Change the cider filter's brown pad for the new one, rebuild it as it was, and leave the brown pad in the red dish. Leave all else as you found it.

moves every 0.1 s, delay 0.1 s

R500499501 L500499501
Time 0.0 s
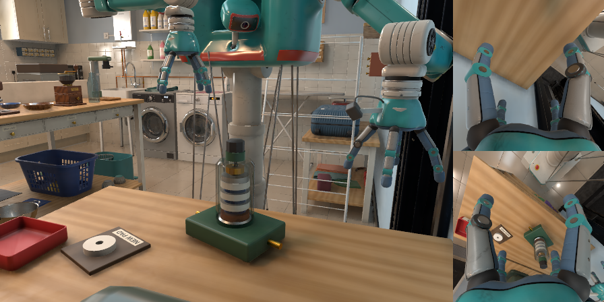C514 R476514449499600499586500449126t500427623i572500623m500572623r428500623e415457488 L576548388500600500414500551126t500573623i573500623m500427623r427500623e621495445

L498501503
L491509514503502501500
L478520532507505503500
L463530551511508504500e483526519
L452533567513511506500e477532526
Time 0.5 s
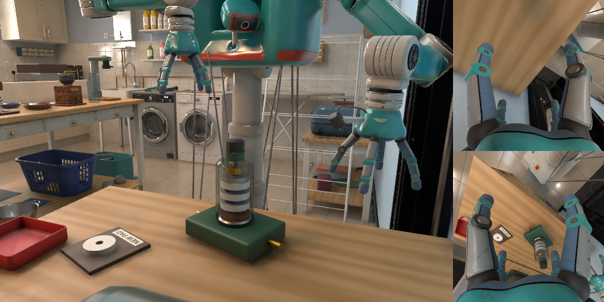C514 R476514449499600500586500449126t500427623i572500623m500572623r428500623e415457488 L569554398497600507417494555126t500573623i573500623m500427623r427500623e619498447

L447529577514512508500e475532531
L446521578513512509500e473529532
L452512570512511508500e474523530
L462504556509508507500e479517524
L475500536506505505500e487510516
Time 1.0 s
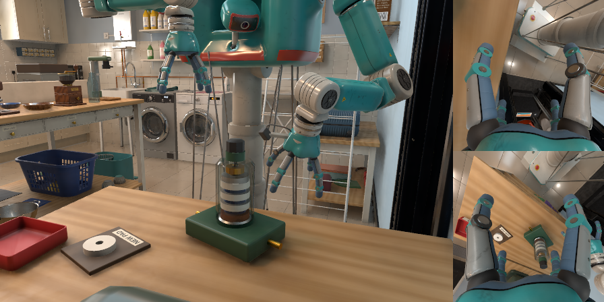C514 R476514449499600499586500449126t500427623i572500623m500572623r428500623e415457488 L540566438487594533433467567126t500573623i573500623m500427623r427500623e605514463

L489499516
R501498500 L498498504
hold
L501499500
hold
hold
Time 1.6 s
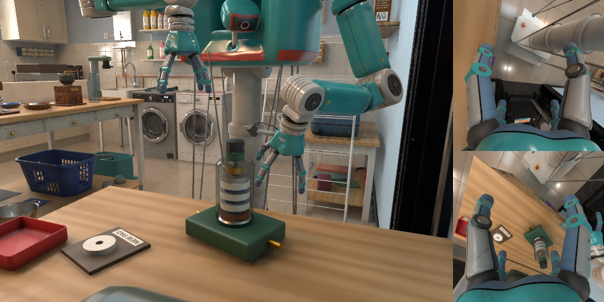C514 R476514449499600500586500449126t500427623i572500623m500572623r428500623e415457488 L535566444485592536436463568126t500573623i573500623m500427623r427500623e602517467

hold
L501498500
hold
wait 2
B500500503
B499500511
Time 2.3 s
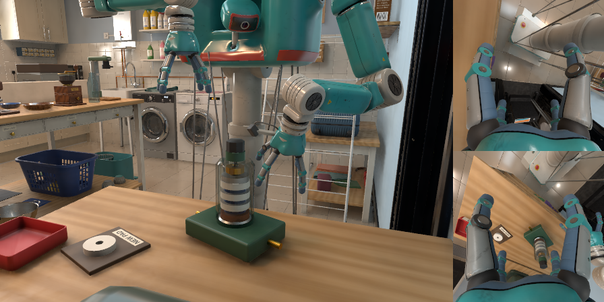C514 R476514449499600500586500449126t500427623i572500623m500572623r428500623e415457488 L535566444485592536436463568126t500573623i573500623m500427623r427500623e602517467

B497500522
B496500533
R502498502 L502498502 B496501542
R501499500 L501499501 B495503550
B494503558
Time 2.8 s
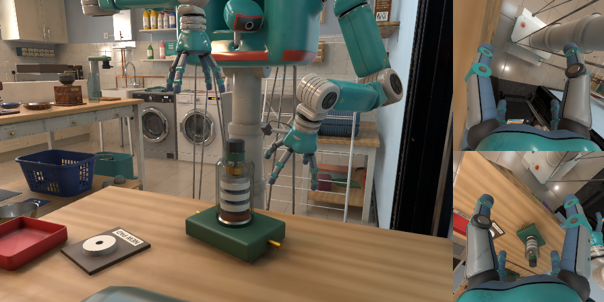C514 R484513447499600499591500458126t500427623i572500623m500572623r428500623e419457481 L544566449482592535430463561126t500573623i573500623m500427623r427500623e607517476

B493504567
R501499501 B493506573
B492508579
L501499500 B492510584
B492511589
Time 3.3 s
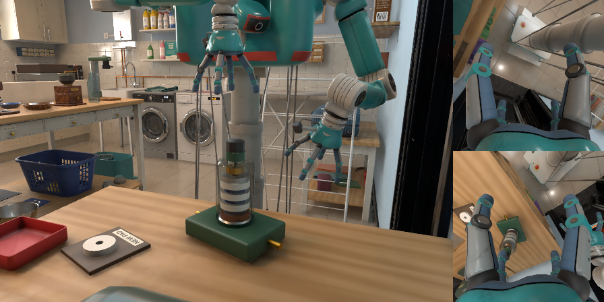C514 R504514445500600499598500480126t500427623i572500623m500572623r428500623e432457464 L561566460474592529418463543126t500573623i573500623m500427623r427500623e615517501

B492514590
B492516589
R500499500 B493518591
B494520590
B495522586
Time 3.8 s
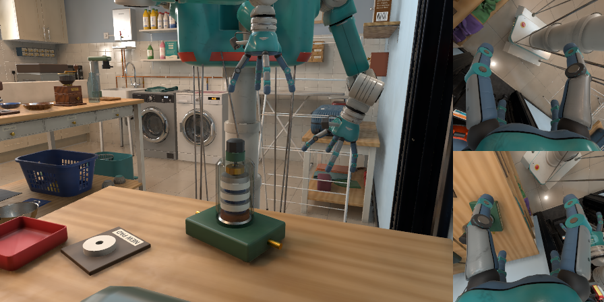C514 R526514449500600499600500508126t500427623i572500623m500572623r428500623e452457447 L577566479467592521409463519126t500573623i573500623m500427623r427500623e618517533

B497523580
B498525571
B499527556
L500499499 B499528543
B500529532
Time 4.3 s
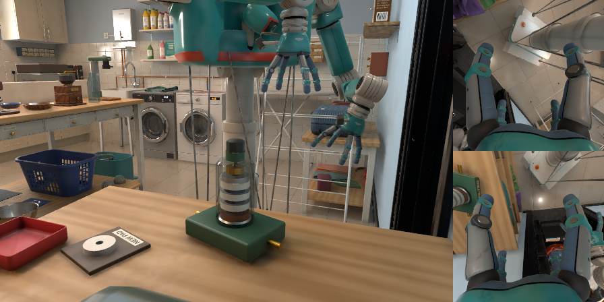C514 R544514455500600499595500531126t500427623i572500623m500572623r428500623e473457435 L586566496463592513407463497126t500573623i573500623m500427623r427500623e614517560

B500531522
hold
L500498499
hold
R499498502
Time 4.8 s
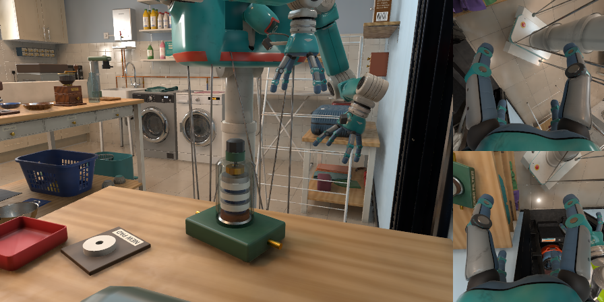C514 R548514456500600499593500536126t500427623i572500623m500572623r428500623e480457432 L588566500462592511407463492126t500573623i573500623m500427623r427500623e611517566

hold
hold
R500500500 L500500500 B500500500
R500503501e500508501 L500503501e498505500
R500508502e500516501 L500509501e497512500
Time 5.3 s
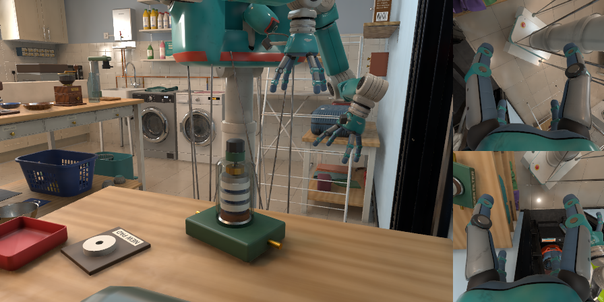C514 R548514456500600499593500536126t500427623i572500623m500572623r428500623e480457432 L588566500462592511407463492126t500573623i573500623m500427623r427500623e611517566

R499514501e499521501 L499514501e497518500
R500519500e500525501 L500519500e497521500
R500524500e500528502 L500524500e497522500
R500525501e499528502 L500524501e497522500
R500521501e500525501 L499521501e497522500
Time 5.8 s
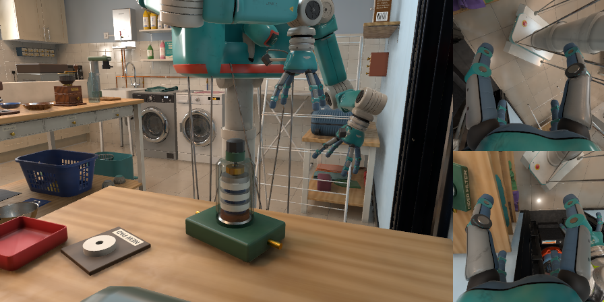C514 R548525456500600499593500536126t500427623i572500623m500572623r428500623e480469433 L588578500462592511407463492126t500573623i573500623m500427623r427500623e610526566

R500518501e500523500 L499519501e498521500
R500519501e500523500 L500519500e498521500
R499520501e500524500 L500519500e498521500
R499520500e499524500 L500519501e498521500
R500518500e500522500 L500518501e499521500
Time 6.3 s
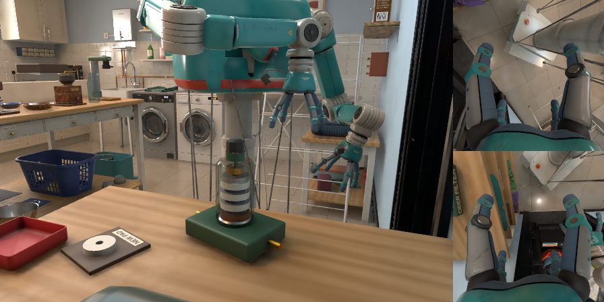C514 R548537456500600499593500536126t500427623i572500623m500572623r428500623e480483433 L588589500462592511407463492126t500573623i573500623m500427623r427500623e608538566

R500519501e500523500 L500520500e499521500
R500519501e500523500 L500520500e498521500
R500519501e500523500 L500518500e498521500
R500518501e500523500 L500518501e498521500
R499519501e500524500 L500519501e498521500
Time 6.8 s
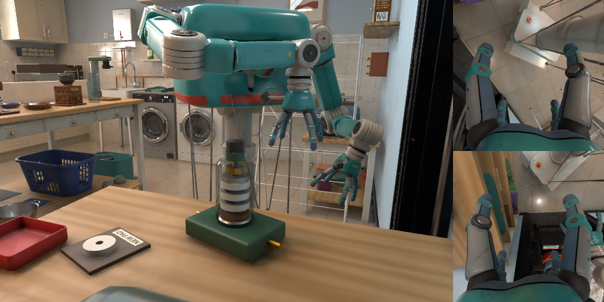C514 R548548456500600499593500536126t500427623i572500623m500572623r428500623e480495434 L588600500462592511407463492126t500573623i573500623m500427623r427500623e607550566

R499518500e500523500 L499518501e498521500
R500517500e500523500 L499518500e498521500
R500515500e500521499 L500515500e498521500
R500510501e501517499 L500510500e498518500
R500503500e500510500 Le497510500
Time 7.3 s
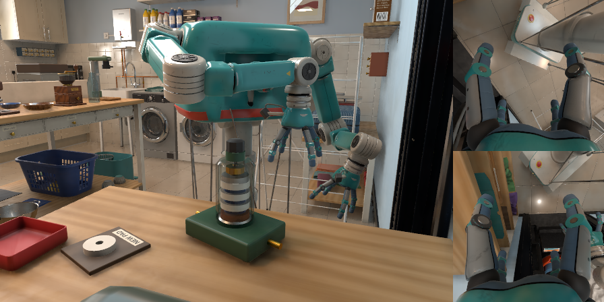C514 R548558456500600499593500536126t500427623i572500623m500572623r428500623e480508433 L588610500462592511407463492126t500573623i573500623m500427623r427500623e606561566

hold
hold
L500500501
hold
hold
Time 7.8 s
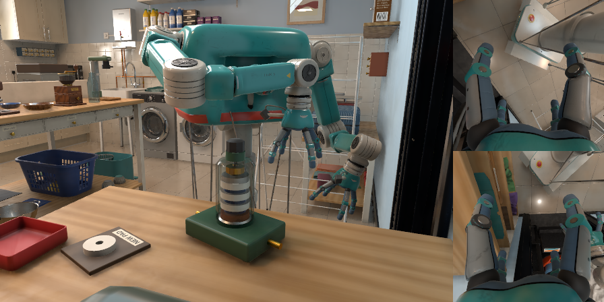C514 R548559456500600499593500536126t500427623i572500623m500572623r428500623e480510433 L588611500462592511407463492126t500573623i573500623m500427623r427500623e606564566

R499495500
R499490500500501500500t500502500i498500500m500498500r502500500
R497488497501507500500t500511500i489500500m500489500r511500500
R495489493501513500500t500512500i488500500m500488500r512500500
R492489488500521500500t500511499i489500499m500489499r511500499
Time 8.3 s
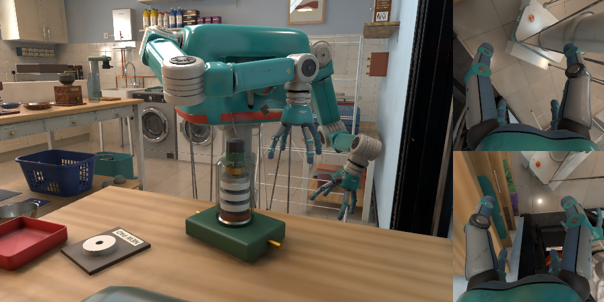C514 R547555455500600500596500529119t500434624i566500624m500566624r434500624e479509433 L588611500462592511407463492126t500573623i573500623m500427623r427500623e606564566

R490490485500528500500t500507499i490500499m500490499r510500499
R487489481500535500500t500506500i489500500m500489500r511500500e484492493
R485488477500540501500t500505500i488500500m500488500r512500500e481486491
R483486475500544501500t500505500i488500500m500488500r512500500e480488492
R483485473500548500500t500506500i488500500m500488500r512500500
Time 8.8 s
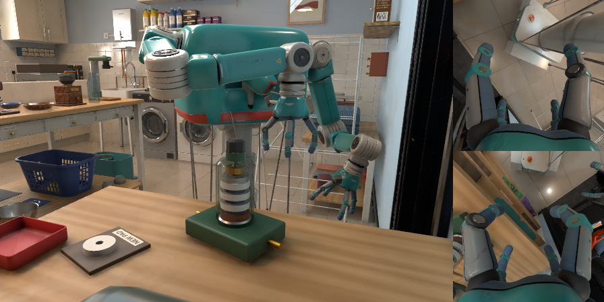C514 R541549444500600500594500467091t500445623i550500623m500550623r450500623e472505429 L588611500462592511407463492126t500573623i573500623m500427623r427500623e606564566

R482486473500549500500t500508500i488500500m500488500r512500500e479489494
R482486473500549501500t500509500i489500500m500489500r511500500e480484494
R482485473500548501500t500509500i495500500m500495500r505500500e483489496
R482485473500548500500t500509500i496500500m500496500r504500500e483493497
R482486473500549500500t500503500i497500499m500497499r503500499e483494498
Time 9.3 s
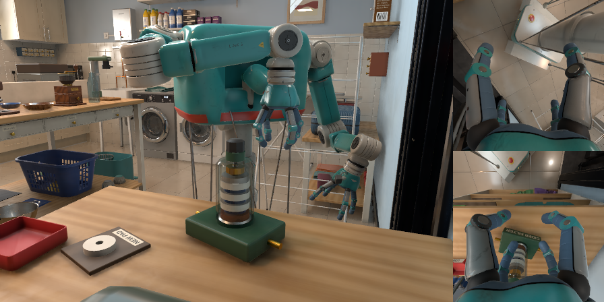C514 R531541429500600500530500405066t500457623i536500623m500536623r464500623e461500426 L588611500462592511407463492126t500573623i573500623m500427623r427500623e606564566

R482486473500549501500t500511498i481500495m500481495r519500495e484483497
R483486473500548501500t500505500i499500500m500499500r501500500e486480497
R483485473499548501500
R482485473499549500500t500501501
R482485473500549500500
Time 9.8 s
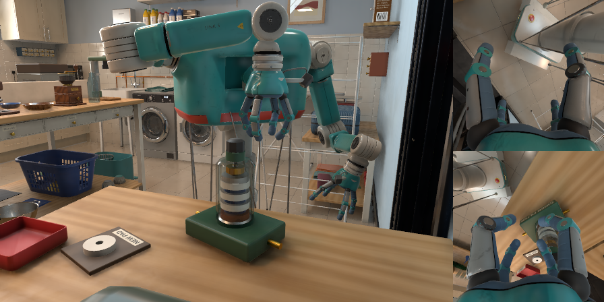C514 R522534413500600500442500419053t500465623i531500623m500531623r469500623e452492425 L588611500462592511407463492126t500573623i573500623m500427623r427500623e606564566

R483486474500547500500
R483486475500546501500
R484487477500542501500
R487488480500537500500
R490490484499530500500
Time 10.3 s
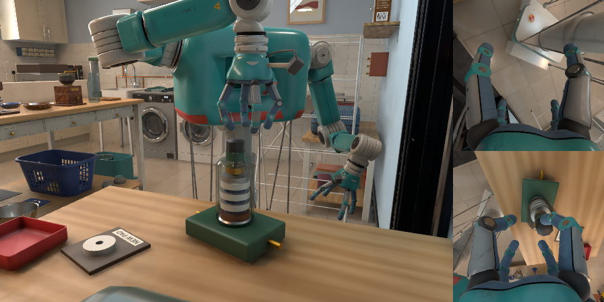C514 R513527399500600501400500491054t500466623i534500623m500534623r466500623e447489425 L588611500462592511407463492126t500573623i573500623m500427623r427500623e606564566

R492492487499523501500
R497493492499514501500e508513500
R498495495499509500500e515537502
R496499498500506500500e512534503
Re505515502
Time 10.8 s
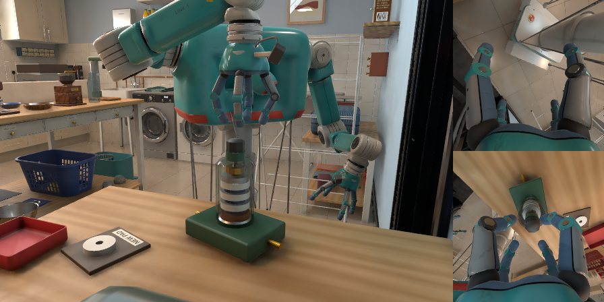C514 R510524393500600500403500524054t500466623i534500623m500534623r466500623e450495425 L588611500462592511407463492126t500573623i573500623m500427623r427500623e606564566

R499499501500500500500
R500499501
hold
R498503502500499500500
R497508503500497500500e492502501
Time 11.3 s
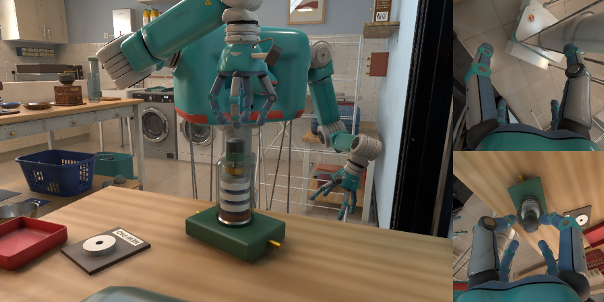C514 R509524393500600500403500525054t500466623i534500623m500534623r466500623e451499425 L588611500462592511407463492126t500573623i573500623m500427623r427500623e606564566

R495516504500495500500e486500501
R494522505500494500500e482500502
R495521504500495500500e486502502
R498515503
R499508502
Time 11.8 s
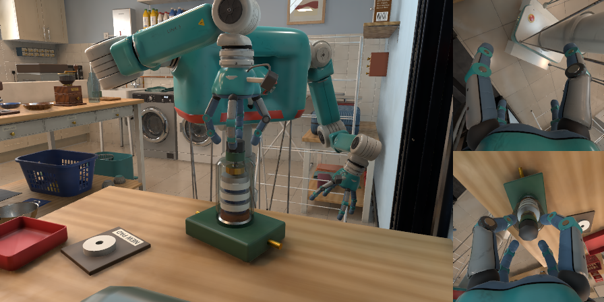C514 R507534395500600500401500517054t500466623i534500623m500534623r466500623e445500426 L588611500462592511407463492126t500573623i573500623m500427623r427500623e606564566

hold
hold
R500498500t500502500i498500500m500498500r502500500
Rt500511500i489500500m500489500r511500500
Rt500512500i488500500m500488500r512500500
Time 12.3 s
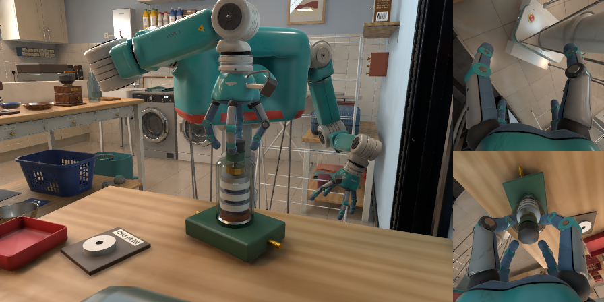C514 R507536395500600500401500517052t500467623i533500623m500533623r467500623e444501426 L588611500462592511407463492126t500573623i573500623m500427623r427500623e606564566

Rt500512500i488500500m500488500r512500500
Rt500502499i496500499m500496499r504500499
Rt500506498i491500497m500491497r509500497
Rt500511495i485500493m500484493r516500493
Rt500516493i478500489m500478489r522500489
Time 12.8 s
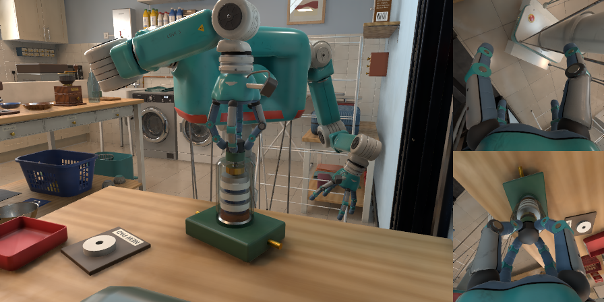C514 R507536395500600500401500517029t500479623i521500622m500521622r479500623e444501426 L588611500462592511407463492126t500573623i573500623m500427623r427500623e606564566

hold
hold
Ri481500490
Rt500510495i486500493m500485493r515500493
R500497501t500509496i487500494m500486494r514500494
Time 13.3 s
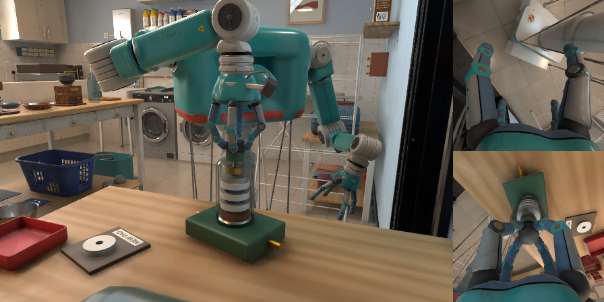C514 R507536395500600500401500517027t500480622i520500622m500520622r480500622e444501426 L588611500462592511407463492126t500573623i573500623m500427623r427500623e606564566

R500496501
hold
Rt500511495i485500493m500484492r516500492
Rt500512494i483500492m500482491r518500491
Rt500514493i480500490m500480489r521500489
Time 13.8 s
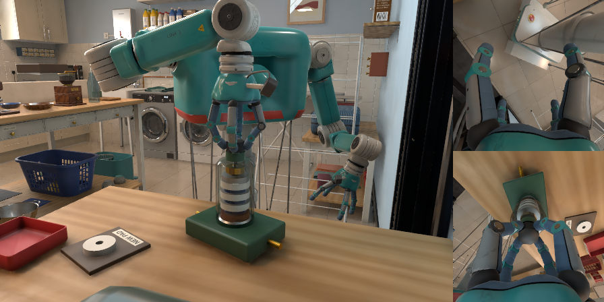C514 R507536395500600500401500517027t500480622i520500622m500520622r480500622e444501426 L588611500462592511407463492126t500573623i573500623m500427623r427500623e606564566

R500496501500492500500
R500496501500480499500r520500489e498494499
R500496501500466499500e496486498
R500496502499453500500e495487499
R500497501499447500500e499492499
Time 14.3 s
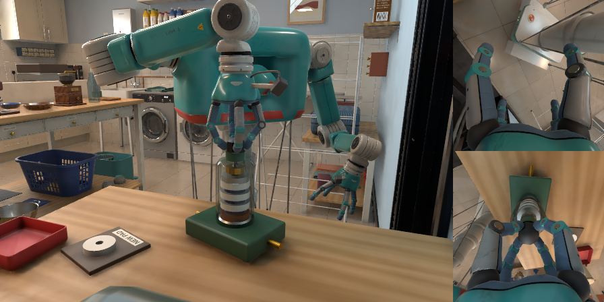C514 R507536395500600500402500478027t500480622i520500622m500520622r480500622e443498426 L588611500462592511407463492126t500573623i573500623m500427623r427500623e606564566

R500497501500445499500
R500496501500445499500
R500497501500445500500
R500497501500444500500
R500497501500444500500
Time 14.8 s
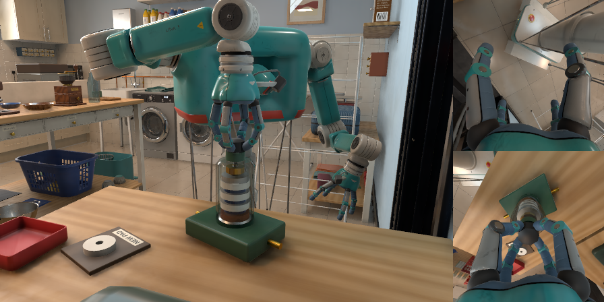C514 R507536395500600500469500405027t500480622i520500622m500520622r480500622e442496426 L588611500462592511407463492126t500573623i573500623m500427623r427500623e606564566

R500497501500445499500
R500497501500445499500
R500497501500444500500e500492499
R500497501500445500500
R500497501500445499500
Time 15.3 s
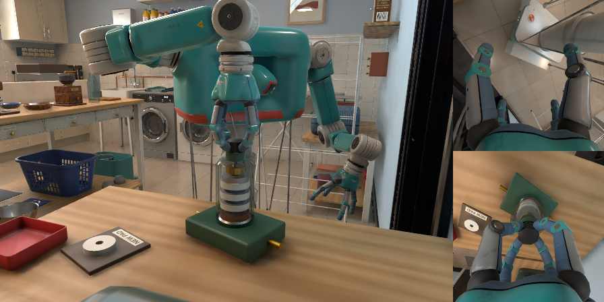C514 R507536395500600500568500426027t500480622i520500622m500520622r480500622e442494425 L588611500462592511407463492126t500573623i573500623m500427623r427500623e606564566

R500497501500444499500
R500497501500445500500
R500497501500445500500
R500497501500445499500
R500497501500445499500
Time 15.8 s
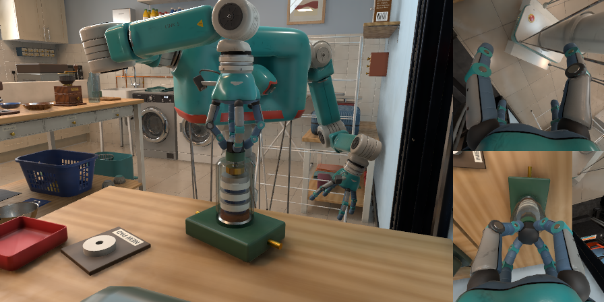C514 R507536395500600500598500522026t500480622i520500622m500520622r480500622e442493425 L588611500462592511407463492126t500573623i573500623m500427623r427500623e606564566

R500497501500444499500
R500497501500444500500e499494500
R500497501499445500500
R500497501500445499500
R500497501500445499500
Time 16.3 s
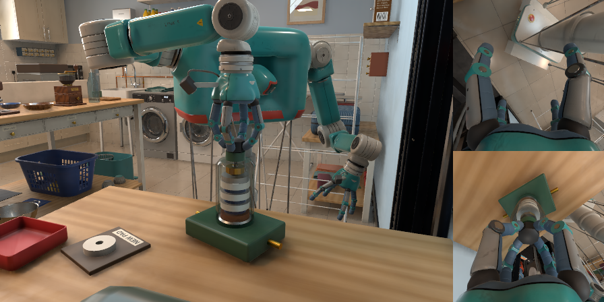C514 R507536395500600500530500595026t500480622i520500622m500520622r480500622e441491425 L588611500462592511407463492126t500573623i573500623m500427623r427500623e606564566

R500497501500445499500
R500497501500444500500
R500497501500445500500
R500497501500453499500
R500497501500464499500e499496500
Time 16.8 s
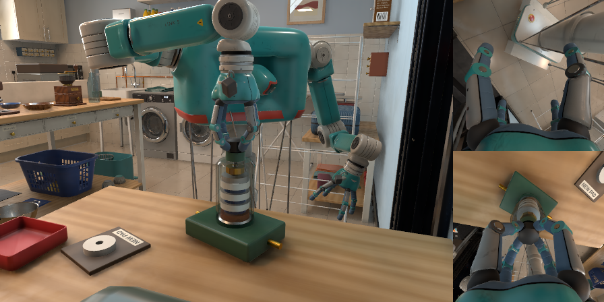C514 R507536395500600500434499575026t500480622i520500622m500520622r480500622e442491425 L588611500462592511407463492126t500573623i573500623m500427623r427500623e606564566

R500498501500479500500
R500498501500492500500t500512494i483500491m500483492r517500492
Rt500513494i482500491r518500491
Rt500510496i487500494m500487494r513500494
Rt500509496i488500495m500488495r512500495
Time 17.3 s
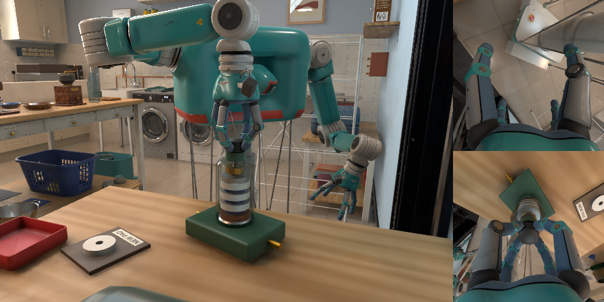C514 R507536395500600500416500555027t500480622i520500622m500520622r480500622e441490425 L588611500462592511407463492126t500573623i573500623m500427623r427500623e606564566

Rt500504498i494500498m500494498r506500498
Rt500500499i499500500m500500499r499500500
Rt500498500i501500500m500501500r499500500
Rt500497500i503500500m500503500r497500500
Rt500496500i504500500m500503500r497500500
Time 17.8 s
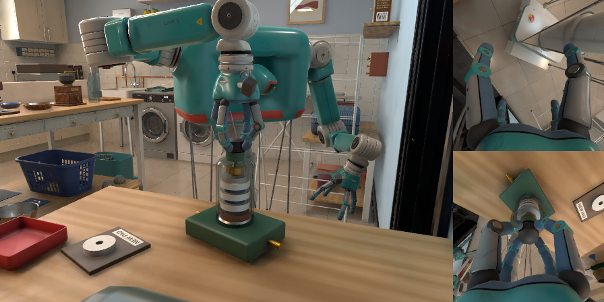C514 R507536395500600500416500555031t500478622i522500623m500522623r478500623e441490425 L588611500462592511407463492126t500573623i573500623m500427623r427500623e606564566

Rm500504500r496500500
Ri503500500
Rt500498500i503500500r497500500
Rm500502500
Rt500498500
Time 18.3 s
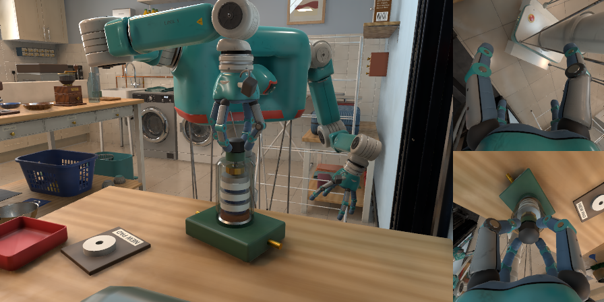C514 R507535395500600500416500555039t500474622i526500623m500526623r474500623e441490425 L588611500462592511407463492126t500573623i573500623m500427623r427500623e606564566

R500498501500509500500i501500500
R500498501500521500500r499500500
R499499501500535500500
R499499501500549501500
R500499501500556501500
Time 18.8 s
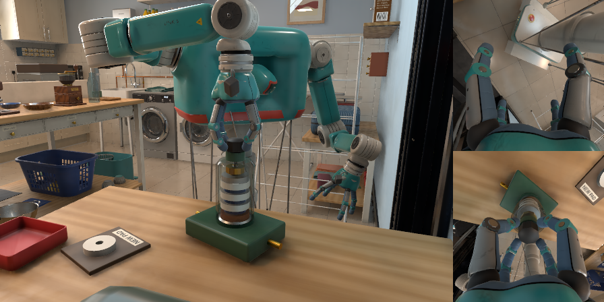C514 R507535395500600500445500583041t500473622i527500623m500527623r472500623e441490425 L588611500462592511407463492126t500573623i573500623m500427623r427500623e606564566

R500498501500558501500
R500498500500557500500e499499500
R500499500499557500500
R500498501500558501500
R500498501500558501500
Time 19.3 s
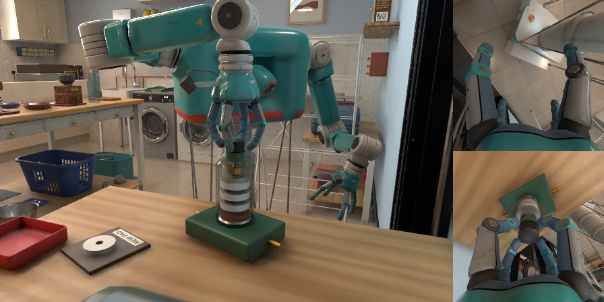C514 R507535395500600500548500588041t500473622i527500623m500527623r472500623e441491425 L588611500462592511407463492126t500573623i573500623m500427623r427500623e606564566

R500499500500557500500
R500499501500557500500
R499499501500558500500e500501500
R500499501500558500500
R500499501500558501500
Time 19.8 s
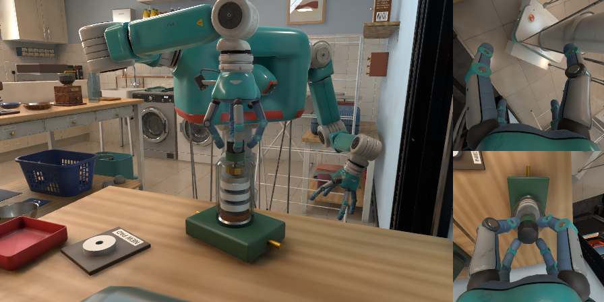C514 R507535395500600499600500497041t500473622i527500623m500527623r472500623e441492425 L588611500462592511407463492126t500573623i573500623m500427623r427500623e606564566

R500499501501558501500
R500498500500558500500
R499498500500557500500e499500500
R499498501500557500500
R500498501500558500500
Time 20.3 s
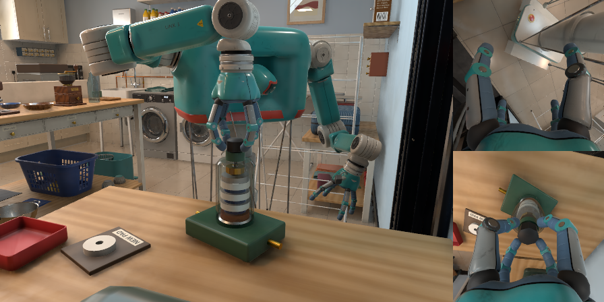C514 R507535395500600500543500410041t500473622i527500623m500527623r472500623e442494425 L588611500462592511407463492126t500573623i573500623m500427623r427500623e606564566

R500499501500558501500
R499499500500557501500
R500499500500549500500
R500499501500537500500i499500500m500499500r501500500
R500499501500522500500t500509500i490500500m500491500r509500500
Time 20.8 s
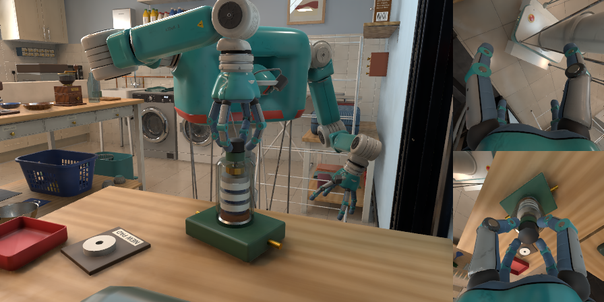C514 R507535395500600500447500415041t500473622i527500623m500527623r472500623e443496426 L588611500462592511407463492126t500573623i573500623m500427623r427500623e606564566

Rt500510500m500490500r511500500
Rt500501500i498500499m500498499r502500499
Rt500504499i492500497m500492497r508500497
Rt500509496i485500493m500485493r515500493
Rt500513494i480500491m500480491r520500491
hold
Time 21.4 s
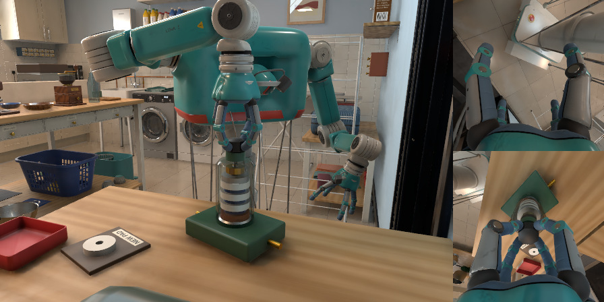C514 R507536395500600500437500422028t500480622i520500622m500521622r479500622e443496426 L588611500462592511407463492126t500573623i573500623m500427623r427500623e606564566

Rr518500491
R500498501500492500500t500510495
R500498501500481500500e498495500
R500497501500467500500
R500497501500455500500
R500498501500449499500
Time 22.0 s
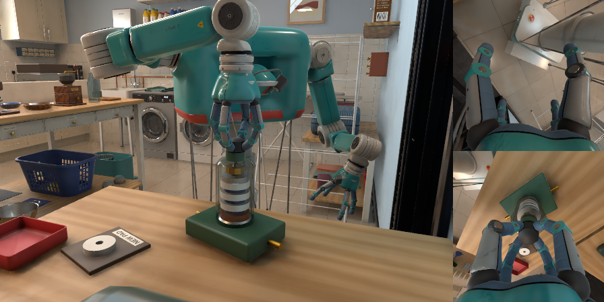C514 R507536395500600500461500408026t500480622i519500622m500520622r480500622e442495425 L588611500462592511407463492126t500573623i573500623m500427623r427500623e606564566

R500498501500447499500
R500498501500446499500
R500498501500447500500
R500497501499447500500
R500497501500447499500e497493500
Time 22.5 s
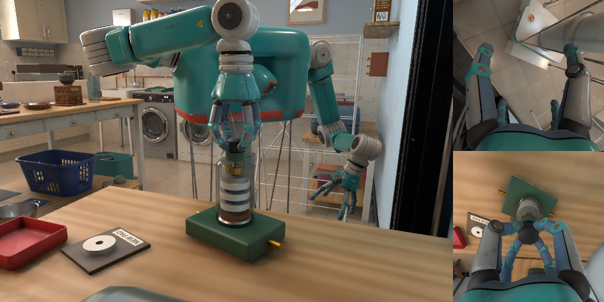C514 R507536395500600500556500417026t500480622i519500622m500520622r480500622e442494425 L588611500462592511407463492126t500573623i573500623m500427623r427500623e606564566

R500498501500447499500
R500498501500447500500
R500498501500447500500
R500498501500447500500
R500497501500447499500
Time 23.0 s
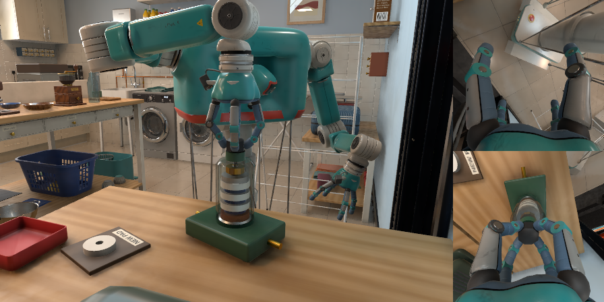C514 R507536395500600500600500503026t500480622i519500622m500520622r480500622e442492425 L588611500462592511407463492126t500573623i573500623m500427623r427500623e606564566

R500498501500446499500
R500498501500446499500
R500497501499447500500
R500498501499447500500
R500498501500447500500e499494500
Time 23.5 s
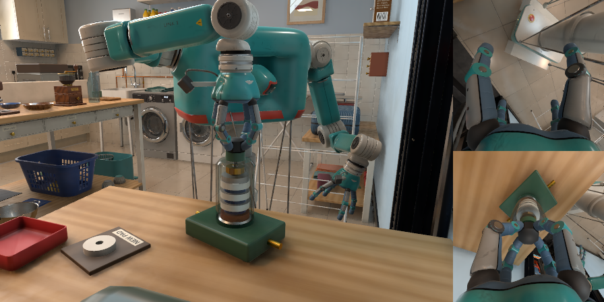C514 R507535395500600500551500586026t500480622i520500622m500520622r480500622e441492425 L588611500462592511407463492126t500573623i573500623m500427623r427500623e606564566

R500497501500447499500
R500497501500447499500
R500498501500447500500
R500498501500447500500
R500497501500455500500
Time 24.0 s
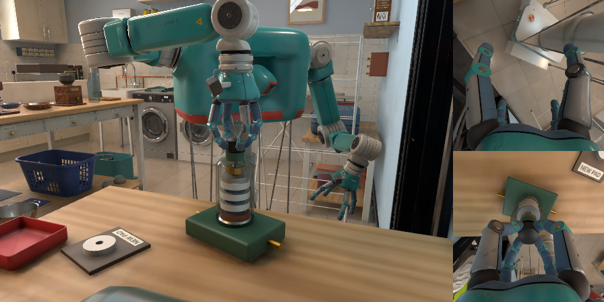C514 R507535395500600500454500589026t500480622i520500622m500520622r480500622e441490425 L588611500462592511407463492126t500573623i573500623m500427623r427500623e606564566

R500498501500466499500
R500498501500479499500
hold
hold
Rt500509496i483500491m500484492r516500492
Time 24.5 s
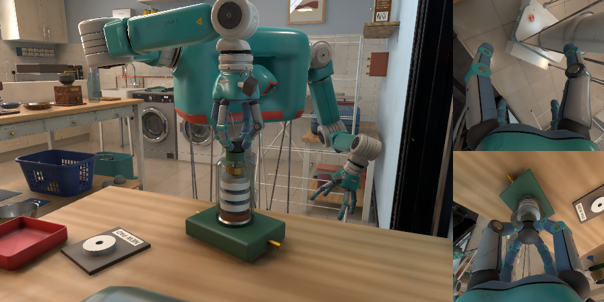C514 R507535395500600500415500553026t500480622i520500622m500520622r480500622e441490425 L588611500462592511407463492126t500573623i573500623m500427623r427500623e606564566

Rt500504498i492500497m500493497r507500497
Rt500499500i501500500m500501500r499500500
Rt500498500i502500500m500502500r498500500
Rt500497500i503500500m500503500r497500500
Rt500496500i503500500m500503500r497500500
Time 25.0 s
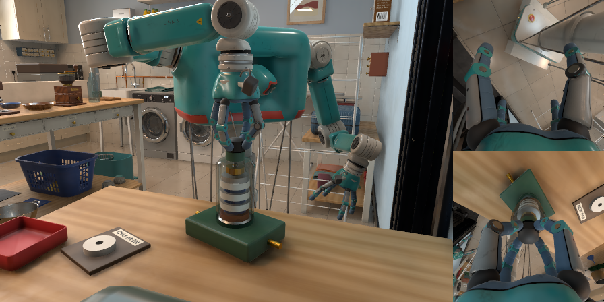C514 R507535395500600500415500553030t500479622i521500623m500522623r478500623e441490425 L588611500462592511407463492126t500573623i573500623m500427623r427500623e606564566

Rt500497500i503500500m500503500r497500500
Ri504500500m500503500r497500500
Rt500498500m500503500r497500500
R500499501500508501500t500498501
R500499501500519501500t500498501r498500501
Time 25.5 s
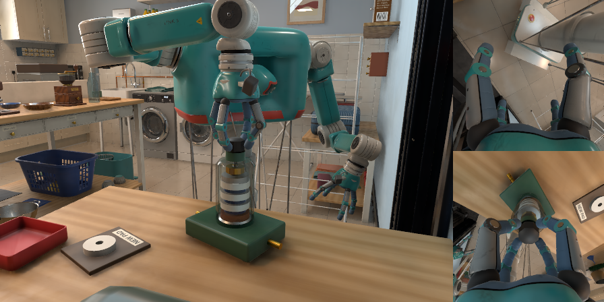C514 R507535395500600500415500553038t500475622i526500623m500526623r475500622e441490425 L588611500462592511407463492126t500573623i573500623m500427623r427500623e606564566

R500498501500533500500i501500501
R499498501500545500500i501500500e499499500
R499499501500551500500
R500499500500553500500m500501501
R500499500500553501500
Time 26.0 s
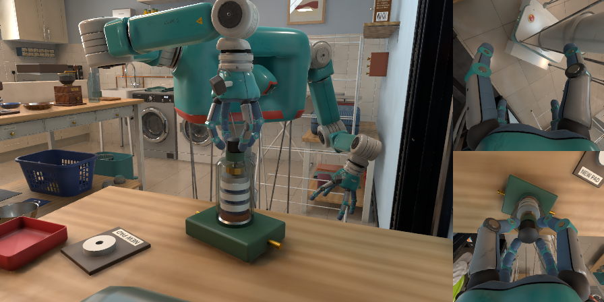C514 R507535395500600500466500594041t500473623i527500623m500527623r472500623e441490425 L588611500462592511407463492126t500573623i573500623m500427623r427500623e606564566

R500498501500553501500
R500498501500553500500
R500499501500553500500e499498500
R500499501500553501500
R500498500500553501500
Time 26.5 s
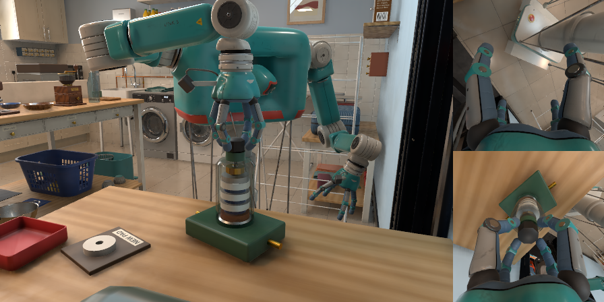C514 R507535395500600500562500579042t500473623i527500623m500528624r472500623e441491425 L588611500462592511407463492126t500573623i573500623m500427623r427500623e606564566

R500499500500553500500
R499499501500553500500
R499498501500553500500
R500498501500553501500
R500499501500553501500
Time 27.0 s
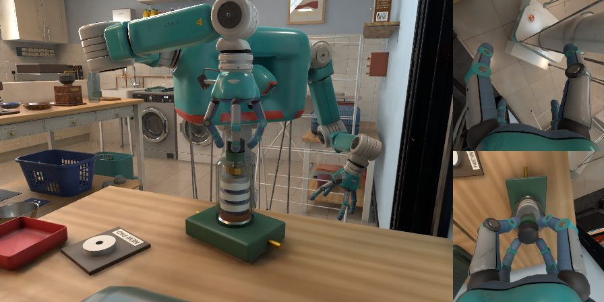C514 R507535395500600500599500490042t500473623i527500623m500528624r472500623e441492425 L588611500462592511407463492126t500573623i573500623m500427623r427500623e606564566

R500499500500553500500
R500499500500553500500
R499498501500553500500e500500500
R499498501500553500500
R500498501500553500500
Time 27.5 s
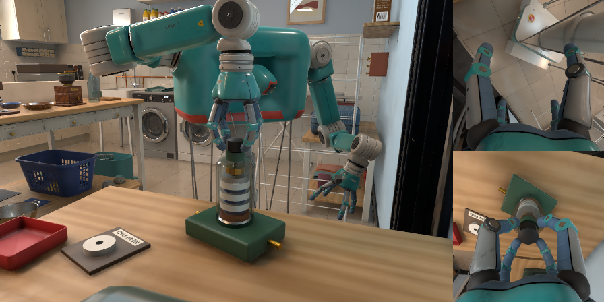C514 R507535395500600500544500410042t500473623i527500623m500528624r472500623e442494425 L588611500462592511407463492126t500573623i573500623m500427623r427500623e606564566

R500499501500553501500
R500499500500553501500
R500499500500545500500
R500499501500534500500t500502500i499500500m500497500r502500500e499500500
R500499501500520500500t500510500i491500500m500489500r511500500
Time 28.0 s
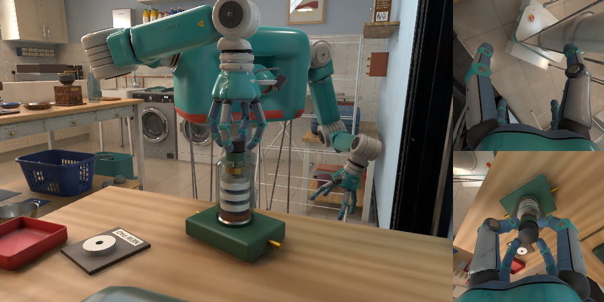C514 R507535395500600500452500412042t500473623i527500623m500528624r472500623e443496426 L588611500462592511407463492126t500573623i573500623m500427623r427500623e606564566

R500498501500508500500t500503499i497500499m500495498r504500498
Rt500501500i499500500m500498499r502500499
Rt500505500i496500500m500499499r501500499
Rt500504501i497500501m500501501r499500501
Rt500505500m500501500r499500500
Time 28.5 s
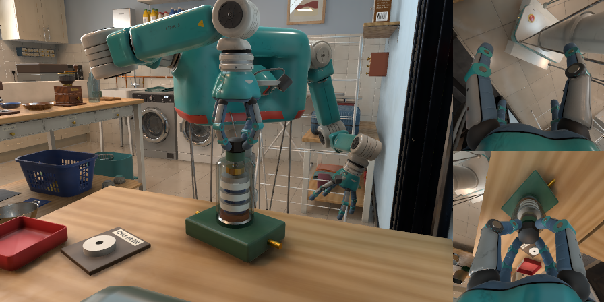C514 R507535395500600500436500423032t500478623i524500623m500523623r477500622e443495425 L588611500462592511407463492126t500573623i573500623m500427623r427500623e606564566

Rt500500499i495500500r498500500
R499499500t500506497i493500497m500493497r507500498
Rt500511495i486500493m500485494r514500495
Rt500513494i485500492m500483493r516500493
R499499501500492500500t500511495i487500494m500487495r512500495
R499498501500481500500
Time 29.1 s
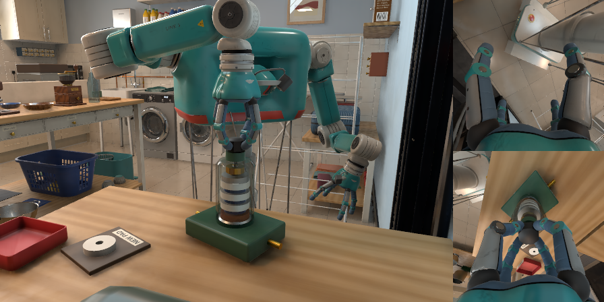C514 R507535395500600500437500423027t500481623i520500623m500521622r479500622e443495425 L588611500462592511407463492126t500573623i573500623m500427623r427500623e606564566

R499498500500467500500t500511495i487500494m500487495r512500495
R499498500500455499500i486500493m500486494
R499498500499449499500t500513494i484500492m500484493r515500493
R499498500499447499500t500514493i482499491m500483492r517500492
R500498500500447500500m500482492
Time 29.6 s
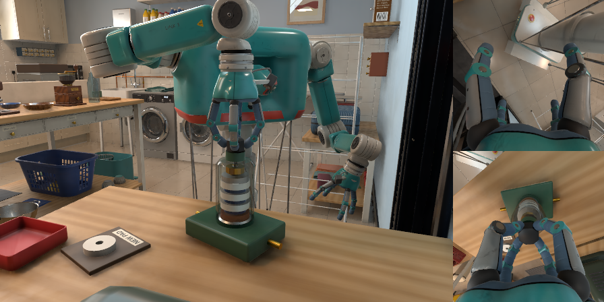C514 R507535395500600500499500400027t500481623i520500623m500521622r480500622e442495425 L588611500462592511407463492126t500573623i573500623m500427623r427500623e606564566

R500498500500447500500i482499491r517499492e499494500
R500498500500447499500i482499491r517499492
R500498500500447499500
R500498500500447500500
R501498500500447500500t500512495i486499493m500486494r513499494
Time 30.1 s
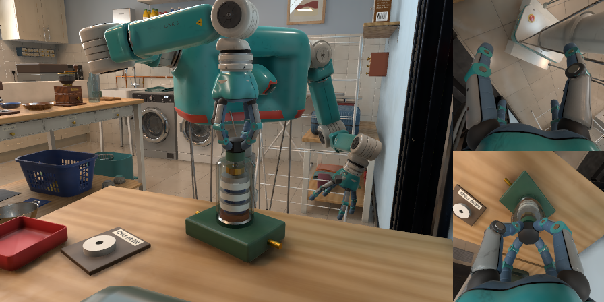C514 R507535395500600500584500446026t500481623i519500623m500521622r480500622e442493425 L588611500462592511407463492126t500573623i573500623m500427623r427500623e606564566

R501498501500447499500t500511495i486499493m500487494r512499495
R501498501500447499500t500513494i484499492m501485493r514499494
R501498501500446499500t500514493i482499491m501483492r516499492
R501498501500446499500i482499491r517499492e499496500
R501498501500447499500i482499491r517499492
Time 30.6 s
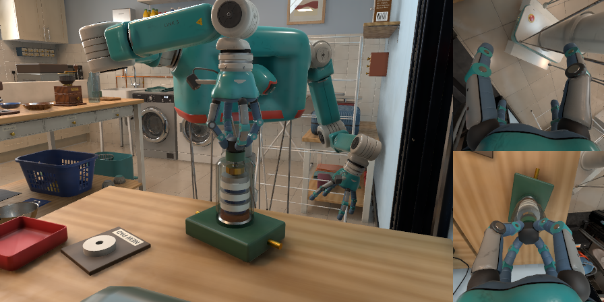C514 R506535395500600500591500542026t500481623i519500623m500521622r480500622e442492425 L588611500462592511407463492126t500573623i573500623m500427623r427500623e606564566

R501498502500447500500i482498490r517498492
R501498502500447500500i482498490r517498492
R501498502500446499500i482498490r517498492
R501498502500446499500i482498491m501482492r517498492
R500498502500447500500i482498491m501482492r517498492e499495500
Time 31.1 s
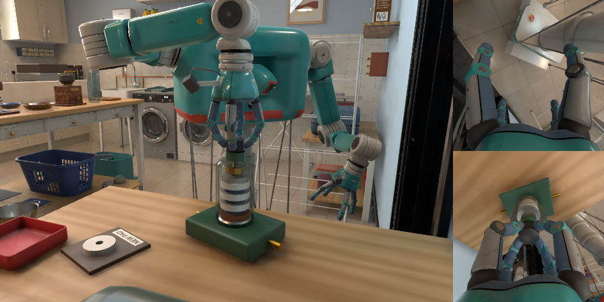C514 R507535395500600500513500599026t500481623i519500622m500521622r480500622e441491425 L588611500462592511407463492126t500573623i573500623m500427623r427500623e606564566

R500498502500447500500i482498491m501482492r517498492
R500498502500447499500i482498490m501482491r517498492
R500498502500455499500i482498490m501482491r517498492
R500498502500466500500i482498490m501482491r517498492
R499498502500479500500i482498491m501482492r517498492
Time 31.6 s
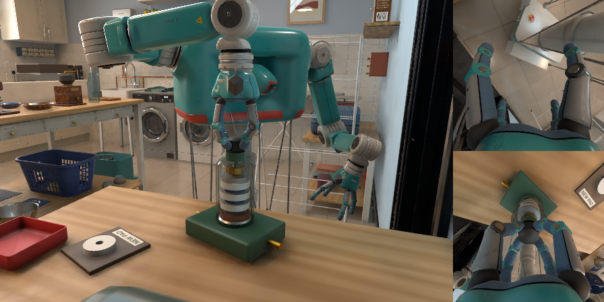C514 R507535395501600500426500568026t500481623i519500622m500521622r480500622e441490425 L588611500462592511407463492126t500573623i573500623m500427623r427500623e606564566

Ri482498491m501482492r517498492
Ri482497491m501482492r517498492
Ri482497491m501482492r517497492
Rt500513494i484498492m501484492r515498493
Rt500506498i492499497m501493497r507499497
Rt500499500i501500500m500501500r499500500
Rt500498500i502500500m500502500r498500500
Rt500497500i503500500m500503500r497500500
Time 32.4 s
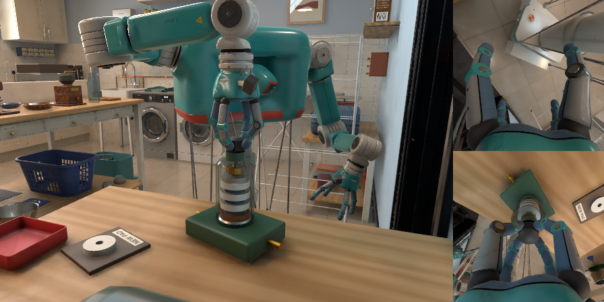C514 R507535395501600500415501553029t500480623i521500623m500522623r479500622e441490425 L588611500462592511407463492126t500573623i573500623m500427623r427500623e606564566

Rt500497500i503500500m500504500r496500500
Rt500494499i505500499m500505500r495500500
R500499501t500495500i504500500m500503501
Rt500496500r498500501
Ri502500501r499500501
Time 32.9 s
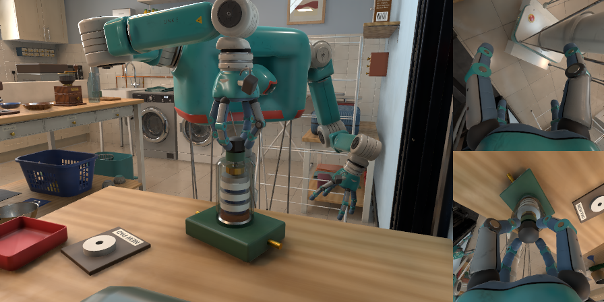C514 R507535395500600500415500553040t500473623i526500623m500527623r473500622e441490425 L588611500462592511407463492126t500573623i573500623m500427623r427500623e606564566

Rm500501500r499500501
R500499500500508500500
R500499500500519501500
R499498501500532501500
R500498501500545500500
R500499501500551500500e500501500
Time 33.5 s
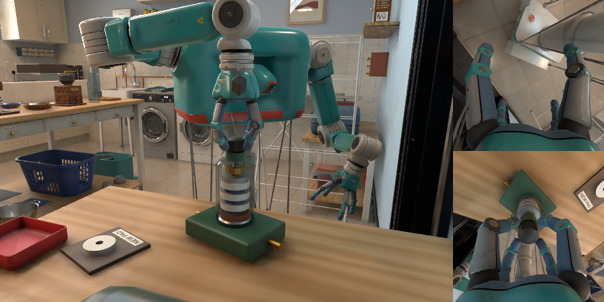C514 R507535395500600500433500575042t500472623i527500623m500528623r472500623e442490425 L588611500462592511407463492126t500573623i573500623m500427623r427500623e606564566

R500499501500553500500
R500498500500553500500
R499499500500553501500
R500499501500553501500e500499500
R500498501500553500500
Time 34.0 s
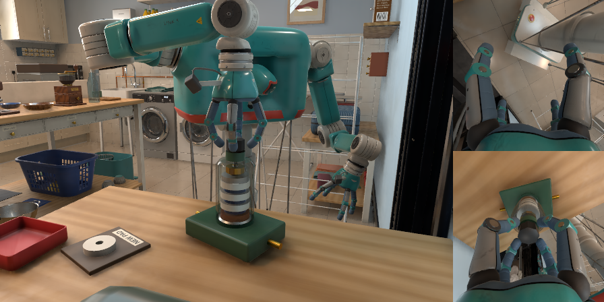C514 R507535395500600500526500597042t500472623i527500623m500528623r472500623e442491425 L588611500462592511407463492126t500573623i573500623m500427623r427500623e606564566

R500498501500553500500
R499499501500553500500
R500499500500553501500
R500498500500553501500
R500498501500554500500
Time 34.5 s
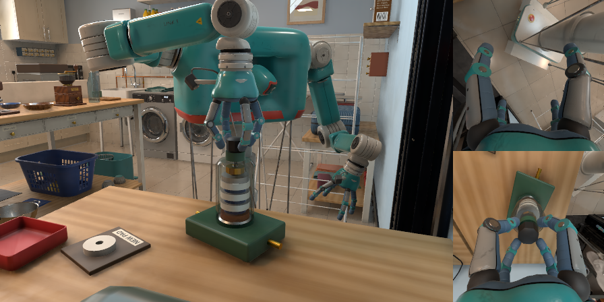C514 R507535395500600500595500530042t500472623i527500623m500528623r472500623e442492425 L588611500462592511407463492126t500573623i573500623m500427623r427500623e606564566

R500499501500553500500e500500500
R500499501500553500500
R500498501500553500500
R499499501500553500500
R499499500500553501500
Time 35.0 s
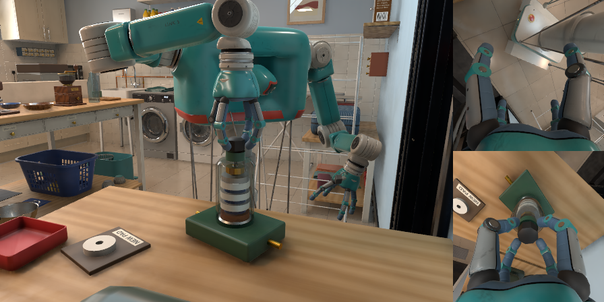C514 R507535395500600500576500435042t500472623i527500623m500528623r472500623e442493425 L588611500462592511407463492126t500573623i573500623m500427623r427500623e606564566

R500499500500553501500
R500498501500553500500
R500498501500553500500e500500500
R500499501500553500500
R500499500500545500500
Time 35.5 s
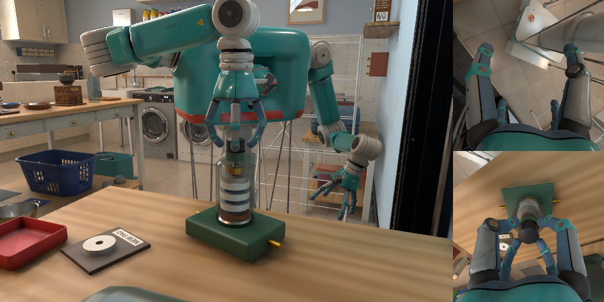C514 R507535395500600500485500401042t500472623i527500623m500528623r472500623e442494425 L588611500462592511407463492126t500573623i573500623m500427623r427500623e606564566

R499499501500534500500t500502500i498500500m500498500r502500500
R499498501500520500500t500510500i489500500m500490500r510500500
R500499501500508500500t500503499i495500499m500495499r505500499
Rt500501500i498500500m500499500r501500500
Rt500505500i499500500m500499500r503500500
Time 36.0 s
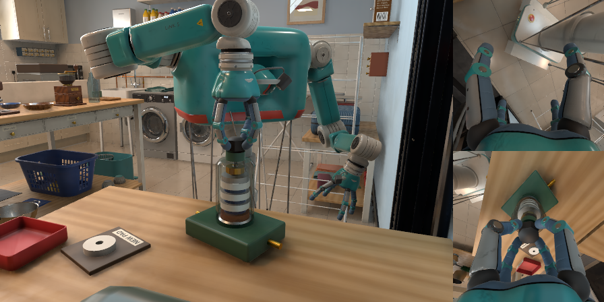C514 R507535395500600500437500423031t500478623i522500624m500523623r478500623e442495426 L588611500462592511407463492126t500573623i573500623m500427623r427500623e606564566

Rt500507498i491500497m500492497r509500497
Rt500512495i483500493m500484493r516500493
Rt500513493i479500489m500479490r521500489
R499498500500499500500t500510495i484500492m500484493r516500492
R499497501500492500500t500508496i486500494m500487495r513500494
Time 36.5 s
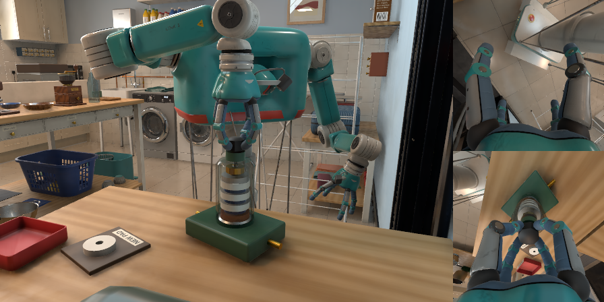C514 R507535395500600500437500423027t500481622i520500623m500521622r480500623e442495426 L588611500462592511407463492126t500573623i573500623m500427623r427500623e606564566

R500497501500481500500
R500497501499467500500
R500497501499455499500
R500498500500449499500
R500498500500447500500e498494500
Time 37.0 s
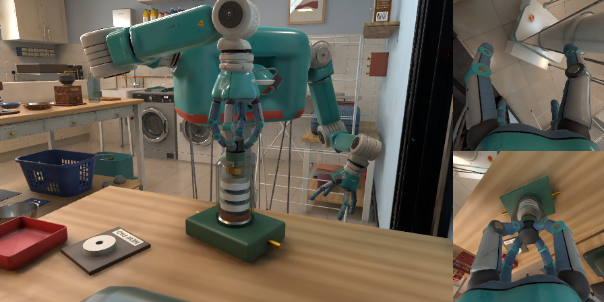C514 R507535395500600500479500402028t500480622i520500623m500521623r480500623e442495426 L588611500462592511407463492126t500573623i573500623m500427623r427500623e606564566

R500497501500447500500m500486494r514500494
R500497501500447500500t500510495i484500492m500485493r516500493
R500498500500447499500t500509496i486500493m500486494r514500494
R500497501500447499500i486500494m500487494r513500494
R500497501500447500500i485500493m500486494r515500494
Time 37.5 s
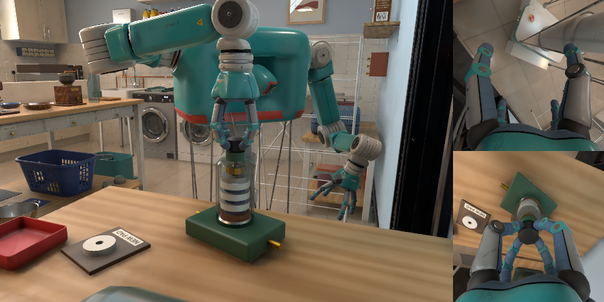C514 R507535395500600500571500430027t500480622i520500623m500521623r480500623e442493425 L588611500462592511407463492126t500573623i573500623m500427623r427500623e606564566

R501498501500446500500i486500494m500487494r513500494
R501498501500446500500t500508497
R500497501500447499500t500509496i485500493m500486494r515500493e499496500
R500497501500447499500t500511495i483500492m500484493r517500492
R500498501500447499500m500483492
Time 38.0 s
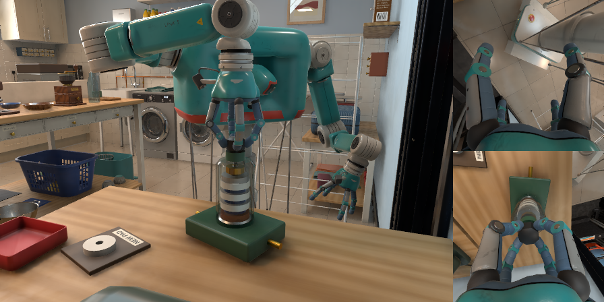C514 R507535395500600500597500523027t500480623i520500623m500521622r480500623e442492425 L588611500462592511407463492126t500573623i573500623m500427623r427500623e606564566

R501498501500447500500t500508497i486499494m500487495r513499495
R500497502500447500500
R500497502500447499500t500509496m500487494r514499494e498495500
R500498502500446499500t500510495i484499492m500485493r516499492
R500498501499446500500t500512494i482499491m500483491r518499491
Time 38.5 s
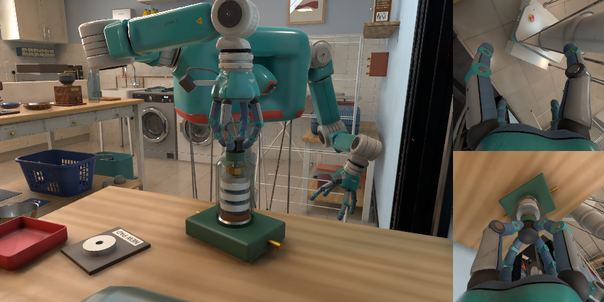C514 R507535395500600501533499594027t500480623i520500623m500521623r480500623e441490425 L588611500462592511407463492126t500573623i573500623m500427623r427500623e606564566

R500499501500447500500i480499490m500481491r519499491
R500499501500447500500i480499490r519499491
R500499501500447499500i481499490r519499491
R499498501500455499500i481499490r519499491
R499498501500466500500
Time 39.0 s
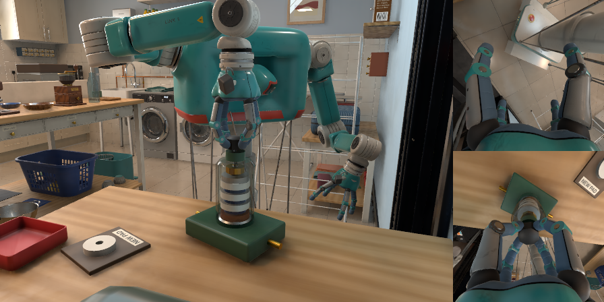C514 R507535395500600500437500578027t500481622i520500623m500521623r480500623e442490425 L588611500462592511407463492126t500573623i573500623m500427623r427500623e606564566

R500498501500480500500t500509496i484499493m499485493r515499493
R500497501500493500500t500508496i486499494m499487494r513499494
R500496501i486499494r513499494
R499495501t500508497i486499494r513499495
Ri486499494r513499495
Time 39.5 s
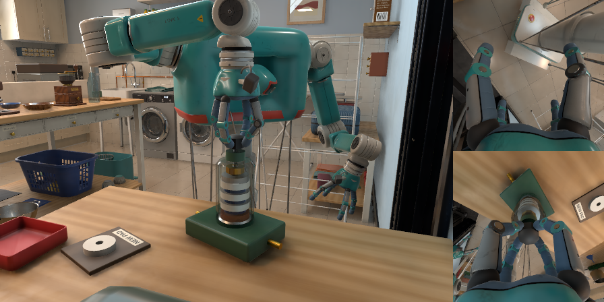C514 R507534395500600500415500553027t500480622i520500623m500521623r480500623e442490425 L588611500462592511407463492126t500573623i573500623m500427623r427500623e606564566

Ri486499494r513499495
Ri486499494r513499494
Ri486499494r513499494
Ri486499494r514499494
R500494501i486499494m499487494r513499494
R500489501i486499494m499487495r513499494
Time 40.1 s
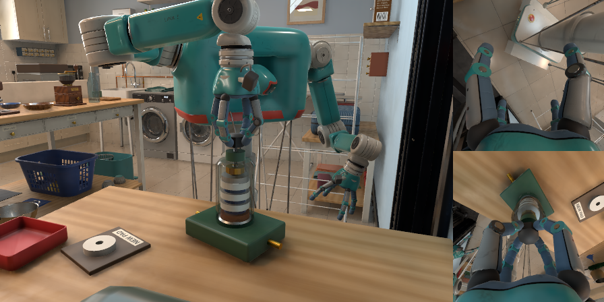C514 R507533395500600500415500553027t500480623i520500623m500521623r480500623e442489425 L588611500462592511407463492126t500573623i573500623m500427623r427500623e606564566

R500480501i486498494m499487495r513498494
R501472501500502500500i486498494m499487494r513498494e501483500
R506476503500508500500i486498494m499487494r513498494
R511485506500514500500i486498494m499487494r513498494
R517494509500521500500i486498494m499487494r513498494
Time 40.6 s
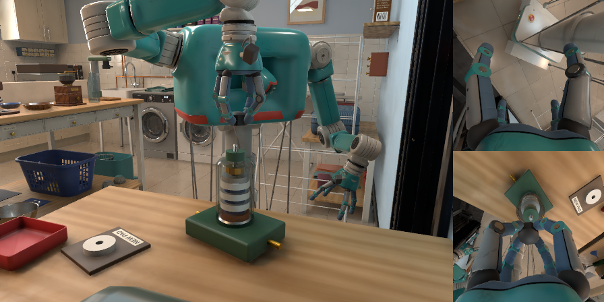C514 R509523396500600500420500560027t500480623i520500623m500521623r480500623e443483425 L588611500462592511407463492126t500573623i573500623m500427623r427500623e606564566

R522500510500528500500i486498494m499487494r513498494
R529504513500535501500i486498494m499487494r513498494
R533505516500541501500i486498494m499487494r513498494
R533510517500546500500t500509496i485498493m499485494r515498493
R531516515499548500500t500511495i483498492m499483493r517498492
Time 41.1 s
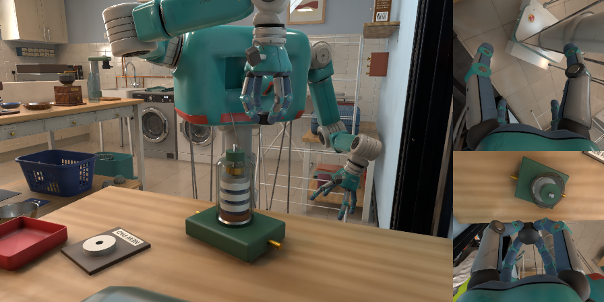C514 R523525403500600500471499596027t500480623i520500623m500521623r480500623e454484424 L588611500462592511407463492126t500573623i573500623m500427623r427500623e606564566

R528523513500549500500t500512494i481498490m499482491r519498490
R524529512500550500500i480498490m499481491r519498491
R520534511500550500500i481498490m499481490r519498490e517518503
R518536510500549500500i481498491m499481491r519498491e516519504
R515537508500549500500i481498491m499481491r519498491e513522505
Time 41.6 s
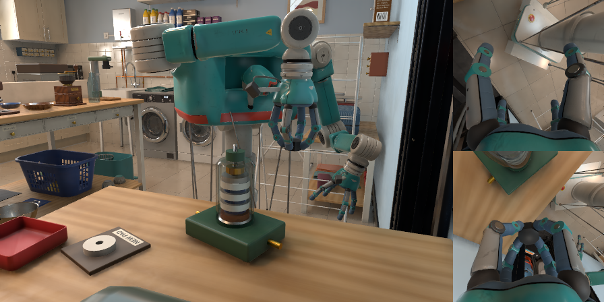C514 R537541410500600500560500580027t500481622i520500623m500521623r480500623e466492426 L588611500462592511407463492126t500573623i573500623m500427623r427500623e606564566

R510538506500549500500i481498491m499481491r519498491
R506537504500545500500i481498491m499481491r519498491
R503534502500540500500i481498491m499481491r519498491
R502530502500533500500t500511495i482498491m499482491r518498491
R502527502500526500500t500508496i486498494m499487494r513498494
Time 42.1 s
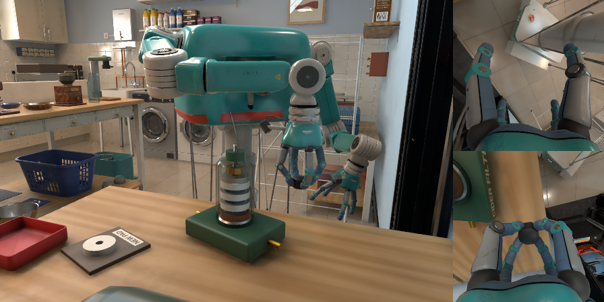C514 R542561412500600500600500509027t500481622i520500623m500521623r480500623e471505429 L588611500462592511407463492126t500573623i573500623m500427623r427500623e606564566

R501529501500517500500i486498494m499487494r513498494
R500532501500508500500i486498494m499487494r513498494
R499529501t500508497i486498494m499487494r513498494
R500520500i486498494m499487494r513498494
R500513501i486498494m499487494r513498494
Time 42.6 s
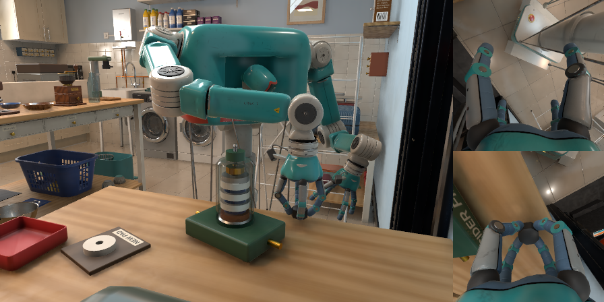C514 R542578412500600500599500488027t500480623i520500623m500521623r480500623e473514432 L588611500462592511407463492126t500573623i573500623m500427623r427500623e606564566

R500507501i486498494m499487494r513498494
R500503501i486498494m499487494r513498494
Rt500509496i485498493m499486494r515498494
Rt500511495i483497491m499484492r517497492
Rt500512494i481497490m499482491r518497491
Rt500511495i482498491m499483492r517498492
Rt500505498i492499497m499492497r508499497
R500500500t500499500i501500500m500501500r499500500
R500499500t500498500i502500500m500502500r498500500
R500498500t500497500i503500500m500503500r497500500
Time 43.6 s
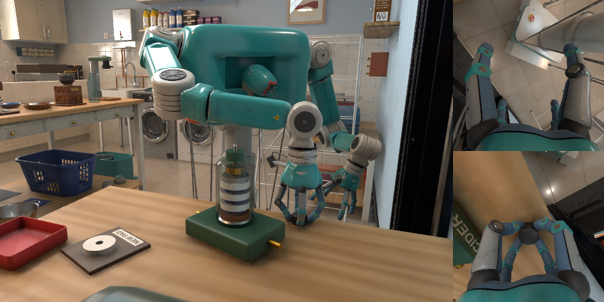C514 R542581412500600500599500488029t500479623i521500623m500522623r479500623e474516433 L588611500462592511407463492126t500573623i573500623m500427623r427500623e606564566

R500494501t500496500i504500500m500504500r496500500
R499488501t500490500i510500500m500510500r490500500
R499478500t500490500i510500500r490500500
R500467500t500492500e497482493
R499457500e496476491
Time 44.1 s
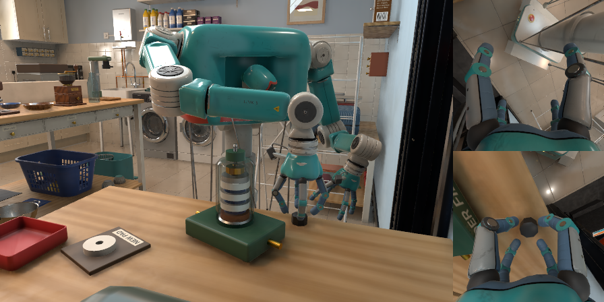C514 R542574412500600500599500488048t500469623i530500623m500531623r470500623e473514432 L588611500462592511407463492126t500573623i573500623m500427623r427500623e606564566

R497451499i502500500m500502500
R495448498
R493448497
R488450495
R481452492
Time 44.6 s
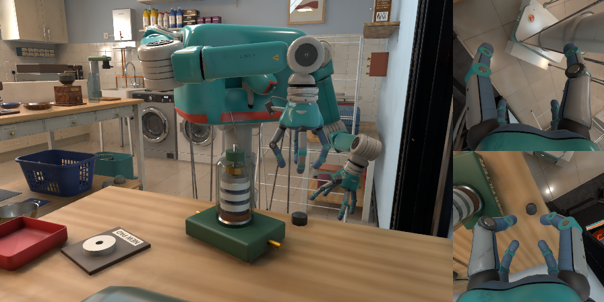C514 R540547411501600500599499488053t500467623i533500623m500533623r467500623e469501428 L588611500462592511407463492126t500573623i573500623m500427623r427500623e606564566

R474456489
R469462486
R463472483
R458482481e464482498
R458491482e464484500
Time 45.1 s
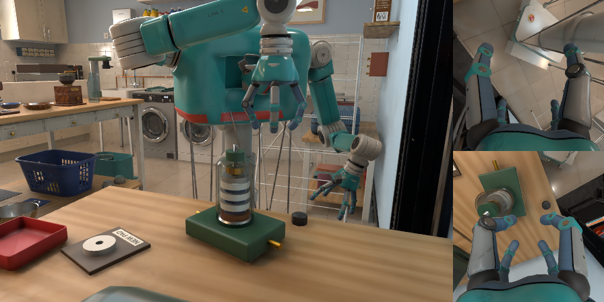C514 R523528403501600500599500488053t500467623i533500623m500533623r467500623e457490425 L588611500462592511407463492126t500573623i573500623m500427623r427500623e606564566

R462496484e469493502
R472499488e478498502
R482500492
R491499496
hold
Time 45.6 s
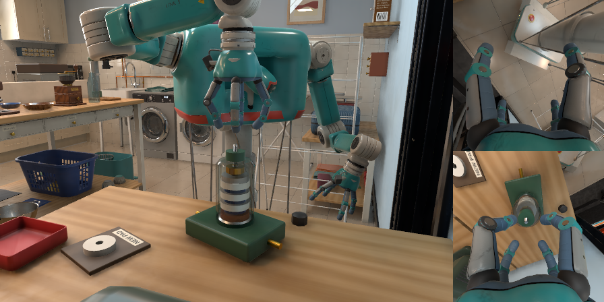C514 R507526395501600500599500488053t500467623i533500623m500533623r467500623e443486425 L588611500462592511407463492126t500573623i573500623m500427623r427500623e606564566

hold
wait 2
R500505501
R500512501
R500521500
R500527500
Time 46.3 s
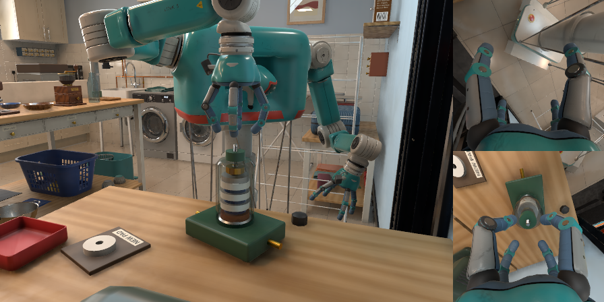C514 R507529395500600500599500488053t500467623i533500623m500533623r467500623e442487425 L588611500462592511407463492126t500573623i573500623m500427623r427500623e606564566

R499523500
R500515501
R500506501
R500501501
hold
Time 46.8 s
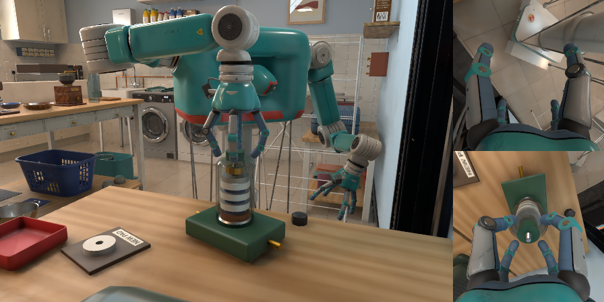C514 R507540395500600500599500488053t500467623i533500623m500533623r467500623e441493425 L588611500462592511407463492126t500573623i573500623m500427623r427500623e606564566

Rt500507500i492500500m500493500r507500500
Rt500511500i489500500m500489500r511500500
Rt500511500i488500500m500489500
Rt500511500i488500500m500489500r511500500
Rt500502499i497500499m500497499r503500499
Rt500506497i490500495m500491496r509500496
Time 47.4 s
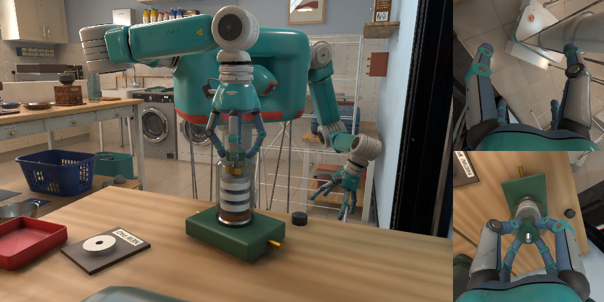C514 R507540395500600500599500488032t500478623i522500623m500523623r477500623e441493425 L588611500462592511407463492126t500573623i573500623m500427623r427500623e606564566

Rt500511494i482500490m500483491r517500491
Rt500514492i479500488m500480489r521500489
Rt500513493i480500489m500481490r520500490
Ri481500490
hold
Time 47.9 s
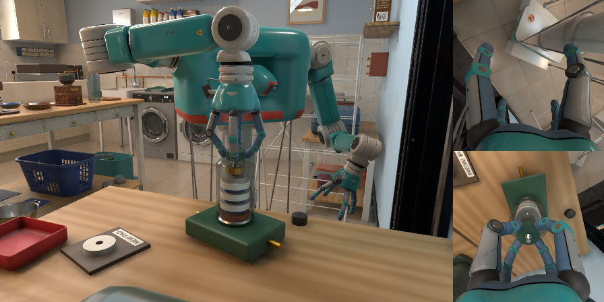C514 R507540395500600500599500488028t500479622i520500622m500521621r479500622e441493425 L588611500462592511407463492126t500573623i573500623m500427623r427500623e606564566

hold
R500492501
R500486501t500510496i485500493m500486494r515500493
R500480500
R500476500
R500474500t500511495i484500492m500484493r516500492
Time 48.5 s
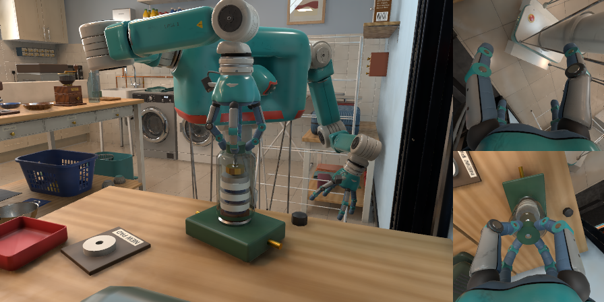C514 R507535395500600500599500488029t500479622i521500622m500521622r479500622e442491425 L588611500462592511407463492126t500573623i573500623m500427623r427500623e606564566

R500472500t500513494i481500491m500482491r519500491
R499466500t500515493i479500489m500479489r521500489
R499458501t500515492i477500488m500478488r522500488e503471501 Le500499500
R500451501e504462502
R500448501e504457505
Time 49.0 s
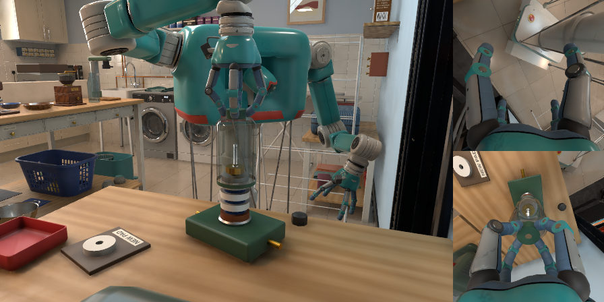C514 R507518395500600500599500488028t500480622i520500622m500521621r479500622e443481425 L588611500462592511407463492126t500573623i573500623m500427623r427500623e606564566

R496453502e501460507
R489462503e495471507
R477477507e480487507
R465490511e466490510
R455499514e455491515
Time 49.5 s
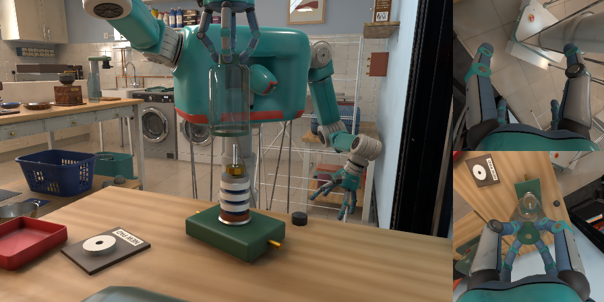C514 R502497396500600500599500488028t500480622i520500622m500521621r479500622e440464428 L588611500462592511407463492126t500573623i573500623m500427623r427500623e606564566

R450504516e451497518
R450510516
R452516515500500501500
R455522514
R457526514
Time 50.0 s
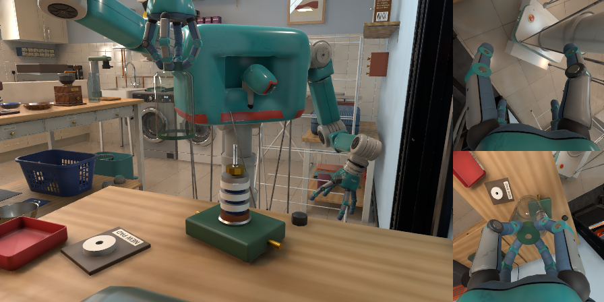C514 R476502404500600500599500488028t500480622i520500622m500521621r479500622e414463438 L588611500462592511407463492126t500573623i573500623m500427623r427500623e606564566

R457528514
R458529513
R459529513
R459530514
R458530513
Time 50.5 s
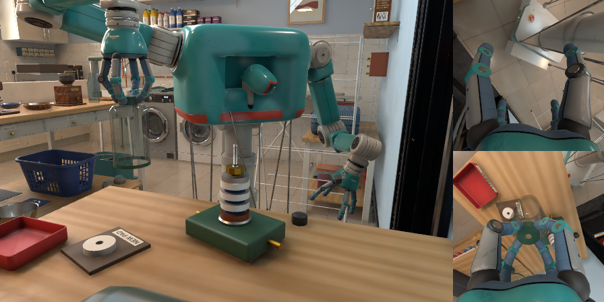C514 R452518410500600500599500488028t500480622i520500622m500521621r479500622e394466454 L588611500462592511407463492126t500573623i573500623m500427623r427500623e606564566

R458529513
R459529513
R462530512500501500500
R473532509
R484534506
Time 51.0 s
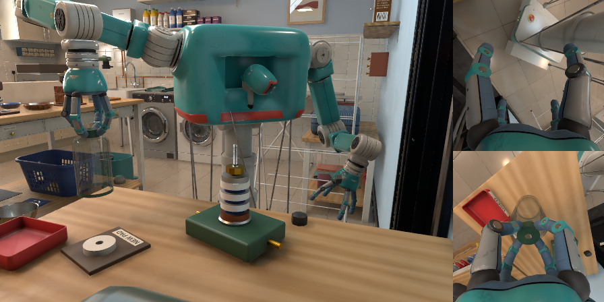C514 R429536417500600500599500487028t500480622i520500622m500521621r479500622e384464471 L588611500462592511407463492126t500573623i573500623m500427623r427500623e606564566

R493528502
R498519501
R500511501
R500507501
hold
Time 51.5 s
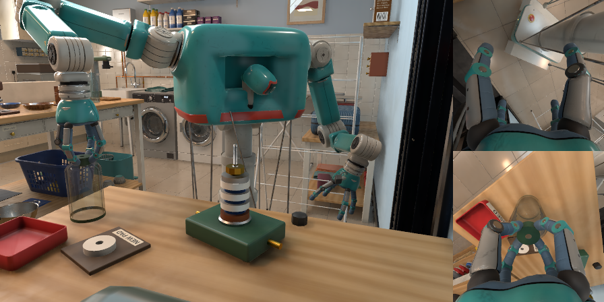C514 R425550418500600500599500487028t500480622i520500622m500521621r479500621e384466470 L588611500462592511407463492126t500573623i573500623m500427623r427500623e606564566

hold
Rt500511495i483499492m500483492r517499492
R500499500t500504499i494500498m500494498r506500498
R500498500t500499500i501500500m500501500r499500500
R500496500t500498500i502500500m500502500r498500500
R500491500t500497500i503500500m500503500r497500500
R501485500t500496500i503500500m500504500r496500500
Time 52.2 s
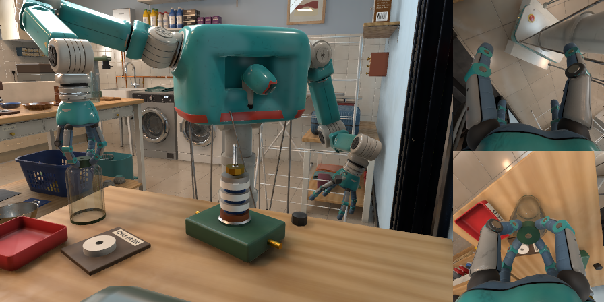C514 R425550418500600500599500487033t500477622i523500622m500523622r477500622e384466470 L588611500462592511407463492126t500573623i573500623m500427623r427500623e606564566

R503478500500503500500t500491501i509500501m500508501r491500501
R506474498500507500500i509500501m500508501
R514479496500515500500t500493501m500507501r493500501
R522487494500523500500i505500500
R530492491500532500500t500498500
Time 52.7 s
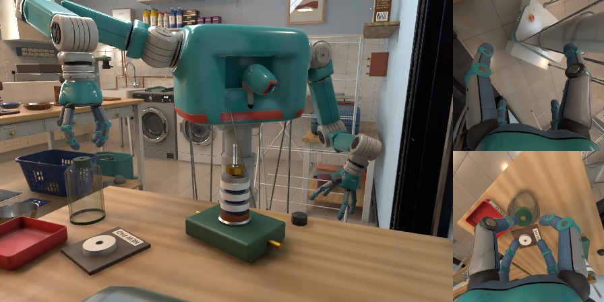C514 R430539417500600500596500470051t500468623i532500623m500532623r468500623e384465470 L588611500462592511407463492126t500573623i573500623m500427623r427500623e606564566

R536493489500539500500
R542491488500545500500m500501500e517509468
R546491486500550500500
R548490485500552501500
R548491486500552501500
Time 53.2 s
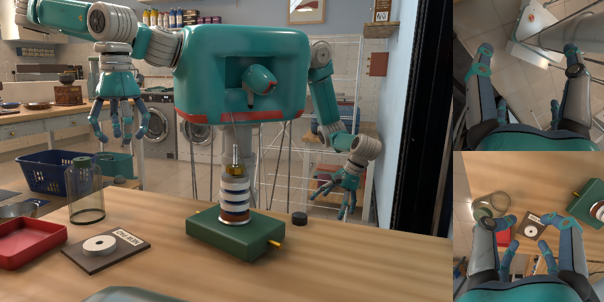C514 R452535410500600500544500410054t500466623i534500623m500533623r467500623e393470455 L588611500462592511407463492126t500573623i573500623m500427623r427500623e606564566

R548491487500552500500
R548491487500553500500
R547490486499552500500e538502472
R547490486499552500500e541497475
R547491487500552500500
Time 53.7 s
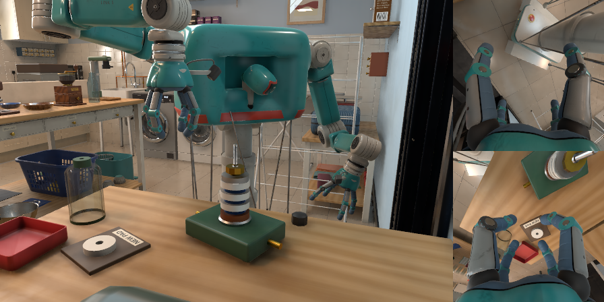C514 R479530403500600500449500414054t500466623i534500623m500533623r467500623e412474437 L588611500462592511407463492126t500573623i573500623m500427623r427500623e606564566

R545491487500550500500
R540492488499544500500
R534493490499538500500
R527494493500531500500
R521495495500523500500
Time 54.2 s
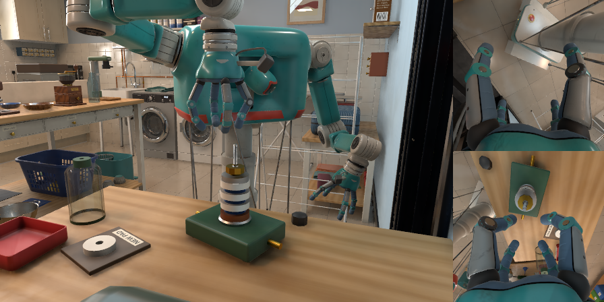C514 R501526396500600500402500480054t500466623i534500623m500533623r467500623e434473427 L588611500462592511407463492126t500573623i573500623m500427623r427500623e606564566

R514496497500515500500
R508497498499509500500
R503498499499505500500
hold
hold
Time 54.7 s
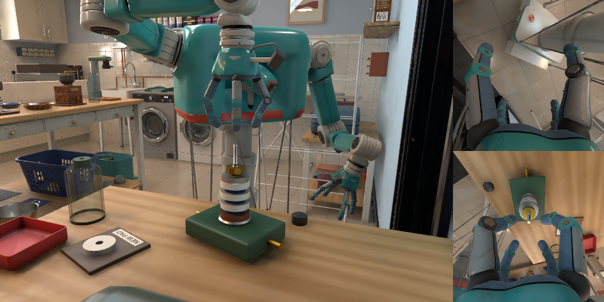C514 R507525395500600500400500502054t500466623i534500623m500533623r467500623e442473426 L588611500462592511407463492126t500573623i573500623m500427623r427500623e606564566

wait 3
R499499501
hold
hold
R500499501
hold
R500502501
R500507501500501500500
R500516501500503500500
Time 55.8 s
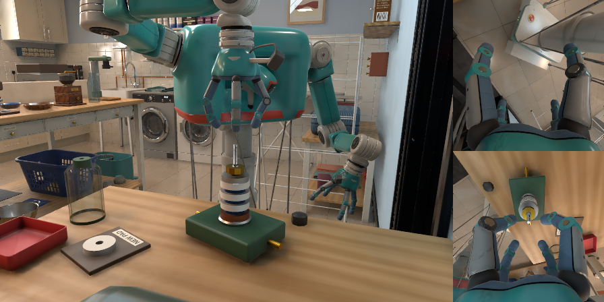C514 R507526395500600500400500501054t500466623i534500623m500533623r467500623e441473426 L588611500462592511407463492126t500573623i573500623m500427623r427500623e606564566

R500526501500505500500
R499533501500506500500e499513499
R499534501500506500500
R500528501500504500500
R500519501
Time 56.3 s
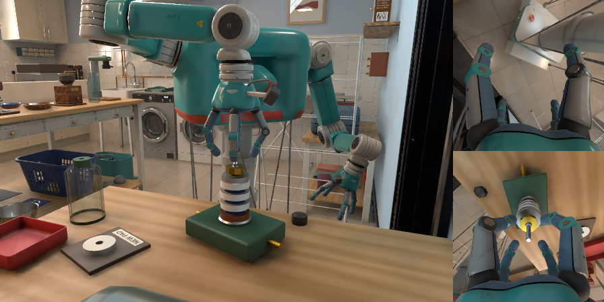C514 R507541395500600500401500510054t500466623i534500623m500533623r467500623e442480425 L588611500462592511407463492126t500573623i573500623m500427623r427500623e606564566

R500510501
R500503501
hold
hold
Rt500508500i492500500m500492500r508500500
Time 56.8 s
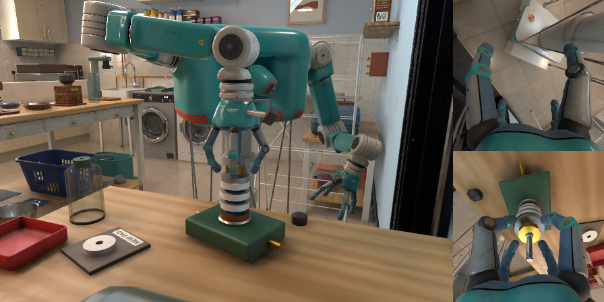C514 R507547395500600500401500512054t500466623i534500623m500533623r467500623e442483425 L588611500462592511407463492126t500573623i573500623m500427623r427500623e606564566

Rt500512500i488500500m500489500r512500500
Rt500512500m500488500r512500500
Rt500511500i488500500m500488500r511500500
Rt500503499i496500499m500496499r505500499
Rt500507497i490500496m500491496r509500496
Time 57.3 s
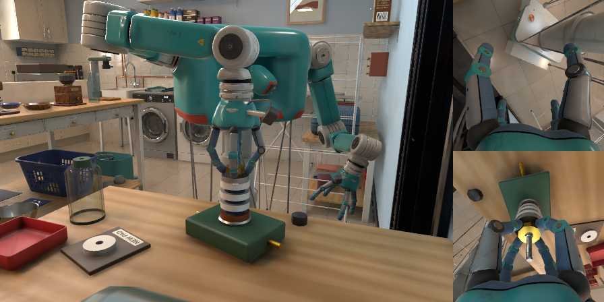C514 R507547395500600500401500512031t500478624i524500624m500523624r479500624e442483425 L588611500462592511407463492126t500573623i573500623m500427623r427500623e606564566

Rt500511494i484500492m500485492r514500492
hold
Ri484500492r514500493
Rt500512494i482500491m500484492r516500492
Rt500514493i480500490m500481491r518500491
Ri479500489m500480490r519500490
Rt500514493
hold
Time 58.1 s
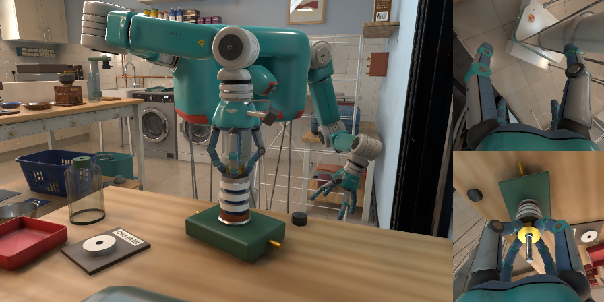C514 R507547395500600500401500512029t500479623i522500622m500521622r480500622e442483425 L588611500462592511407463492126t500573623i573500623m500427623r427500623e606564566

hold
R500496501
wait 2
R500496501500489500500
R500496501500475500500
R500496501500461499500
R500496501500451499500e500498500
R500496501500446499500
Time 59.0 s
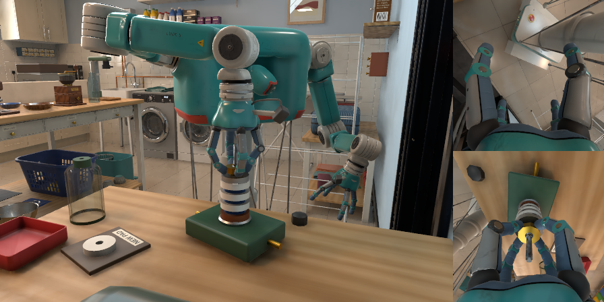C514 R507547395500600500405500468029t500479623i522500622m500521622r480500622e442484425 L588611500462592511407463492126t500573623i573500623m500427623r427500623e606564566

R500496501500445499500
R500496501500445499500
R501496501500445500500
R501496501500444500500e501499500
R501496501500444499500e500498500
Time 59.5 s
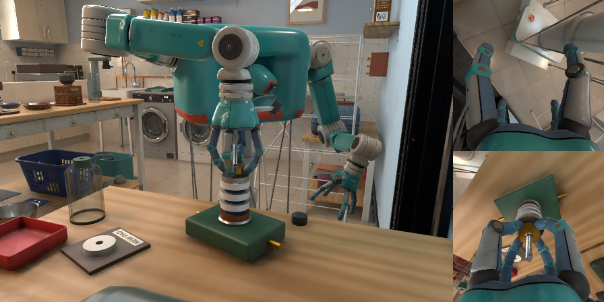C514 R507547395499600500480500402029t500479623i522500622m500521622r480500622e442485425 L588611500462592511407463492126t500573623i573500623m500427623r427500623e606564566

R501496501500445499500e500500500
R501496502500445499500e500499500
R501496502500445499500e500499500
R501496502500445499500
R501496502500445499500
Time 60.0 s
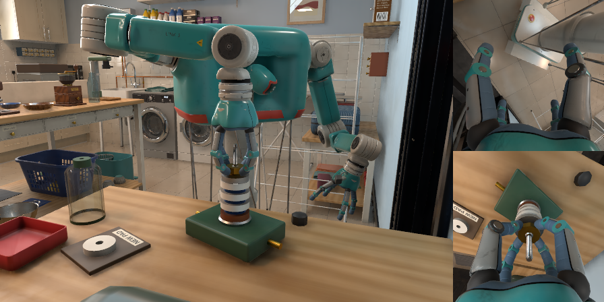C514 R507547395500600500575500434029t500479623i522500622m500521622r480500622e441484425 L588611499462592511407463492126t500573623i573500623m500427623r427500623e606564566

R501496502500445500500
R501496502500445500500e501497500
R501496503500445499500r518499491
R500496503500445499500
R500497503500445500500
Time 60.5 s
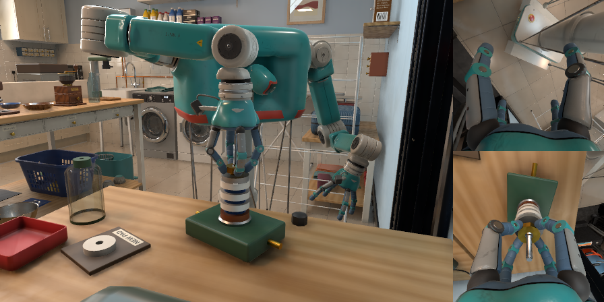C514 R507547395500600500595500531029t500479623i522500622m500521622r480500622e441485425 L588611500462592511407463492126t500573623i573500623m500427623r427500623e606564566

R500497503500444500500
R500496503500444500500e500499500
R500496502500445500500e501498500
R500496502500445500500e500499500
R499497502500445500500e500500500
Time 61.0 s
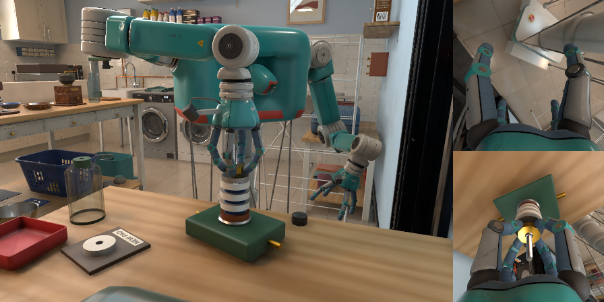C514 R507547395500600500521500598029t500479623i522500622m500521622r480500622e441486425 L588611499462592511407463492126t500573623i573500623m500427623r427500623e606564566

R499496502500445500500
R499497502500445500500t500513493i482499491m501483491r516499492
R499497502500447500500t500514492i479499489m501481490r518499491
R499496501500456500500i479499489r518499491e500497500
R499496501500469500500i479499489r518499491
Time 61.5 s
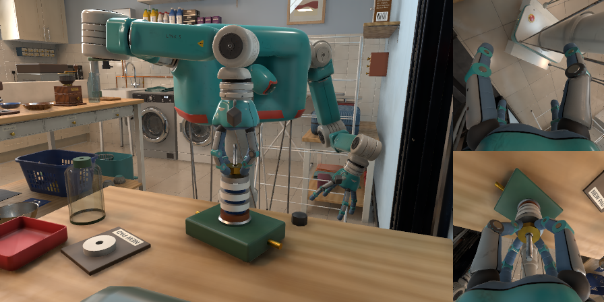C514 R507547395500600500428500569029t500479622i522500622m500521622r480500622e441487425 L588611500462592511407463492126t500573623i573500623m500427623r427500623e606564566

R499496501500483500500t500514493i479499489m501481490r518499491
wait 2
Rt500511495i484499493m500485493r514499494
Rt500504498i494500498m500495498r505500498
Rt500499500i501500500m500501500r499500500
Rt500498500i502500500m500502500r498500500
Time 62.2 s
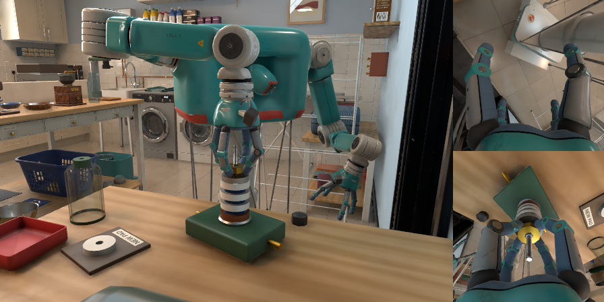C514 R507547395500600500415500552029t500479622i522500623m500521622r480500622e441486425 L588611500462592511407463492126t500573623i573500623m500427623r427500623e606564566

Rt500497500i503500500m500503500r497500500
hold
hold
R500500501t500498500i502500500m500502500r497500500
R500500501500502500500m500502500r497500500
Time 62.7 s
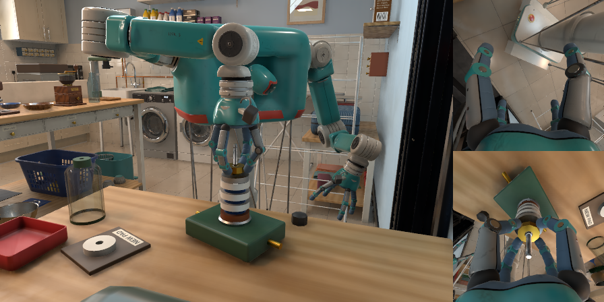C514 R507546395500600500415500552037t500475622i526500623m500525623r476500623e441486425 L588611500462592511407463492126t500573623i573500623m500427623r427500623e606564566

R500499501500511500500t500498500m500502500
R500499501500523500500i501500500r498500500
R500499501500537500500
R500499501500547500500m500501500
R500498501500552500500e500496500
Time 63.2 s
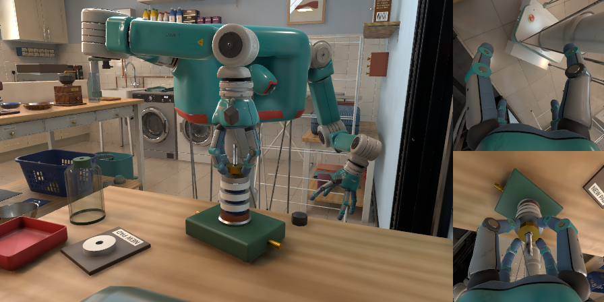C514 R507546395500600500445500583041t500473622i527500623m500527623r473500623e441486425 L588611500462592511407463492126t500573623i573500623m500427623r427500623e606564566

R499498501500553501500
R499498500500553501500
R500499500500553500500
R500499501500553500500
R500499501500553500500e500497500
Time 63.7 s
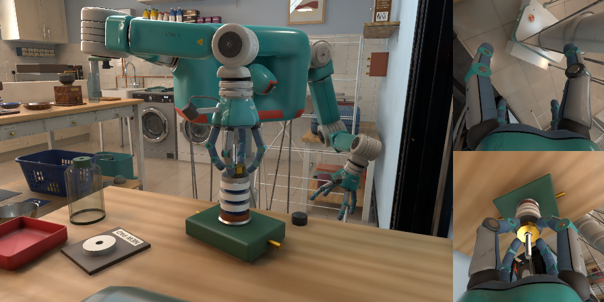C514 R507546395500600500541500591041t500473622i527500623m500527623r473500623e441486425 L588611500462592511407463492126t500573623i573500623m500427623r427500623e606563566

R500499500500553501500
R500498500500553501500
R500499501500554500500
R500498501500554500500
R499498501500553500500e499497500
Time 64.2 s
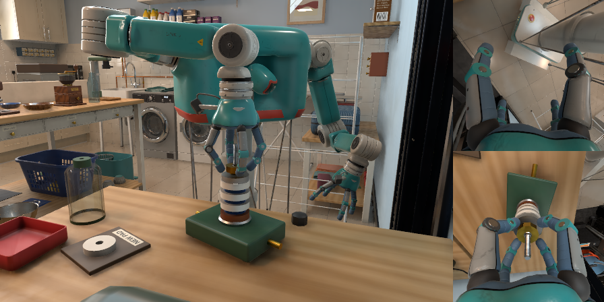C514 R507547395500600500599500513041t500473622i527500623m500527623r473500623e441485425 L588611500462592511407463492126t500573623i573500623m500427623r427500623e606563566

R500499501500552501500
R500498500500553501500
R500498500500553500500
R499499501500553500500e499499500
R499499501500553500500
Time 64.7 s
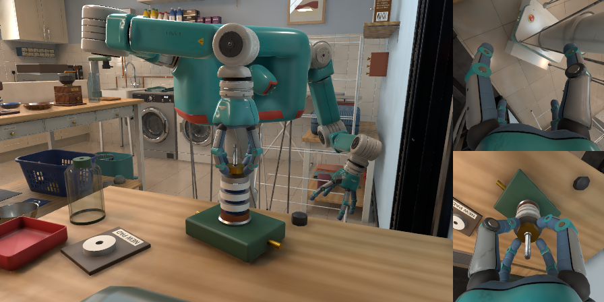C514 R507546395500600500564500424041t500473622i527500623m500527623r473500623e442485425 L588611500462592511407463492126t500573623i573500623m500427623r427500623e606564566

R500499500500553500500
R500498500500553501500e502498500
R500499501500553501500
R500499501500552500500
R499499501500542500500e499499500
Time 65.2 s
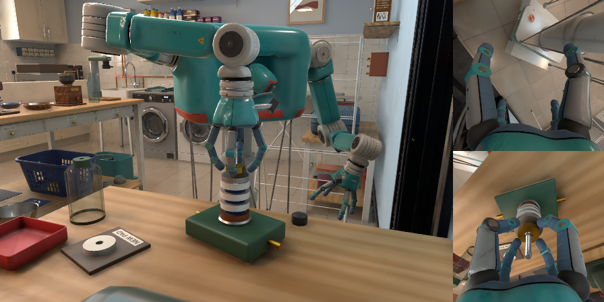C514 R507547395500600500470500405041t500473622i527500623m500527623r473500623e442484425 L588611500462592511407463492126t500573623i573500623m500427623r427500623e606563566

R499498501500530500500t500503500i496500500m500497500r503500500
R500498501500516500500t500510500i489500500m500489500r510500500
Rt500502500i495500499m500496499r504500499
Rt500501500i498500500m500499500r501500500
Rt500501500i497500499m500498499r501500500
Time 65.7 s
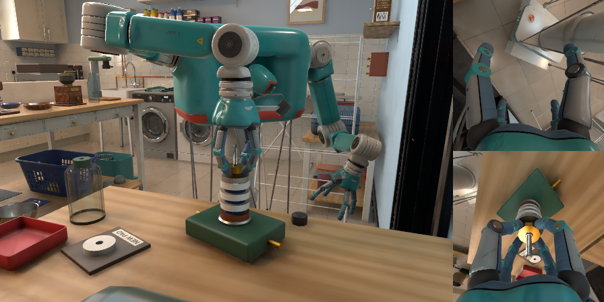C514 R507546395500600500437500423032t500478623i523500623m500523623r478500623e442484425 L588611500462592511407463492126t500573623i573500623m500427623r427500623e606564566

Rt500507498i489500496m500489497r510500497
Rt500512496i482500492m500482493r517500493
Ri482500492r517500493
R500499501500498500500t500508497i485500494m500486495r513500495
R500498501500489500500
R500498501500477500500m500486494
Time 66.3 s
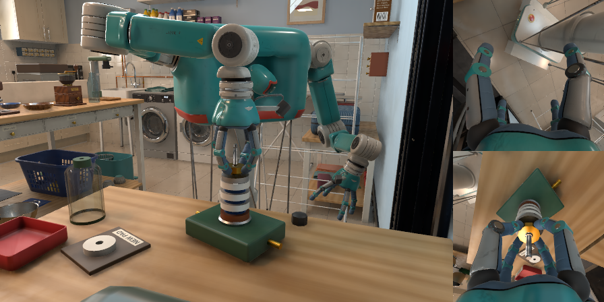C514 R507546395500600500438500422029t500480622i521500623m500522623r479500622e442484425 L588611500462592511407463492126t500573623i573500623m500427623r427500623e606564566

R500499501500463500500
R500499501500453499500e500499500
R500498501500448499500
R500498501500447499500t500509496i485500493m500485493r514500494
R500499501500447500500t500508496i486500494m500486494r513500494
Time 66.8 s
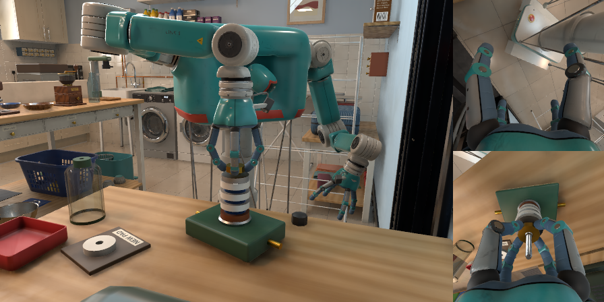C514 R507546395500600500505500400029t500480623i521500623m500522623r479500623e442484425 L588611500462592511407463492126t500573623i573500623m500427623r427500623e606563566

R500499501499447500500t500509496i485500493m500485493r514500494
R501498501500447499500t500508497i486500494m500486494r513500495e500499500
R501498501500446499500t500509496i484500493m500484493r515500494
R501498501500446499500t500511495i482500492m500482492r517500492
R501499501500447500500t500512494i480500490m500481490r519500490
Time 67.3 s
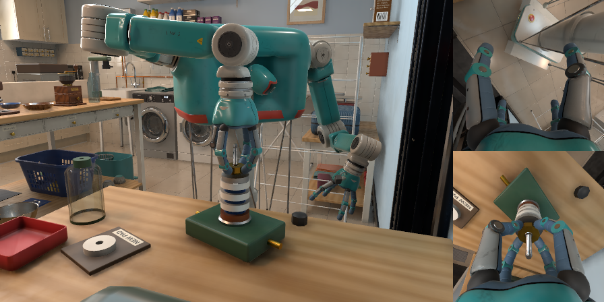C514 R507546395500600500587500451029t500480623i521500623m500521623r479500623e441484425 L588611500462592511407463492126t500573623i573500623m500427623r427500623e606564566

R501499502500447500500e501498500
R501498502500446499500r518500491
R501498502500446499500m500481491
R500498502500447499500
R501498502500447500500
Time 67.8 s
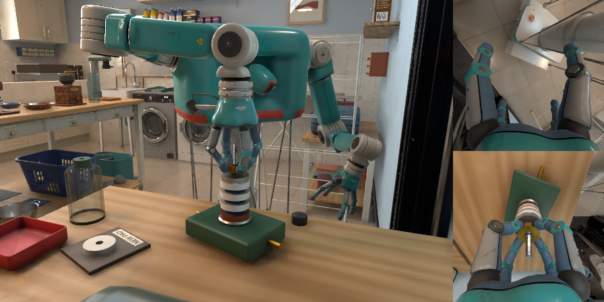C514 R507546395500600500588500548028t500480622i521500623m500521622r479500622e441485425 L588611500462592511407463492126t500573623i573500623m500427623r427500623e606564566

R501498502500447500500
R500498502500446499500e502498499
R500498502500447499500
R500498502500447500500
R500498502500447500500
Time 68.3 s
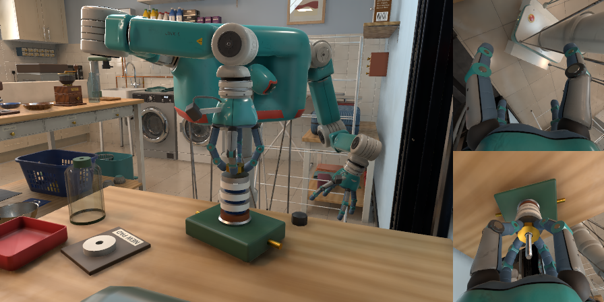C514 R507546395500600500506500600028t500480622i521500623m500521623r480500622e441485425 L588611500462592511407463492126t500573623i573500623m500427623r427500623e606563566

R500498502500447500500
R500498502500448500500e500499500
R500498502501458500500
R500498502501470500500
R500498502500483499500
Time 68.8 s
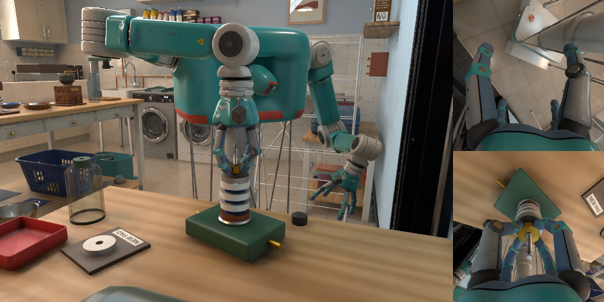C514 R507546395500600500423500564028t500480622i521500623m500521623r480500622e442486425 L588611500462592511407463492126t500573623i573500623m500427623r427500623e606564566

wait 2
Rt500509496i485500493m500485493r514500494
Rt500503499i495500498m500495498r505500498
Rt500499500i501500500m500501500r499500500
Rt500498500i502500500m500502500r498500500
Rt500497500i503500500m500503500r497500500
Rt500496500i503500500m500504500r496500500
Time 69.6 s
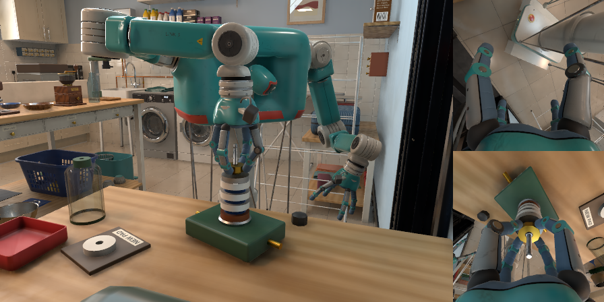C514 R507546395500600500414500552032t500478623i523500623m500523623r478500623e441486425 L588611500462592511407463492126t500573623i573500623m500427623r427500623e606564566

Rm500503500
hold
R499499500t500499500i502500500m500501500r498500500
Rt500499500m500501500r498500500
R499499500500502500500t500499500m500501500
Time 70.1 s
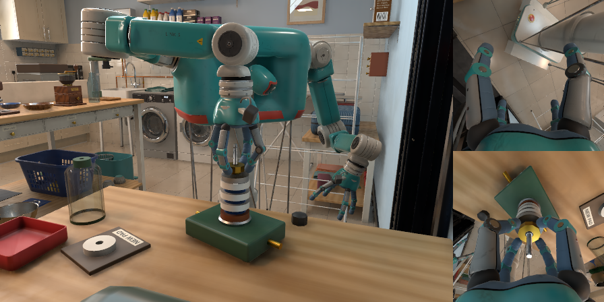C514 R507546395500600500415500552039t500474623i527500623m500526623r474500623e441486425 L588611500462592511407463492126t500573623i573500623m500427623r427500623e606564566

R500499501500511501500m500501500
R500498501500523501500t500499500
R500498500500537500500
R500499500500548500500e500498500
R500499501500552500500
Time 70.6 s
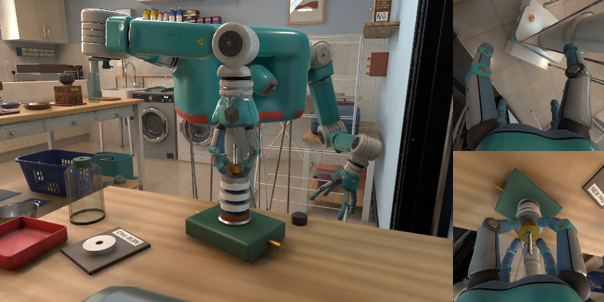C514 R507546395500600500445500583042t500473623i527500623m500527623r473500623e441486425 L588611500462592511407463492126t500573623i573500623m500427623r427500623e606564566

R500498501500553501500
R499499501500553501500
R499499501500553500500e500496500
R500499501500553500500
R500498500500553501500
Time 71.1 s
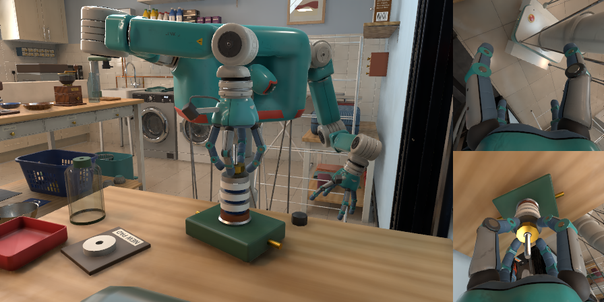C514 R507546395500600500541500591042t500473623i527500623m500527623r473500623e441485425 L588611500462592511407463492126t500573623i573500623m500427623r427500623e606564566

R500499500500553501500
R500498500500554500500
R500499502500553500500e499499500
R500499501500553501500
R500498500500553501500
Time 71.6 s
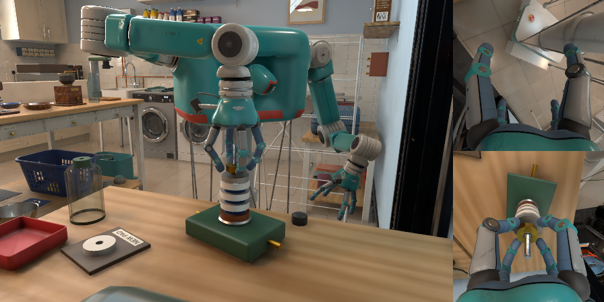C514 R507546395500600500599500514042t500473623i527500623m500527623r473500623e441485425 L588611500462592511407463492126t500573623i573500623m500427623r427500623e606564566

R500498500500553500500
R499499501500553500500e500496500
R499499501500553500500
R500498501500553501500
R500499501500553501500
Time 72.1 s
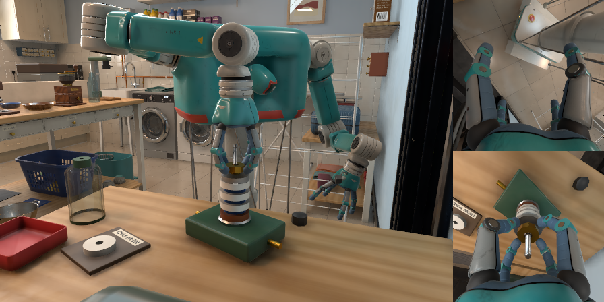C514 R507546395500600500565500424042t500473623i527500623m500527623r473500623e441484425 L588611500462592511407463492126t500573623i573500623m500427623r427500623e606564566

R500498500500554500500
R500499501500554500500e500498500
R499499501500553501500
R499498500500551501500
R500498500500542500500
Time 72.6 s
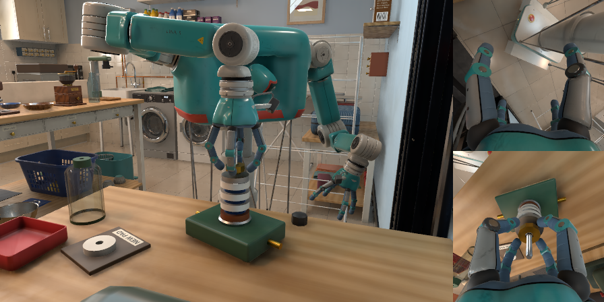C514 R507546395499600500470500405042t500473623i527500623m500527623r473500623e442483425 L588611500462592511407463492126t500573623i573500623m500427623r427500623e606563566

R500499501500530500500t500503500i495500499m500496500r503500500
R500499501500516500500t500511500i489500499m500489500r510500500
Rt500503499i494500498m500495498r505500499
Rt500501500i498500500m500498500r502500500
Rt500502499i497500499m500496498r503500499
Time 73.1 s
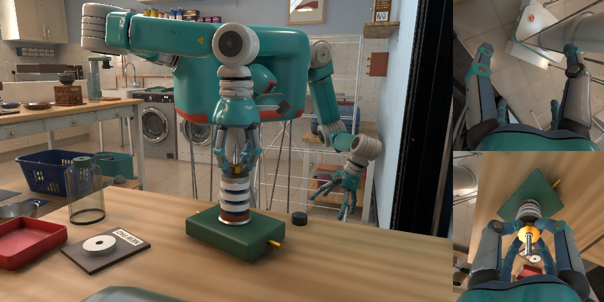C514 R507546395500600500437500423032t500478623i522500623m500523623r478500623e442484425 L588611500462592511407463492126t500573623i573500623m500427623r427500623e606563566

R500498501499500500500t500508498i489500496m500488496r511500496
Rt500513495i482500492m500481492r518500492
R500498501500500500500t500513494i480500490m500478490r520500491
R500498501500498500500t500510496i483500493m500482492r516500493
R500498501500489500500t500508497i486500494m500485494r513500495
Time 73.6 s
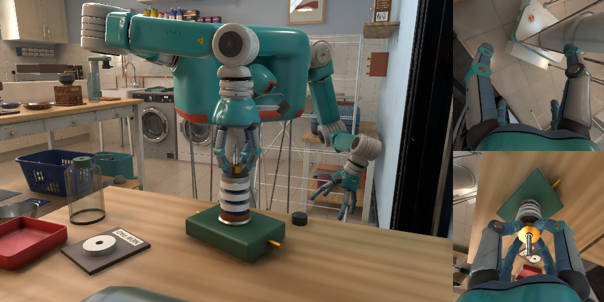C514 R507546395500600500437500422028t500480622i521500622m500522623r479500622e442484425 L588611500462592511407463492126t500573623i573500623m500427623r427500623e606563566

R500498501500477500500e500498500
R500498501500463500500
R500498501500453499500
R500498501500448499500e500499500
R500498501500447500500t500509496m500484493r514500494
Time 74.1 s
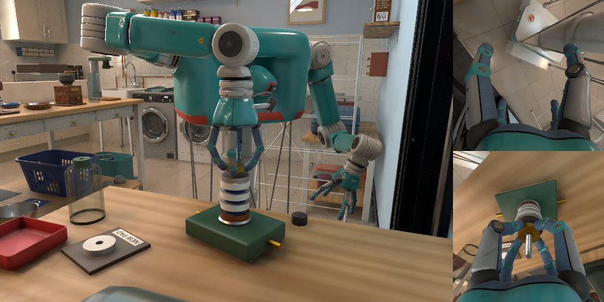C514 R507546395500600500495500400029t500480623i521500623m500522623r479500623e441484425 L588611500462592511407463492126t500573623i573500623m500427623r427500623e606564566

R500498501500447500500m500485493r513500494
R500498501500446499500m500484493r514500494
R500498501500446499500t500510496i484500493m500482492r516500493
R501498501500447499500t500512494i482500491m500480490r518500491e500499500
R501498501500447500500t500511495i484500492m500482492r516500492
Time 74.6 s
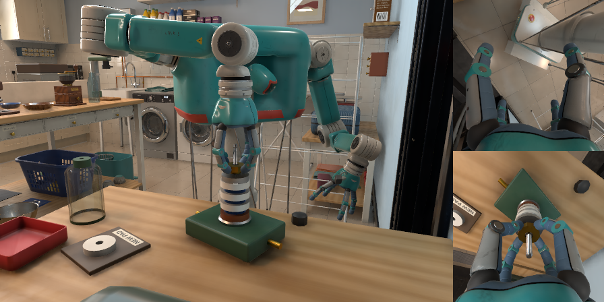C514 R507546395500600500582500443028t500480623i521500623m500522623r479500623e441485425 L588611500462592511407463492126t500573623i573500623m500427623r427500623e606563566

R501498501500447500500t500512494i482500491m500481491r518500491
R501498502500447499500i481500491m500480490r519500491
R501498502500446499500t500513494
R501498502500446499500e500499500
R501498502500447500500
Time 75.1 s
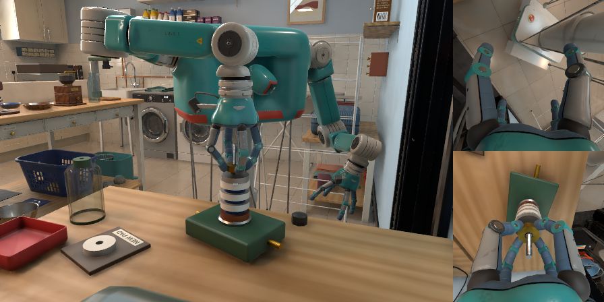C514 R507546395500600500592500539028t500480622i521500623m500521623r479500622e441485425 L588611500462592511407463492126t500573623i573500623m500427623r427500623e606564566

R501498502500447500500
R501498502500446499500
R500498502500446499500e499500500
R500498502500447500500
R500498502500447500500
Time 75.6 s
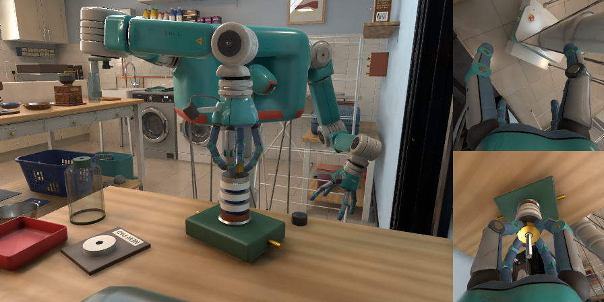C514 R507546395500600500516500599028t500480622i521500623m500521623r479500622e441485425 L588611500462592511407463492126t500573623i573500623m500427623r427500623e606564566

R500498502501447500500
R500498502500447500500e501498500
R500498502500448499500
R500498502500457499500
R500498502500470500500
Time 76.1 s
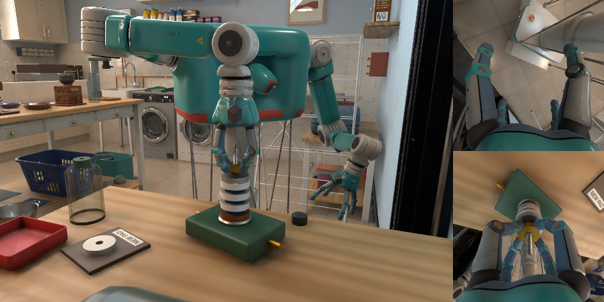C514 R507546395500600500427500569028t500480622i521500623m500521623r480500622e441485425 L588611500462592511407463492126t500573623i573500623m500427623r427500623e606563566

R500498502500484500500
hold
R499498502500499500500
hold
hold
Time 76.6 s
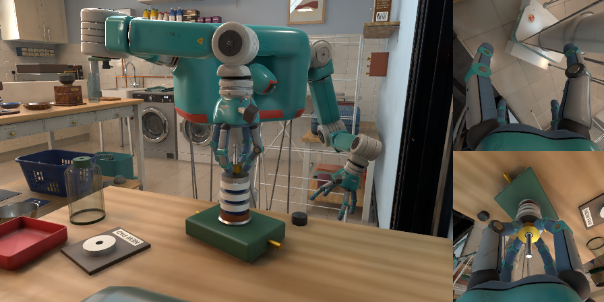C514 R507546395500600500414500552028t500480622i521500623m500521623r480500622e441486425 L588611500462592511407463492126t500573623i573500623m500427623r427500623e606563566

Rt500510496i485500494m500485494r514500494
Rt500503498i495500498m500495498r505500498
Rt500499500i501500500m500501500r499500500
Rt500498500i502500500m500502500r498500500
Rt500497500i503500500m500503500r497500500
Rt500496500i503500500m500504500r496500500
Ri503500500
R500499500
Rt500499500r498500500
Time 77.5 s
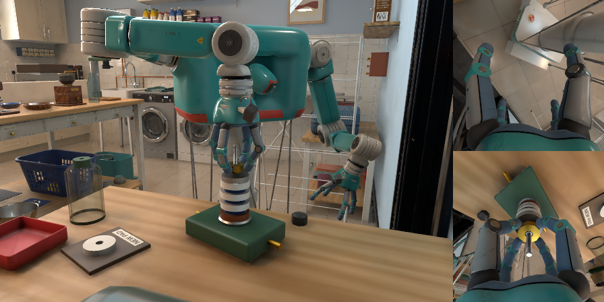C514 R507546395500600500414500552038t500475623i526500623m500526623r475500623e441486425 L588611500462592511407463492126t500573623i573500623m500427623r427500623e606563566

Rt500499500i501500500m500501500r498500500
R500499501500502500500t500499500
R500499501500511500500t500499500
R500498501500523500500
R499498501500537500500e499498500
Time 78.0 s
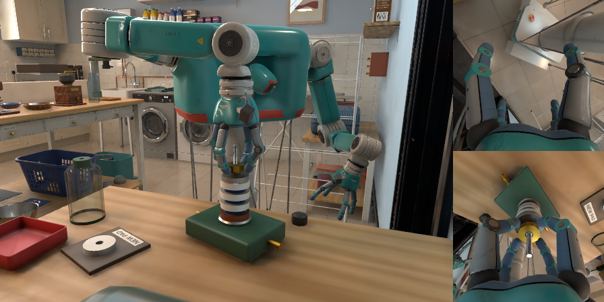C514 R507546395500600500421500562041t500473623i527500623m500527623r473500623e441486425 L588611500462592511407463492126t500573623i573500623m500427623r427500623e606563566

R499499500500548501500
R500499500500552501500
R500498501500553500500e500497500
R500498501500553500500
R500498500500553500500
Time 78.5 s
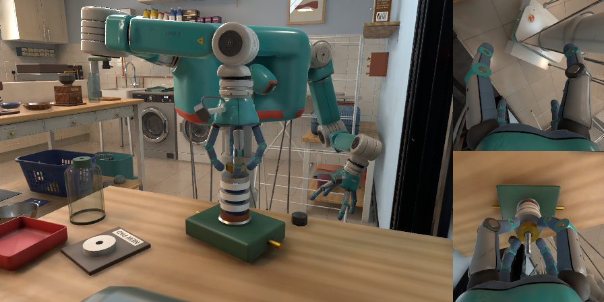C514 R507546395500600500501500600041t500473623i527500623m500527623r473500623e441485425 L588611500462592511407463492126t500573623i573500623m500427623r427500623e606563566

R500500501500553501500
R499499501500553501500e500498500
R499498501500554500500
R500498500500554500500
R500499500500553500500
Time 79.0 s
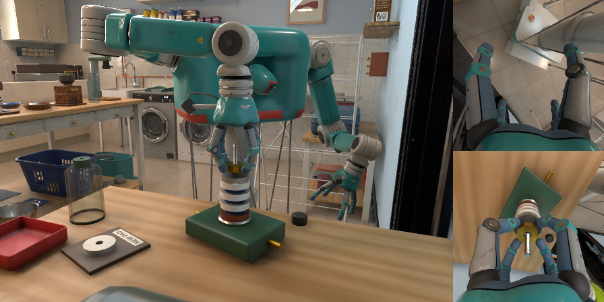C514 R507546395500600500586500552041t500473623i527500623m500527623r473500623e441485425 L588611500462592511407463492126t500573623i573500623m500427623r427500623e606564566

R500499501500553500500e500497500
R499498501500553501500
R500498501500553501500
R500499500500553500500
R500499500500553500500
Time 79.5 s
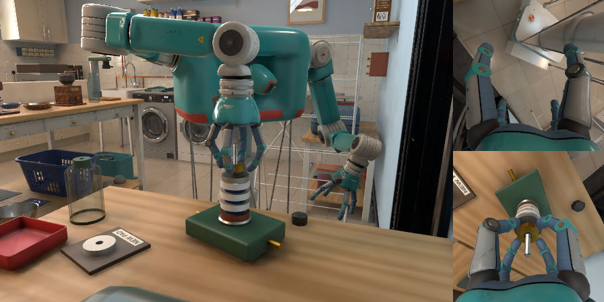C514 R507546395500600500589500455041t500473623i527500623m500527623r473500623e441484425 L588611500462592511407463492126t500573623i573500623m500427623r427500623e606563566

R499499501500553500500e499498500
R500499501500553500500
R500498500500553501500
R500497500500554500500e501496500
R500499501500553500500
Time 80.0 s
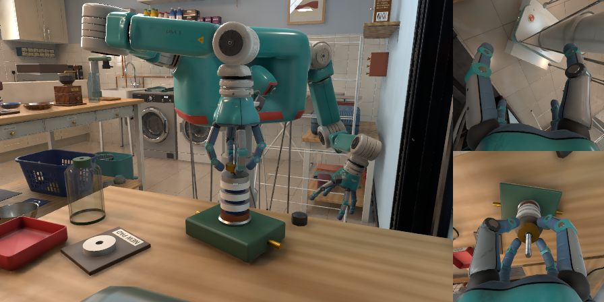C514 R507546395500600500510500400041t500473623i527500623m500527623r473500623e442484425 L588611500462592511407463492126t500573623i573500623m500427623r427500623e606565566

R499499501500551500500
R499500501500542501500
R500498501500530500500t500503500i495500500m500495500r504500500
R500498501500516500500t500510500m500489500r511500500
Ri494500500m500495500r510500500
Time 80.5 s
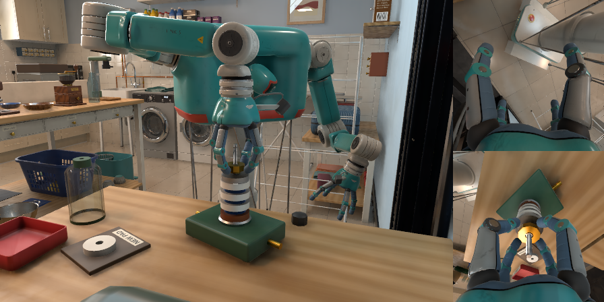C514 R507546395500600500438500421038t500474623i526500623m500526623r474500623e442483425 L588611500462592511407463492126t500573623i573500623m500427623r427500623e606563566

R500499500500501500500t500504500i494500499m500499499r505500500
Rt500502499i495500498m500494497r503500498
Rt500507496i488500495m500485494r511500494
R500499501t500512494i482500492m500478491r519500491
Rt500514493i480500490m500478490r520500490
R500498501500498500500t500513494
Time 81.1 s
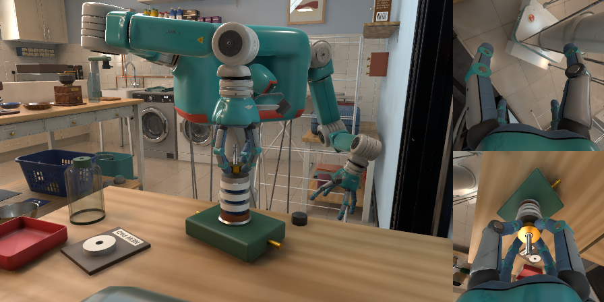C514 R507546395500600500437500423029t500479623i522500623m500522623r479500623e442484425 L588611500462592511407463492126t500573623i573500623m500427623r427500623e606563566

R500498501500489500500i481500491
R500498501500477500500
R500498501500463499500t500509496i487500494m500485493r513500494e500497500
R500498501500452499500
R500498501500448500500
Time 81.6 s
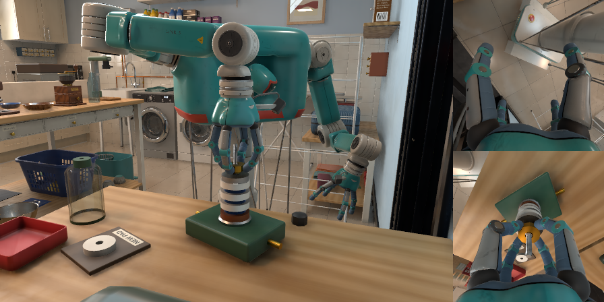C514 R507546395500600500466500406029t500480623i521500623m500522623r479500623e442483425 L588611500462592511407463492126t500573623i573500623m500427623r427500623e606563566

R501498501500447500500
R501498501500447499500i486500494m500483493r515500494
R501498501500447499500t500511495i484500493m500482492r517500492
R501498501500446499500t500512494i482500492m500480491r519500491e500498500
R501498502500446499500t500513494i482500491m500479490r520500490
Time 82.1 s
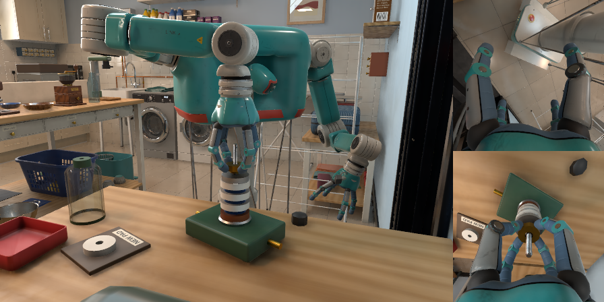C514 R507546395500600500560500420029t500480623i521500623m500522623r479500623e441485425 L588611500462592511407463492126t500573623i573500623m500427623r427500623e606563566

R501498502500447499500
R501498502500447500500
R501498502500446500500
R501498502500446499500e500499500
R500498502500447499500
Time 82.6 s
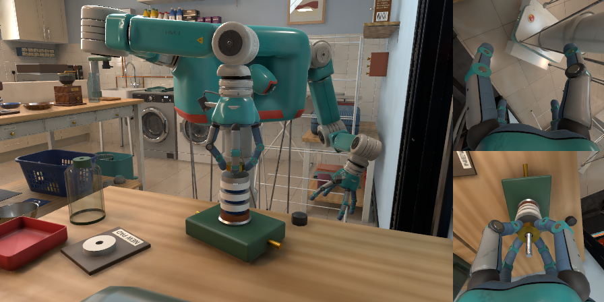C514 R507546395500600500600500509029t500480623i521500623m500521623r479500623e441485425 L588611500462592511407463492126t500573623i573500623m500427623r427500623e606564566

R500498502500447500500
R500498502500446500500
R500498502500447499500
R500498502500447499500e499499500
R500498502500447500500
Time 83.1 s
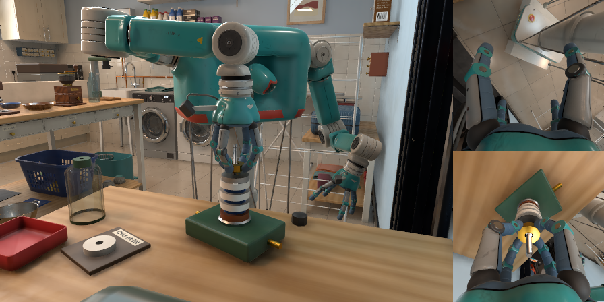C514 R507546395500600500545500589029t500480623i521500623m500521623r479500623e441486425 L588611500462592511407463492126t500573623i573500623m500427623r427500623e606563566

R500498502500447500500
R500498502500447500500
R499498502500446500500m499480491r519500491e500500500
R500498501500448500500
R500498501500458500500
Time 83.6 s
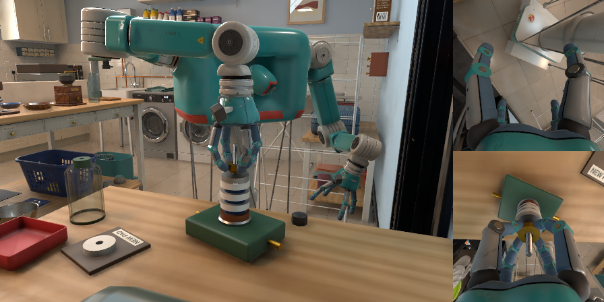C514 R507546395500600500448500586029t500480623i521500623m500521623r480500623e441486425 L588611500462592511407463492126t500573623i573500623m500427623r427500623e606564566

R499498501500471500500
R499497501500484499500t500511495i484500493m499482492r516500493
R500496501t500509496i487500495m499485494r513500494
R500496501m499485494
R500495501m499485494
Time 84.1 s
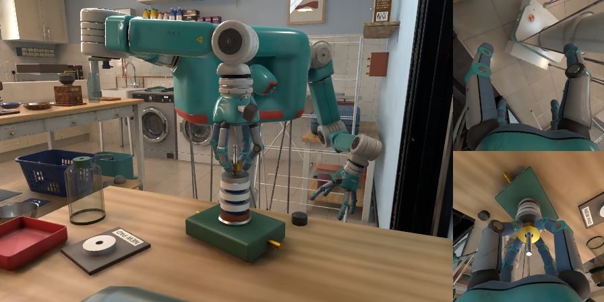C514 R507545395500600500415500552029t500480623i522500623m500522623r479500623e441486425 L588611500462592511407463492126t500573623i573500623m500427623r427500623e606564566

Rm499485494
Rm499485494
Rm499485494
Rm499485494
Rm499485494
R499493501m499485494
R499487501m499485494
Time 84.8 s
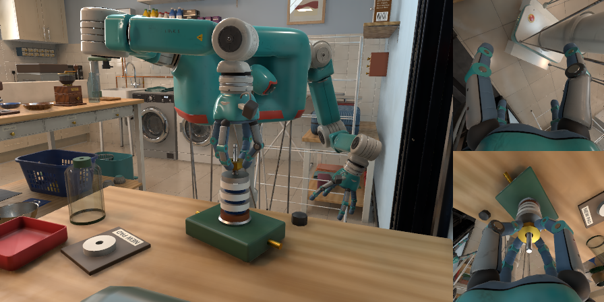C514 R507544395500600500415500552029t500480623i522500623m500522623r479500623e441485425 L588611500462592511407463492126t500573623i573500623m500427623r427500623e606564566

R500481501t500510496i485500494m499484493r514500494e500487500
R500477501m499484493
R500476500m498484493
R500478500t500511495i485500493m498483492r515500493
R499484500500504501500t500512494i483500492m498481491r517500492
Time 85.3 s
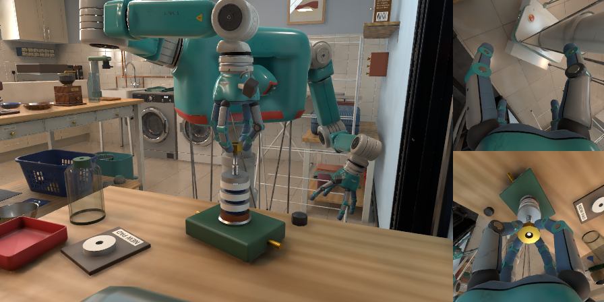C514 R507535395501600500415500552029t500480623i522500623m500522623r479500623e441480425 L588611500462592511407463492126t500573623i573500623m500427623r427500623e606564566

R500489501500510501500t500513493i481500490m498479490r519500490
R500489501500517500500m498479490
R500486500500523500500i481500491m498479490r519500491
R499482500500530500500m498479490
R499481502500534500500t500513494m498479490
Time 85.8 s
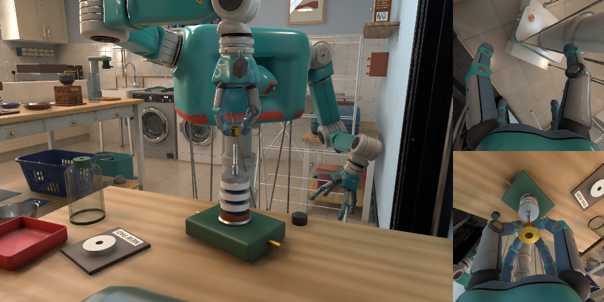C514 R507528395500600500430500572029t500480622i521500623m500522623r480500622e441477426 L588611500462592511407463492126t500573623i573500623m500427623r427500623e606564566

R498486508500535500500m498479490e496489502
R495493516500534501500m498479490
R490501528500536501500m498479490
R486509539500540500500m498479490
R485516544500544500500m498479490
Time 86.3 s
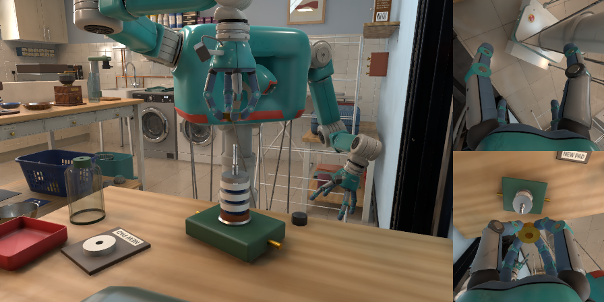C514 R504523402500600500489500599029t500480622i521500623m500522623r480500623e437472427 L588611500462592511407463492126t500573623i573500623m500427623r427500623e606564566

R485522544500547500500m498479490e477503507
R487529539501547500500m498479490e481505506
R488536534501547500500m498479490e488512503
R490542529501548501500m498479490e491516501
R492544524500547501500m498479490
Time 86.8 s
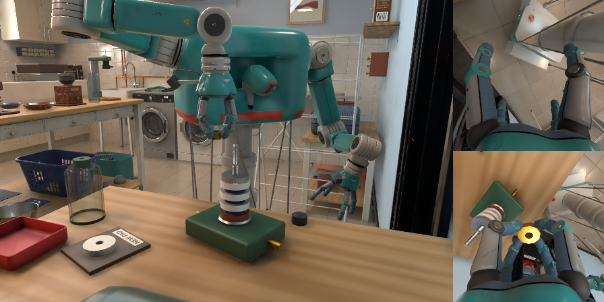C514 R497538424500600500568500573029t500480622i521500623m500522623r480500623e425476430 L588611500462592511407463492126t500573623i573500623m500427623r427500623e606564566

R495544517500544501500m498479490
R497541511500541500500m498479490
R498539507500534500500m498479490
R499536504500526500500m498479490
R500535502500516500500m498479490r519501491
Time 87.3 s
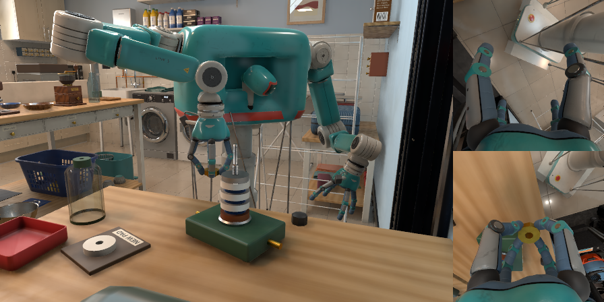C514 R494562432500600500600500503029t500480622i521500623m500522623r480500623e425488429 L588611500462592511407463492126t500573623i573500623m500427623r427500623e606564566

R499534501500507500500m498479490r519501491
R499528500m498479490r519501491
R500519501500501500500m498479490r519501491
R500511501i481501491m498479490r519501491
R500506500i481501491m498479490r519501491
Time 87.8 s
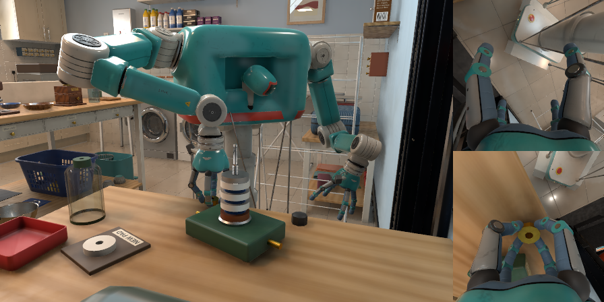C514 R494579432500600500599500487029t500480622i521500623m500522623r480500623e427499430 L588611500462592511407463492126t500573623i573500623m500427623r427500623e606564566

R500502500i481501491m498479490r519501491
Ri481501491m498480490r519501491
Ri481501491m498480490r519501491
Ri481501491m497480491r519501491
Rt500510496i486501494m498485494r514501494
Rt500503498i495500498m499495498r505500498
Rt500499500i501500500m500501500r499500500
R500500500t500498500i502500500m500502500r498500500
R500498501t500499500i500500499m500501500r499500500
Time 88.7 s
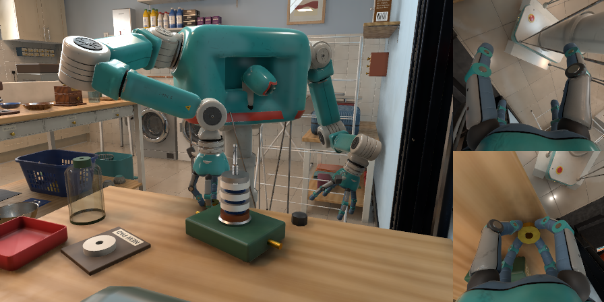C514 R494581432500600500599500487031t500478622i523500623m500523623r478500623e427500430 L588611500462592511407463492126t500573623i573500623m500427623r427500623e606564566

R499493501t500499500i501500500m500501500r499500500
R499486500t500494500i506500500m500507500r493500500
R500475500t500485500i516500500m500515500r484500500
R500464500t500481500i519500500m500519499r480500500e496477499
R500455499t500485500m500515499e494472500
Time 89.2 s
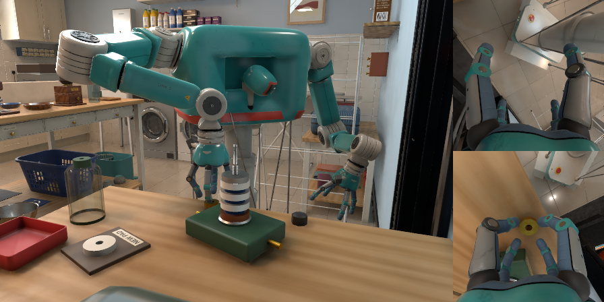C514 R494573432500600500599500487050t500468623i532500623m500532623r469500623e426497430 L588611500462592511407463492126t500573623i573500623m500427623r427500623e606564566

R501450498i509500500m500509500e494471501
R502449494e497471501 Le499501500
R503451490e499472501 Le500504500
R506452483
R508454476
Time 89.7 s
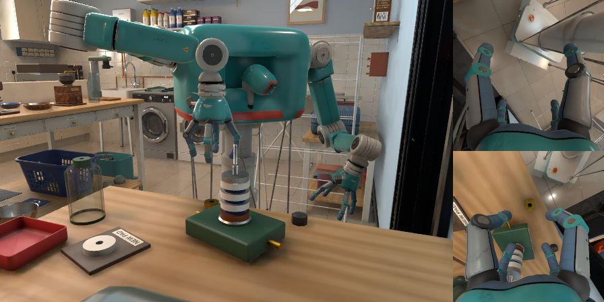C514 R495546429500600500599500487073t500457623i543500623m500544623r457500623e424481430 L588611500462592511407463492126t500573623i573500623m500427623r427500623e605564566

R510460471
R512466466
R514474460
R515482457499500500500
R514488459
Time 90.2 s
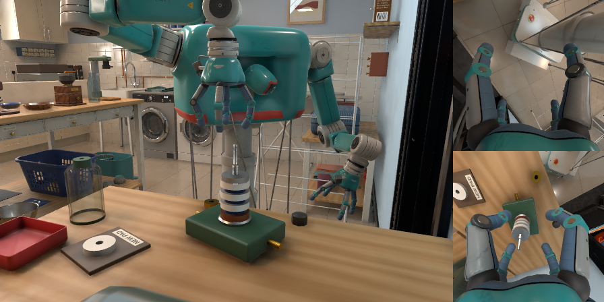C514 R502528410500600501599500487073t500457623i544500623m500544623r457500623e431473428 L588611500462592511407463492126t500573623i573500623m500427623r427500623e606564566

R512492464
R508496475
R505497486
R501498494
hold
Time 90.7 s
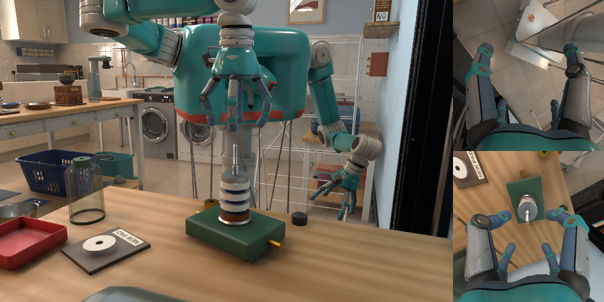C514 R507525395500600500599500487073t500457623i544500623m500544623r457500623e441474426 L588611500462592511407463492126t500573623i573500623m500427623r427500623e606564566

hold
R500499501
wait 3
R500499500
hold
hold
R500499501
hold
R500502501e501498500
R500506501
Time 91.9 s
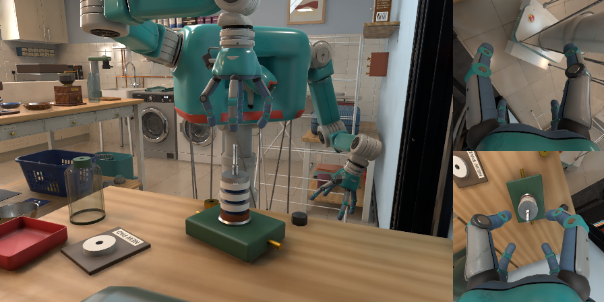C514 R507525395500600500599500487073t500457623i544500623m500544623r457500623e442474426 L588611500462592511407463492126t500573623i573500623m500427623r427500623e606564566

R499514500
R499525500
R500534501
R500538501
R499536501
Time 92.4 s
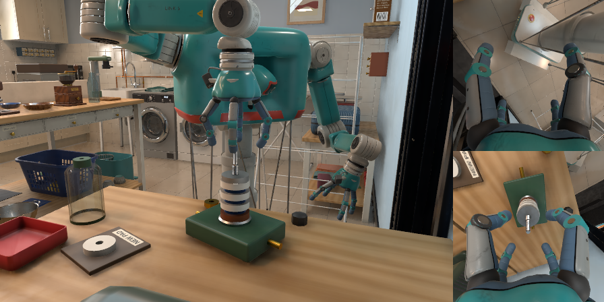C514 R507537395500600500599500487073t500457623i544500623m500544623r457500623e442479425 L588611500462592511407463492126t500573623i573500623m500427623r427500623e606564566

R499532500
R500525500
R500517501e501507500
R500508501e501502500
hold
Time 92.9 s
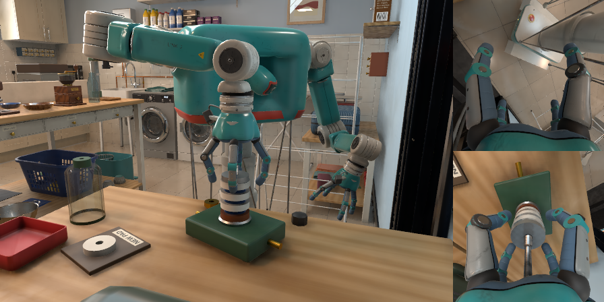C514 R507553395500600500599500487073t500457623i544500623m500544623r457500623e442487425 L588611500462592511407463492126t500573623i573500623m500427623r427500623e606564566

R500499501
hold
Rt500508500i492500500m500492500r508500500
Rt500512500i488500500m500488500r512500500
Rt500512500i488500500m500488500r512500500
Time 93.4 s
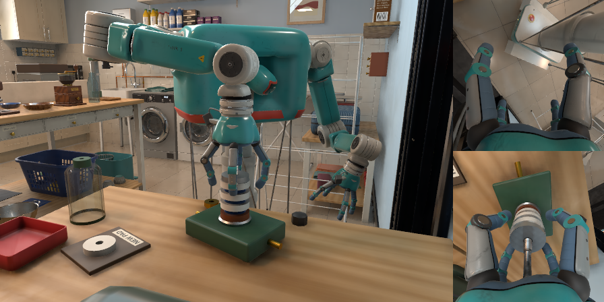C514 R507554395500600500599500487071t500458623i543500623m500543623r458500623e442487425 L588611500462592511407463492126t500573623i573500623m500427623r427500623e606564566

Rt500511500i488500500m500487500r512500500
Rt500503500i497500500m500497499r503500500
Rt500504499i494500498m500493498r507500498
Rt500509496i487500495m500486494r514500495
Rt500513495i482500493m500481493r519500493
Rm500483494
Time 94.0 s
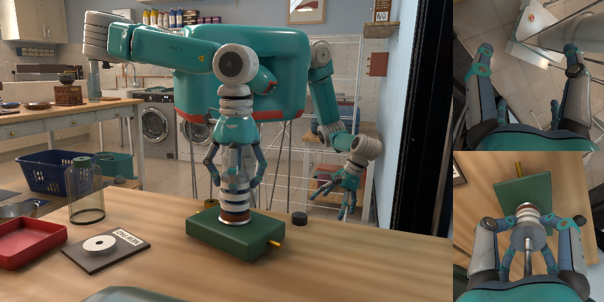C514 R507554395500600500599500487049t500469623i531500623m500531623r468500623e442487425 L588611500462592511407463492126t500573623i573500623m500427623r427500623e606564566

Ri484500494r517500494
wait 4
R500497500
hold
hold
R500492500
R500486500
R500479501
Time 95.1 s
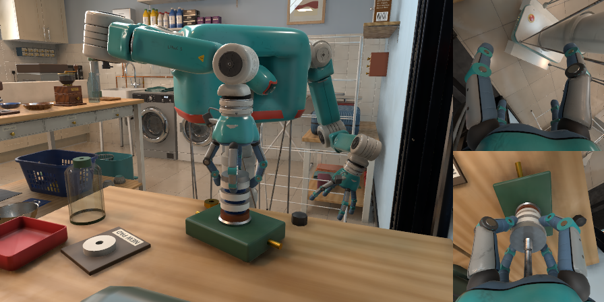C514 R507553395500600500599500487048t500469623i530500622m500530622r469500622e442487425 L588611500462592511407463492126t500573623i573500623m500427623r427500623e606564566

R500474501
R500473500
R500474500
R500474500
R499476501
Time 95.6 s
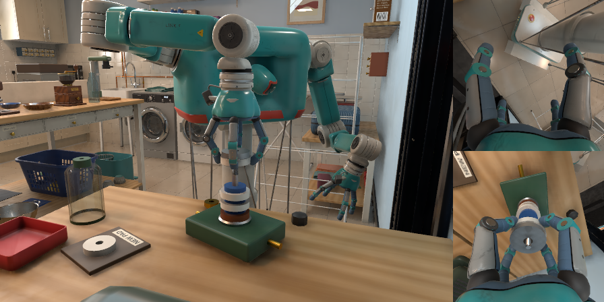C514 R507541395500600500599500487048t500469622i530500622m500530622r469500622e441481425 L588611500462592511407463492126t500573623i573500623m500427623r427500623e606564566

R499477501i485499495r517499494
R499476501i485499495r517499494e501486501
R498473501i485499495r517499494
R494472503i485499495r517499494
R485483507i485499495m499484495r517499494
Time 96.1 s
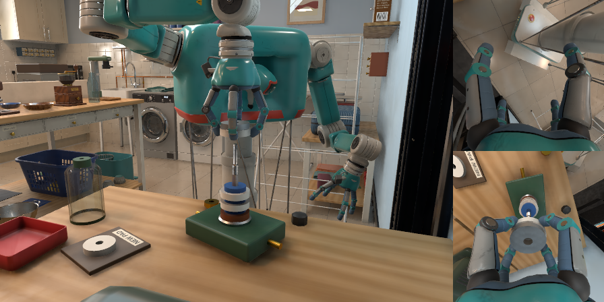C514 R507528395500600500599500487048t500469622i530500622m500530622r469500622e441474426 L588611500462592511407463492126t500573623i573500623m500427623r427500623e606564566

R474496510i485499495m499484495r517499494
R464507514i485498495m499484495r517498494
R458514516i485498495m499484495r517498494
R457522517i485498495m499484495r517498494
R460529516i485498495m499484495r517498494
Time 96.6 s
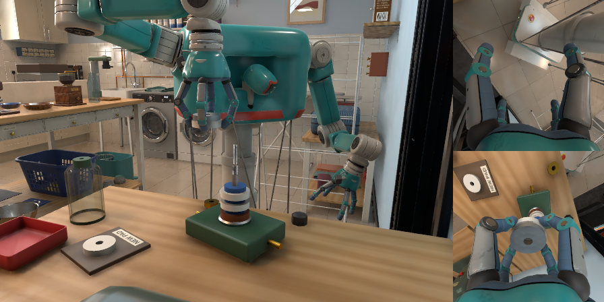C514 R491528400500600500599500487048t500469622i530500622m500530622r469500622e425473430 L588611500462592511407463492126t500573623i573500623m500427623r427500623e606564566

R466535513i485498495m499484495r517498494e470509515
R471540511i485498495m499484495r517498494e478510512
R476544510i485498495m499484495r517498494e482512510
R480546509i485498495m499484495r517498494
R483548507i485498495m499484495r517498494
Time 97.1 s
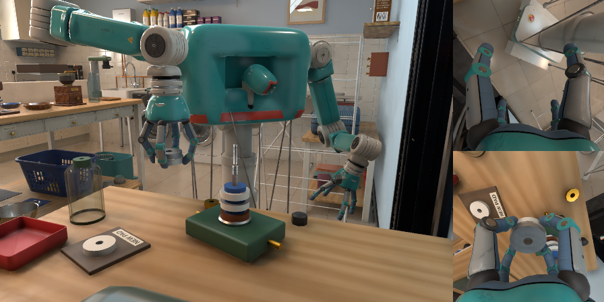C514 R473549407500600500599500487048t500469622i530500622m500530623r469500622e409479438 L588611500462592511407463492126t500573623i573500623m500427623r427500623e606564566

R485548506i485498495m499484495r517498494
R489545505i485498495m499484495r517498494
R493541503i485498495m499484495r517498494
R496530502i485498495m499484495r517498494
R499520501i485498495m499484495r517498494
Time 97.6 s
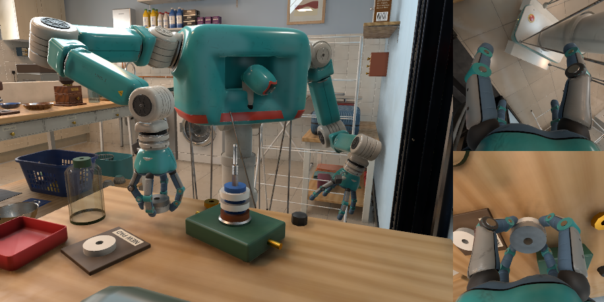C514 R466575409500600500599500487048t500469622i530500622m500530623r469500622e407490439 L588611500462592511407463492126t500573623i573500623m500427623r427500623e606564566

R500511501i485498495m499484495r517498494
R500506501i485498495m499484495r517498494
R500502500i485498495m499484495r517498494
Ri485498495m499484495r517498494
Ri485497495m499484495r517498494
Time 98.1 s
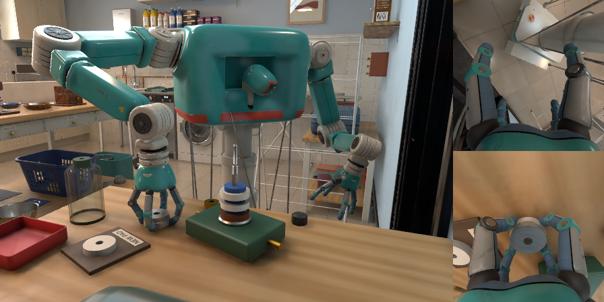C514 R465581410500600499599500487048t500469622i530500622m500530622r469500622e408494438 L588611500462592511407463492126t500573623i573500623m500427623r427500623e606564566

Ri485497495m499485495r517497494
Rt500509497i488498497m499488497r513498496
Rt500503499i496499499m500496499r505499499
Rt500499500i501500500m500501500r499500500
R500500500t500498500i502500500m500502500r498500500
R500498501t500499500i501500500m500501500r499500500
R500493501t500499500i501500500m500501500r499500500
R500486500t500494500i507500500m500507500r493500500
R500475500t500485501i516500501m500516501r485500501
R500465501t500480501i521500501m500521501r480500501e493479504
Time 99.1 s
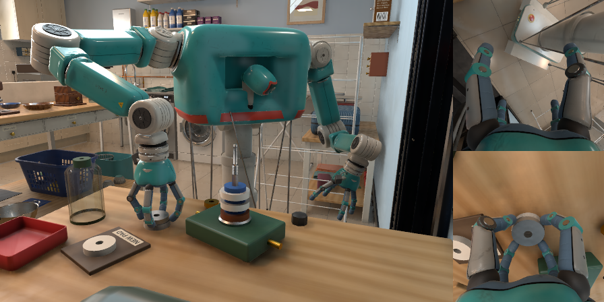C514 R466577410500600500599500487057t500464623i535500623m500535622r465500622e408493438 L588611500462592511407463492126t500573623i573500623m500427623r427500623e606564566

R501461501499501499500e494477504
R502463500497502499500
R509468501491506497500
R517473502485510495500
R527481504479514494500r499500500
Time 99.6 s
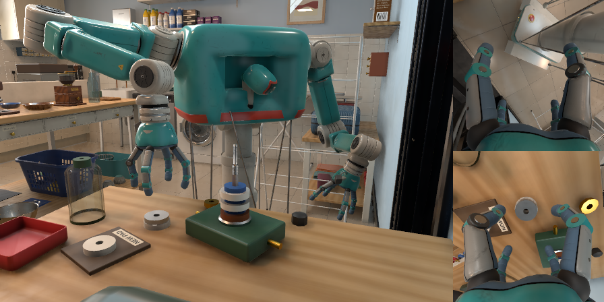C514 R469559410503599489598495481094t500446624i554500624m500553623r447500623e404482441 L588611500462592511407463492126t500573623i573500623m500427623r427500623e606564566

R537487504475516493500
R545490504473518491500
R549490504472519490500
R547489503472519490500
R543490502473518491500
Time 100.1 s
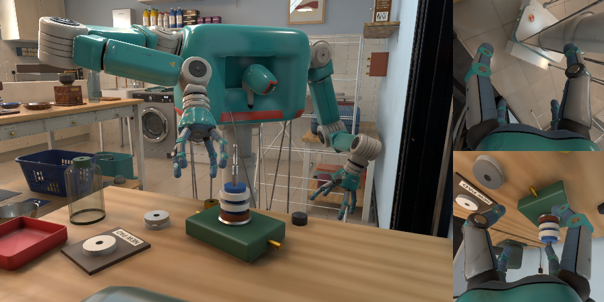C514 R491552411507582443585465461094t500446624i554500624m500554623r446500623e415489434 L588611500462592511407463492126t500573623i573500623m500427623r427500623e606564566

R536493496478515492500
R527497489483511494500e541519492
R516502480489507497500e523509496
R508505474494503498500e509503499
R502506478498501499500
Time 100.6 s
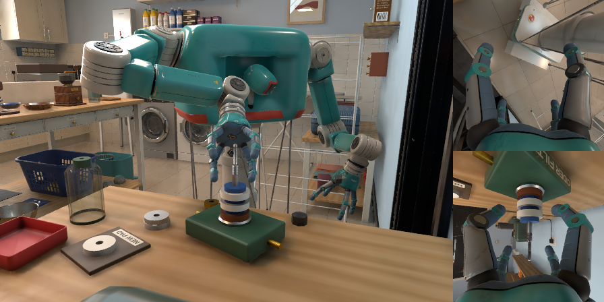C514 R506550404500558419571443459094t500446624i554500624m500554623r446500623e439503427 L588611500462592511407463492126t500573623i573500623m500427623r427500623e606564566

R500503485
R499501493
hold
hold
hold
hold
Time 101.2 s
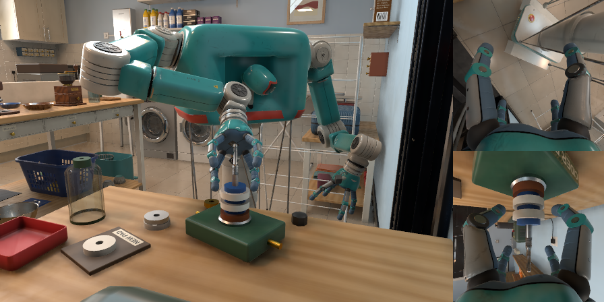C514 R507552399500558418571442459094t500446624i554500624m500554623r446500623e438503427 L588611500462592511407463492126t500573623i573500623m500427623r427500623e606564566

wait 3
R500500497
R500500493
R499500488
R499500485
R499500486
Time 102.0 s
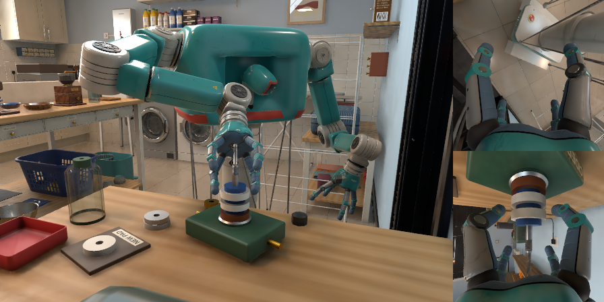C514 R507552394500558418570442459094t500446624i554500624m500554623r446500623e438502427 L588611500462592511407463492126t500573623i573500623m500427623r427500623e606564566

R499500491t500504500i497500500m500496500r504500500
R499499496t500512500i489500500m500489500r511500500
R499499499m500489500r511500500
Ri489500500m500489500r511500500
Rt500493500i502500500m500488500r512500500
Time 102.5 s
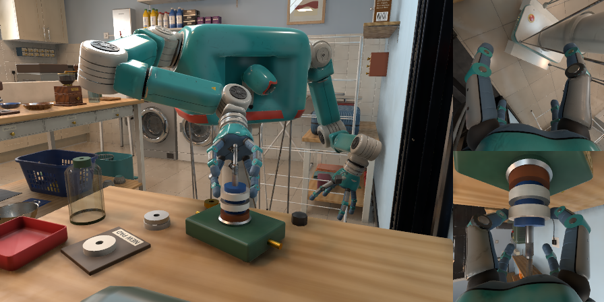C514 R506553391500558418571442459077t500455624i548500624m500545623r455500623e437502427 L588611500462592511407463492126t500573623i573500623m500427623r427500623e606564566

R500499500m500488500r512500500
Rm500488500r512500500
R500500501t500497499m500487499r513500499
Rt500512499i485500498m500488496r512500496
Rt500524497i469500494m500477490r523500490
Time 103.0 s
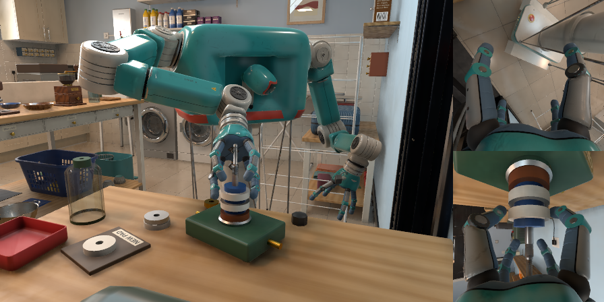C514 R507553391500558418571442459067t500448623i549500624m500528623r472500623e437502427 L588611500462592511407463492126t500573623i573500623m500427623r427500623e606564566

Rt500507500i501500500m500498501r502500501
Rt500504499i492500499m500498500r502500500
Rt500514497i477500495m500492497r508500497
Rt500524494i461500487m500476485r524500485
Rt500525494i461500487m500476485r524500485
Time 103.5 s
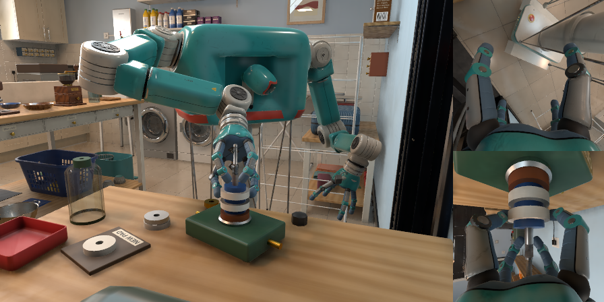C514 R507553391500558418571442459045t500456623i543500623m500515619r485500619e437502427 L588611500462592511407463492126t500573623i573500623m500427623r427500623e606564566

Rt500528492i460500485m500482489r518500489
Rm500487493r512500494
R499497500t500528492
R499492500
R499486500
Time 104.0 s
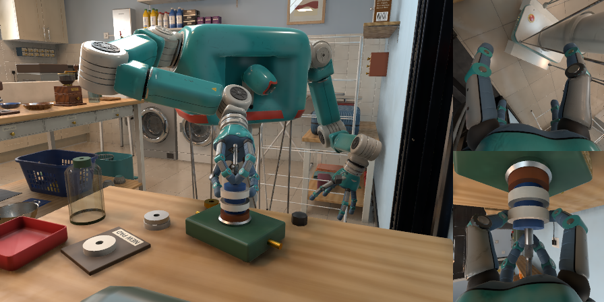C514 R507553391500558418571442459035t500457623i541500623m500506615r495500615e437502427 L588611500462592511407463492126t500573623i573500623m500427623r427500623e606564566

R499481500
R499477500r512500491
R499475500e499484498
R499474500
R499474500
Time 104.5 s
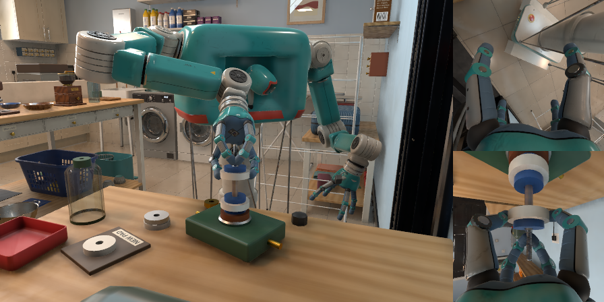C514 R507543391500558418570442459035t500457623i542500623m500506616r495500615e436497427 L588611500462592511407463492126t500573623i573500623m500427623r427500623e606564566

R500474500
R500474500
R500474500499500500500
R499474501
R500473501
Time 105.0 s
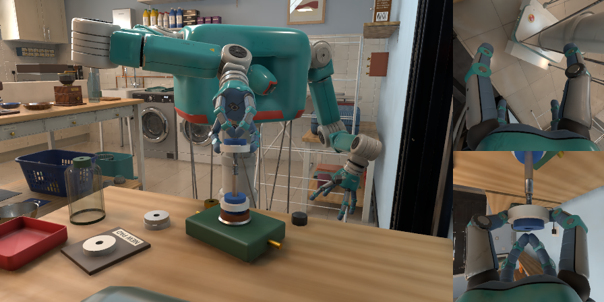C514 R506530391500557418570442459035t500457623i541500623m500506616r495500615e435490426 L588611500462592511407463492126t500573623i573500623m500427623r427500623e606564566

R500471501e499483500
R498470501e499481501
R493475504501501500500
R485484507501502500500
R474497510501504500500
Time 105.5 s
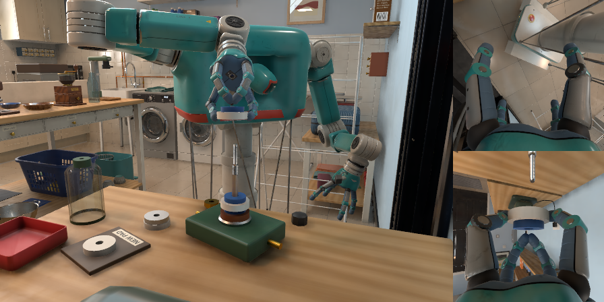C514 R504516392499558418570442458035t500457623i541500623m500506616r495500615e434481427 L588611500462592511407463492126t500573623i573500623m500427623r427500623e606563566

R465509513501505500500
R460518515501506500500
R459524516501508500500
R463531515501508500500
R468538513502507500500e481515510
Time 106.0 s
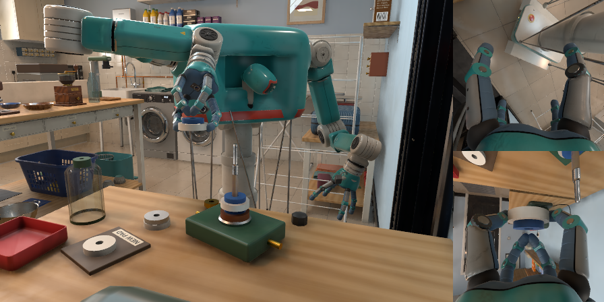C514 R484525399490559420565443450035t500457623i541500623m500506616r495500615e420483432 L588611500462592511407463492126t500573623i573500623m500427623r427500623e606563566

R473542510502507500500e487517507 Le500502500
R477544509502507500500e490522506
R478545509502507500500e493524506
R479544509501507500500e493523506
R481540508501506500500e495521506
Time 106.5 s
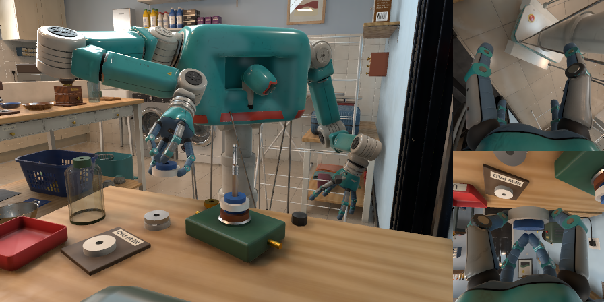C514 R470549404480562424557445440035t500457623i541500623m500506616r495500615e412494436 L588611500462592511407463492126t500573623i573500623m500427623r427500623e606564566

R485534507501505499500e496518506
R491525504501503499500
R496515502
R499506501
hold
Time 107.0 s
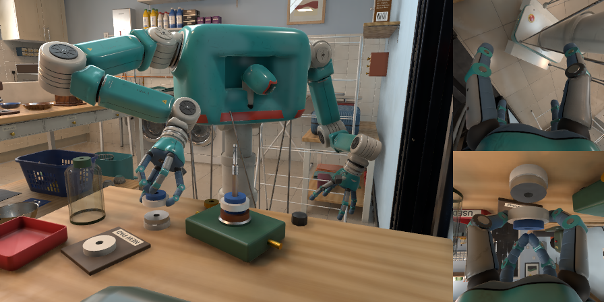C514 R464564406476563426553445435035t500457623i541500623m500506616r495500615e410503438 L588611500462592511407463492126t500573623i573500623m500427623r427500623e606564566

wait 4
R500498500i462501485
hold
R500499500
Ri462501485
Ri462501485
R500501500i462501485
R500505499i462501485
R499510498i462501486m500487491
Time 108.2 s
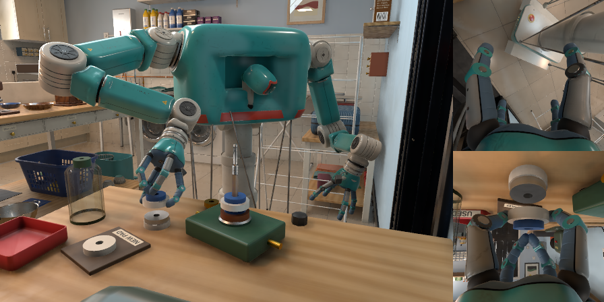C514 R464565406476563426553445436035t500457623i541500623m500506616r495500615e411503438 L588611500462592511407463492126t500573623i573500623m500427623r427500623e606564566

R499512499i462501486
R500511500i462501485
R500507500i462501485
R500503501i462501486
R500501501i462501486
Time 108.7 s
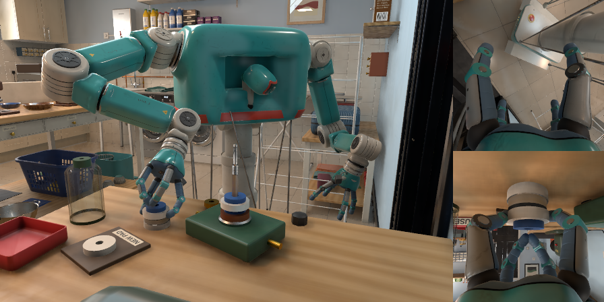C514 R464571405476563426553445436035t500457623i541500623m500506616r495500615e411507439 L588611500462592511407463492126t500573623i573500623m500427623r427500623e606564566

Ri462501486
Ri462501485
Ri462501485
Rt500515498i479501496m500493496r507500496
R500497500t500501500i500500501m500499500r501500500
Rt500499500i501500500m500501500r499500500
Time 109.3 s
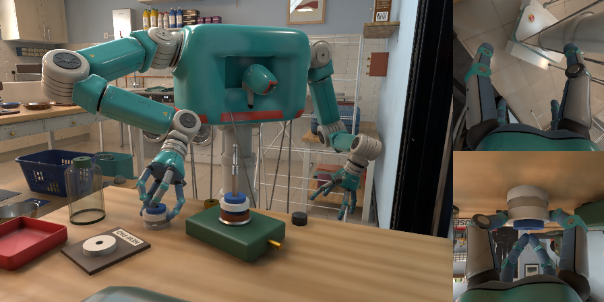C514 R464571405476563426553445436036t500457623i542500623m500506616r495500615e411507439 L588611500462592511407463492126t500573623i573500623m500427623r427500623e606564566

R500497501t500498500i502500500m500502500r498500500
R500497501t500497500i502500500m500503500r497500500
R500497500t500493500i506500500m500514503r486500503
R499496500t500484499i516500499m500534506r465500506
R499496500t500485500m500540506r460500507
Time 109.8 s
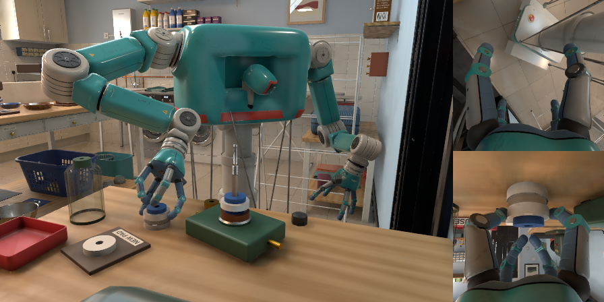C514 R464570405476563426553445436051t500450623i548500623m500514618r486500618e411507439 L588611500462592511407463492126t500573623i573500623m500427623r427500623e606564566

R500493500t500492500i508500500m500533504r466500504
R500489501t500501500i499500500m500520500r480500501
R501481501t500506500i495500500
R503472501t500507500m500505499r495500499e500483496
R512472502499498500500
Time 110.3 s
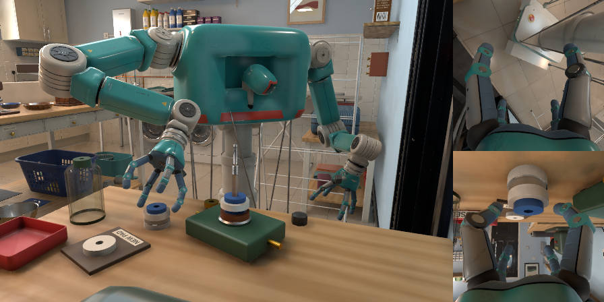C514 R464564405476563426553445435097t500442623i556500623m500552623r448500623e410504439 L588611500462592511407463492126t500573623i573500623m500427623r427500623e605564566

R524479504498495501500r498500500
R537486505498492501500
R546491507498490500500
R550494508498489500500e538510485
R551495508498488500500e541509487
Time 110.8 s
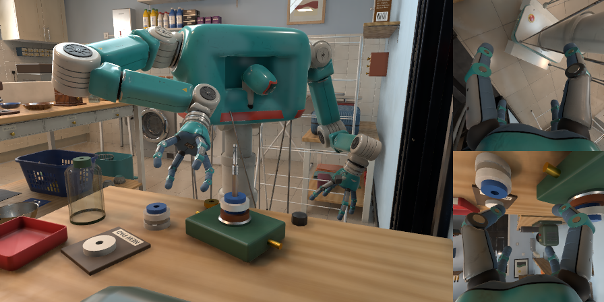C514 R483555408486561422561443445095t500446623i555500623m500554623r445500623e421503433 L588611500462592511407463492126t500573623i573500623m500427623r427500623e605564566

R548495504497489500500e539507490
R542497498498491500500e532505493
R531501489499493500500e521502496
R518505478499495500500e509498498
R508506475
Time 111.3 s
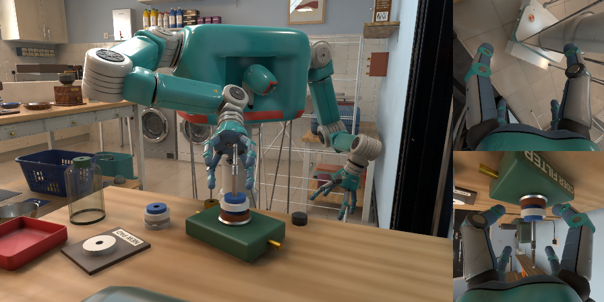C514 R505555406499558418570442458095t500446623i555500623m500554623r445500623e439506428 L588611500462592511407463492126t500573623i573500623m500427623r427500623e606564566

R502505481
R500502489
hold
hold
hold
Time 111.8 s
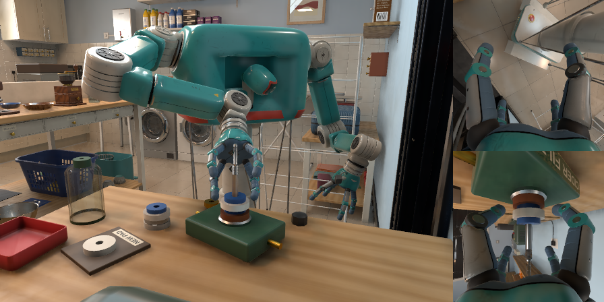C514 R507557398500557418570442459095t500446623i555500623m500554623r445500623e439506428 L588611500462592511407463492126t500573623i573500623m500427623r427500623e606564566

hold
hold
R500500501
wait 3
R499499497
R499500493
R499500488
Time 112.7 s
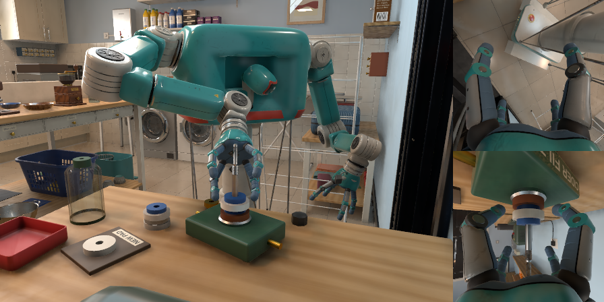C514 R507557398500557418570442459095t500446623i555500623m500554623r445500623e439506428 L588611500462592511407463492126t500573623i573500623m500427623r427500623e606564566

R499500485
R498500487
R498500491
R499500496
R500499499
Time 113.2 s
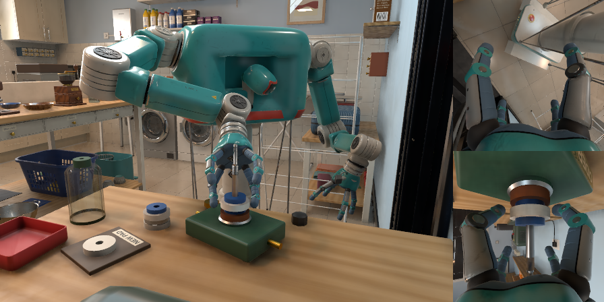C514 R506558391500557418570442459095t500446623i555500623m500554623r445500623e438505428 L588611500462592511407463492126t500573623i573500623m500427623r427500623e606564566

hold
Rt500504500i495500500m500495500r504500500
Rt500512500i487500500m500487500r512500500
Ri487500500
Rt500509500i497500500m500487500r512500500
Rt500493500i502500500m500488500r512500500
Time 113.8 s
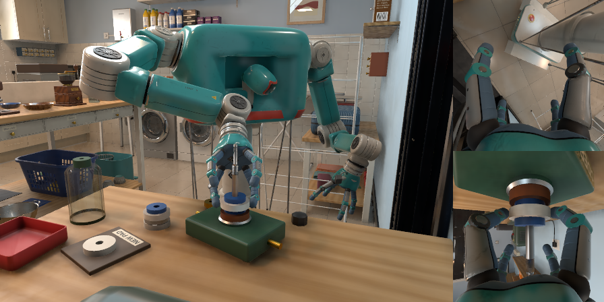C514 R506558391500557418570442459077t500454623i548500623m500545623r454500623e438505428 L588611500462592511407463492126t500573623i573500623m500427623r427500623e606564566

Rm500488500r512500500
Rm500488500r512500500
Rm500489500r513500500
Rt500508500i491500500m500495499r506500498
Rt500519498i475500497m500484493r517500493
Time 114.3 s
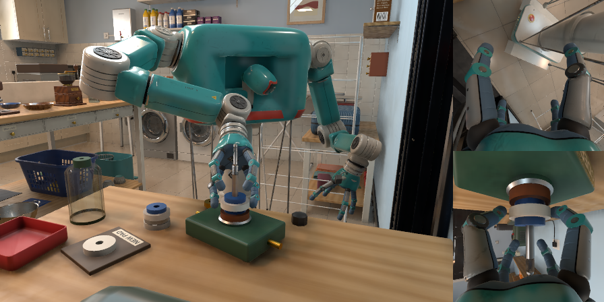C514 R506558391500557418570442459068t500448623i550500623m500529623r470500623e438505428 L588611500462592511407463492126t500573623i573500623m500427623r427500623e606564566

Rt500528495i462500491m500475486r526500486
Rt500525494i463500489m500475486r525500486
Rt500529491i460500485m500479488r521500488
Ri460500485m500489496r510500496
Rm500491497
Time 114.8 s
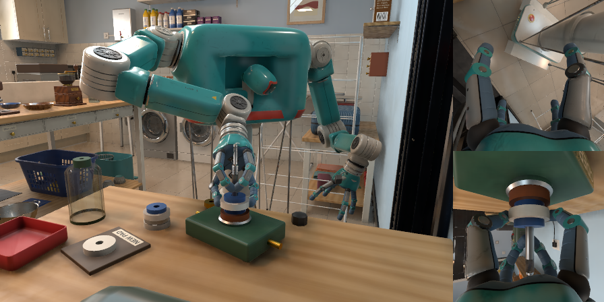C514 R506558391500557418570442459035t500458623i543500623m500506612r494500612e438505428 L588611500462592511407463492126t500573623i573500623m500427623r427500623e606564566

R500499500t500527492
hold
Rm500491494r510500494
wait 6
R499493500
R499487500
R500480500e499486497
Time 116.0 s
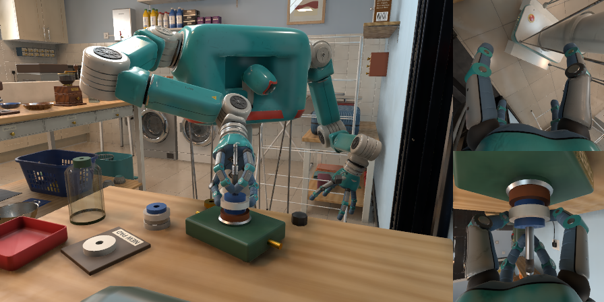C514 R506558391500558418570442459033t500459622i543500623m500505614r494500615e438505428 L588611500462592511407463492126t500573623i573500623m500427623r427500623e606564566

R500475500
R499473500
R499472500
R500472500i459501485
R500473500i459501485
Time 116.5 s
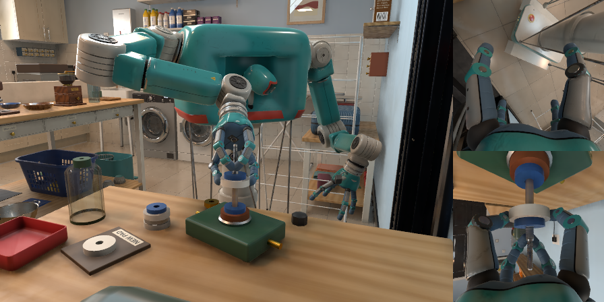C514 R506546391500558418570442459033t500459622i543500623m500505614r494500615e437498427 L588611500462592511407463492126t500573623i573500623m500427623r427500623e606564566

R499474500i459502485
R499474500i459502485
R500474500i459502485
R500473500i459502485e499484499
R500472500i459502485e500484500
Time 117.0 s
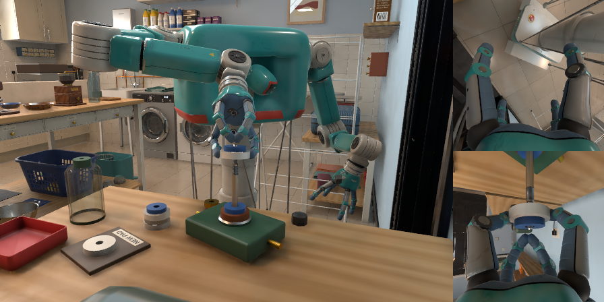C514 R506533391500558418570442459033t500459622i543500623m500505614r494500615e435491426 L588611500462592511407463492126t500573623i573500623m500427623r427500623e606564566

R500472501i459502485e498483500
R498470502i460502485 Le500500500
R496471502i460502485
R488478504500502500500i460502485
R477494509501504500500i460502485
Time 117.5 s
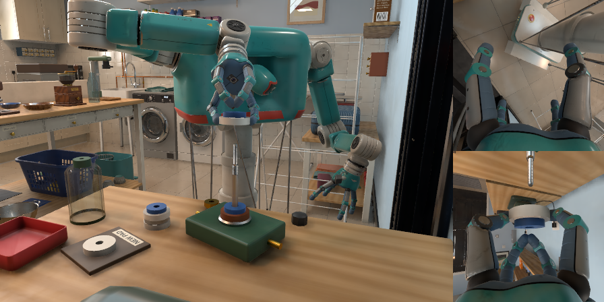C514 R506517391500557418570442459033t500459622i543500623m500505614r494500615e434481427 L588611500462592511407463492126t500573623i573500623m500427623r427500623e606564566

R466506513501505500500i460502485
R458516516501507500500i460502485
R456524517502508500500i460503485
R460531516502508500500i460503485
R466537513502508500500i460503485
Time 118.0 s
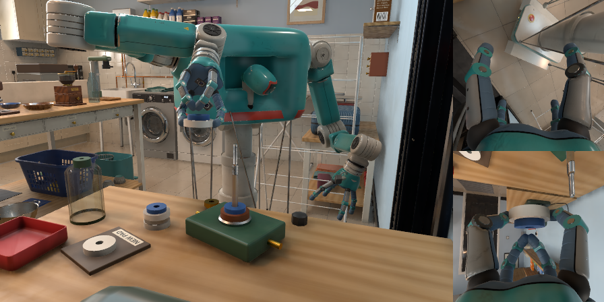C514 R486522398491559420565443450033t500459622i543500623m500505614r494500615e420482432 L588611500462592511407463492126t500573623i573500623m500427623r427500623e606564566

R470542511502509500500i460503485
R472545510502509500500i460503485
R474545510502508500500i460503485e490520507
R478541509501507500500i460503485e491518506
R482536508501505500500i460503485e494518506
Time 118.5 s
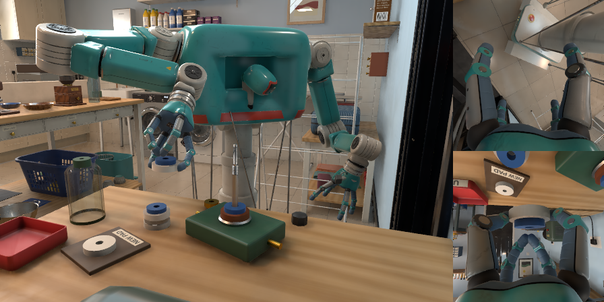C514 R469546404479562424556445439033t500459622i543500623m500505614r494500615e411493436 L588611500462592511407463492126t500573623i573500623m500427623r427500623e606564566

R489527506501503500500i460503485e497514504
R495516502i460503485
R499507501i460503485
Ri460504485
Ri460504485
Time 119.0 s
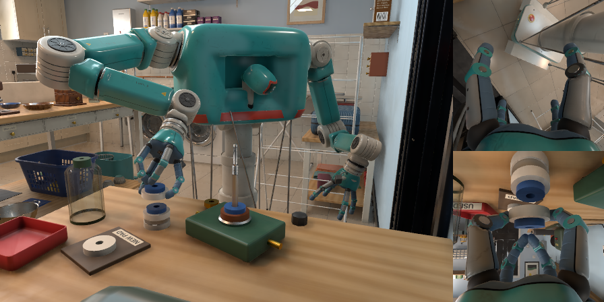C514 R464559406475563426553445436033t500459622i543500623m500505614r494500615e410500438 L588611500462592511407463492126t500573623i573500623m500427623r427500623e606564566

Ri460504485
Ri460504485
Ri460504485
R500500499i460504484
R500505498i460504484
R500509498i460504484
R500511499500500499500i460504485
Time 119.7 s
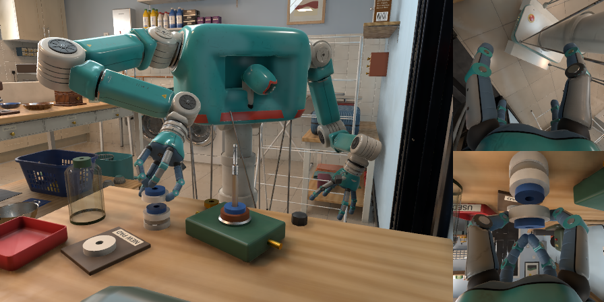C514 R464561405475563426553445435033t500459622i543500623m500505614r494500615e410500438 L588611500462592511407463492126t500573623i573500623m500427623r427500623e606564566

R500510500i460504485
R500506501i460504485
R500503501i460504485
Ri460505485
Ri460505485
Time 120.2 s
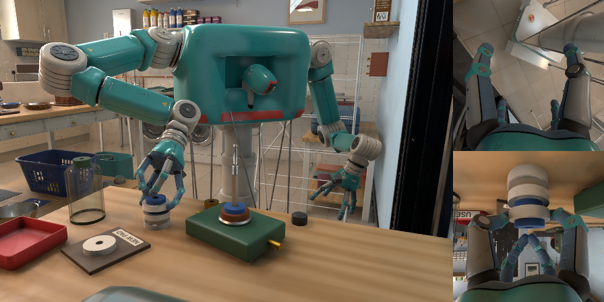C514 R464565405475563426553445435033t500459622i543500623m500505614r494500615e411503438 L588611500462592511407463492126t500573623i573500623m500427623r427500623e606564566

Ri460505485
Ri460505484
Rt500514497i478503495m500495497r505500497
R500498500t500501500i500500501m500499500r501500500
Rt500499500i501500500m500501500r499500500
R500497501t500498500i502500500m500503500r498500500
R500497501t500497500i502500500m500503500r497500500
R500497500t500493500i506500500m500514504r486500503
R500496500t500483500i516500500m500535508r465500507
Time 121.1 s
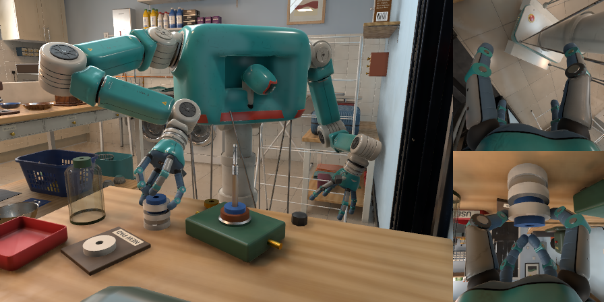C514 R464565405476563426553445435040t500455623i547500623m500508615r491500616e411503438 L588611500462592511407463492126t500573623i573500623m500427623r427500623e606564566

R500496500t500484500i516500500m500540508r461500507
R499493500t500492500i509500499m500533504r467500504
R499489501t500502500i500500499m500520501r481500501
R501481501t500506500i494500500m500510499r490500500
R504472500t500505500i493500500
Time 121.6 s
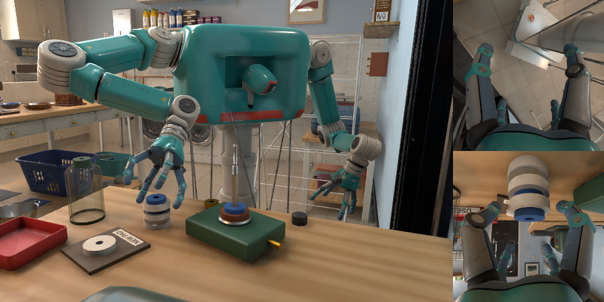C514 R464562405476563426553445435095t500441623i561500623m500549624r451500623e410502438 L588611500462592511407463492126t500573623i573500623m500427623r427500623e606564566

R513473502499497500500e507486493
R525481504499494501500i497500500e516494488
R537489506498492501500
R546495507498490500500
R550501507498489500500
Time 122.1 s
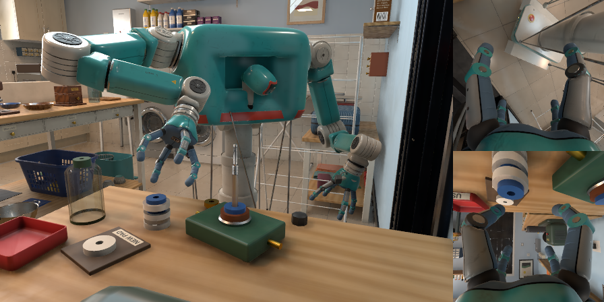C514 R475551406481561423558444441095t500445623i554500623m500554623r446500623e417498434 L588611500462592511407463492126t500573623i573500623m500427623r427500623e606564566

R551505508497489500500
R547510505497490501500e539514490
R542513499498491500500e533511494
R532514489499492500500e521507497
R518513478499495500500e509502499
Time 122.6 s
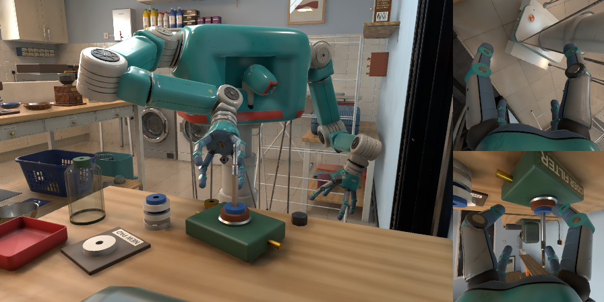C514 R502555409496558419569442456095t500445623i554500623m500554623r446500623e438507428 L588611500462592511407463492126t500573623i573500623m500427623r427500623e606564566

R507510475
R502506480
R500503489
hold
hold
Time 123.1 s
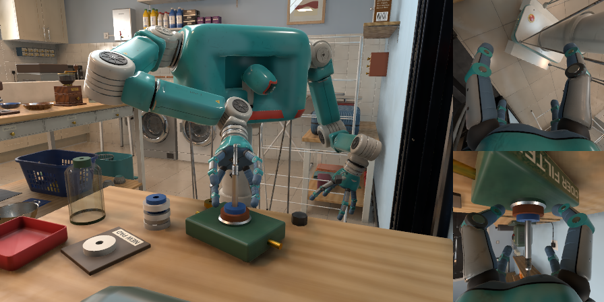C514 R507561398500557418570442459095t500445623i554500623m500554623r446500623e440507428 L588611500462592511407463492126t500573623i573500623m500427623r427500623e606564566

hold
R499499497
R499500492
R500502488
R500503485
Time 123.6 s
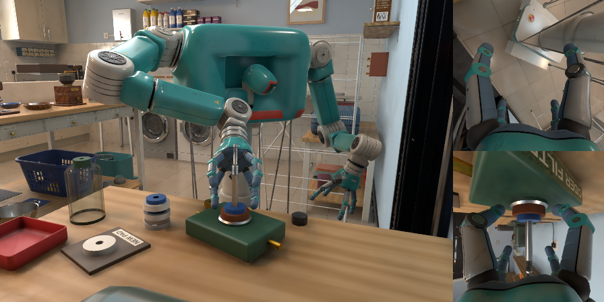C514 R507561396500557418570442459095t500445623i554500623m500554623r446500623e439507428 L588611500462592511407463492126t500573623i573500623m500427623r427500623e606564566

R500503487
R499501491
R499500496
hold
hold
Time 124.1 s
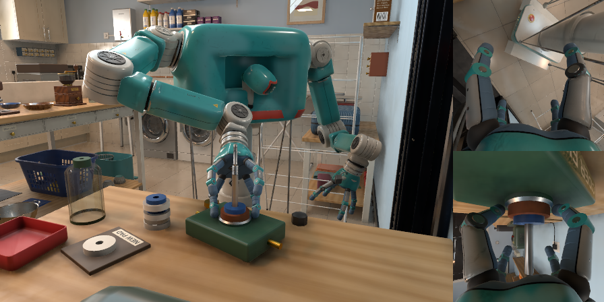C514 R507563390499557418570442459095t500445623i554500623m500554623r446500623e439507428 L588611500462592511407463492126t500573623i573500623m500427623r427500623e606564566

Rt500504500i495500500m500495500r503500499
Rt500512500i488500500m500487500r511500499
Ri488500500r511500500
Rt500509500i488500500m500488500r512500500
Rt500494500i501500500m500488500r512500500
Rt500493500i501500500m500488500r512500500
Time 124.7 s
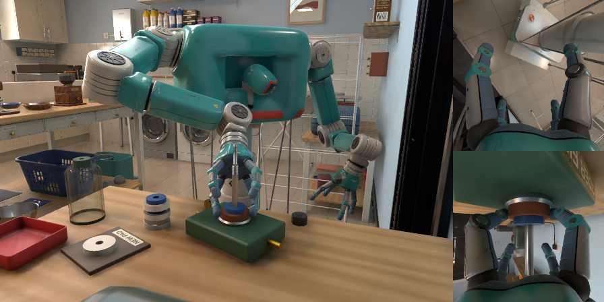C514 R507563391500557418570442459075t500454623i546500623m500542623r457500623e439507428 L588611500462592511407463492126t500573623i573500623m500427623r427500623e606564566

Rm500488500r512500500
Rm500489500r512500500
Rt500507500i492500500m500495499r505500499
Rt500519498i477500496m500484493r516500493
Rt500528495i464500489m500474485r525500486
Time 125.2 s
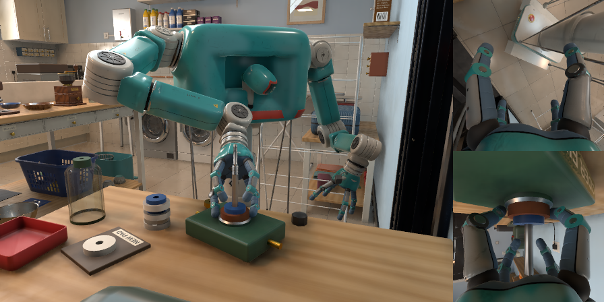C514 R507563391500557418570442459065t500449623i547500623m500527623r472500623e439507428 L588611500462592511407463492126t500573623i573500623m500427623r427500623e606564566

Rt500526494i463500487m500474485r526500485
Rt500530492i460500485m500479489r521500489
Rm500491497r510500497
Rm500493498r508500498
R500498501t500528492m500493496r508500496
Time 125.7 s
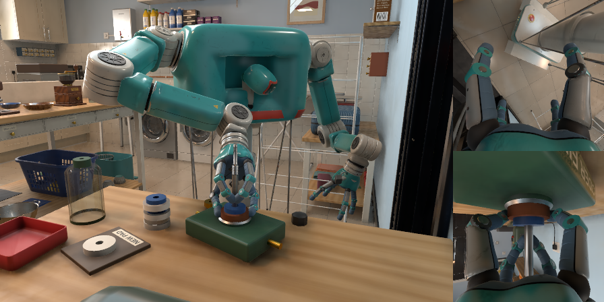C514 R507563390499557418570442459036t500457623i541500623m500505614r493500614e439508428 L588611500462592511407463492126t500573623i573500623m500427623r427500623e606564566

hold
hold
R500499501
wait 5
R499493501
R499486501
R500478501e498487497
R500473501e498483496
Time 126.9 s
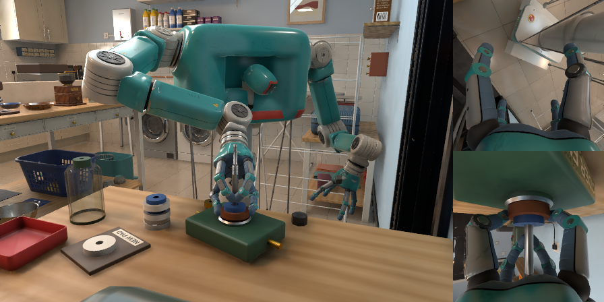C514 R507562390500557418571442459035t500457623i542500623m500505614r493500614e439507428 L588611499462592511407463492126t500573623i573500623m500427623r427500623e606564566

R500470501
R500470501
R500471501
R500472501
R500473501
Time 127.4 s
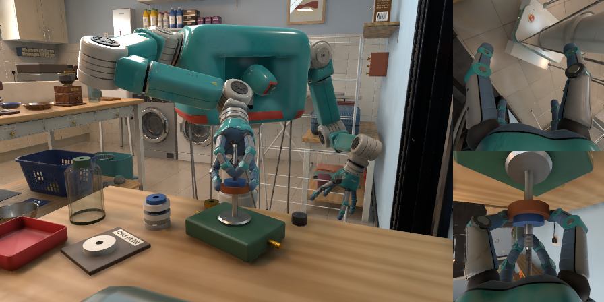C514 R507548391500557418570442459036t500456623i542500623m500505614r493500614e437499427 L588611500462592511407463492126t500573623i573500623m500427623r427500623e606564566

R500473501
R500472501e498484499
R500474502501499500500t500528491i462500483m500489493r511500493e498483499
R499480502t500513496i484500494r513500493e497488500
R499481500t500507499i491500498m500490494r512500493e498488500
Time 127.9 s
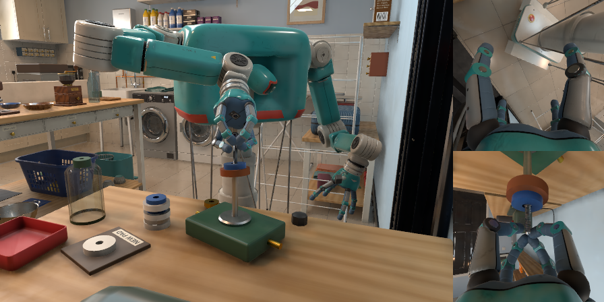C514 R507534391500557418570442460009t500483615i509500612m500505614r493500614e436491426 L588611500462592511407463492126t500573623i573500623m500427623r427500623e606564566

R500482500t500488509i515500510m500518509r483500508
R500491501t500487509i517500509m500519508r482500508
Ri516500508m500518507
Rt500496502
R500497501t500494500i508500501m500509501r491500501
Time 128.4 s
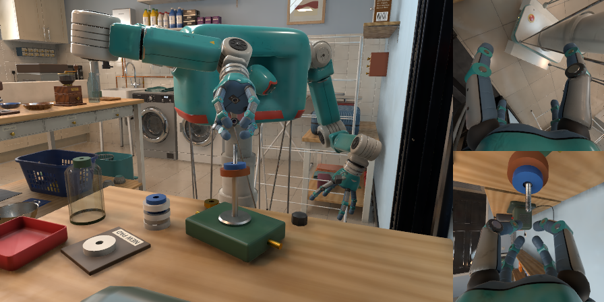C514 R507528390500557418571442459030t500477623i521500622m500520622r480500622e436487426 L588611500462592511407463492126t500573623i573500623m500427623r427500623e606564566

R500491501t500486500i515500500m500515500r485500500
R500484501501499500500t500481500i520500500m500519500r480500500
R500478501503498501500i516500500r484500500
R500478501507495503500m500510500
R499487502514491505500
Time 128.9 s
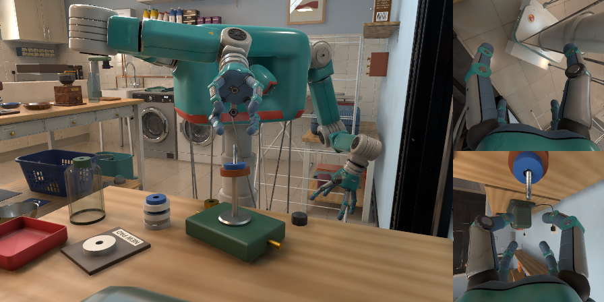C514 R507522391501559419572443459067t500459623i540500623m500539623r460500623e435483426 L588611500462592511407463492126t500573623i573500623m500427623r427500623e606564566

R498497502520487507500
R499503503527482509500
R500505503532479510500
R500506504534478510500
R500507504532479510500
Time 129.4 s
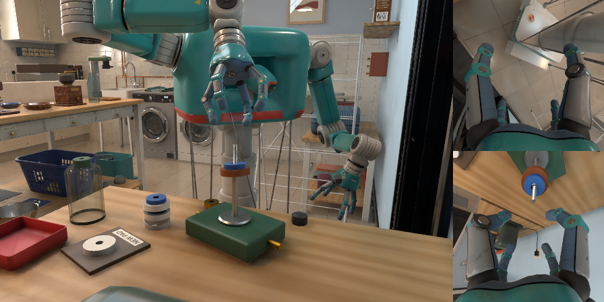C514 R506521392507588452589473464074t500457623i543500623m500544623r456500623e431477428 L588611500462592511407463492126t500573623i573500623m500427623r427500623e606564566

R501505503527482508500
R501503503520486506500
R500502503513491504500
R499501502507495503500
R499500501503498501500
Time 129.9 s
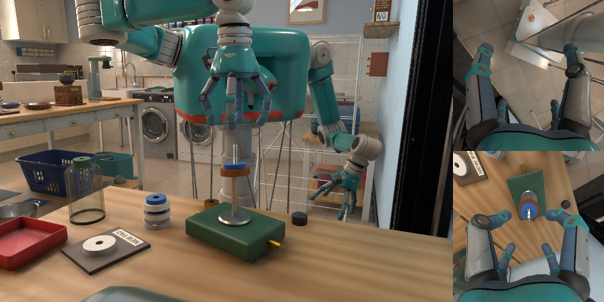C514 R507525395501600497599498486074t500457623i543500623m500544623r456500623e440479426 L588611500462592511407463492126t500573623i573500623m500427623r427500623e606564566

hold
hold
R500505501
R500513501
R500525501
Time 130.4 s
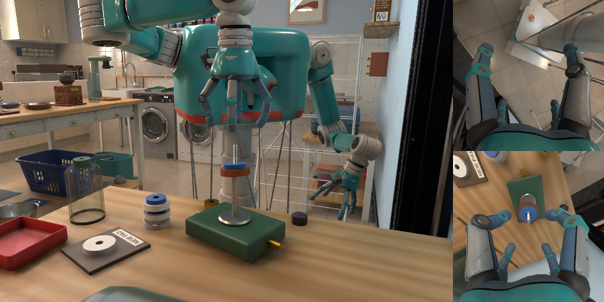C514 R507526395501600500599499487074t500457623i543500623m500544623r456500623e441480425 L588611500462592511407463492126t500573623i573500623m500427623r427500623e606564566

R501534501e501513499
R500537501
R500533501
R500525501
R500515500
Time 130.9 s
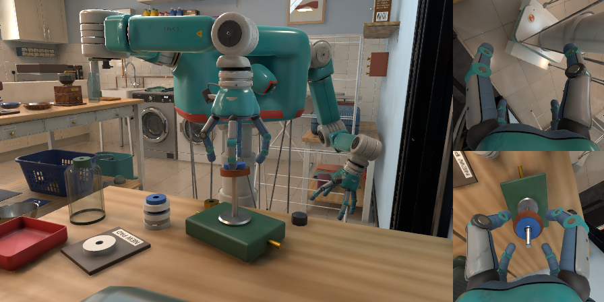C514 R507544395500600500599500487074t500457623i543500623m500544623r456500623e441487425 L588611500462592511407463492126t500573623i573500623m500427623r427500623e606563566

R500506500
hold
R499498501
Rt500508500i492500500m500492500r508500500
Rt500512500i488500500m500488500r512500500
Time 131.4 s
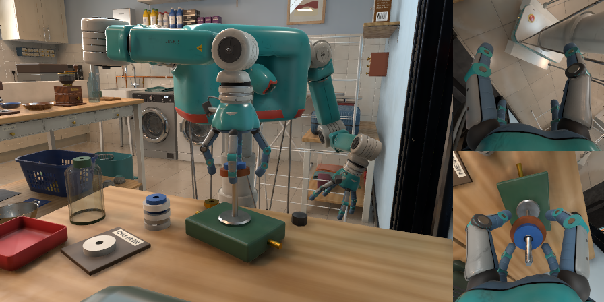C514 R507548395500600500599500487074t500457623i543500623m500544623r456500623e441490425 L588611500462592511407463492126t500573623i573500623m500427623r427500623e606563566

Rt500512500i488500500m500488500r512500500
Rt500512500i488500500m500488500r512500500
Rt500505500i494500500m500494500r506500500
Rt500505498i493500498m500494498r507500498
Rt500510496i485500495m500486495r514500495
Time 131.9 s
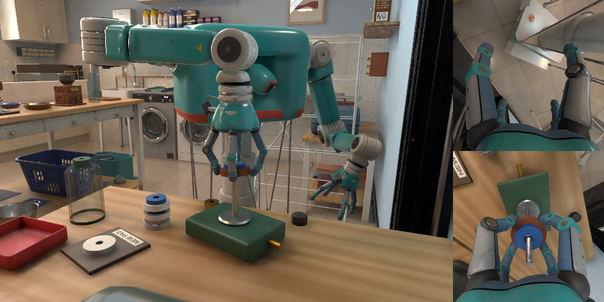C514 R507548395500600500599500487051t500468624i532500624m500533624r468500624e441490425 L588611500462592511407463492126t500573623i573500623m500427623r427500623e606563566

Rt500514494i480500492m500481492r519500492
Rt500513495i481500493m500482493
hold
Rm500483494
Rr517500494
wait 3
R500497500
hold
hold
R500491500
R500484500
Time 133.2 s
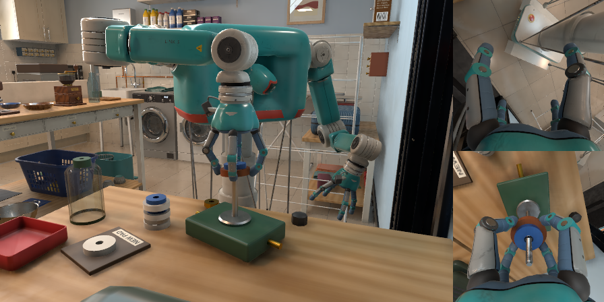C514 R507548395500600500599500487049t500469623i531500623m500531622r469500623e441490425 L588611500462592511407463492126t500573623i573500623m500427623r427500623e606563566

R500477500
R500472500
R500467500
R500467500
R500469500500498500500
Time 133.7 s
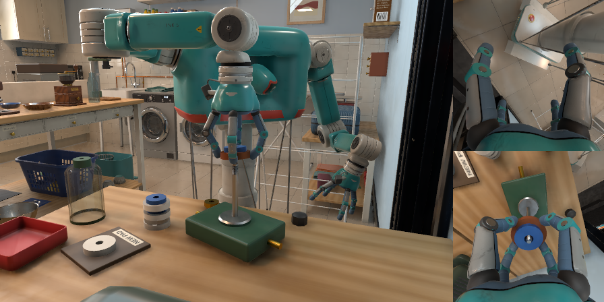C514 R507539395500600500599500487049t500469623i531500623m500531622r469500623e441485425 L588611500462592511407463492126t500573623i573500623m500427623r427500623e606563566

R500471500500496500500
R497473501500494501500
R491479500500492501500
R480490499500493500500
R468501498500494500500
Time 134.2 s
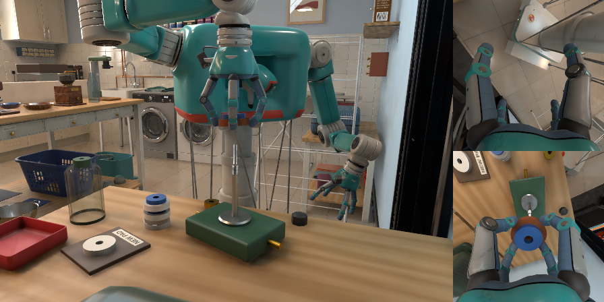C514 R505524395500600500600500496049t500469623i531500623m500531622r469500623e440479426 L588611500462592511407463492126t500573623i573500623m500427623r427500623e606563566

R456509498500494500500e464500510
R450514497500494500500
R448515497500494500500
R448516497500494500500
R448517497500494500500
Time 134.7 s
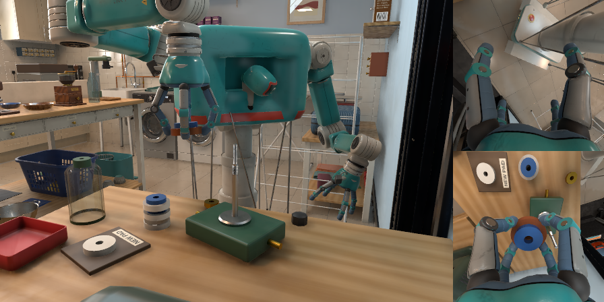C514 R482530392500600500600500508049t500469623i531500623m500531622r469500623e421479431 L588611500462592511407463492126t500573623i573500623m500427623r427500623e606564566

R448517497500493500500
R449518496500493500500
R449518496500494500500e475499519
R448517496500494500500e477496520
R448517497500494500500
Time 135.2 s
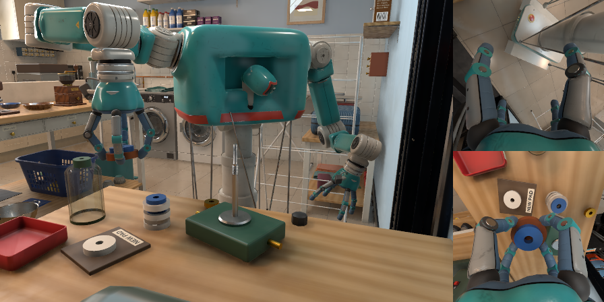C514 R453540390500600500598500520049t500469623i531500623m500531622r469500623e403481442 L588611500462592511407463492126t500573623i573500623m500427623r427500623e606564566

R449518497500494500500
R449517496500494500500
R449518497500494500500
R449518497500494500500
R453516497499494500500
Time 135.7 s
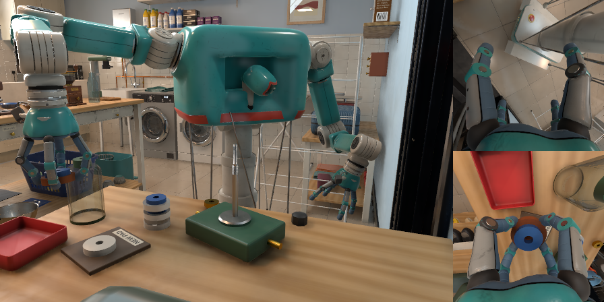C514 R424551387500600500595500531049t500469623i531500623m500531622r469500623e394481451 L588611500462592511407463492126t500573623i573500623m500427623r427500623e606564566

R460513497499495500500
R472509498500496501500
R483505499
R492502500500499500500
R498499500
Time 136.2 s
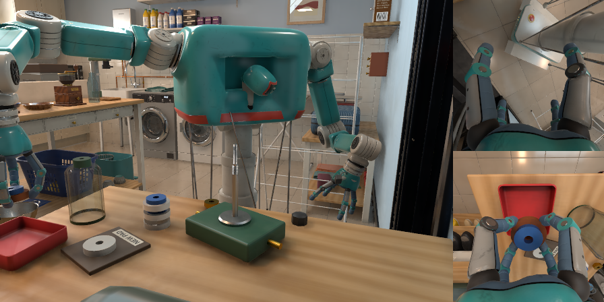C514 R405558385500600500592500539049t500469623i531500623m500531622r469500623e392483453 L588611500462592511407463492126t500573623i573500623m500427623r427500623e606564566

hold
hold
hold
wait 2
R501500500
hold
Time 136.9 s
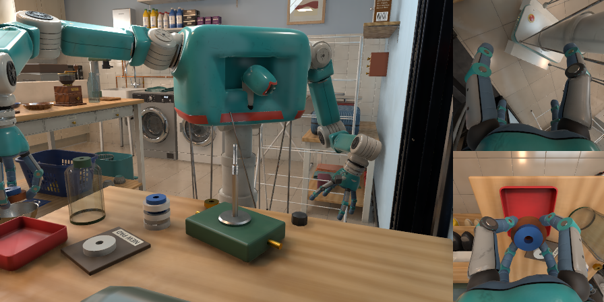C514 R405558385500600500592500540049t500469623i531500623m500531622r469500623e392483453 L588611500462592511407463492126t500573623i573500623m500427623r427500623e606564566

hold
R499498501
Rt500512496i481499493m501483494r517499494
R500502501i481499492m501483494r517499494
R500507501i481499493m501483494r517499494
R500516501500499500500i482499493m501483494r517499494
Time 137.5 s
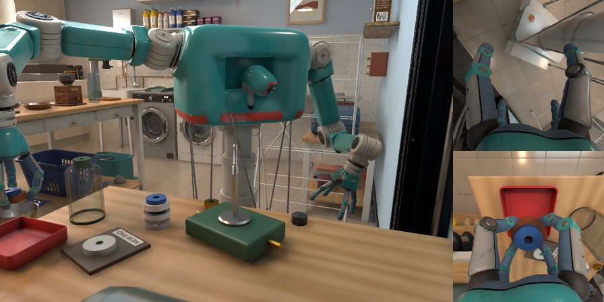C514 R405559385500600500592500540049t500469623i531500623m500531622r469500623e392484453 L588611500462592511407463492126t500573623i573500623m500427623r427500623e606564566

R500527501i482499493m501483494r517499494
R501534500500499500500i482499493m501483494r517499494e506515493
R501533500i482499493m501483494r517499494
R501526500i482499493m501483494r517499494
R500519501i482499493m501483494r517499494
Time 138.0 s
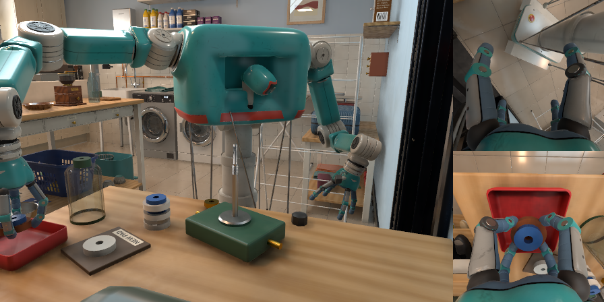C514 R405574385500600500591500541049t500469623i531500622m500531622r469500623e394491450 L588611500462592511407463492126t500573623i573500623m500427623r427500623e606564566

R499512501i482499493m501483494r517499494
R500507501i482499493m501483494r517499494
R500503501i482499493m501483494r517499494
R500502501i481499493m501483494r517499494
Ri482499493m502483494r517499494
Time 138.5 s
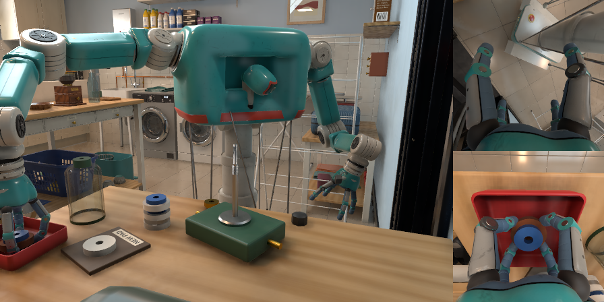C514 R405580385500600500591500541049t500469622i531500622m500531622r469500622e395495449 L588611500462592511407463492126t500573623i573500623m500427623r427500623e606564566

Ri482499493m502483494r516499494
Ri482499493m502483494r516499494
Rt500506499i490499498m501491498r509499498
Rt500500501i500500501m500500501r500500501
R500501501t500498500i501500500m500501500r499500500
R500500501t500497500i502500500m500503500r497500500
R500497501t500496500i503500500m500504500r496500500
R500491501t500494500i506500500m500506500r493500500
R500487500t500503500i496500500m500495500r504500500
R500487500t500509498i489500498m500488498r511500498
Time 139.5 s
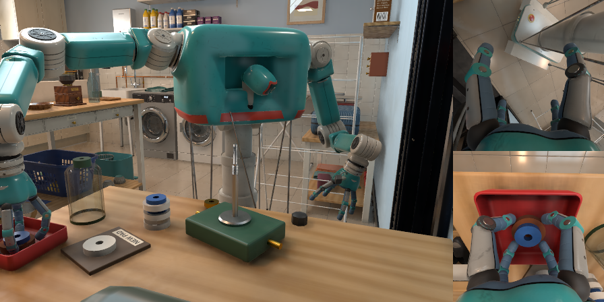C514 R405578385500600500591500541060t500464623i536500623m500536623r464500623e395494450 L588611500462592511407463492126t500573623i573500623m500427623r427500623e606564566

R500491500t500505500i496500500m500496500r504500500
R500495500t500504501i496500501m500496501r504500501
R500497501t500500501i499500500m500499500r501500500
R499498501t500505499i492500498m500492498r508500498
R499500501t500502500i498500500m500498500r502500500
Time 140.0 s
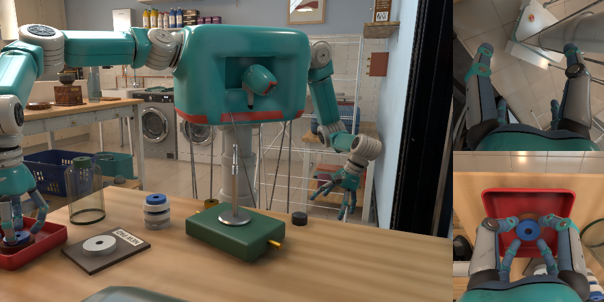C514 R405575385500600500591500541044t500471623i529500623m500528623r471500623e394492450 L588611500462592511407463492126t500573623i573500623m500427623r427500623e606564566

R500502500t500505499i495500499m500495499r505500499
R500502500t500499501i502500502m500503502r497500502
R500502501i502500501
R499503501
R500504501t500499500m500502501r498500501
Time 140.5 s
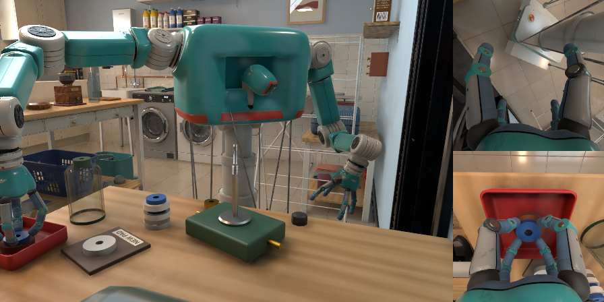C514 R405576385500600500591500541041t500473623i527500623m500527623r473500623e394492450 L588611500462592511407463492126t500573623i573500623m500427623r427500623e606564566

R500502500m500501500
R500502500
hold
Rr499500500
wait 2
R500498501
R500495501t500504500i496500500m500496500r503500500
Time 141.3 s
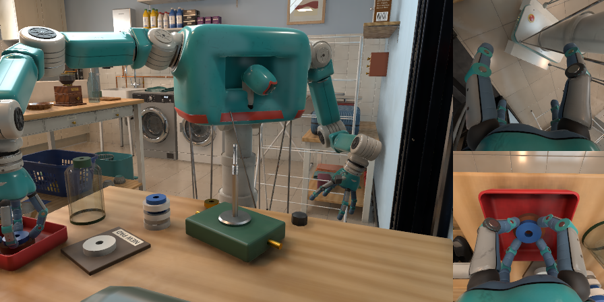C514 R405577385500600500591500541042t500472623i528500623m500528623r473500623e394493450 L588611500462592511407463492126t500573623i573500623m500427623r427500623e606564566

Rt500505500i495500500m500495500r504500500
Rt500505500m500495500
R500498500t500501500i499500500m500498500r501500500
Rt500504498i494500498m500493497r506500498
Rt500508497i489500496m500488495r511500496
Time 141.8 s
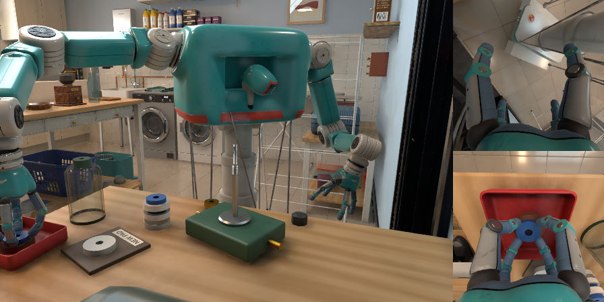C514 R405576385500600500591500541038t500475624i525500624m500526624r474500623e394492450 L588611500462592511407463492126t500573623i573500623m500427623r427500623e606564566

Rt500510496i486500494m500486494r514500495
hold
Rt500504498i495500498m500494498r505500498
Ri494500498m500494498r506500498
Rt500503499i492500497m500493497r507500497
R500500501t500504498i491500496m500492496r508500496
R500495501m500491496r509500496
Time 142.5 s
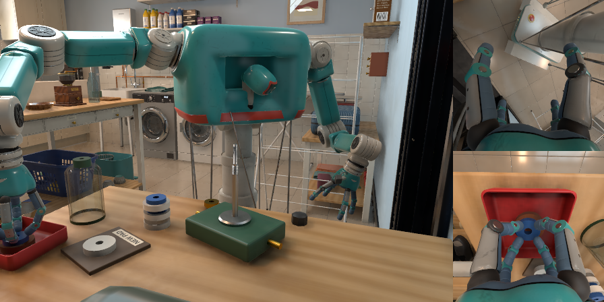C514 R405575385500600500591500541027t500480621i521500622m500521622r479500622e394492450 L588611500462592511407463492126t500573623i573500623m500427623r427500623e606564566

R500488501
R501476500m500492497
R505469499500503500500
R517472497500508500500
R529478494500512500500
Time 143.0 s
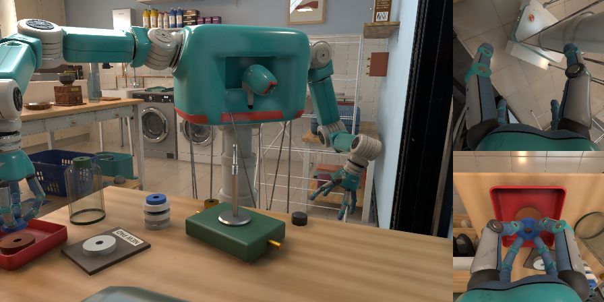C514 R406567385500600500592500539027t500480621i521500622m500520621r479500621e393488451 L588611500462592511407463492126t500573623i573500623m500427623r427500623e606564566

R541487492500516500500e512498486
R548495491500518500500e517501482
R551497490500519500500
R550498491500519500500
R544498492500516500500
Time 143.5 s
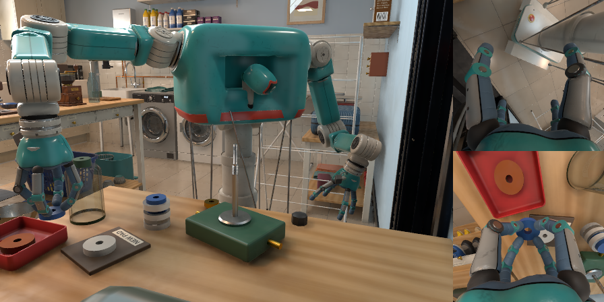C514 R429561381500600500599500510027t500480621i521500622m500520621r479500621e400487444 L588611500462592511407463492126t500573623i573500623m500427623r427500623e606564566

R536498493500513500500
R524498495500509500500
R514498498500506500500
R506498500
hold
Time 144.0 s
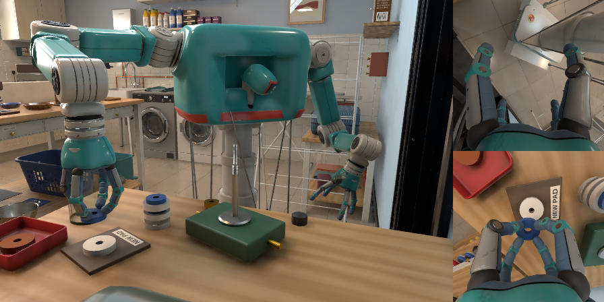C514 R446560378500600500599500488027t500480621i521500622m500520621r479500621e409490438 L588611500462592511407463492126t500573623i573500623m500427623r427500623e606564566

hold
R499505502
R498512505
R497521509
R497526510
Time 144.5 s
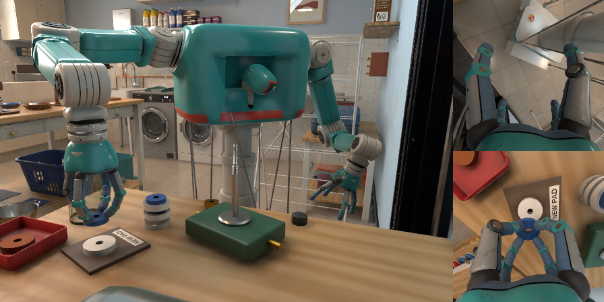C514 R446563379500600500599500488027t500480621i521500622m500520621r479500621e409491438 L588611500462592511407463492126t500573623i573500623m500427623r427500623e606564566

R498524507
R499519503
R500512501
R500507501
hold
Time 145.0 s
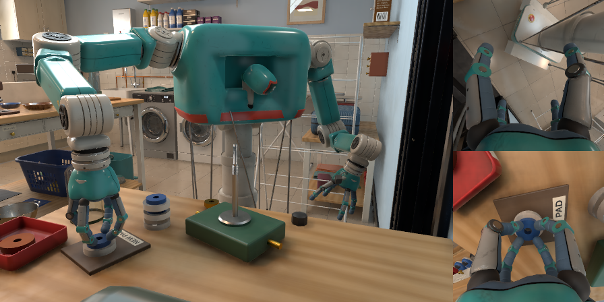C514 R445574381500600500599500488027t500480621i521500622m500520621r479500621e409497438 L588611500462592511407463492126t500573623i573500623m500427623r427500623e606564566

R499505501
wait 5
R499503501t500504499i492500497m500493497r508500497
R499502501t500498500i499500499m500500499r501500499
R499501501t500488502i510500502m500512502r490500502
Rt500492502i508500502m500509502r493500502
R499500501t500483502i517500502m500516502r483500502
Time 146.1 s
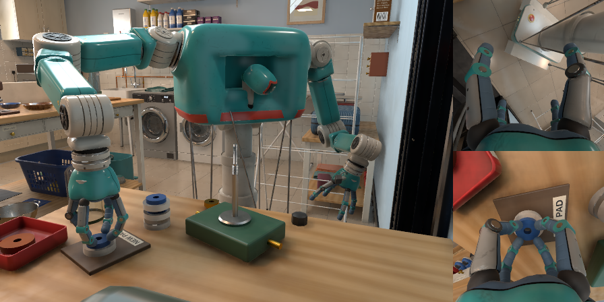C514 R445575381500600500599500488035t500476621i524500622m500524622r476500622e409497438 L588611500462592511407463492126t500573623i573500623m500427623r427500623e606564566

Rt500478501i518500501m500517501r483500501
Rt500485500i514500500
Rt500493500
hold
R500499500t500501500
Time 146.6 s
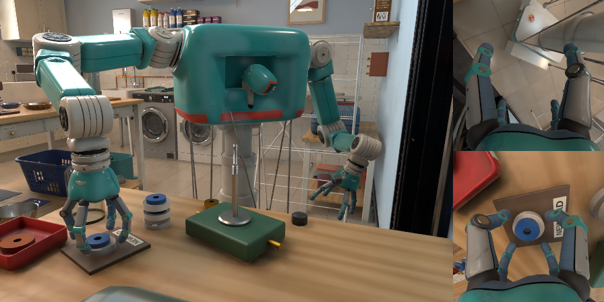C514 R445575381500600500599500488073t500456623i542500623m500542623r458500623e409497439 L588611500462592511407463492126t500573623i573500623m500427623r427500623e606564566

R500502501t500501500
R500506501
R499508501
R499507500
R499504500
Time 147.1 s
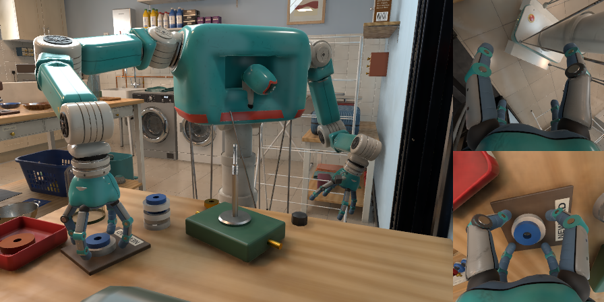C514 R445578381500600500599500488073t500457623i543500623m500543623r457500623e409498438 L588611500462592511407463492126t500573623i573500623m500427623r427500623e606564566

hold
hold
Rt500504500i496500500m500496500r504500500
Rt500512500i488500500m500488500r512500500
Rt500512500i488500500m500488500
R500499501t500512500i488500500m500488500r512500500
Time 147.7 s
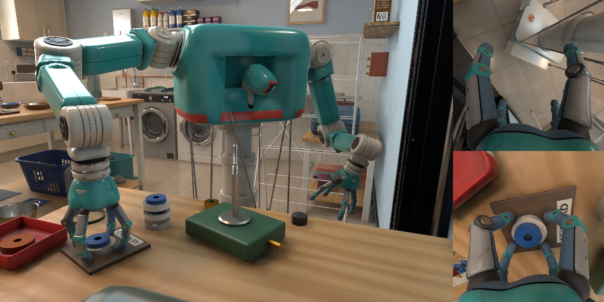C514 R445579381500600500599500488061t500463623i537500623m500537623r462500624e409499438 L588611500462592511407463492126t500573623i573500623m500427623r427500623e606564566

Rt500508500i491500500m500492500r510500500
Rt500505498i494500498m500493498r506500498
Rt500509496i487500495m500485494r513500495
Rt500514494i480500492m500478491r519500492
Rm500479492r518500493
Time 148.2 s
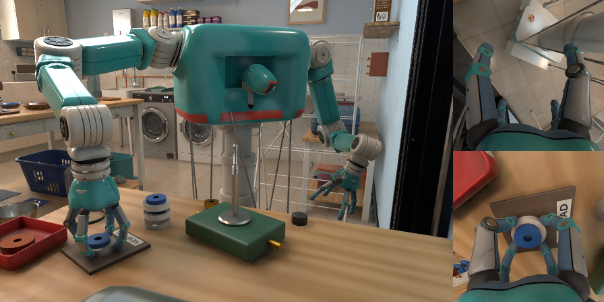C514 R445579381500600500599500488048t500470623i531500623m500531623r469500623e409499438 L588611500462592511407463492126t500573623i573500623m500427623r427500623e606564566

Rm500480493r517500494
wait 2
R500493500
R502487501
R509478502e498487500
R517471504e501484497
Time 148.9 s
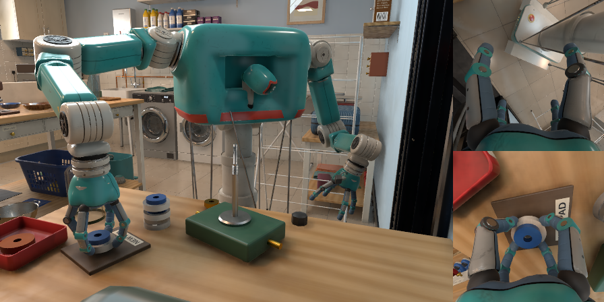C514 R445576381500600500599500488047t500470623i530500623m500531623r470500623e409498438 L588611500462592511407463492126t500573623i573500623m500427623r427500623e606564566

R525465506e503484496
R530462507e506485495
R532460507e508486494
R532460507e510486493
R532461507e513486492
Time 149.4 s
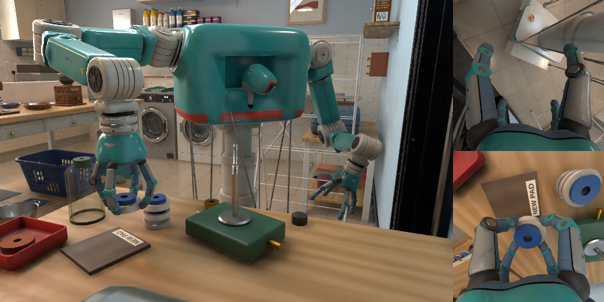C514 R459558384500600500599500488047t500470623i530500623m500531623r470500623e411489436 L588611500462592511407463492126t500573623i573500623m500427623r427500623e606564566

R532460506
R532461507
R533463508
R535464507
R538468508
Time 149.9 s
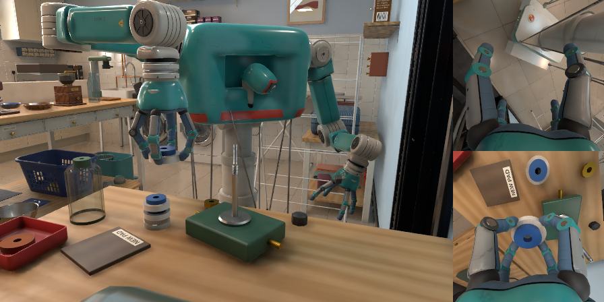C514 R477537388500600500599500488047t500470623i530500623m500531623r470500623e419482432 L588611500462592511407463492126t500573623i573500623m500427623r427500623e605563566

R541472509m501480492
R542476509m501480492
R539481509m501480492
R534486508m501480492e528493494
R524491506m501480492e519494497
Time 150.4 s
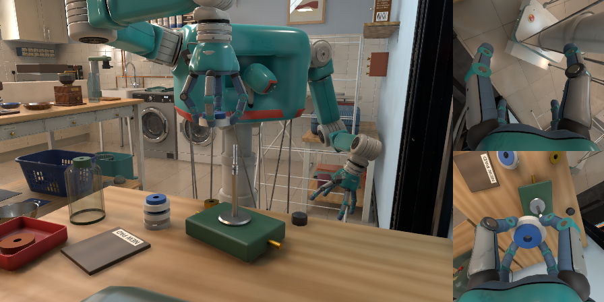C514 R499523393500600500599500487047t500470623i530500623m500530623r470500623e435477427 L588611500462592511407463492126t500573623i573500623m500427623r427500623e605563566

R514494503m501480493e513496498
R506496502m502480493
Rm502480493
Rm502480493
Rm502480493
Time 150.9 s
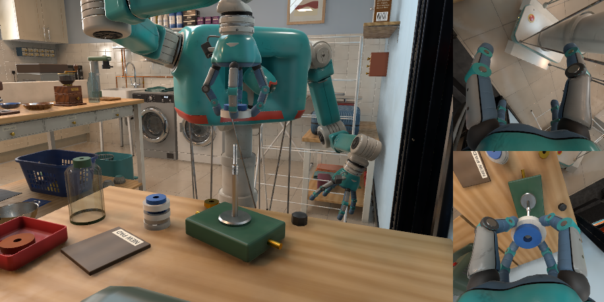C514 R507520395500600500599500487047t500470623i530500623m500530623r470500623e442475426 L588611500462592511407463492126t500573623i573500623m500427623r427500623e606564566

Rm502480493
Rm502480493
R500502500m502480493
R500508500m502480493
R500516500m502480493
R499523500m502480493
R499525500m502480493
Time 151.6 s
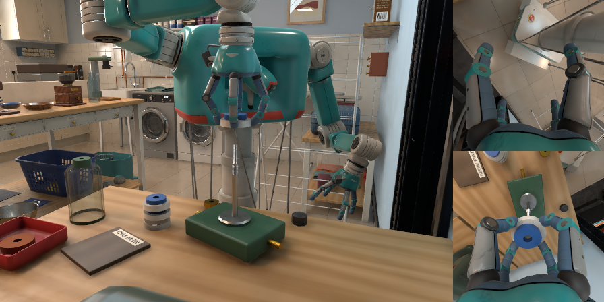C514 R507526395500600500599500487047t500470623i530500623m500530623r470500623e442477426 L588611500462592511407463492126t500573623i573500623m500427623r427500623e606564566

R500523501m502480493
R500521501m502480493
R500521501m502480493
R500519501m502480493
R499516501m502480493
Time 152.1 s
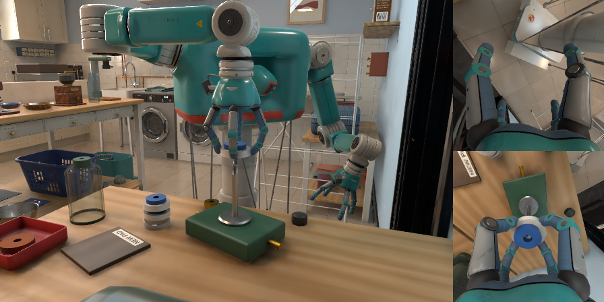C514 R507539395500600500599500488047t500470623i530500623m500530623r470500623e441484425 L588611500462592511407463492126t500573623i573500623m500427623r427500623e606564566

R499512500i481501493m502480493
R500509500i481501493m503480493
R500507501m503480492
Rm503480493
Ri482501494m503481493
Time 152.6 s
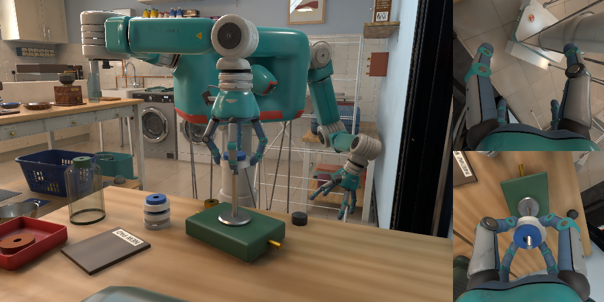C514 R507543394500600500599500487047t500470623i530500622m500530622r470500622e441487425 L588611500462592511407463492126t500573623i573500623m500427623r427500623e606564566

Ri482501494m503481494
Ri482501494m503481493
R499505500m503481493
R499504500m503481493
R500502500m503481493
R500501500m503481493
R499501500m503481493
R499501499m503481493
Rm503481493
R500501499m503481493
R501501500m503481493
R501501501m503481493
R501501502m503481493
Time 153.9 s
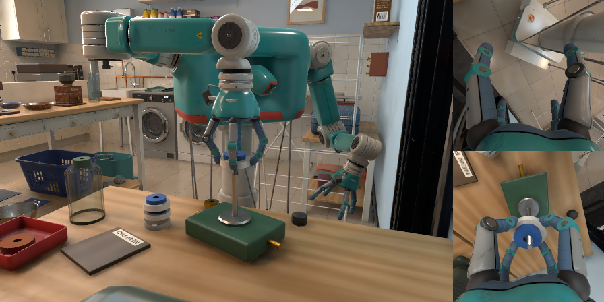C514 R507543394500600500599500487047t500470623i530500622m500530622r470500623e441487425 L588611500462592511407463492126t500573623i573500623m500427623r427500623e606564566

R500501502m503481493
R498501501m503481493
R497500500m503481493
R498499499m503480493r516501495
R499499498m503480493
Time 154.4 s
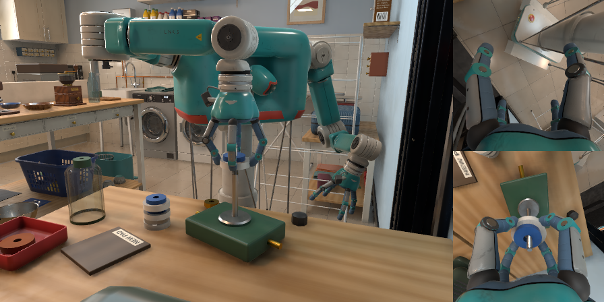C514 R506544395500600500599500488047t500470623i530500622m500531622r470500623e441487425 L588611500462592511407463492126t500573623i573500623m500427623r427500623e606564566

R500499498m503480493
R501499498m503480493
R502499499m503480493
R502499500m503481493
R501500500m503481493
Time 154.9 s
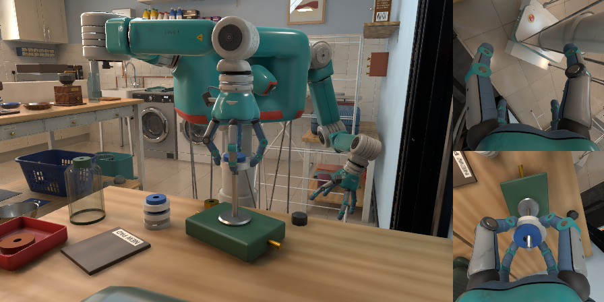C514 R507544395500600500599500487047t500470623i530500622m500530622r470500623e441487425 L588611500462592511407463492126t500573623i573500623m500427623r427500623e606564566

R500502500m503481493
R499503500m503481493
Rm503480493
Rm504480493
Ri481501493m504480493
Rm504480493
R500501500m504480493
R500504500m504480493
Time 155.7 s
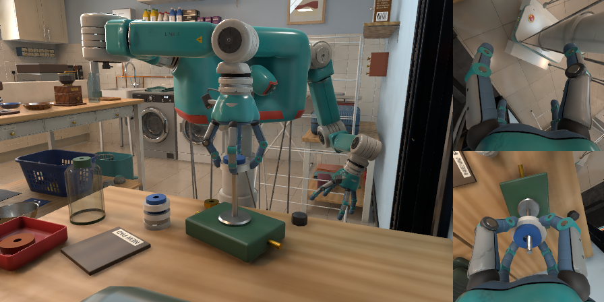C514 R507545395500600500599500487047t500470623i530500622m500530622r470500623e441488425 L588611500462592511407463492126t500573623i573500623m500427623r427500623e606564566

R500506500m504480493
R500506499m504480493
R499505499m504480493e500501500
R499504499m504480493e500499500
R500502498m504480493
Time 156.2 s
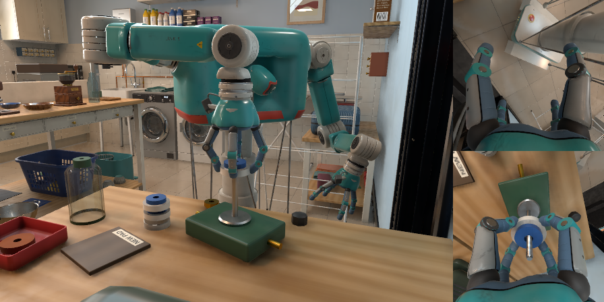C514 R507547395500600500599500488047t500470623i530500622m500530622r470500623e441489425 L588611500462592511407463492126t500573623i573500623m500427623r427500623e606564566

R501501499m504480493
R501501500m504481493r515501495
R500501501m504481493
Rm504481493
R498501501m504480493
R498502500m504480493
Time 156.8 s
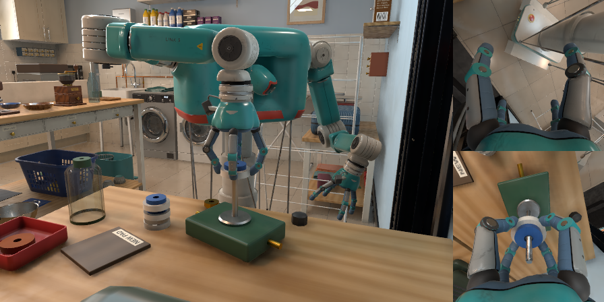C514 R507548395500600500599500487047t500470623i530500622m500530622r470500623e441489425 L588611500462592511407463492126t500573623i573500623m500427623r427500623e606564566

R499502498m504480493
R500501498m504480493
R501501498m504480493
R501502499m504480493
R500503499m504481493
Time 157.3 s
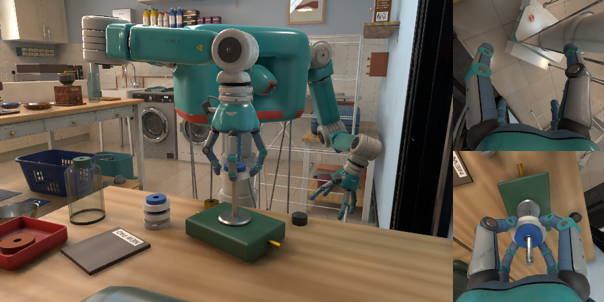C514 R507549395500600500599500488047t500470623i530500622m500530622r470500623e442489425 L588611500462592511407463492126t500573623i573500623m500427623r427500623e606564566

R499504500i480501493m504481493
Rm504481493
Rm504480493
Rm504480493
Rm504480493r515501495
R500501499m504480493r515501495
R500503499m504480493r515501495
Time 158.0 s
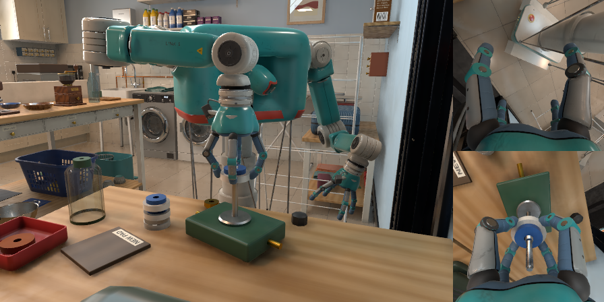C514 R507550395500600500599500488047t500470623i530500622m500530622r470500623e441490425 L588611500462592511407463492126t500573623i573500623m500427623r427500623e606564566

R500506500m504480493r515501495
R500508500m504480493r515501495
R500509500m504480493r515501495
R500508500m504480493r515501495
R500505500m504480493r515501495
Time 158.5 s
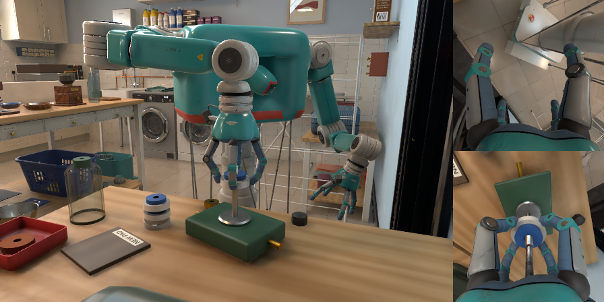C514 R507553395500600500599500488047t500470623i530500622m500530622r470500623e442492425 L588611500462592511407463492126t500573623i573500623m500427623r427500623e606564566

Rm504480493r515501495
Rm504480493r515501495
Rm504480493r515501495
Rm504480493r515501495
Rt500507498i490500497m502490497r508500498
R500498500t500501500i499500500m500499500r501500500
R500497500t500498500i501500500m500501500r499500500
R500495500t500497500i502500500m500502500r497500500
R500492500t500496500i503500500m500503500r496500500
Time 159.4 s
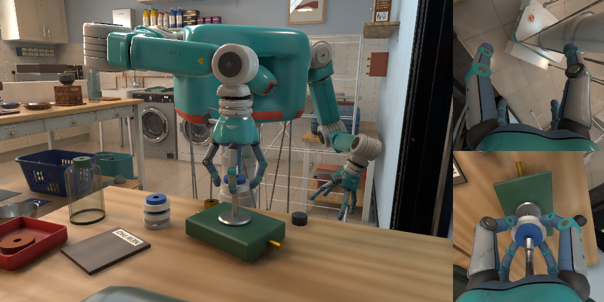C514 R507554395500600500599500488051t500468623i532500623m500532623r468500623e442492425 L588611500462592511407463492126t500573623i573500623m500427623r427500623e606564566

R500488500t500492500i508500500m500508500r492500500
R499481501t500490500i511500500m500510500r490500500
R499470501i509500500m500509500
R500460500
R500455501r497500500
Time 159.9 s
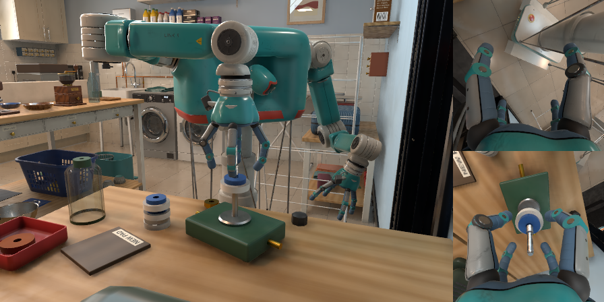C514 R506543394500600500599500487071t500458623i542500623m500542623r458500623e441488425 L588611500462592511407463492126t500573623i573500623m500427623r427500623e606564566

R496458502e497477501 Le500500501
R489468504
R479481509
R467494513
R459504516
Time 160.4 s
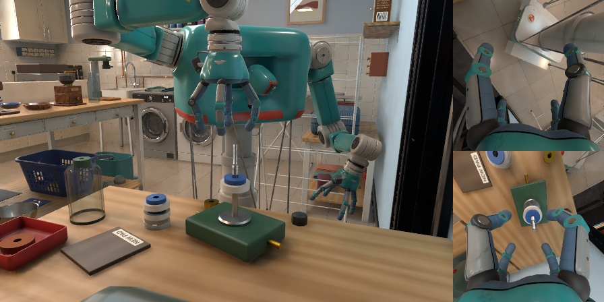C514 R500527397500600500599500488073t500457623i544500623m500543623r457500623e436478426 L588611500462592511407463492126t500573623i573500623m500427623r427500623e606564566

R456512517
R460521516
R465530514
R469536513
R471539511
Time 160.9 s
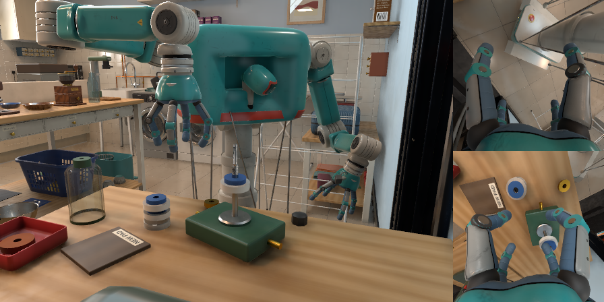C514 R478539405500600500599500487073t500457623i544500623m500543623r457500623e414481435 L588611500462592511407463492126t500573623i573500623m500427623r427500623e606564566

R475538510e482508512
R479534509
R483526507
R489517505
R494508503
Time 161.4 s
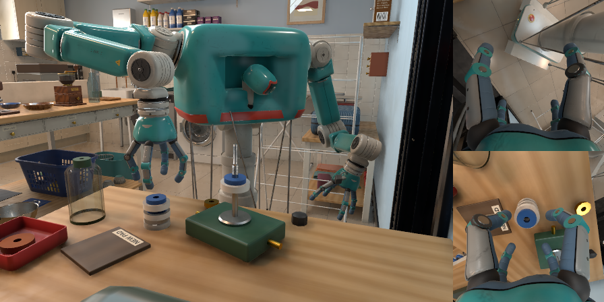C514 R466557409500600500599500488073t500457623i544500623m500543623r457500623e404485441 L588611500462592511407463492126t500573623i573500623m500427623r427500623e606564566

hold
hold
hold
R500504500
R500511499
R501519499
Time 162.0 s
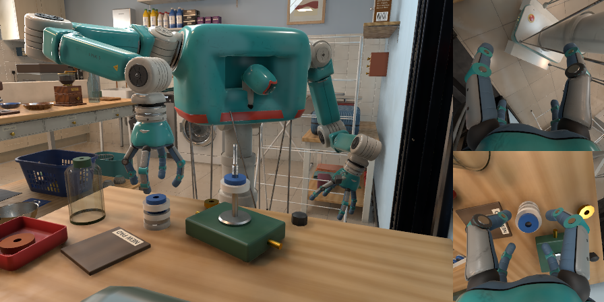C514 R465560409500600500599500488073t500457623i544500623m500543623r457500623e403487441 L588611500462592511407463492126t500573623i573500623m500427623r427500623e606564566

R501524499
R500520500
R500513500
R500506501
hold
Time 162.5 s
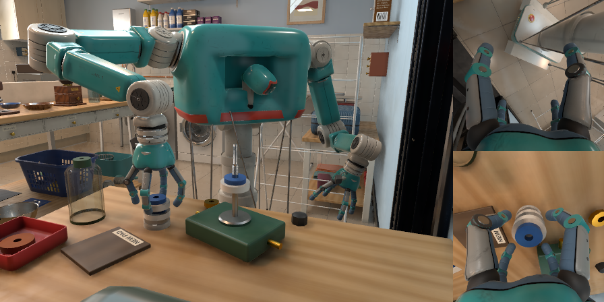C514 R466570409500600500599500488073t500457623i544500623m500543623r457500623e405492440 L588611500462592511407463492126t500573623i573500623m500427623r427500623e606564566

hold
Rt500504500i496500500m500496500r504500500
Rt500512500i488500500m500488500r512500500
Rt500512500
Rt500512500i488500500m500488500r512500500
Rt500510500i488500500m500489500r511500500
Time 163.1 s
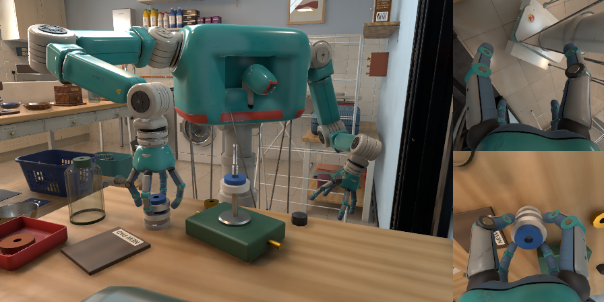C514 R466571409500600500599500488057t500466623i536500623m500535623r464500623e405493440 L588611500462592511407463492126t500573623i573500623m500427623r427500623e606564566

Rt500504499i495500499m500494499r505500499
Rt500508496i487500495m500486495r513500495
Rt500513494i481500492m500479492r519500492
Rm500480493
Ri482500494m500481493
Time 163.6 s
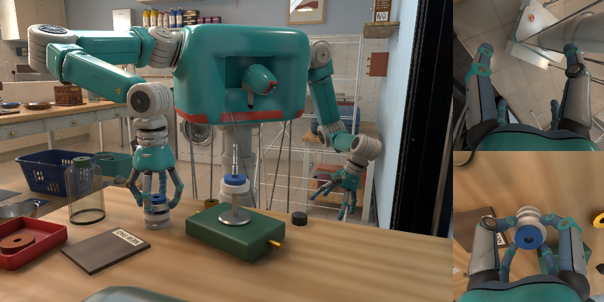C514 R466571409500600500599500488050t500469623i532500623m500532623r469500623e405493440 L588611500462592511407463492126t500573623i573500623m500427623r427500623e606564566

Rt500512496
R500499500
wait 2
R500493501
R501485500
R503473498
R507463497
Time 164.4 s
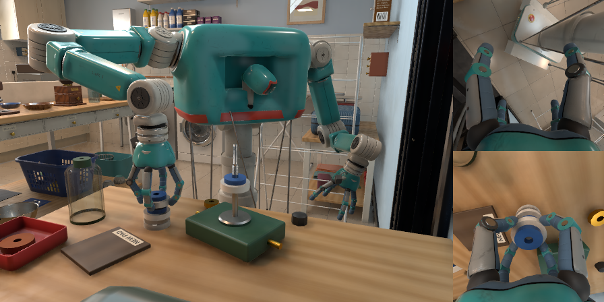C514 R466568409500600500599500488050t500469622i532500623m500532623r469500623e405491440 L588611500462592511407463492126t500573623i573500623m500427623r427500623e606564566

R514456495
R520452494
R524452492e517483488 Le500501500
R527454490e521483487
R530457489
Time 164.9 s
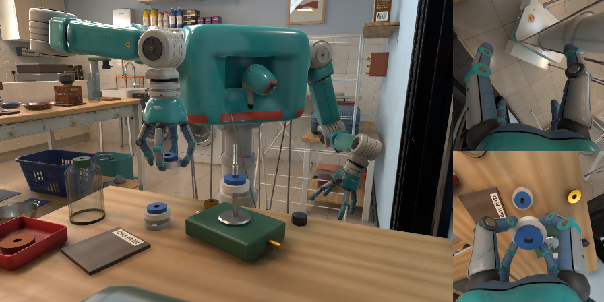C514 R474545406500600500599500488050t500469622i532500623m500532623r469500623e410483437 L588611500462592511407463492126t500573623i573500623m500427623r427500623e606564566

R534460488
R538467486
R542473485
R541479485
R536484487
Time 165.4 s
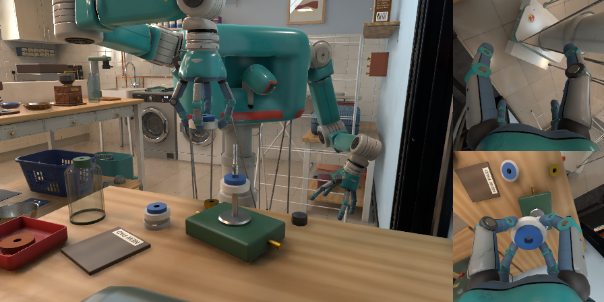C514 R494525399500600500599500487050t500469622i532500623m500532623r469500623e429477429 L588611500462592511407463492126t500573623i573500623m500427623r427500623e606564566

R525489491
R515493495
R506496499
R501498500
hold
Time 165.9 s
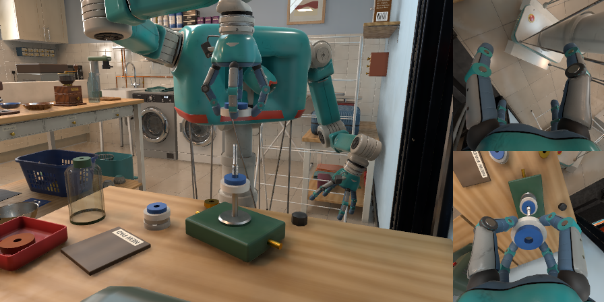C514 R507520394500600500599500487050t500469622i532500623m500532623r469500623e442476426 L588611500462592511407463492126t500573623i573500623m500427623r427500623e606564566

hold
R500505501
R499512501
R499521502
R499526502
R499526501e498511499
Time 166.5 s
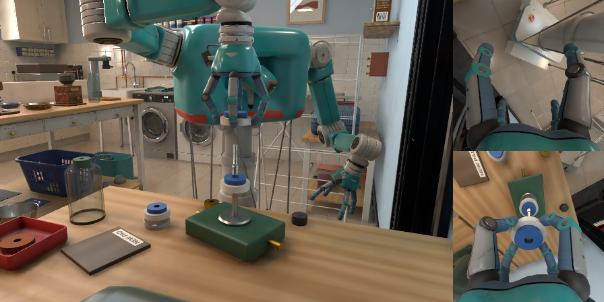C514 R507526395500600500599500487050t500469622i532500623m500532623r469500623e442479425 L588611500462592511407463492126t500573623i573500623m500427623r427500623e606564566

R500523501e498507500
R500521501e499510500
R500520501e499513500
R500518501e500510500
R500515501
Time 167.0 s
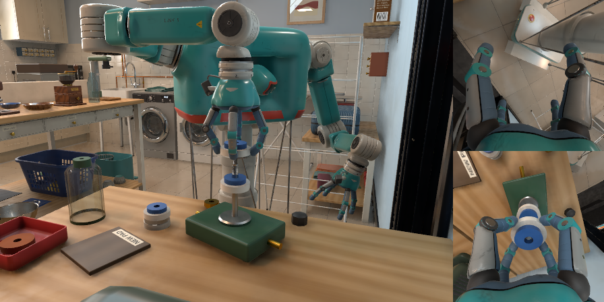C514 R507539395500600500599500488050t500469622i532500623m500532623r469500623e441485425 L588611500462592511407463492126t500573623i573500623m500427623r427500623e606564566

R500510500
R499508501
hold
R500501500
hold
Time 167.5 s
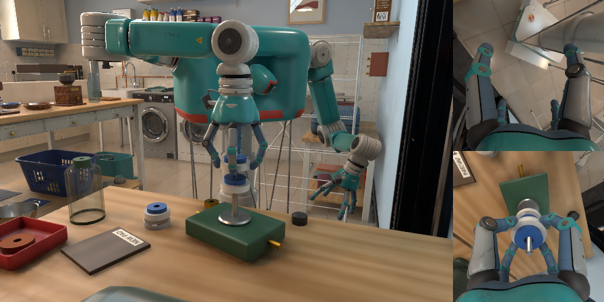C514 R507545395500600500599500488049t500469622i532500623m500532623r469500622e441488425 L588611500462592511407463492126t500573623i573500623m500427623r427500623e606564566

Rr517499494
R500500500
R500502500
R500505500
R500507500
R499507500
R499504499
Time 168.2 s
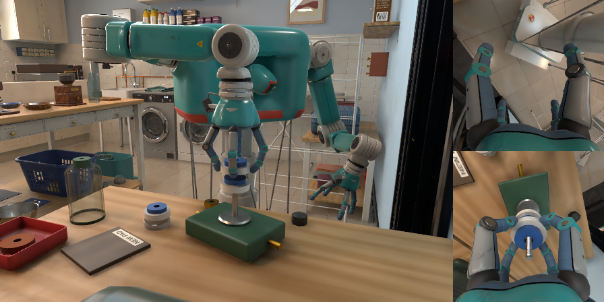C514 R507547395500600500599500488049t500469622i532500623m500532623r469500622e441489425 L588611500462592511407463492126t500573623i573500623m500427623r427500623e606564566

R499502499
R500501499
R501501500
R501501501
R500501502
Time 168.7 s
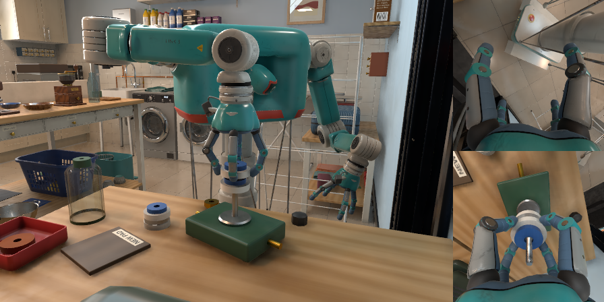C514 R507549395500600500599500488049t500469622i532500622m500532623r469500622e442489425 L588611500462592511407463492126t500573623i573500623m500427623r427500623e606564566

R499501501
R498501500
hold
R499500498
R500500498
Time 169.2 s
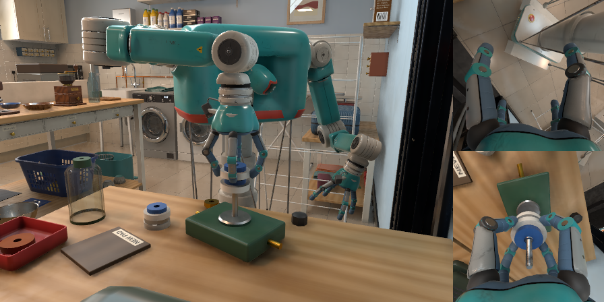C514 R507549395500600500599500488049t500469622i532500623m500532623r469500622e441490425 L588611500462592511407463492126t500573623i573500623m500427623r427500623e606564566

R501501499
R501502500
R500503500
R499502500i482499494r517499495
hold
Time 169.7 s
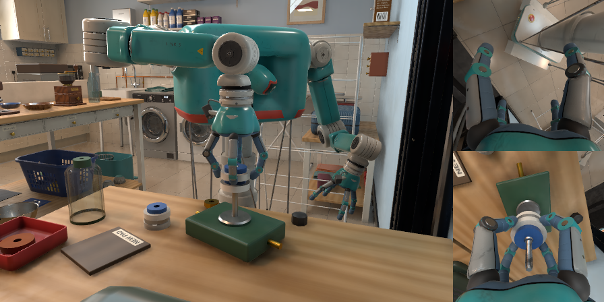C514 R507550395500600500599500488049t500469622i532500622m500532623r469500622e442490425 L588611500462592511407463492126t500573623i573500623m500427623r427500623e606564566

hold
R499504500
R499507500
R500509500i482499494m501481493r517499494
R500510500i482499494m501481493r517499494
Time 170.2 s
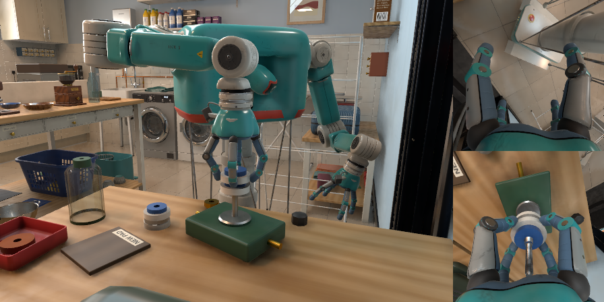C514 R507552395500600500599500488049t500469622i532500622m500532623r469500623e441491425 L588611500462592511407463492126t500573623i573500623m500427623r427500623e606564566

R499510500i482499494m501481493r517499494
R499509500i482499494m501482493r517499495
Ri482499494m501481493r516499495
R500503500i482499494m501481493r516499495
Ri482499494r517499495
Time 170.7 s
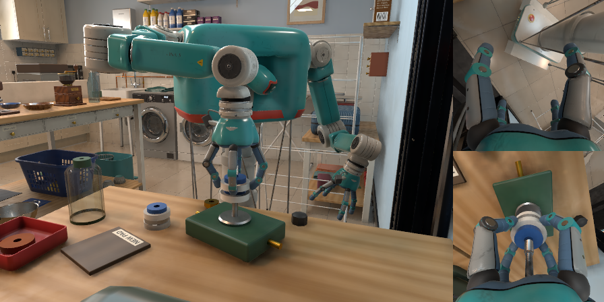C514 R507555395500600500599500488049t500469622i532500622m500532622r469500622e442493425 L588611500462592511407463492126t500573623i573500623m500427623r427500623e606564566

Ri482499494m501482494r517499495
Rt500509498i486499496m501486496r513499497
R500500500t500503499i495500499m500495499r504500499
R500499500t500499500i501500500m500501500r499500500
R500497500t500498500i502500500m500502500r498500500
R500495500t500497500i503500500m500503500r497500500
R500490500t500496500i504500500m500504500r496500500
R500484501t500491500i510500500m500509500r490500500
R499473501t500492500i508500500
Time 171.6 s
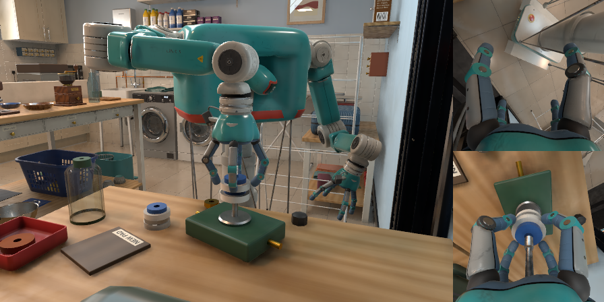C514 R507552395500600500599500488058t500464623i536500623m500536623r465500623e442492425 L588611500462592511407463492126t500573623i573500623m500427623r427500623e606564566

R499462500t500493500
R500454500i503500500e499475500
R498453501
R491462504
R482475507
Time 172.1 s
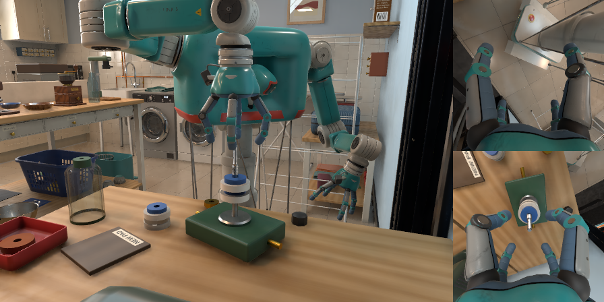C514 R506531395500600500599500487073t500456623i543500623m500543623r457500623e441481425 L588611500462592511407463492126t500573623i573500623m500427623r427500623e606564566

R469490511
R458501516
R454512518
R456520517
R462531514
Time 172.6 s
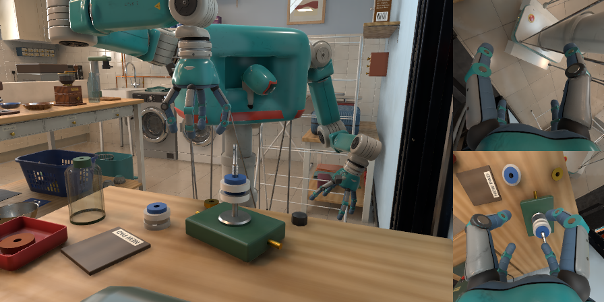C514 R486531402500600500599500487073t500456623i543500623m500543623r457500623e423479431 L588611500462592511407463492126t500573623i573500623m500427623r427500623e606564566

R468538512e473509515
R473543511e478510513
R476544510
R479542508
R484536507
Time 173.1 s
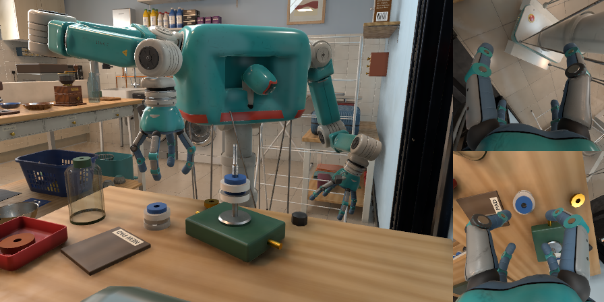C514 R470554408500600500599500488073t500456623i543500623m500543623r457500623e407484439 L588611500462592511407463492126t500573623i573500623m500427623r427500623e606564566

R489525505
R493515503
R497506501
hold
hold
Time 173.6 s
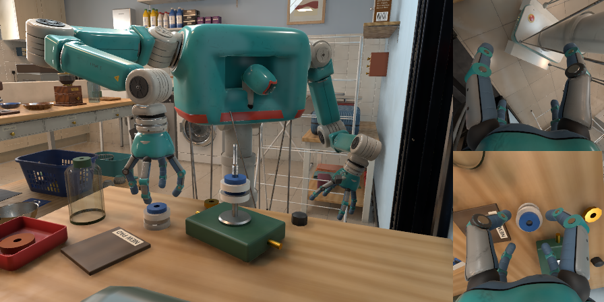C514 R465564409500600500599500488073t500456623i543500623m500543623r457500623e404489441 L588611500462592511407463492126t500573623i573500623m500427623r427500623e606564566

R500504501
R500511501
R500519501
R501524501
R500521501
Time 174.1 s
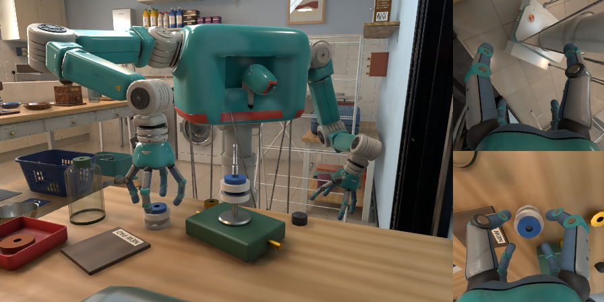C514 R466571409500600500599500488073t500456623i543500623m500543623r457500623e405492441 L588611500462592511407463492126t500573623i573500623m500427623r427500623e606564566

R500513501
R500505501
hold
hold
R500499500t500504500i496500500m500496500r504500500
Rt500512500i488500500m500488500r512500500
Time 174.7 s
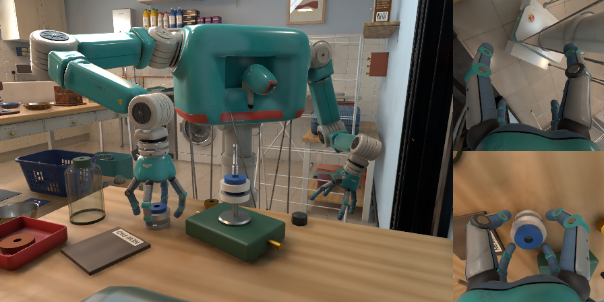C514 R466576409500600500599500488073t500456623i543500623m500543623r457500623e406496440 L588611500462592511407463492126t500573623i573500623m500427623r427500623e606564566

hold
Rt500512500i488500500m500489500r512500500
Rt500511500i489500500m500489500r511500500
Rt500504499i494500499m500494499r506500499
Rt500508496i487500495m500486495r513500495
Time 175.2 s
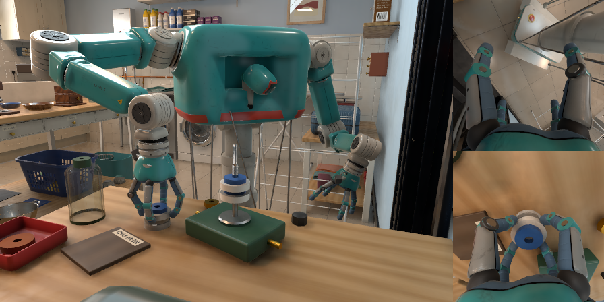C514 R466576409500600500599500488051t500468624i532500624m500533624r468500624e406496440 L588611500462592511407463492126t500573623i573500623m500427623r427500623e606564566

Rt500512494i481500492m500480492r519500492
Rm500481493
Rt500512496
Rr517500494
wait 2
R500493500
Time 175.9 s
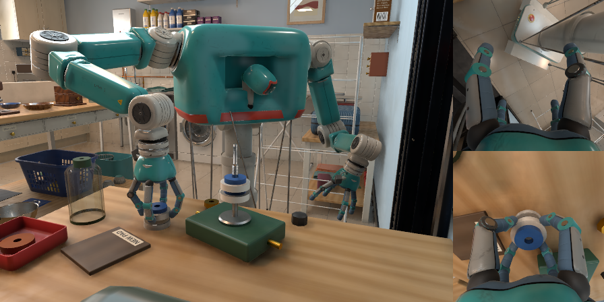C514 R466576409500600500599500488049t500469622i531500623m500531623r469500623e406496440 L588611500462592511407463492126t500573623i573500623m500427623r427500623e606564566

R500486500
R502476500
R505467499
R509459497e502479497
R513454495
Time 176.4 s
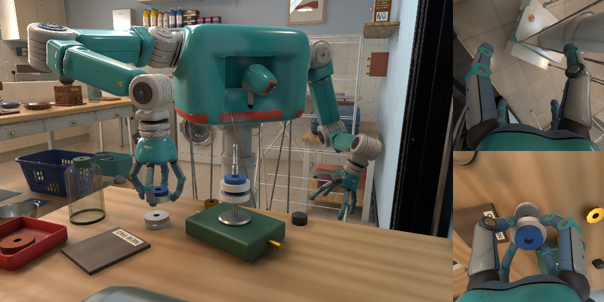C514 R467565409500600500599500488049t500469622i531500623m500531623r469500623e405491440 L588611500462592511407463492126t500573623i573500623m500427623r427500623e606564566

R517452494
R519453492
R522456491
R526457491
R530461489
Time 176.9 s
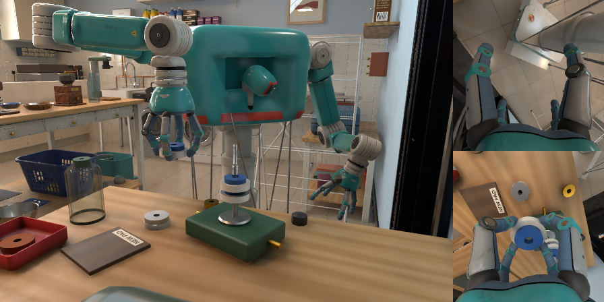C514 R478540405500600500599500487049t500469622i531500623m500531623r469500623e411482436 L588611500462592511407463492126t500573623i573500623m500427623r427500623e606564566

R533466487
R538471486
R540477485
R537482487
R532486489e534493492
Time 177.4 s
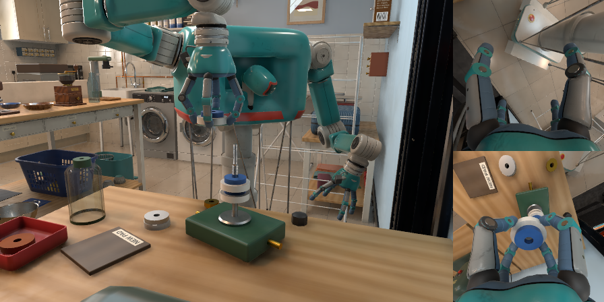C514 R498524397500600500599500487049t500469622i531500623m500531623r469500623e430478428 L588611500462592511407463492126t500573623i573500623m500427623r427500623e606564566

R522490492
R513493495
R505497498
R501498500
hold
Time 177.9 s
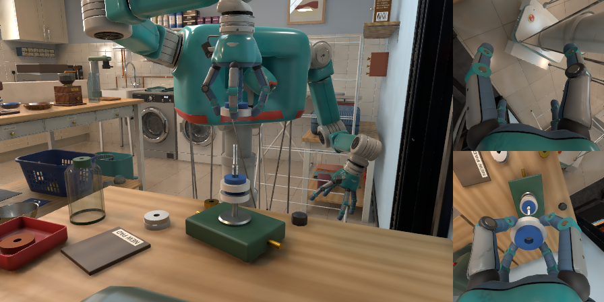C514 R507520394500600500599500487049t500469622i531500623m500531623r469500623e442475426 L588611500462592511407463492126t500573623i573500623m500427623r427500623e606564566

hold
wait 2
R500505501
R499512501
R499521502
R499526502
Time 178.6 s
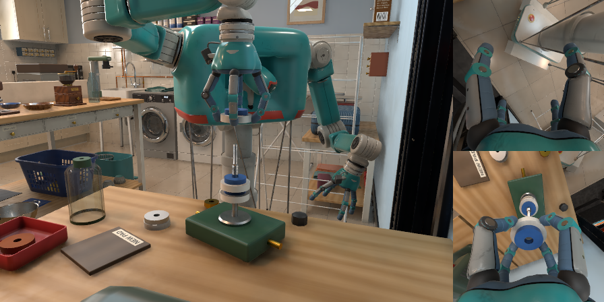C514 R507524394500600500599500487049t500469622i531500623m500531623r469500623e442477426 L588611500462592511407463492126t500573623i573500623m500427623r427500623e606564566

R499526502
R500522501
R500521501
R500521501
R500518501
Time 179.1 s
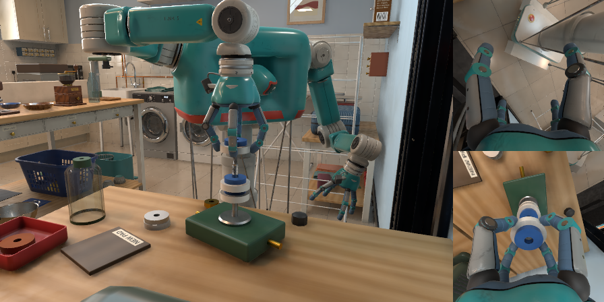C514 R507538395500600500599500487049t500469622i531500623m500531623r469500623e441484425 L588611500462592511407463492126t500573623i573500623m500427623r427500623e606564566

R500514500
R500511500
R500507501
R499505501
hold
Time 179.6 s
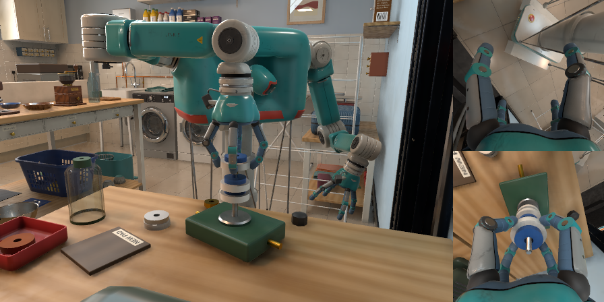C514 R507545395500600500599500488049t500469622i531500622m500531623r469500623e441488425 L588611500462592511407463492126t500573623i573500623m500427623r427500623e606564566

hold
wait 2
R500502500
R500505500e501500500
R500507500
R500506500
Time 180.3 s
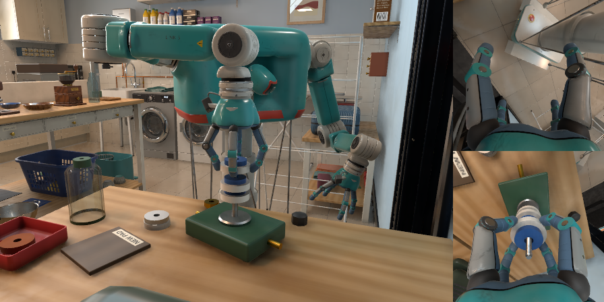C514 R507547395500600500599500487049t500469622i531500622m500531623r469500623e441488425 L588611500462592511407463492126t500573623i573500623m500427623r427500623e606564566

R499505499
hold
R500501499
R501501500
R501501501
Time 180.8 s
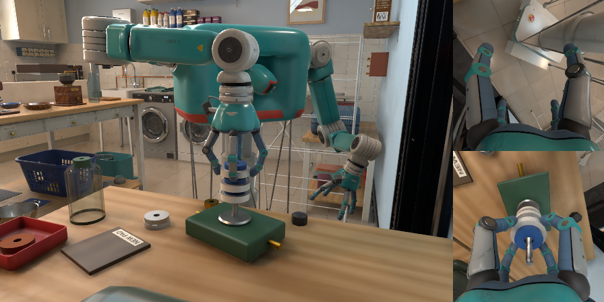C514 R507549395500600500599500488049t500469622i531500622m500531623r469500623e442489425 L588611500462592511407463492126t500573623i573500623m500427623r427500623e606564566

R500501502
R499501502
R498501501
R498500499
R499500498
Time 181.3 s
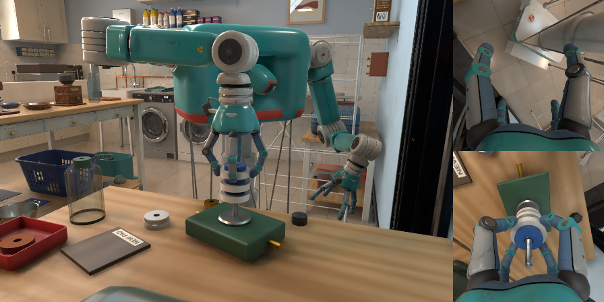C514 R507549395500600500599500488049t500469622i531500622m500531623r469500623e441490425 L588611500462592511407463492126t500573623i573500623m500427623r427500623e606564566

R500501499
R501501500
R501503500
R500504500
R499503500
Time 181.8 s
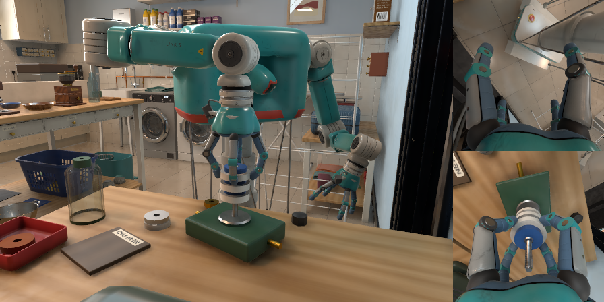C514 R507550395500600500599500488049t500469622i531500622m500531622r469500622e442490425 L588611500462592511407463492126t500573623i573500623m500427623r427500623e606564566

hold
Rt500511497i483500495m500481493
hold
R499503500
R499505500
R499508500
R500510500
R500512500
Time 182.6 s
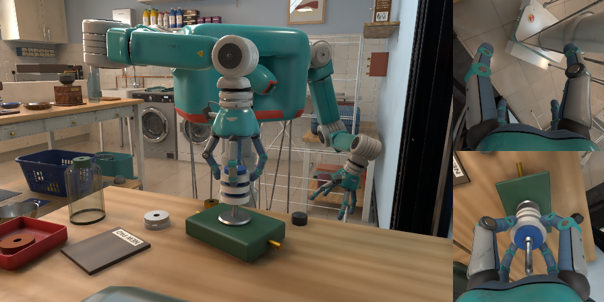C514 R507551395500600500599500488049t500469622i532500622m500531622r469500622e442491425 L588611500462592511407463492126t500573623i573500623m500427623r427500623e606564566

R499512500
R499510500
R500507500
R500505500
hold
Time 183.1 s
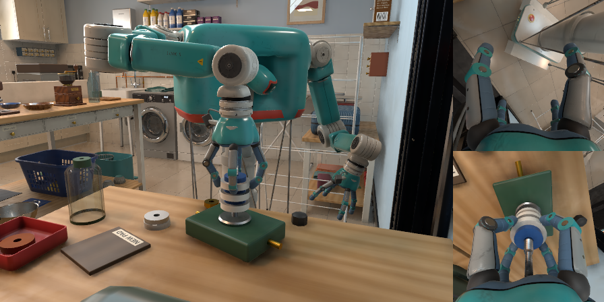C514 R507555395500600500599500487049t500469622i532500622m500531622r469500622e442493425 L588611500462592511407463492126t500573623i573500623m500427623r427500623e606564566

hold
R500502500t500508498i487499496m500486495r513499496
R500500500t500503499i495500499m500495499r505500499
R500499500t500499500i501500500m500501500r499500500
R500497500t500498500i502500500m500502500r498500500
R500492500t500497500i503500500m500503500r497500500
R500485500t500496500i504500500m500504500r496500500
R500475501t500491500i510500500m500510500r490500500
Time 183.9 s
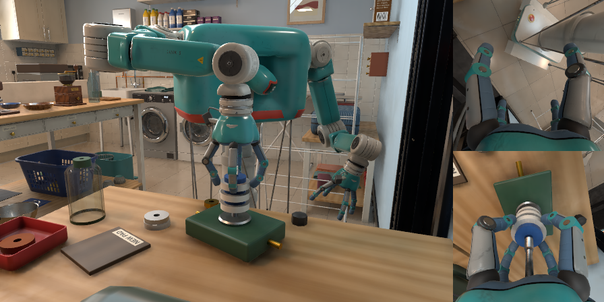C514 R507553395500600500599500488055t500466622i535500623m500534622r467500623e442492425 L588611500462592511407463492126t500573623i573500623m500427623r427500623e606564566

R499465501i508500500
R499456500t500494501
R499454501r496500500e499475500
R495461503m500502501
R487471505t500499500
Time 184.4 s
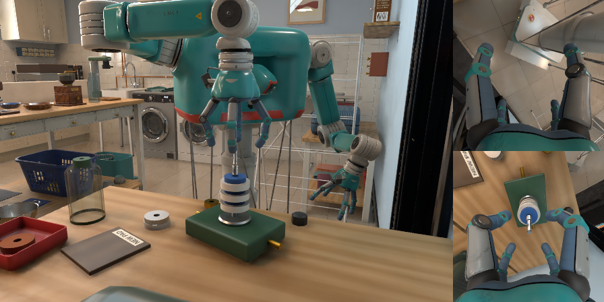C514 R506533395500600500599500488073t500457623i543500623m500543622r457500623e441482425 L588611500462592511407463492126t500573623i573500623m500427623r427500623e606564566

R475485510
R465497514
R458507516
R456514517
R460523515
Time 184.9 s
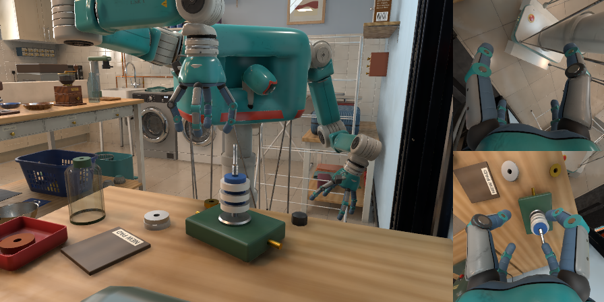C514 R489530401500600500599500487075t500456623i543500623m500544623r457500623e425479430 L588611500462592511407463492126t500573623i573500623m500427623r427500623e606564566

R466531513
R472538512
R476542510e481510512
R479544508
R482544507
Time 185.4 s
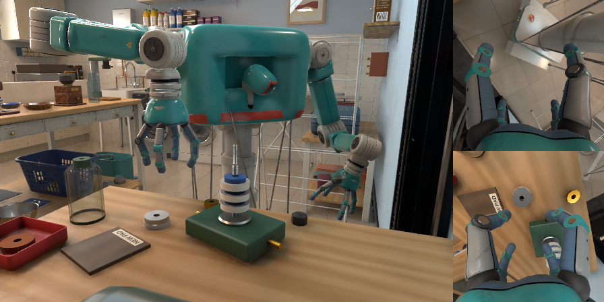C514 R472550407500600500599500487075t500456623i543500623m500544623r457500623e409484438 L588611500462592511407463492126t500573623i573500623m500427623r427500623e606564566

R486541506
R489534505
R493524504
R495514502
R497506501
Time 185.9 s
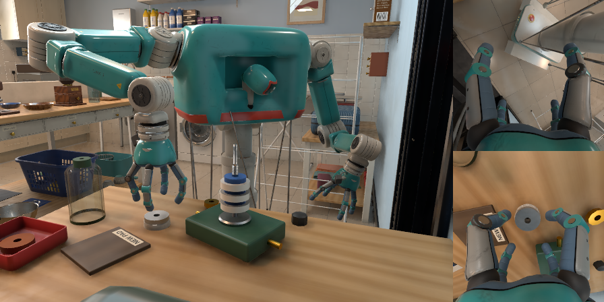C514 R466569409500600500599500488075t500456623i543500623m500544623r457500623e405491440 L588611500462592511407463492126t500573623i573500623m500427623r427500623e606564566

hold
hold
hold
R500503501
R500510501
R500518501
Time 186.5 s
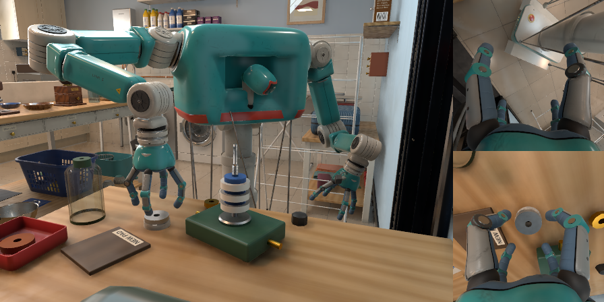C514 R465571409500600500599500488075t500456623i543500623m500544623r457500623e405492440 L588611500462592511407463492126t500573623i573500623m500427623r427500623e606564566

R499522501
R499518501
R500512500
R500505500
R500501501
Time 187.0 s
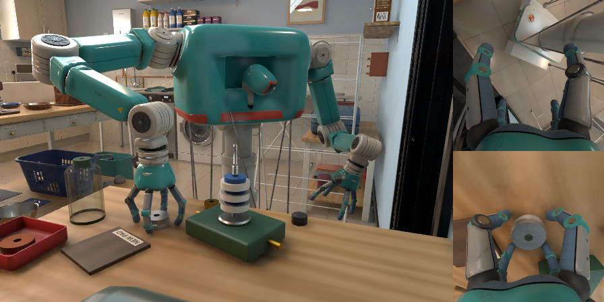C514 R465581409500600500599500488075t500456623i543500623m500544623r457500623e407498440 L588611500462592511407463492126t500573623i573500623m500427623r427500623e606564566

hold
Rt500504500i496500501m500496500r504500501
Rt500512500i488500501m500488500r512500501
Rt500512500
Rt500512500i488500500m500488500r512500500
Rt500511500i492500500m500488500r512500500
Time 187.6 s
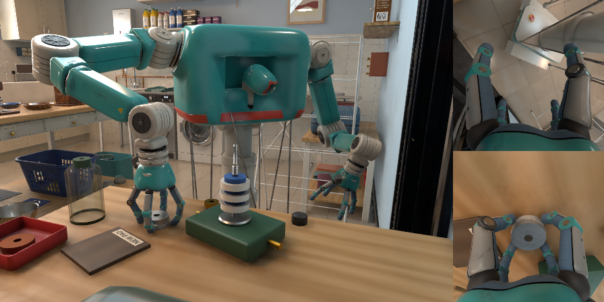C514 R465581409500600500599500488055t500466623i534500624m500535624r465500624e407498440 L588611500462592511407463492126t500573623i573500623m500427623r427500623e606564566

Rt500505499i493500498m500493498r507500498
Rt500509496i486500495m500486495r514500495
Rt500514494i478500491m500478491r520500492
Ri479500492m500479492
Ri480500492m500480492
hold
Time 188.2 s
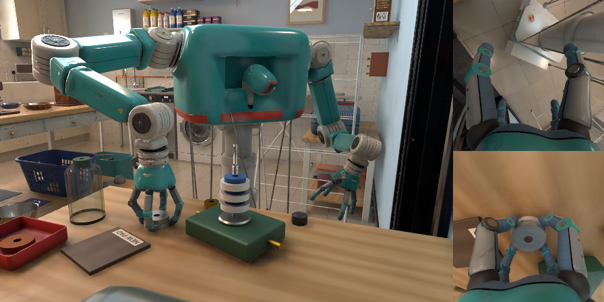C514 R465581410500600500599500488047t500471623i529500623m500530623r469500623e407498440 L588611500462592511407463492126t500573623i573500623m500427623r427500623e606564566

hold
R500493500
R501485500
R503473498
R506463497
R508455497e500477498
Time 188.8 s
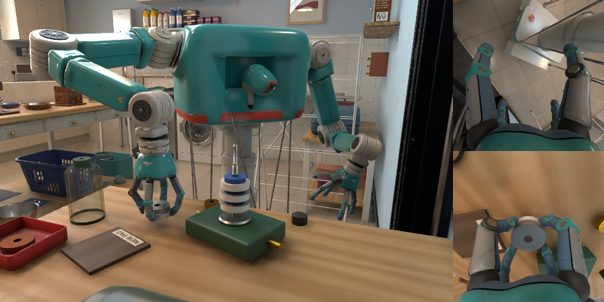C514 R466573409500600500599500488047t500471623i529500623m500530623r469500623e406495440 L588611500462592511407463492126t500573623i573500623m500427623r427500623e606564566

R511450497
R513448495
R516449494
R520452492
R525454491
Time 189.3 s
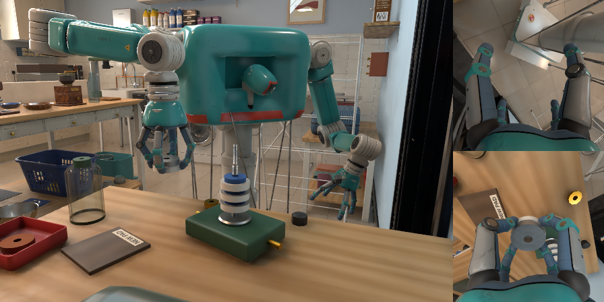C514 R474546406500600500599500487046t500470623i529500623m500530623r469500623e408484438 L588611500462592511407463492126t500573623i573500623m500427623r427500623e606564566

R530458489
R534463488
R539468486e539488483
R542474484
R540480485
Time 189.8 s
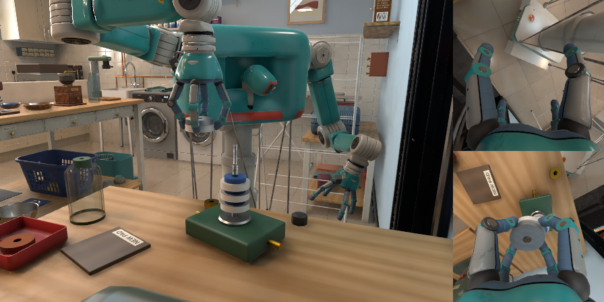C514 R493526400500600500599500488046t500470623i529500623m500530623r469500623e424478430 L588611500462592511407463492126t500573623i573500623m500427623r427500623e606564566

R534485488
R524490491
R515494495
R506496498
R501497500
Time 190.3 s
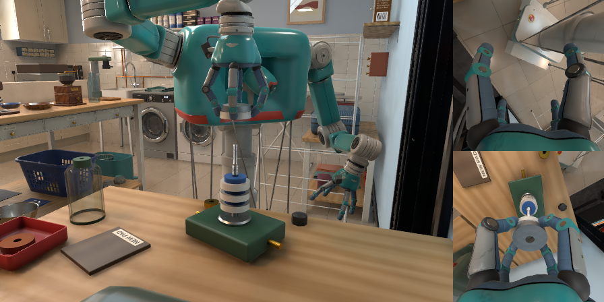C514 R507520395500600500599500487046t500470623i529500623m500530623r469500623e442476426 L588611500462592511407463492126t500573623i573500623m500427623r427500623e606564566

hold
hold
hold
hold
hold
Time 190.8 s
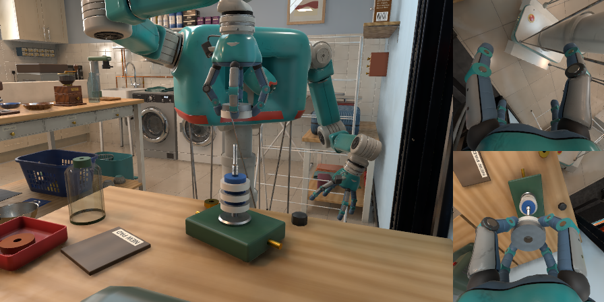C514 R507520394500600500599500487046t500470623i529500623m500530623r469500623e442475426 L588611500462592511407463492126t500573623i573500623m500427623r427500623e606564566

R499499501i481499493m500482493r519499493
hold
hold
hold
R500504501
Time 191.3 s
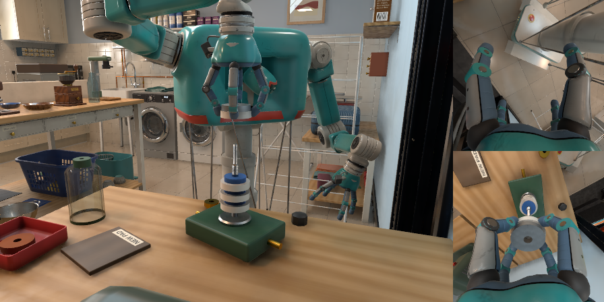C514 R507520395500600500599500487046t500471623i529500623m500530623r469500623e442476426 L588611500462592511407463492126t500573623i573500623m500427623r427500623e606564566

R499511501
R499520501
R499525501
R500525501
R500522501
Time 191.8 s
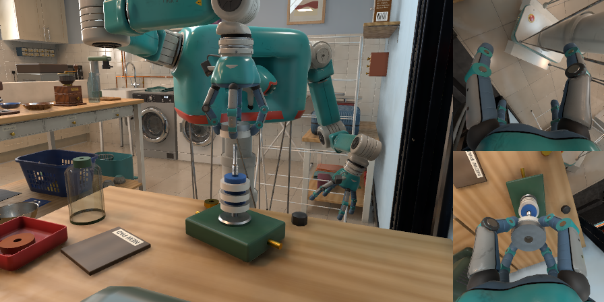C514 R507530395500600500599500487046t500471623i529500623m500530623r469500623e441480425 L588611500462592511407463492126t500573623i573500623m500427623r427500623e606564566

R500521501
R500520501
R500517501
R500514501
R500510501
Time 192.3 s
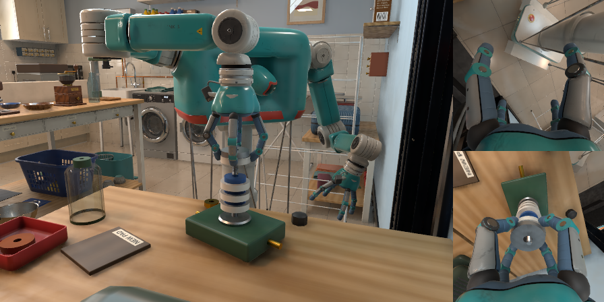C514 R507542395500600500599500488046t500471623i529500623m500530623r469500623e441486425 L588611500462592511407463492126t500573623i573500623m500427623r427500623e606564566

R500507501
R499506501
hold
hold
hold
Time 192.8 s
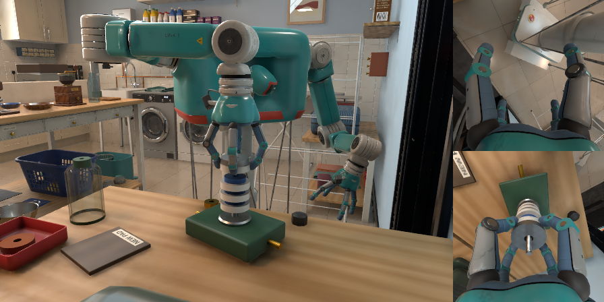C514 R507545395500600500599500488046t500470623i529500623m500530622r470500623e441488425 L588611500462592511407463492126t500573623i573500623m500427623r427500623e606564566

R500500500t500514495i481499493m500482494r519499493
R500503500i481499493r519499493e501499500
R500505500i481499493r519499493
R500505500i481499493r519499493
R499504499i481499493r518499494
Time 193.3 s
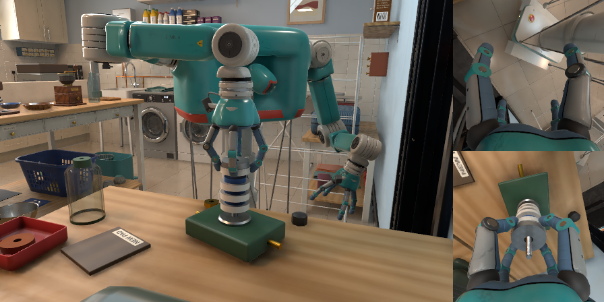C514 R507547395500600500599500488046t500471623i530500623m500530622r470500623e441488425 L588611500462592511407463492126t500573623i573500623m500427623r427500623e606563566

R499502499i481499493r518499494
R500500499i480498493r518498494
R501501499i480498492r518498493
R501501501i480498492m501482494r518498493
Ri480498492m501482494r518498493
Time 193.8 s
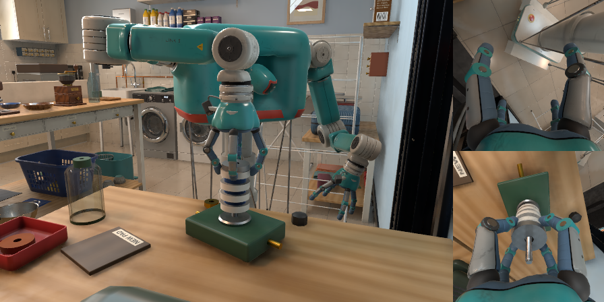C514 R507548395500600500599500488046t500470623i530500623m500530622r470500623e442489425 L588611500462592511407463492126t500573623i573500623m500427623r427500623e606563566

R499500501i481498493m501482494r519498493
R498500500i481498493m501482494r519498493
R498500499i481498493m501482494r519498493
R499500498i481498493m501482494r519498493
R501500499i481498493m501482494r518498494
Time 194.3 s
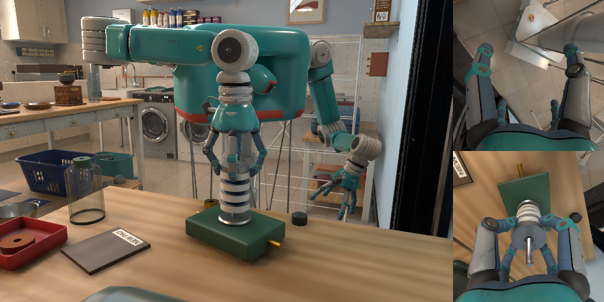C514 R507549395500600500599500488047t500471623i529500623m500530623r470500623e441489425 L588611500462592511407463492126t500573623i573500623m500427623r427500623e606563566

R501501499i481498493m501482494r518498494
R501504500t500514494i481498493m501482494r518498493
R500506500i481498493m501482494r518498493
R500506500i481498493m501482494r518498493
Rt500514495i481498493m501482494r518498494
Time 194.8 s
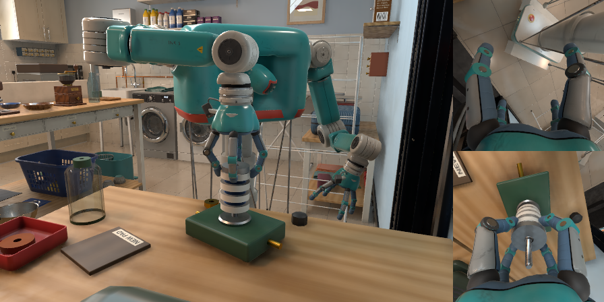C514 R507549395500600500599500487046t500471622i529500623m500530622r470500622e441490425 L588611500462592511407463492126t500573623i573500623m500427623r427500623e606563566

Ri481498493m501482494r518498494
Ri481498493m501482494r518498494
Ri481498493m501482494r518498494
R499507500i481498493m501482494r518498494
R499510500i481498493m501482494r518498494
R500512500i481498493m501482494r518498494
R500513500i481498493m501482494r518498494
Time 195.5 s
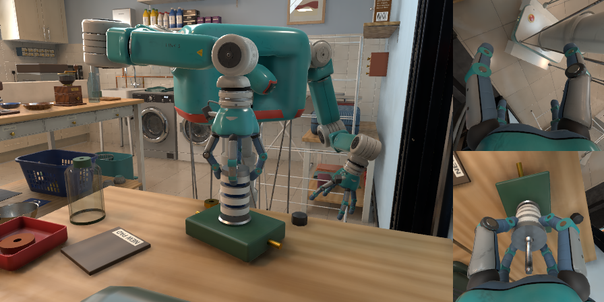C514 R507551395500600500599500488046t500471622i529500623m500530622r470500622e441491425 L588611500462592511407463492126t500573623i573500623m500427623r427500623e606563566

R500513500i481498493m501482494r518498494
R499513500i481498493m501482494r518498494
Ri481498493m502482494r518498494
Ri481498493m502482494r518498494
Ri481498493m502482494r518498494
Ri481498493m502482494r518498494
Rt500511496i485498495m501486496r514498496
R500505500t500504499i495499499m500495499r505499499
R500504500t500499500i501500500m500501500r499500500
R500502500t500498500i502500500m500502500r498500500
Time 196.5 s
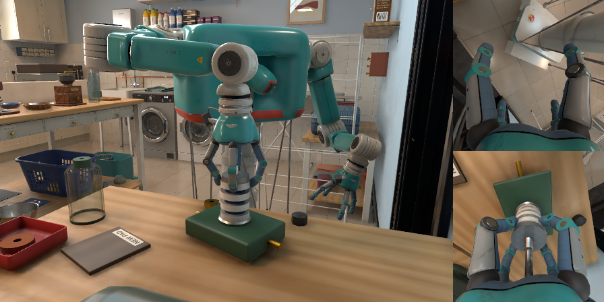C514 R507554395500600500599500487047t500470622i530500623m500530622r470500622e442492425 L588611500462592511407463492126t500573623i573500623m500427623r427500623e606563566

R500500500t500497500i503500500m500503500r497500500
R500492500t500496500i503500500m500504500r496500500
R500484501t500489500i512500500m500511500r489500500
R500472501i511500500
R499461500
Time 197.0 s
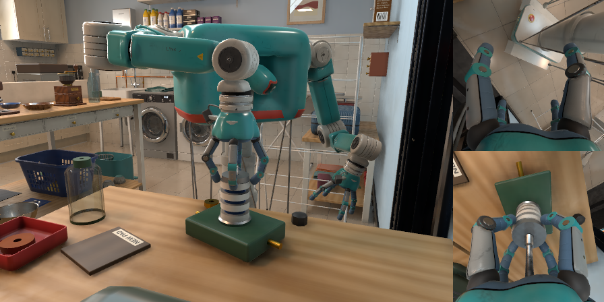C514 R507551395500600500599500488058t500464623i535500623m500536623r465500622e442491425 L588611500462592511407463492126t500573623i573500623m500427623r427500623e606563566

R499453501t500497501i504500500r496500501e498474500
R499452503t500504501i495500500m500495501r504500501
R497463511i495500500m500495500
R493477521t500505500i495500500
R488491534t500505500i495500500m500495500r505500500
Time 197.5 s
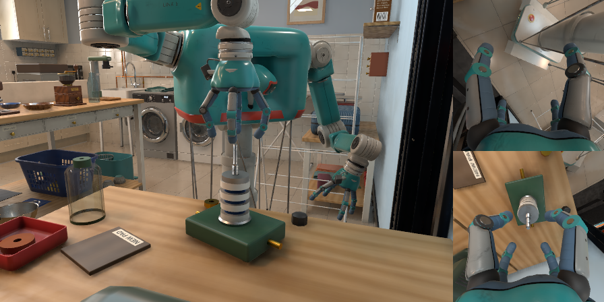C514 R506529397500600500599500487066t500460623i540500623m500540623r460500623e440480426 L588611500462592511407463492126t500573623i573500623m500427623r427500623e606564566

R486502544t500505500i495500500m500495500r505500500
R485514547t500502500i498500500m500499500r502500500
R485523545t500506499i492500499m500493499r508500498
R487533539t500501500i498500500m500499500r502500500
R489541532t500505499i494500499m500494499r507500499e489516504
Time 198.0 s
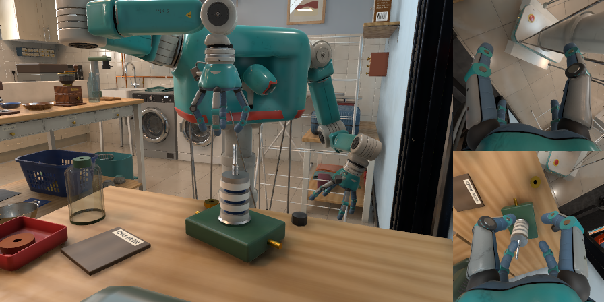C514 R498533419500600500599500487056t500466623i535500623m500535623r465500623e427481429 L588611500462592511407463492126t500573623i573500623m500427623r427500623e606564566

R492546525t500499501i501500501m500501501r498500501
R494547519t500499500
R496546513
R498541509i501500500
R499529505
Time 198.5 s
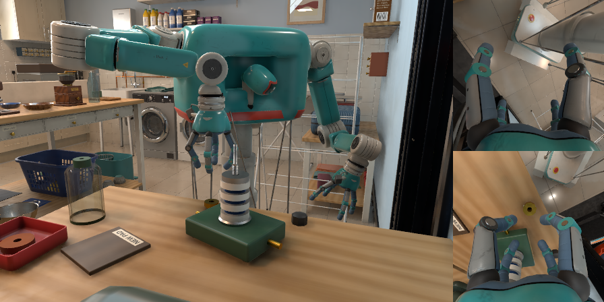C514 R494559431500600500599500488053t500467623i533500624m500533623r467500623e423493430 L588611500462592511407463492126t500573623i573500623m500427623r427500623e606564566

R499517503
R499507501
hold
hold
hold
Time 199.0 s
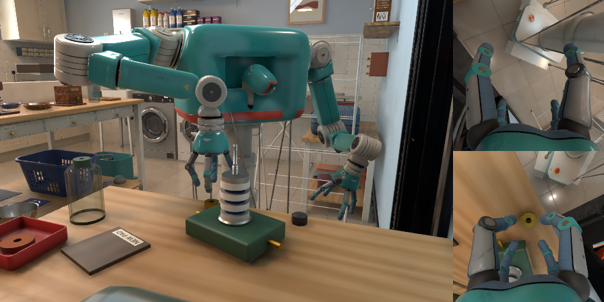C514 R494568432500600500599500488053t500467623i533500623m500533623r466500623e423498431 L588611500462592511407463492126t500573623i573500623m500427623r427500623e606564566

R500504500
R500511500
R499519501
R500523501
R500519501
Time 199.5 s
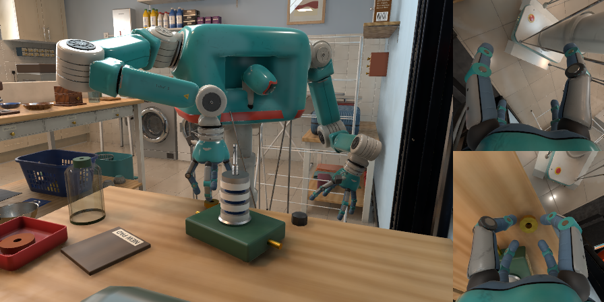C514 R494575432500600500599500488053t500467623i533500623m500533623r466500623e424501431 L588611500462592511407463492126t500573623i573500623m500427623r427500623e606564566

R500513501
R499506501
hold
hold
Rt500504500i495500500m500495500r505500500
R500499500t500512500i488500500m500488500r513500500
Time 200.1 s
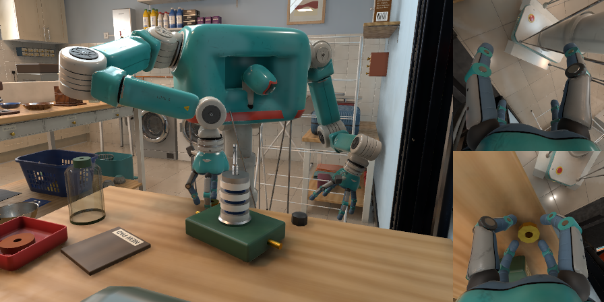C514 R493580433500600500599500488053t500467623i533500623m500533623r466500623e424505432 L588611500462592511407463492126t500573623i573500623m500427623r427500623e606564566

Rt500512500i488500500m500487500
Rt500512500i487500500m500487500r513500500
Rt500503499i494500498m500494498r506500498
Rt500506497i489500495m500489495r511500495
Rt500511494i483500491m500482491r517500491
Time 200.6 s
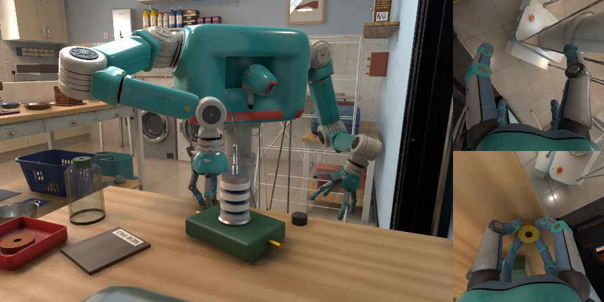C514 R494580432500600500599500488031t500478624i522500624m500522624r478500624e425505432 L588611500462592511407463492126t500573623i573500623m500427623r427500623e606564566

Rt500513493i481500490m500481490r519500490
hold
Rt500512495r518500491
hold
hold
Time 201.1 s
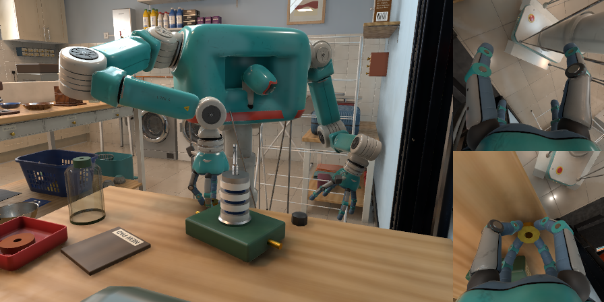C514 R494580432500600500599500488028t500479622i521500622m500521623r480500622e425505432 L588611500462592511407463492126t500573623i573500623m500427623r427500623e606564566

hold
hold
R501498500
hold
hold
hold
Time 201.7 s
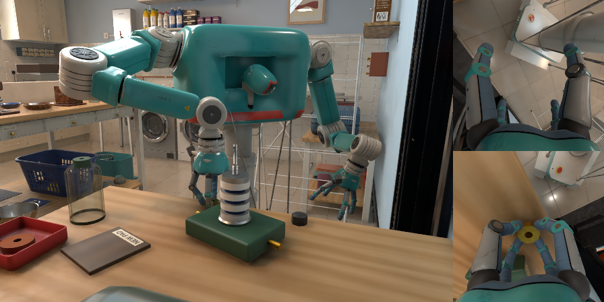C514 R494580432500600500599500488028t500479622i521500622m500521623r480500622e425505432 L588611500462592511407463492126t500573623i573500623m500427623r427500623e606564566

R500495501500498500500
R500492501500494500500
R499486500500488500500
R499480500500483500500
R500473500500477500500e499478496
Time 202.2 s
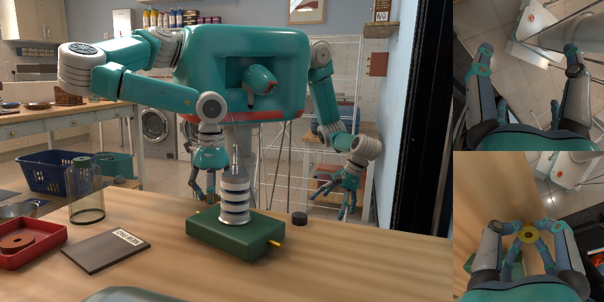C514 R494576432500600500600500501028t500479622i521500622m500521623r480500622e424503431 L588611500462592511407463492126t500573623i573500623m500427623r427500623e606564566

R500468500500471500500
R501461498500465500500
R501456496500460499500
R503453492500455499500
R504451487500453500500
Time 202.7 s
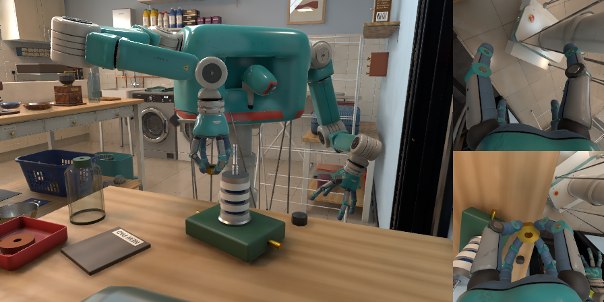C514 R494556431500600500579500561028t500479622i521500622m500521623r480500622e423489430 L588611500462592511407463492126t500573623i573500623m500427623r427500623e606564566

R506453481500452500500
R508456476500452500500
R510460471500452500500
R511465468500452500500
R512474465500453500500e518490495
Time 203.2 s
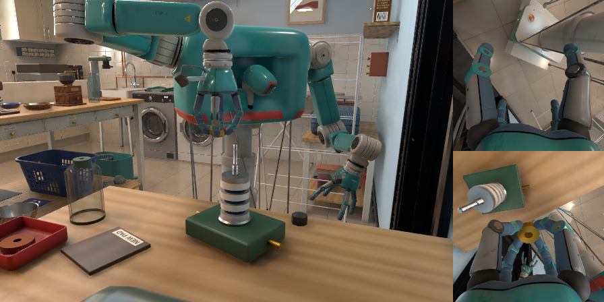C514 R499532418500600500501500600028t500479622i521500622m500521623r480500622e426478429 L588611500462592511407463492126t500573623i573500623m500427623r427500623e606564566

R512482463500456500500
R511488465499462499500
R510491469499467499500
R508493475499474500500
R507495482500480500500
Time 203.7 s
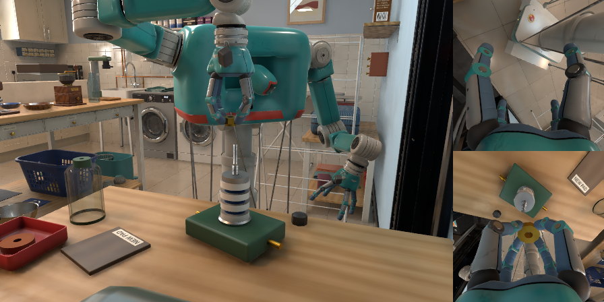C514 R505524399500600500434500575028t500479622i521500622m500521623r480500622e437476426 L588611500462592511407463492126t500573623i573500623m500427623r427500623e606564566

R504496488500486500500
R502497493499492500500t500513494i482499492r518499492
R501497497499496500500
R500498500i482499492r518499492
Ri482499492r518499492
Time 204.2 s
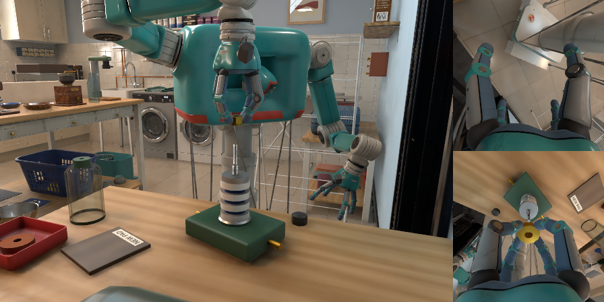C514 R507523394500600500421500562028t500479622i521500623m500521623r480500623e442476426 L588611500462592511407463492126t500573623i573500623m500427623r427500623e606564566

Ri482499491r518499491
Ri482499491r518499491
Ri482499491r518499491
R500501501i482499492r518499492
R500506502i482499492m500482492r518499492
R500512503i482499491r518499491
R500518502i482499491r518499491
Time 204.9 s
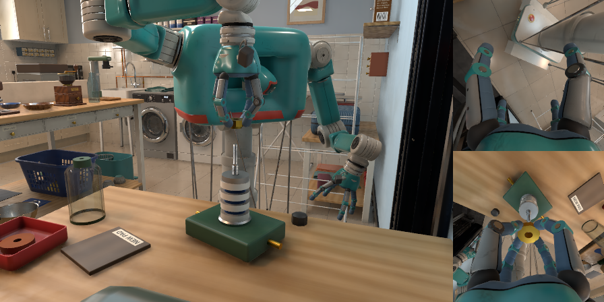C514 R507525395500600500421500562028t500480622i521500623m500521623r480500623e442477426 L588611500462592511407463492126t500573623i573500623m500427623r427500623e606564566

R500521502i482499491m500482491r518499491
R500521501i482499491r518499491
R500520501i482499491r518499491
R499519501i482499491r518499491e499506500
R499517501500500499500i482499491r518499491
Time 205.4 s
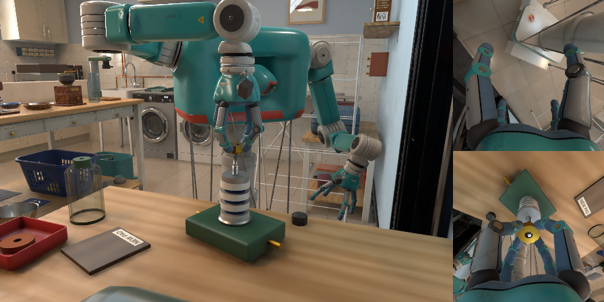C514 R507538395500600500421500562028t500480622i521500622m500521623r480500623e441483425 L588611500462592511407463492126t500573623i573500623m500427623r427500623e606564566

R500513501i482499491r518499491
R500510501i482498491r518498491
R500506500i482498491r518498491
R500503501i482498491r518498491
R500501501i482498491r518498491
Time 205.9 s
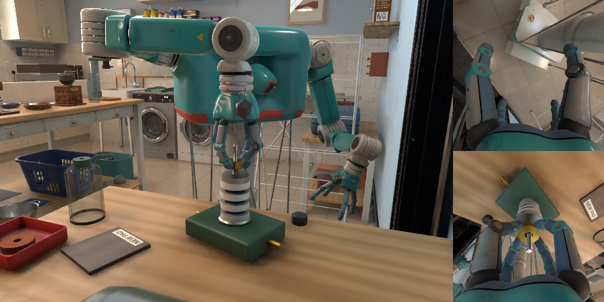C514 R507544395500600500421500562028t500480622i521500622m500521623r480500623e441486425 L588611500462592511407463492126t500573623i573500623m500427623r427500623e606563566

Ri482498491r518498491
Ri482498491r518498491
Ri482498491r518498491
R500499501i482498491r518498491
R500501501i482498491r518498491
R500503501i482498491r518498491
R500504501i482498491r518498491
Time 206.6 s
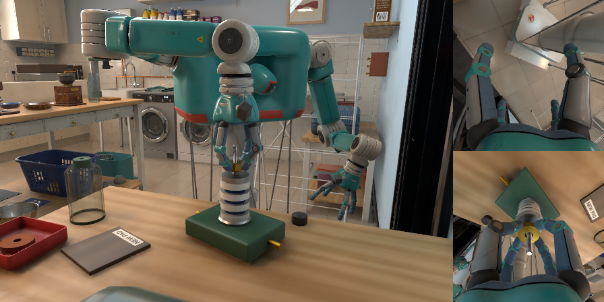C514 R507545395500600500421500562028t500480622i521500622m500521623r480500623e441486425 L588611500462592511407463492126t500573623i573500623m500427623r427500623e606563566

R500504501500506500500i482498492r518498491
R500504501500517500500i482498492r517498492
R500504500501531501500i482498492r517498492
R500504500501544501500i482498492r517498492
R500504501500551500500i482498492m501482492r517498492e502501499
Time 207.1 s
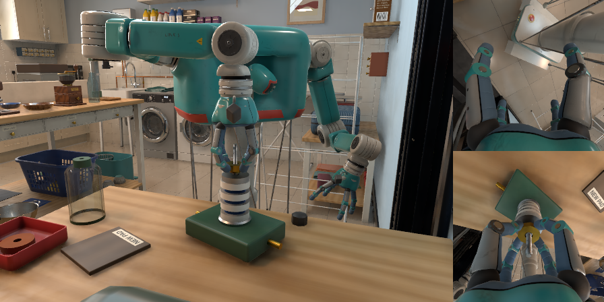C514 R507546395500600500440500580028t500480622i521500622m500521623r480500623e441487425 L588611500462592511407463492126t500573623i573500623m500427623r427500623e606563566

R500504501500554500500i482498492r517498492
R500503501501555500500i482498492r517498492
R501504501501555501500i482498492m501482492r517498492
R501504501501555501500i482498492m501482492r517498492e501501500
R501503501500554500500i482498492m501482492r517498492e500500500
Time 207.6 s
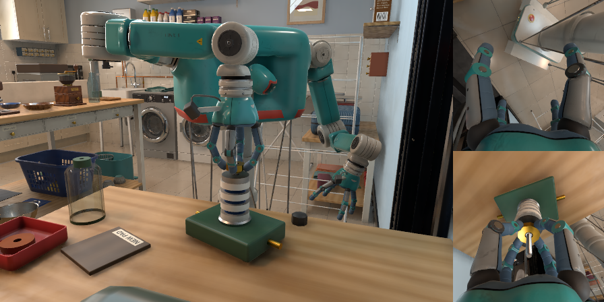C514 R507546395500600500534500594028t500480622i521500622m500521623r480500622e441487425 L588611500462592511407463492126t500573623i573500623m500427623r427500623e606564566

R501503501500554500500i482498492m501482492r517498492
R501504501501555500500i482498492m501482492r517498492
R501504501501555500500i482498492m501482492r517498492
R501503501501554500500i482498492m501482492r517498492e500500500
R501503501501554500500i482498492m501482492r517498492
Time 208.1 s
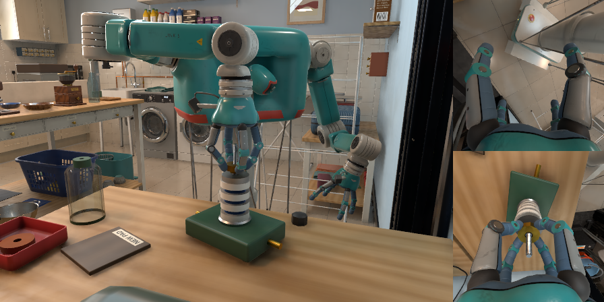C514 R507546395500600500598500520028t500480622i521500622m500521622r480500622e441488425 L588611500462592511407463492126t500573623i573500623m500427623r427500623e606564566

R501504501500554501500i482498492m501482492r517498492
R501504501500555501500i482498492m501482492r517498492
R501503501501555500500i482498492m501482492r517498492e501501500
R501503501501554500500i482498492m501482492r518498492
R501504501500554500500i482498492m501482492r518498492
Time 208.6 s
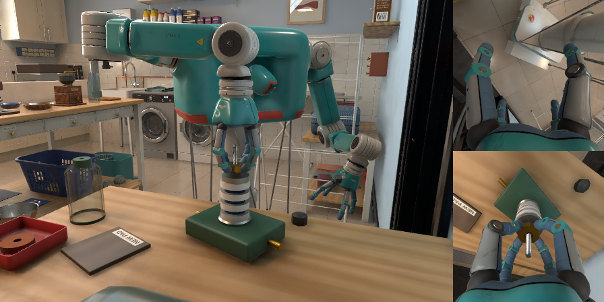C514 R507546395500600500568500427028t500480622i521500622m500521623r480500623e441487425 L588611500462592511407463492126t500573623i573500623m500427623r427500623e606564566

R501504501500554500500i483498492m501482492r518498492
R501503500500555500500i483498492m501482492r518498492e500500500
R501503500501555501500i483498492m501482492r518498491
R501503500501554500500i483498492m501482492r518498491
R501504500500554500500i483498492m501482492r518498491
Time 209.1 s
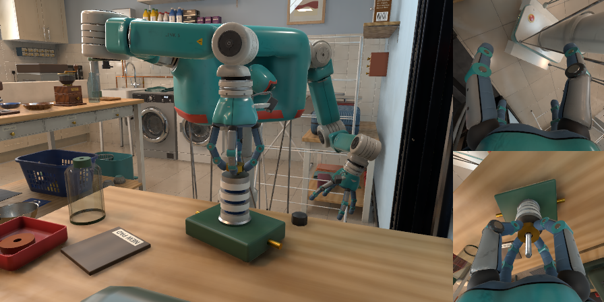C514 R507546395500600500473500404028t500480622i521500622m500521623r479500623e441487425 L588611500462592511407463492126t500573623i573500623m500427623r427500623e606564566

R501503501500555501500i483498492m501482492r518498491e501500500
R501503501500555501500i483498492r518498491
R501504500500554500500i483498492m501482491r518498491
R500503500500548500500i483498492m501482491r518498491
R500503500501537500500i483498493m501482492r518498492
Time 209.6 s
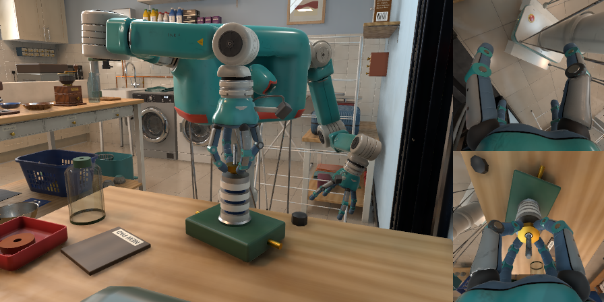C514 R507546395500600500404500472028t500480622i521500622m500521623r479500622e441487425 L588611500462592511407463492126t500573623i573500623m500427623r427500623e606564566

R501503500501524500500t500513494i483498492m501482492r518498492
R500503501500511500500i483498493m501482492r518498492
Ri483498492r518498491
Ri483498492m501482492r518498492
Ri483498492m501482492r518498492
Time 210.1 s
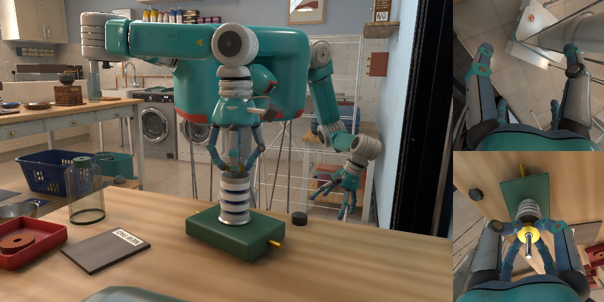C514 R507546395500600500401500510029t500479622i521500622m500522623r479500623e441488425 L588611500462592511407463492126t500573623i573500623m500427623r427500623e606564566

Rt500506497i491499496m500490496r509499496
R500501500t500501500i499500500m500499500r501500500
Rt500498500i501500500m500501500r499500500
R500501500t500497500i503500500m500503500r497500500
R500501500500494500500t500496500i504500500m500503500r497500500e500497500
R500500500500482500500m500503500r497500500
R500498501500468500500
R500498501500454500500t500498500i502500500m500502500r498500500
R500499500500446500500r498500500
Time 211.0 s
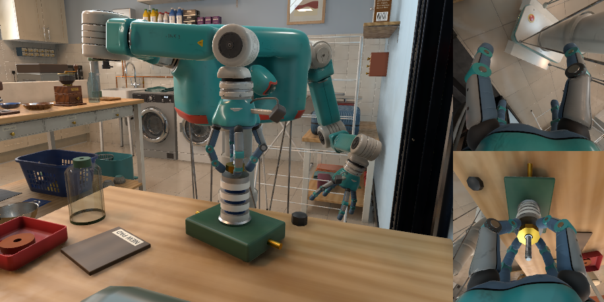C514 R507547395500600500401500483037t500475623i525500623m500526623r475500623e441487425 L588611500462592511407463492126t500573623i573500623m500427623r427500623e606564566

R500499500500443499500t500498500i502500500r498500500e500499500
R499499501500442499500m500501500
R499498501500443500500
R500499501500443500500
R500499500500443499500
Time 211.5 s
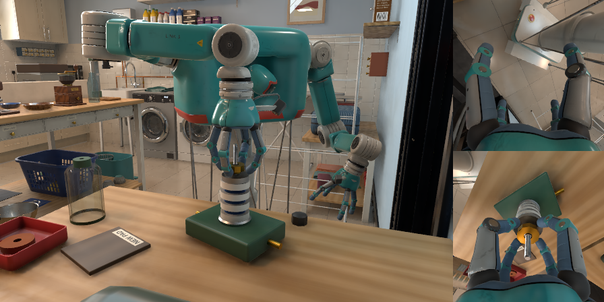C514 R507547395500600500466500406041t500473623i527500623m500527623r473500623e441487425 L588611500462592511407463492126t500573623i573500623m500427623r427500623e606564566

R499499501500442499500e499498500
R499498501500443500500
R501498501500443500500
R501499500500442499500
R499499500500443499500e499500500
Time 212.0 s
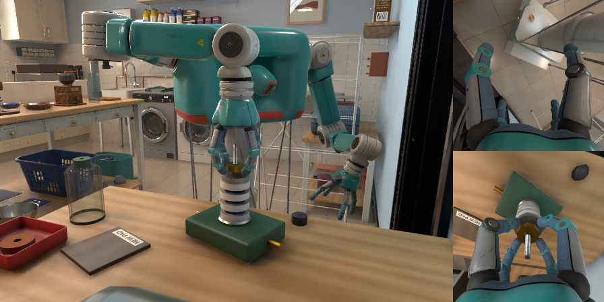C514 R507546395500600500568500427041t500473623i528500623m500527623r473500623e442487425 L588611500462592511407463492126t500573623i573500623m500427623r427500623e606564566

R499498501500443500500
R500498501500443500500
R500499501500442499500e500499500
R500499500500442499500
R500498500499443499500
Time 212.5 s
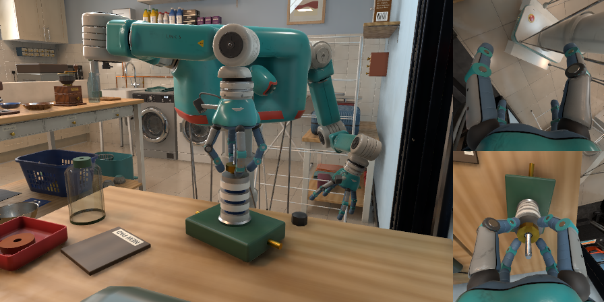C514 R507547395500600501596500526041t500473623i528500623m500527623r473500623e442487425 L588611500462592511407463492126t500573623i573500623m500427623r427500623e606564566

R500499501500443500500
R499499501500443500500e500499500
R500499501500449499500
R500498501500460499500
R500499501500475500500t500507500i493500500m500492500r508500500
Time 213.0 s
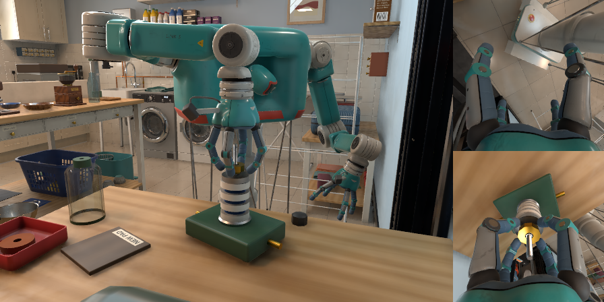C514 R507547395500600500525500597041t500473623i528500623m500527623r473500623e441487425 L588611500462592511407463492126t500573623i573500623m500427623r427500623e606564566

R500499500500489500500t500502500i498500499m500498499r502500499
Rt500505498i492500497m500491497r509500497
Rt500504500i496500500m500495500r505500500
Rt500503501i500500501m500502501r503500501
Rt500499502i503500502r496500502
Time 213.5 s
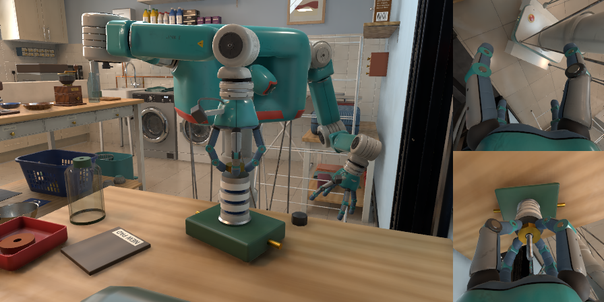C514 R507547395500600501502499600031t500478622i523500622m500522622r479500622e442488425 L588611500462592511407463492126t500573623i573500623m500427623r427500623e606564566

Rt500502499i494500498m500493497r505500498
R499499501t500507496i487500495m500485494r512500494
Rt500514493i478500490m500477490r521500490
Rt500513494i481500491
R500498501499507500500m500480491
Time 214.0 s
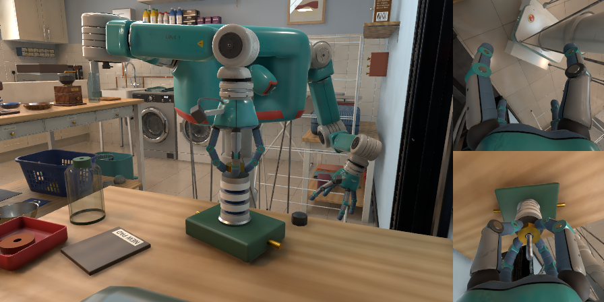C514 R507547395500600500503500600029t500479622i522500622m500521622r480500622e441488425 L588611500462592511407463492126t500573623i573500623m500427623r427500623e606564566

R500498501499518500500
R500498501500532500500
R500498501500546500500e500496500
R500498501500555501500
R500498501500557501500
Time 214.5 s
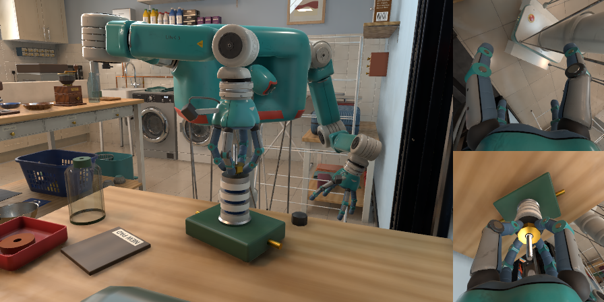C514 R507547395500600500547500588028t500480622i522500622m500521622r480500622e441487425 L588611500462592511407463492126t500573623i573500623m500427623r427500623e606564566

R500498501500557500500
R500498501500558500500
R501498501500558500500e500498500
R501498501500557501500
R501498501500557501500
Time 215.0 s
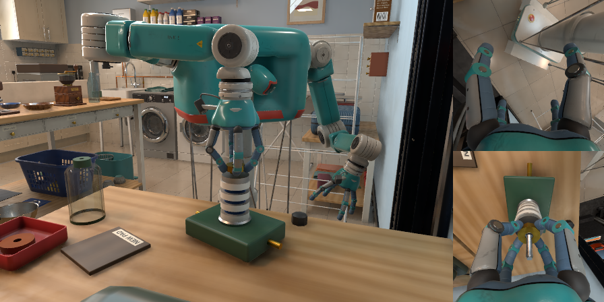C514 R507547395500600500600500498028t500479622i522500622m500521622r480500622e441487425 L588611500462592511407463492126t500573623i573500623m500427623r427500623e606564566

R501498501500558500500
R501498501500557500500e500499500
R501498501500557500500
R501498501500557500500
R501498500500557500500
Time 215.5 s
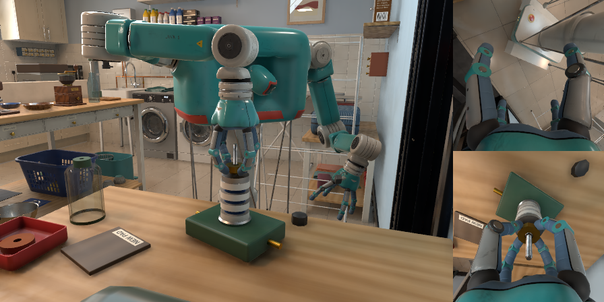C514 R507547395500600500545500411028t500479622i522500622m500521622r480500622e441487425 L588611500462592511407463492126t500573623i573500623m500427623r427500623e606564566

R502498500500558500500e501498500
R502498500500558500500
R501498500500557500500
R501498500500557500500
R501498499500558500500i482499492r519499491e500498500
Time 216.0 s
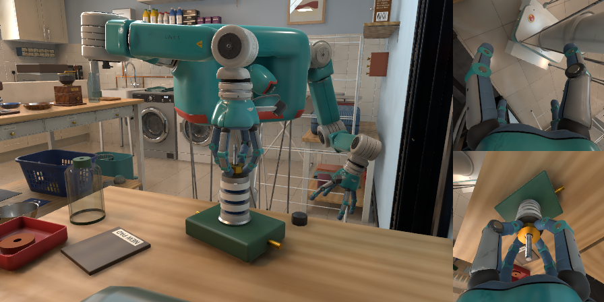C514 R507547395500600500443500418028t500480622i521500622m500521622r480500622e441488425 L588611500462592511407463492126t500573623i573500623m500427623r427500623e606564566

R501498499500558501500i482499492r519499491
R501498499500551501500i482499492r519499491
R501498499499540500500t500512495i482499492r519499491
R500498499499525500500i482499492r519499491
R500498499500511500500i482499492r519499491
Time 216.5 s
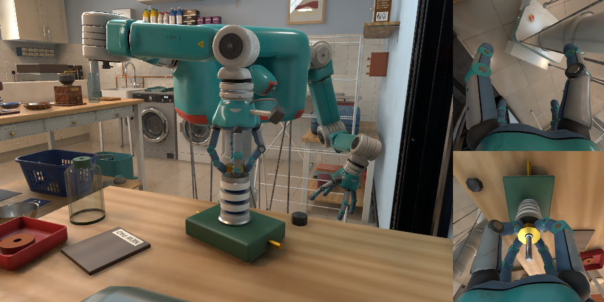C514 R507547395500600500400500501028t500480622i521500622m500521623r480500622e442487425 L588611500462592511407463492126t500573623i573500623m500427623r427500623e606564566

Ri482498491r519499490
Ri482498492r519498491
Ri482498492m499480490r519498491
Rt500506498i491499497m500489496r510499496
Rt500499500i499500500m500499500r501500500
Rt500498500i501500500m500501500r499500500
Rt500497500i503500500m500502500r497500500
R500499500t500497499i504500499m500503499r497500499
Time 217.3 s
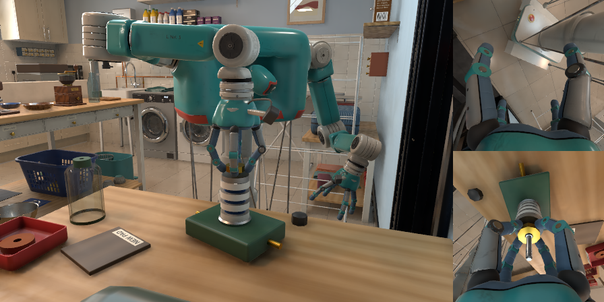C514 R507547395500600500401500511032t500478623i523500623m500523623r478500623e442488425 L588611500462592511407463492126t500573623i573500623m500427623r427500623e606564566

Rt500496500m500503500r497500500
Ri502500500m500503500r497500500
Rr497500500
R499499501500493500500t500499500i501500501m500502500
R499499501500482499500t500499500r498500500
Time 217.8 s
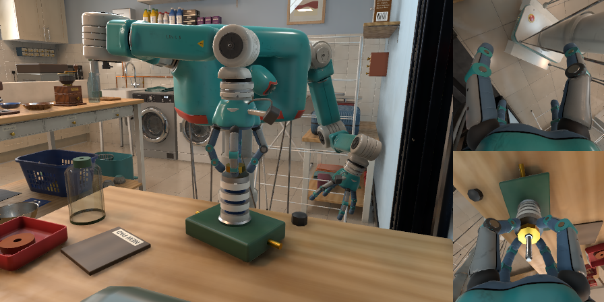C514 R507547395500600500400500509039t500474623i526500623m500526623r474500623e442488425 L588611500462592511407463492126t500573623i573500623m500427623r427500623e606564566

R500498500500468499500i501500500e500497500
R500498500500454500500i501500500
R500498501499445500500
R500500501500443499500t500499500
R499499500500443499500
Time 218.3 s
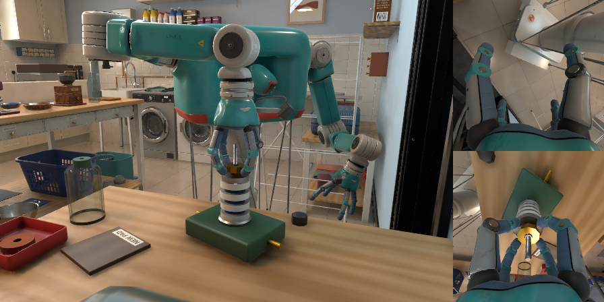C514 R507547395500600500423500437041t500473623i527500623m500527623r473500623e442487425 L588611500462592511407463492126t500573623i573500623m500427623r427500623e606564566

R500499501500443499500e500498500
R500498501500443500500
R500498501500442500500
R500499501500442499500
R500499500500443499500
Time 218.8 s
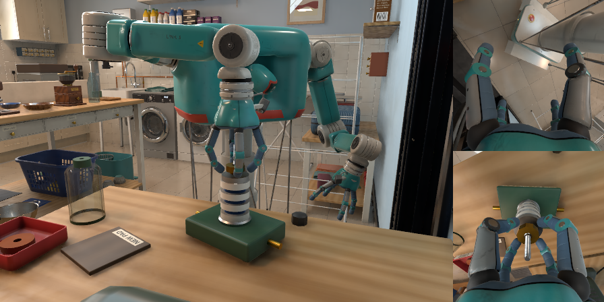C514 R507547395500600500520500402042t500472623i527500623m500528623r473500623e442487425 L588611500462592511407463492126t500573623i573500623m500427623r427500623e606563566

R500498500500443500500e501498500
R500498501500443500500
R500498501500442499500
R499499501500442499500
R499499500500443499500e499498500
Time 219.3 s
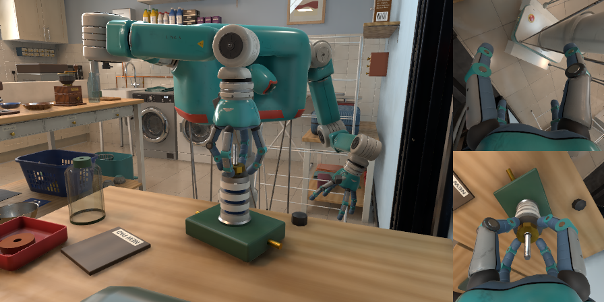C514 R507547395500600500596500473042t500472623i527500623m500528623r473500623e442488425 L588611500462592511407463492126t500573623i573500623m500427623r427500623e606563566

R500499500500443500500
R500498501499443500500
R500498501499443499500
R499499501500442499500
R500499501500442500500e501498500
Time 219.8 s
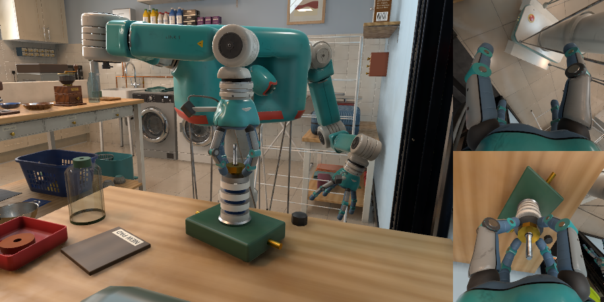C514 R507547395500600500569500572042t500472623i527500623m500528623r473500623e441488425 L588611500462592511407463492126t500573623i573500623m500427623r427500623e606564566

R500499500500449500500
R500498500500461500500
R500499501500476500500t500507500i492500500m500492500r508500500
R500498501500489499500t500504501i497500500m500497500r502500500
Rt500505498i491500497m500491497r508500497
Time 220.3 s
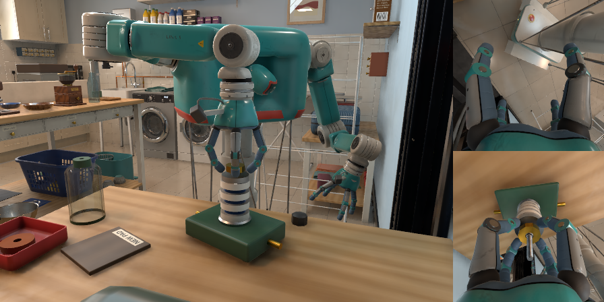C514 R507547395500600500503500600037t500475623i525500623m500525623r475500623e442488425 L588611500462592511407463492126t500573623i573500623m500427623r427500623e606564566

Rt500504500i499500500m500495500r505500500
Rt500504500i501500500m500498500r504500500
Rt500501500i498500499m500498499r501500500
Rt500505497i489500495m500490495r507500496
Rt500507496i485500494m500486494r511500495
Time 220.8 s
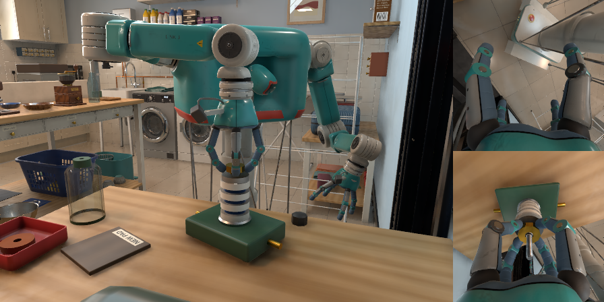C514 R507547395500600500502500600031t500478623i524500623m500522623r479500623e441488425 L588611500462592511407463492126t500573623i573500623m500427623r427500623e606564566

R500499500500507501500r511500495
R500499500500518501500i488500496m500488495
R500498500499532500500
R500498500499547500500t500507497i487500495m500487494r511500495e499499500
R500499500500555500500t500508497i486500494m500486494r512500495
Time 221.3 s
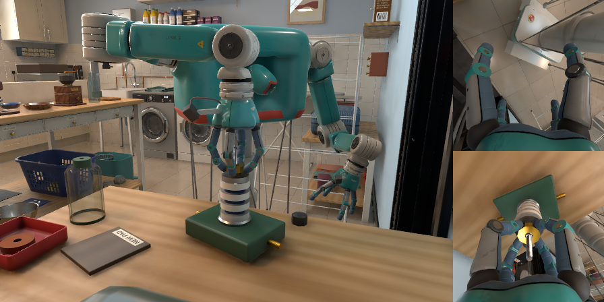C514 R507547395500600500538500592029t500479622i522500622m500521622r480500622e441488425 L588611500462592511407463492126t500573623i573500623m500427623r427500623e606564566

R500499501500557500500t500509496i485500493m500485493r513500494
R500498501500557500500t500510495i483500492m500484492r515500493e502498499
R500498501500557501500t500511495i482500492m500483492
R500498501500558501500t500509496i485500494m501486494r513500494
R500498501500558500500
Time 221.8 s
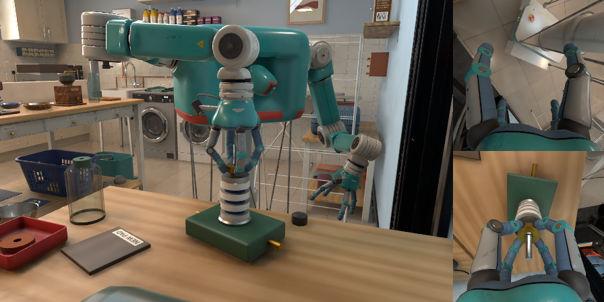C514 R507547395499600500599501510028t500479622i521500622m500521622r480500622e441487425 L588611500462592511407463492126t500573623i573500623m500427623r427500623e606564566

R501498501500557500500e501499500
R501498501500557500500t500506497i488500495m501489495r510500496
R501499501500558500500m501489495
R501498501500557500500t500508496i487500494m501487494r512500494e502499499
R501498501500557500500t500510496i485500493m501485493r514500493
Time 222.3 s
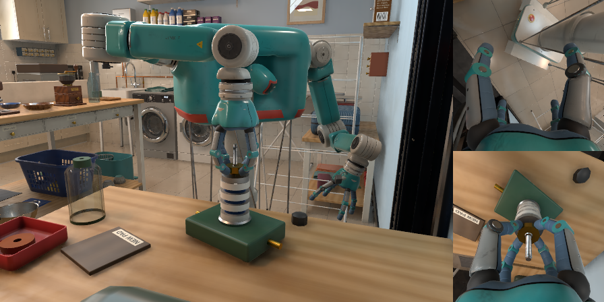C514 R507547395500600500555500416029t500478622i521500622m500521622r479500622e441488425 L588611500462592511407463492126t500573623i573500623m500427623r427500623e606563566

R501498501500558500500t500511495i483500492m501483492r516500492
R501498500500558500500m501483492
R501498500500557500500e500498500
R501498500500557500500
R501498500500558501500
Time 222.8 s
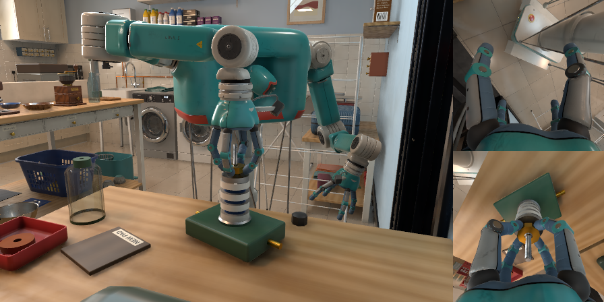C514 R507547395500600500452500412028t500479622i521500622m500521622r479500622e441488425 L588611500462592511407463492126t500573623i573500623m500427623r427500623e606564566

R501498500500558501500
R501498500500558500500e500498500
R501498500500551500500
R501498500500539500500
R501498500499525500500
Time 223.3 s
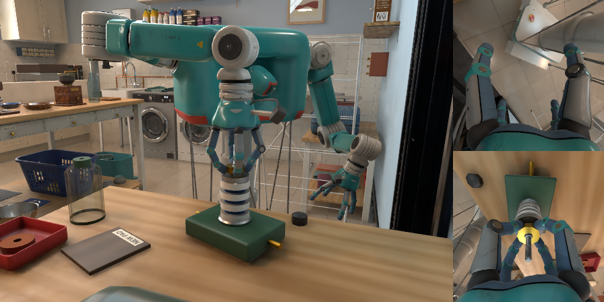C514 R507547395500600501400500495028t500479622i521500622m500521622r479500622e441487425 L588611500462592511407463492126t500573623i573500623m500427623r427500623e606565566

R501498500499511500500
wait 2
Rt500508497i487500495m500487495r513500495
Rt500503499i496500498m500495498r504500498
Rt500499500i501500500m500501500r499500500
Rt500498500i502500500m500502500r498500500
Rt500497500i503500500m500503500r497500500
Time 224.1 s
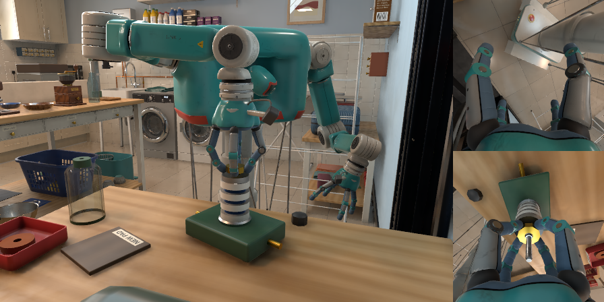C514 R507547395500600500401500511031t500478622i523500622m500523623r478500622e441487425 L588611500462592511407463492126t500573623i573500623m500427623r427500623e606565566

R500499500
hold
hold
R499499501500498500500
R499499501500488500500t500498500i501500500m500501500r498500500
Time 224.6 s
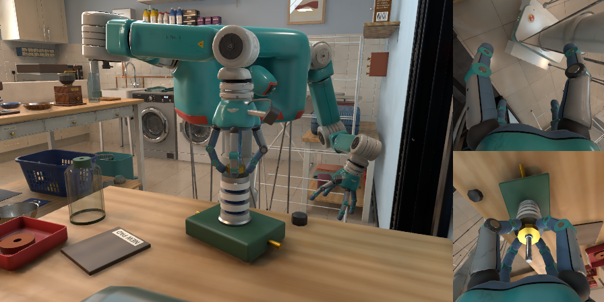C514 R507547395500600500401500510036t500476622i525500622m500525623r476500622e441487425 L588611500462592511407463492126t500573623i573500623m500427623r427500623e606565566

R499499501500475500500t500498501i502500501m500502501r498500501
R500499501500460500500t500497501r497500501
R500498501500449500500i502500501m500502500e501498500
R500498500500444499500
R500499500500442499500m500501500
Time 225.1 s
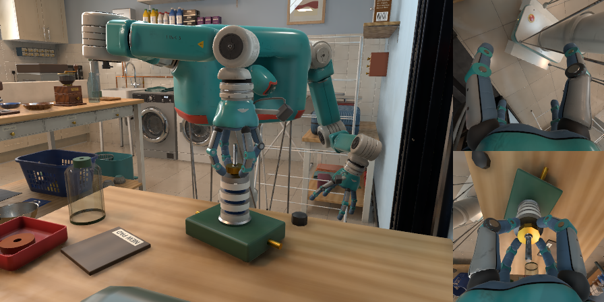C514 R507547395500600500416500446041t500473623i527500623m500527623r473500623e441487425 L588611500462592511407463492126t500573623i573500623m500427623r427500623e606564566

R499500501500442500500
R500498501500443500500e500498500
R500498501500443500500
R500498500500443499500
R500499500500443499500
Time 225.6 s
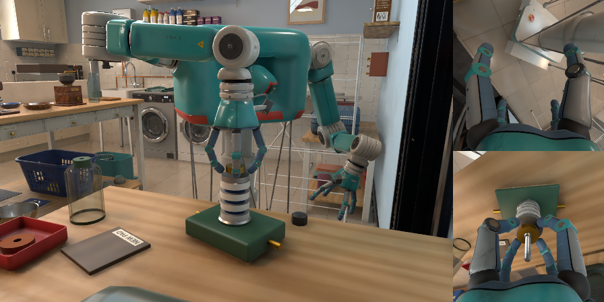C514 R507547395500600500509500400042t500473623i527500623m500528623r473500623e441487425 L588611500462592511407463492126t500573623i573500623m500427623r427500623e606564566

R499499501500442500500e501499500
R500498501500443500500
R500498501500443499500
R500500501500442500500
R500499500500443500500e500498500
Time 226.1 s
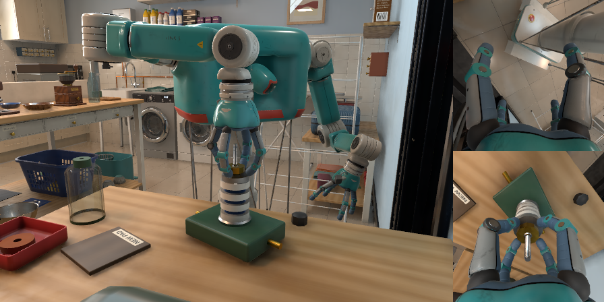C514 R507547395500600500593500462042t500473623i527500623m500528623r473500623e441488425 L588611500462592511407463492126t500573623i573500623m500427623r427500623e606563566

R500498500500443499500
R499497500500443499500
R499498501500443500500
R500500501500442500500e499499501
R500499501500443499500
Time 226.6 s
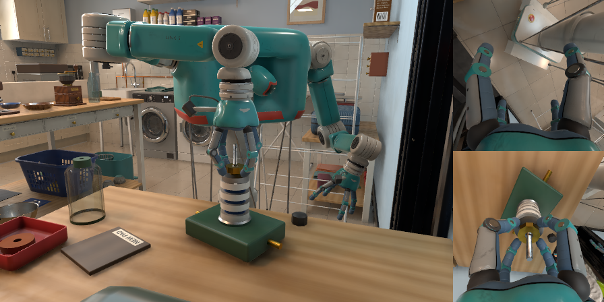C514 R507547395500600500576500565042t500473623i527500623m500528623r473500623e442488425 L588611500462592511407463492126t500573623i573500623m500427623r427500623e606564566

R500498501500445499500
R500499501499455500500
R500499500499467500500t500504500i495500500m500495500r504500500
R500499501500482500500t500509500i492500500m500491500r508500500
Rt500504499i494500498m500494498r505500499
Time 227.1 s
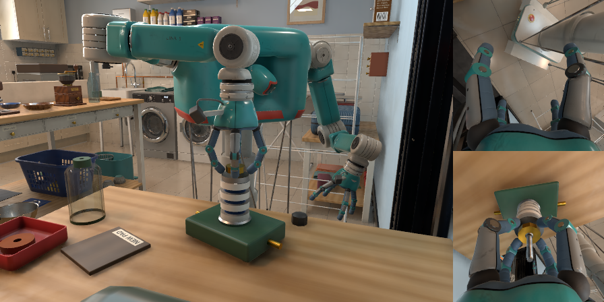C514 R507547395500600500504500600039t500474623i526500623m500526623r474500623e442488425 L588611500462592511407463492126t500573623i573500623m500427623r427500623e606564566

Rt500502500i497500500m500497500r502500500
Ri500500499r505500500
R500498500t500503499i495500499m500496499r504500499
Rt500507497i490500496m500490496r508500496
Rt500507497i488500496m500489496r508500496
R500498501500502500500i489500496
R500498501500512500500e500496500
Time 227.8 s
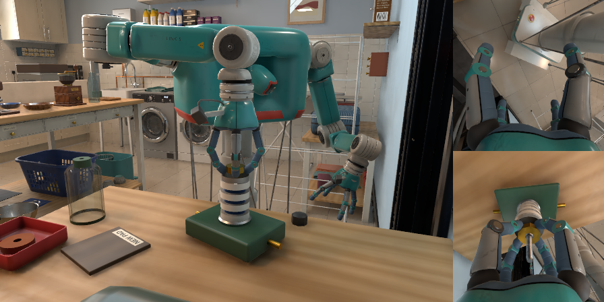C514 R507547395500600500503500600030t500479622i522500623m500522623r479500622e442488425 L588611500462592511407463492126t500573623i573500623m500427623r427500623e606564566

R500498500500525500500m500491496
R500498500500540500500
R500498501500551500500
R500498501500556500500
R500498501500557500500e499498500
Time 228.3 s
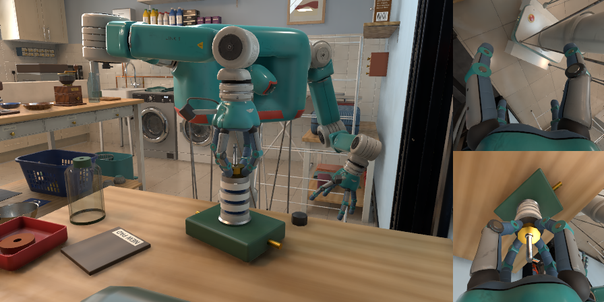C514 R507547395500600500565500576030t500479622i522500623m500521623r479500622e441488425 L588611500462592511407463492126t500573623i573500623m500427623r427500623e606564566

R500498501500557501500
R501498501500557501500
R501498501500558500500
R501498501500558500500e500498500
R501498501500558501500t500507497i488500495m500489496r510500496
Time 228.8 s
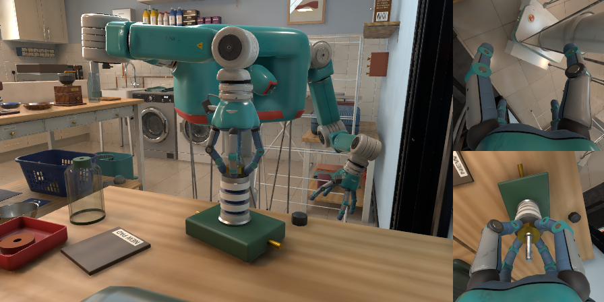C514 R507548395500600500597500477030t500479623i522500623m500521623r479500622e441488425 L588611500462592511407463492126t500573623i573500623m500427623r427500623e606564566

R501498501500557501500t500508497i487500495m500488495r511500496
R501498501500557500500t500509497i487500494r512500495
R501498501500557500500
R501498500500557500500e500498500
R501498500499557500500m500487495
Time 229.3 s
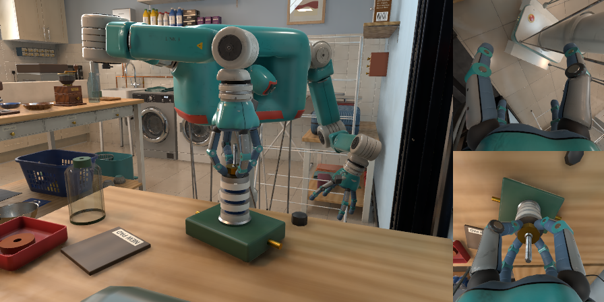C514 R507548395500600501525501403029t500479623i521500623m500521623r479500622e441488425 L588611500462592511407463492126t500573623i573500623m500427623r427500623e606564566

R501498500499558501500
R501498500500558500500
R501498500500557500500e500498500
R501498500500557500500
R501498500500558500500
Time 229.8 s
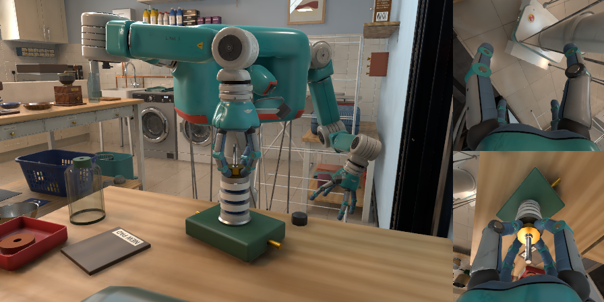C514 R507548395500600500426500433029t500479623i521500623m500521623r479500622e441488425 L588611500462592511407463492126t500573623i573500623m500427623r427500623e606564566

R500498500500556500500
R500498500500545501500
R500498500500533501500
R500498500499518500500
hold
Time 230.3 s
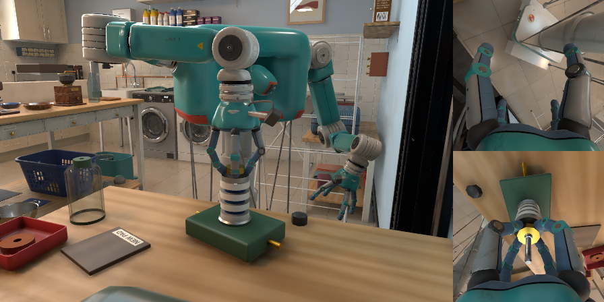C514 R507548395500600500400500508029t500479623i521500622m500521623r479500623e441488425 L588611500462592511407463492126t500573623i573500623m500427623r427500623e606564566

R500498500500502500500
hold
Rt500506497i491500497m499490496r510500496
Rt500502499i497500499m500496499r503500499
R501497500t500499500i501500500m500501500r499500500
R501496501t500498500i502500500m500502500r498500500
R500495501t500497500i504500500m500503500r498500500
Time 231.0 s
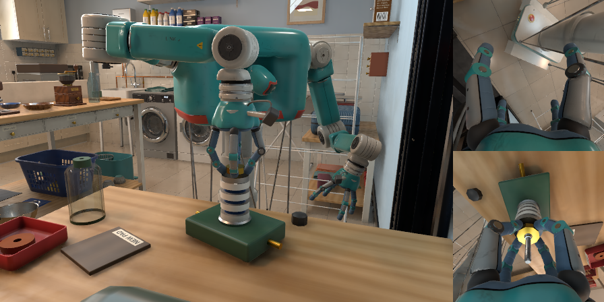C514 R507547395500600500401500510031t500478623i521500623m500522623r477500623e441488425 L588611500462592511407463492126t500573623i573500623m500427623r427500623e606564566

R500493501500498500500t500496500i504500500m500503500r497500500e500494500
R500491501500494500500t500490500i510500500m500510499r490500500
R499485501500488500500t500491500r491500500
R499478500500482500500m500507500
R499469500500475500500i504500500
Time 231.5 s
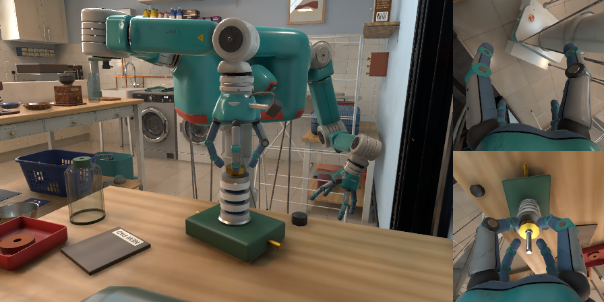C514 R507543395500600500400500501048t500469623i530500623m500530623r470500623e441485425 L588611500462592511407463492126t500573623i573500623m500427623r427500623e606564566

R499465501500470500500
R495468502500469500500
R489476504500470500500
R477487507500469500500
R465498511500466500500e466496509
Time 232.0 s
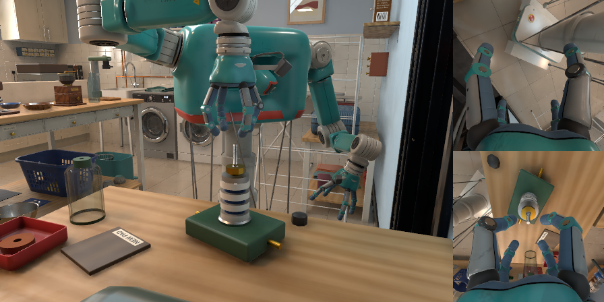C514 R505528395500600500414500449054t500467623i533500623m500534623r466500623e439479426 L588611500462592511407463492126t500573623i573500623m500427623r427500623e606564566

R456503514500461499500e457496514
R451504516500457499500
R450505516500455500500
R450506516501455500500
R450507516501454500500
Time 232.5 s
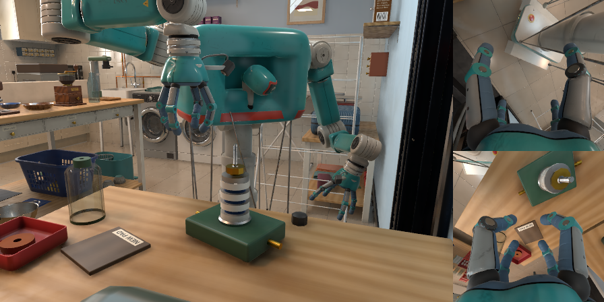C514 R481529402500600499472499404054t500467623i533500623m500534623r466500623e416477434 L588611500462592511407463492126t500573623i573500623m500427623r427500623e606564566

R449507516500454500500
R449507516500454500500
R450507516500455500500
R450506516500455500500
R451506516500455500500
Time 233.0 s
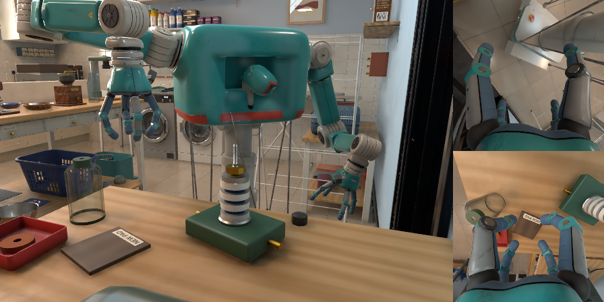C514 R453534410500600500555500416054t500467623i533500623m500534623r466500623e394474452 L588611500462592511407463492126t500573623i573500623m500427623r427500623e606564566

R456506514500459500500
R462505512500465500500
R470504509501472500500
R477503507500478500500
R484501505500485500500
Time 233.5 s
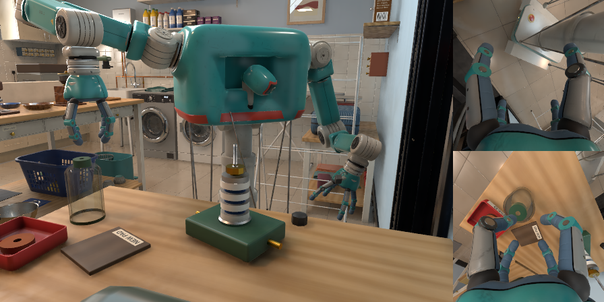C514 R430537417500600500596500472054t500467623i533500623m500534623r466500623e384465470 L588611500462592511407463492126t500573623i573500623m500427623r427500623e606564566

R490500504500491500500
hold
hold
R500499500
hold
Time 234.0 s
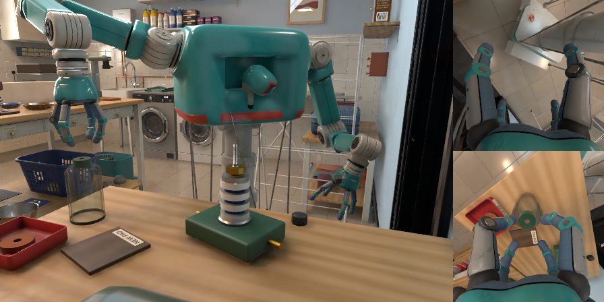C514 R425538418500600500599500487054t500467623i533500623m500534623r466500623e384463474 L588611500462592511407463492126t500573623i573500623m500427623r427500623e606564566

R500500500
R500505500
R500511499
R499519499
R499524498
R500520499
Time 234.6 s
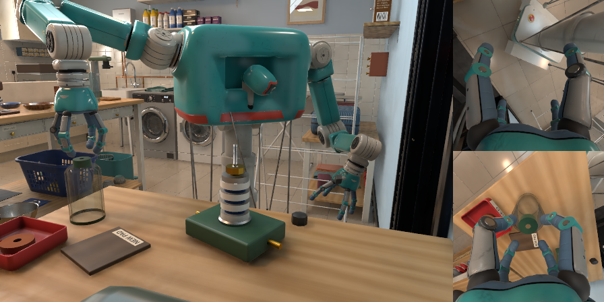C514 R425545418500600500599500487054t500467623i533500623m500534623r466500623e384465472 L588611500462592511407463492126t500573623i573500623m500427623r427500623e606564566

R500513500
R500506501
hold
hold
Rt500504500i497500500m500495500r504500500
Rt500512500i489500500m500488500r512500500
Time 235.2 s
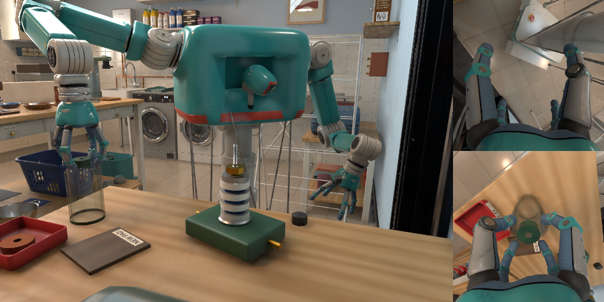C514 R425550418500600500599500487054t500467623i533500623m500534623r466500623e384467470 L588611500462592511407463492126t500573623i573500623m500427623r427500623e606564566

Rm500487500r512500500
Rt500512500i489500500m500487500r512500500
Rt500505500i490500500m500494500r506500500
Rt500499500i496500500m500499499r506500500
Rt500505497i495500497m500492496r506500497
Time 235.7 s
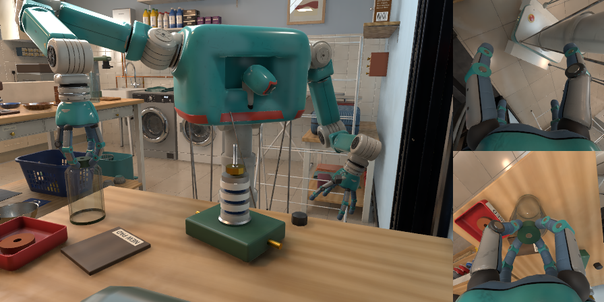C514 R425550418500600500599500487031t500478624i523500623m500522624r478500624e384467470 L588611500462592511407463492126t500573623i573500623m500427623r427500623e606564566

Rt500513494i485500492m500481491r517500492
Rt500520490i475500486m500472485r525500485
Rt500520490i474500485m500471484r526500484
Rm500472484
hold
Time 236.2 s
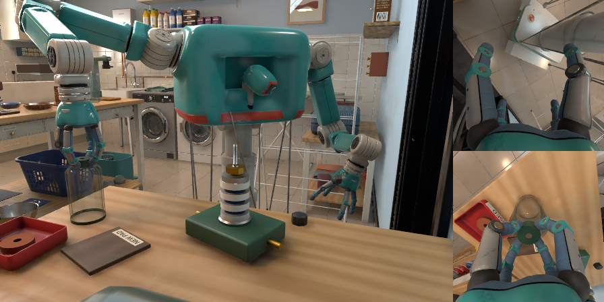C514 R425550418500600500599500487028t500479623i521500622m500520623r480500623e384467470 L588611500462592511407463492126t500573623i573500623m500427623r427500623e606564566

Rr525500485
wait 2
R500492500
R500484500
R500472500
R503463499
R515462496
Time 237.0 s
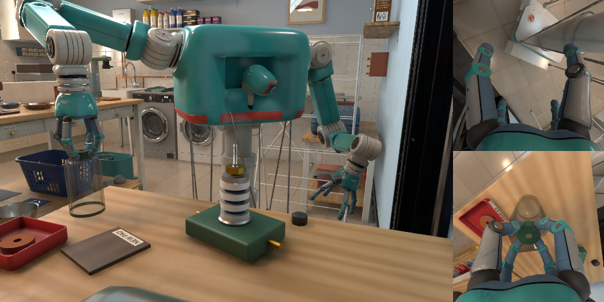C514 R425544417500600500599500487028t500479623i521500622m500520623r480500623e384465472 L588611500462592511407463492126t500573623i573500623m500427623r427500623e606564566

R528467492
R539472488
R544475487e516511465
R547476486
R548475486
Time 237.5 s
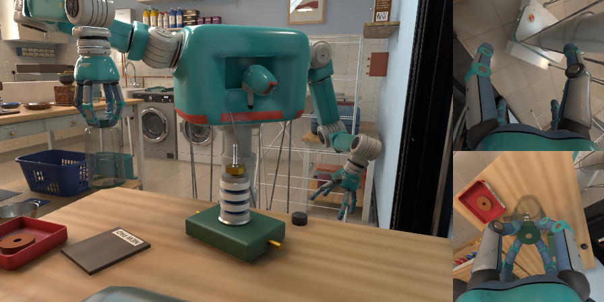C514 R441527413500600500599500487028t500479623i521500622m500520623r480500623e388468462 L588611500462592511407463492126t500573623i573500623m500427623r427500623e606564566

R547476486
R546477486
R547476487500499500500
R548476487
R547476487
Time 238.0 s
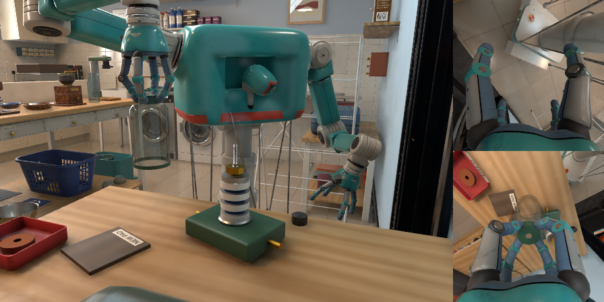C514 R468514405500600500599500488028t500479623i521500622m500520623r480500623e406472441 L588611500462592511407463492126t500573623i573500623m500427623r427500623e606564566

R547476487
R547476486
R547477487e547483486
R543479488e544478492
R536480490
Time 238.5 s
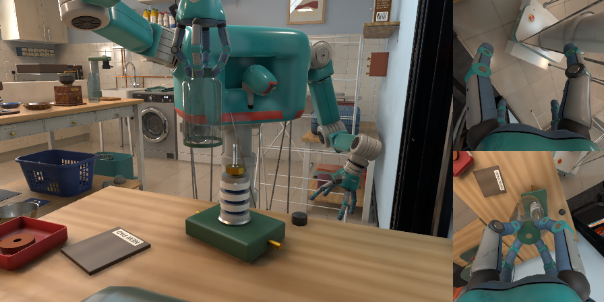C514 R494502398500600501599500488028t500479623i521500622m500520623r480500623e432468429 L588611500462592511407463492126t500573623i573500623m500427623r427500623e606564566

R526485493
R515491496
R506495499
R501497500
hold
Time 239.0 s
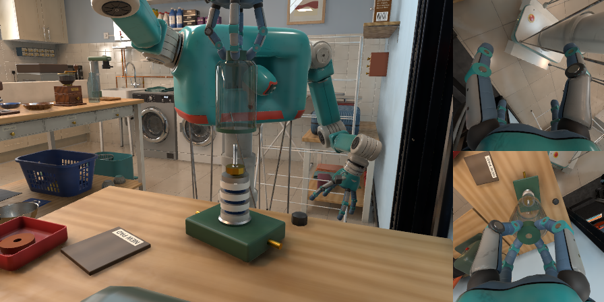C514 R507496395500600500599500488028t500479623i521500622m500520623r480500623e446463428 L588611500462592511407463492126t500573623i573500623m500427623r427500623e606564566

hold
R500503501
R499509501
R499518501
R499526502
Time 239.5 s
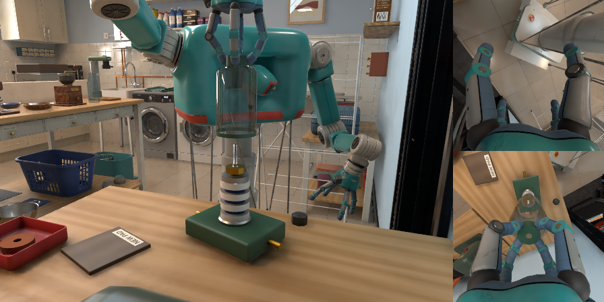C514 R507499394500600500599500488028t500479623i521500622m500520623r480500623e446464428 L588611500462592511407463492126t500573623i573500623m500427623r427500623e606564566

R499532502
R499536502
R499537501e494515498
R500536501
R500533501
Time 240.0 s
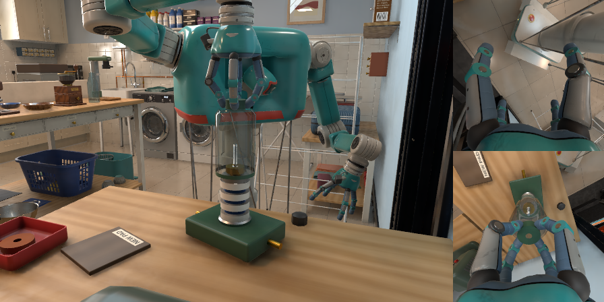C514 R507519395500600500599500488028t500479623i521500622m500520623r480500623e442473426 L588611500462592511407463492126t500573623i573500623m500427623r427500623e606564566

R500529502i475499486m501473485r525499486
R500520501
R500511501
R499504500
R499501500
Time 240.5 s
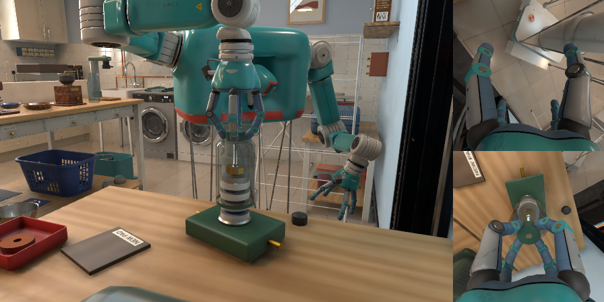C514 R507531395500600500599500488028t500480623i521500622m500520623r480500623e441480425 L588611500462592511407463492126t500573623i573500623m500427623r427500623e606564566

R500499500
R502499501
R501499502
R500499503
R498499502
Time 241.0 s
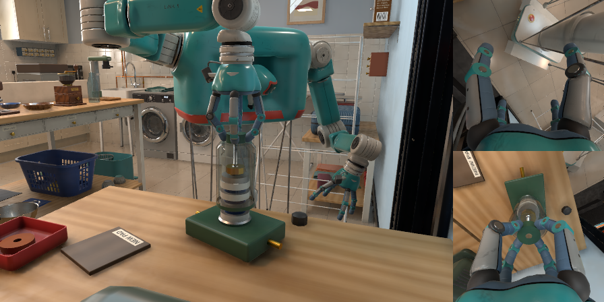C514 R507532395500600500599500488028t500480623i521500622m500520623r480500623e441480425 L588611500462592511407463492126t500573623i573500623m500427623r427500623e606564566

Ri474499486m501473485r525499485
R499499500
R500499499
R501499499
R502499500
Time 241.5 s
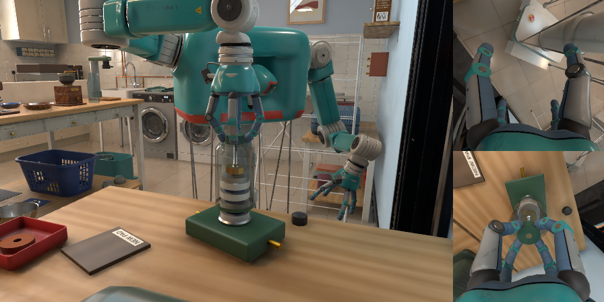C514 R507532395500600500599500488028t500480623i521500622m500520623r480500623e441481425 L588611500462592511407463492126t500573623i573500623m500427623r427500623e606564566

R500500501i474499485m501473485r525499485
R499502502i474499485m501473485r525499485
Ri474499485m501473485r525499485
Ri474499485m501473485r525499485
Ri474499485m501473485r525499485
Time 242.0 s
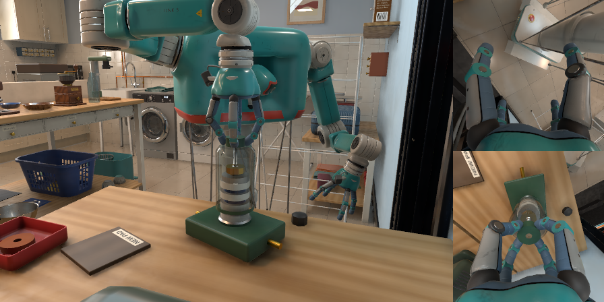C514 R507534395500600500599500488028t500480623i521500622m500520623r480500623e441481425 L588611500462592511407463492126t500573623i573500623m500427623r427500623e606564566

Ri474499485m501473485r525499485
Ri474499485m501473485r525499485
R500502501i474499485m501473485r525499485
R500507501i474499485m501473485r525499485
R500509501i474499485m501473485r525499485
R499509501i474499485m501473485r525499485
R499507501i474499485m501473485r525499485
R500506500i474499485m501473485r525499485
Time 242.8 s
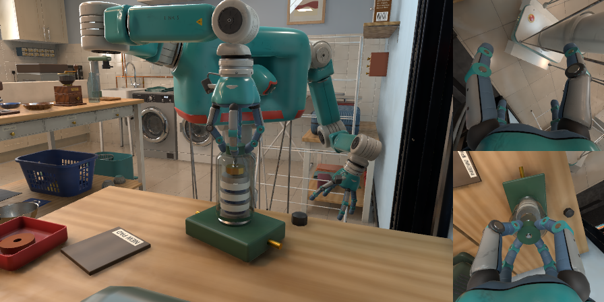C514 R507538395500600500599500488028t500480623i521500622m500520623r480500623e441483425 L588611500462592511407463492126t500573623i573500623m500427623r427500623e606564566

R500505500i474499485m501473485r525499485
R500503501t500520489i474499485m502473485r525499485
Ri474499485m502473485r525499485
R499500501i474499485m502473485r525499485
Ri474499485m502473485r525499485
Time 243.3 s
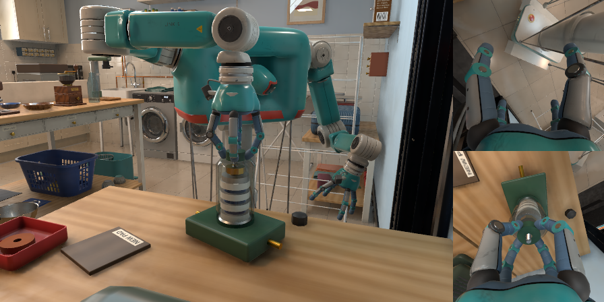C514 R507540395500600500599500488027t500480623i521500622m500520623r480500622e441485425 L588611500462592511407463492126t500573623i573500623m500427623r427500623e606564566

Rt500519490i474499485m502473485r525499485
Rt500515493i480499490m501479490r520499490
Rt500505498i493500497m500492497r507500497
Rt500499500i501500500m500501500r499500500
R499499500t500498500i502500500m500502500r498500500
R499497500t500497500i503500500m500503500r497500500
R500492500t500496500i504500500m500504500r496500500
R500486501t500489500i511500500m500512500r489500500
R501476501t500491500i509500500m500510500
R504469502
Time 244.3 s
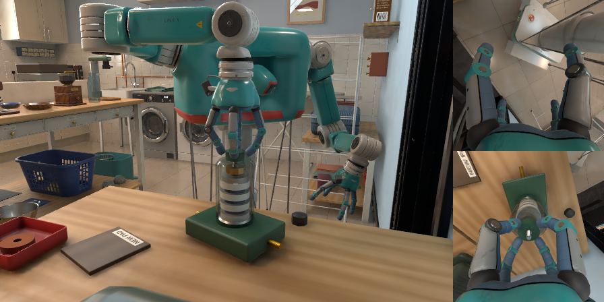C514 R507537395500600500599500488040t500473623i527500623m500526623r475500623e441483425 L588611500462592511407463492126t500573623i573500623m500427623r427500623e606564566

R513474507r496500500e509485500
R523485512t500499500r498500500
R534496517
R542506521
R543516521
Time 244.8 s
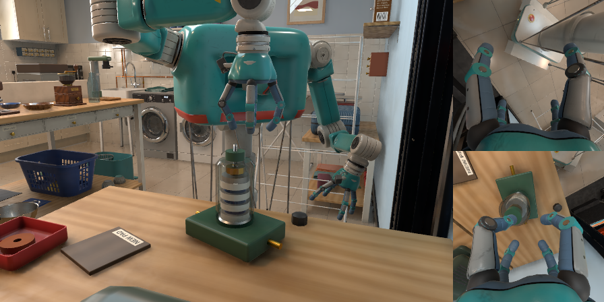C514 R517528400500600500599500488054t500467623i534500623m500534623r467500623e449478425 L588611500462592511407463492126t500573623i573500623m500427623r427500623e606564566

R540525519
R534534517
R528540514e526520503
R521545511e520523504
R515546508e517524504
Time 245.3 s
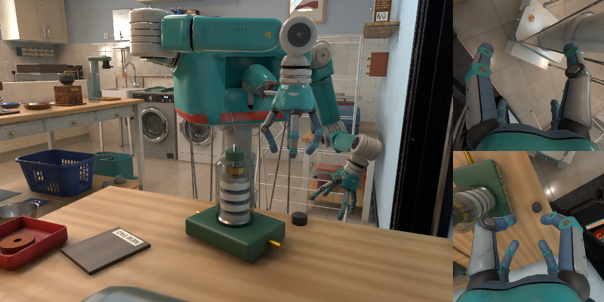C514 R537544410500600500599500488054t500466623i534500623m500534623r467500623e467487426 L588611500462592511407463492126t500573623i573500623m500427623r427500623e606564566

R509545506
R505538504
R502527502
R500516501
R500506501
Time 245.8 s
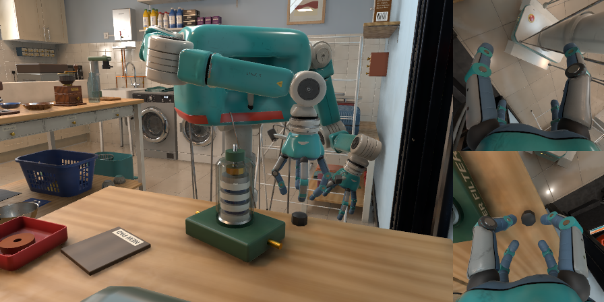C514 R542566412500600500599500488054t500466623i534500623m500534623r467500623e473499428 L588611500462592511407463492126t500573623i573500623m500427623r427500623e606564566

R500501501
hold
hold
R499504500
R500510500
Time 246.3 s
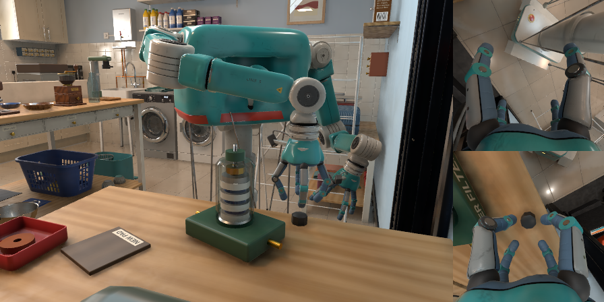C514 R542568412500600500599500488054t500466623i534500623m500534623r467500623e473500428 L588611500462592511407463492126t500573623i573500623m500427623r427500623e606564566

R500518500
R500523500
R500520500
R500512500
R499505501
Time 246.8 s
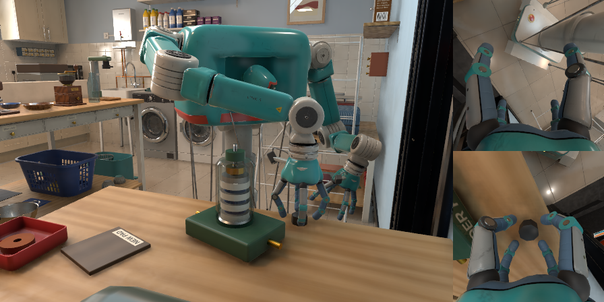C514 R542579412500600500599500488054t500466623i534500623m500534623r467500623e475506430 L588611500462592511407463492126t500573623i573500623m500427623r427500623e606564566

R499501501
hold
Rt500504500i497500500m500495500r504500500
Rt500512500i489500500m500488500r512500500
Rt500512500m500487500
Rt500512500i489500500m500487499r512500500
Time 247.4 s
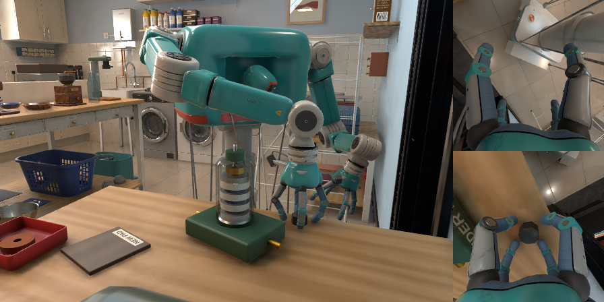C514 R542580412500600500599500488047t500470623i531500623m500530624r470500623e475507430 L588611500462592511407463492126t500573623i573500623m500427623r427500623e606564566

Rt500505500i490500500m500494499r505500500
Rt500503500i496500500m500497500r505500500
Ri499500500m500498499r502500499
Rt500507497i493500497m500490496r510500496
Rt500512494i485500493m500482492r516500492
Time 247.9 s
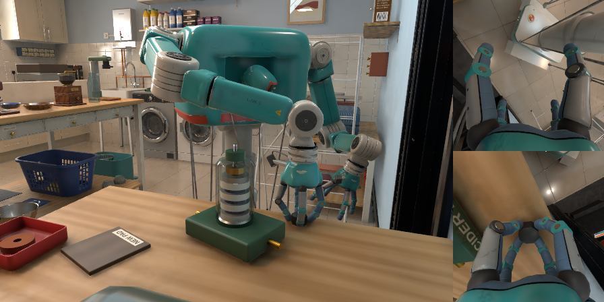C514 R542580412500600500599500488030t500479624i522500624m500522624r479500624e475507430 L588611500462592511407463492126t500573623i573500623m500427623r427500623e606564566

Rt500515493i480500490m500478489r520500490
hold
Ri482500491
hold
hold
R500496500500498500500
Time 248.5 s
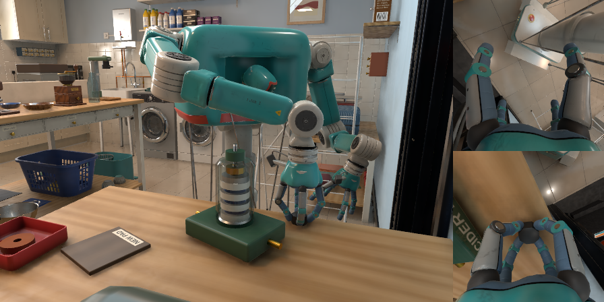C514 R542580412500600500599500488026t500481623i520500623m500520623r481500623e475507430 L588611500462592511407463492126t500573623i573500623m500427623r427500623e606564566

R500492500500495500500
R500486501500489500500
R500480501500483500500
R500473500500477500500
R500467500500472500500e495479496
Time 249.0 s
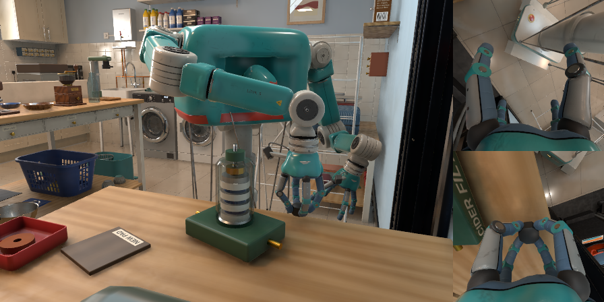C514 R542573412500600500600500509026t500481623i520500623m500520623r481500623e474504429 L588611500462592511407463492126t500573623i573500623m500427623r427500623e606564566

R498461500500466499500e495475494
R496456499500461500500
R493453497500457500500
R489451495500454500500
R483453493500453500500
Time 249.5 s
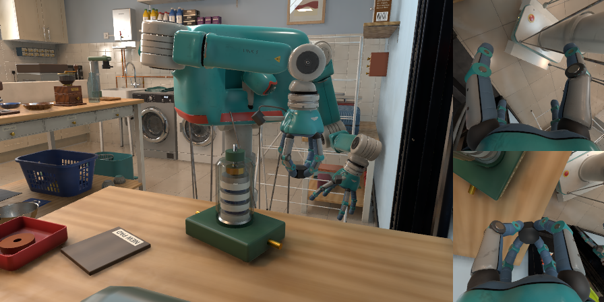C514 R540550411500600500569500572026t500481623i520500623m500520623r481500623e470491426 L588611500462592511407463492126t500573623i573500623m500427623r427500623e606564566

R478455490500453499500
R473460488500453499500e475478497
R469465487500453500500e474479499
R466472485500454500500
R464481484500457500500
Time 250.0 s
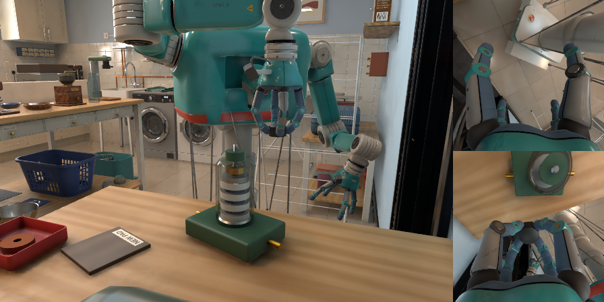C514 R526529404500600500487500599026t500481623i520500623m500520623r481500623e458479425 L588611500462592511407463492126t500573623i573500623m500427623r427500623e606564566

R465488485500463500500
R470492487500468500500
R476494489500474500500
R481495492500480500500
R487496495500487500500
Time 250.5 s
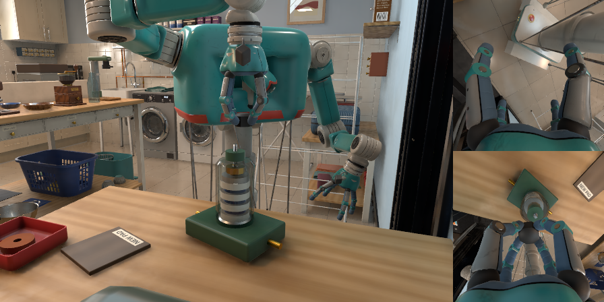C514 R510524396500600500432500574026t500481623i520500623m500520623r481500623e444477425 L588611500462592511407463492126t500573623i573500623m500427623r427500623e606564566

R492498497500493500500
R497498499500496501500
hold
hold
hold
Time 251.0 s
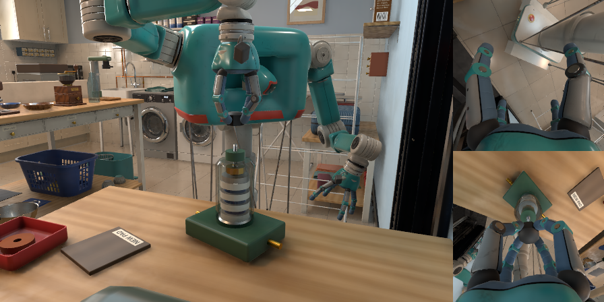C514 R507523395499600500425500566026t500481623i520500623m500520623r481500623e442477426 L588611500462592511407463492126t500573623i573500623m500427623r427500623e606564566

R500504501
R500509501
R500514501
R500517501
R500515501e499506500
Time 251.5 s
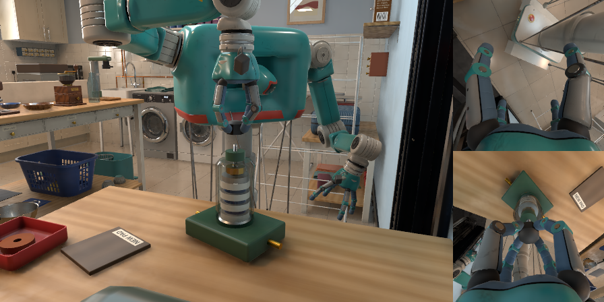C514 R507528395499600500425499566026t500481623i520500623m500520623r481500623e442479425 L588611500462592511407463492126t500573623i573500623m500427623r427500623e606564566

R500510501e497502501
R500504500
R499501500
R500500500
R501500501
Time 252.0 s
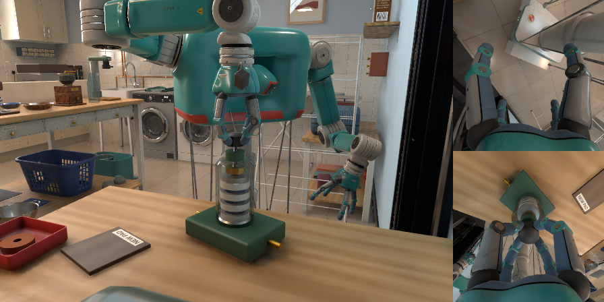C514 R507533395499600500425500566026t500481623i520500623m500520623r481500623e441481425 L588611500462592511407463492126t500573623i573500623m500427623r427500623e606564566

R501500502
R500500503500500499500
R498499502
R498499501i481501490r518501491
R499500499
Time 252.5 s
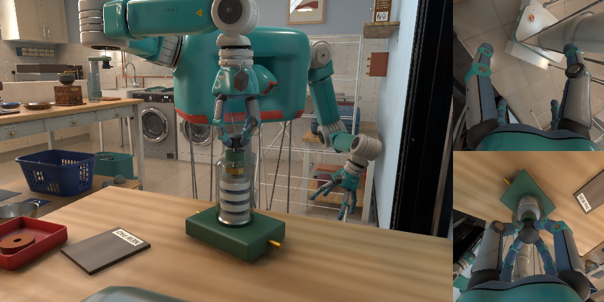C514 R507533395500600500425500566026t500481623i520500623m500520623r481500623e441481425 L588611500462592511407463492126t500573623i573500623m500427623r427500623e606564566

hold
R501499500
R501500500
R501501501
R499502501
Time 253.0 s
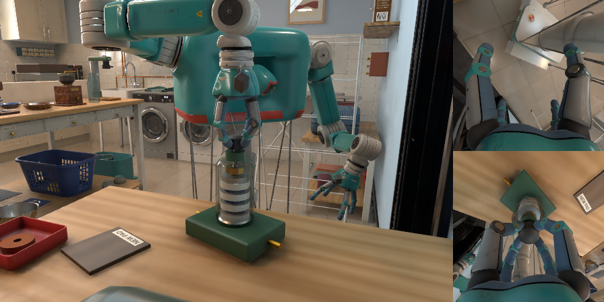C514 R507534395500600500425500566026t500481623i520500622m500520623r481500623e441482425 L588611500462592511407463492126t500573623i573500623m500427623r427500623e606564566

R499501501
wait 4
R499500501
hold
hold
R499502501
R499503501500502500500
R499503501500512501500
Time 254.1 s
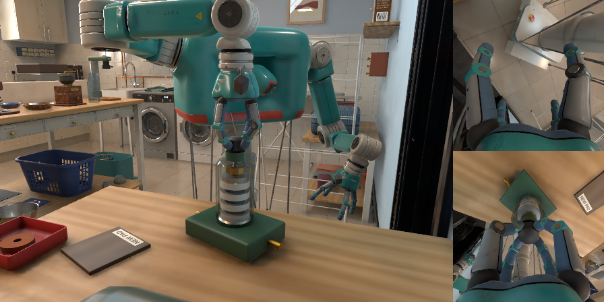C514 R507535395500600500425500566026t500481623i520500622m500520623r481500623e441482425 L588611500462592511407463492126t500573623i573500623m500427623r427500623e606564566

R499503501500525501500
R499503501501540500500i482501491r518501492
R499504501501552500500e499499500
R499504501501557501500
R499503501501558501500
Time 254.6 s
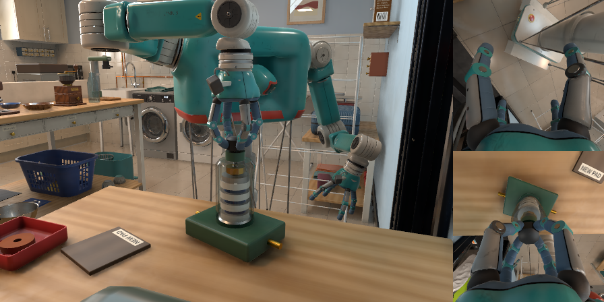C514 R507535395501600500473501596026t500481623i520500622m500520623r481500623e441482425 L588611500462592511407463492126t500573623i573500623m500427623r427500623e606564566

R499504501501558501500
R499504501500558501500
R499504501500558501500e500499499
R499504501501558501500e500498500
R499504501501558500500
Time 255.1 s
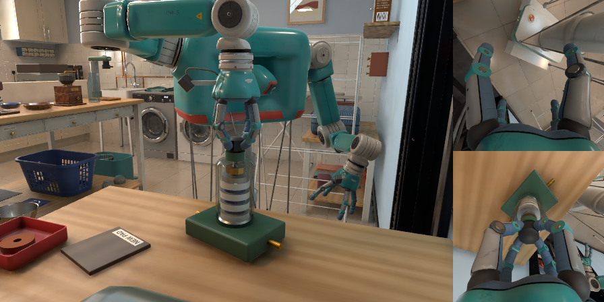C514 R507535395500600499572500569026t500481623i520500622m500520623r481500623e441481425 L588611500462592511407463492126t500573623i573500623m500427623r427500623e606564566

R500503501501558500500
R500503501501559501500
R500504501501558501500e501498501
R500504501500558501500
R500504501500558500500
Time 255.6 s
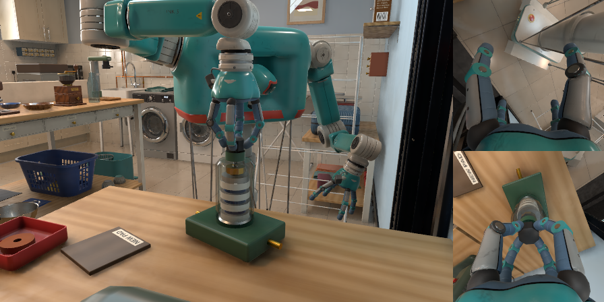C514 R507535395500600500595500467026t500481623i520500622m500520623r481500623e441480425 L588611500462592511407463492126t500573623i573500623m500427623r427500623e606564566

R500504501500558500500
R500504501501558501500
R500504501501558501500e502499500
R500504500500558500500e500499500
R500504500500558500500e500500500
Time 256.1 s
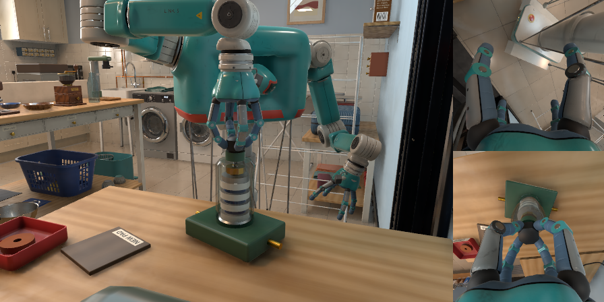C514 R507535395500600500515500401026t500481623i520500622m500520623r481500623e441479425 L588611500462592511407463492126t500573623i573500623m500427623r427500623e606564566

R500504500500558500500e500499500
R500504500500558501500
R499504500500558501500
R499504500500558500500
R499504500500556500500e500499500
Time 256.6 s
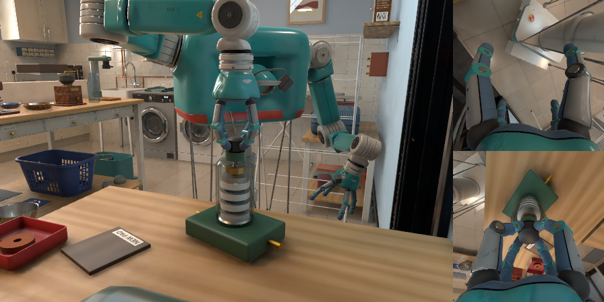C514 R507535395500600500419500441026t500481623i520500622m500520623r481500623e441478425 L588611500462592511407463492126t500573623i573500623m500427623r427500623e606564566

R499504500501546500500e501497500
R499504500501534501500e501500500
R499503500500519501500
hold
hold
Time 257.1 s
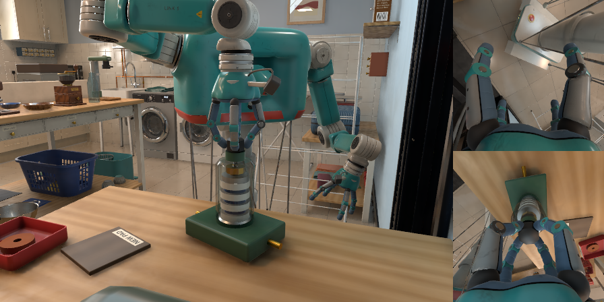C514 R507535395500600500401500510026t500481623i520500622m500520623r481500623e441477426 L588611500462592511407463492126t500573623i573500623m500427623r427500623e606564566

R499502500t500511495i487501494m499484493r514501494
R499501500t500504498i495500498m500494498r505500498
R499500500t500499500i501500500m500501500r499500500
R499501500500498500500t500498500i502500500m500502500r498500500
R499501500500488500500t500497500i503500500m500503500r497500500
R499500500500476500500t500496500i504500500m500504500r496500500
R499499500500461500500t500493500i506500501m500505500r494500500
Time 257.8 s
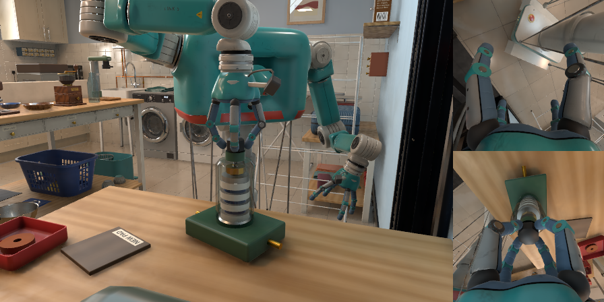C514 R507535395500600500400500503031t500478623i522500622m500522623r478500623e441477426 L588611500462592511407463492126t500573623i573500623m500427623r427500623e606564566

R500498501500450499500t500495500i504500501
R500498501500446499500t500497500e499502500
R500499500500444500500
R500499500500444500500m500501500
R500499501500444499500e500499500
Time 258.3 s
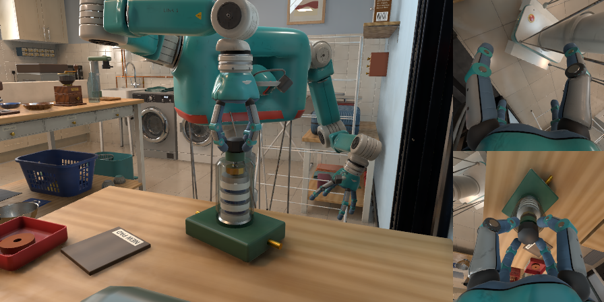C514 R507535395500600500436500423042t500472623i527500623m500527623r472500623e441479425 L588611500462592511407463492126t500573623i573500623m500427623r427500623e606564566

R499499501500444499500
R499498501500444500500
R500498501500444500500
R500499500500444499500
R500499501500444499500
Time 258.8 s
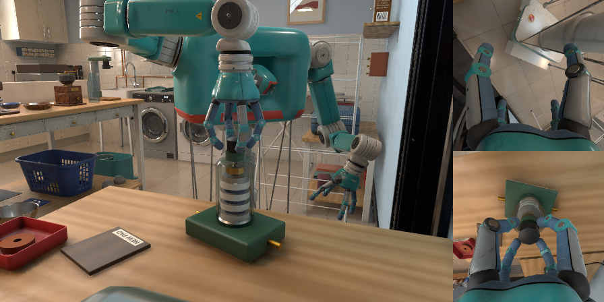C514 R506535395500600500536500407042t500472623i527500623m500528623r472500623e441480425 L588611500462592511407463492126t500573623i573500623m500427623r427500623e606564566

R500499501500444500500e501501500
R500499501500444500500
R500498500500444499500
R500499500500444499500e500501499
R500499501500444500500
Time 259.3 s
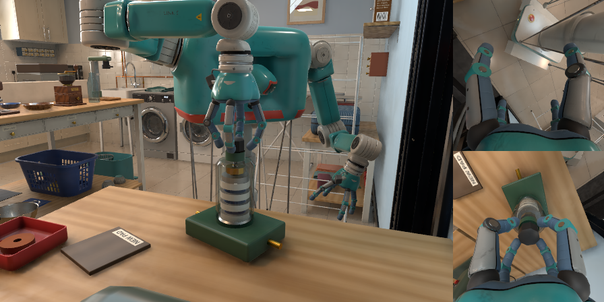C514 R507535395500600500599500486042t500472623i527500623m500528623r472500623e441481425 L588611500462592511407463492126t500573623i573500623m500427623r427500623e606564566

R500499501499444500500
R500499501500444499500
R499499501500444499500e498499500
R500498501500444500500
R500498501500444500500
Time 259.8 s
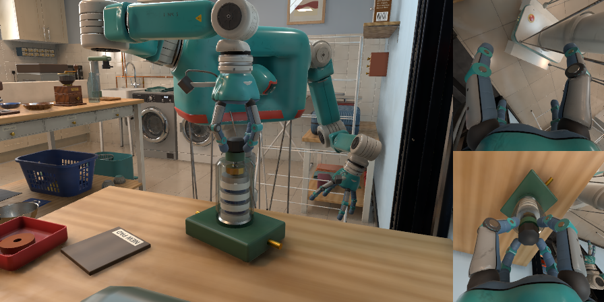C514 R507536395500600500560500580042t500472623i527500623m500528623r472500623e441482425 L588611500462592511407463492126t500573623i573500623m500427623r427500623e606564566

R500499501500446499500
R499499500500455499500
R499498500499468500500t500505500i495500500m500496500r504500500
R500498501499483500500t500511500i489500500m500489500r511500500
Rt500504498i494500498m500494498r506500498
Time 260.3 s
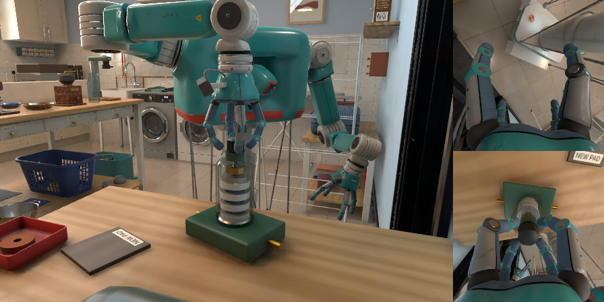C514 R506535395500600500477500597041t500473623i527500623m500527623r473500623e441483425 L588611500462592511407463492126t500573623i573500623m500427623r427500623e606564566

Rt500503500i497500500m500497500r502500500
Rt500504498i495500498m500496498r504500498
Rt500510497i488500496m500488496r512500496
Rt500514494i481500491m500481491r520500491
Rt500515493i480500490m500480490r521500490
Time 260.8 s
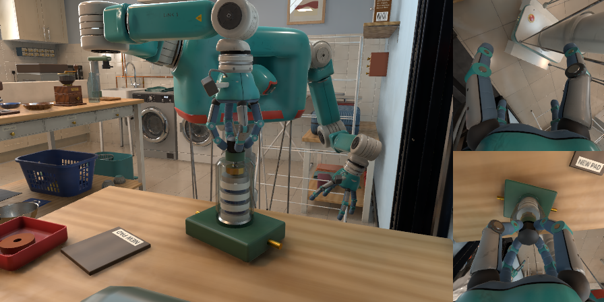C514 R507536395500600500472500596029t500479623i520500623m500521623r478500623e441483425 L588611500462592511407463492126t500573623i573500623m500427623r427500623e606564566

R500498500500502500500e500495500
R500498500500512500500r519500491
R500498501500524500500
R500498501500539500500
R500498500500550500500
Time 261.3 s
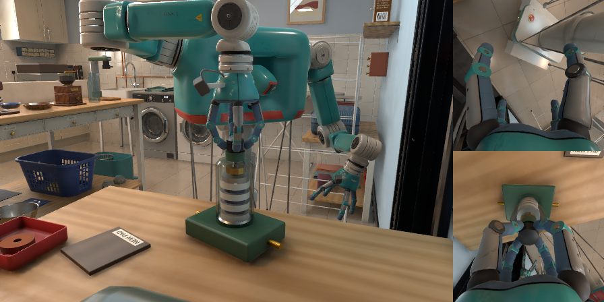C514 R507536395500600500498500600027t500480623i520500623m500521623r479500622e441482425 L588611500462592511407463492126t500573623i573500623m500427623r427500623e606564566

R500498500500555501500
R500498500500556501500e500497500
R500498500500556500500
R499498500500556500500
R499498500500556500500
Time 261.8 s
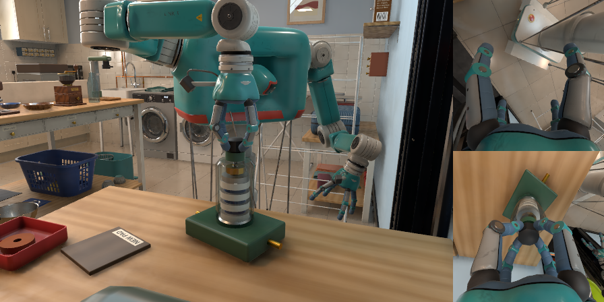C514 R507536395500600500585500552027t500480623i520500623m500521623r479500622e441481425 L588611500462592511407463492126t500573623i573500623m500427623r427500623e606564566

R500498500500556501500e500497499
R499498500500557501500
R499498500500557500500
R499498500500556500500e500496501
R499498500500556500500
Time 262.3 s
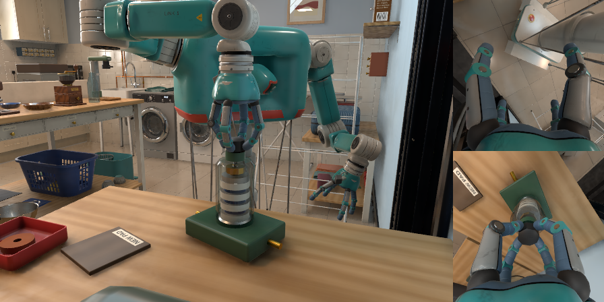C514 R507536395500600500587500451027t500480623i520500623m500521622r479500622e441481425 L588611500462592511407463492126t500573623i573500623m500427623r427500623e606563566

R499498500500556501500
R499498500500556501500
R499498500500556500500
R499499500500557500500e499496500 Le500501500
R499498500500556501500
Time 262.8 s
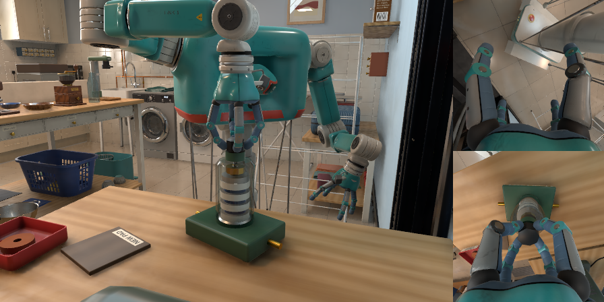C514 R507536395500600500499500400027t500480623i520500623m500520622r479500622e441480425 L588611500462592511407463492126t500573623i573500623m500427623r427500623e606564566

R499498500500556501500
R499499501500556500500
R498498501500556500500
R499498501500557501500e499495501
R499499501500555501500
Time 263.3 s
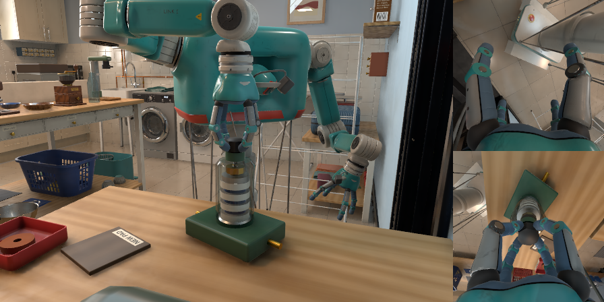C514 R507536395500600500412500452027t500480623i520500623m500520622r479500622e441479425 L588611500462592511407463492126t500573623i573500623m500427623r427500623e606564566

R499498501500544500500
R499498501500531500500
R499498501500517501500
R499498501500506501500
R499498501500501500500
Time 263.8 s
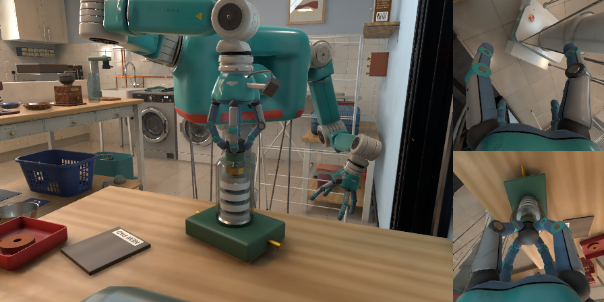C514 R507536395500600500401500511027t500480623i520500623m500520622r479500622e441478426 L588611500462592511407463492126t500573623i573500623m500427623r427500623e606564566

hold
Rt500510495i485500493m500486494r515500493
Rt500504498i495500498m500495498r505500498
Rt500499500i501500500m500501500r499500500
Rt500498500i502500500m500502500r498500500
Rt500497500i503500500m500503500r497500500
Rt500496500i504500500m500504500r496500500
Rt500495500i505500500m500504500r496500500
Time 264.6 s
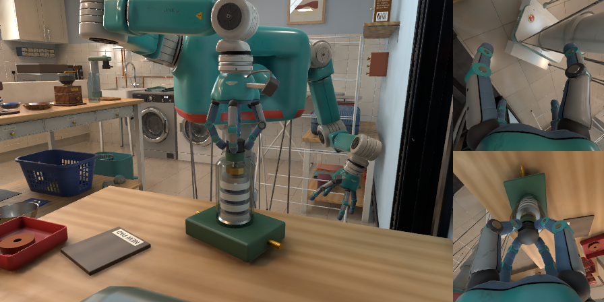C514 R506536395500600500401500511033t500476623i523500623m500523623r476500623e441478426 L588611500462592511407463492126t500573623i573500623m500427623r427500623e605564566

Rt500497500m500504500
Rt500498500i503500500
hold
R500499501500498500500
R500499501500488500500
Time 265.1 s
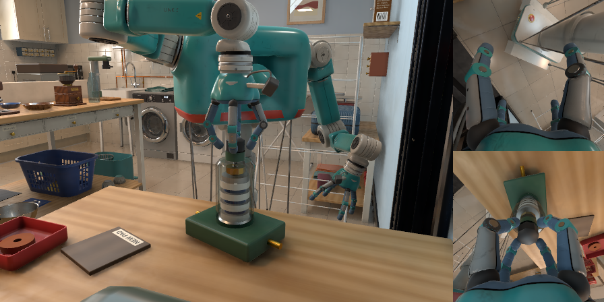C514 R506536395500600500401500511042t500472623i527500623m500527623r473500623e441478426 L588611500462592511407463492126t500573623i573500623m500427623r427500623e606564566

R500499501500476500500
R500499500500461499500e501498500
R500499500500450499500
R500498501500445500500
R500498501500444500500
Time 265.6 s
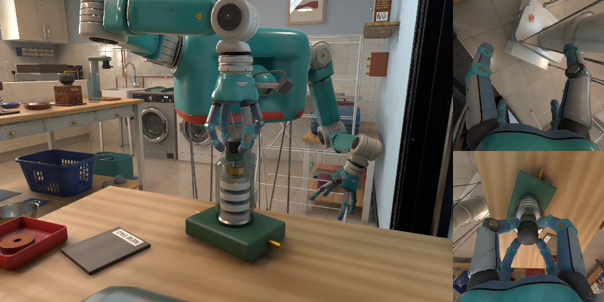C514 R507536395500600500415500447042t500472623i527500623m500527623r473500623e441478426 L588611500462592511407463492126t500573623i573500623m500427623r427500623e606564566

R499499501500444499500
R500499500500444499500
R500498500500444499500e500501500
R500499501500444500500
R499499501500444500500
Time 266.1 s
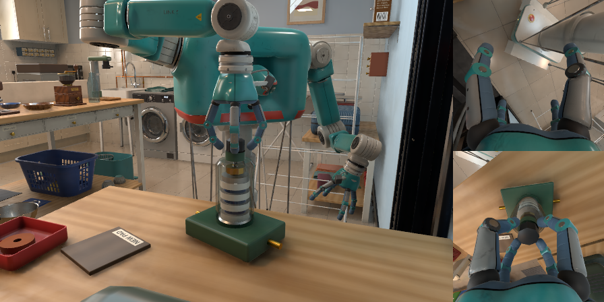C514 R507536395500600500505500400042t500472623i527500623m500527623r473500623e441480425 L588611500462592511407463492126t500573623i573500623m500427623r427500623e606564566

R500499501500444499500e500500500
R500498501500444499500
R500498501500444500500
R500499501500443500500
R500499500500444499500
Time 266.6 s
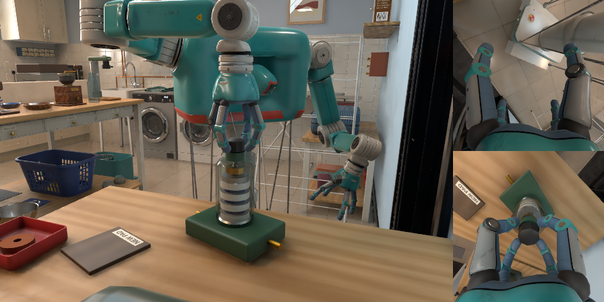C514 R507536395500600500590500456042t500472623i527500623m500527623r473500623e441481425 L588611500462592511407463492126t500573623i573500623m500427623r427500623e606564566

R500499500500444499500e498501500
R500498501500444500500
R500498501499444500500
R500499501500444499500e499500500
R499499501500444499500
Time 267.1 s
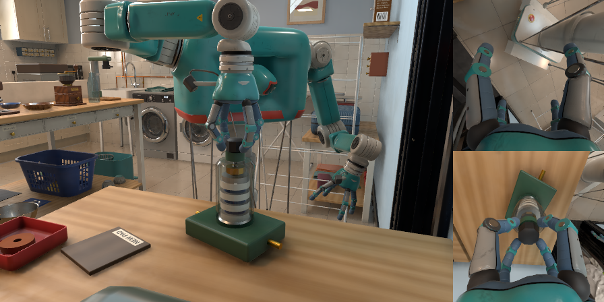C514 R507536395500600500582500557042t500472623i527500623m500527623r473500623e441482425 L588611500462592511407463492126t500573623i573500623m500427623r427500623e606564566

R499498500500444500500
R499499501500444500500
R500499501500446499500
R500499500500456499500e499498500
R500498500500469500500t500504500i496500500m500497500r504500500
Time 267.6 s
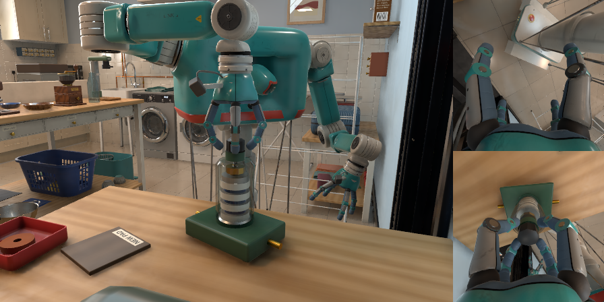C514 R507536395500600500493500600042t500472623i527500623m500527623r473500623e441483425 L588611500462592511407463492126t500573623i573500623m500427623r427500623e606564566

R500498501499483500500t500511500i489500500m500489500r510500500
Rt500504499i494500499m500495499r505500499
R499499501500499500500t500502500i498500500m500499500r502500500
Rt500502499i498500499m500498499r502500499
Rt500508497i490500496m500490496r511500496
Rt500511496i485500494m500485495r516500494
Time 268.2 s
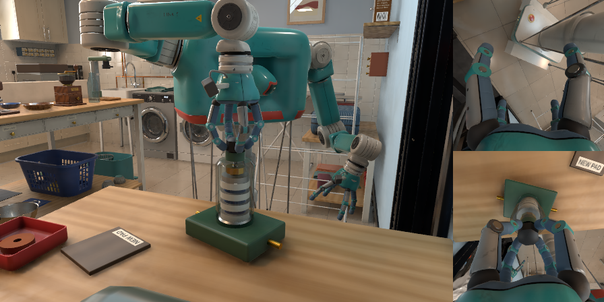C514 R507536395500600500472500596031t500478623i521500623m500522623r478500623e441482425 L588611500462592511407463492126t500573623i573500623m500427623r427500623e606564566

Rt500509497i488500495m500488496r513500495
R500498501500502500500t500510496i487500494m500487495r514500494
R500498501500512500500
R500498501500525500500
R500498501500539500500
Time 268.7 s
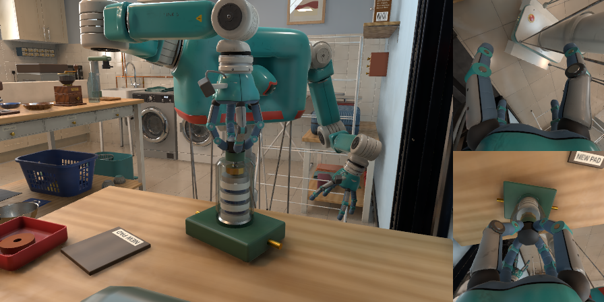C514 R507536395500600500484500599027t500480623i520500622m500520622r479500623e441482425 L588611500462592511407463492126t500573623i573500623m500427623r427500623e606564566

R500498501500550500500
R500498500500555501500
R500498500500556501500e501496500
R500498500500556500500
R499499500500556500500t500511495i485500493m500485493r515500493
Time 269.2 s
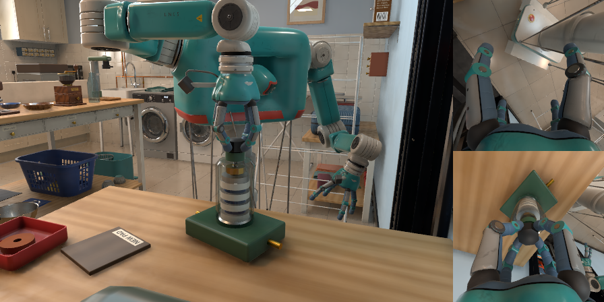C514 R507536395500600500572500569027t500480623i520500622m500520622r479500623e441482425 L588611500462592511407463492126t500573623i573500623m500427623r427500623e606564566

R500498500500557501500t500512494i483500492m500483492r517500492
R500498500500557501500t500513494i481500491m500481491r519500491e501498499
R499498500500556500500
R499498500500556500500m500482491
R499498500500556501500e501497501
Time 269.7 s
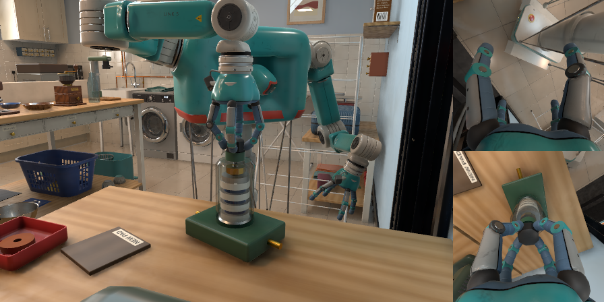C514 R507536395500600500595500470027t500480623i520500623m500520622r480500622e441481425 L588611500462592511407463492126t500573623i573500623m500427623r427500623e606564566

R499498500500556501500
R499499500500556501500
R499498500500556500500e501496500
R499498500500556500500
R499498500500557501500
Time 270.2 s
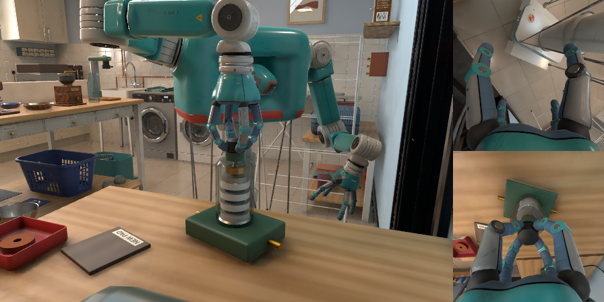C514 R507536395500600500520500402027t500480623i520500623m500520622r480500622e441480425 L588611500462592511407463492126t500573623i573500623m500427623r427500623e606564566

R499499500500556501500
R499499500500556501500
R499498500500556500500e498496501
R499498501500556500500
R499499501500556501500
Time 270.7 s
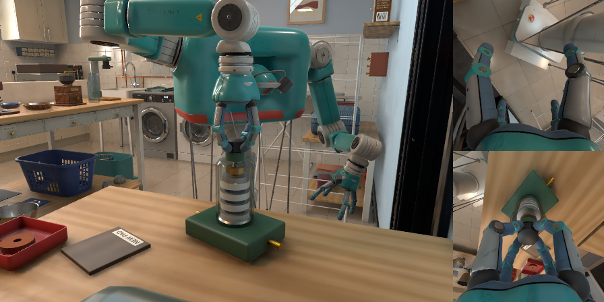C514 R507536395500600500424501435027t500480623i519500623m500520622r480500623e441479425 L588611500462592511407463492126t500573623i573500623m500427623r427500623e606564566

R499499501500554501500t500511495i485500493m500485493r516500493
R499498501500545501500t500510495i487500494m500487494r514500494e499496501
R499498501500533500500t500509496i488500495m500488495r513500495
R499499501500517500500t500510495i487500494m500487494r514500493
Rt500510496m500488495r513500494
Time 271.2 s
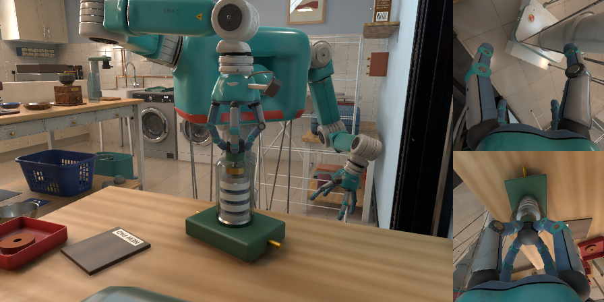C514 R507536395500600500400500510027t500480623i520500623m500520622r479500623e441478426 L588611500462592511407463492126t500573623i573500623m500427623r427500623e606564566

R499498501500501500500m500487494r514499493
Rt500512495i485499493m500485493r516499493
Rt500513494i483499492m500483492r518499491
Rt500511495i486500494m500486494r515500494
Rt500503498i495500498m500495498r505500498
Rt500499500i501500500m500501500r499500500
Rt500498500i502500500m500502500r498500500
Rt500497500i503500500m500503500r497500500
Rt500496500i504500500m500504500r496500500
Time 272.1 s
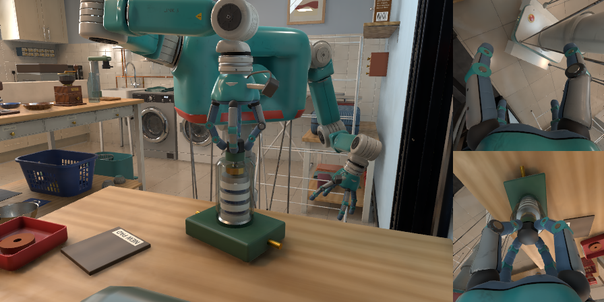C514 R507536395500600500401500512031t500478623i522500623m500522623r477500623e441478426 L588611500462592511407463492126t500573623i573500623m500427623r427500623e606564566

Rt500495500i506500500m500505500r495500500
hold
Ri503500500
Rm500502501
R500499501500498500500
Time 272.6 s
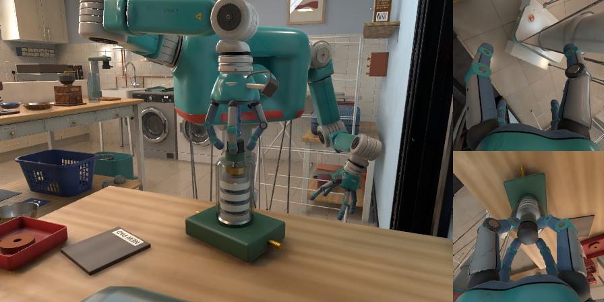C514 R506536395500600500401500512041t500472623i527500623m500527623r473500623e441478426 L588611500462592511407463492126t500573623i573500623m500427623r427500623e606564566

R500499501500488500500
R500499500500476500500
R500499500500461500500
R500499501500450500500e501499500
R500498501500445499500
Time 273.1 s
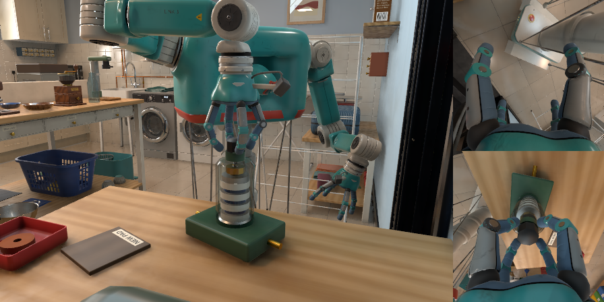C514 R507536395500600500406500466043t500472623i527500623m500528623r472500623e441479425 L588611500462592511407463492126t500573623i573500623m500427623r427500623e606564566

R500498501500444499500
R499499501500444499500
R500499500500443499500
R500499500500444500500e501501500
R500499501500444500500
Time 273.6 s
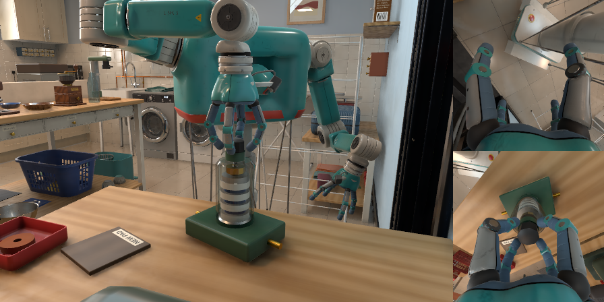C514 R507536395500600500484500401043t500472623i527500623m500528623r472500623e441480425 L588611500462592511407463492126t500573623i573500623m500427623r427500623e606564566

R500498501500444499500
R499499501500444499500
R499498501500444499500e501499500
R500498501500444500500
R500498500499444500500
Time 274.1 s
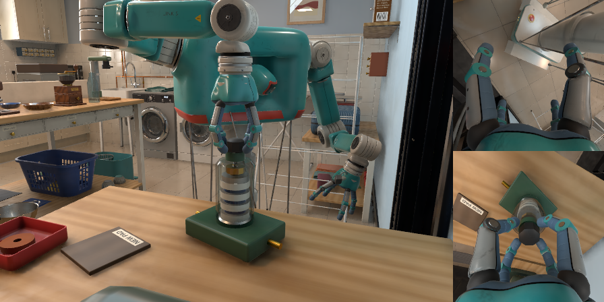C514 R506536395500600501578500438043t500472623i527500623m500528623r472500623e441481425 L588611500462592511407463492126t500573623i573500623m500427623r427500623e606564566

R500499500500444499500
R500499501500444499500
R500499501500444500500e500499499
R500499501500444500500
R500498501500444499500
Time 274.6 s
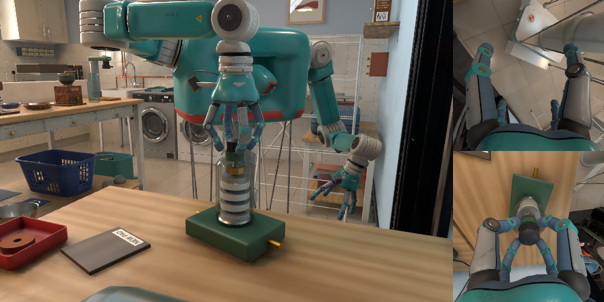C514 R506536395500600500592500538043t500472623i527500623m500528623r472500623e441481425 L588611500462592511407463492126t500573623i573500623m500427623r427500623e606564566

R500499501500444499500
R499499500500444500500e500500500
R500499500499444500500
R500498501499446499500
R499499501500456499500
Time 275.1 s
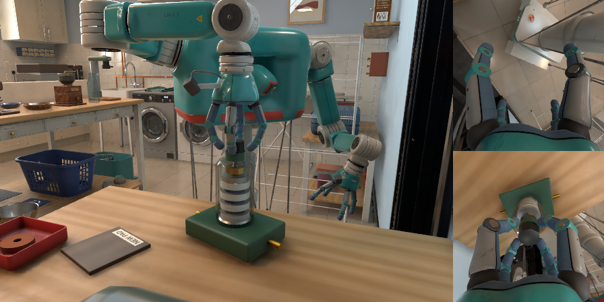C514 R507536395500600500512500599043t500472623i527500623m500528623r472500623e441482425 L588611500462592511407463492126t500573623i573500623m500427623r427500623e606564566

R499498500500468500500t500504500i496500500m500495500r504500500
R500498500500483500500t500509500i492500500m500491500r509500500
R500499501500494500500t500504499i494500499m500493498r506500499
R500499501t500503500i498500500m500497500r503500500
Ri495500500
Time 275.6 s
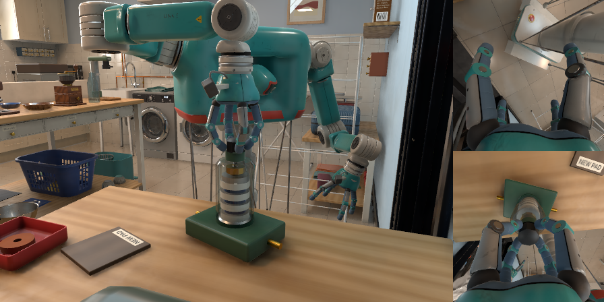C514 R507536395500600500471500596031t500478623i522500623m500522623r477500623e441483425 L588611500462592511407463492126t500573623i573500623m500427623r427500623e606564566

Rt500503499i497500499m500496499r504500499
Rt500506498i492500497m500490496r509500497
Rt500507497i491500496m500489495r511500496
R500499501500502500500t500506498m500490496r510500496
R500498501500512500500
R499498501500525500500e499495500
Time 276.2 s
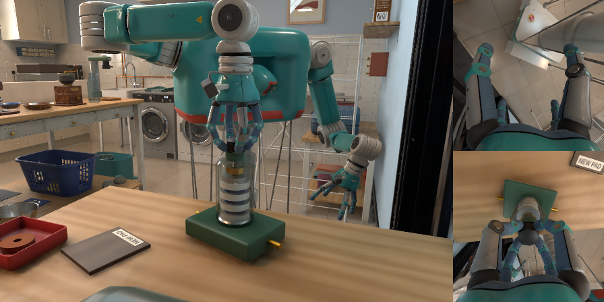C514 R507536395500600500475500597029t500479623i521500623m500521623r479500623e441483425 L588611500462592511407463492126t500573623i573500623m500427623r427500623e606564566

R499498501500539500500
R500498501500550501500
R500498500500555501500
R500498500500556500500
R500498500500556500500e499497500
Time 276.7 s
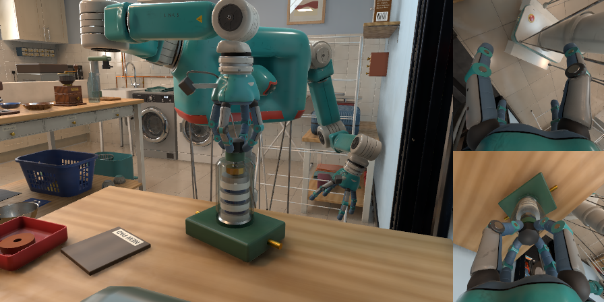C514 R507536395500600500556500583029t500479623i521500623m500521623r479500623e441482425 L588611500462592511407463492126t500573623i573500623m500427623r427500623e606564566

R500498500500556501500t500506497i491500496m500489496r510500496
R500499500500556501500t500507497i489500495m500488495r511500495
R499498500500557500500t500508496i488500494m500487494r513500494
R499498500500556500500r512500495e499498499
R499498500500556501500i488500495
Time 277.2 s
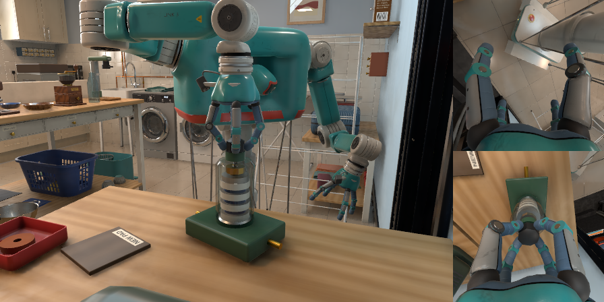C514 R507536395500600500600500491028t500480622i520500622m500521623r479500622e441482425 L588611500462592511407463492126t500573623i573500623m500427623r427500623e606564566

R499498500500557501500
R499498500500556500500e500497501
R499498500500556500500
R499498500500556501500
R499498500500556501500
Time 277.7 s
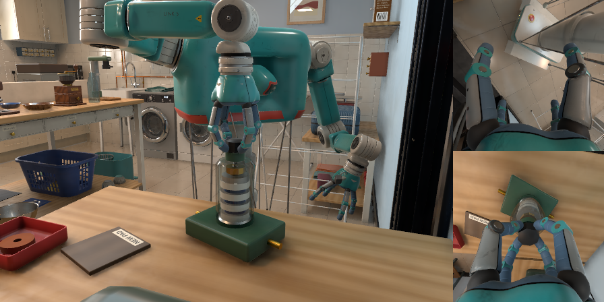C514 R507536395500600500540500409028t500480622i520500622m500521623r479500622e441480425 L588611500462592511407463492126t500573623i573500623m500427623r427500623e606564566

R499498500500556501500e499496501
R499498500500557501500
R499498500500557501500
R499498501499556500500
R499498501499557500500m500490496
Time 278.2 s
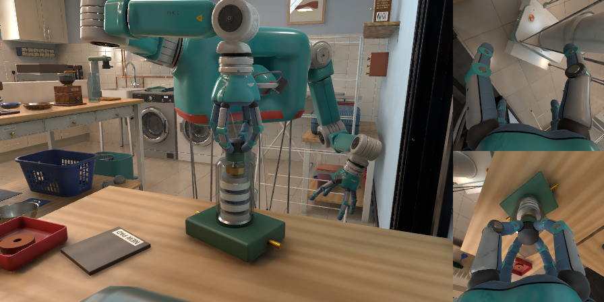C514 R507536395500600500440500420027t500479622i520500622m500520622r480500622e441480425 L588611500462592511407463492126t500573623i573500623m500427623r427500623e606564566

R499499501500557500500e500497500
R499499500500555500500
R499499500500546501500
R499499500500534501500
R501499500500519500500
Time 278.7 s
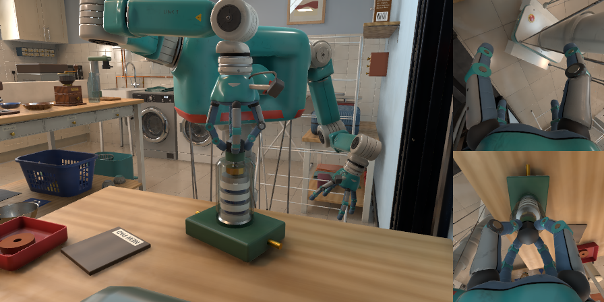C514 R506536395500600500400500501029t500478623i521500623m500520622r479500623e441479425 L588611500462592511407463492126t500573623i573500623m500427623r427500623e606564566

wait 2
R500498501t500507497i491499496m501493497r509499496
Rt500502499i497500499m500497499r503500499
R500497500t500499500i501500500m500501500r499500500
R500495500
R500491501t500498500i502500500m500502500r499500500
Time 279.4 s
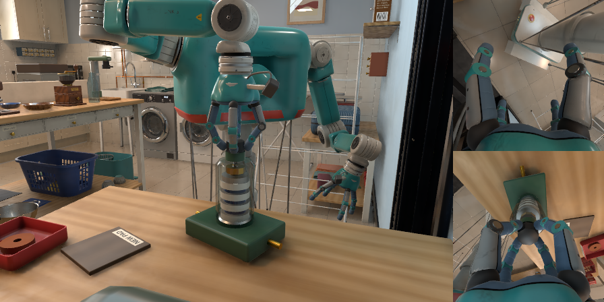C514 R507536395500600500401500511030t500478623i521500623m500521623r478500623e441479425 L588611500462592511407463492126t500573623i573500623m500427623r427500623e606564566

R500485501t500497500i503500500m500503500r498500500e501489501
R500476502t500492500i509500500m500509500r492500500
R500468505t500484500i517500500m500518500r482500499
R503467515t500477500i524500500m500524500r476500500
R506472525t500479500i523500500m500523500r478500500e498480504
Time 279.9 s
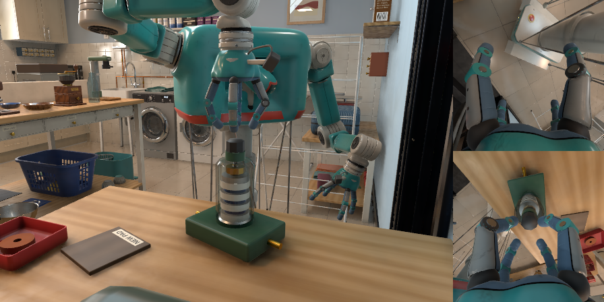C514 R507525397500600500401500512053t500466623i532500623m500533623r467500623e441473426 L588611500462592511407463492126t500573623i573500623m500427623r427500623e606564566

R507480526m500515500r485500500e502464508
R506487522e506452513
R504490520e508452516
R503491518e507462515
R502493514m500501500e506474512
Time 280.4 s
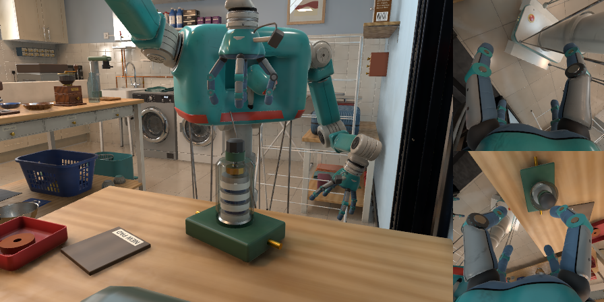C514 R510516409500600500401500511089t500449623i551500623m500551623r449500623e442453432 L588611500462592511407463492126t500573623i573500623m500427623r427500623e606564566

R501495509e505485507
hold
hold
hold
hold
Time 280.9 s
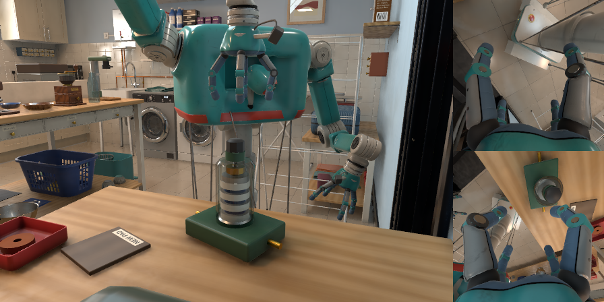C514 R510515412500600500401500511089t500449623i551500623m500551623r449500623e444445435 L588611500462592511407463492126t500573623i573500623m500427623r427500623e606564566

hold
hold
hold
hold
hold
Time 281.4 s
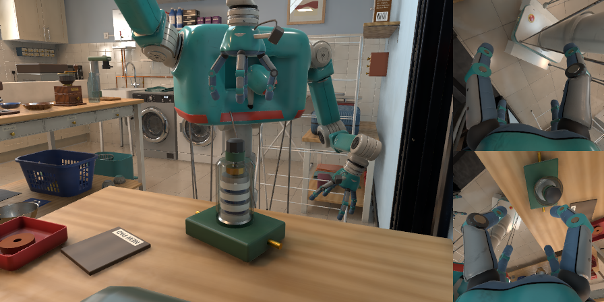C514 R511515412500600500401500511090t500449623i551500623m500551623r449500623e444445435 L588611500462592511407463492126t500573623i573500623m500427623r427500623e606564566

done
